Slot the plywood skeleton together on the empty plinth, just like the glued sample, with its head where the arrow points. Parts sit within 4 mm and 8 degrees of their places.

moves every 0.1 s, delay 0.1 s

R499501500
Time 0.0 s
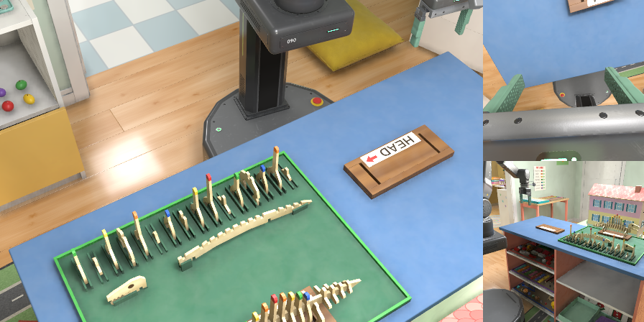C550 R612717525500600500407500462110e567603585

B501497500
B504488500
B508477500
B512466500
R498500499 B515456500
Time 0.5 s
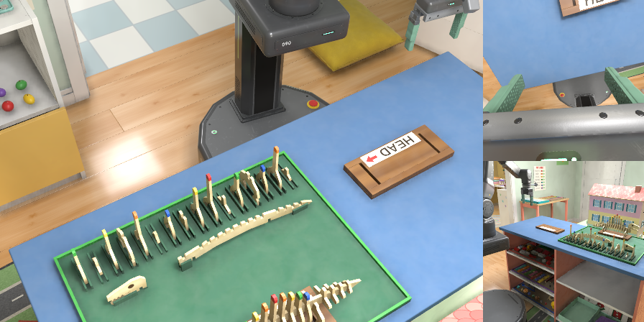C550 R606717520500600500407500462110e563603581

B517449501
B518444501
B519441500
B520441500
B520443500
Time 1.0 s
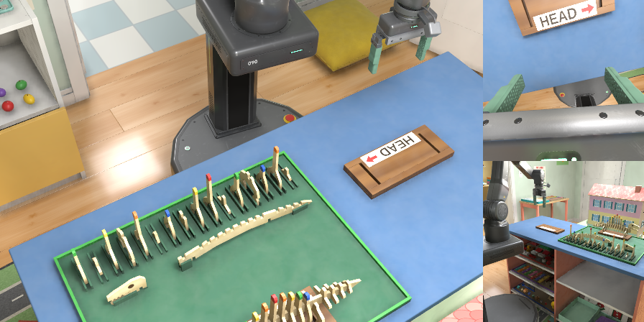C550 R582716499500600500407500462110e540603562

B518446500
B516451500
B514460501
B510469501
B506481501
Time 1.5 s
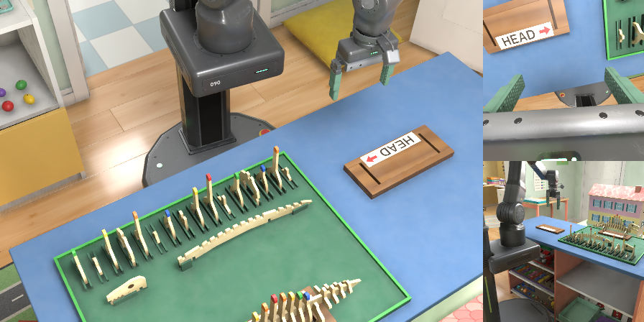C550 R561717481500600500407500462110e518603542

B502493500
hold
hold
hold
hold
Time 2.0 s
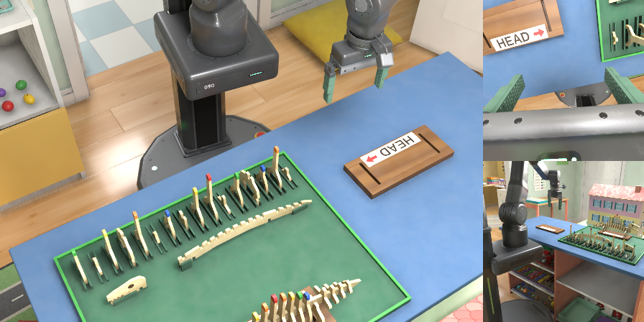C550 R558716479500600500407500462110e514603539

R497495499
R492489496500500500460
R479487488500500500460
R466490480500499500460
R454496474500498500500
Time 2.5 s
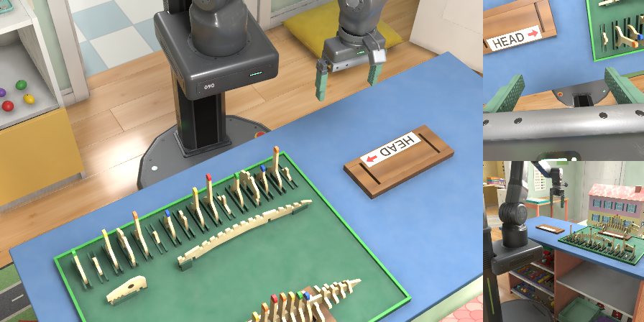C550 R552712475500600500408500462105e511602540

R447501470500498500460
R444506468500498500460
R443509468499498501460
R443510468499498501461
R444510468500498501500
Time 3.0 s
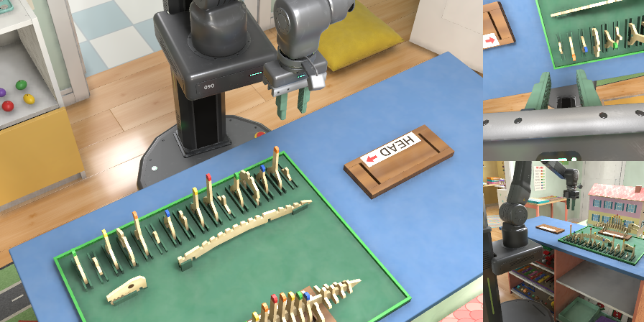C550 R522713459500600500409500458024e503602533

R444510468500497501500
R444511468499497500500
R444511467499498500500
R443511468500498501500
R443510468500497501500
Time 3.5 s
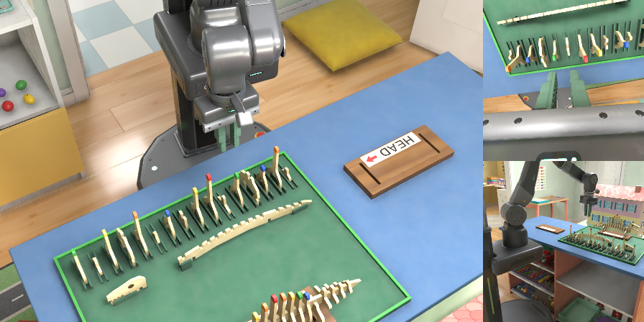C550 R490719441501600500411501454017e495607518

R444510468499497501500
R445512468499498501500
R445513468500498501500
R445515469500498500500
R448517470499498500500
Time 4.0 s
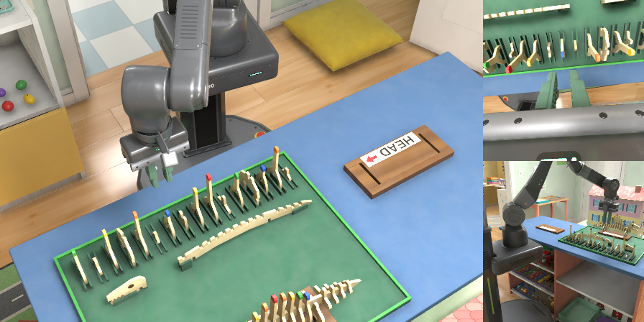C550 R462724426500600501413501450017e482616501

R457519476
R469521482
R483519490
R493515497
R499508500
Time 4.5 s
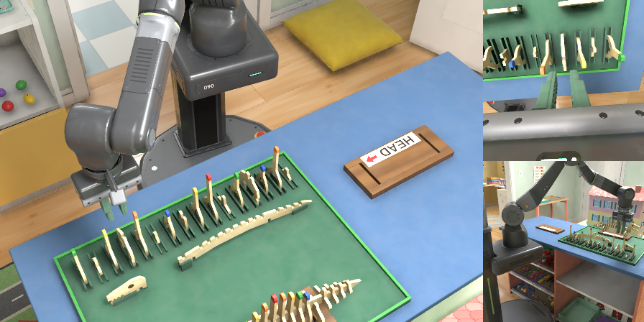C550 R441735414501600500414501449017e471629488

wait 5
R501500501
hold
hold
hold
R501507501500499500500
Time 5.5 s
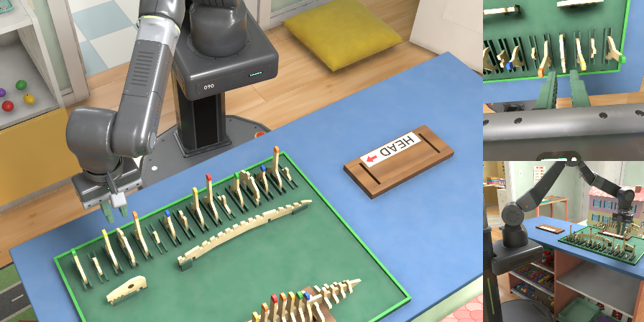C550 R441736414500600500414500449017e471630487

R502515501
R501526501
R501534501
R500536501
R500531501
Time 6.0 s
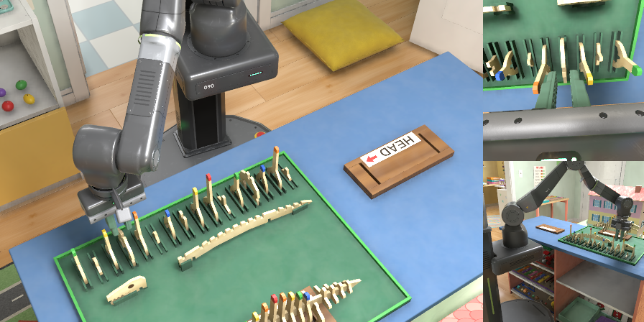C550 R441749414500600500415501448017e470634483

R500521501
R501513501
R501506501
hold
R500500501
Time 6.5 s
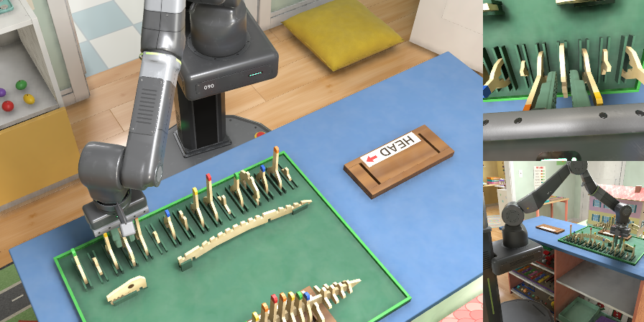C550 R441757414500600500415500448017e470639479

R500500501500500501483
hold
R501500501500500500500
hold
hold
hold
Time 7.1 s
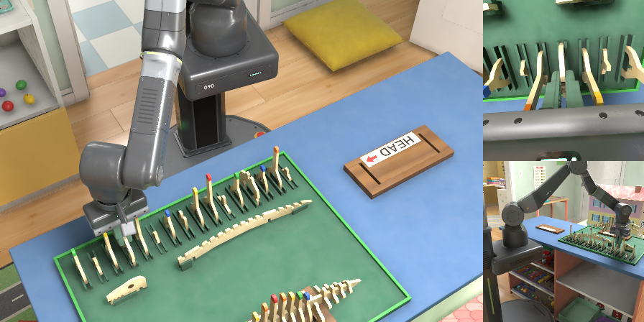C550 R441757414500600500415500448006e470639479

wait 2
R500491500
R500480500
R500464501
R500452501
R501448501
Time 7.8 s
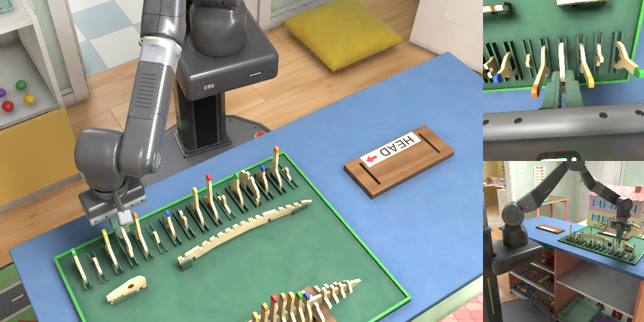C550 R441745414500600500415500448006e470635482

R503452502
R506459503
R509466504
R513472506
R517476508
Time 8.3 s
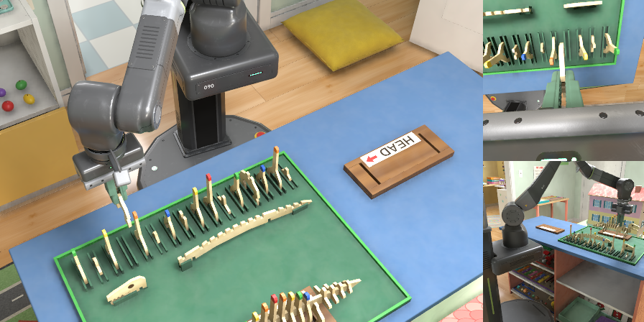C550 R444722415500600500415500448006e473624492

R522480510
R527484511500500499500
R533489514501500499500
R538493516
R543497518501500499500
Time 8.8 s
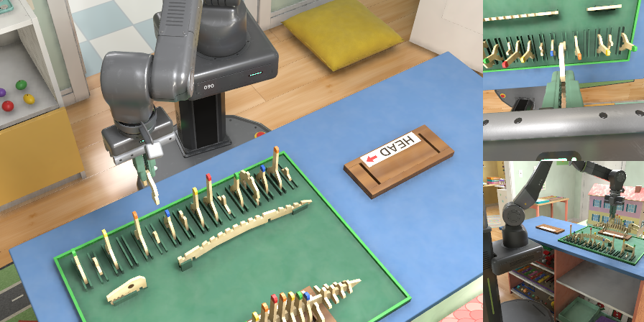C550 R459712421500600501415501448006e480616501

R547501520
R553505523501500498500
R558508525
R559509524
R559509524501500498500
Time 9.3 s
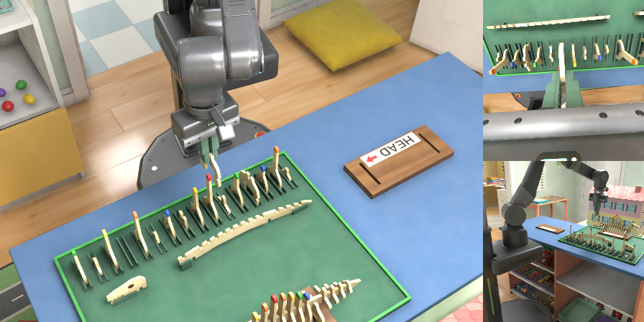C550 R488714432502600502415503448006e491610511

R559509525
R559509525501500498500
R559509525501500498500
R559509524501500497500
R560508524
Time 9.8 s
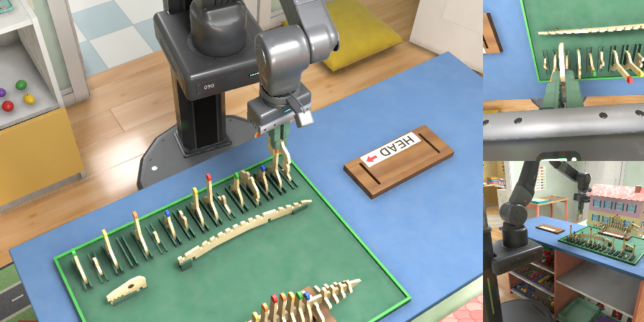C550 R522719446505600503415506448006e504608518

R559509524501500498500
R555511524
R551513522501500498500
R546515519
R541518516501500499500
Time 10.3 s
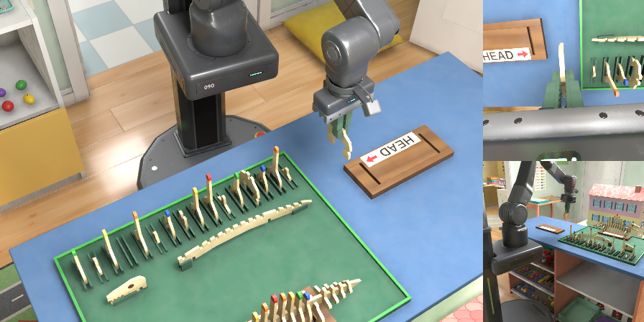C550 R553725458507600505415509448006e516610522

R535522514
R529525512
R523527510500500499500
R517528507
R512531505
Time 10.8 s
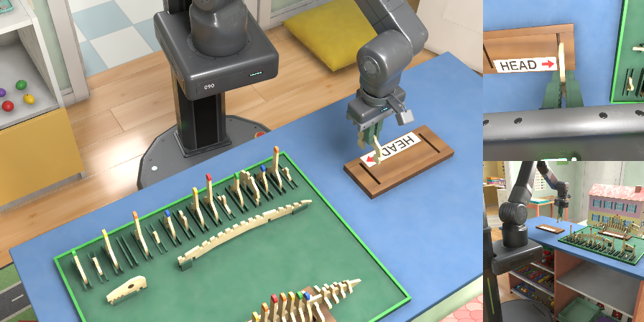C550 R570738464508600506415510448006e529616520

R508532504500500499500
R504526502
R500517501
R499508501
hold
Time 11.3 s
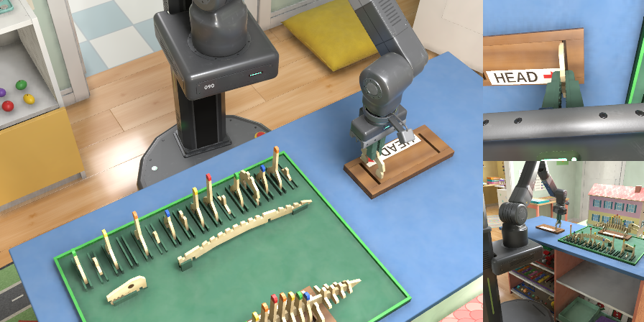C550 R573751466509599506415511448006e537623515

hold
hold
hold
R499501500
R498501499
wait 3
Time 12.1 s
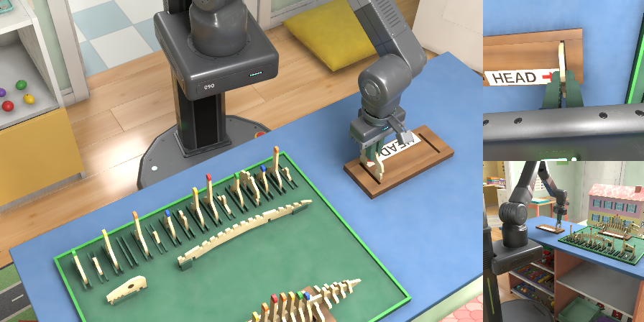C550 R573751465509599506415511448006e537623514

R500506501500499500500
R501511502
R501510501
R499506500
R498504500
R498503500
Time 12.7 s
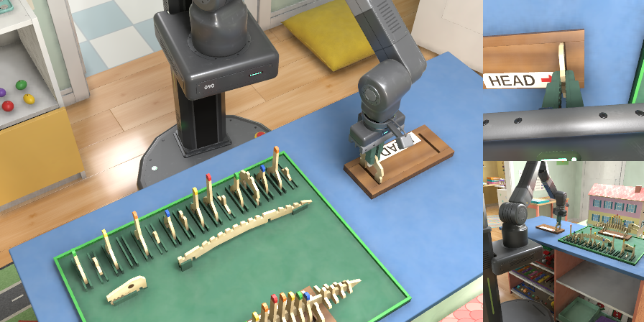C550 R573754466509599506415510448006e538625513

R498503500500500501500
R499503500498500502500
R501504501496500506500
R503505502495500508500
R502505502497500505500
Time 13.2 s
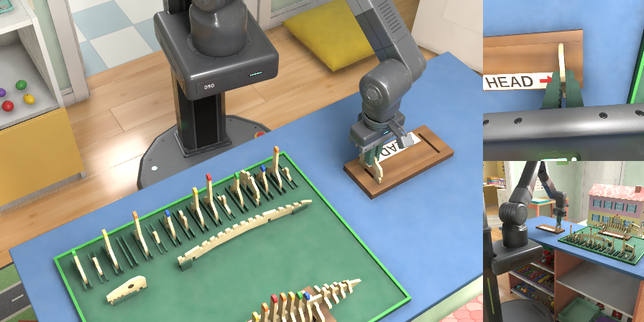C550 R573755466505600503415506447006e540625514

R500504501499500502500
R500504501
R500504501
hold
R499502500
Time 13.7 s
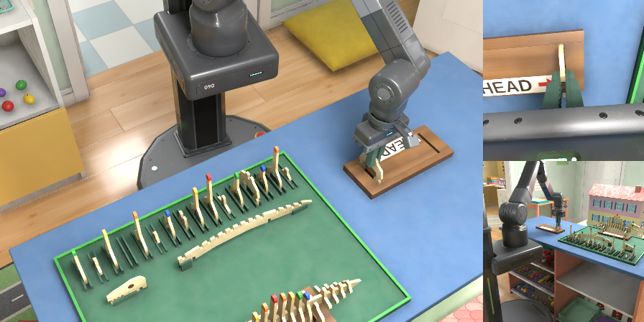C550 R574758466500600500415500447006e543627514

hold
hold
R500502500500500500510
hold
hold
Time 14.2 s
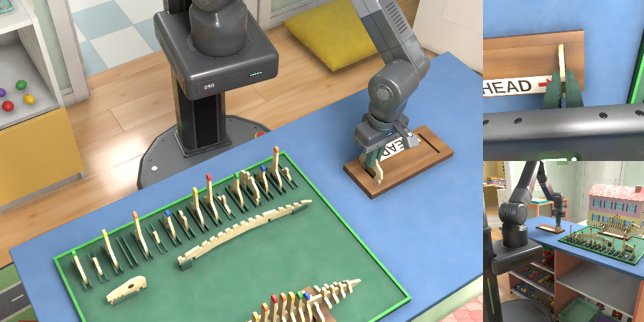C550 R574758466500600501415500447006e543627514

hold
R499500501
hold
hold
hold
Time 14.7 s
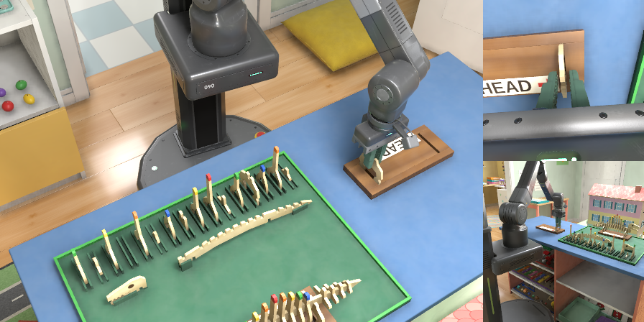C550 R573758466500600501415500447016e543627514

R500488500
R498475500
R491469499
R482470497
R468471493
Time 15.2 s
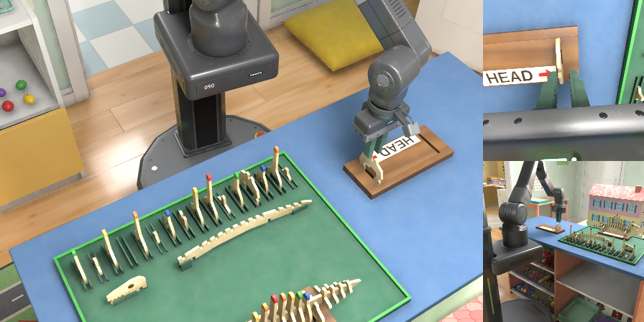C550 R571747466500600500415500447016e538622517

R454474490
R446478489
R442482489
R440485488
R440488488
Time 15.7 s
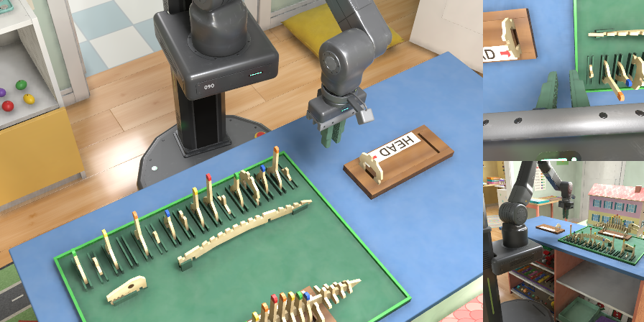C550 R544734460500600501415501447016e520611520

R440492488
R440497488499501501500
R447504489
R456511491
R469520493
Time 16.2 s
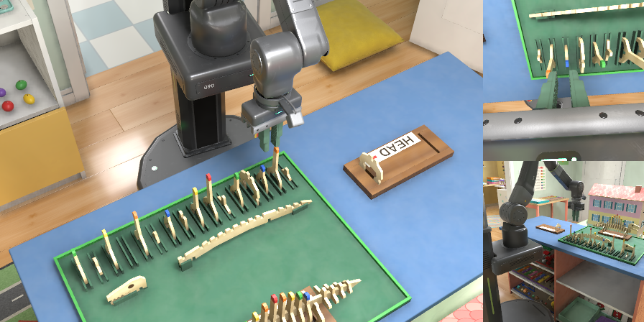C550 R512732454500600500415500448016e505608519

R480525495
R490522498
R496516500500500500500
R499509501
hold
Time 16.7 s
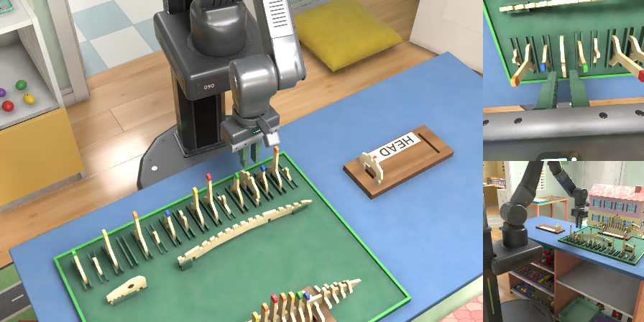C550 R504742453500600500415500448016e503612511

hold
hold
hold
R501501500
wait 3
R500508500
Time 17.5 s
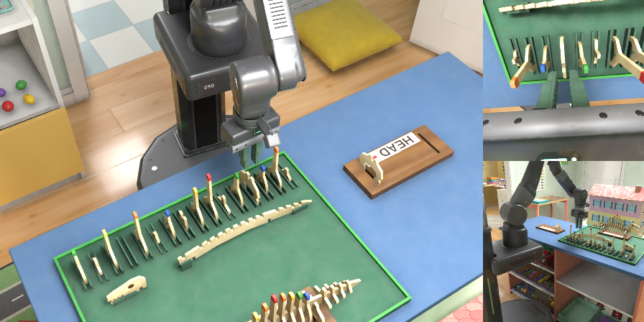C550 R505742453500600500415500448016e503612510

R500517500
R500527500
R500531500
R500526501
R500516501
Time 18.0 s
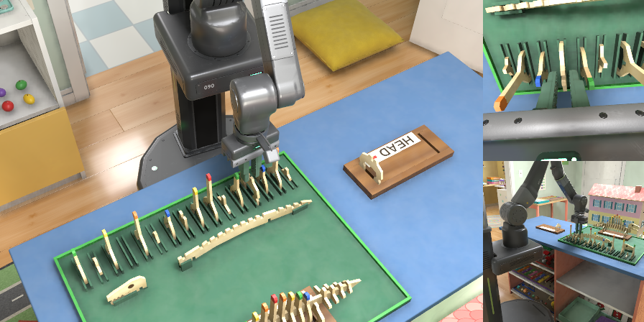C550 R505754452500600500415500448016e505617503

R500508501
hold
hold
R500500501500500500485
hold
hold
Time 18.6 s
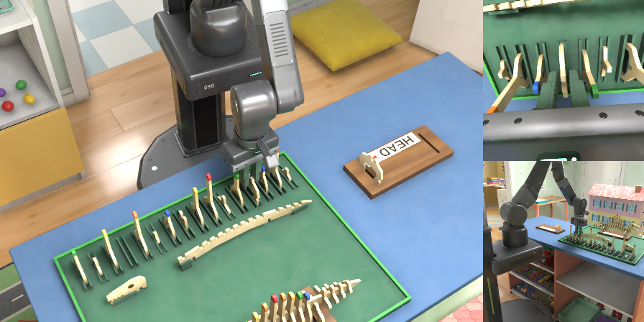C550 R505757453500600500415500448016e506620500

hold
hold
hold
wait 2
R500492500
R500480500
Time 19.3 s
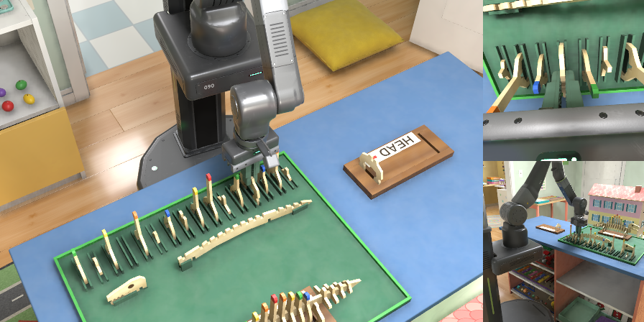C550 R505757453500600500415500448006e506620500

R500463500
R500450501
R503443502
R507445503
R515455506
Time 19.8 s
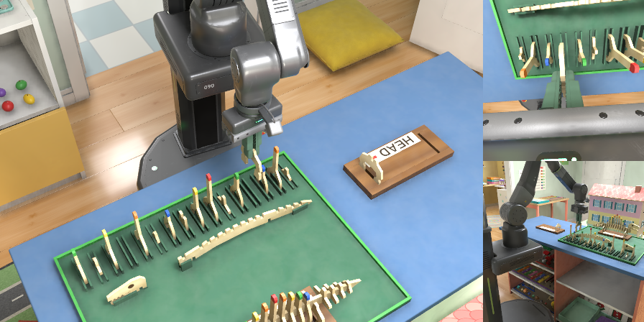C550 R506732453500600500415500448006e501609516

R524466509
R535478513501500499500
R545489516
R553500519501500498500
R559509522
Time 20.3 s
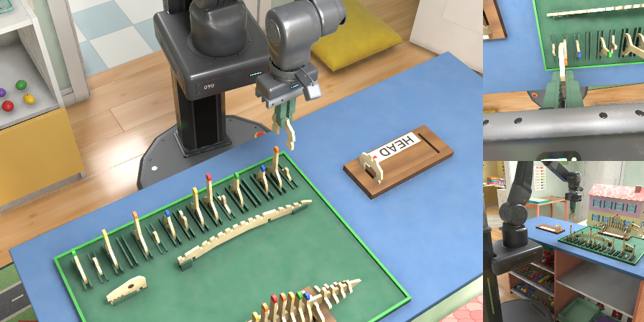C550 R524717459501600501415501448006e503603529

R561515522501500498500
R561519522502500498500
R560521522502500497500
R560521522501500497500
R560520522501500497500
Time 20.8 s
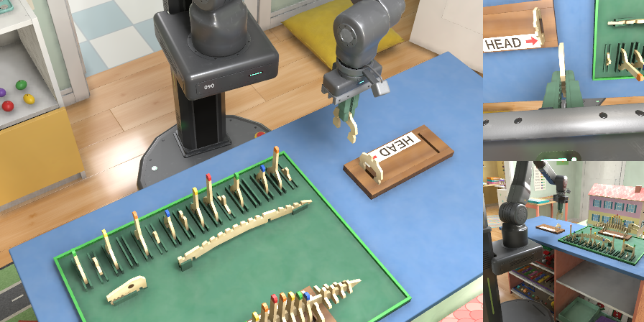C550 R558726471504600503415505448006e518607529

R561520522
R560521522501499498500
R559523522501499497500
R558525521501500497500
R556526520
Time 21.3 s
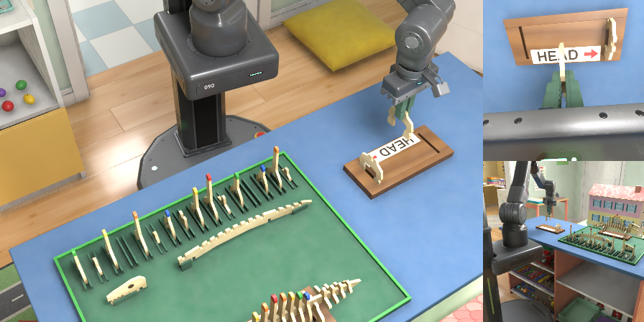C550 R592737483507600505415508447006e537616530

R547528516501500499500
R535528512
R520523507
R507517503
R501509500500500499500
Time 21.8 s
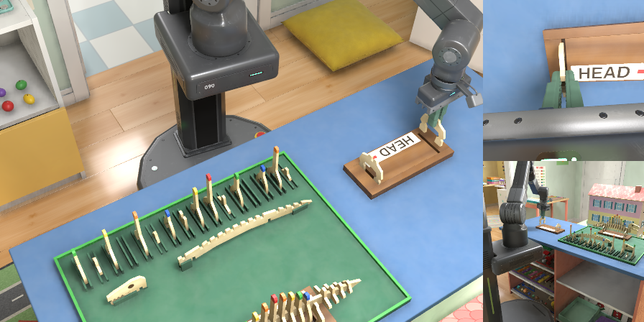C550 R612750490508600506415510448006e554628530

hold
hold
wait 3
R498501500
hold
hold
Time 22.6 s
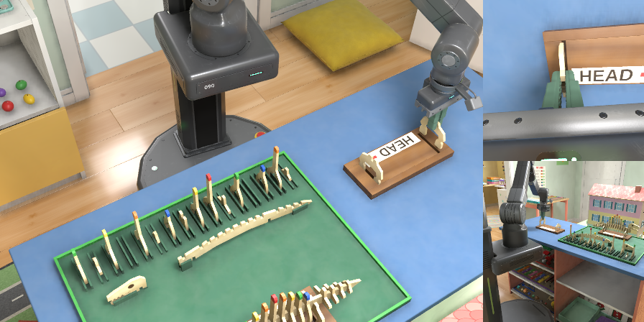C550 R611752489508599506415510448006e555630529

R499500501
hold
R499501500
R500504500
R500507500500500499500
R499508500
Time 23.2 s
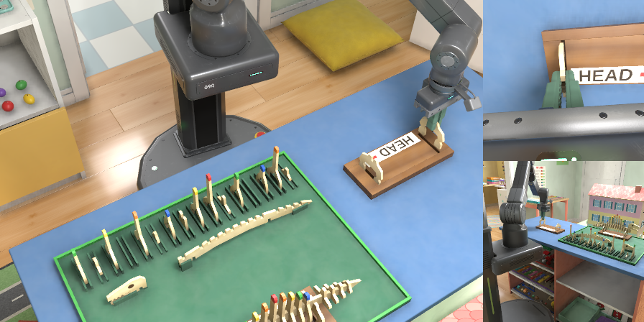C550 R611752489508599506415510448006e556630529

R499506500
R499504500
R498502499
R498503499499500501500
R499503500498500502500
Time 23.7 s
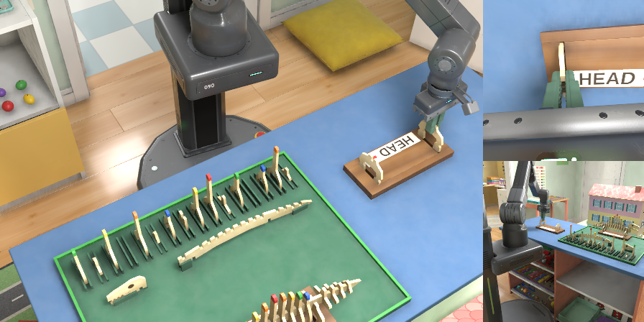C550 R611755489509599506416511448006e556631528

R501503501496500505500
R502502502495500508500
R502504502
R500505501499500502500
R499504500
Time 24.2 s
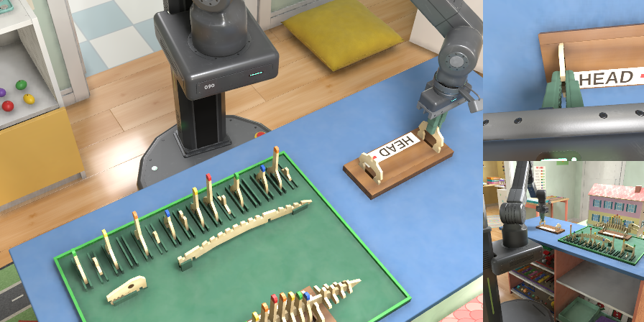C550 R612756490500600500415500447006e560633531

R499504500
hold
hold
R499502500500500500510
hold
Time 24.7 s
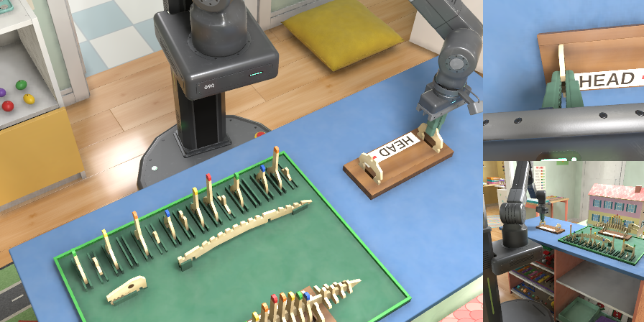C550 R612758490500600500415500447006e561634530

hold
hold
hold
hold
hold
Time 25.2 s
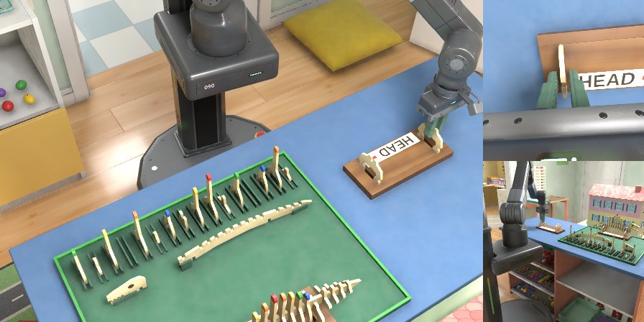C550 R612758490500600500415500447016e561634530

hold
hold
hold
R500487501
R498475500
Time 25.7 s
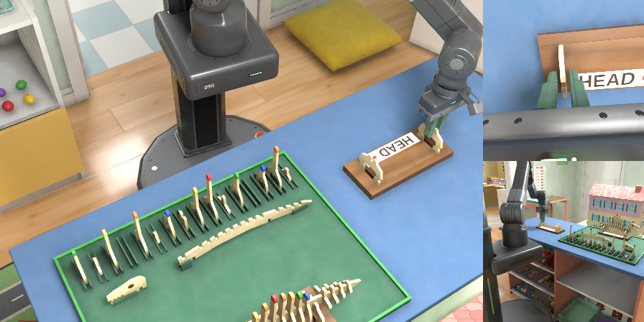C550 R612757490500600500415500447016e561634530

R491472495500499499500
R482477489500496500500
R467482481500491500500
R454487473500486500500
R446492468500482500500
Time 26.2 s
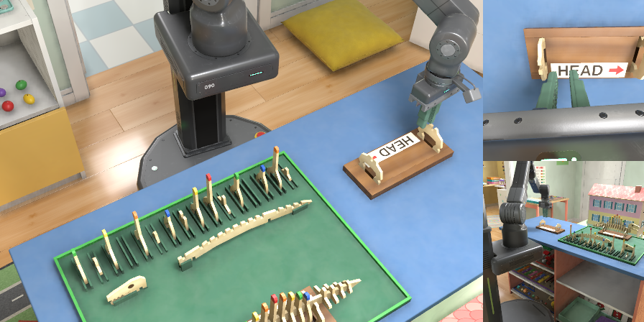C550 R601744483500600500421500439016e551625530

R444496466500479500500
R443499466500476501500
R444500466500474501500
R444501466499473500500
R443501466499472500500
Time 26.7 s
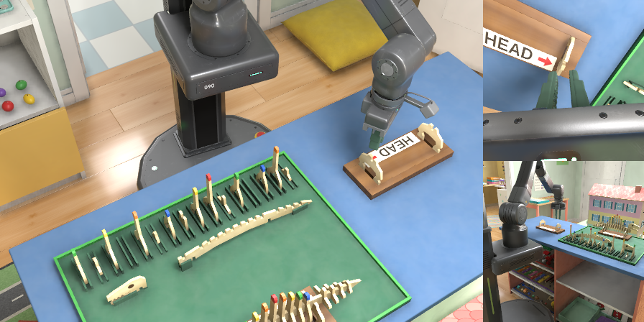C550 R570742465501600501455501411016e536619520

R443501466500471501500
R444501466500471501500
R444501466499472500500
R443501466499473500500
R443502466499474501500
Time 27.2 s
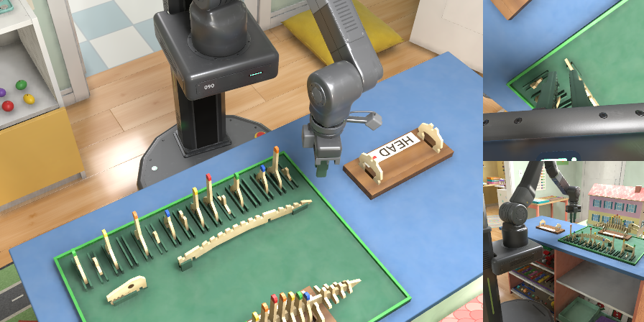C550 R538743446501600500507500400016e521618509

R444503466499475501500
R446505467500478501500
R448508468500482500500
R457513474500487500500
R468516481499491501500
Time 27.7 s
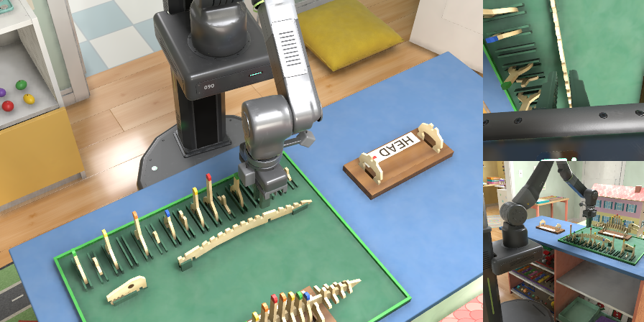C550 R508745428501600501546500411016e506623496

R482516490499495501500
R493514496
R499509499
hold
hold
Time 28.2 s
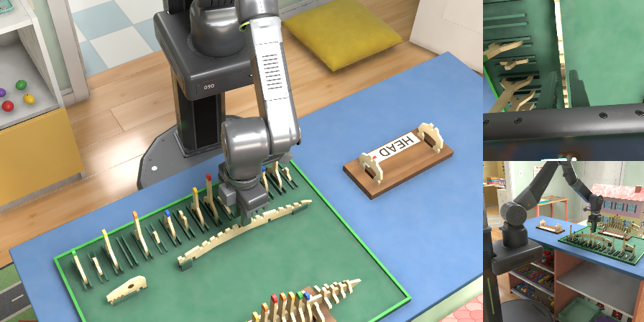C550 R501752424500600500552500414016e503628489

hold
R500500501
hold
R501500502
hold
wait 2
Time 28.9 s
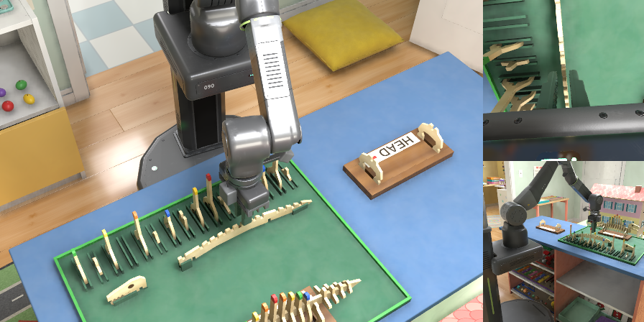C550 R501752424500600500552500414016e503628489

R500505500
R500511500
R500517500
R500520501
R500517501
R500510501
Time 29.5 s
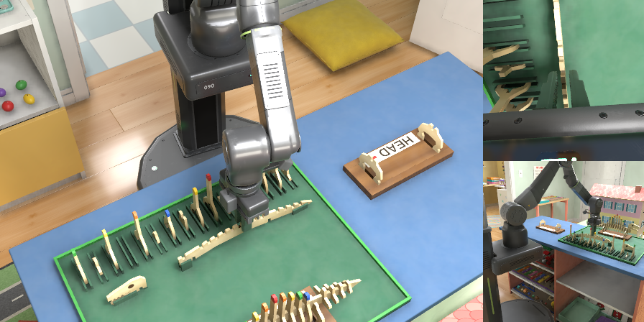C550 R501758424500600500552500414016e504632486

R500505501
hold
hold
R500500500500499500485
hold
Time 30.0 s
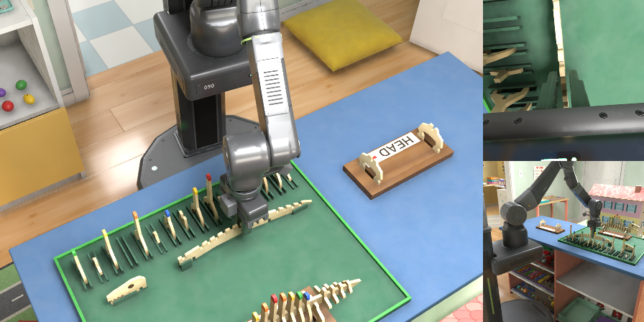C550 R501761424500600500552500414016e504633485

hold
hold
hold
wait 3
R500497501
R500491501
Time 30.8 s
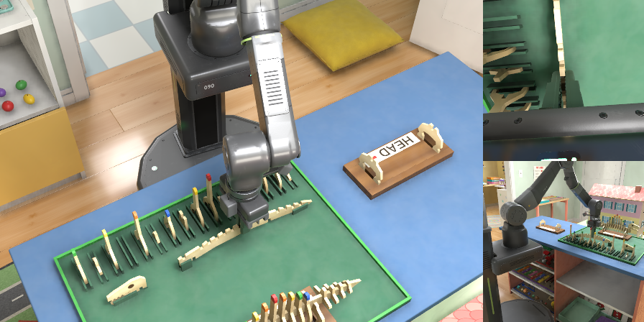C550 R501761424500600500552500415006e504633485

R500482501
R501475501
R505470503
R511469508
R521472514
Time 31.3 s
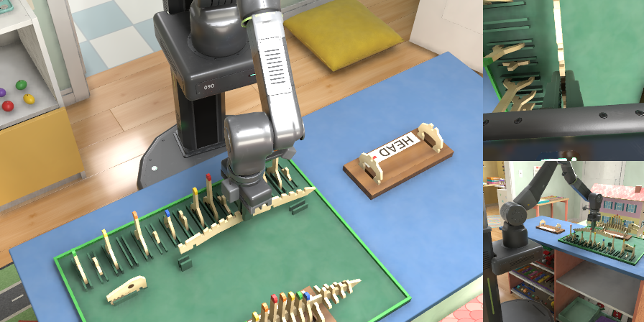C550 R503748425500600500552500415006e503627491

R531477520
R542483526
R548488530
R551493532
R552497532
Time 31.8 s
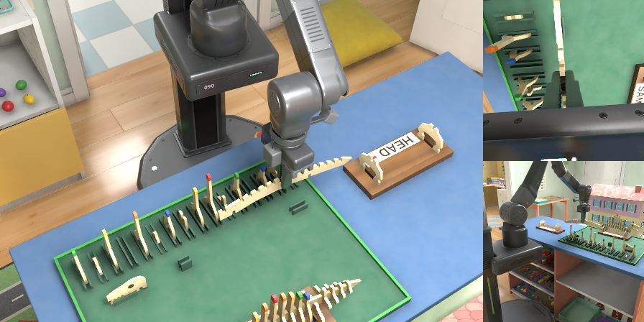C550 R524738438499600500552500415006e511618504

R552499532500500499500
R551500532
R551500532
R552500532
R552499532
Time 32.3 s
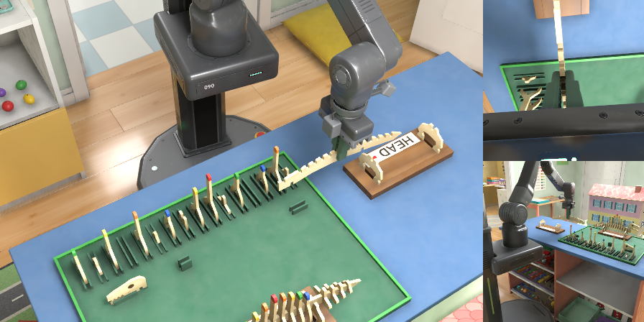C550 R554737455500600500552500415006e523615515

R551500532
R551501532
R551502532
R550505530
R546508528
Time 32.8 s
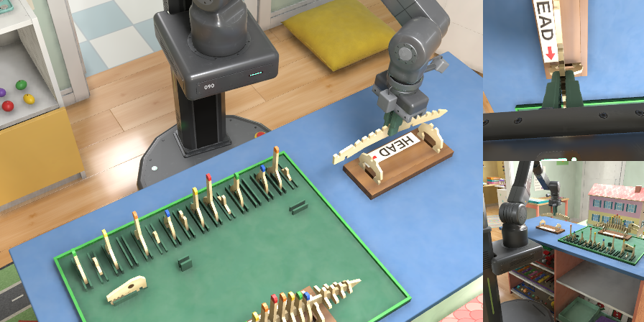C550 R583737472500600500552500415006e537617525

R537512523
R526514517
R514515509
R505513503
hold
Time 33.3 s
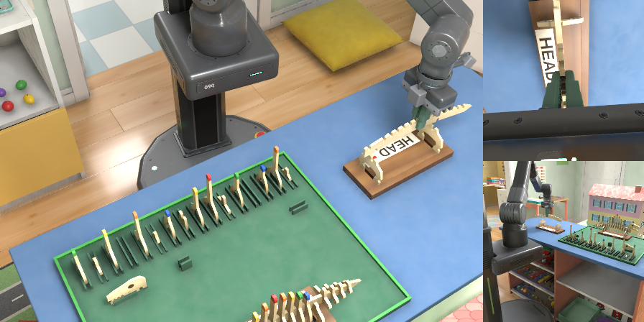C550 R599744482500600500552500415006e548623529

R499502500
hold
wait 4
R498501499
hold
R499500500
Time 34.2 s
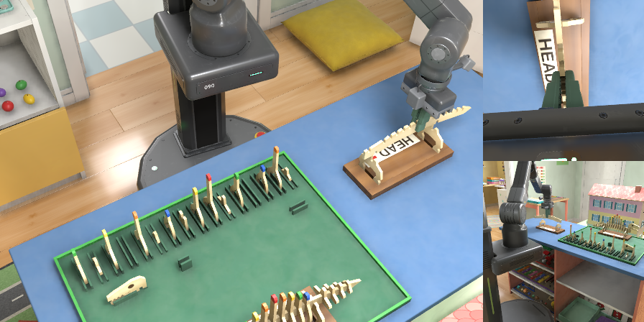C550 R598745481500600500552500415006e549624528

hold
hold
R500505501
R500509502
R500509501
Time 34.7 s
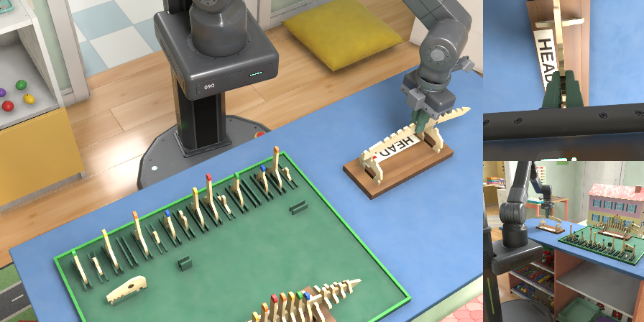C550 R599746481500600500552500415006e549625528

R499508500
R499508500
R499508501
R500508501
R500508500
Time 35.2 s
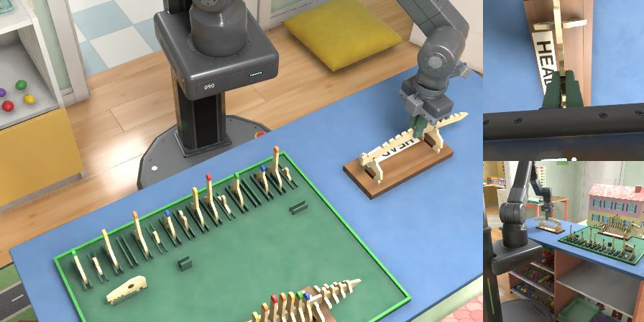C550 R599751482500600500552500415006e551627527

R499508500
R499507500
R499504500
hold
hold
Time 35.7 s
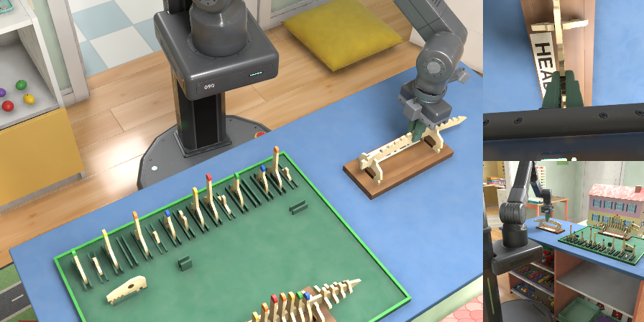C550 R599754482500600500552500415006e553628526

R500502500500500500510
hold
hold
hold
hold
R499500501
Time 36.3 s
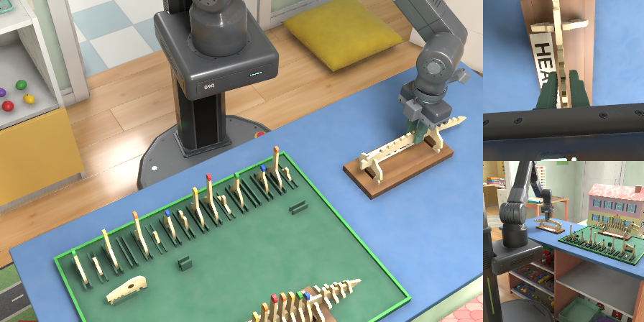C550 R599754481500600500552500415016e553629526

hold
hold
hold
R499496500
R499491500
R499484500
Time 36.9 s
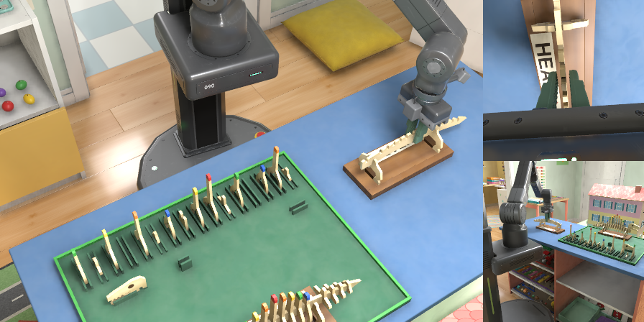C550 R599753482500600500552500415016e552628526

R498478499
R491475497500502500500
R481475493500504500500
R464478486500507500500
R449482479500512500500
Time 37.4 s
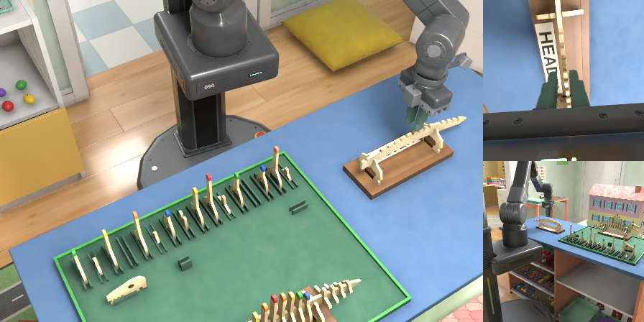C550 R594741480500600500550500413016e545621528

R442486476500516500500
R440490475500518500500
R439493475500520500500
R438495475500522501500
R438495475500523501500
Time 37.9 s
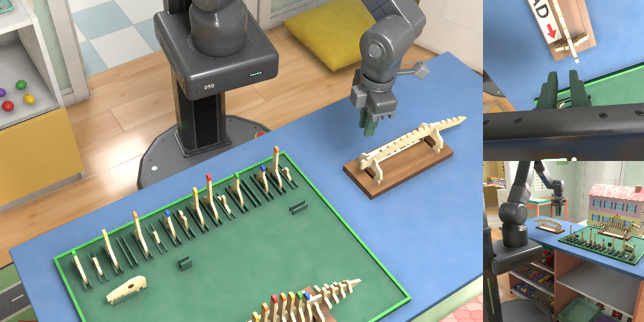C550 R563733467501600500521500402016e526612525

R439495475500524501500
R439495475500525501500
R439495474500525501500
R438494474500525500500
R439495474500525500500
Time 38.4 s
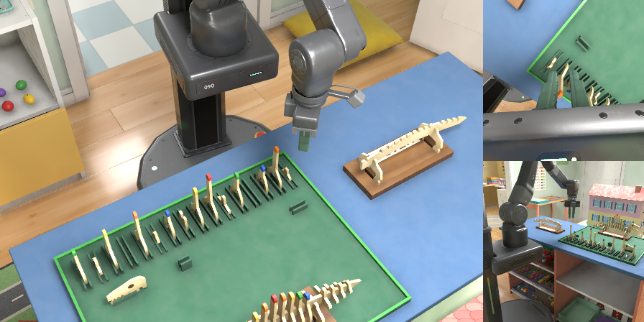C550 R529730454500600500475500403016e511609519

R439495475500525501500
R439495475500524501500
R438496474500522501500
R439498474500521501500
R441503475499519501500
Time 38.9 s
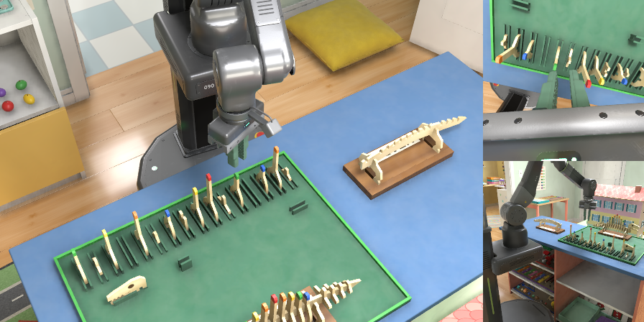C550 R495727440501600501434501425016e496610511

R444510477499516501500
R453518480500512501500
R463526484500508501500
R476532490500505500500
R485535495500503500500
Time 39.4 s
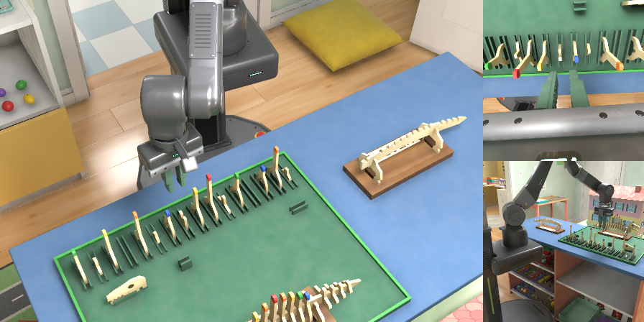C550 R466734428500600501416500446016e484618499

R493528497499501501500
R498518499
R501509500
hold
hold
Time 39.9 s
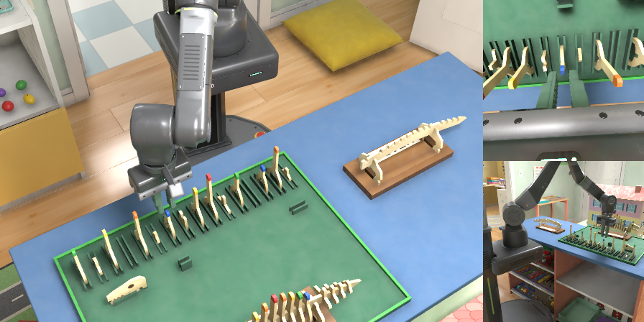C550 R462746427500600500415500448016e482625491

hold
hold
hold
R501500502
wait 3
R500509500
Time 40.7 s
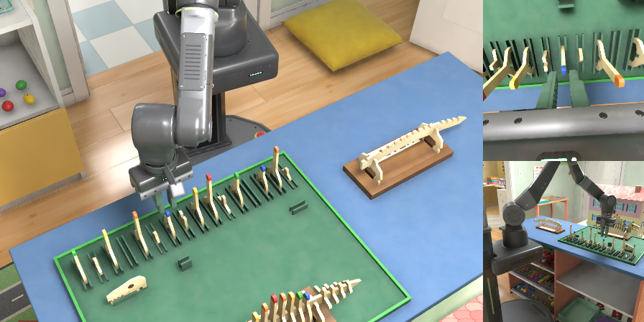C550 R462746427500600500415500448016e482624491

R500517500
R500519500
R500515501
R500509501
hold
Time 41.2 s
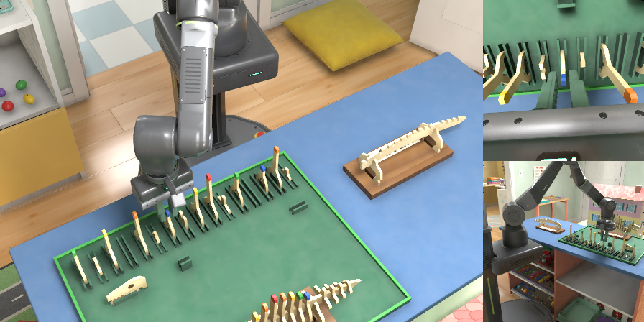C550 R462754427500600500415500448016e482628487

hold
R500500501500500500485
hold
hold
hold
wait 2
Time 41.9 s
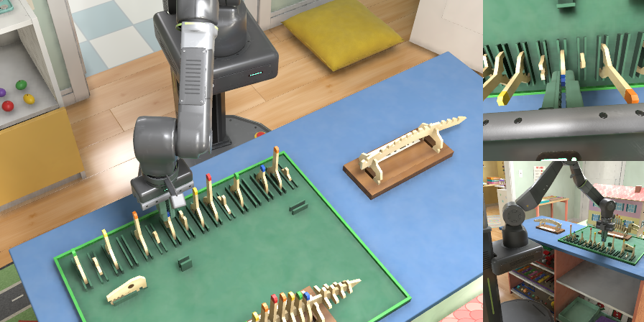C550 R462754427500600500415500448005e482628487

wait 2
R500491501
R500480501
R501466500
R501454501
R505446503
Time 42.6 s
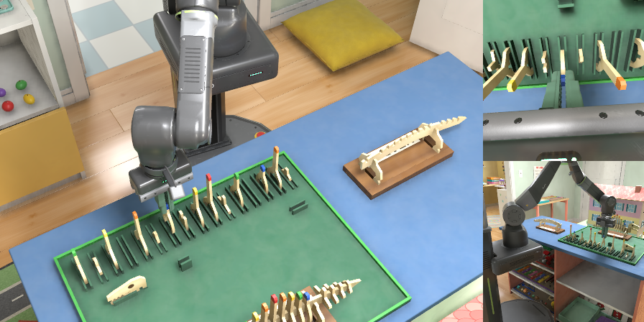C550 R462745427500600500415500448005e482624492

R511445505
R521453509
R530462512
R542472516
R551481520
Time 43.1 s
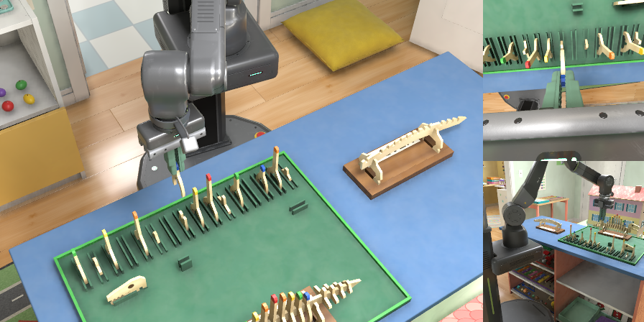C550 R471718430500600500415500448005e486612508

R556490522
R558496522
R559501522
R558503522
R558504523
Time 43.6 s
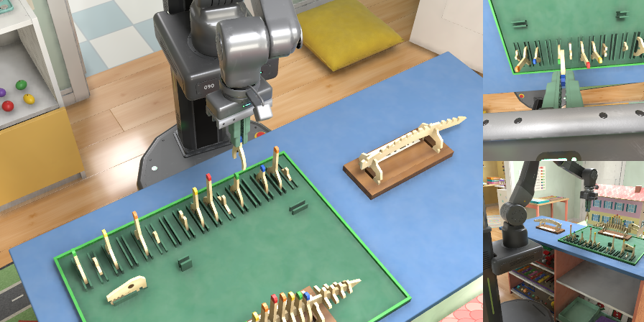C550 R502712441499600500415499448005e498606520

R558504523
R558503522
R558503522
R558504522
R558505522
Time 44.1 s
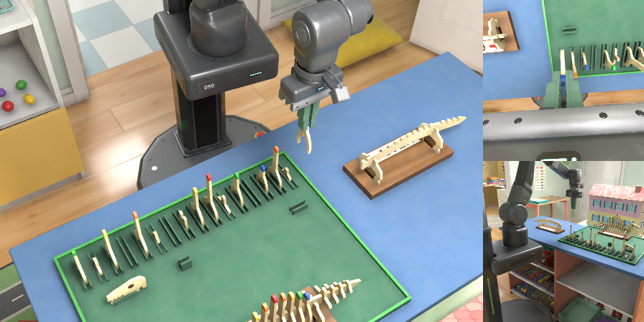C550 R535714453499600500415499448005e509606526

R558507522
R556510522
R552515520
R546520517
R533525512
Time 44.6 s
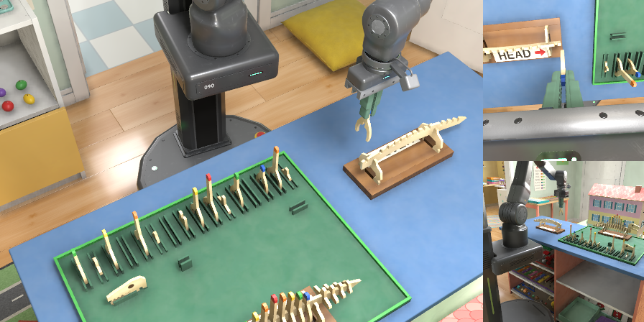C550 R567718465499600500415499448005e523609529

R521527508
R510523504
R503516502
R500508501
R499503500
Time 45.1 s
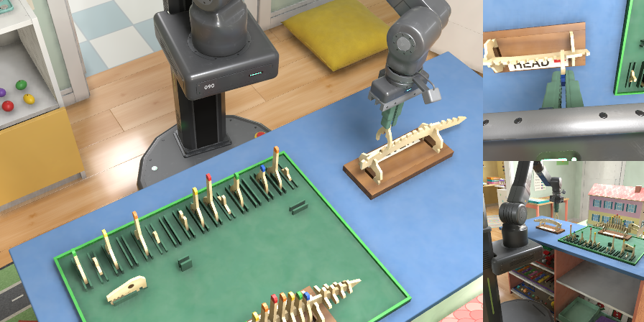C550 R578730469500600500415500448005e533615526

R499501500
hold
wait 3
R499500499
hold
hold
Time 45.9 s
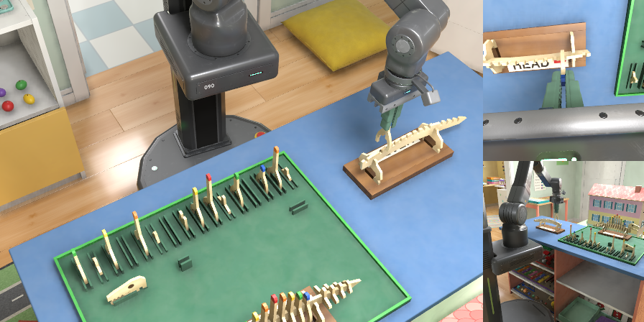C550 R577731469500600500415500448005e533615526

R499501501
hold
R500503500
R499508500
R499512500
R499515500
R500517500
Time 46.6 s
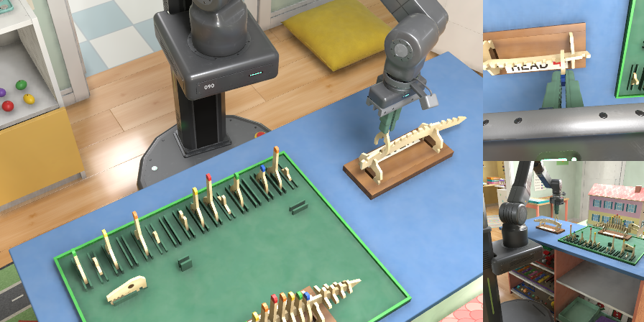C550 R577734468500600500415500448005e534616525

R500516501
R499513501
R499511500
R499509500
R499508501
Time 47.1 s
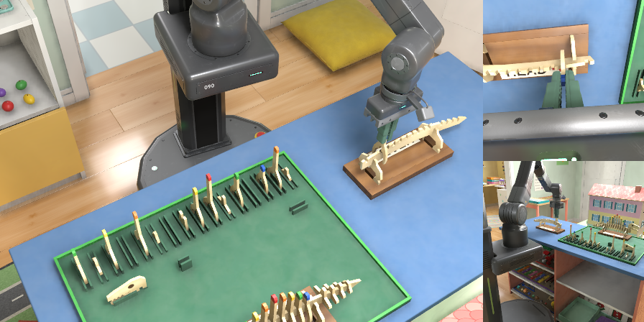C550 R577741468500600500415500448005e537619522

R500508501
R500508500
R500508500
R499508500
R499506500
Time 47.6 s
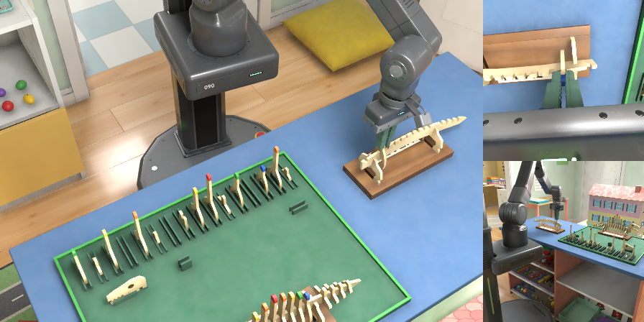C550 R577745468500600500415500448005e539621520

hold
hold
R500501501500500500510
R500501501500500500507
hold
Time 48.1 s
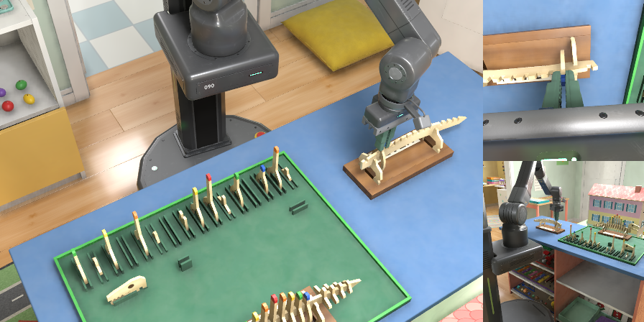C550 R577747468500600500415500448005e540622520

hold
hold
hold
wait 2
R499489500
R498477500
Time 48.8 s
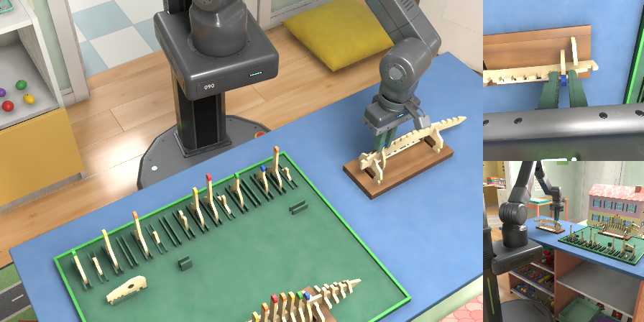C550 R577746469499600500415500448012e540622520

R491473499
R481476496500500500505
R465479493
R450483491
R441488490
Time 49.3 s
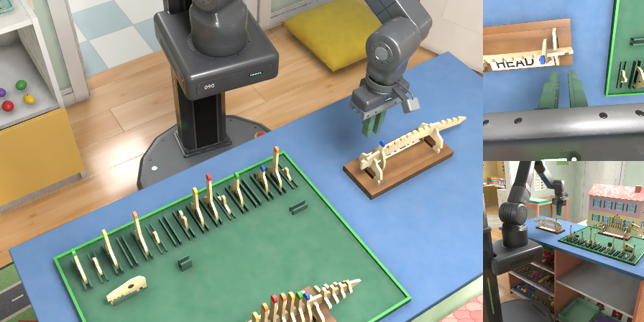C550 R566733466500600500415500448012e530614524

R438492489500500500500
R437495488
R437498488
R439501488
R442504489
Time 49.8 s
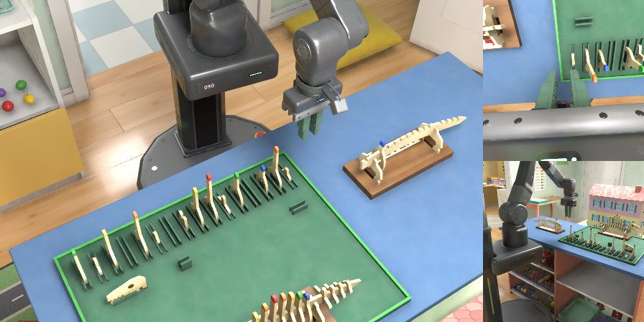C550 R531729460501600500415501448017e512607524

R452510491
R465514493
R481515496
R493514499
R498509500
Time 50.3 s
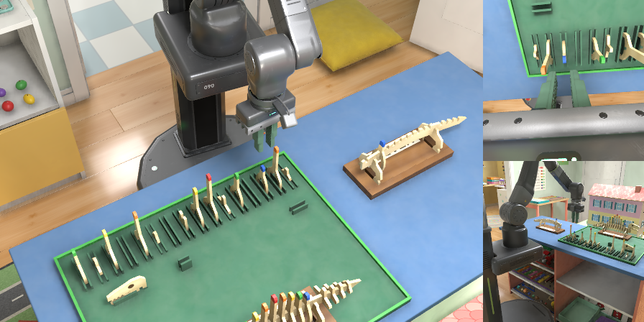C550 R512735457500600500415501448017e504608519

hold
hold
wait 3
R501501501
hold
hold
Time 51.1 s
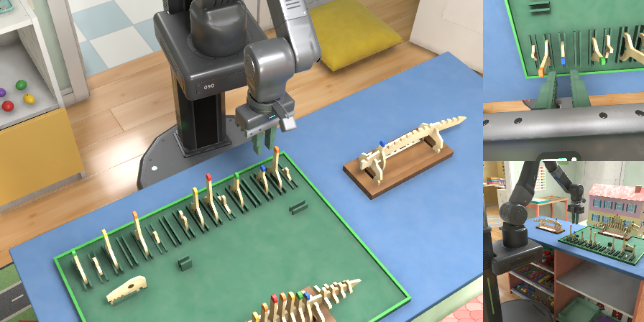C550 R512736457500600500415500448017e504608518

hold
R499506500
R499513500
R500523500
R500530500
R500531500
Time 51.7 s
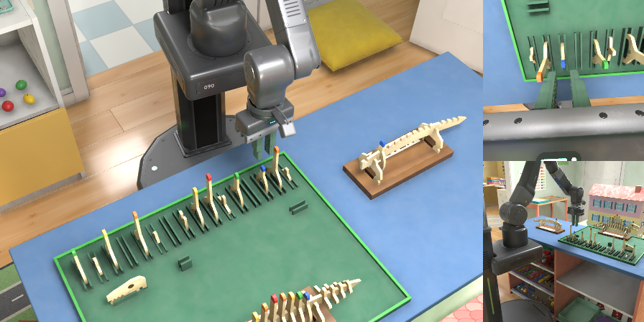C550 R512740457500600500415500448017e506611514

R500527500
R500519501
R500511501
R500505501
R500502500
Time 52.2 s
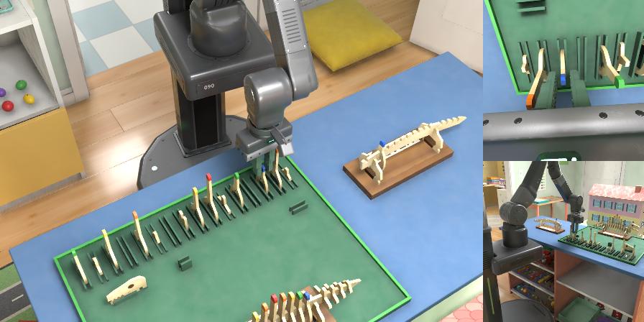C550 R512754457500600500415500448017e509617505

hold
R500501500500501500483
hold
hold
hold
hold
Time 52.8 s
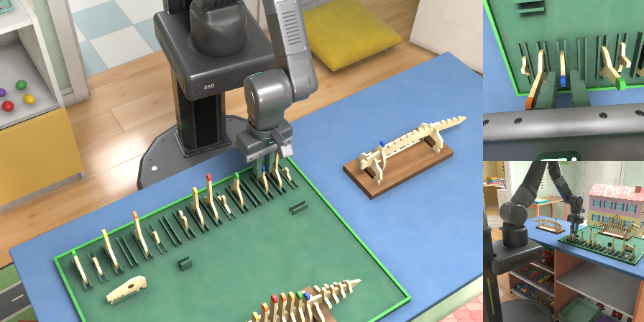C550 R512754457500600500414500448017e510617505

hold
hold
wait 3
R499491501
R499480501
R500466501
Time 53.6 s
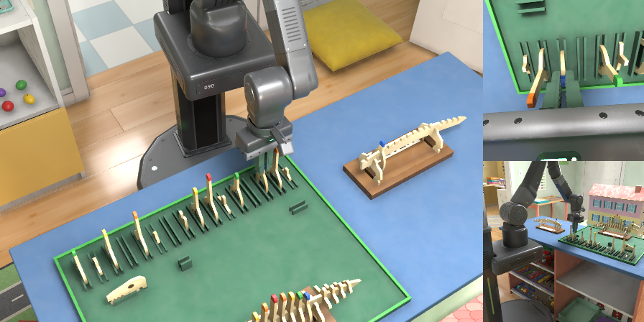C550 R512751457500600500414500448005e509616506

R500455500
R501449501
R502449501
R509455503
R517464506
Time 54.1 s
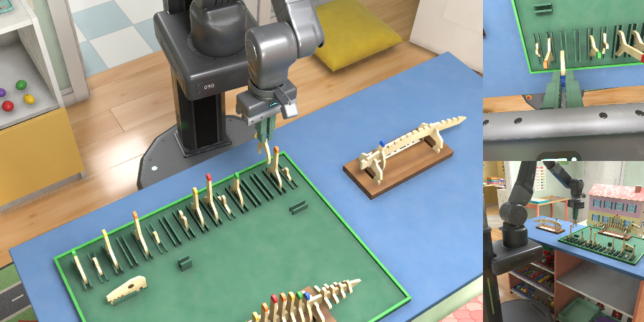C550 R513725457500600500414500448005e502606523

R528474510
R537483513
R547493516
R554500518
R558504519
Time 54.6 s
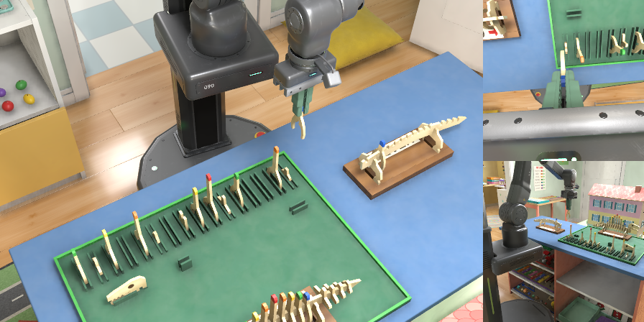C550 R533714463499600500414500448005e505602533

R558505519500499499500
R558506520
R558506520
R558506520
R558506519
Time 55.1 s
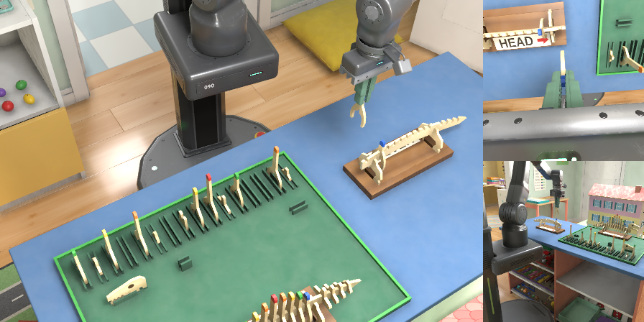C550 R565716474499600500415500448005e518605535

R558507519
R558509519
R556513518
R552516517
R540520514
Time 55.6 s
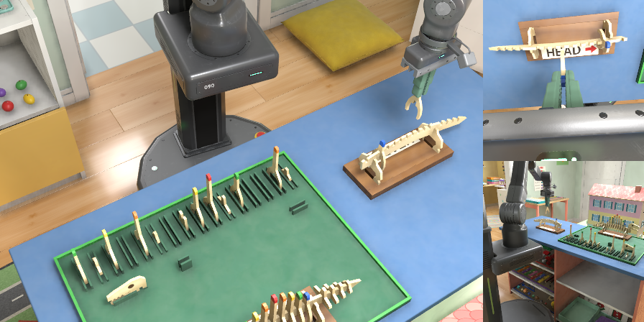C550 R597721484499600500415500448005e536613535

R528522510
R514519504
R504515501
R500508500
hold
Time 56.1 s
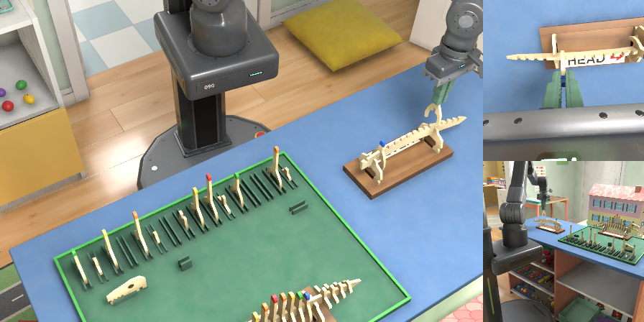C550 R608731487500600500415500448005e547621534

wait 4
R498500500
hold
hold
hold
R499506500
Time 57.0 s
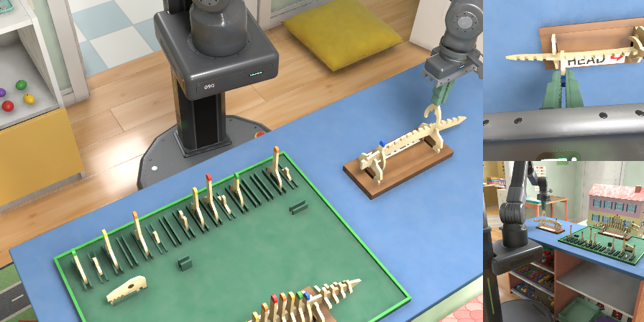C550 R608731487500600500415500448005e547621534

R498511499
R499514499
R499516500
R500516501
R499514501
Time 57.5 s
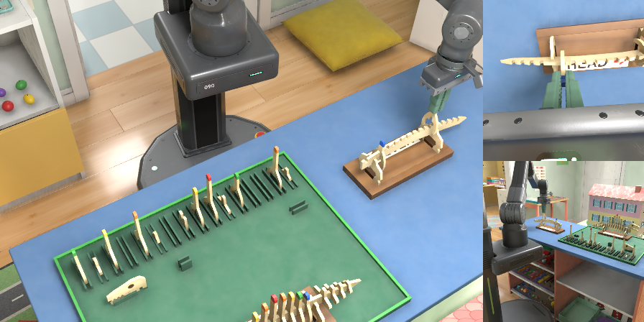C550 R608737487500600500415500448005e550623533

R499511500
R499510500
R499509500
R499508500
R499508500
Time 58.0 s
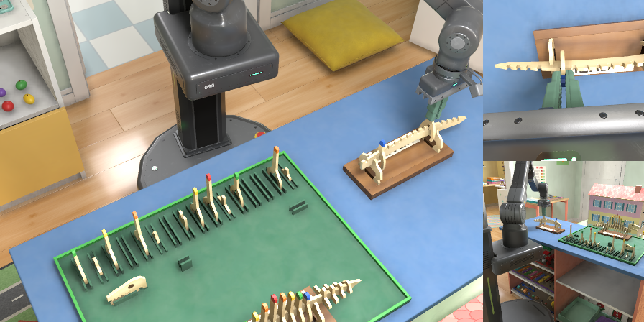C550 R608743487500600500415500448005e552625532

R500508501
R500507501
R499507500
hold
hold
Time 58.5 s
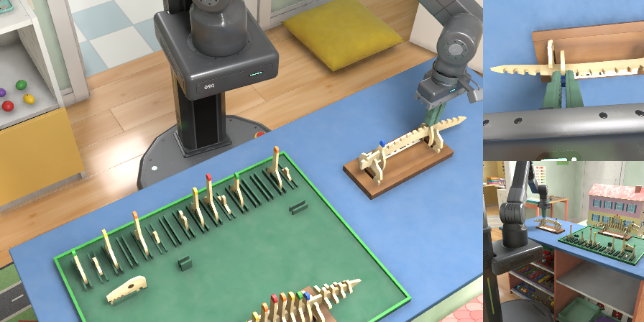C550 R608747487500600500415500448005e554627531

hold
hold
R499501500500500500510
R499501500500500500507
hold
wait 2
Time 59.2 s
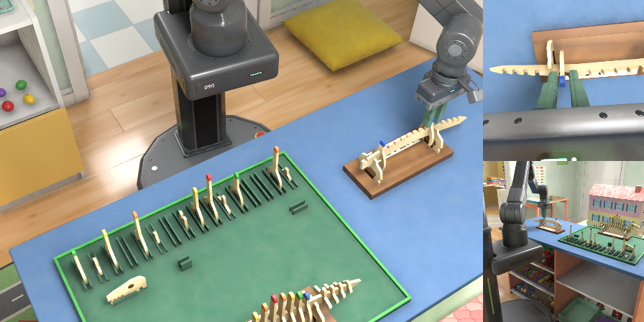C550 R608747487500600500415500448014e554627531

hold
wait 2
R500489501
R499477500
R496477499
R492482497500500500505
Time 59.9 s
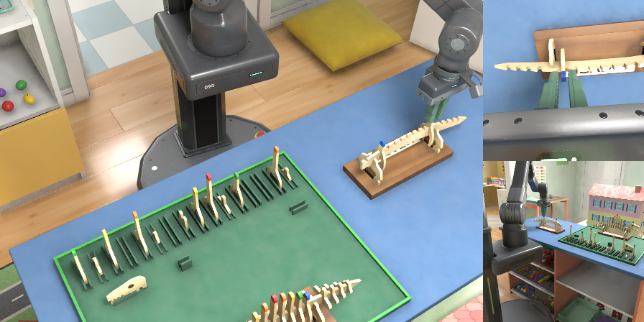C550 R608742487500600500415500448012e552625532

R486486494
R478488490
R468489485
R459490481
R450493477
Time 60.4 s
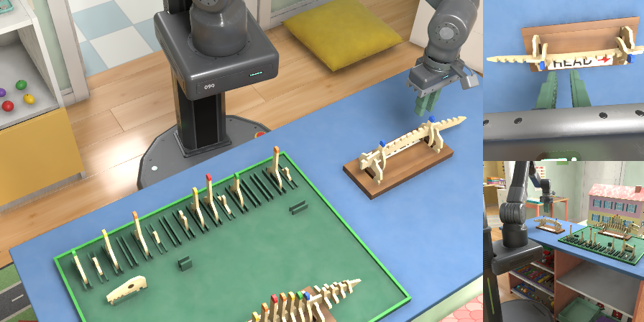C550 R598733482500600500415500448017e543619532

R444496474
R441498473
R441499473
R441499472
R441499472
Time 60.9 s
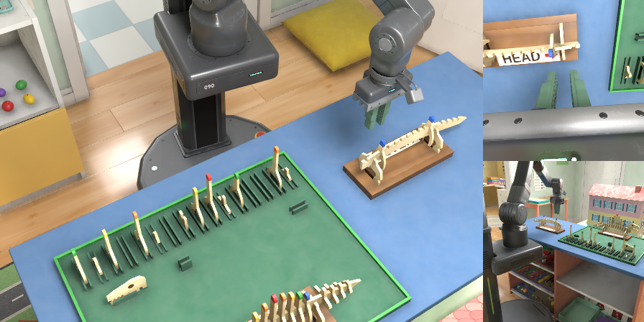C550 R567731468501600500415501448017e527612526

R441499473
R442500473
R442500472
R441499472
R441499472
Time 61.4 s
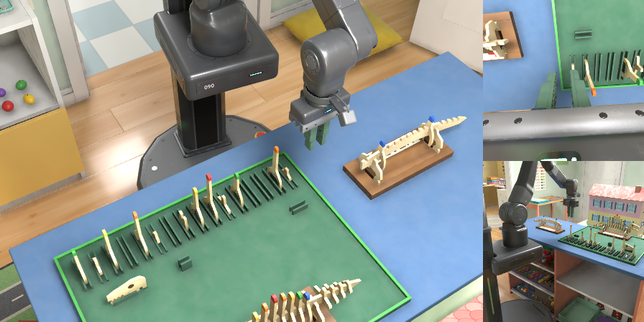C550 R535730453501600500415501448017e513610519

R442500473
R442500472
R442499472
R442499472
R442499473
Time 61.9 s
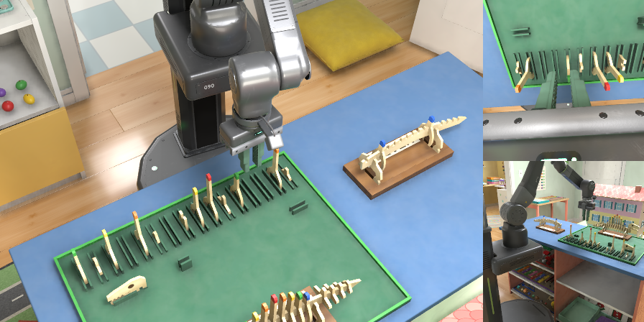C550 R502729438501600500415501448017e500612509

R442500473
R442500473
R442500473
R442500473
R443500473
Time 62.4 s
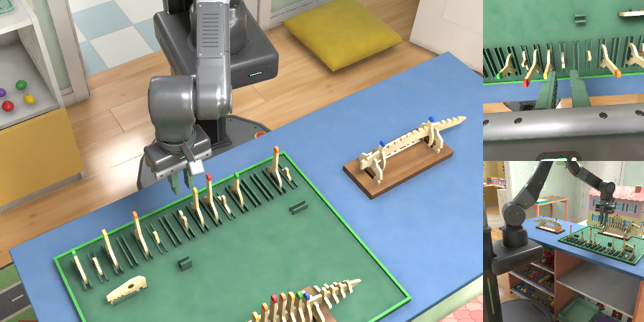C550 R469729423501600501415501448017e485619498

R443500473
R443502473
R445505475
R454508479
R463510483
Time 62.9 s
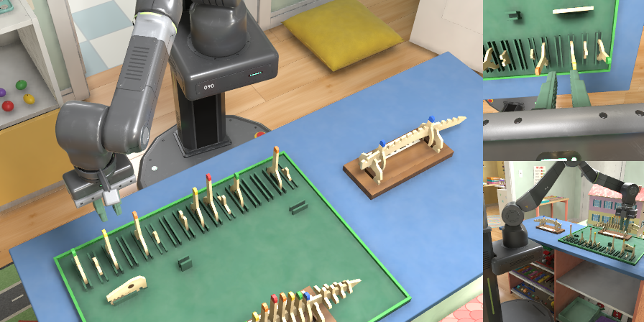C550 R437729409501600501415501448017e469632486

R472513487
R479515491
R485517493
R490518495
R495517498
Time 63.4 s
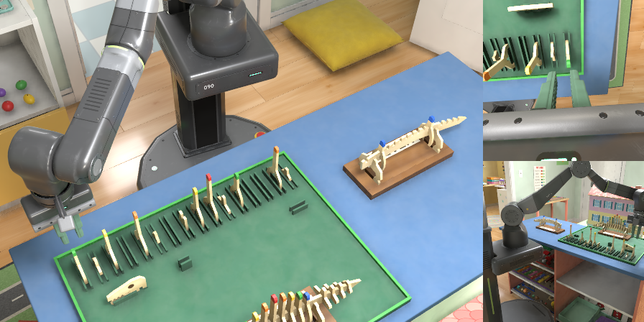C550 R421737402500600501415501448017e460644478

R498514500
R500508501
hold
hold
hold
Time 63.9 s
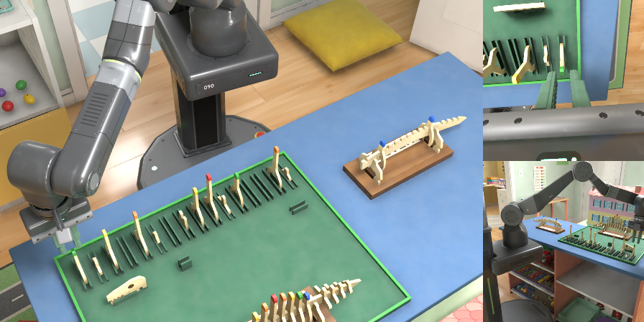C550 R420743401500600500415500448017e459647476

hold
hold
R501500502
R502500502
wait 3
R501508502
R501516502500501500500
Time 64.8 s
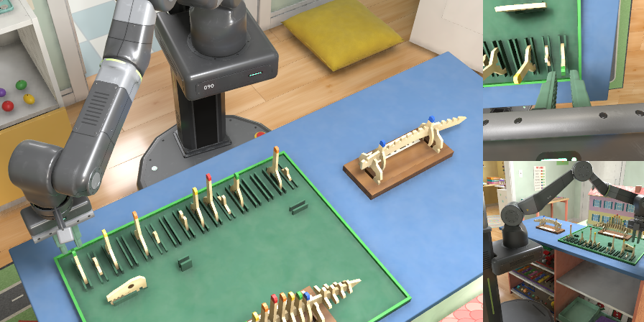C550 R420743401500600500415500448017e459647476

R500518501
R500514501
R500508501
hold
hold
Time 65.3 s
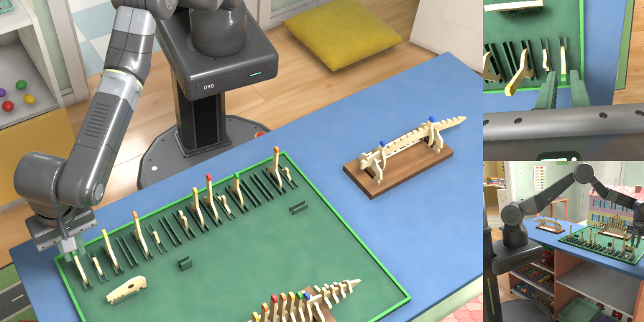C550 R420750401500600501414501448017e459650474

R501500501500500500483
hold
hold
hold
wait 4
R500491501
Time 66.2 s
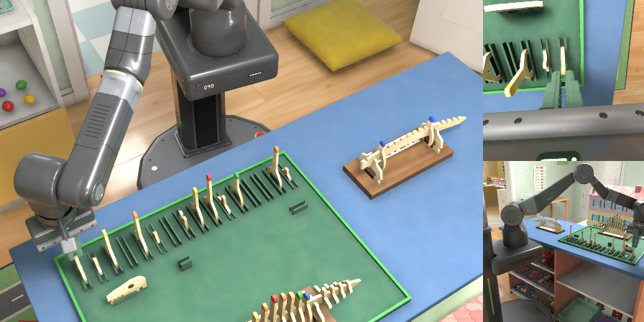C550 R420750401500600501414501448005e459650474

R500480501
R501465501
R501456502
R504454503
R507459504
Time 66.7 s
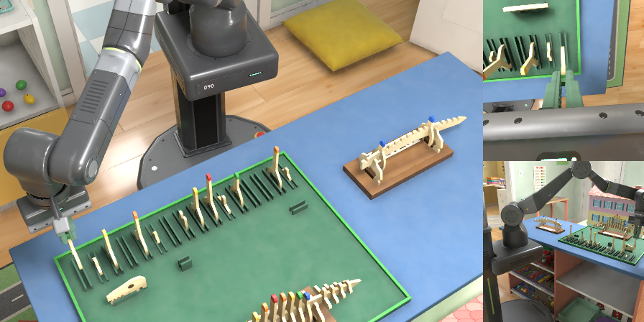C550 R420736401500600500414500448005e460644478

R511465505
R515469508
R521474510
R526477512
R531482515
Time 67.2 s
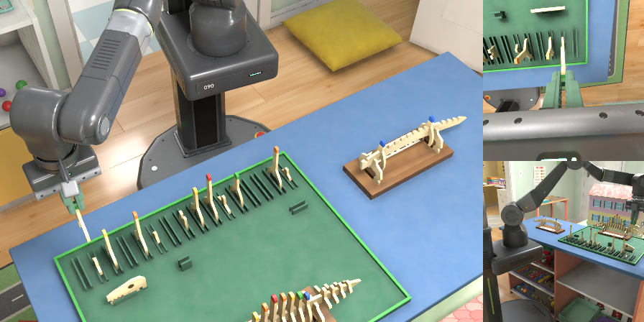C550 R429715405500600500414500448005e465633485

R536485517
R541490519
R546494521
R553497524
R558500527
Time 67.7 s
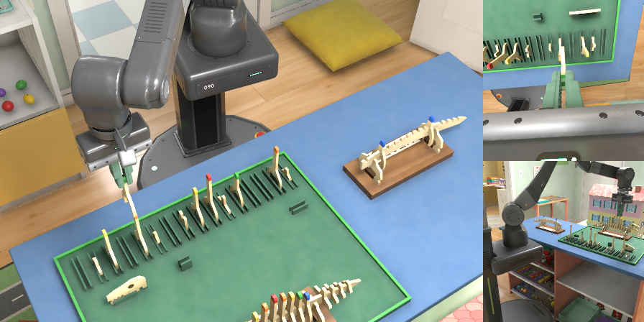C550 R451709415500600500414500448005e476621496

R559501528
R559501527
R560501527
R560502528
R560502528500499500500
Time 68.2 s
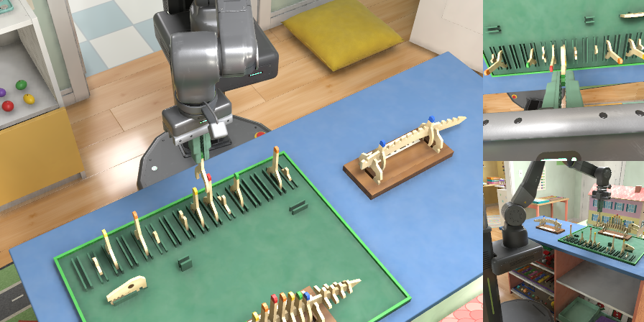C550 R485709429500600500414500448005e490610510

R560501527
R560501527
R559502527
R559502527
R559502527
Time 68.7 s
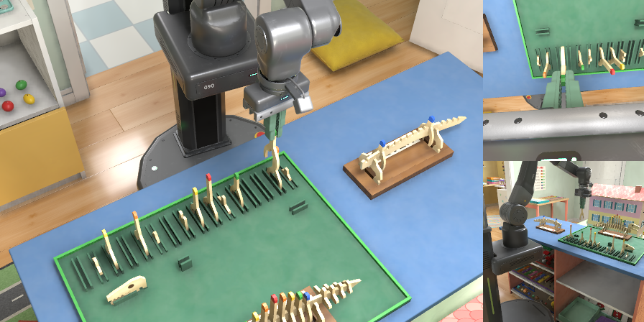C550 R518710444499600500415499448005e502606522

R560502527
R560502527
R560502527
R559502527
R558505526
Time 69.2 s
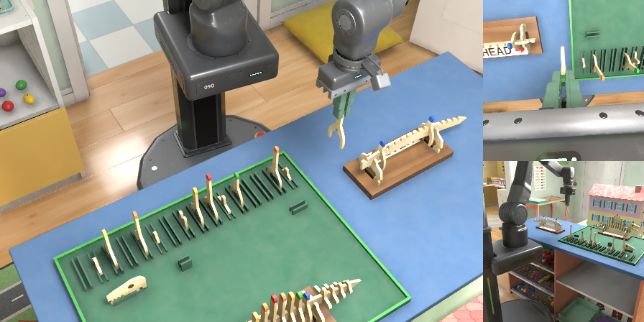C550 R549710457499600500415499448005e513606529

R555507524
R546509520
R535510516
R524512511
R516513507
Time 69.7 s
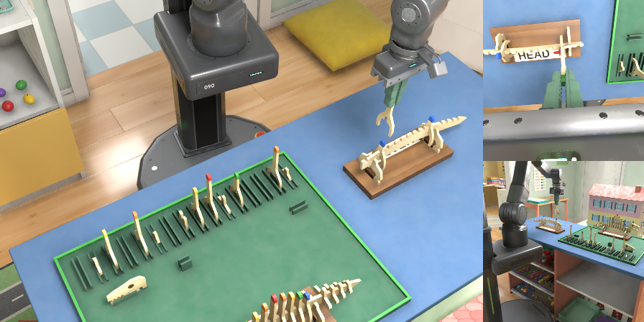C550 R578715470499600500415499448005e526610531

R509513504
R504512502
R500507501
hold
hold
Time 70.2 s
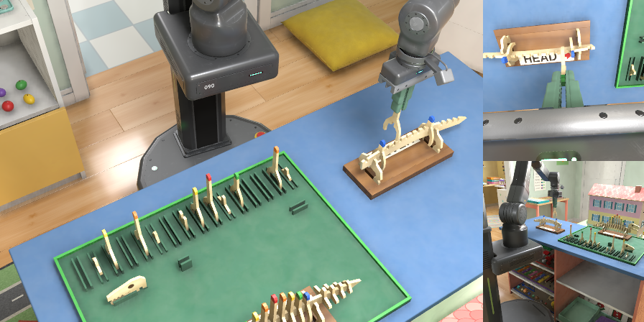C550 R581720471500600500415500448005e531612530

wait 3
R499501500
R499501499
hold
R499501500
hold
hold
R500511501
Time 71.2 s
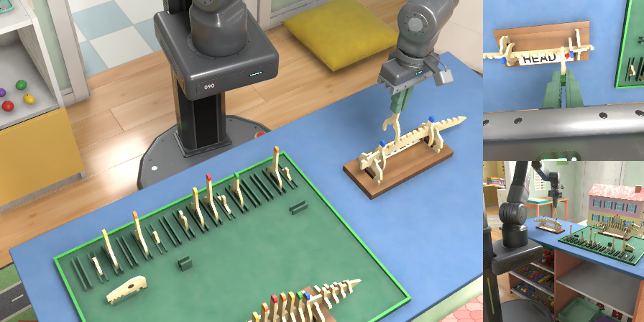C550 R581720471500600500415500448005e530612530

R500522500500500499500
R500528500
R499527500
R499522501
R499516501
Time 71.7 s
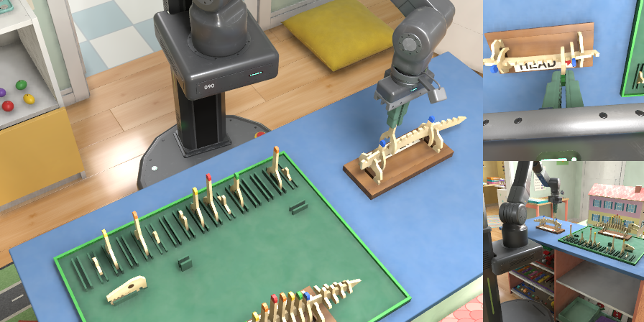C550 R581732471500600500415500448005e535615526

R499512501
R500510500
R500508500
R500508500
R499508500
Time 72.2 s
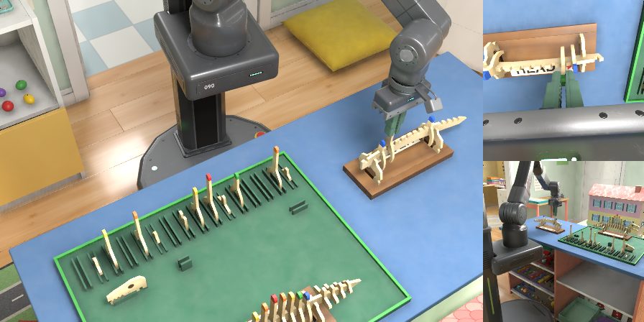C550 R581738471500600500415501448005e537618524

R499508500
R499508501
R499507501
R500504500
hold
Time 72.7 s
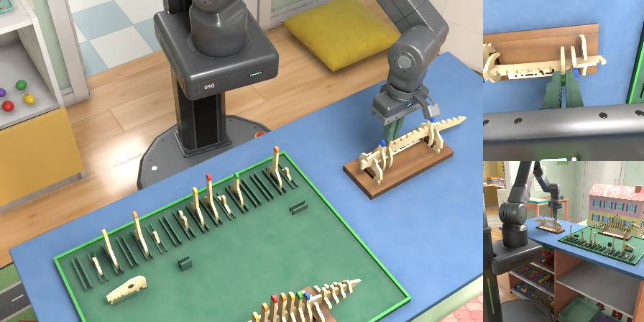C550 R581741471500600500415500448005e539620523

hold
hold
R499502500500500500510
R499502500500500500507
hold
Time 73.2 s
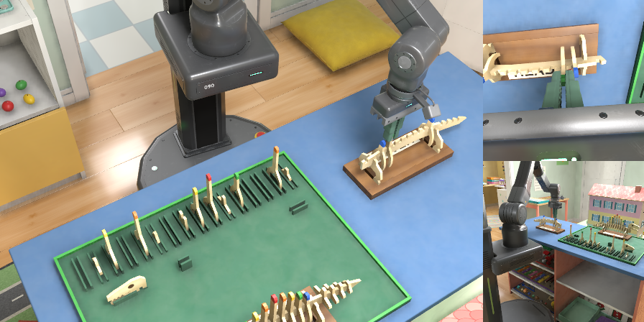C550 R581742471500600500415500448008e539620523

hold
hold
hold
hold
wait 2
R500488501
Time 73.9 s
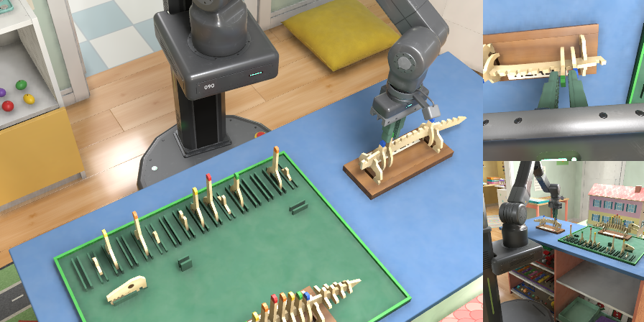C550 R581742471500600500415500448012e539620523

R498477500
R492475498
R484479496500500500505
R469484492
R456489488
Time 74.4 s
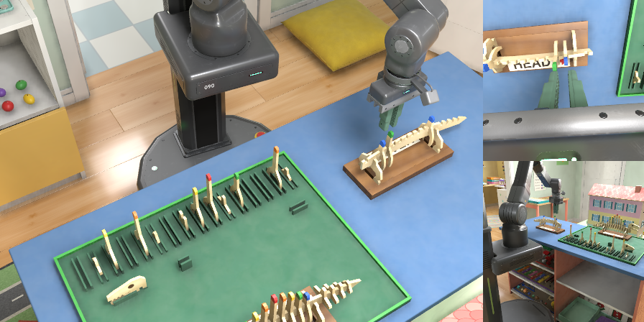C550 R576731469500600500415501448012e533615526

R447495485
R443499484
R442501484
R442503484
R442504484
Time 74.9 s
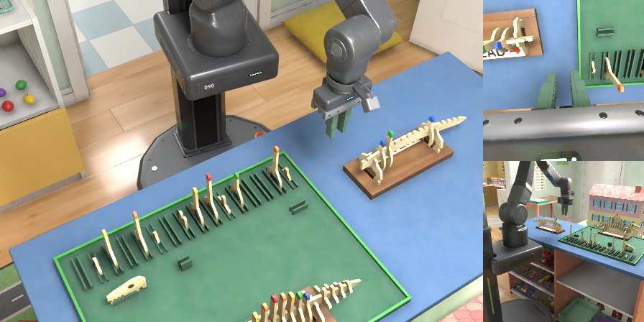C550 R546729461501600500415501448017e518609524

R442505484
R442506484
R442508484
R445511484
R450515485
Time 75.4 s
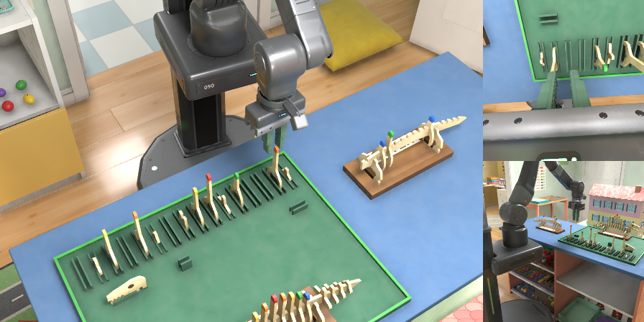C550 R513732453501600501415501448017e505608518

R460519489
R473521493
R486519496
R495514498
R499508500
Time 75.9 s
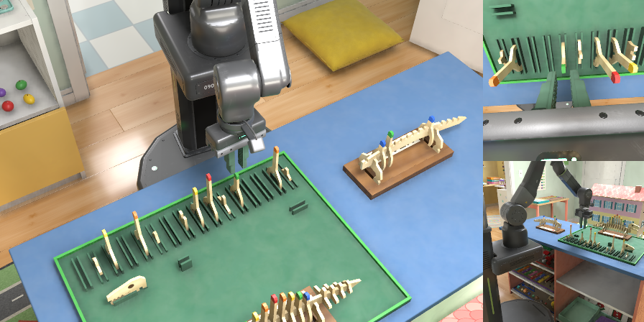C550 R497741448501600501415501448017e499612508

hold
hold
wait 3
R501500501
hold
hold
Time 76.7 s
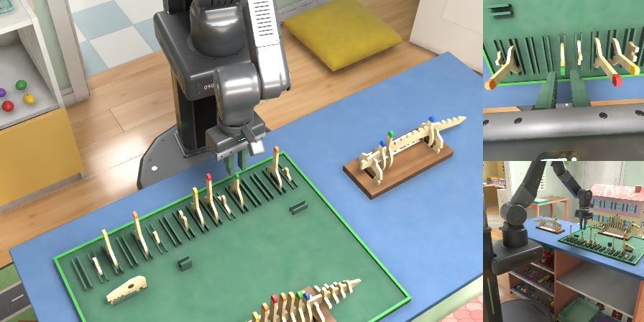C550 R498742448500600500415501448017e499613507

hold
R500509501500501500500
R500517501
R500519500
R500516500
R500509500
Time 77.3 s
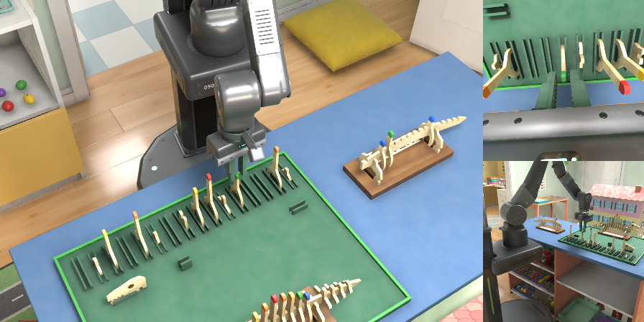C550 R498748448500600501414501448017e500616504

hold
hold
R500500501499500500483
hold
hold
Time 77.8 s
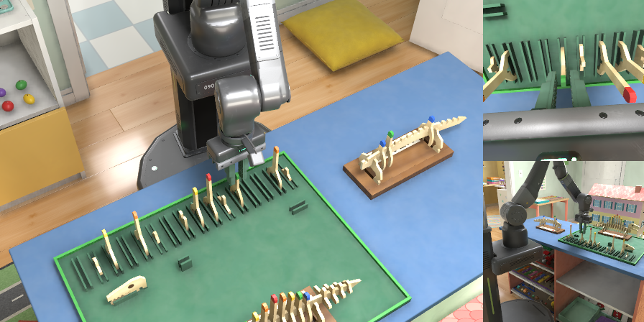C550 R498750448500600500414500448017e501617502

hold
hold
hold
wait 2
R499492500
R500480500
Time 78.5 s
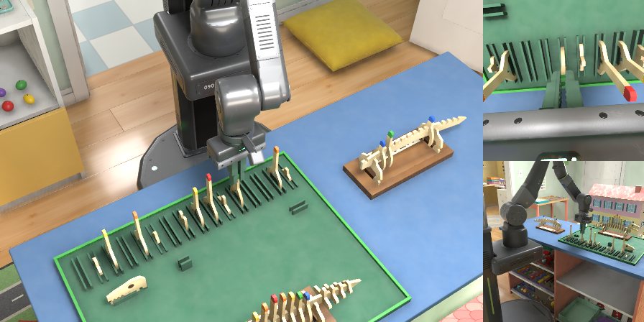C550 R498750448500600500414500448005e501617502

R501464501
R503450502
R510445505
R520447508
R534455513
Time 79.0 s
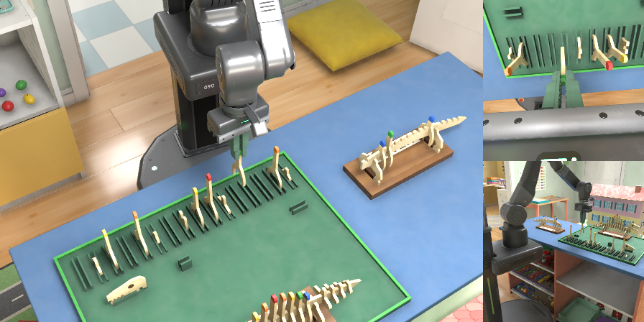C550 R500728449500600499414500449005e498607518

R545465517
R554477520
R559487522
R562494522
R563499522
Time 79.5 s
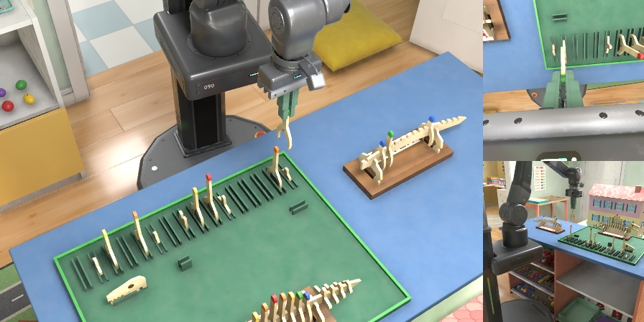C550 R525710458500600499414499448005e503602533

R562501523501499499500
R562502523
R563501522
R563501522
R563502523
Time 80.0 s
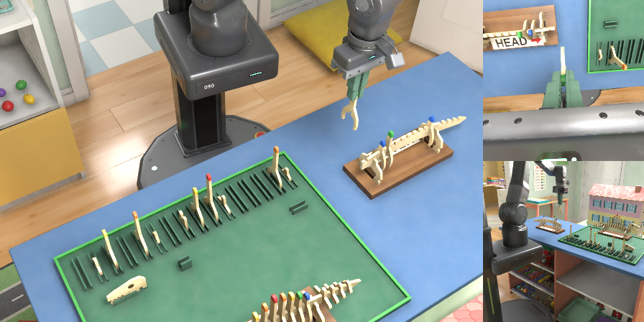C550 R560709470500600500415500448005e515604536

R562504523
R561508522
R558512520
R547517516
R534520512
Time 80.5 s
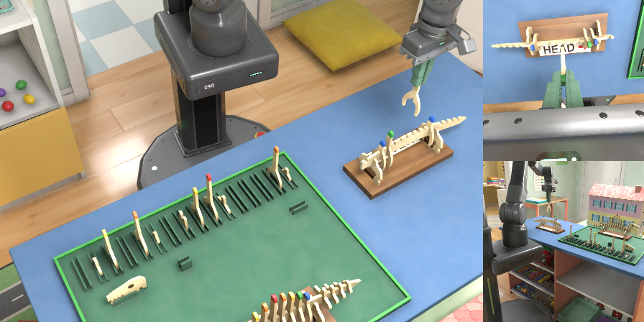C550 R594712482500600500415500448005e533611536

R518520506
R506516502
R501509500
hold
hold
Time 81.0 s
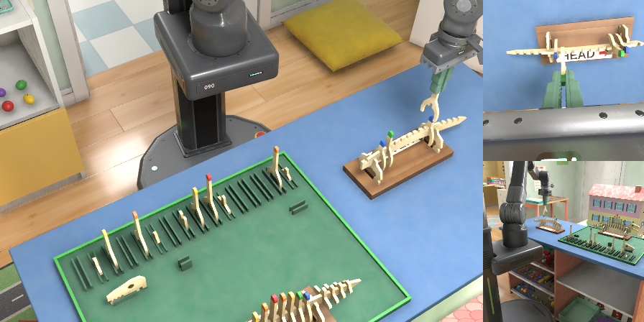C550 R604720485500600500415500448005e541616535

hold
hold
hold
R498501500
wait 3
R499511500
R499522500
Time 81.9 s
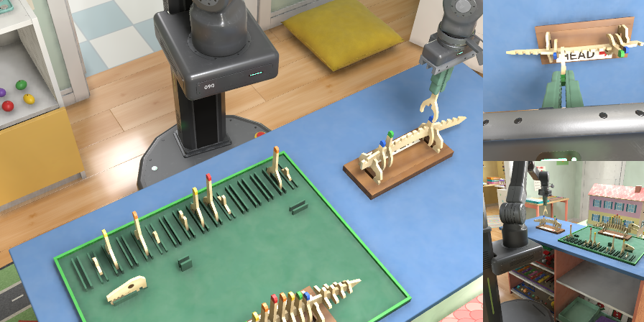C550 R604720485500600500415500448005e541616535

R499527500
R499526500
R499522500
R499517500
R499512500
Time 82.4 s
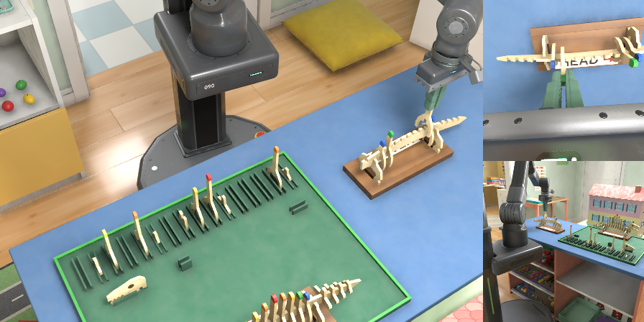C550 R604733485500600500415500448005e546620533

R499509500
R500508500
R500508501
R499508501
R499508500
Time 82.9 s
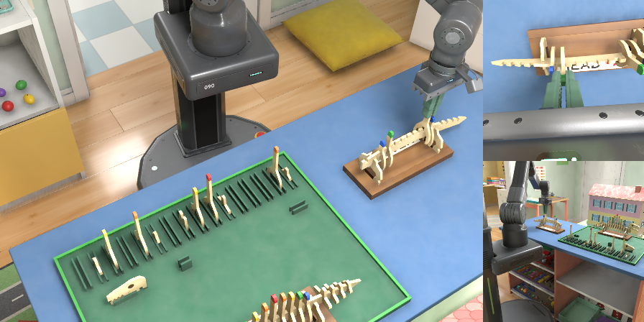C550 R604738485500600500415500448005e548622532

R499508500
R499507500
R499504500
hold
hold
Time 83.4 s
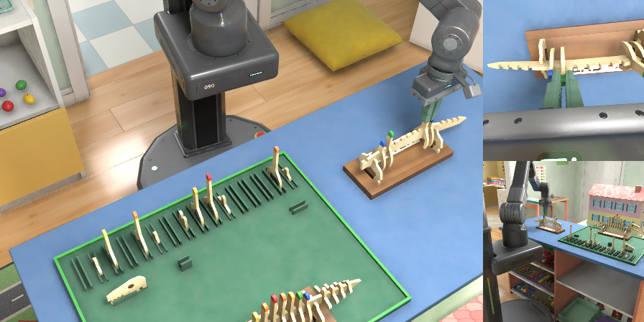C550 R604741485500600500415500448005e550624531

hold
hold
hold
hold
hold
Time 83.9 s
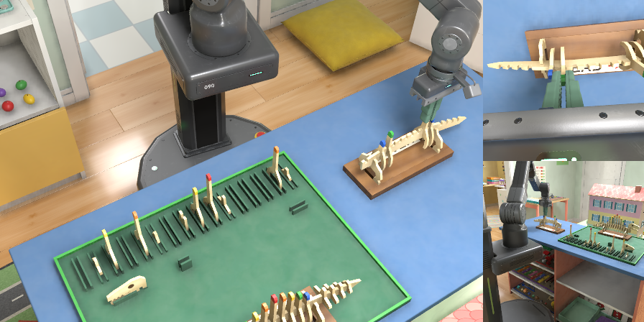C550 R604741485501600500415500448005e550624531

hold
R500501501500500500510
R500501501500500500507
R499501500
R499501500
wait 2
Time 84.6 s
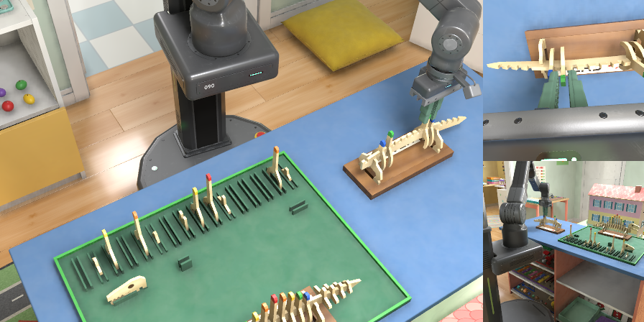C550 R604742485500600500415500448012e550624531

hold
hold
R499489500
R498477499
R491474496
R481477492500500500505
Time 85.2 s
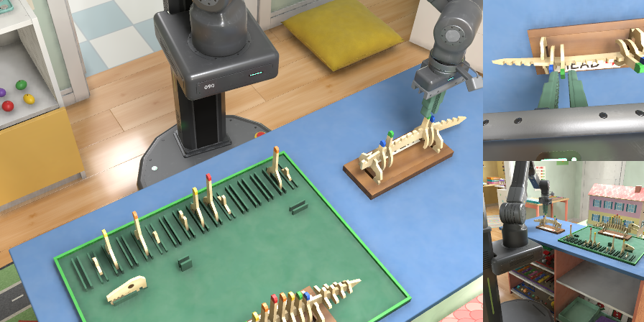C550 R603735484500600500415500448012e548622532

R466482485
R452487479
R443492475
R440496474
R440499473
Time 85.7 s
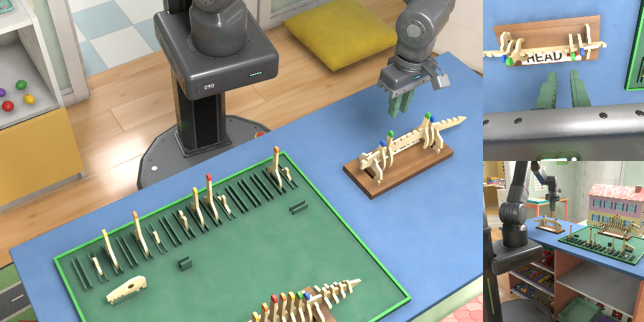C550 R580727474501600500415501448017e533613530

R440501473
R440501472
R440501472
R440502473
R440502473
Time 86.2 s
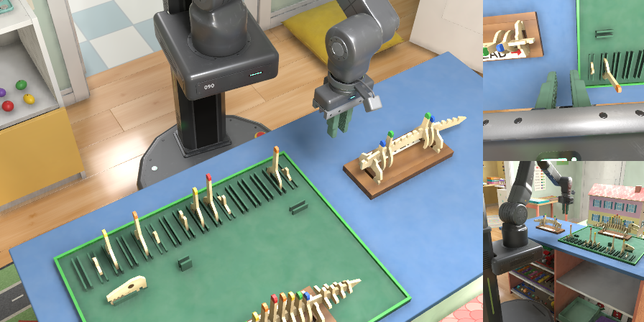C550 R546727459501600500415501448017e518609524

R440501472
R440501472
R440502473
R440502473
R441501472
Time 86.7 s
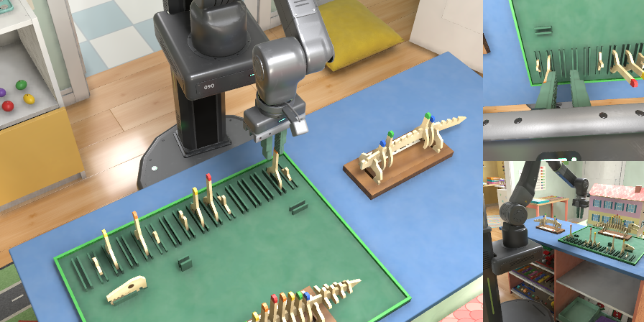C550 R513727445501600500415501448017e505609516

R441501472
R440502472
R440502472
R441501472
R441501473
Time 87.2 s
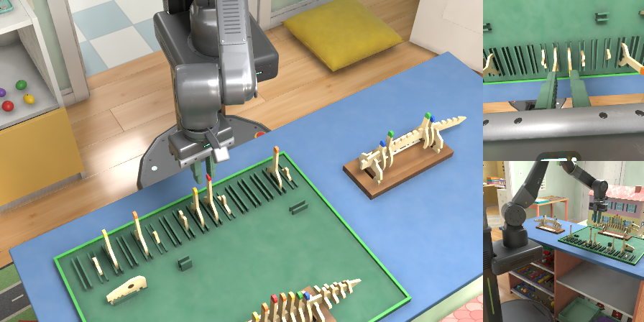C550 R479728429501600500415501448017e491614504

R440502473499501501500
R441504473
R443507474500500501500
R446511476
R456517481
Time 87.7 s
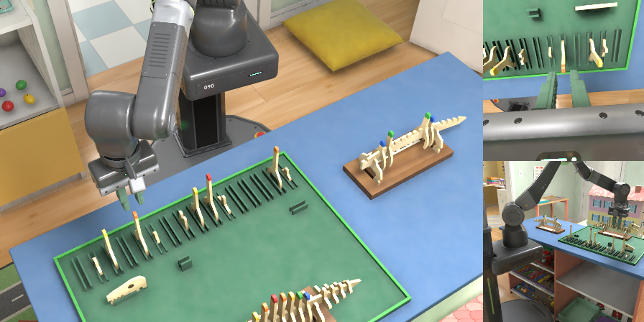C550 R449729416501600500414501448017e476625492

R468520486
R483519492
R494515498
R500508500
R501503501
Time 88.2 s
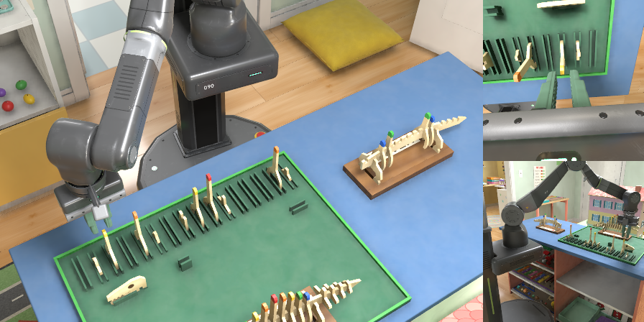C550 R434739409500600500415500448017e467635483

hold
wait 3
R501500501
R502500502
hold
hold
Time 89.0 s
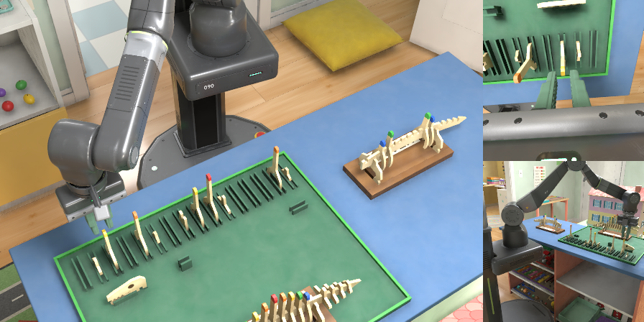C550 R434739410500600500414500448017e467635483

hold
R500508501
R500516501
R500518500
R501514500
R501509501
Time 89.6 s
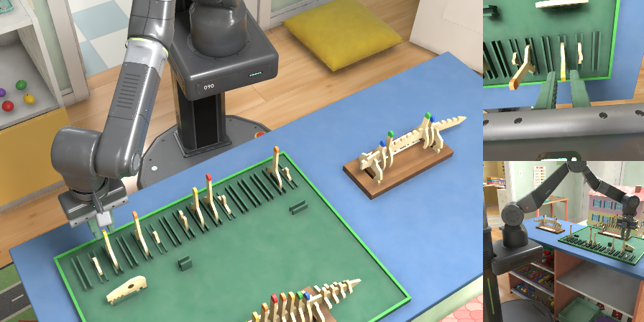C550 R434744410500600500414500448017e467637481

hold
hold
R500500501500500500483
R500500501
hold
hold
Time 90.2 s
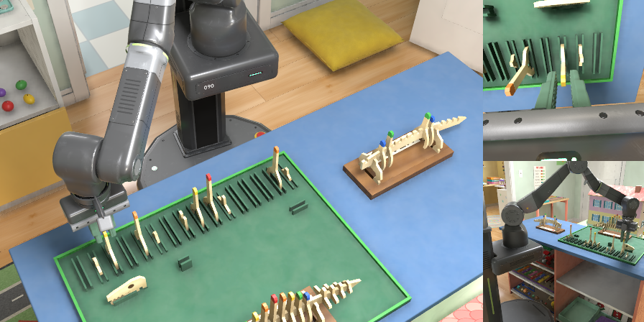C550 R434746410500600500414500448014e467638480

hold
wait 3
R500491501
R500480501
R501465501
R501453501
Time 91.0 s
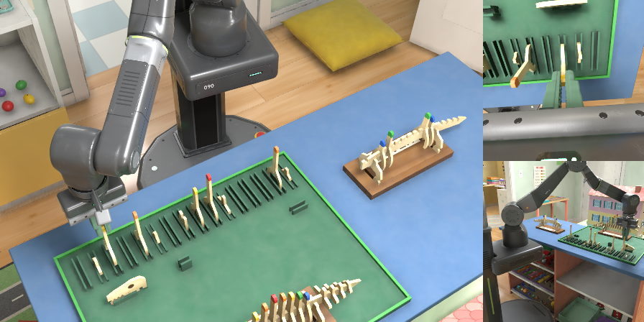C550 R434740410500600500414500448005e467636482

R502447502
R505449503
R513455506
R521464510
R532474515
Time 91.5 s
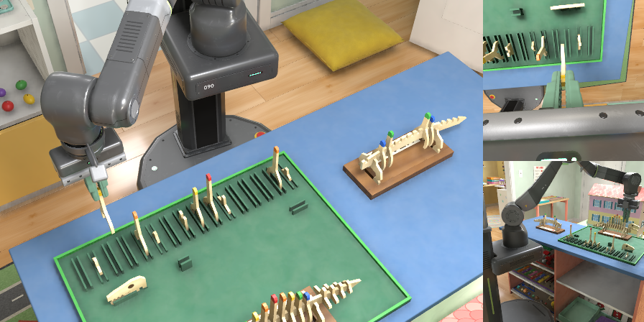C550 R438713411500600500414500448005e470626491

R542482519
R550489523
R555495525
R558498525
R558499525
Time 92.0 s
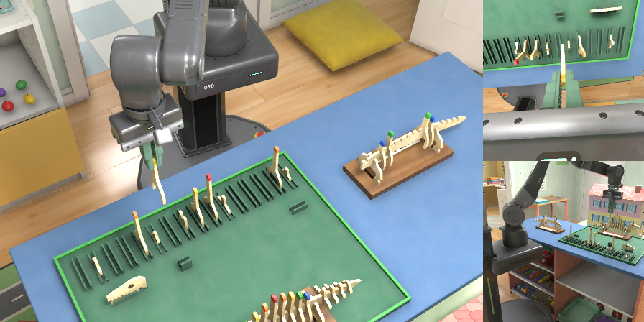C550 R464706422500600500414500448005e482614505

R557499526
R557499526
R557499526
R557499525
R557499525
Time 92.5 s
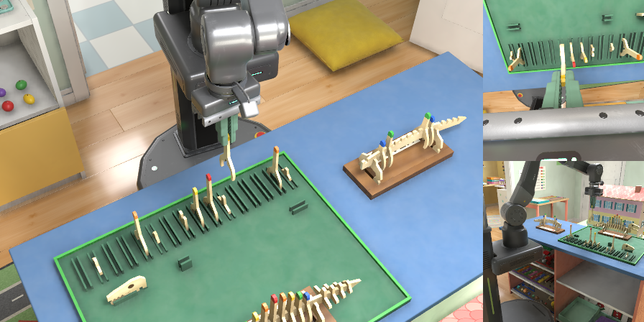C550 R497705436500600500414500448005e494607518

R557499526
R557499526
R557499525
R557500525
R557499525500499499500
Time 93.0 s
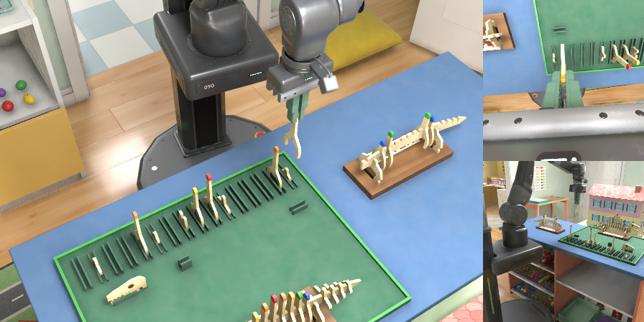C550 R529704449499600500414499448005e504604528

R558499525
R558499525
R557500525
R556501525
R555504524
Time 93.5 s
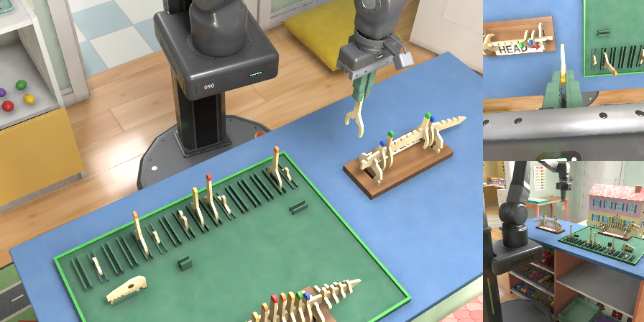C550 R561703463500600500415500448005e514605533

R552507523
R542512518
R530515513
R516515507
R506513503
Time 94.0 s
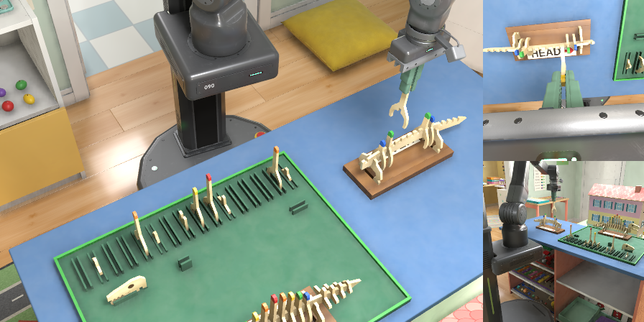C550 R584709473500600500415500447005e527609534

R501508501
hold
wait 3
R499501500
R498501499
hold
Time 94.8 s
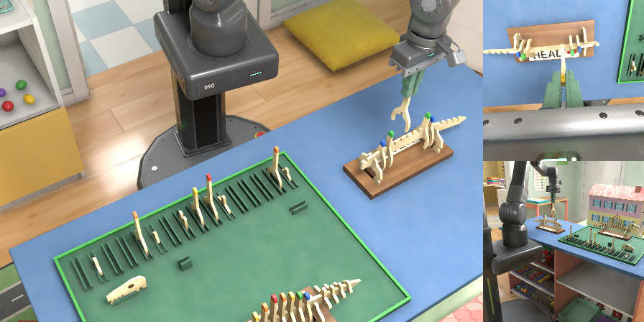C550 R585711473500600500415500447005e529610533

hold
hold
R499508501
R500517500
R500523500
R499526500
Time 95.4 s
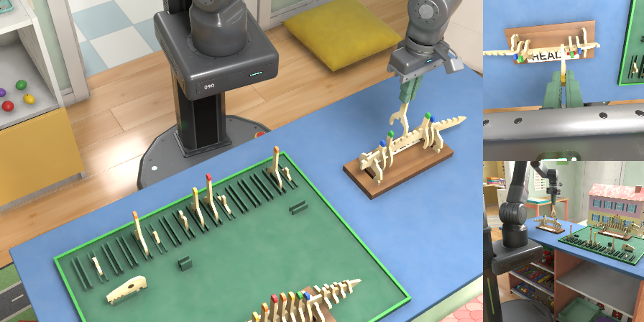C550 R585716473500600500415500447005e530611532

R499528500
R500528500
R500522501
R499516501
R499511500
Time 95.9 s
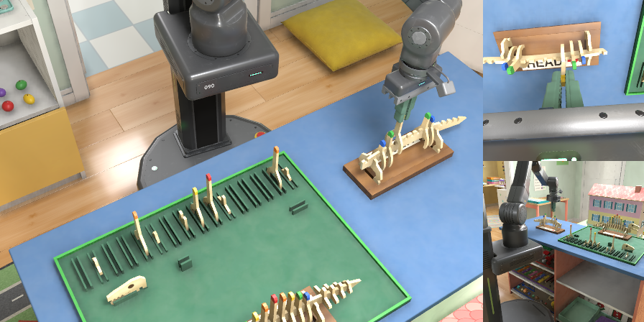C550 R585730473500600500415500447005e536615528

R500509500
R500509501
R499508501
R499508500
R499508500
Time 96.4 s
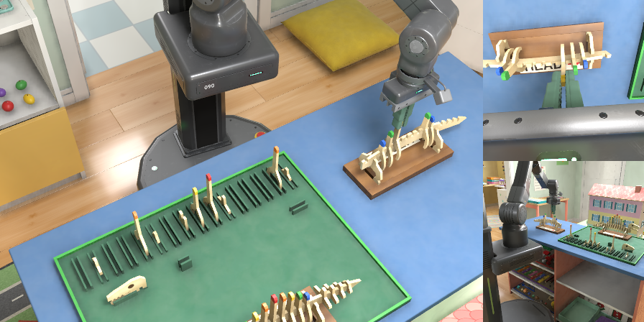C550 R585735473500600500415500447005e538617527

R500508500
R500507500
hold
R499502501
hold
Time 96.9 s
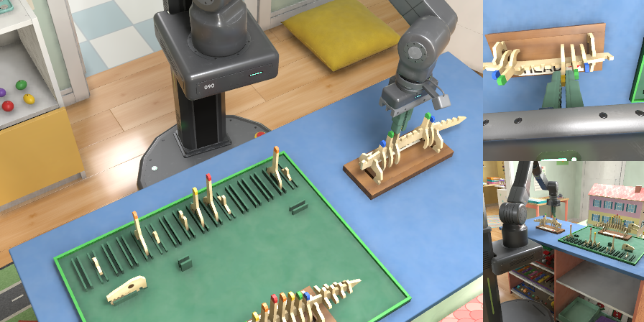C550 R585737473500600500415500447005e539619526

hold
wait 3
R499501500501500500510
R499501500501500500507
hold
hold
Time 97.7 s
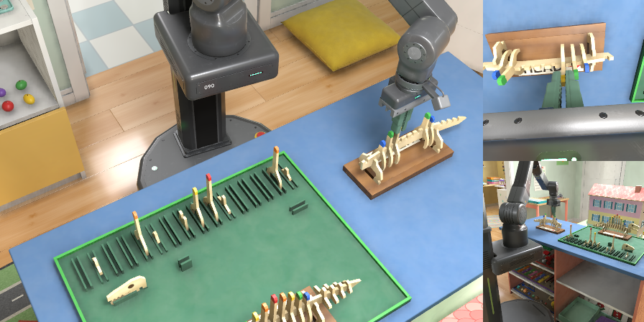C550 R585738473500600501415501448013e539619525

hold
hold
hold
hold
hold
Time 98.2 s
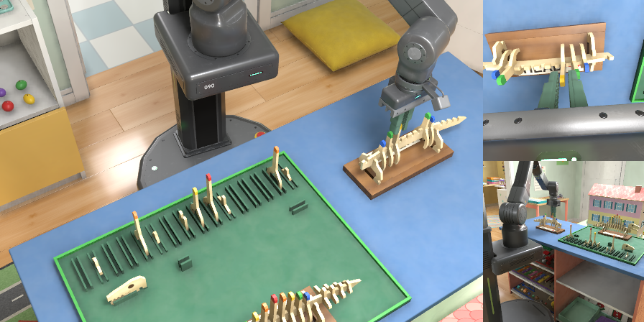C550 R585738473500600501415501447012e539619525

hold
hold
hold
hold
R499489501
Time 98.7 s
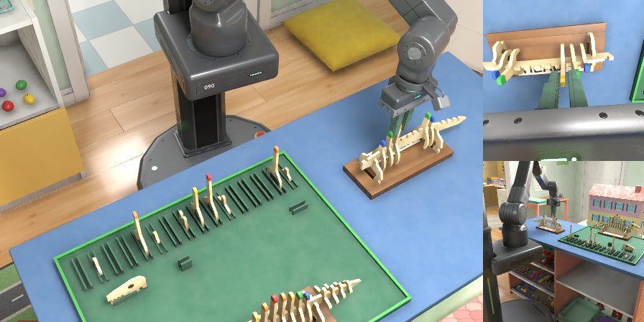C550 R585738473500600501415501447012e539619525

R498477500
R491474497
R481477493500500500505
R464482487
R449488482
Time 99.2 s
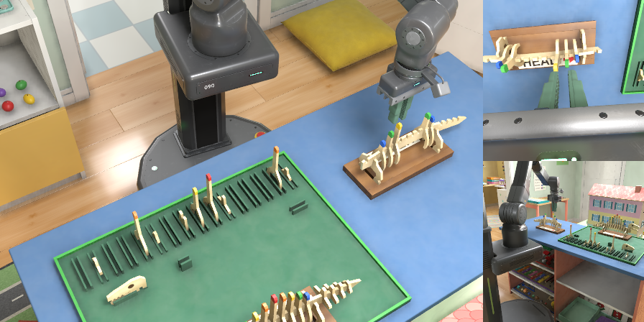C550 R581727471500600501415501447012e533614528

R440493479
R438497479
R437499478
R437501478499500501500
R437502478
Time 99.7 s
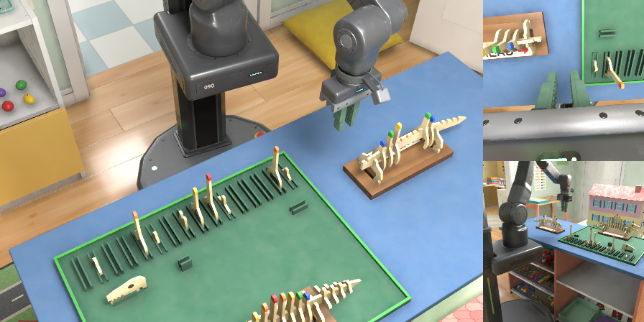C550 R552723462501600501415501447017e516608526

R437502477
R437502477
R438502477
R438502477500501501500
R438504478
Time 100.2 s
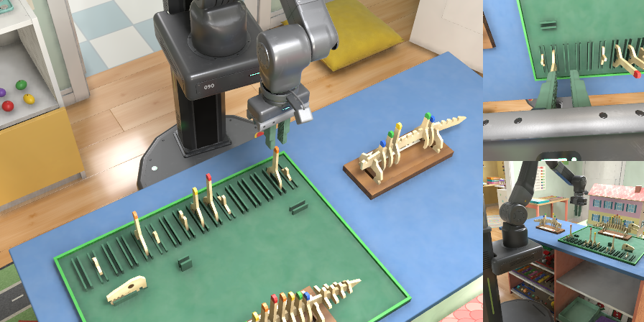C550 R514723448501600500415501447017e503607519

R438507478
R441509479
R452513482
R464516487499500500500
R480517492
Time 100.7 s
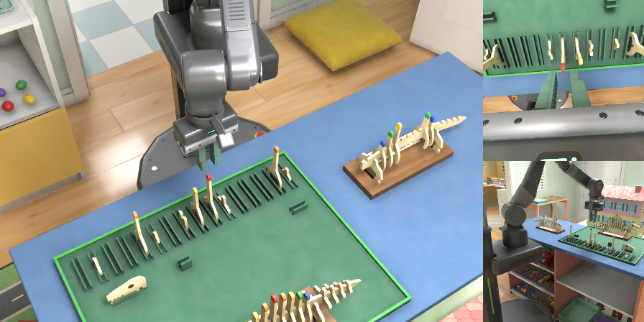C550 R482727437500600501414501448017e491611509

R492515497
R498509500
hold
hold
hold
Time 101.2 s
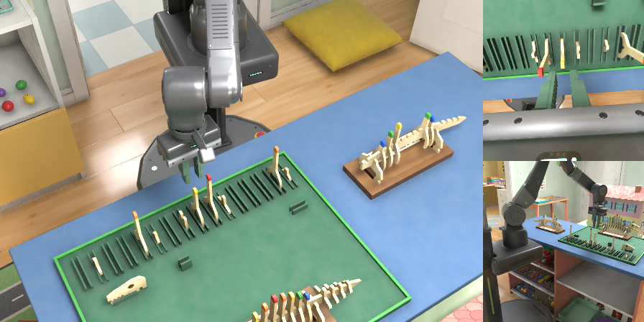C550 R476733435500600500415500448017e488614504

hold
hold
R501501501
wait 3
R501507500
R501515500
R500524501
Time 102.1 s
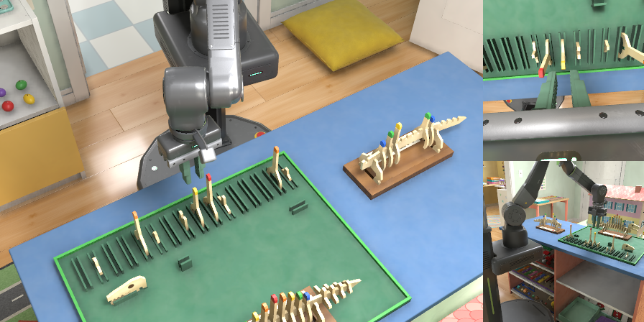C550 R476734435500600500414500448017e489615504

R500529500
R500524500
R500515501
R500507501
hold
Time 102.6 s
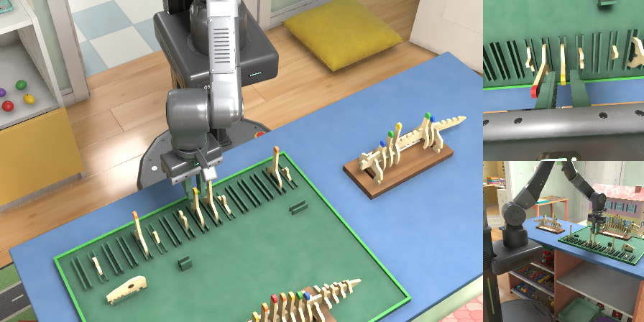C550 R477746435500600500414500448017e489620497

hold
R500501501500500500483
hold
hold
hold
hold
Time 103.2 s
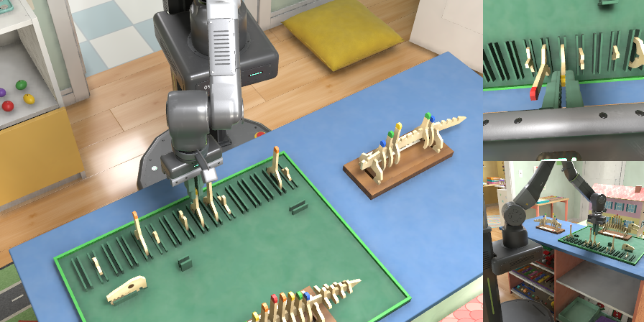C550 R477746435500600500414500448005e489620496

hold
R500491501
R500480501
R500464501
R500452500
R500444500
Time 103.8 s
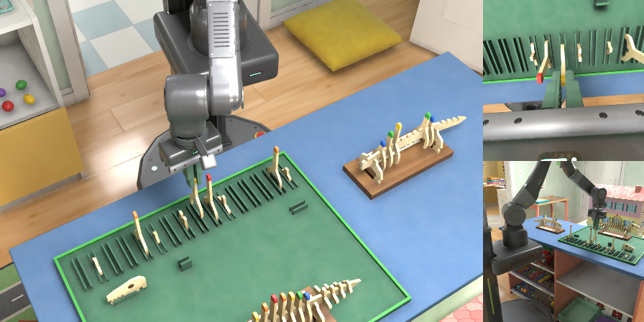C550 R476734435500600500414500448005e489616502

R502443501
R507449504
R514458507
R525468510
R536476514
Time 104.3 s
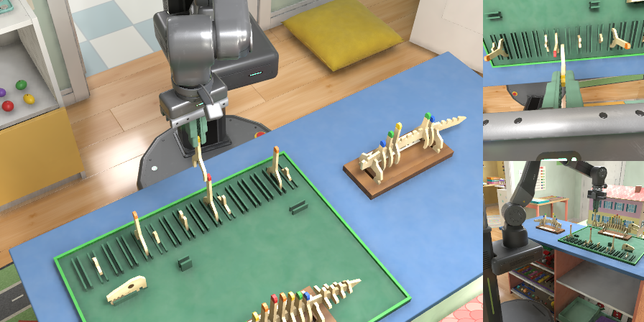C550 R481706437500600500414500448005e489606518

R546486519
R554494522
R558498523
R559500524
R559501524
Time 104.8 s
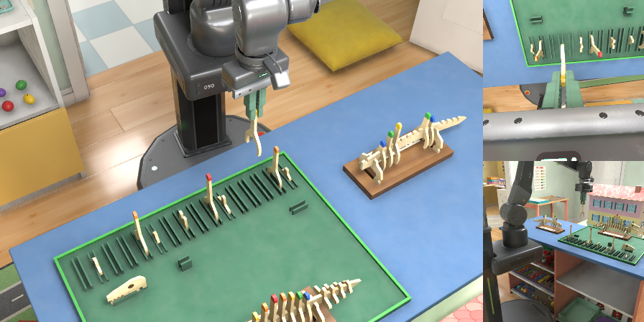C550 R509700448500600500414500448005e497602529

R560502524
R560502524
R559501524
R559501524
R560501524500499499500
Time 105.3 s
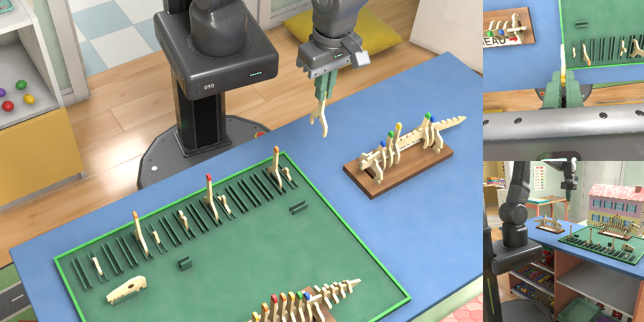C550 R543700461500600500414500448005e506602535

R560501523
R560502523
R560503523
R559504523
R557507523
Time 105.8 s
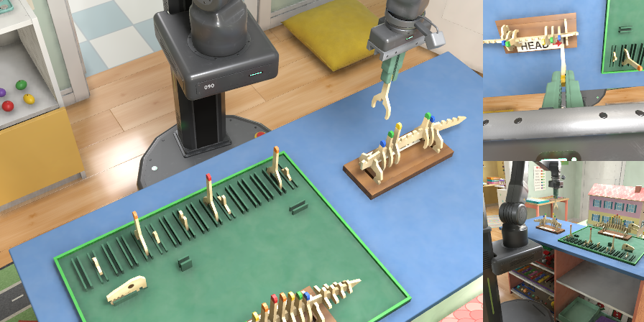C550 R576701473500600499415500447005e519605537

R554511521
R544517517
R531521512
R516519506
R505515502
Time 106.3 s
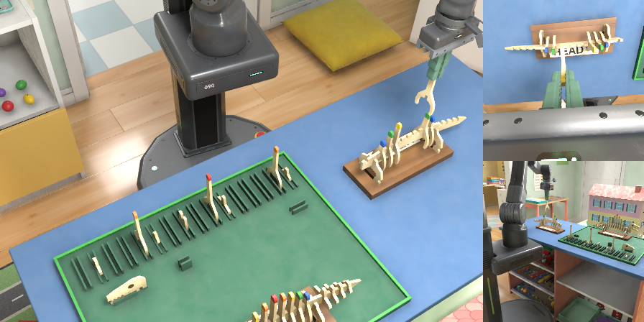C550 R600709482500600500415500447005e535612537

R500508500
R499503500
hold
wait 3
R498500500
hold
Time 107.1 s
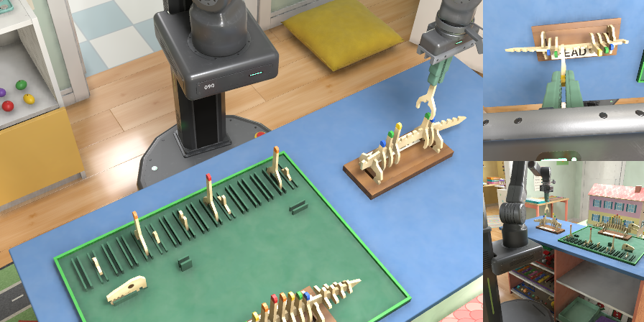C550 R601712482500600500415500447005e536613536

hold
hold
R500509499
R500517499
R499523500
R499525500
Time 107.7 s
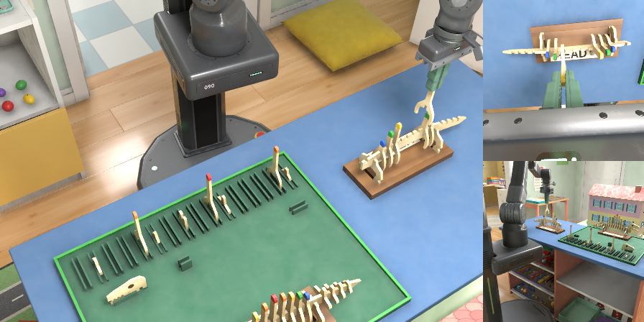C550 R601716482500600500415500447005e538614535

R499528500
R499527500
R499522501
R500516500
R500512500
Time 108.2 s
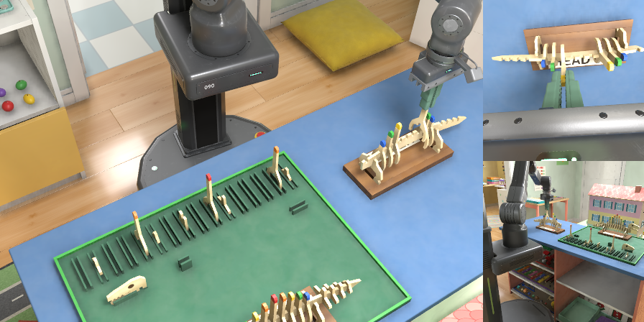C550 R600730482500600500415500447005e543618532

R499510500
R499508501
R499508501
R499508500
R499508500
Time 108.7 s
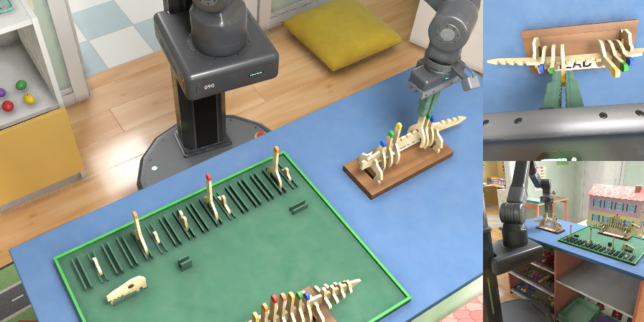C550 R600735482500600500415500447005e545620531

R499508500
R500507500
R500504500
hold
hold
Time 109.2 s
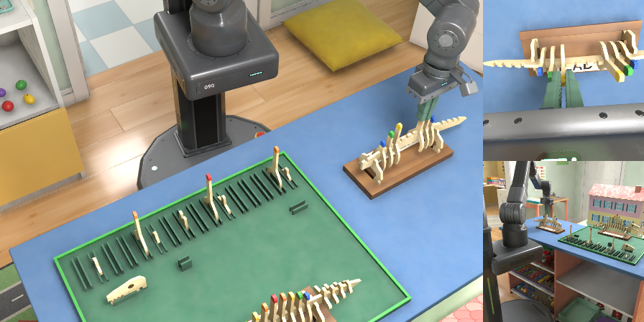C550 R600738482500600500415500447005e546621530

hold
hold
hold
hold
hold
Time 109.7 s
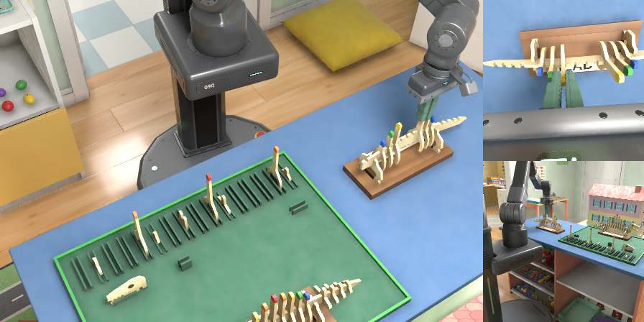C550 R600738482500600500415500447005e546621530

hold
R499501500500500500510
R499501500500500500507
hold
hold
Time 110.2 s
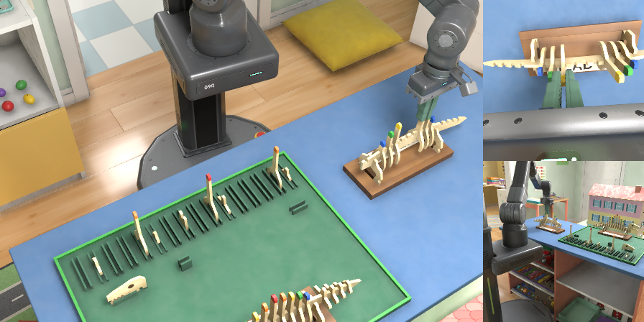C550 R600738482500600500415500447007e546621530

hold
hold
hold
hold
R499489501
R498477500
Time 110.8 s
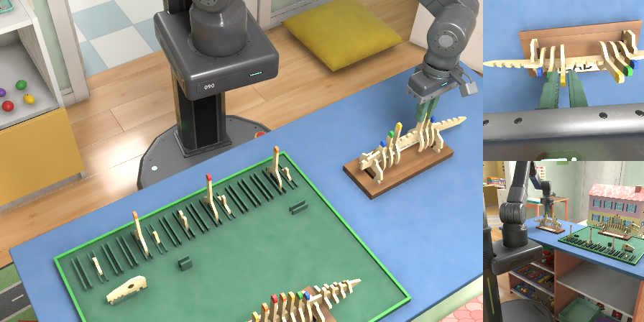C550 R600738482500600500415500447012e546622530

R492474497
R483478493500500500505
R467483486
R454488481
R445493477
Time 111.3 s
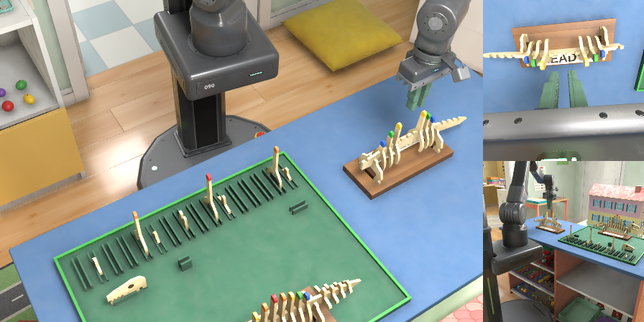C550 R590725477501600500415500447012e537615532

R442497475
R442500475
R442502475
R441503475500500501500
R441503475
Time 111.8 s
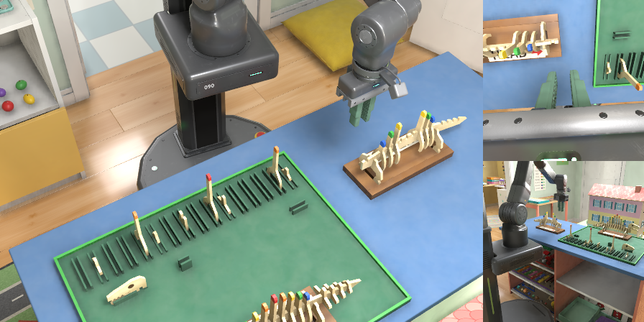C550 R558724464501600500415501447017e522609528

R442502475
R442502475
R442502474
R442503474
R442503475
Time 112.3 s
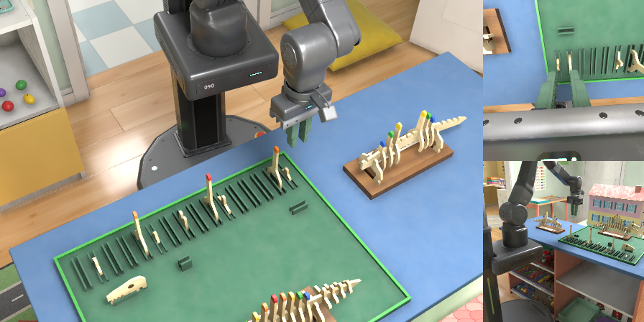C550 R525725450501600500415501447017e509608521

R442502475
R442502474
R442503474500501501500
R442502475
R442502475
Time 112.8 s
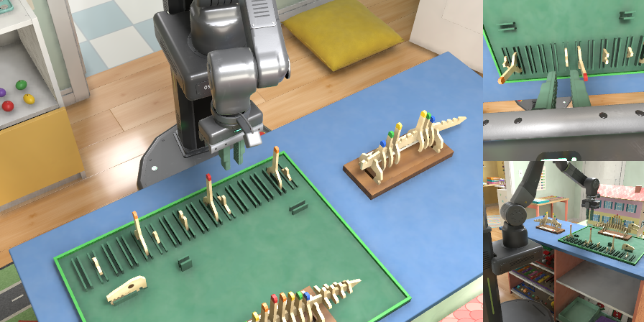C550 R492726437500600501415501448017e497611511

R442503475
R443505475
R444507475
R447510477
R457514482
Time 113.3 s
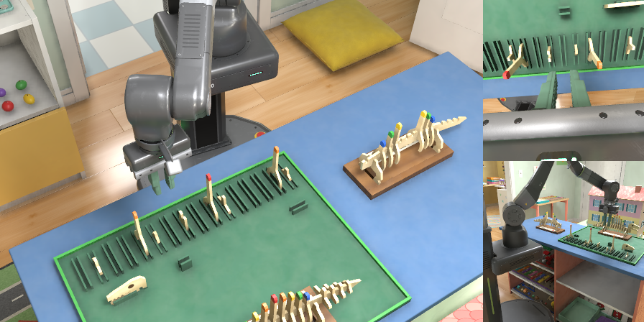C550 R460728423500600501415501448017e482618499

R469517487
R483516493
R494513498
R499507500
hold
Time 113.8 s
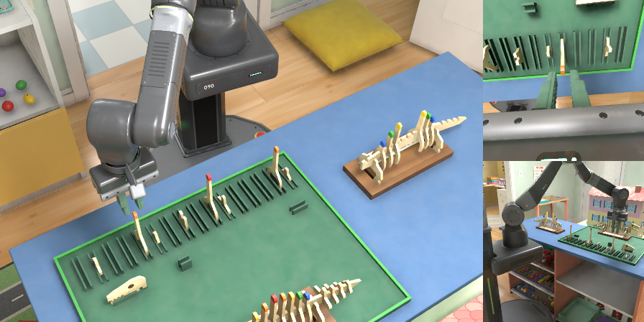C550 R448736418500600501415500448017e475626490

hold
R501501501
R501502501
R501508501
R501515501
R501517501
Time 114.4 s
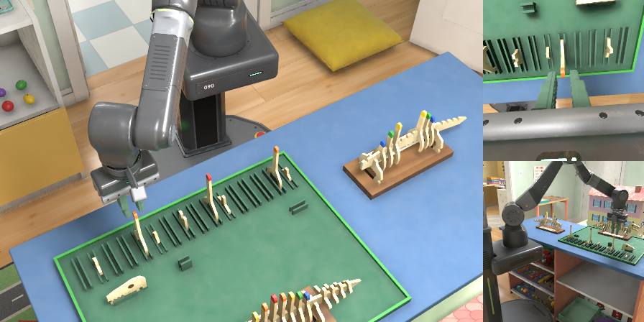C550 R448738418500600500415500448017e475627489

R501515502
R500509501
R500503501
hold
R500500501499500500483
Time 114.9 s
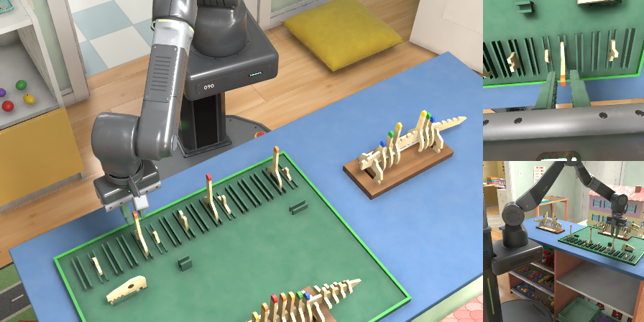C550 R448743418500600500415500448017e475629487

hold
hold
hold
hold
hold
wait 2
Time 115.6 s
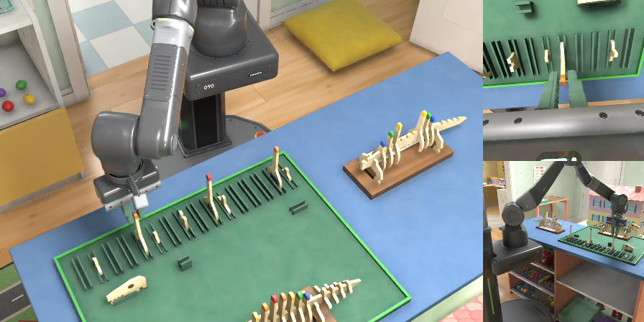C550 R448743418500600500414500448005e474629487

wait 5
R501500501
hold
R501501501
R501501501
hold
hold
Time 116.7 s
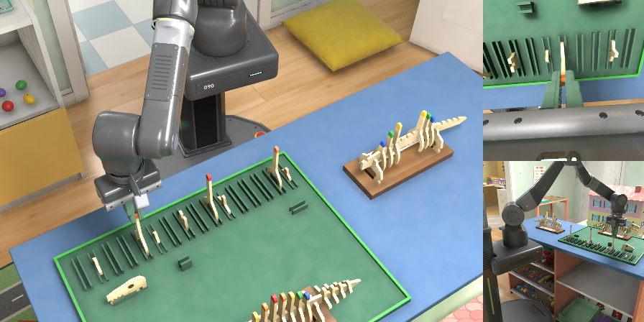C550 R449743418500600500414500448005e475629487

R500491501
R500480501
R501468501
R502461502
R505459503
R509463505
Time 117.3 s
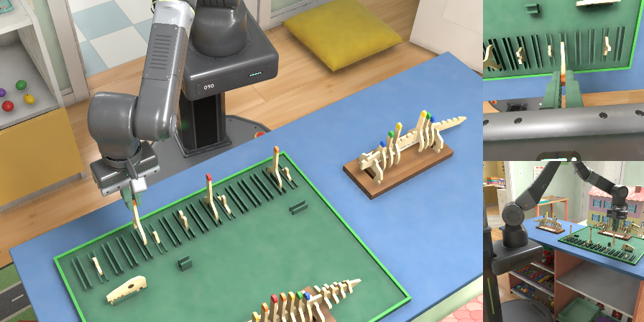C550 R449732418500600499415500448005e476623493

R513467506
R517470508
R523474510
R527477512
R532481514
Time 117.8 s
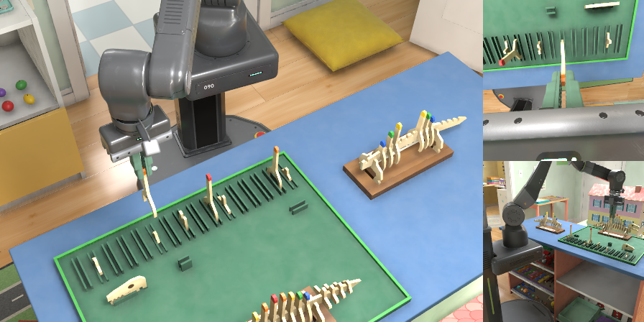C550 R457712422500600499414500448005e480615503

R536485516
R541488518
R546491520
R551493522
R555495524
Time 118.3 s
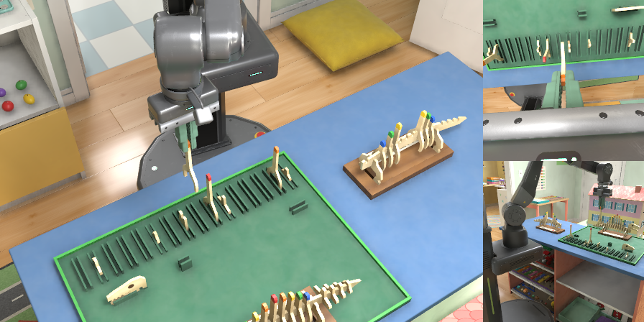C550 R479703430499600499414499448005e489608515

R557496525
R558496525
R558495524
R557496524
R557496525
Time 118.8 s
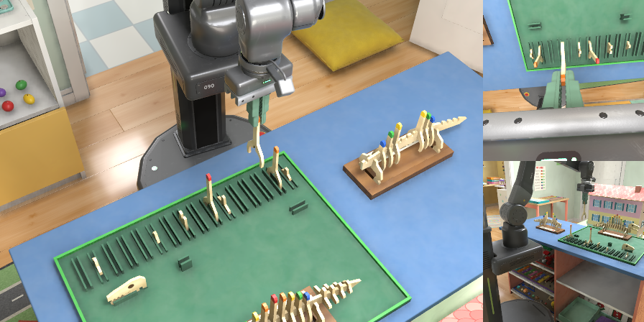C550 R511700443499600499414499448005e499603527

R557496525501499499500
R557496524
R558496524
R558496525
R557496524
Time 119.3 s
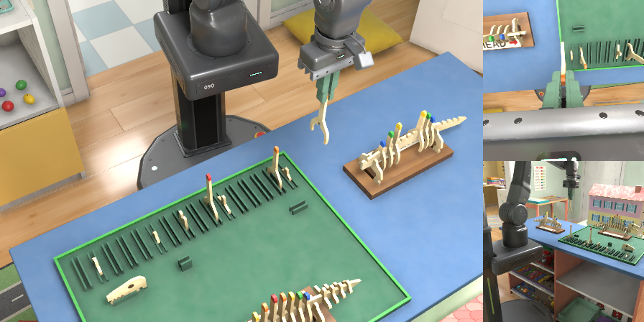C550 R539698455499600500415500448005e507603534

R557497524
R557499524
R552502522
R545504519
R535507515
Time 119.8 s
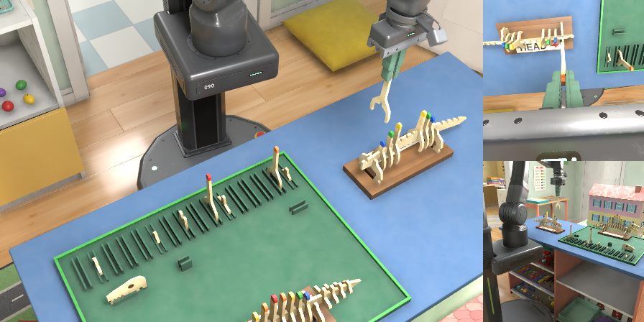C550 R574696469499600500415499448005e519605536

R527510511
R519512508
R512513505
R506513503
R502512501
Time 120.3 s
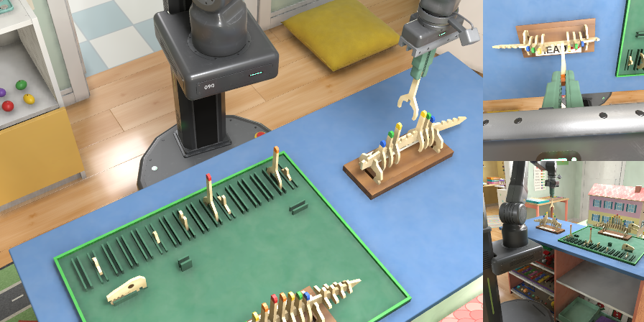C550 R588701475500600500415500447005e528609536

R500508501
hold
hold
R499500500
hold
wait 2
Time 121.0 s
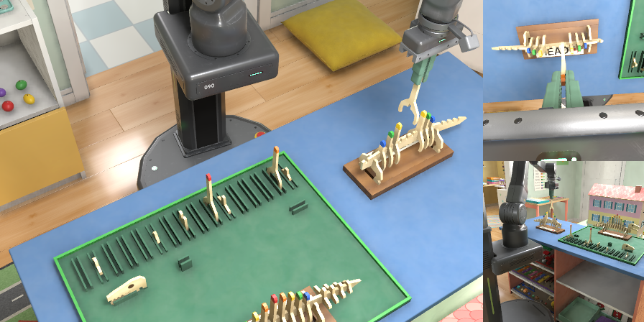C550 R589705475500600500415500447005e529610535

R499501500
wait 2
R499500500
hold
R499504500
R499512500
R499523500
R499534500
R499537500
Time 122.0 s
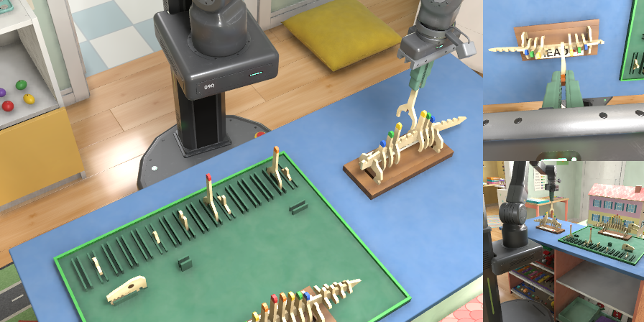C550 R589710475500600500415500447005e530611534

R500533500
R500526500
R499519500
R499514501
R499511501
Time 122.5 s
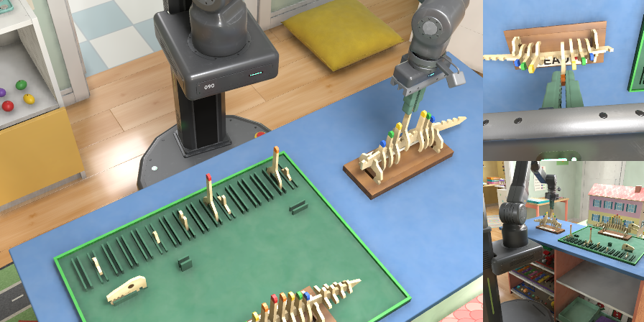C550 R589726475500600500415500447005e536615530

R500509500
R500508500
R499508500
R499508501
R499508501
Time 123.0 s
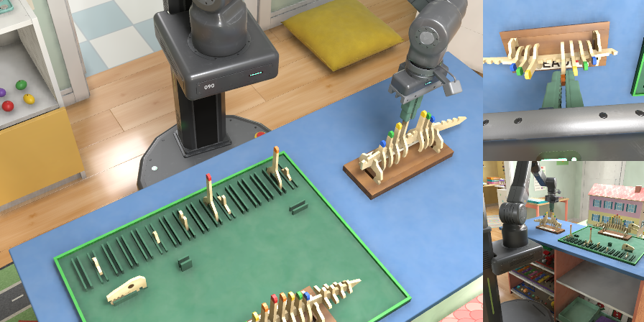C550 R589730475500600500415500447005e538617529

R499507500
R499506500
hold
hold
hold
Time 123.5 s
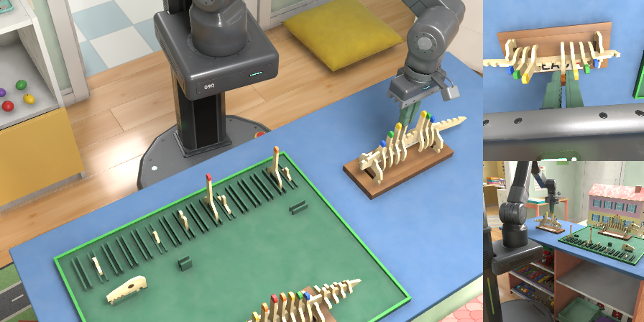C550 R589734475500600500415500447005e539618528

hold
hold
hold
hold
hold
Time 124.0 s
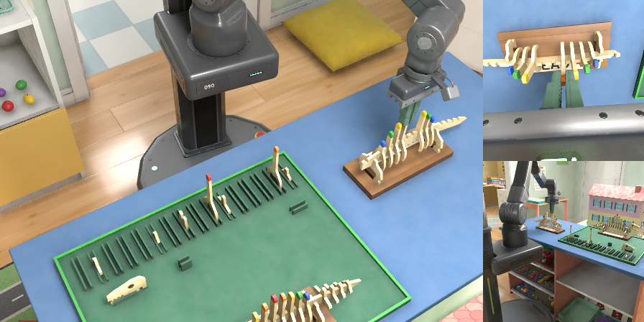C550 R589734475500600500415500447005e539618528

R500501500500500500510
R500501500500500500507
hold
R499501501
hold
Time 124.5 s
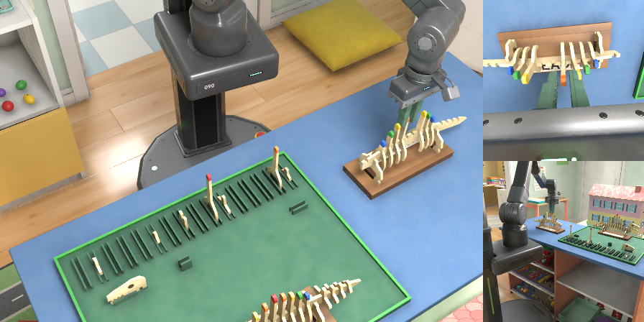C550 R589734475500600500415500447015e539618528

hold
hold
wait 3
R499489500
R498478500
R490476498
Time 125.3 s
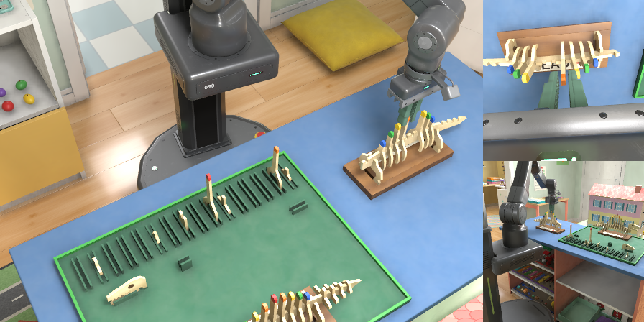C550 R589732475500600500415500447012e539617528

R480480496500500500505
R463485492
R447492489
R438499487
R435503487
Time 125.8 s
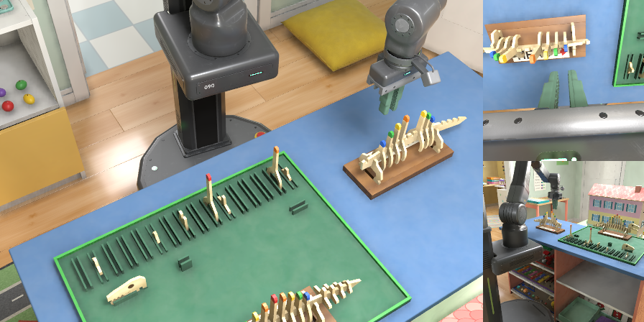C550 R573722472500600500415500447012e526610531

R434507487
R434509486
R435512486500501501500
R438515487
R448518489
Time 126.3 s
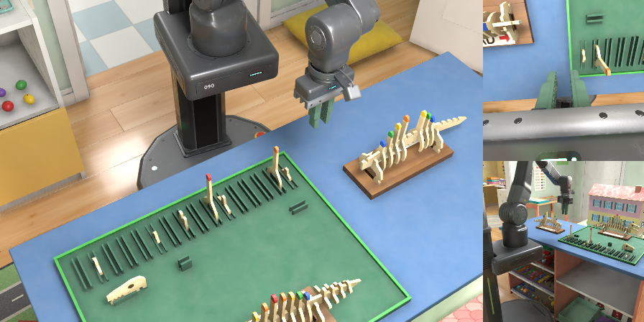C550 R537726465501600500415501448017e511605528

R461520492
R477520495
R491517498
R498509499
hold
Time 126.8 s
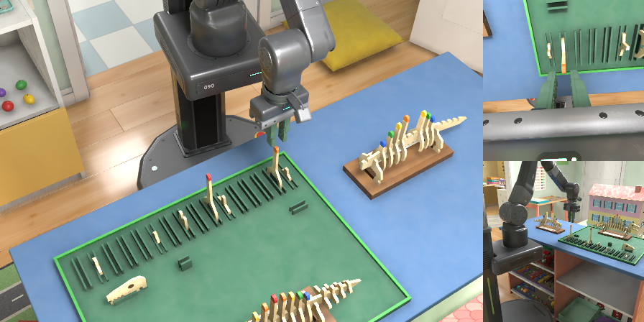C550 R519735461500600500414500448017e507607521

hold
R500501501
R500502501
R500509500
R500516500
R500517500
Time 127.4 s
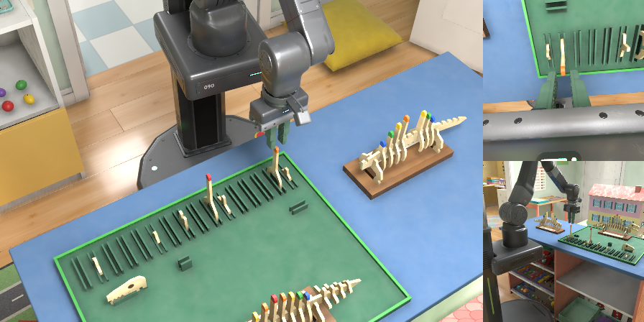C550 R519737461500600500414500448017e508608519

R500515501
R500509501
hold
hold
R500501500499500500483
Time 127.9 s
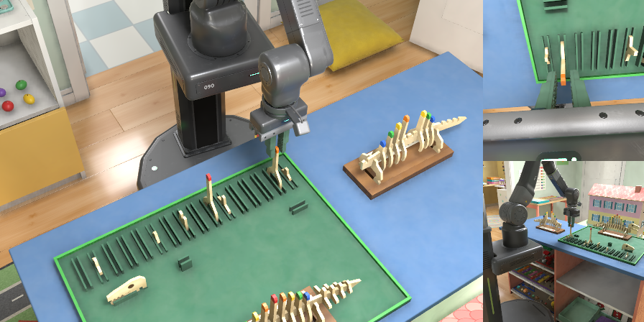C550 R519743461500600500414500448017e510611515

hold
hold
hold
hold
hold
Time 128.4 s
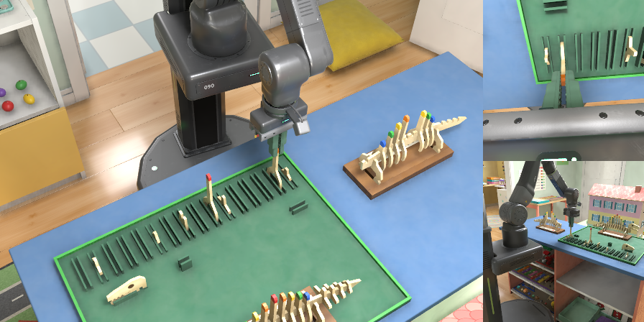C550 R519743461500600500414500448005e510611516

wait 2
R500492501
R501481501
R505469502
R512461503
R525458507
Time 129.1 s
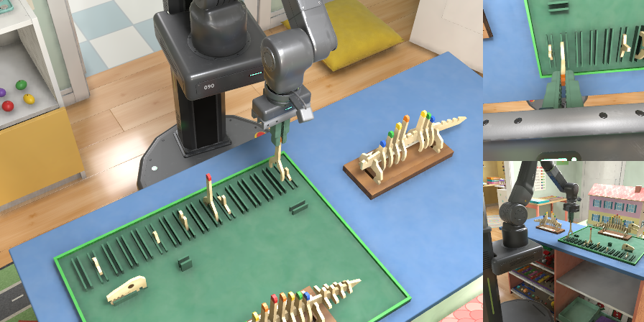C550 R520733461500600499414500448005e507607521

R537458510
R546462512
R551466514
R554470515501499499500
R556473515
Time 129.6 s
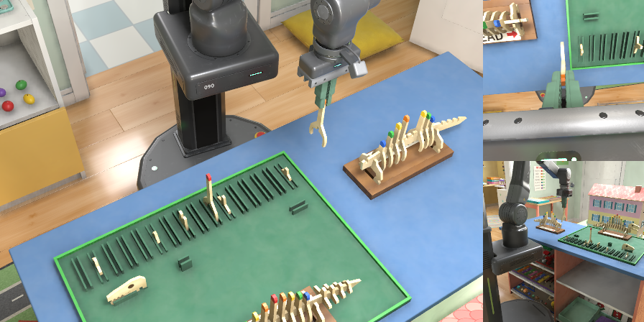C550 R544711467499600499415499448005e508602536

R557476514
R558477515
R558479515
R558483515
R553492514
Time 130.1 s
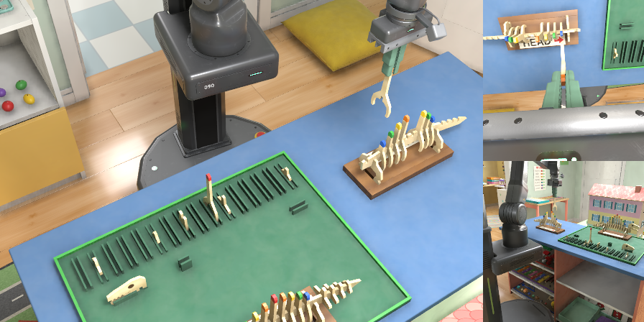C550 R576697475500600500415500448005e517604539

R545501512
R533511508
R521519505
R510520503
R503516501
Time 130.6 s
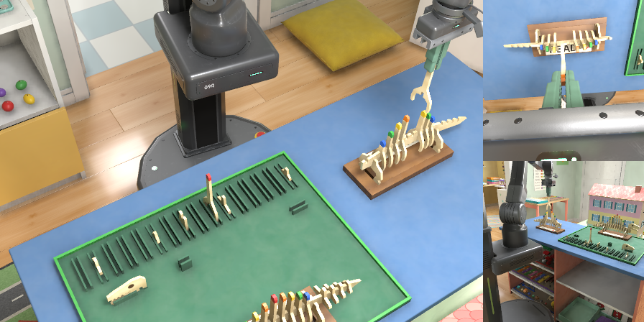C550 R596701480500600500415500448005e531610537

R500509500
hold
hold
hold
R499508501
R499518500
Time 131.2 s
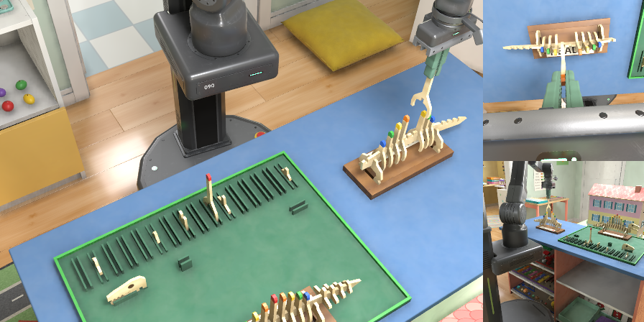C550 R597705480500600500415500448005e532611536

R499530500
R499537500
R500536500
R500530500
R499522501
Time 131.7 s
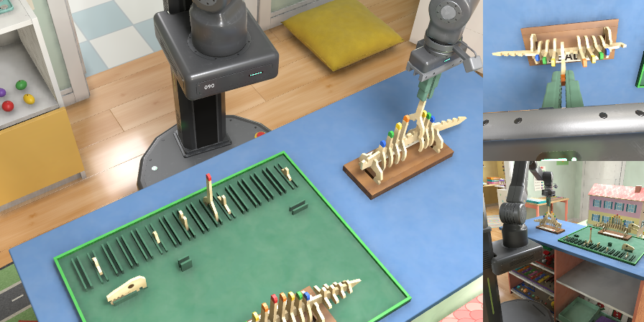C550 R597722480500600500415500448005e538615533

R499516501
R499512501
R499510500
R499508500
R500507500
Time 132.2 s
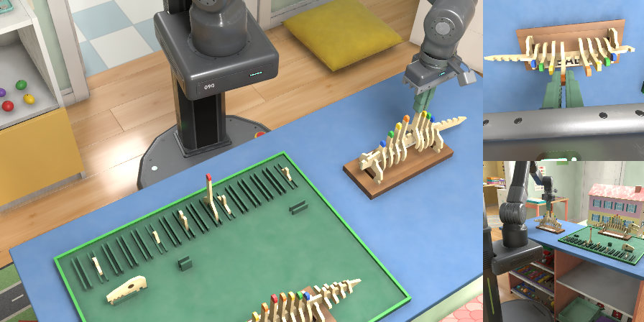C550 R596729480500600500415500448005e541617531

R500508500
R499508500
R499508500
R499507501
hold
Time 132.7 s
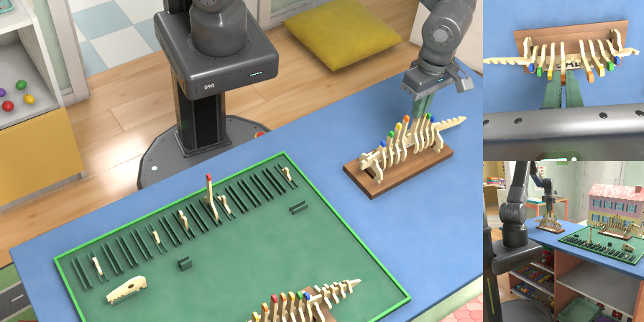C550 R596733480500600500415500448005e543619530

R499501500
hold
R500501500
hold
hold
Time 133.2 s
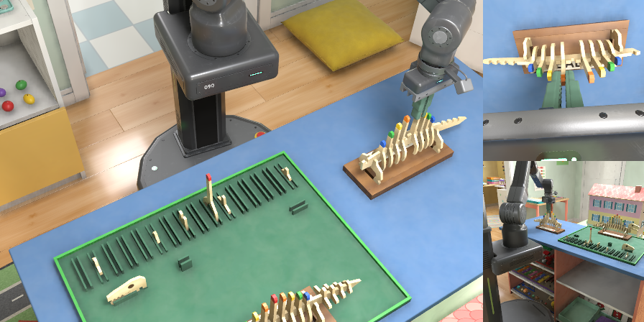C550 R596734480500600500415500448005e543619530

hold
hold
hold
hold
R499501500499500500510
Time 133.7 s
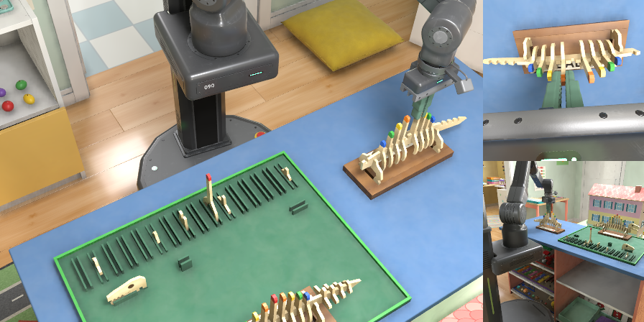C550 R597734480500600500415500448005e543619530

R499501500499500500507
hold
hold
hold
hold
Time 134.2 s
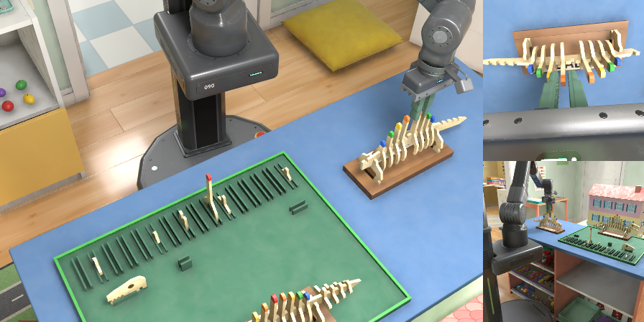C550 R596734480500600499415500448012e543619530

hold
hold
hold
hold
R499489501
R498478500
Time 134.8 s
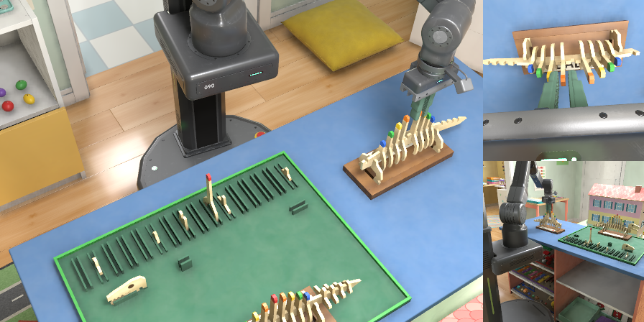C550 R596733480500600499415500448012e543619530

R492476498
R483479494500500500505
R468483488
R454488483
R446494480
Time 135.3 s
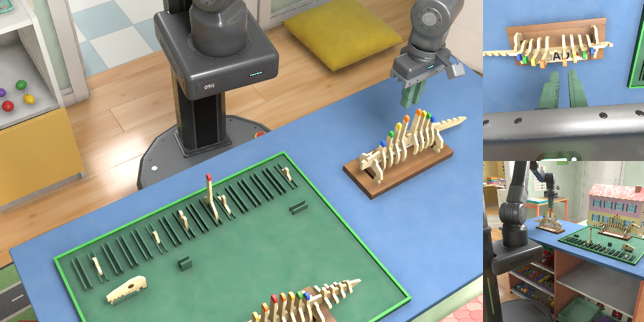C550 R586722476500600499415500447012e534613532

R443498479
R441501479
R441503479
R441503479
R442503478
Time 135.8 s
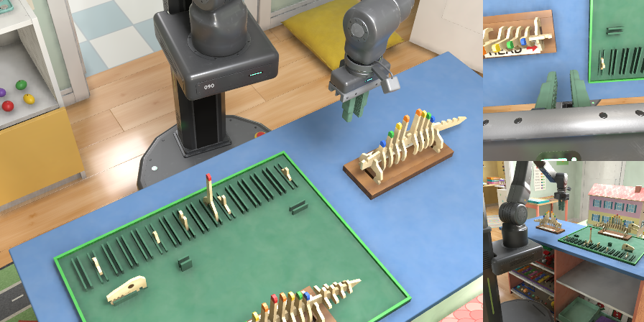C550 R554721465501600500415500447017e518607530

R442503478
R441504479
R441504478500501501500
R442504478
R442504478
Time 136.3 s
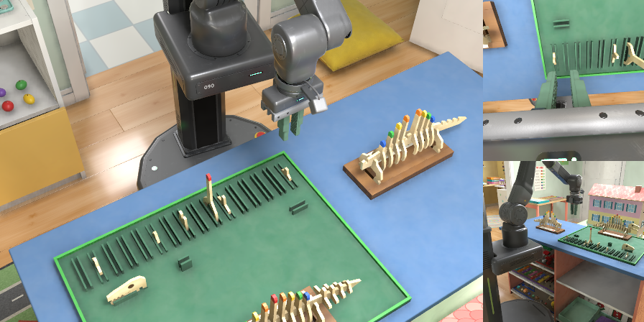C550 R521722453500600500414500448017e506606524

R442505478
R443508479
R447511480
R457515484
R469518488
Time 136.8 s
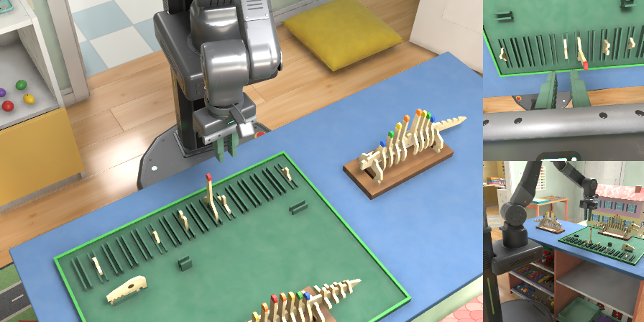C550 R490726442500600500414500448017e495609514

R483517493
R494514497
R499508500
R500503501500500500500
hold
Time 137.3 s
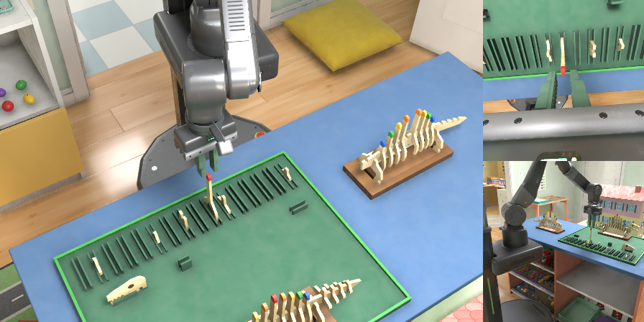C550 R483733440500600500414500448017e492612507

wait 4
R501501500
hold
hold
R500500501
hold
R500505501
R499512501
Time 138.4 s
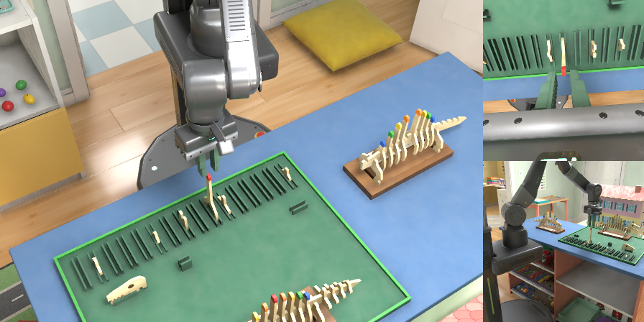C550 R484733440500600500414500448017e492612507

R499516501
R500515501
R500511501
hold
hold
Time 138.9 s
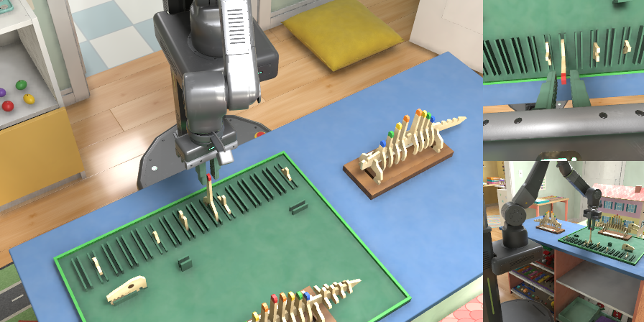C550 R483740440500600500414500448017e492615504

R500500500500500500483
hold
hold
hold
hold
hold
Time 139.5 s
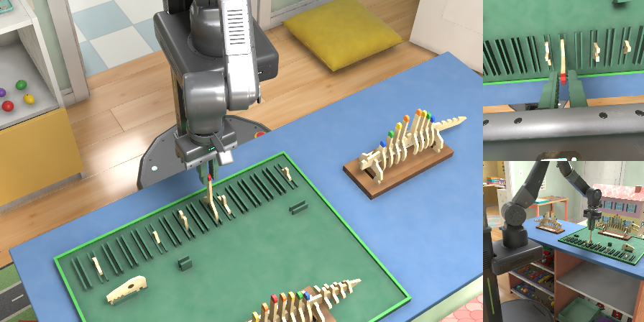C550 R483740440500600500414500448006e492615503

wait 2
R500492501
R501481501
R506470503
R513463505
R524462509
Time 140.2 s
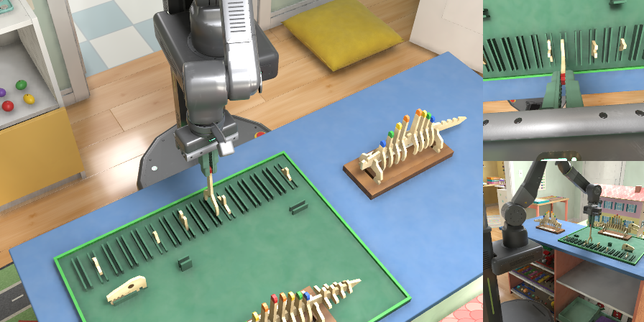C550 R485732440500600500414500448005e492612509

R536465514
R547469518
R553474520
R556479521
R557482521
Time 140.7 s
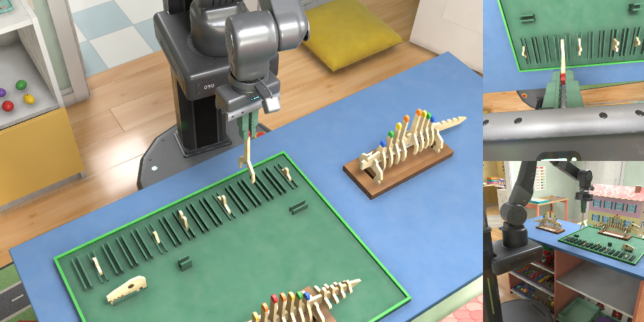C550 R506713447500600500414499448005e498604525

R558484521
R558485522
R558485521
R558486521
R559486521
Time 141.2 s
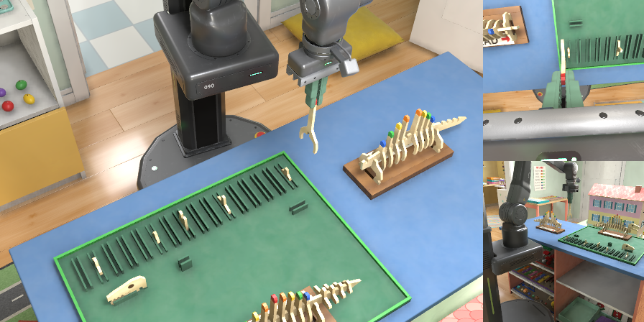C550 R538703459499600500414499448005e506602535

R559486521500499499500
R558487521
R558488521
R557490521
R554494520
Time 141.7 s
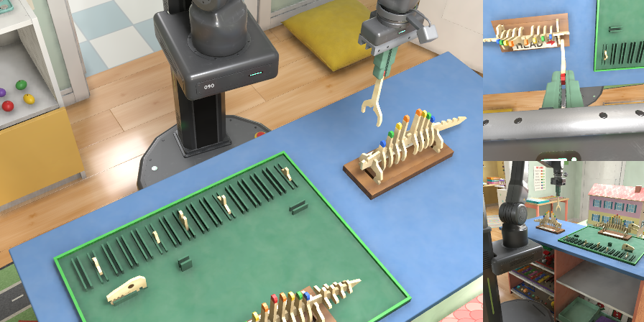C550 R571695470500600499415499447005e517604538

R544501516
R532507511
R517511506
R506512503
R501508501
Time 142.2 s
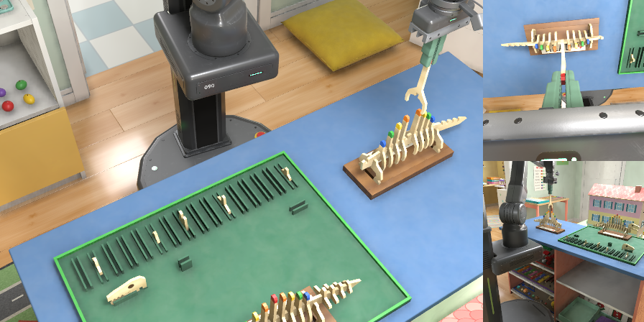C550 R592696478500600500415500447005e528608537

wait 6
R499500500
hold
hold
R499501500
R499502500
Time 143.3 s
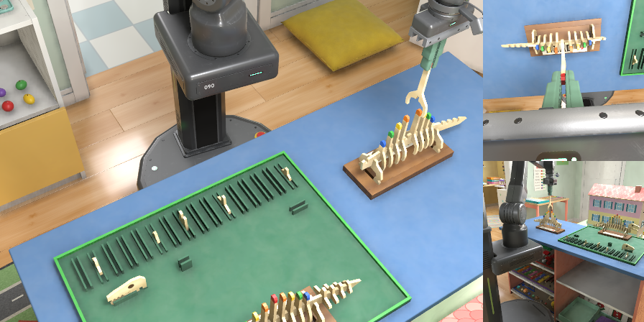C550 R593697478500600500415500447005e528609537

R499507500
R499512500
R499517500
R499521500
R500530500
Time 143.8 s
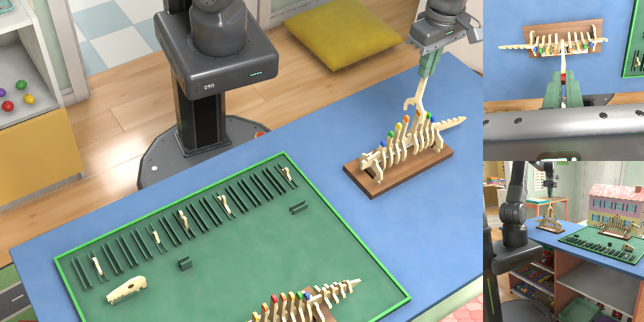C550 R593703477500600500415500447005e530609536

R500538500
R499537501
R499530501500500500500
R500522501
R500516500
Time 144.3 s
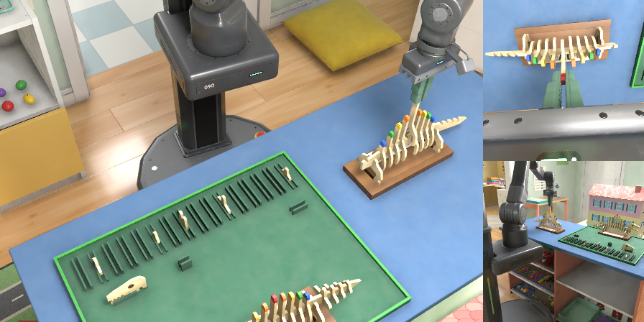C550 R593721478500600500415500447005e535614533

R499512500
R499509500
R499508500
R499508500
R499508501
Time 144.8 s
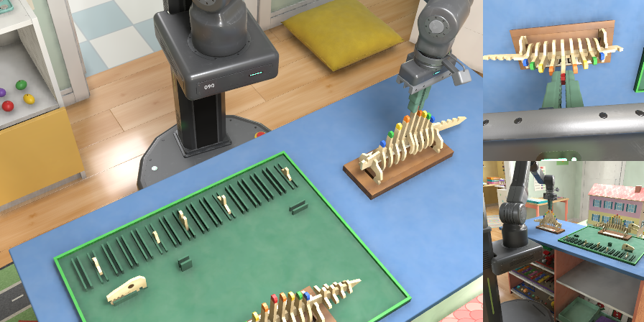C550 R593727477500600500415500447005e538616531

R500508501
R500508500
R499507500
R499504500
hold
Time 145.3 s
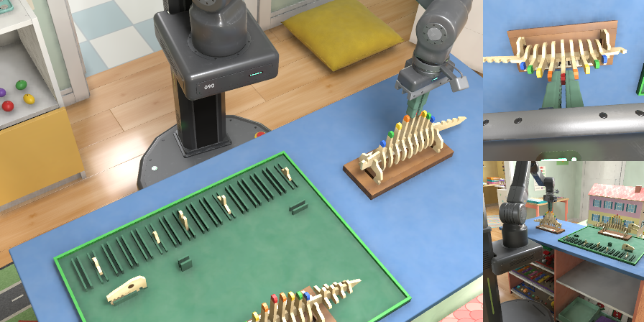C550 R593730478500600500415500447005e540617530

hold
hold
hold
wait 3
R499502500500500500510
R499502500500500500507
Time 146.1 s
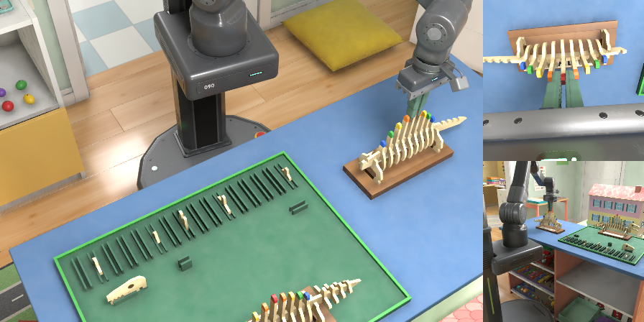C550 R593730477500600500415500447005e540617530

hold
hold
R500500501
hold
hold
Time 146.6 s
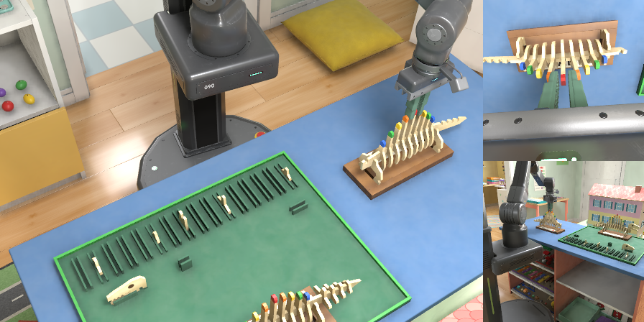C550 R593731478500600500415500447012e540617530

hold
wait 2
R499490500
R498480500
R492476497
R484479493500500500505
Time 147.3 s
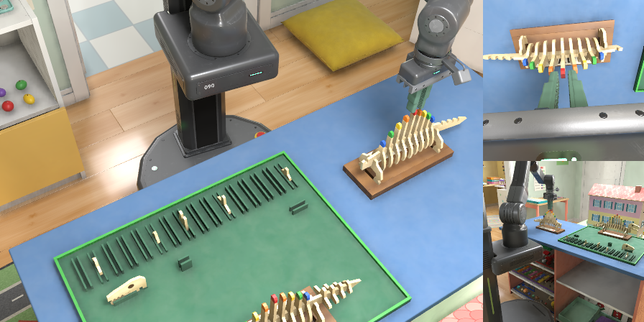C550 R592725477500600500415500447012e538616531

R471486487
R457494482
R448502477
R443508475
R442513475
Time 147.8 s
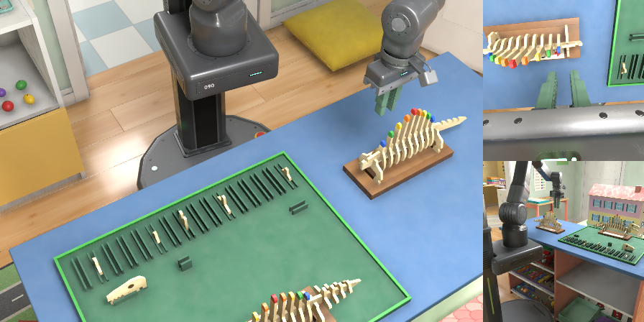C550 R571720468500600500415500447017e526610530

R442514475
R443515475
R443516475
R442516475
R442516475
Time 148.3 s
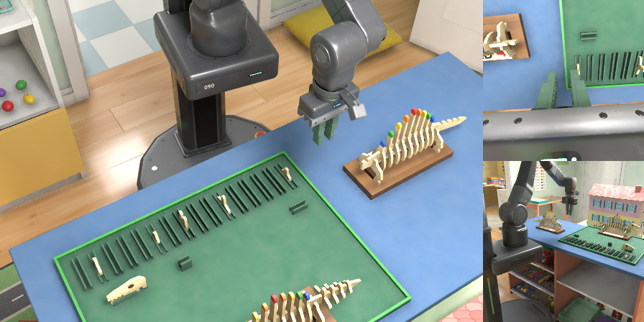C550 R538728454501600500415501447017e515609521

R443515474
R443515474
R443516475
R443515475
R443515474
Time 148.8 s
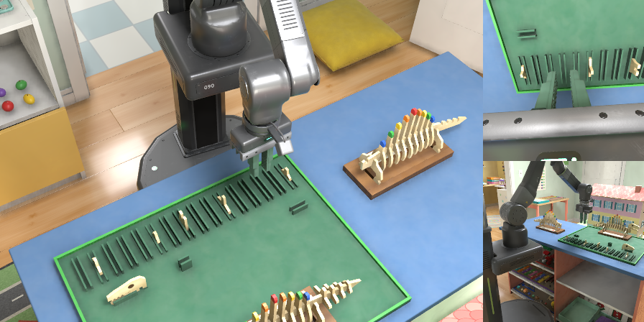C550 R506736441501600500415501447017e504613508

R443516475500501501500
R444517475
R444518475
R445521476499500500500
R449524478
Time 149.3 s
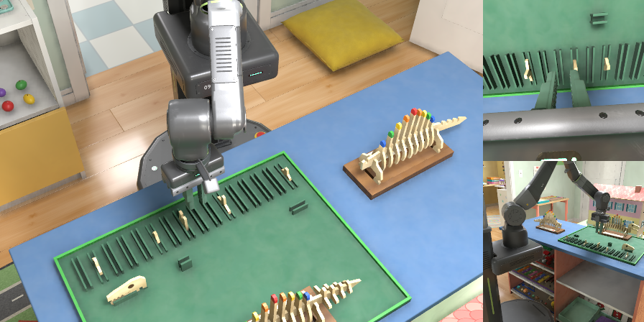C550 R474745427500600501415501448017e490622494

R459527482
R470527487
R484523493
R495516498
R500508500
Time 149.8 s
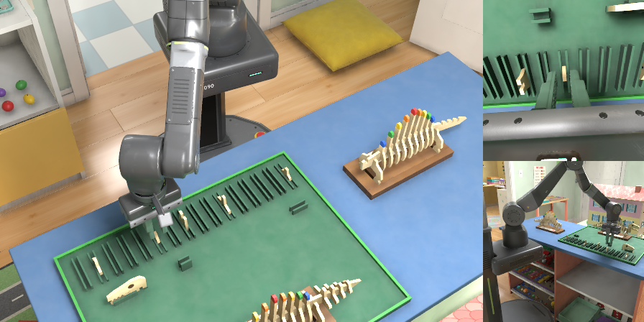C550 R457759419501600500415501448017e478635482

hold
hold
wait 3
R501500501
hold
R501500501
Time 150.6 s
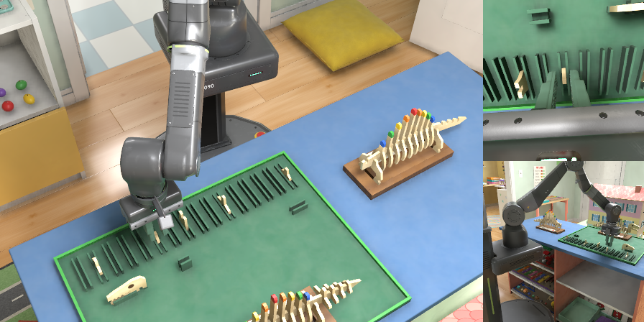C550 R457760419500600500415500448017e478636481

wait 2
R500508500
R499516500
R499517501
R500514501
R501508501
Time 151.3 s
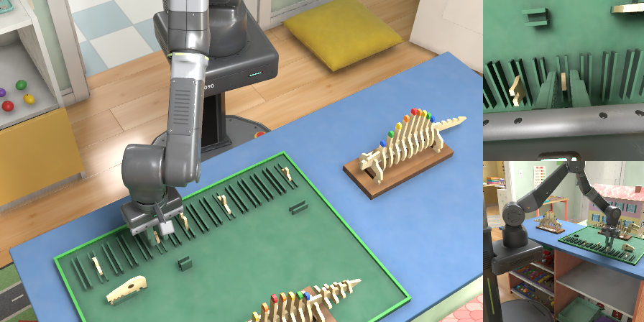C550 R457765419500600500415500448017e478639478

hold
hold
R500500501500500500483
hold
hold
hold
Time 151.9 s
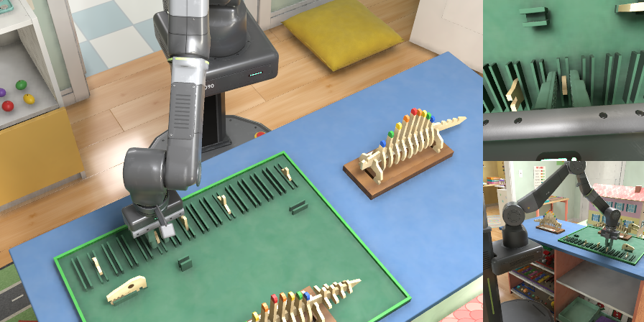C550 R457767419500600500415500448017e478640478

hold
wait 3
R500492500
R501482501
R503476502
R506476504
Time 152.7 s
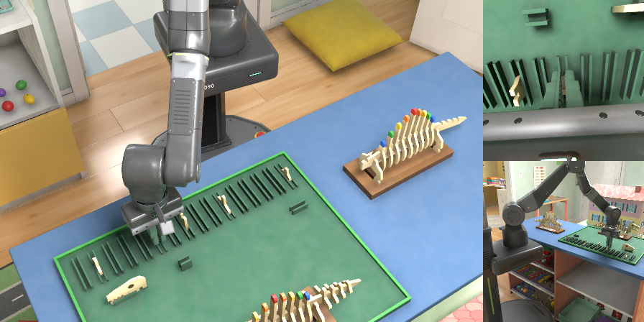C550 R457763419500600500415500448005e478637479

R510476505
R516478508
R524478512
R531478515
R540479520
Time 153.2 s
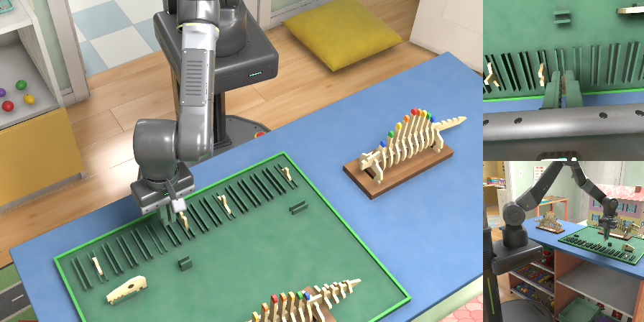C550 R465750423500600500415500448005e483628488

R549480524
R554482526
R557485527
R557487527
R557487527
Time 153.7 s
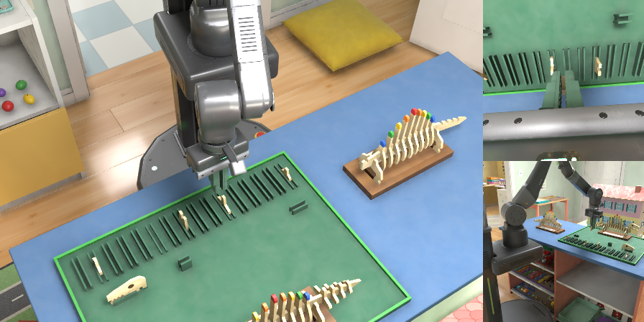C550 R492739435500600500414500448005e497616502

R558487527
R558488527
R557488527
R557487527
R557487526
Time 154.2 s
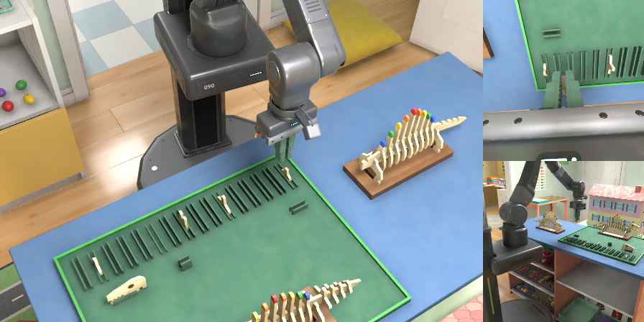C550 R525731450500600500414500448005e510610516

R558487526
R558488527
R557488527
R557487526
R557487526
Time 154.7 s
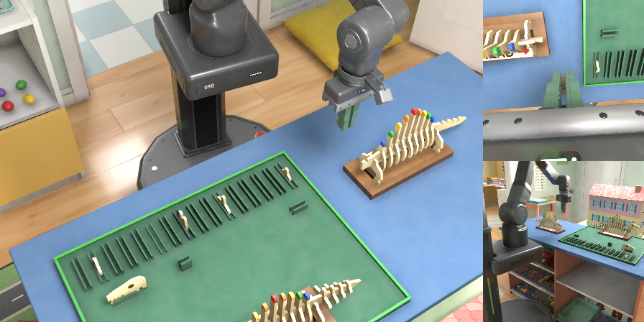C550 R554725463500600500415499448005e520609527

R558487526
R557487526
R557488527
R557488526500499499500
R553490525
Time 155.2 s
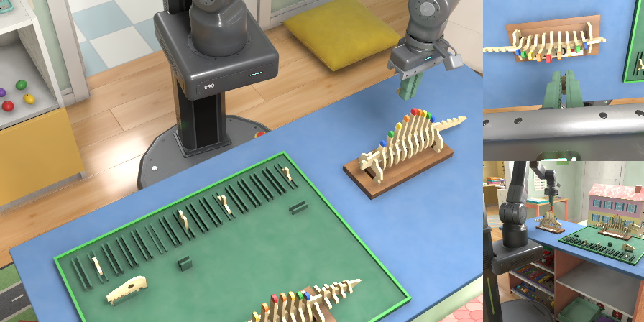C550 R589716478500600500414500448005e532611534

R549492523
R544497521
R539503518
R534508516
R529511514
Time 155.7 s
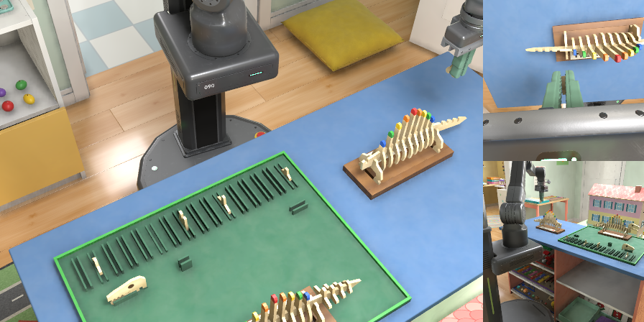C550 R616713490500600500415500447005e546618538

R523515511
R518519509
R514524507
R511529505
R507536504
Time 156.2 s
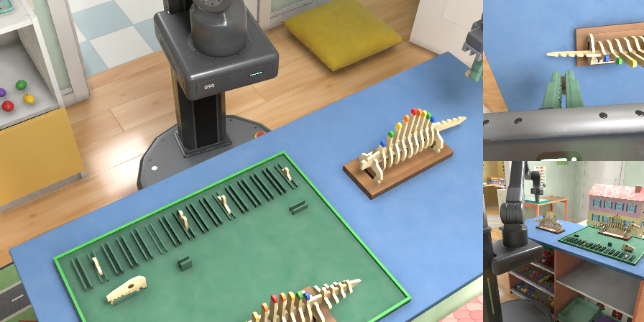C550 R629722496500600500415500447005e556626539

R504542502
R501544501
R499541500
R499530500
R499519500
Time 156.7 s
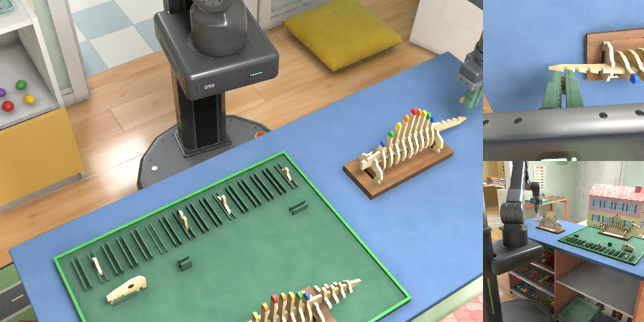C550 R632742497500600500415500447005e565636537

R499508500
hold
R499500500
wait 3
R498500500
hold
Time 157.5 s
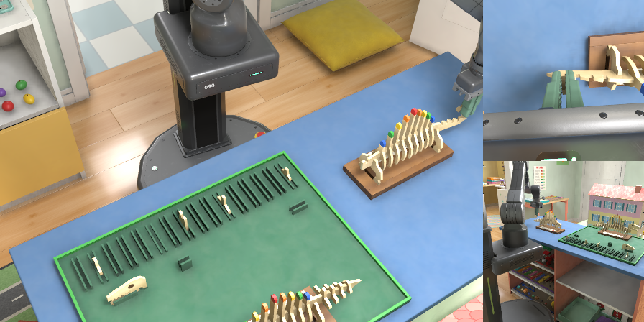C550 R632749497500600500415500447005e566638537

R498500500
hold
R499500500
hold
R499503500
R499508500
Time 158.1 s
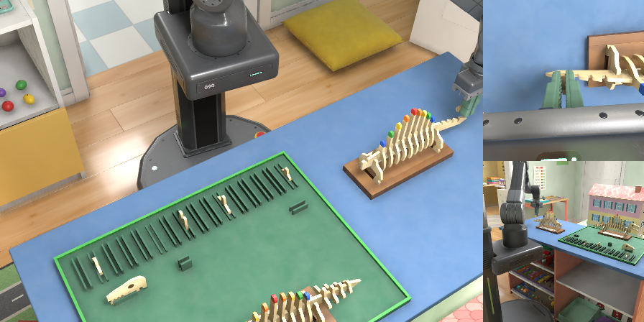C550 R631749497500600500415500447005e566638537

R499510500
R499509500
R499508500
R499508500
R499508500
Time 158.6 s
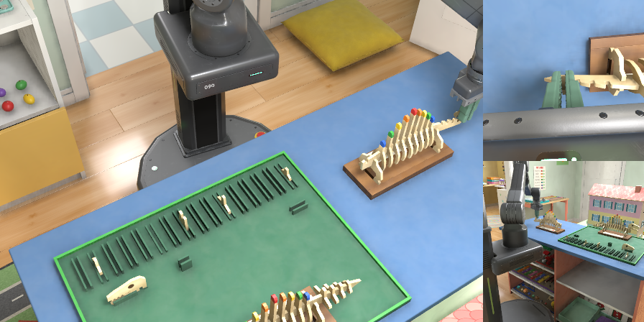C550 R631754497500600500415500447005e568640536

R499508500
R499508500
R499507501
R499505501
R499503500
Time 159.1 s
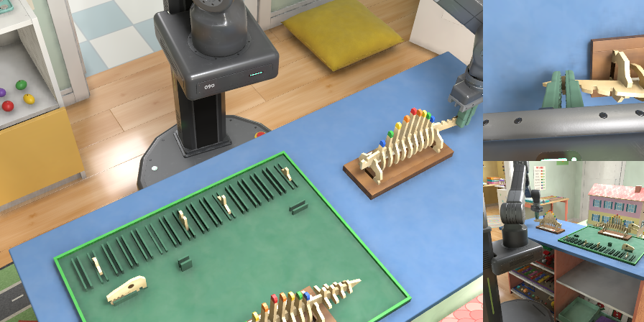C550 R631758497500600500415500447005e569642535

hold
hold
hold
hold
hold
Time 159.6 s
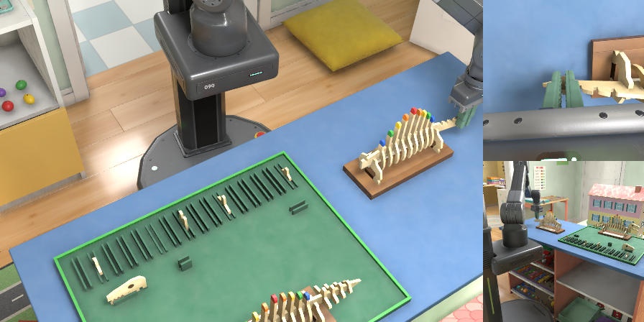C550 R631758497500600500415500447005e569643535

hold
hold
hold
hold
R499501500500500500510
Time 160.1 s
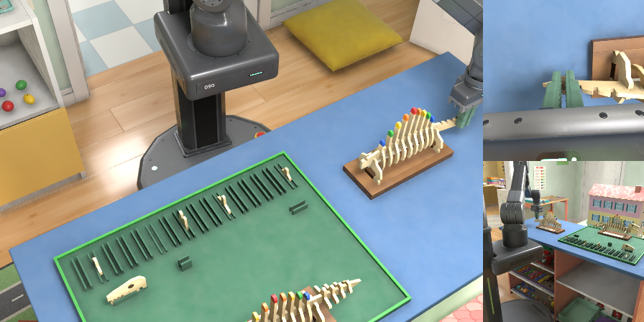C550 R631758497500600500415500447005e569643535

R499501500500500500507
hold
hold
hold
hold
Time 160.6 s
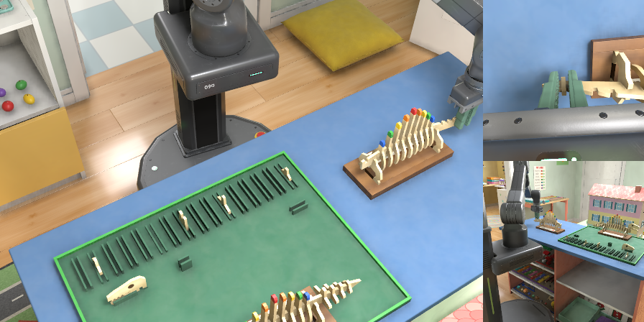C550 R631759497500600500415500447012e570643535

hold
hold
hold
hold
hold
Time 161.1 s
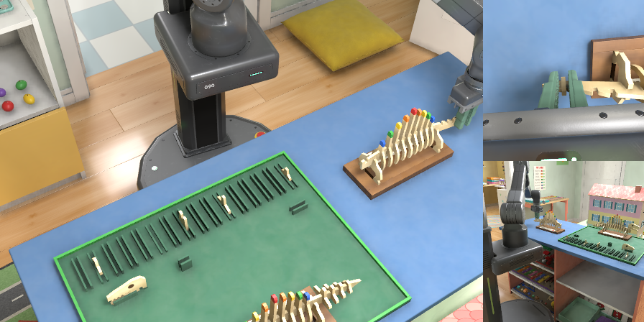C550 R631759497500600500415500447012e570643535

hold
hold
hold
hold
hold
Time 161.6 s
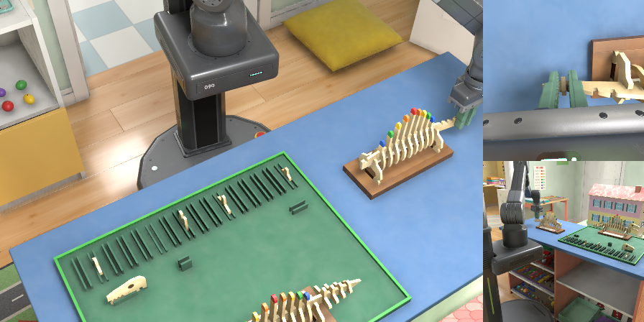C550 R631759497500600500415500447012e570643535

hold
hold
hold
R499488501
R499475501
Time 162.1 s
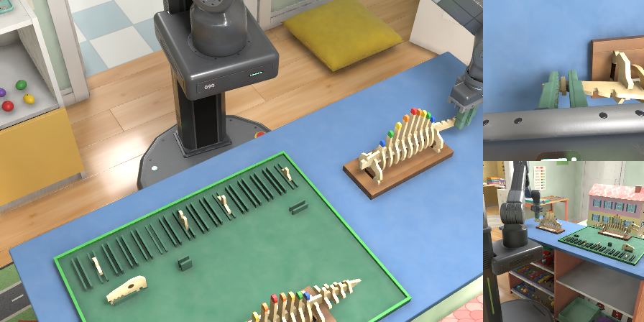C550 R631758497500600500415500447012e570643535

R499463500
R498457499
R495457498
R491461498500500500505
R487467496
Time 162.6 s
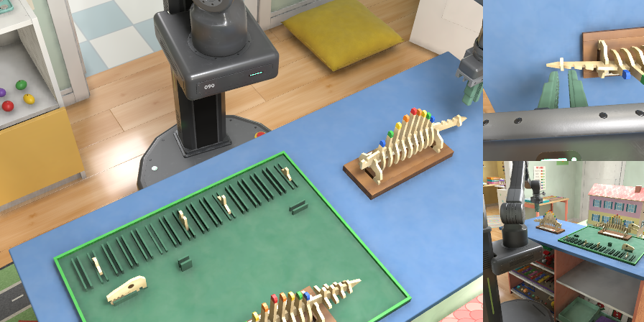C550 R630737496500600500415500447012e562633538

R483472494
R477476493
R472479491
R467484489
R463488487
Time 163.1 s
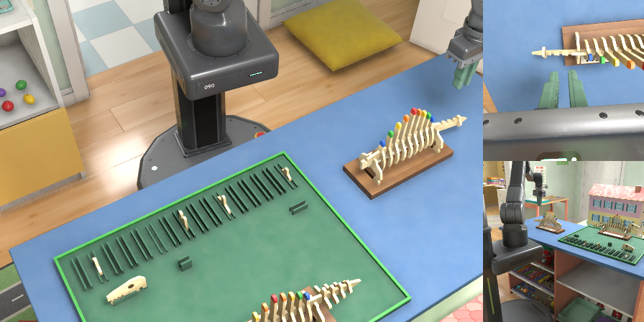C550 R618722493501600500415500447017e551622538

R457492485
R452496484
R446499482
R441501480
R439503479
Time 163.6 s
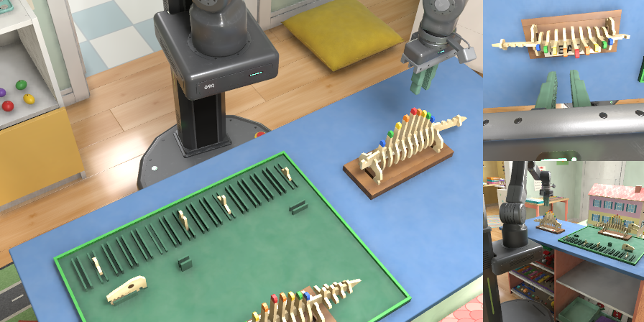C550 R592719484501600500415501447017e535612536

R439503479
R440503479500501501500
R441504480
R445506481
R450508483
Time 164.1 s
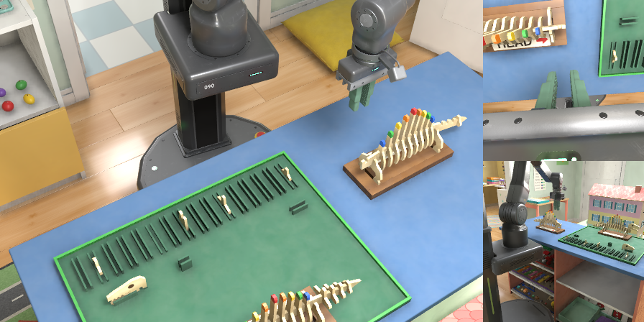C550 R558721473501600500415501448017e519606534

R456512485
R461515486
R467519488
R471523491
R476527492
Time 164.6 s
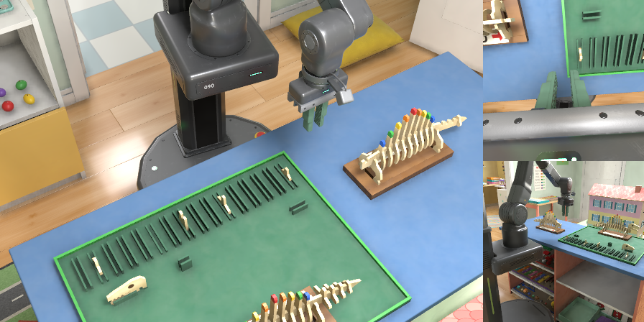C550 R536729465500600500415500448017e512606528

R481531494
R487535495
R491538497
R495540499
R498539500
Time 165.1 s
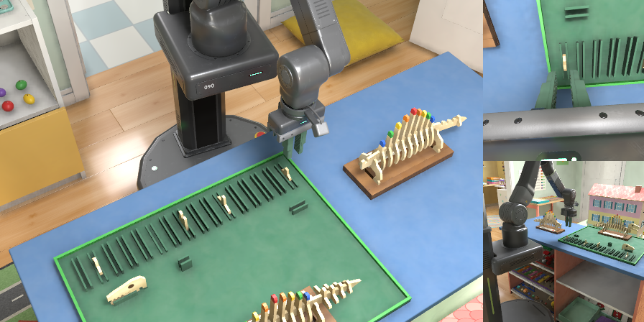C550 R528748462500600500415500448017e515612515

R500529500
R500518500
R500509501
hold
hold
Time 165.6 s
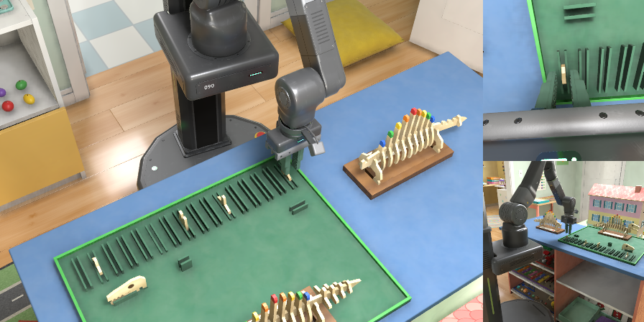C550 R527759462500600500415500448017e520620506

hold
R500509500
R500518499
R500519500
R500515500
R500510501
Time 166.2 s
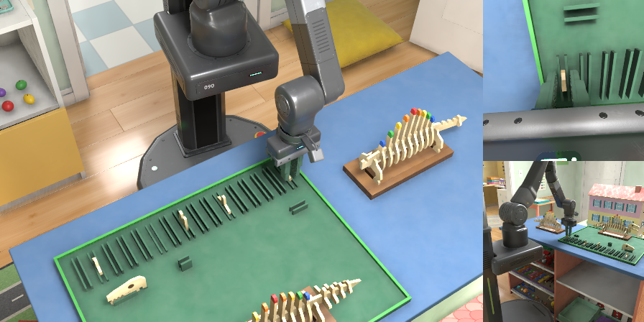C550 R528764462500600500415500448017e522623503

hold
hold
R500500500500500500483
hold
hold
R499501501
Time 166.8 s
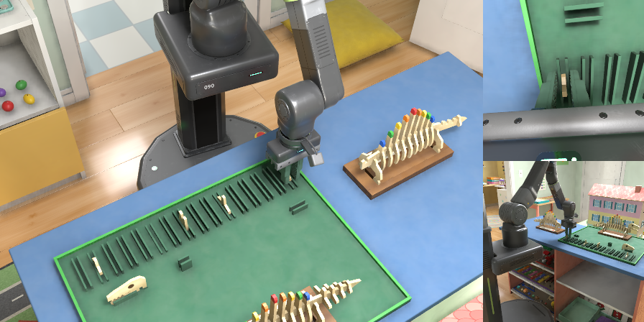C550 R528767462500600500415500448017e523625501

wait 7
R500502501
hold
hold
R500492501
R500481501
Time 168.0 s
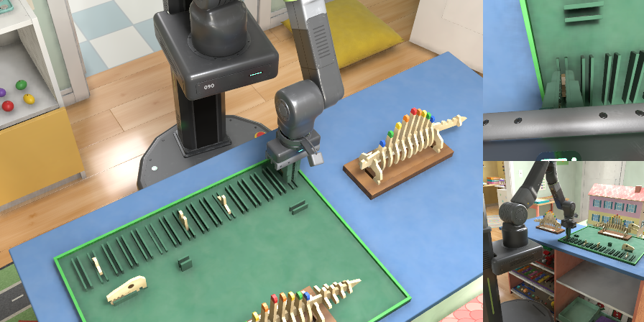C550 R528766462500600500415500448005e523625501

R500465500
R502453500
R507445503
R514444506
R525449509
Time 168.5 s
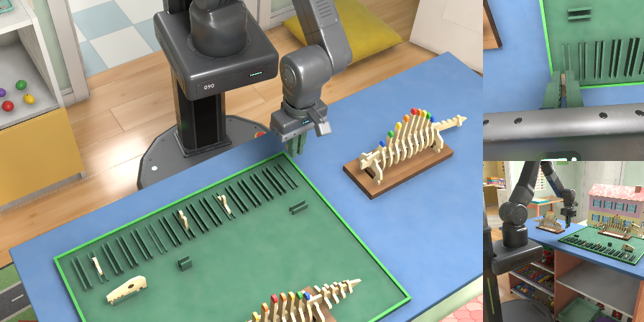C550 R530742463500600500415500448005e516612515

R537457513
R546467516
R551475518
R555483519
R557489519
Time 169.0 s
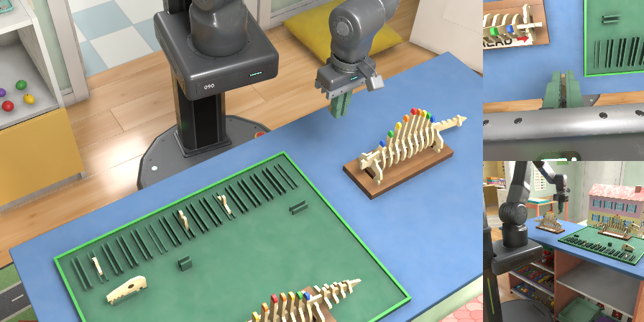C550 R551723470499600500414499448005e516606532

R557492519
R557493520
R557493520
R557494519
R558495519
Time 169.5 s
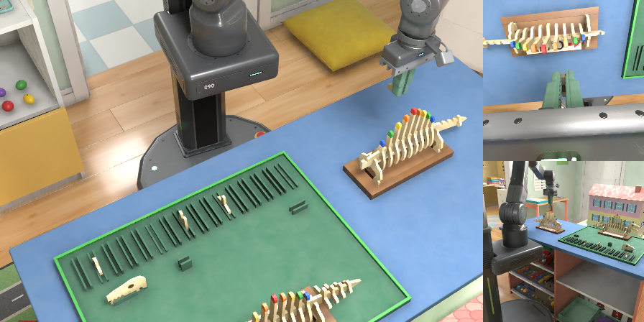C550 R586717481499600500415499448005e528609536

R558497520
R556504520
R552512518
R544521515
R534529512
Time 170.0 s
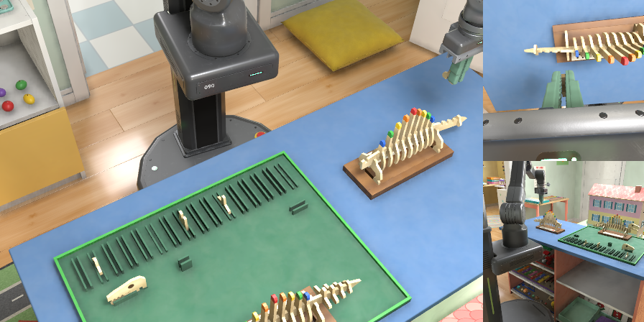C550 R617719491499600500414499448005e546619538

R523540508
R515547505
R507546503
R501540501
R499528500
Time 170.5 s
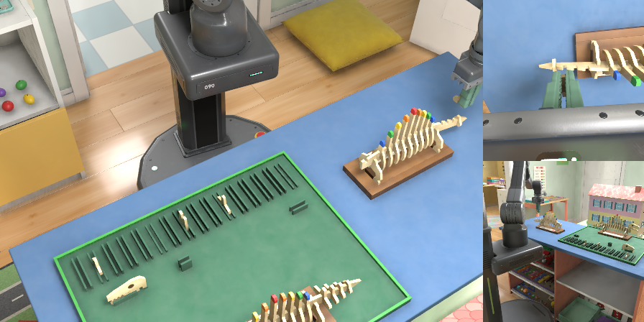C550 R627741495500600500415500448005e561632536

R499517500
R498508500
hold
hold
hold
hold
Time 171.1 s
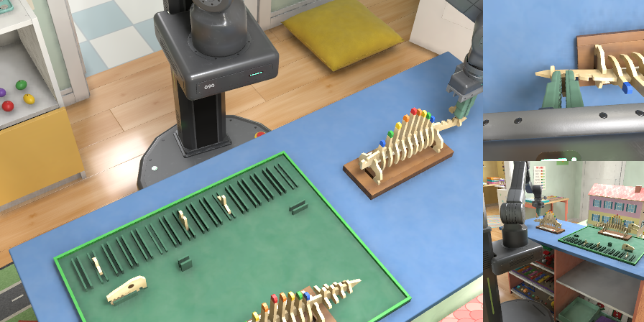C550 R627748494500600500415500448005e564636535

hold
R499500500
R499499500
hold
R499500500
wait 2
R499505500
R499510499
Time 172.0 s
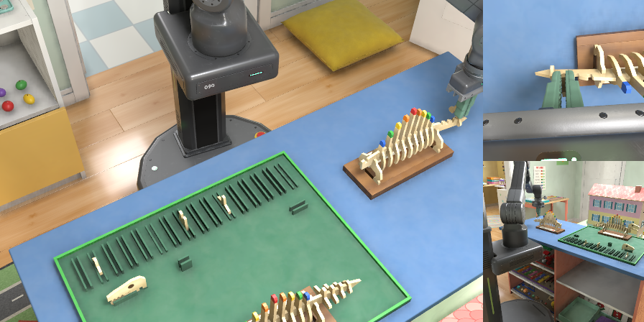C550 R627748494500600500415500448005e564636535

R499511499
R499509500
R499508501
R499508501
R499508500
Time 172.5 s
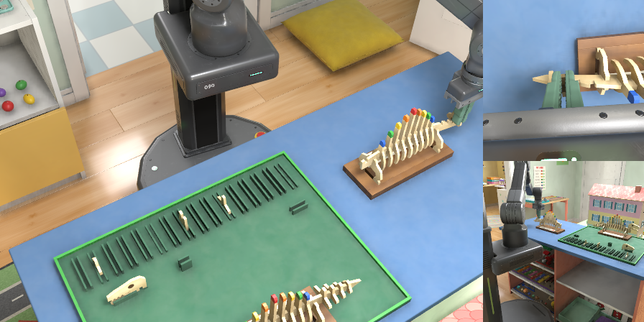C550 R627753494500600500415500448005e566638534

R499508500
R499507500
R499507500
hold
hold
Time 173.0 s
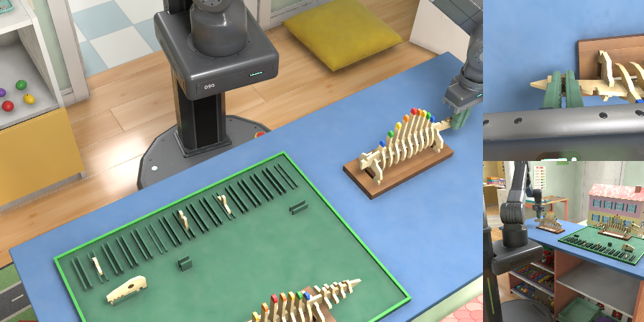C550 R627757494500600500415500448005e567640534

hold
hold
hold
hold
hold
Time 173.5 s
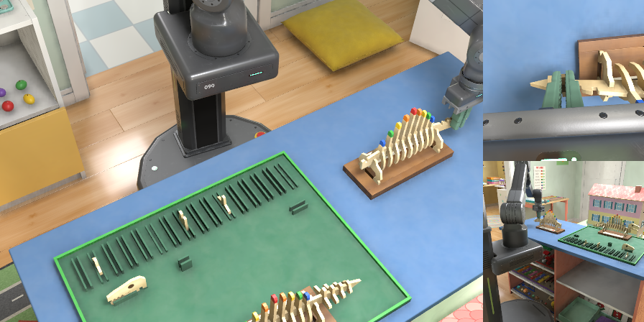C550 R627757494500600500415500448005e567640534

hold
hold
R499501500500500500510
R499501500500500500507
hold
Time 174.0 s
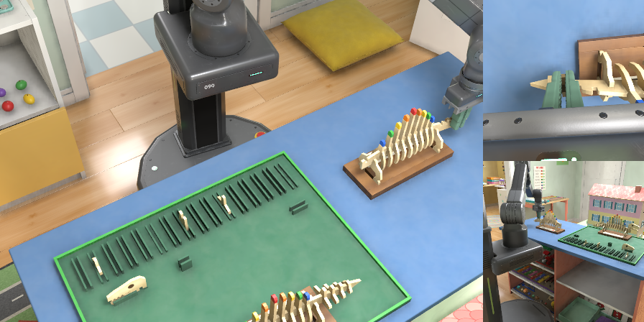C550 R627757494500600500415500448005e567640534

hold
hold
hold
hold
hold
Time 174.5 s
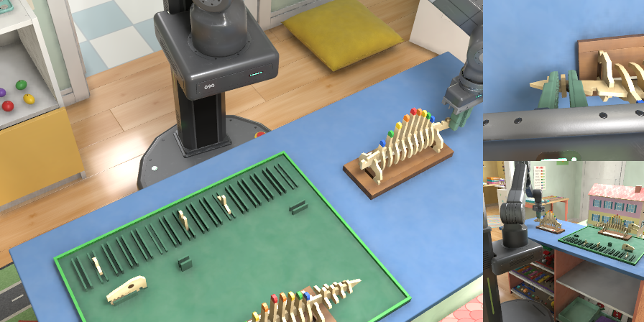C550 R627757494500600500415500448012e567640534

hold
hold
hold
hold
hold
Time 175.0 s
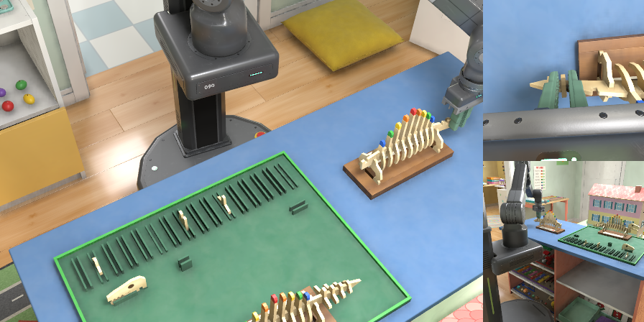C550 R627757494500600500415500448012e567640534

hold
hold
hold
hold
hold
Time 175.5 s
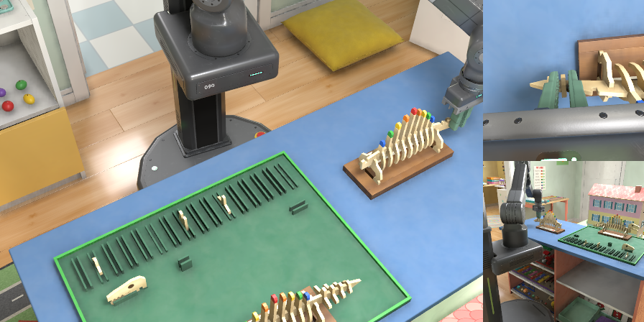C550 R627757494500600500415500448012e567640534

hold
hold
R499488501
R499474501
R499457500
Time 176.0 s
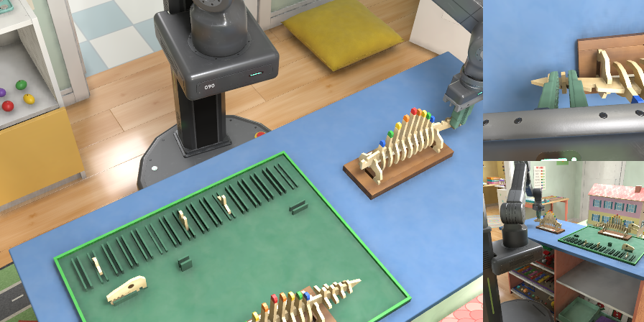C550 R627753494500600500415500448012e566639534

R498446499
R493443497
R486448494500500500505
R477457489
R467467485
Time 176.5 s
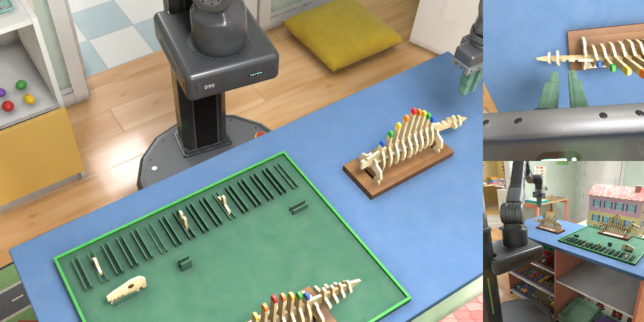C550 R623725492500600500415500448012e555626537

R455479479
R446489475
R443498473
R442505473
R441509472
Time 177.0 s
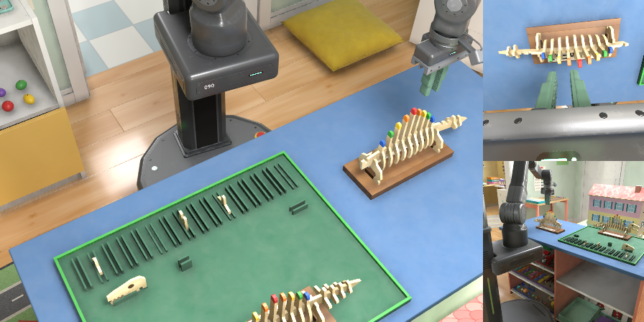C550 R596717480500600500415500448017e537614534

R441510472
R442510473
R442510473
R441510472
R442510472
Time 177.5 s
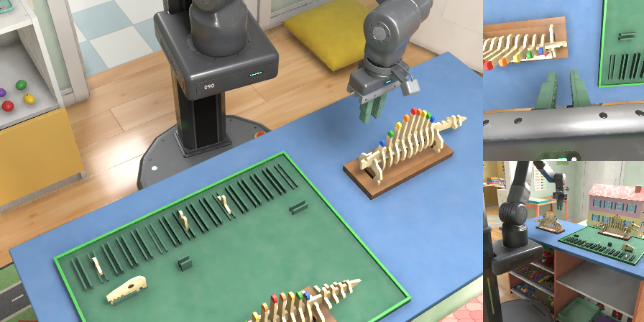C550 R563722464500600500415501448017e524610528

R442511472
R442511472
R442511472
R442510472
R441510472
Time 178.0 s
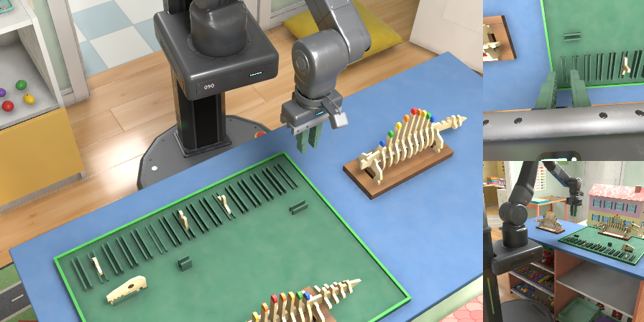C550 R530728449501600500415501448017e512610518

R441511472
R442511472
R442510472
R442510472
R442510472
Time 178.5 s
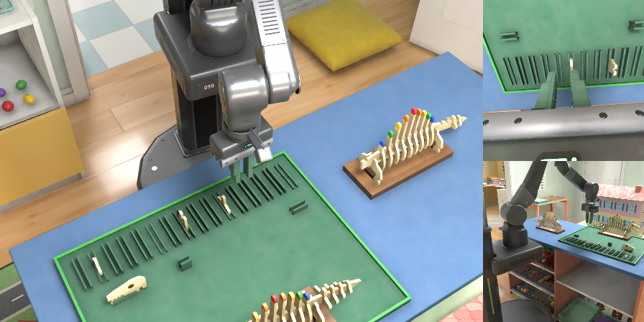C550 R497733434501600500415501448017e500614506

R442511472
R442511472
R443510473
R443510473
R443512473
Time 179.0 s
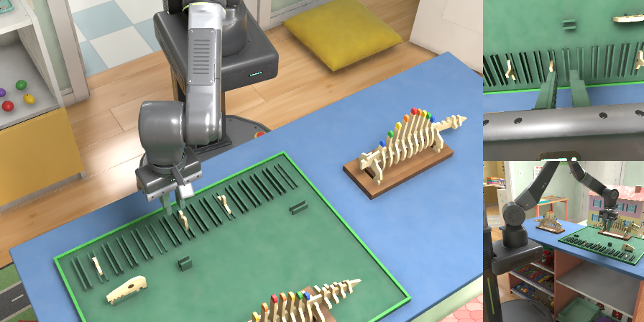C550 R464739419500600500415501448017e484624492

R443515473
R445518474
R449522476
R461526482
R474528488
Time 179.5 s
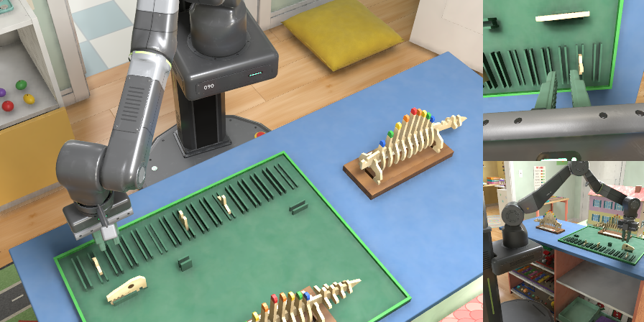C550 R434749405500600501415501448017e468641478

R487523494
R495516498
R500508500
hold
hold
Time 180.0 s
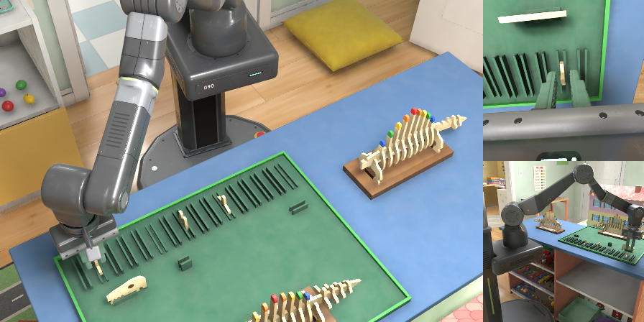C550 R428758402500600500415500448017e463651473

R501500501
hold
hold
R501500501
R502500502
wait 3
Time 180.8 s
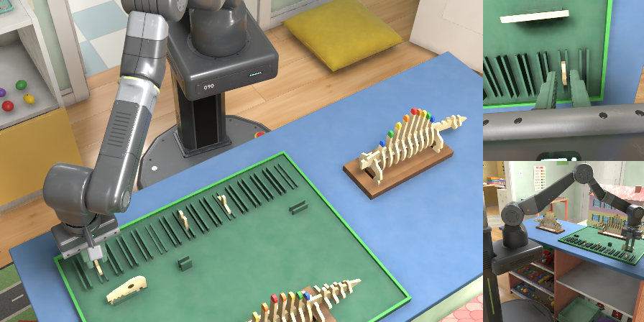C550 R429758402500600500415500448017e463650473

R500504500
R500510500
R500516501
R501519501
R501516501
R500510501
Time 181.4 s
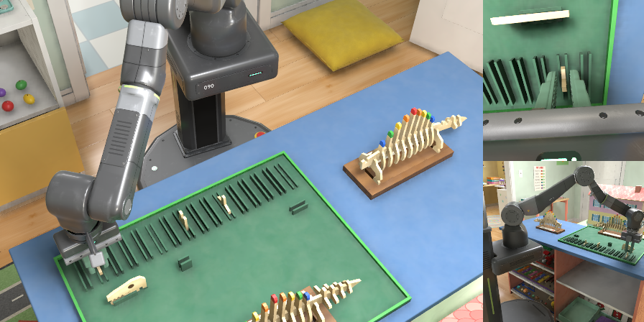C550 R429764402500600500415500448017e463654471

R500505501
hold
hold
R501500501500500500483
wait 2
R500500501
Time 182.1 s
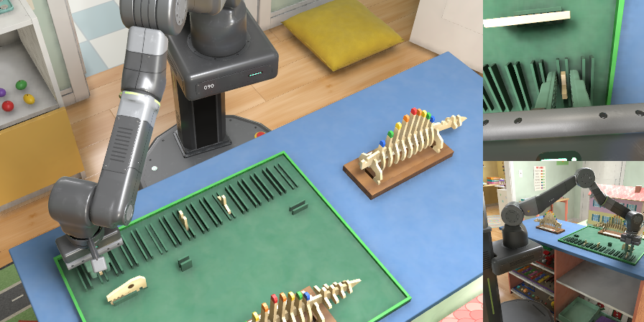C550 R429767402500600500415500448017e462656470

hold
hold
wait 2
R500491501
R501481501
R503477503
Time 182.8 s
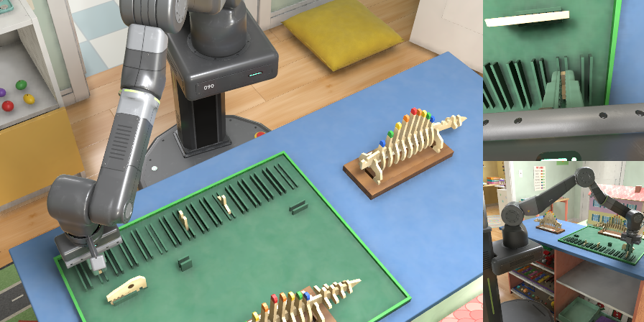C550 R429764402500600500415500448006e463655471

R507478504
R512479506
R517480509
R525481513
R533481517
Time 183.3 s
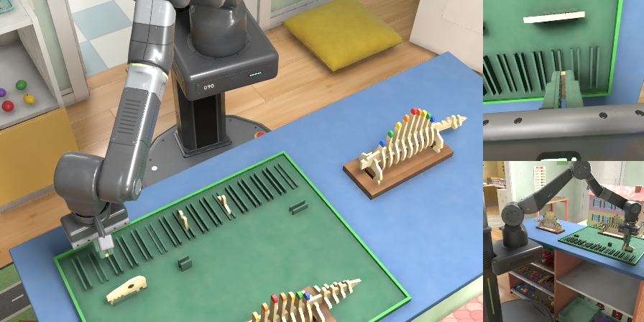C550 R435752405500600500414500448006e466645476

R543481521
R551482525
R556485527
R557487528
R557488528
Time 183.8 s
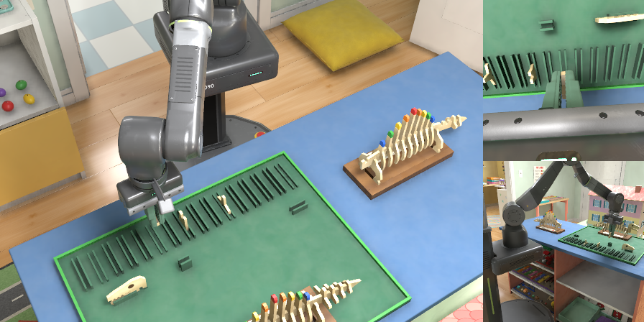C550 R462743417500600500414500448006e480629487

R557488528
R557489528
R557489528
R557489528
R557489528
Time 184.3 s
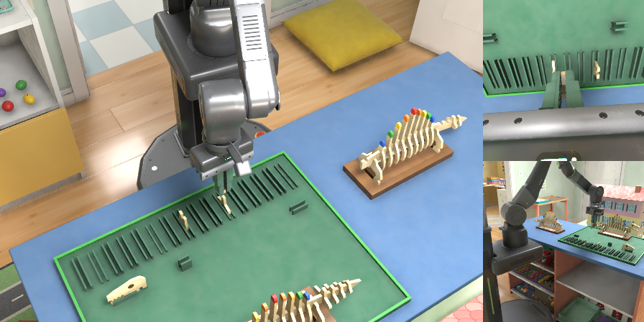C550 R494736432500600500414500448006e496617500

R557489528
R557489528
R557489528
R557489527
R557489527
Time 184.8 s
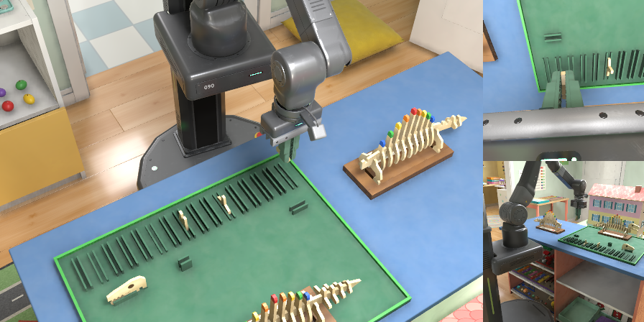C550 R527729447499600500414499448006e509611514

R557490528
R556489528
R556489527
R557489527
R557489527
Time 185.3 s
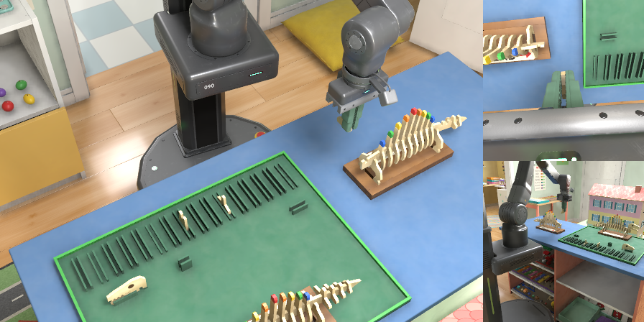C550 R558723462499600500414499448006e520609525

R557489527
R557489527
R556490526
R553491526
R549494524
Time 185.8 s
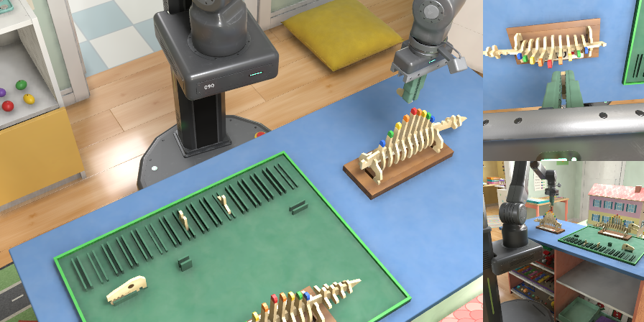C550 R590716477499600500414499448006e532612533

R544499521
R539504519
R534508517
R528512514
R523516511
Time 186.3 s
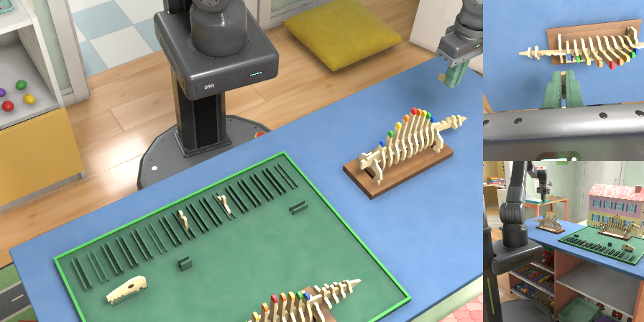C550 R613717487500600500414500448006e545618536

R518521509
R514525507
R511530506
R507534504
R503538502
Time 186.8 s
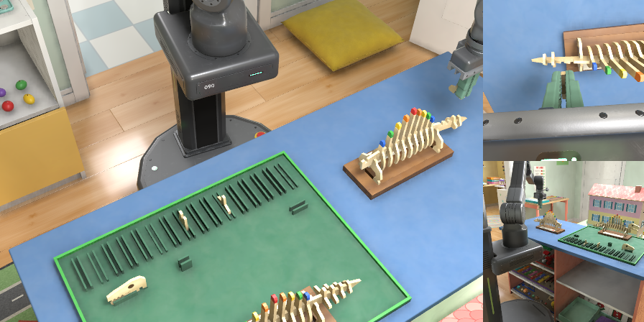C550 R622731491500600500415500448006e555626536

R501538501
R500530500
R499518500
R499508500
R499502500
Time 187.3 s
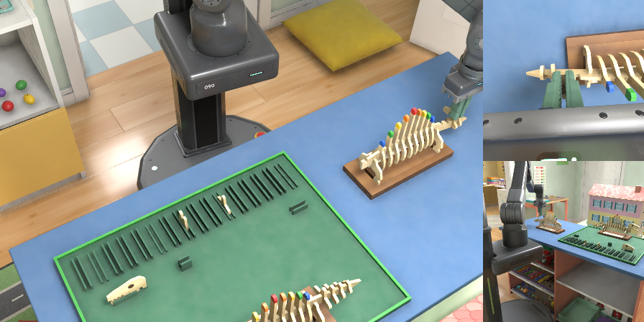C550 R623747492500600500415500448006e561633534

hold
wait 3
R498500500
R497501500
hold
R499500500
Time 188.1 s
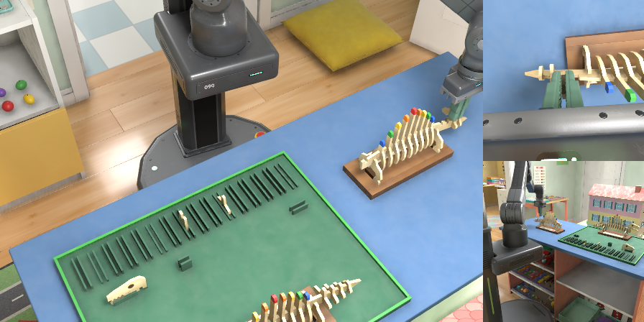C550 R623747492500600500415500448006e561633534

hold
R499501500
R499505500
R500508500
R500509500
R499509500
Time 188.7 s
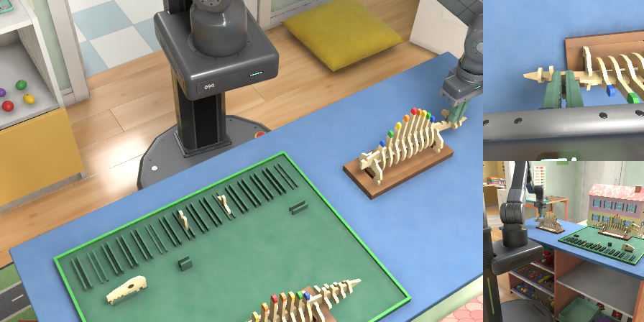C550 R623749491500600500415500448006e562634533

R499509500
R499508500
R499508501
R499508501
R500507500
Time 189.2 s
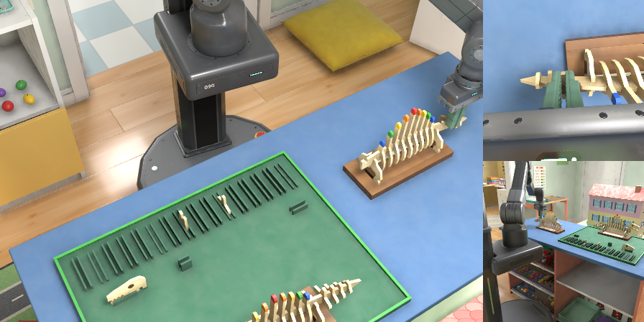C550 R623754492500600500415500448006e564637533

R500507500
hold
hold
hold
R499501500
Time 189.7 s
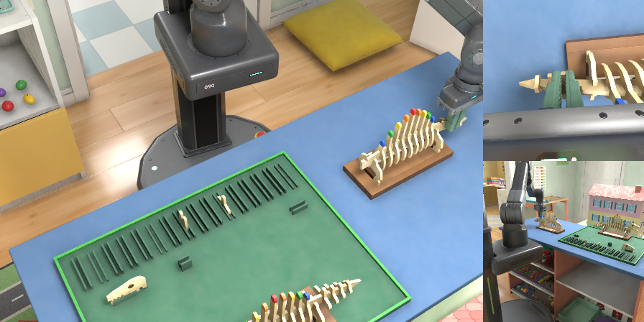C550 R623755492500600500415500448006e565638532

hold
hold
hold
hold
hold
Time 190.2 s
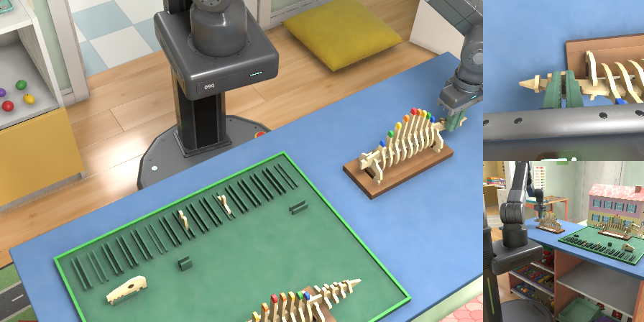C550 R623756492500600500415500448006e565638532

hold
hold
hold
R499501500500500500510
R499501500500500500507
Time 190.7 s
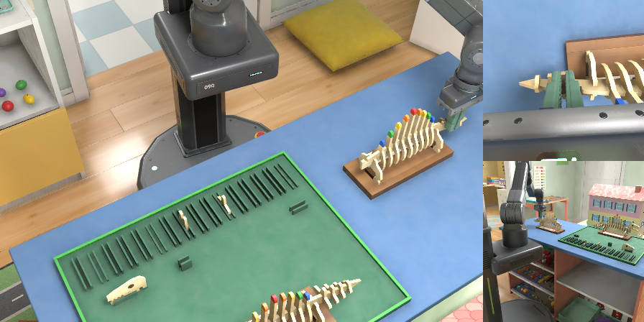C550 R623756492500600500415500448006e565638532

hold
hold
hold
hold
hold
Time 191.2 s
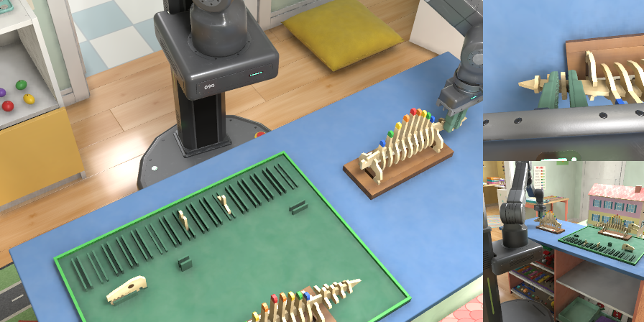C550 R623756491500600500415500448013e565638532

hold
hold
hold
hold
hold
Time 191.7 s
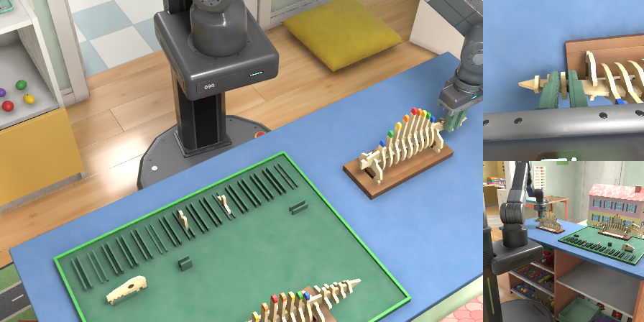C550 R623756491500600500415500448013e565638532

hold
hold
hold
R499485500
R499469500
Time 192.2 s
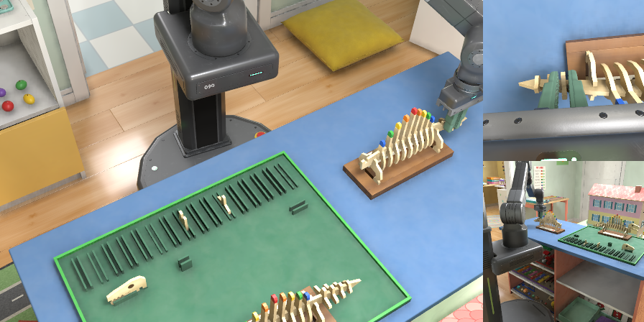C550 R623755492500600500415500448013e565638532

R498454500
R495445499
R489446496
R481453493500500500505
R469463489
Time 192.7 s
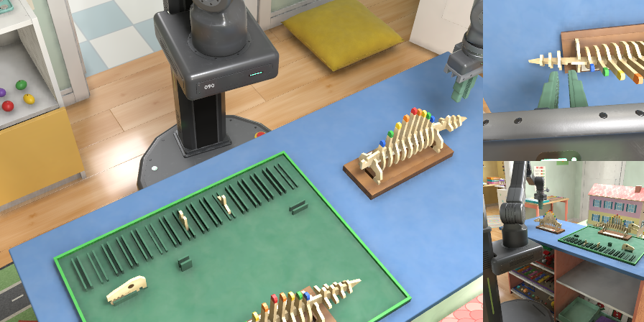C550 R620728490500600500414500448013e554626536

R459473486
R449484482
R442493479
R439501477
R440507478
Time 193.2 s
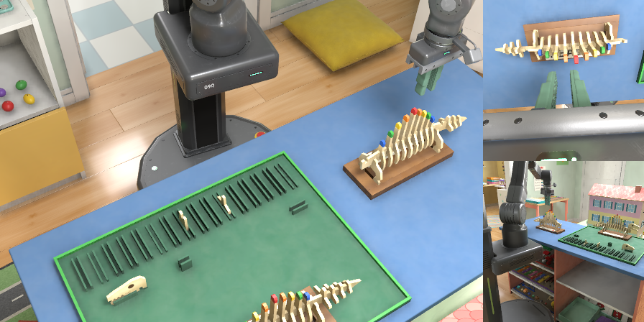C550 R597717482500600500415500448018e536613535

R440509478
R439509478
R439509478
R440509478
R440510477
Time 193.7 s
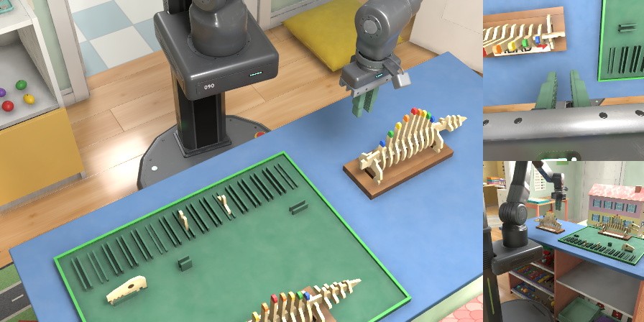C550 R559722469501600500415501448018e521607531

R440510477
R440509477
R440509478
R440511477
R440513477
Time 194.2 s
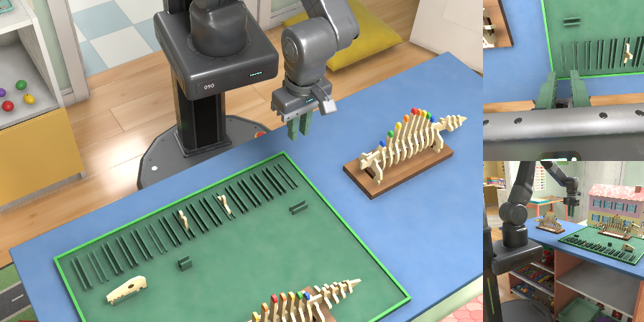C550 R526727457501600500415501448018e509607524

R442518478
R445525479
R453534481
R462540485
R475542490
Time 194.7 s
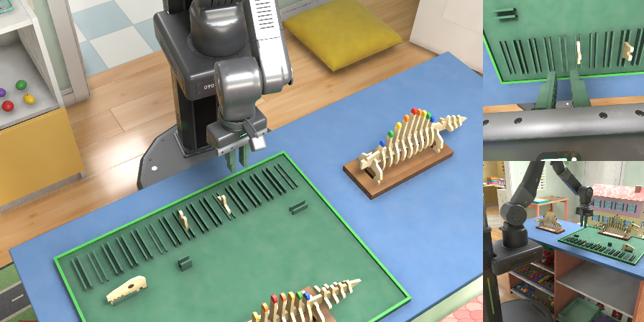C550 R496740446501600501415501448018e499612509

R486541494
R494531498
R498519500
R500509500
hold
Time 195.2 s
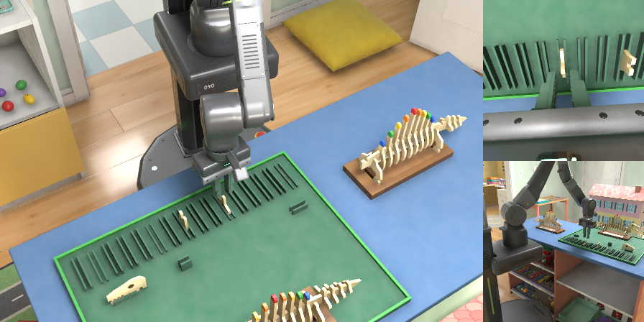C550 R490757444500600500415500448018e498621495

hold
hold
hold
R501501501
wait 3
R500507501
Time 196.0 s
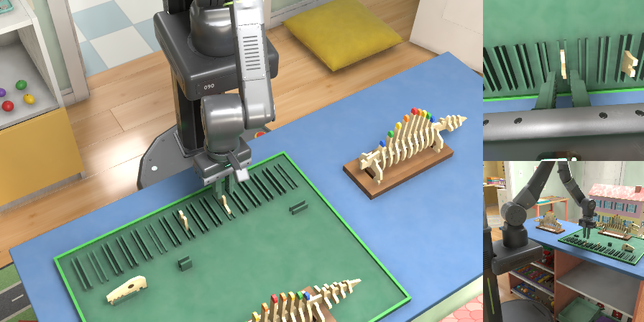C550 R491757444500600500415500448018e498622495

R500514501
R500516500
R500513500
R500507500
hold
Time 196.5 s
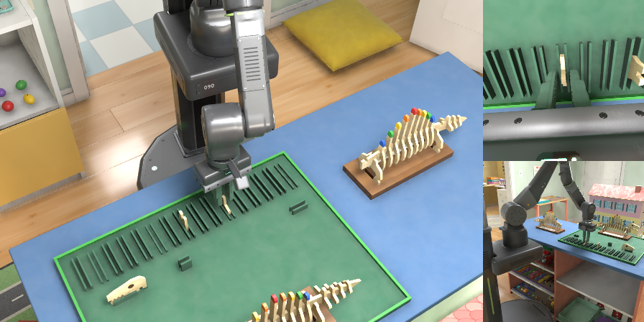C550 R491763444500600500415500448018e499625491

hold
R500501501500500500483
hold
hold
hold
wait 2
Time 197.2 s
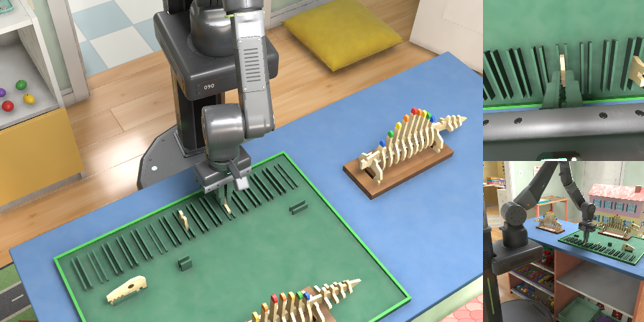C550 R491763444500600500415500448005e499626491

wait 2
R500491501
R501480501
R505469503
R511462505
R523459510
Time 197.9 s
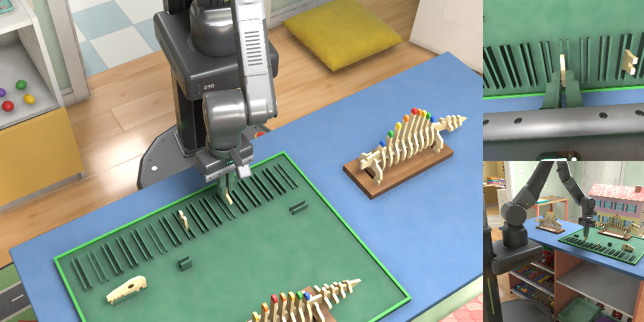C550 R492752445500600500415500448005e498621497

R536460515
R546465519
R552472521
R556478522
R557481523
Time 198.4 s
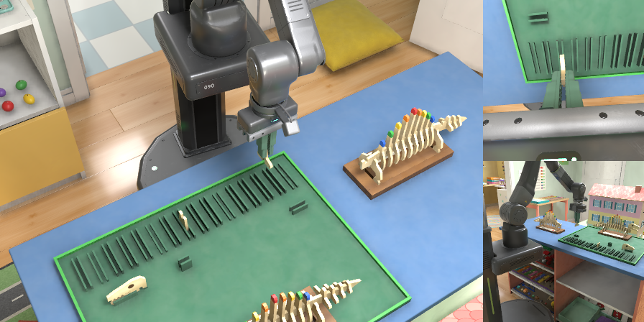C550 R516733454499600500415499448005e505609516

R558483524
R558485524
R559485523
R559485523
R559485524
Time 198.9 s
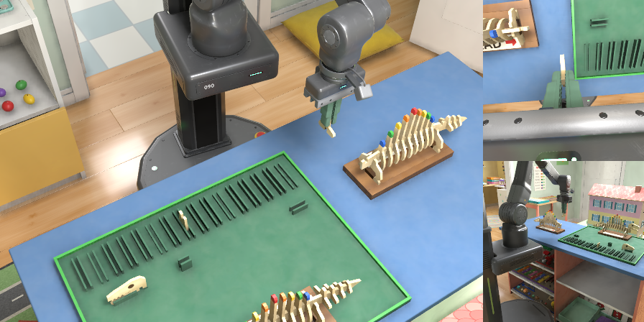C550 R548723466499600500414499448005e514606529

R559485524
R558485523
R558485523
R559486523
R559489523
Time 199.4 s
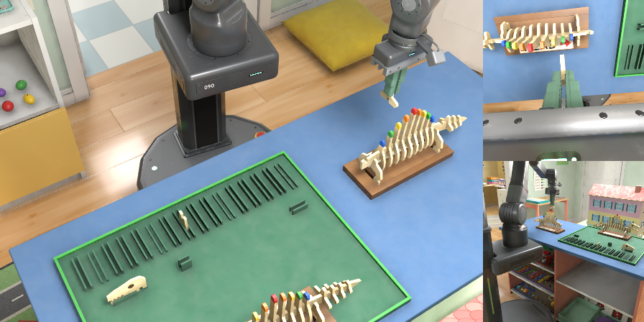C550 R581714479499600500414499448005e525608536

R557495523
R554503522
R546513518
R535522514
R525534510
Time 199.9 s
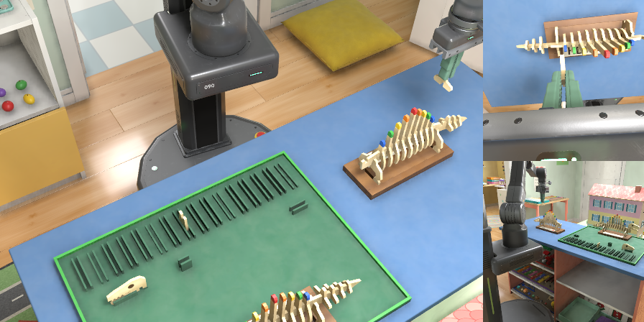C550 R610715490499600500414499448005e541615538

R517544507
R508547503
R502543501
R499531500
R499519500
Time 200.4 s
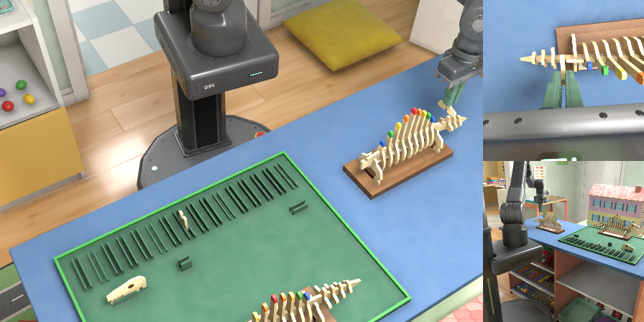C550 R617738492500600500414500448005e554626536

R499508500
hold
hold
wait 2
R498500500
hold
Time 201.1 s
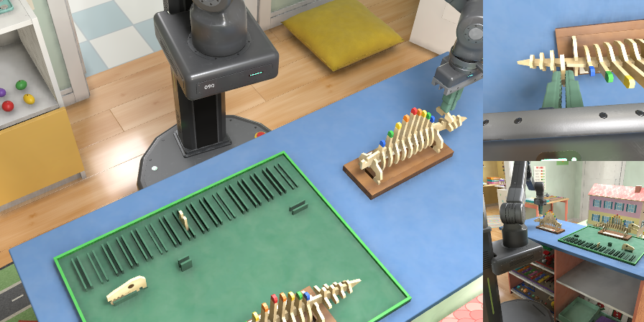C550 R617741492500600500415500448005e556628535

hold
hold
R499506500
R499512500
R499512500
R499509500
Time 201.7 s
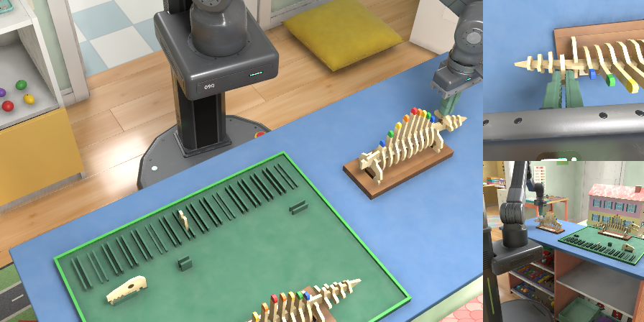C550 R617744492500600500415500448005e557629534

R499508500
R499508500
R499508500
R499508500
R499508501
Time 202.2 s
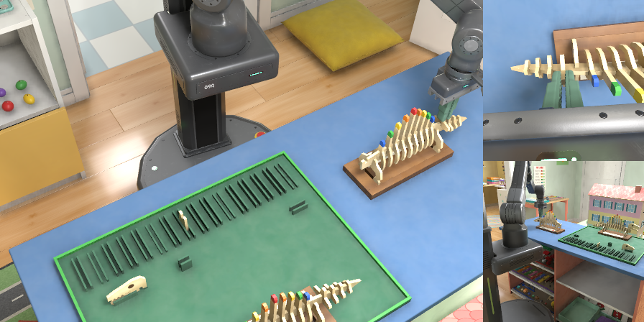C550 R617748492500600500415500448005e559631534

R499507500
R500504500
hold
hold
hold
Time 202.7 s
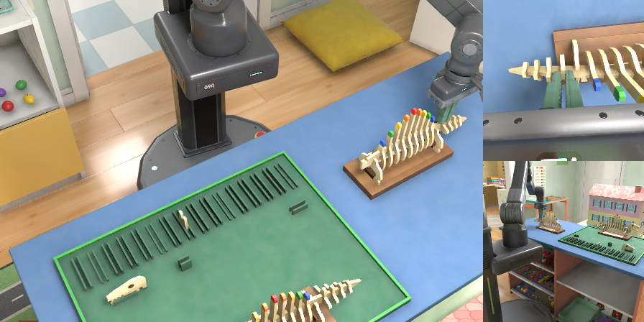C550 R617750492500600500415500448005e560632533

hold
hold
hold
hold
R499501500500500500510
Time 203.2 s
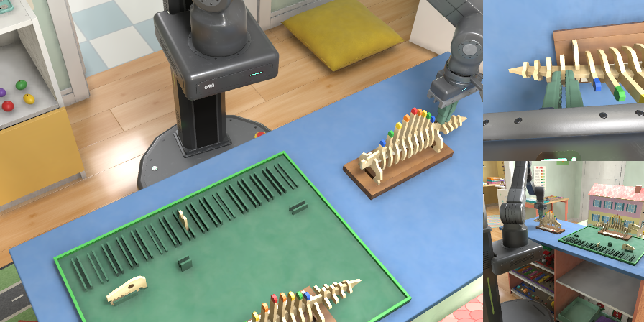C550 R617750492500600500415500448005e560632533

R499501500500500500507
hold
hold
hold
hold
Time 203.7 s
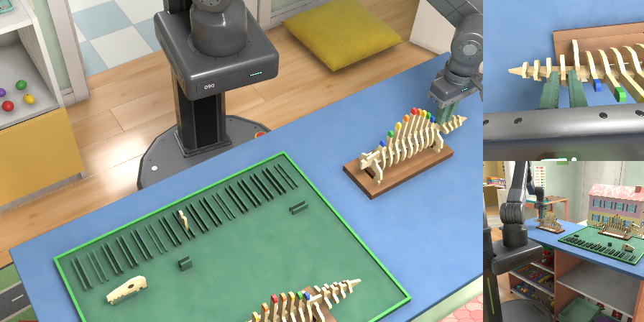C550 R617750492500600500415500448012e560632533

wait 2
R499491500
R499480500
R498468500
R498461500
R495461499
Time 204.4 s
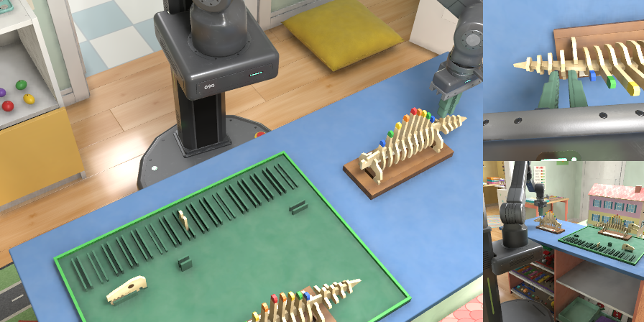C550 R616742492500600500415500448012e556628535

R491466497500500500505
R487471495
R484476493
R480481491
R476485490
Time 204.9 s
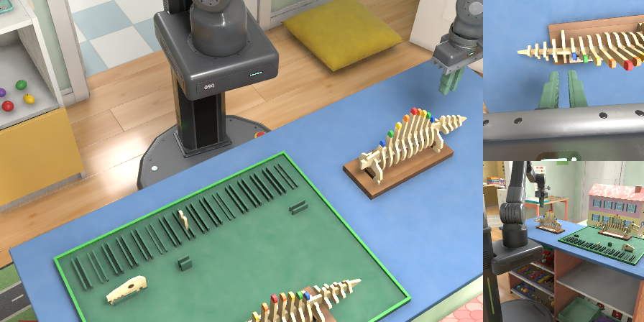C550 R611724490500600500415500448012e546619537

R470489489
R465492486
R461497483
R456502481
R450506479
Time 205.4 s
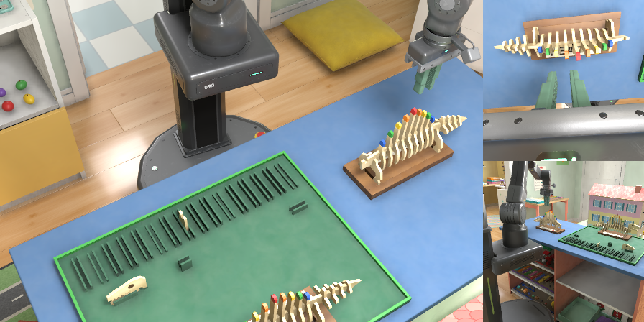C550 R594718483500600500415500448017e535612536

R446509477
R443511476
R443512476
R443512476
R443511475
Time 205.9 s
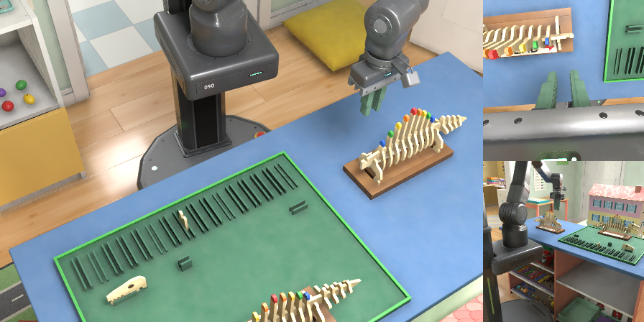C550 R564723470500600501415501448017e522608530

R443511475
R443512476
R442512476
R442512476
R443512475
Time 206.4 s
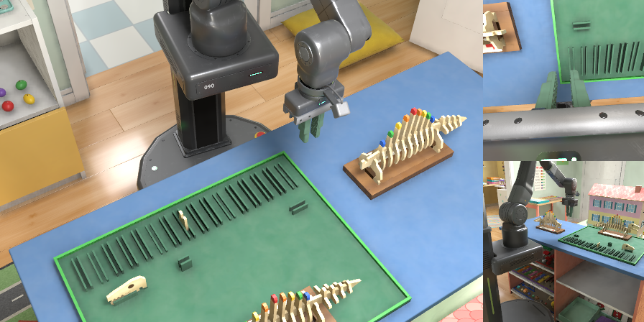C550 R532729457500600501415501448017e511608522

R443512475
R443512475
R443512475
R444514475
R446516476
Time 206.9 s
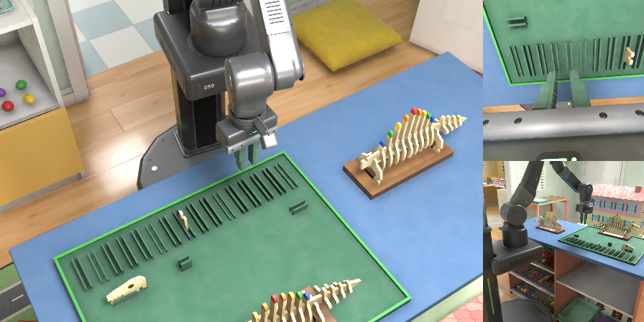C550 R500735444500600501415501448017e499612509

R452518479
R459520482
R468521486
R477521490
R485521493
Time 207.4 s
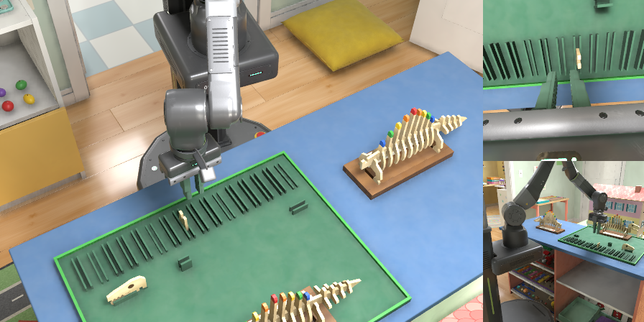C550 R474745433500600501415501448017e488620496

R490521496
R494518498
R498514499
R500508501
hold
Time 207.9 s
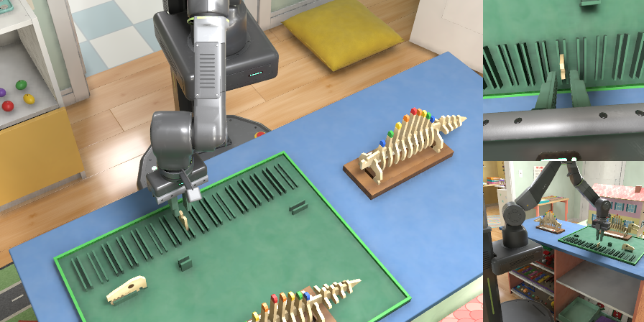C550 R469755431500600501415500448017e485627489

hold
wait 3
R501501501
hold
hold
hold
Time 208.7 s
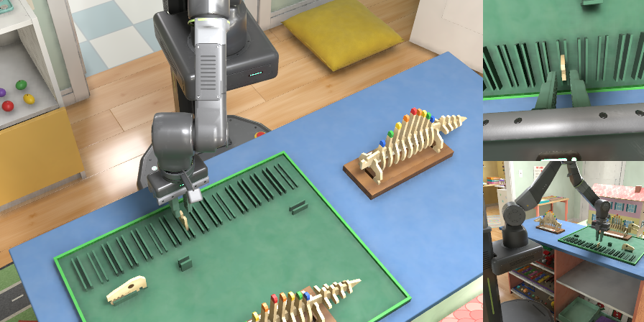C550 R469756431500600500415500448017e486627488

R500508500
R500516500
R500518501
R500514501499500500500
R500508501
hold
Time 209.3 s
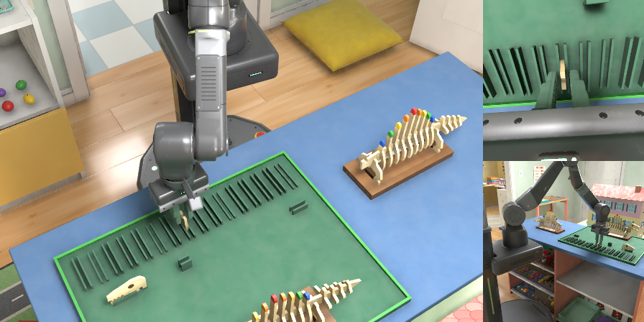C550 R469762431500600500415500448017e486631485

hold
R500500500500500500483
hold
hold
hold
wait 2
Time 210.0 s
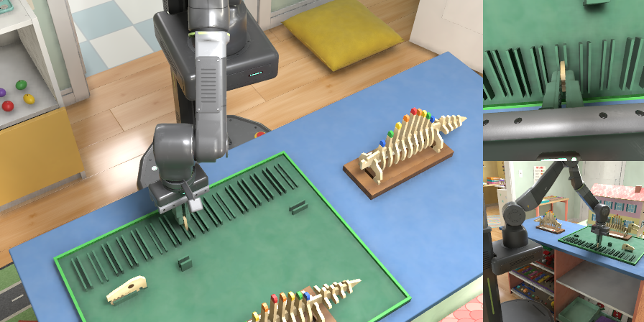C550 R469763431500600500415500448006e486631485

hold
hold
R501491501
R502482501
R508477504
R518476507
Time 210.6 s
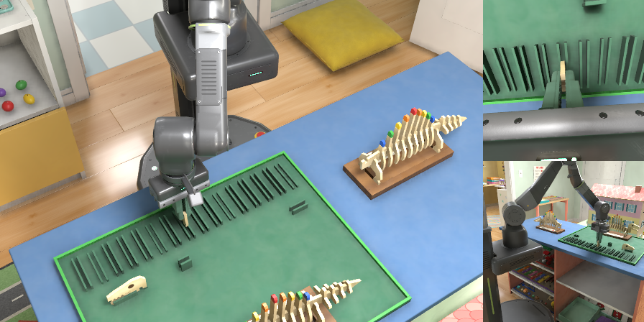C550 R470757431500600500414500448006e486628487

R533476512
R546478516
R553482519
R556486520
R557489520
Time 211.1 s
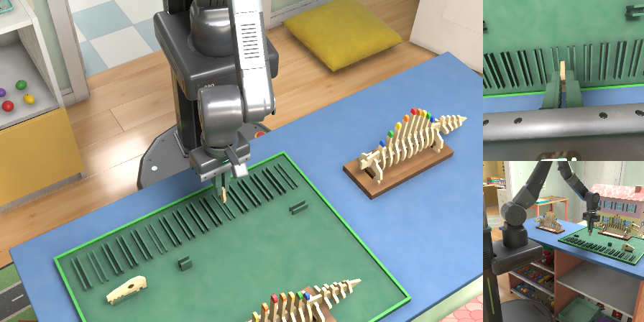C550 R490746437499600500415499448006e496619499

R558491520
R558491520
R558491520
R557491520
R557491520
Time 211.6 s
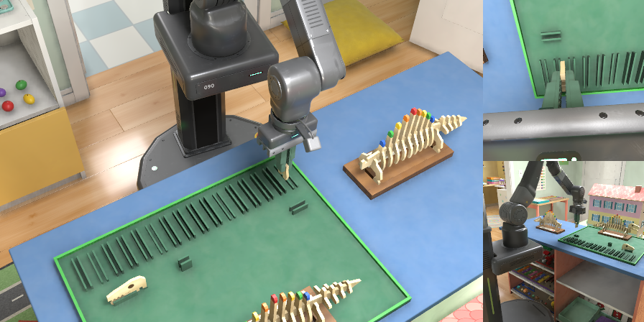C550 R525740449499600500415499448006e511614510

R558492520
R558493519
R555496519
R552500518
R542506515
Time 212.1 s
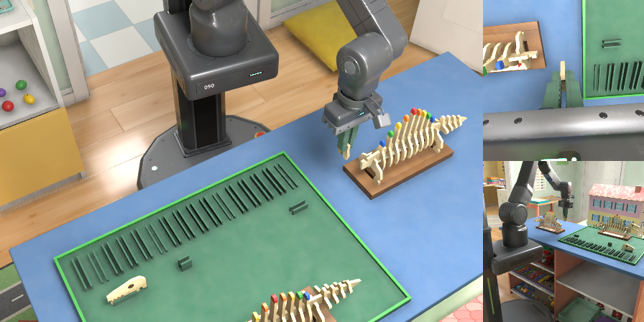C550 R557736459499600500415499448006e524614519

R530511510
R517512505
R506512503
R500508501
hold
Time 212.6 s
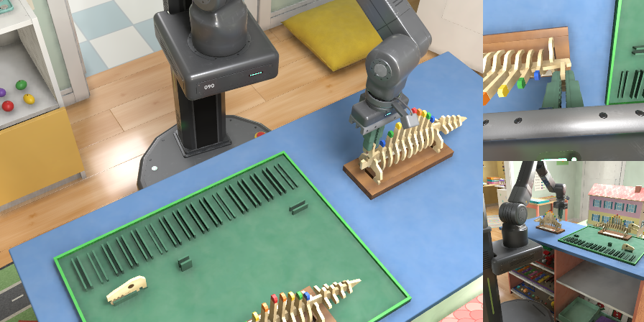C550 R569741463500600500415500448006e533618519

hold
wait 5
R499505500
R499509500
R499509500
R500508500
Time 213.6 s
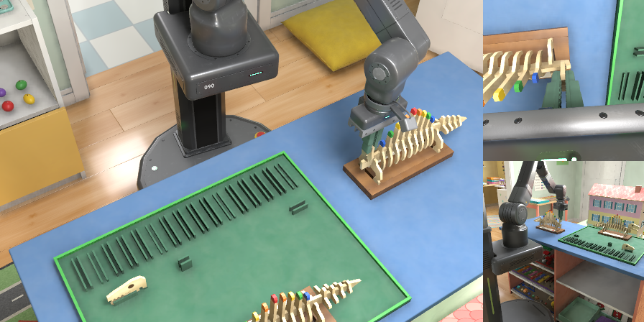C550 R569743463500600500415500448006e534619518

R500508500
R500509500
R499509501
R499508501
R500507500
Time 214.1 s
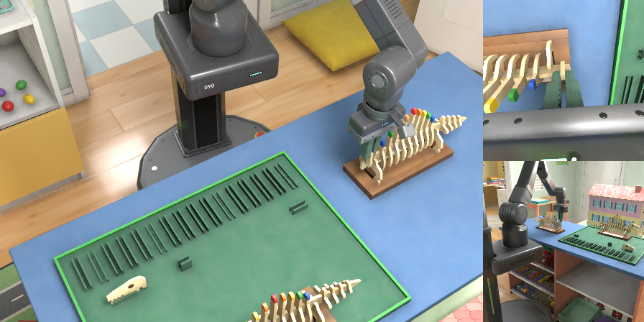C550 R569748463500600500415500448006e536621516

R500507500
hold
hold
hold
R499502500501500500510
R499502500501500500507
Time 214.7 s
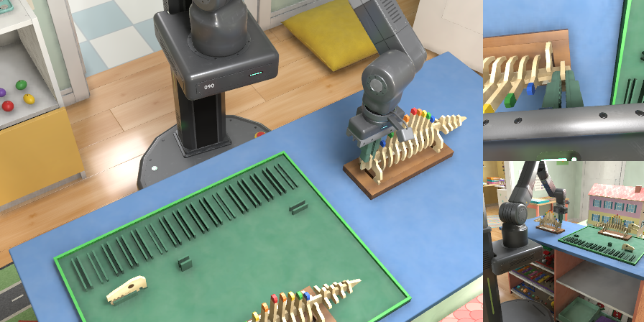C550 R569750463500600500415500448006e537622516

hold
R500502501
hold
hold
hold
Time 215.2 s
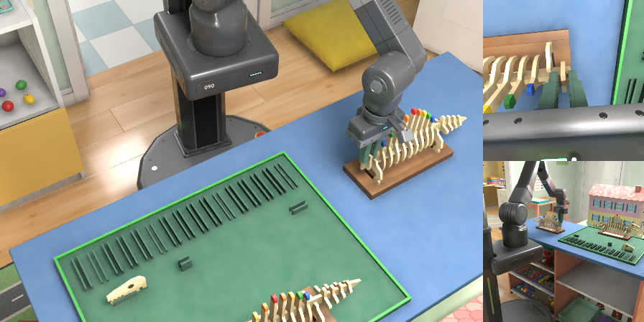C550 R569750463500600501415500448013e537623515

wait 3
R499490500
R498479500
R492476496499501499500
R482479490500503500505
R467484481500508500500
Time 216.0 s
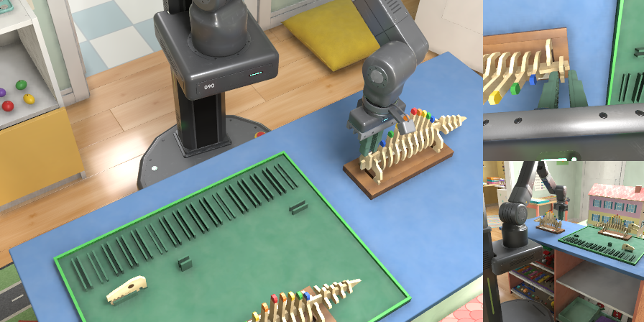C550 R568743462500600500414500449013e533619518

R455490473500512500500
R447496468500516500500
R445500466500519500500
R444503466500521501500
R444505467500522501500
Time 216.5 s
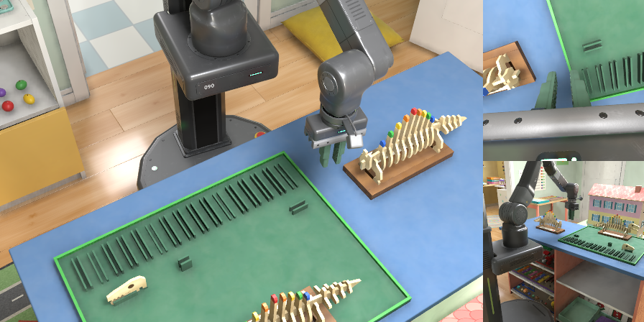C550 R543737447501600500404501472018e520616511

R444505467499523500500
R444505466499525500500
R444505466500526501500
R444505466500525501500
R444505467500525500500
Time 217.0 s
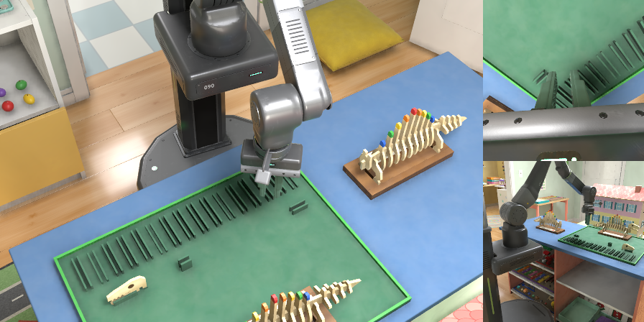C550 R511740429501600500402501518018e506621498

R444505467500525500500
R444505467499525501500
R444505467499524501500
R445505467500522501500
R445507467500520500500
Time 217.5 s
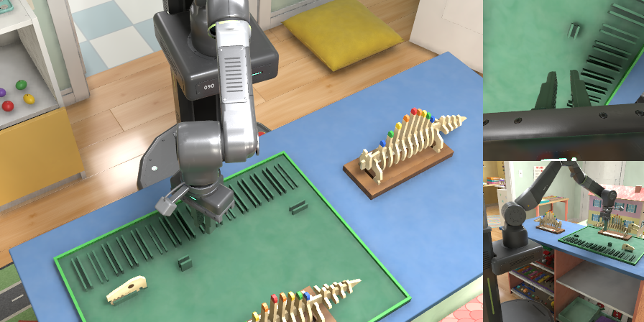C550 R479742410500600500421500562018e491631485

R446510467499518500500
R448512469499516501500
R457515475500512501500
R468518482500507500500
R483517489499503500500
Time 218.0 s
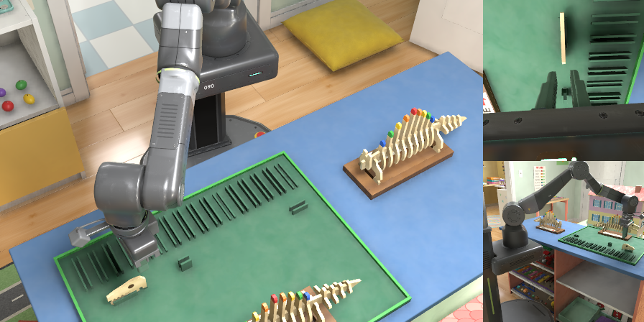C550 R451748393500600501445499584018e475648472

R494514496
R499507500
hold
hold
R501500501500501500500
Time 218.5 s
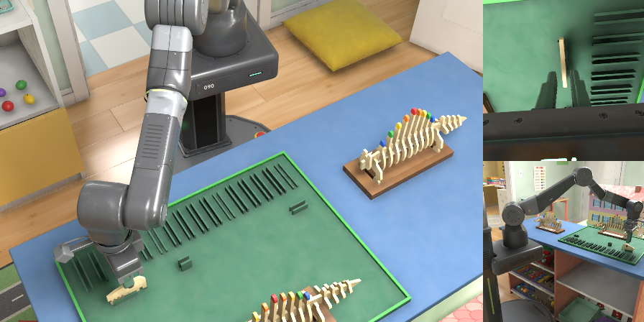C550 R446754390500600500448500585018e472655469

hold
R500503501
R500507501
R500513501
R501518502
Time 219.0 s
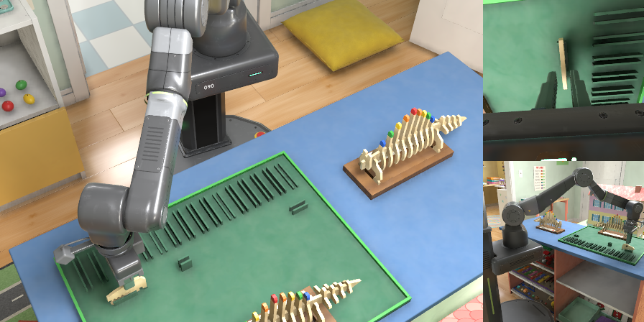C550 R446756390500600500448500586018e472656468

R501517502
R500512501
R500507501
hold
hold
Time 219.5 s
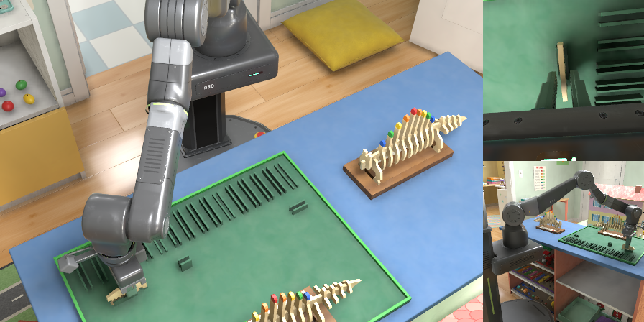C550 R446763390500600500448500586018e472659467

R500500501500500500483
hold
hold
hold
hold
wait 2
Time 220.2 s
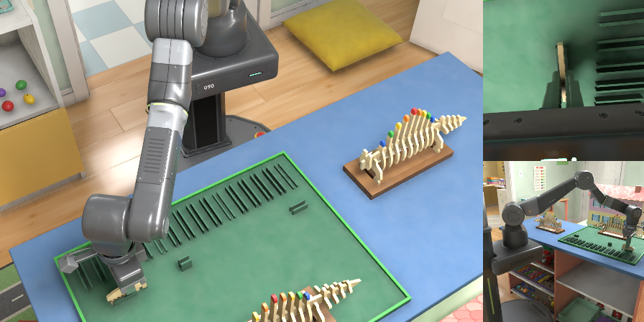C550 R446763390500600500448500586006e472659467

hold
R502499501
hold
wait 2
R500496502
R500490502
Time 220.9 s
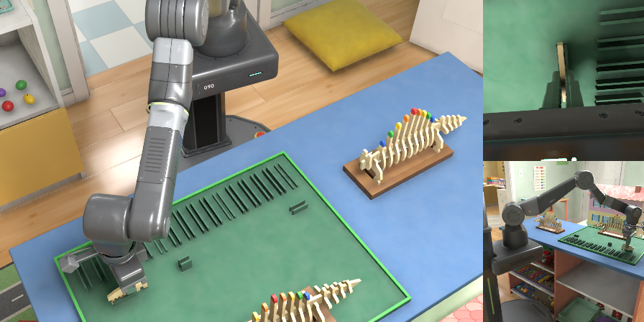C550 R446762390500600500448500586006e472659467

R500482501
R502476501
R508473506
R517474512
R532476519
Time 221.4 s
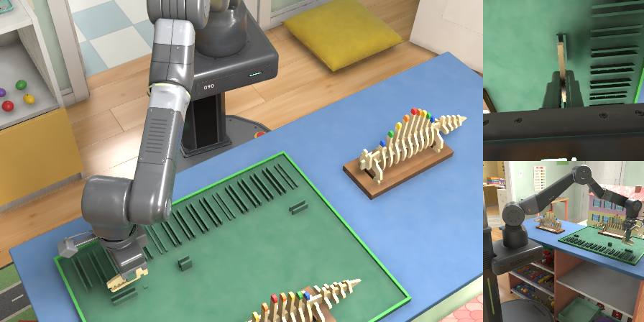C550 R448751392500600500448500586006e474652470

R545479527
R551484532
R553488533
R554490533
R554491534
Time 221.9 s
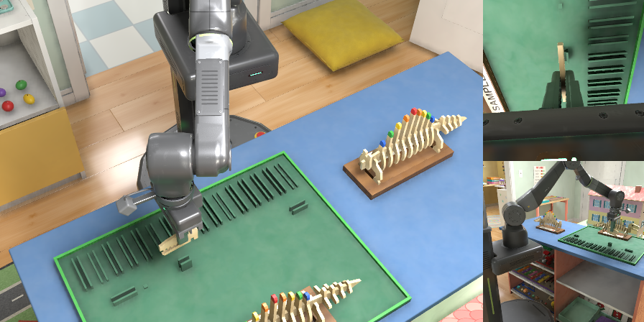C550 R474741407500600500448500586006e487634482

R554492534
R554493533
R554493533
R554492533
R553492534
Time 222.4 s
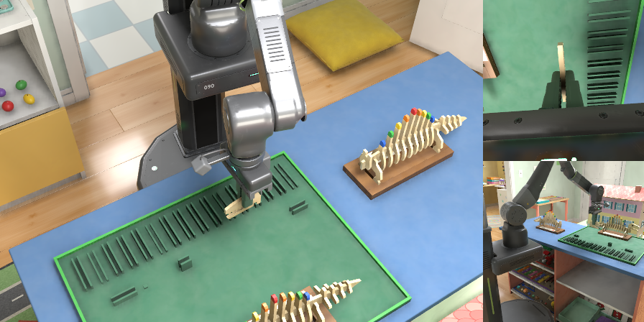C550 R505737425500600500448500586006e501622496

R553493534
R554493533
R554493533
R554494533
R554494533
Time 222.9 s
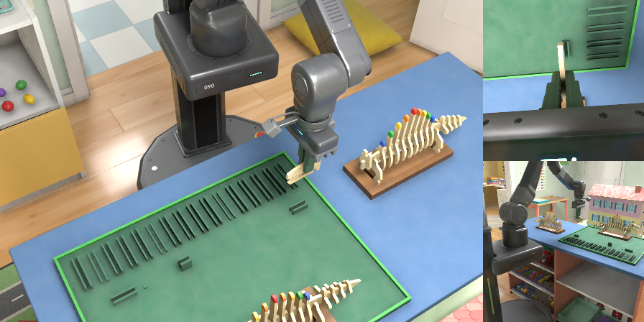C550 R535732443500600500448500586006e514615510

R552497532
R549501531501499499500
R540507525
R529511518
R516513510
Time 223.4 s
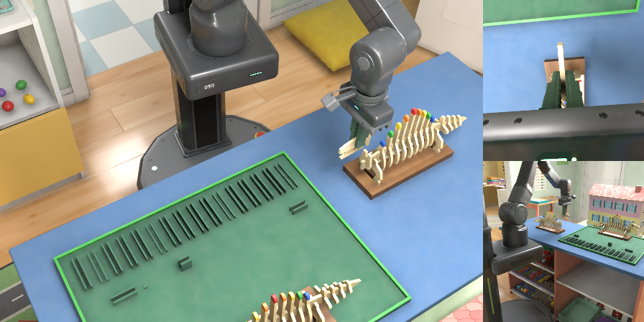C550 R562733459500600501448500585006e526614519

R507513504
R501508501
R499503501
hold
hold
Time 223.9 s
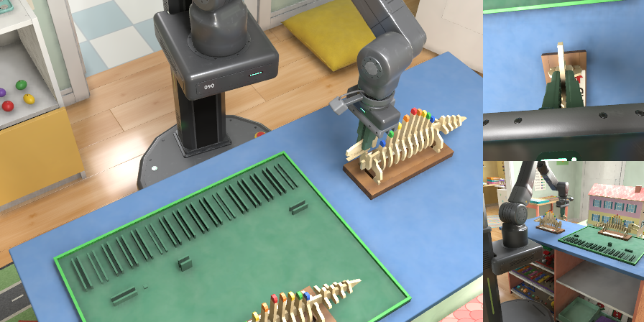C550 R565737461501600501448500585006e529616519

hold
hold
R499501499
hold
R499501500
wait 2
R499504500
R498507500
R498508500
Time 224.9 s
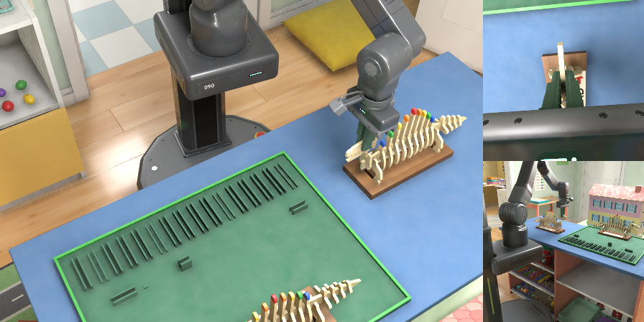C550 R564737460501600501448500585006e530617519

R499508500
R499508501
R499508501
R500509500
R500509500
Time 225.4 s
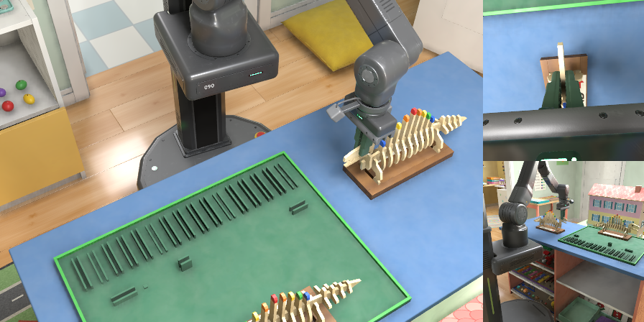C550 R564741460501600501448500585006e531618517

R500508501
R500506501
R500504500
hold
R499501500
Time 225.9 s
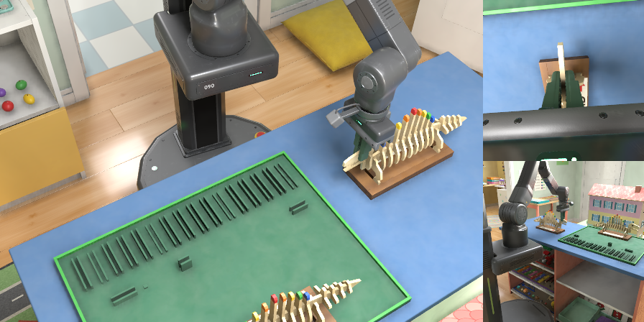C550 R564745460501600501448500585006e533620515

R499501500499499500500
hold
R500501501500500500500
R500501501500500500510
R499501500500500500500
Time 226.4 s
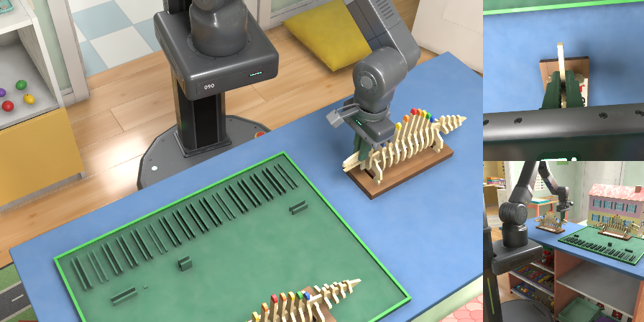C550 R564745460501600500447500585006e532620515

hold
hold
hold
hold
R500494501
R500486501
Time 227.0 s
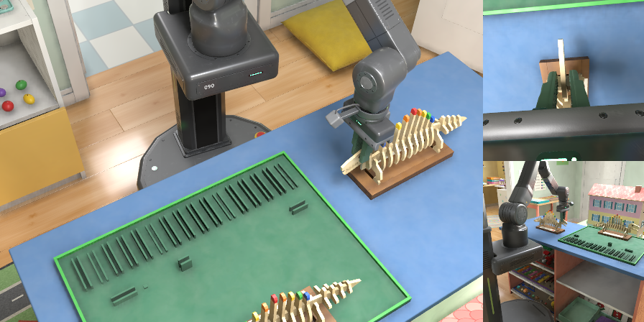C550 R564745460501600500447500585016e532620515

R500474500
R499464500500500500534
R499457501
R499457501
R500461500
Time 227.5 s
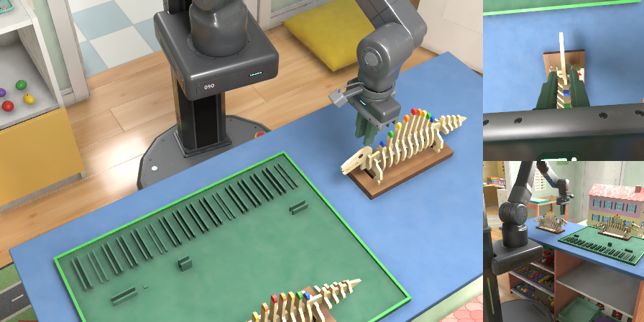C550 R564729460501600500447500585016e526613522

R499468500
R499478500
R500487501
R500495501
hold
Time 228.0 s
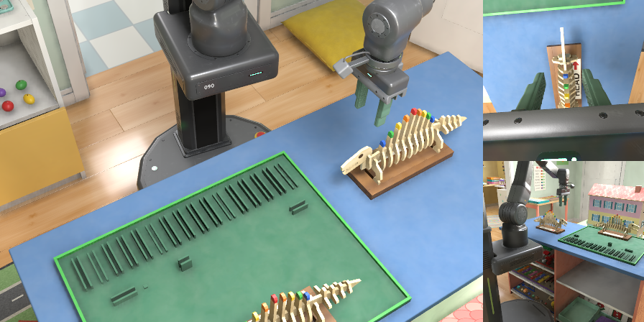C550 R564713460501600500447500585050e521609528

hold
hold
hold
hold
hold
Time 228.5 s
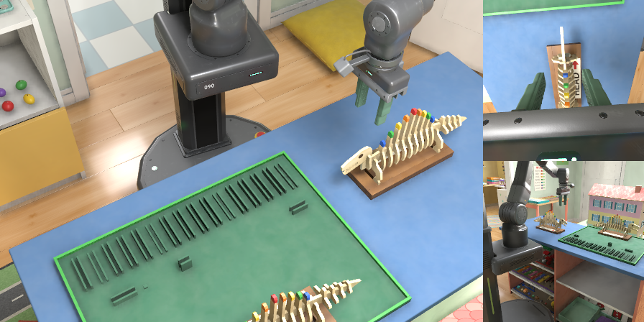C550 R564713460501600500447500585050e521609528

hold
hold
hold
hold
hold
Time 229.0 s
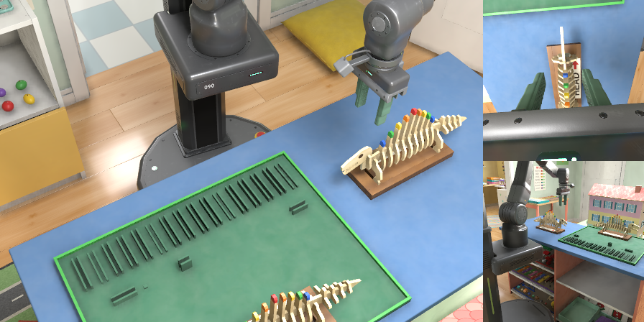C550 R564713460501600500447500585050e521609528

done
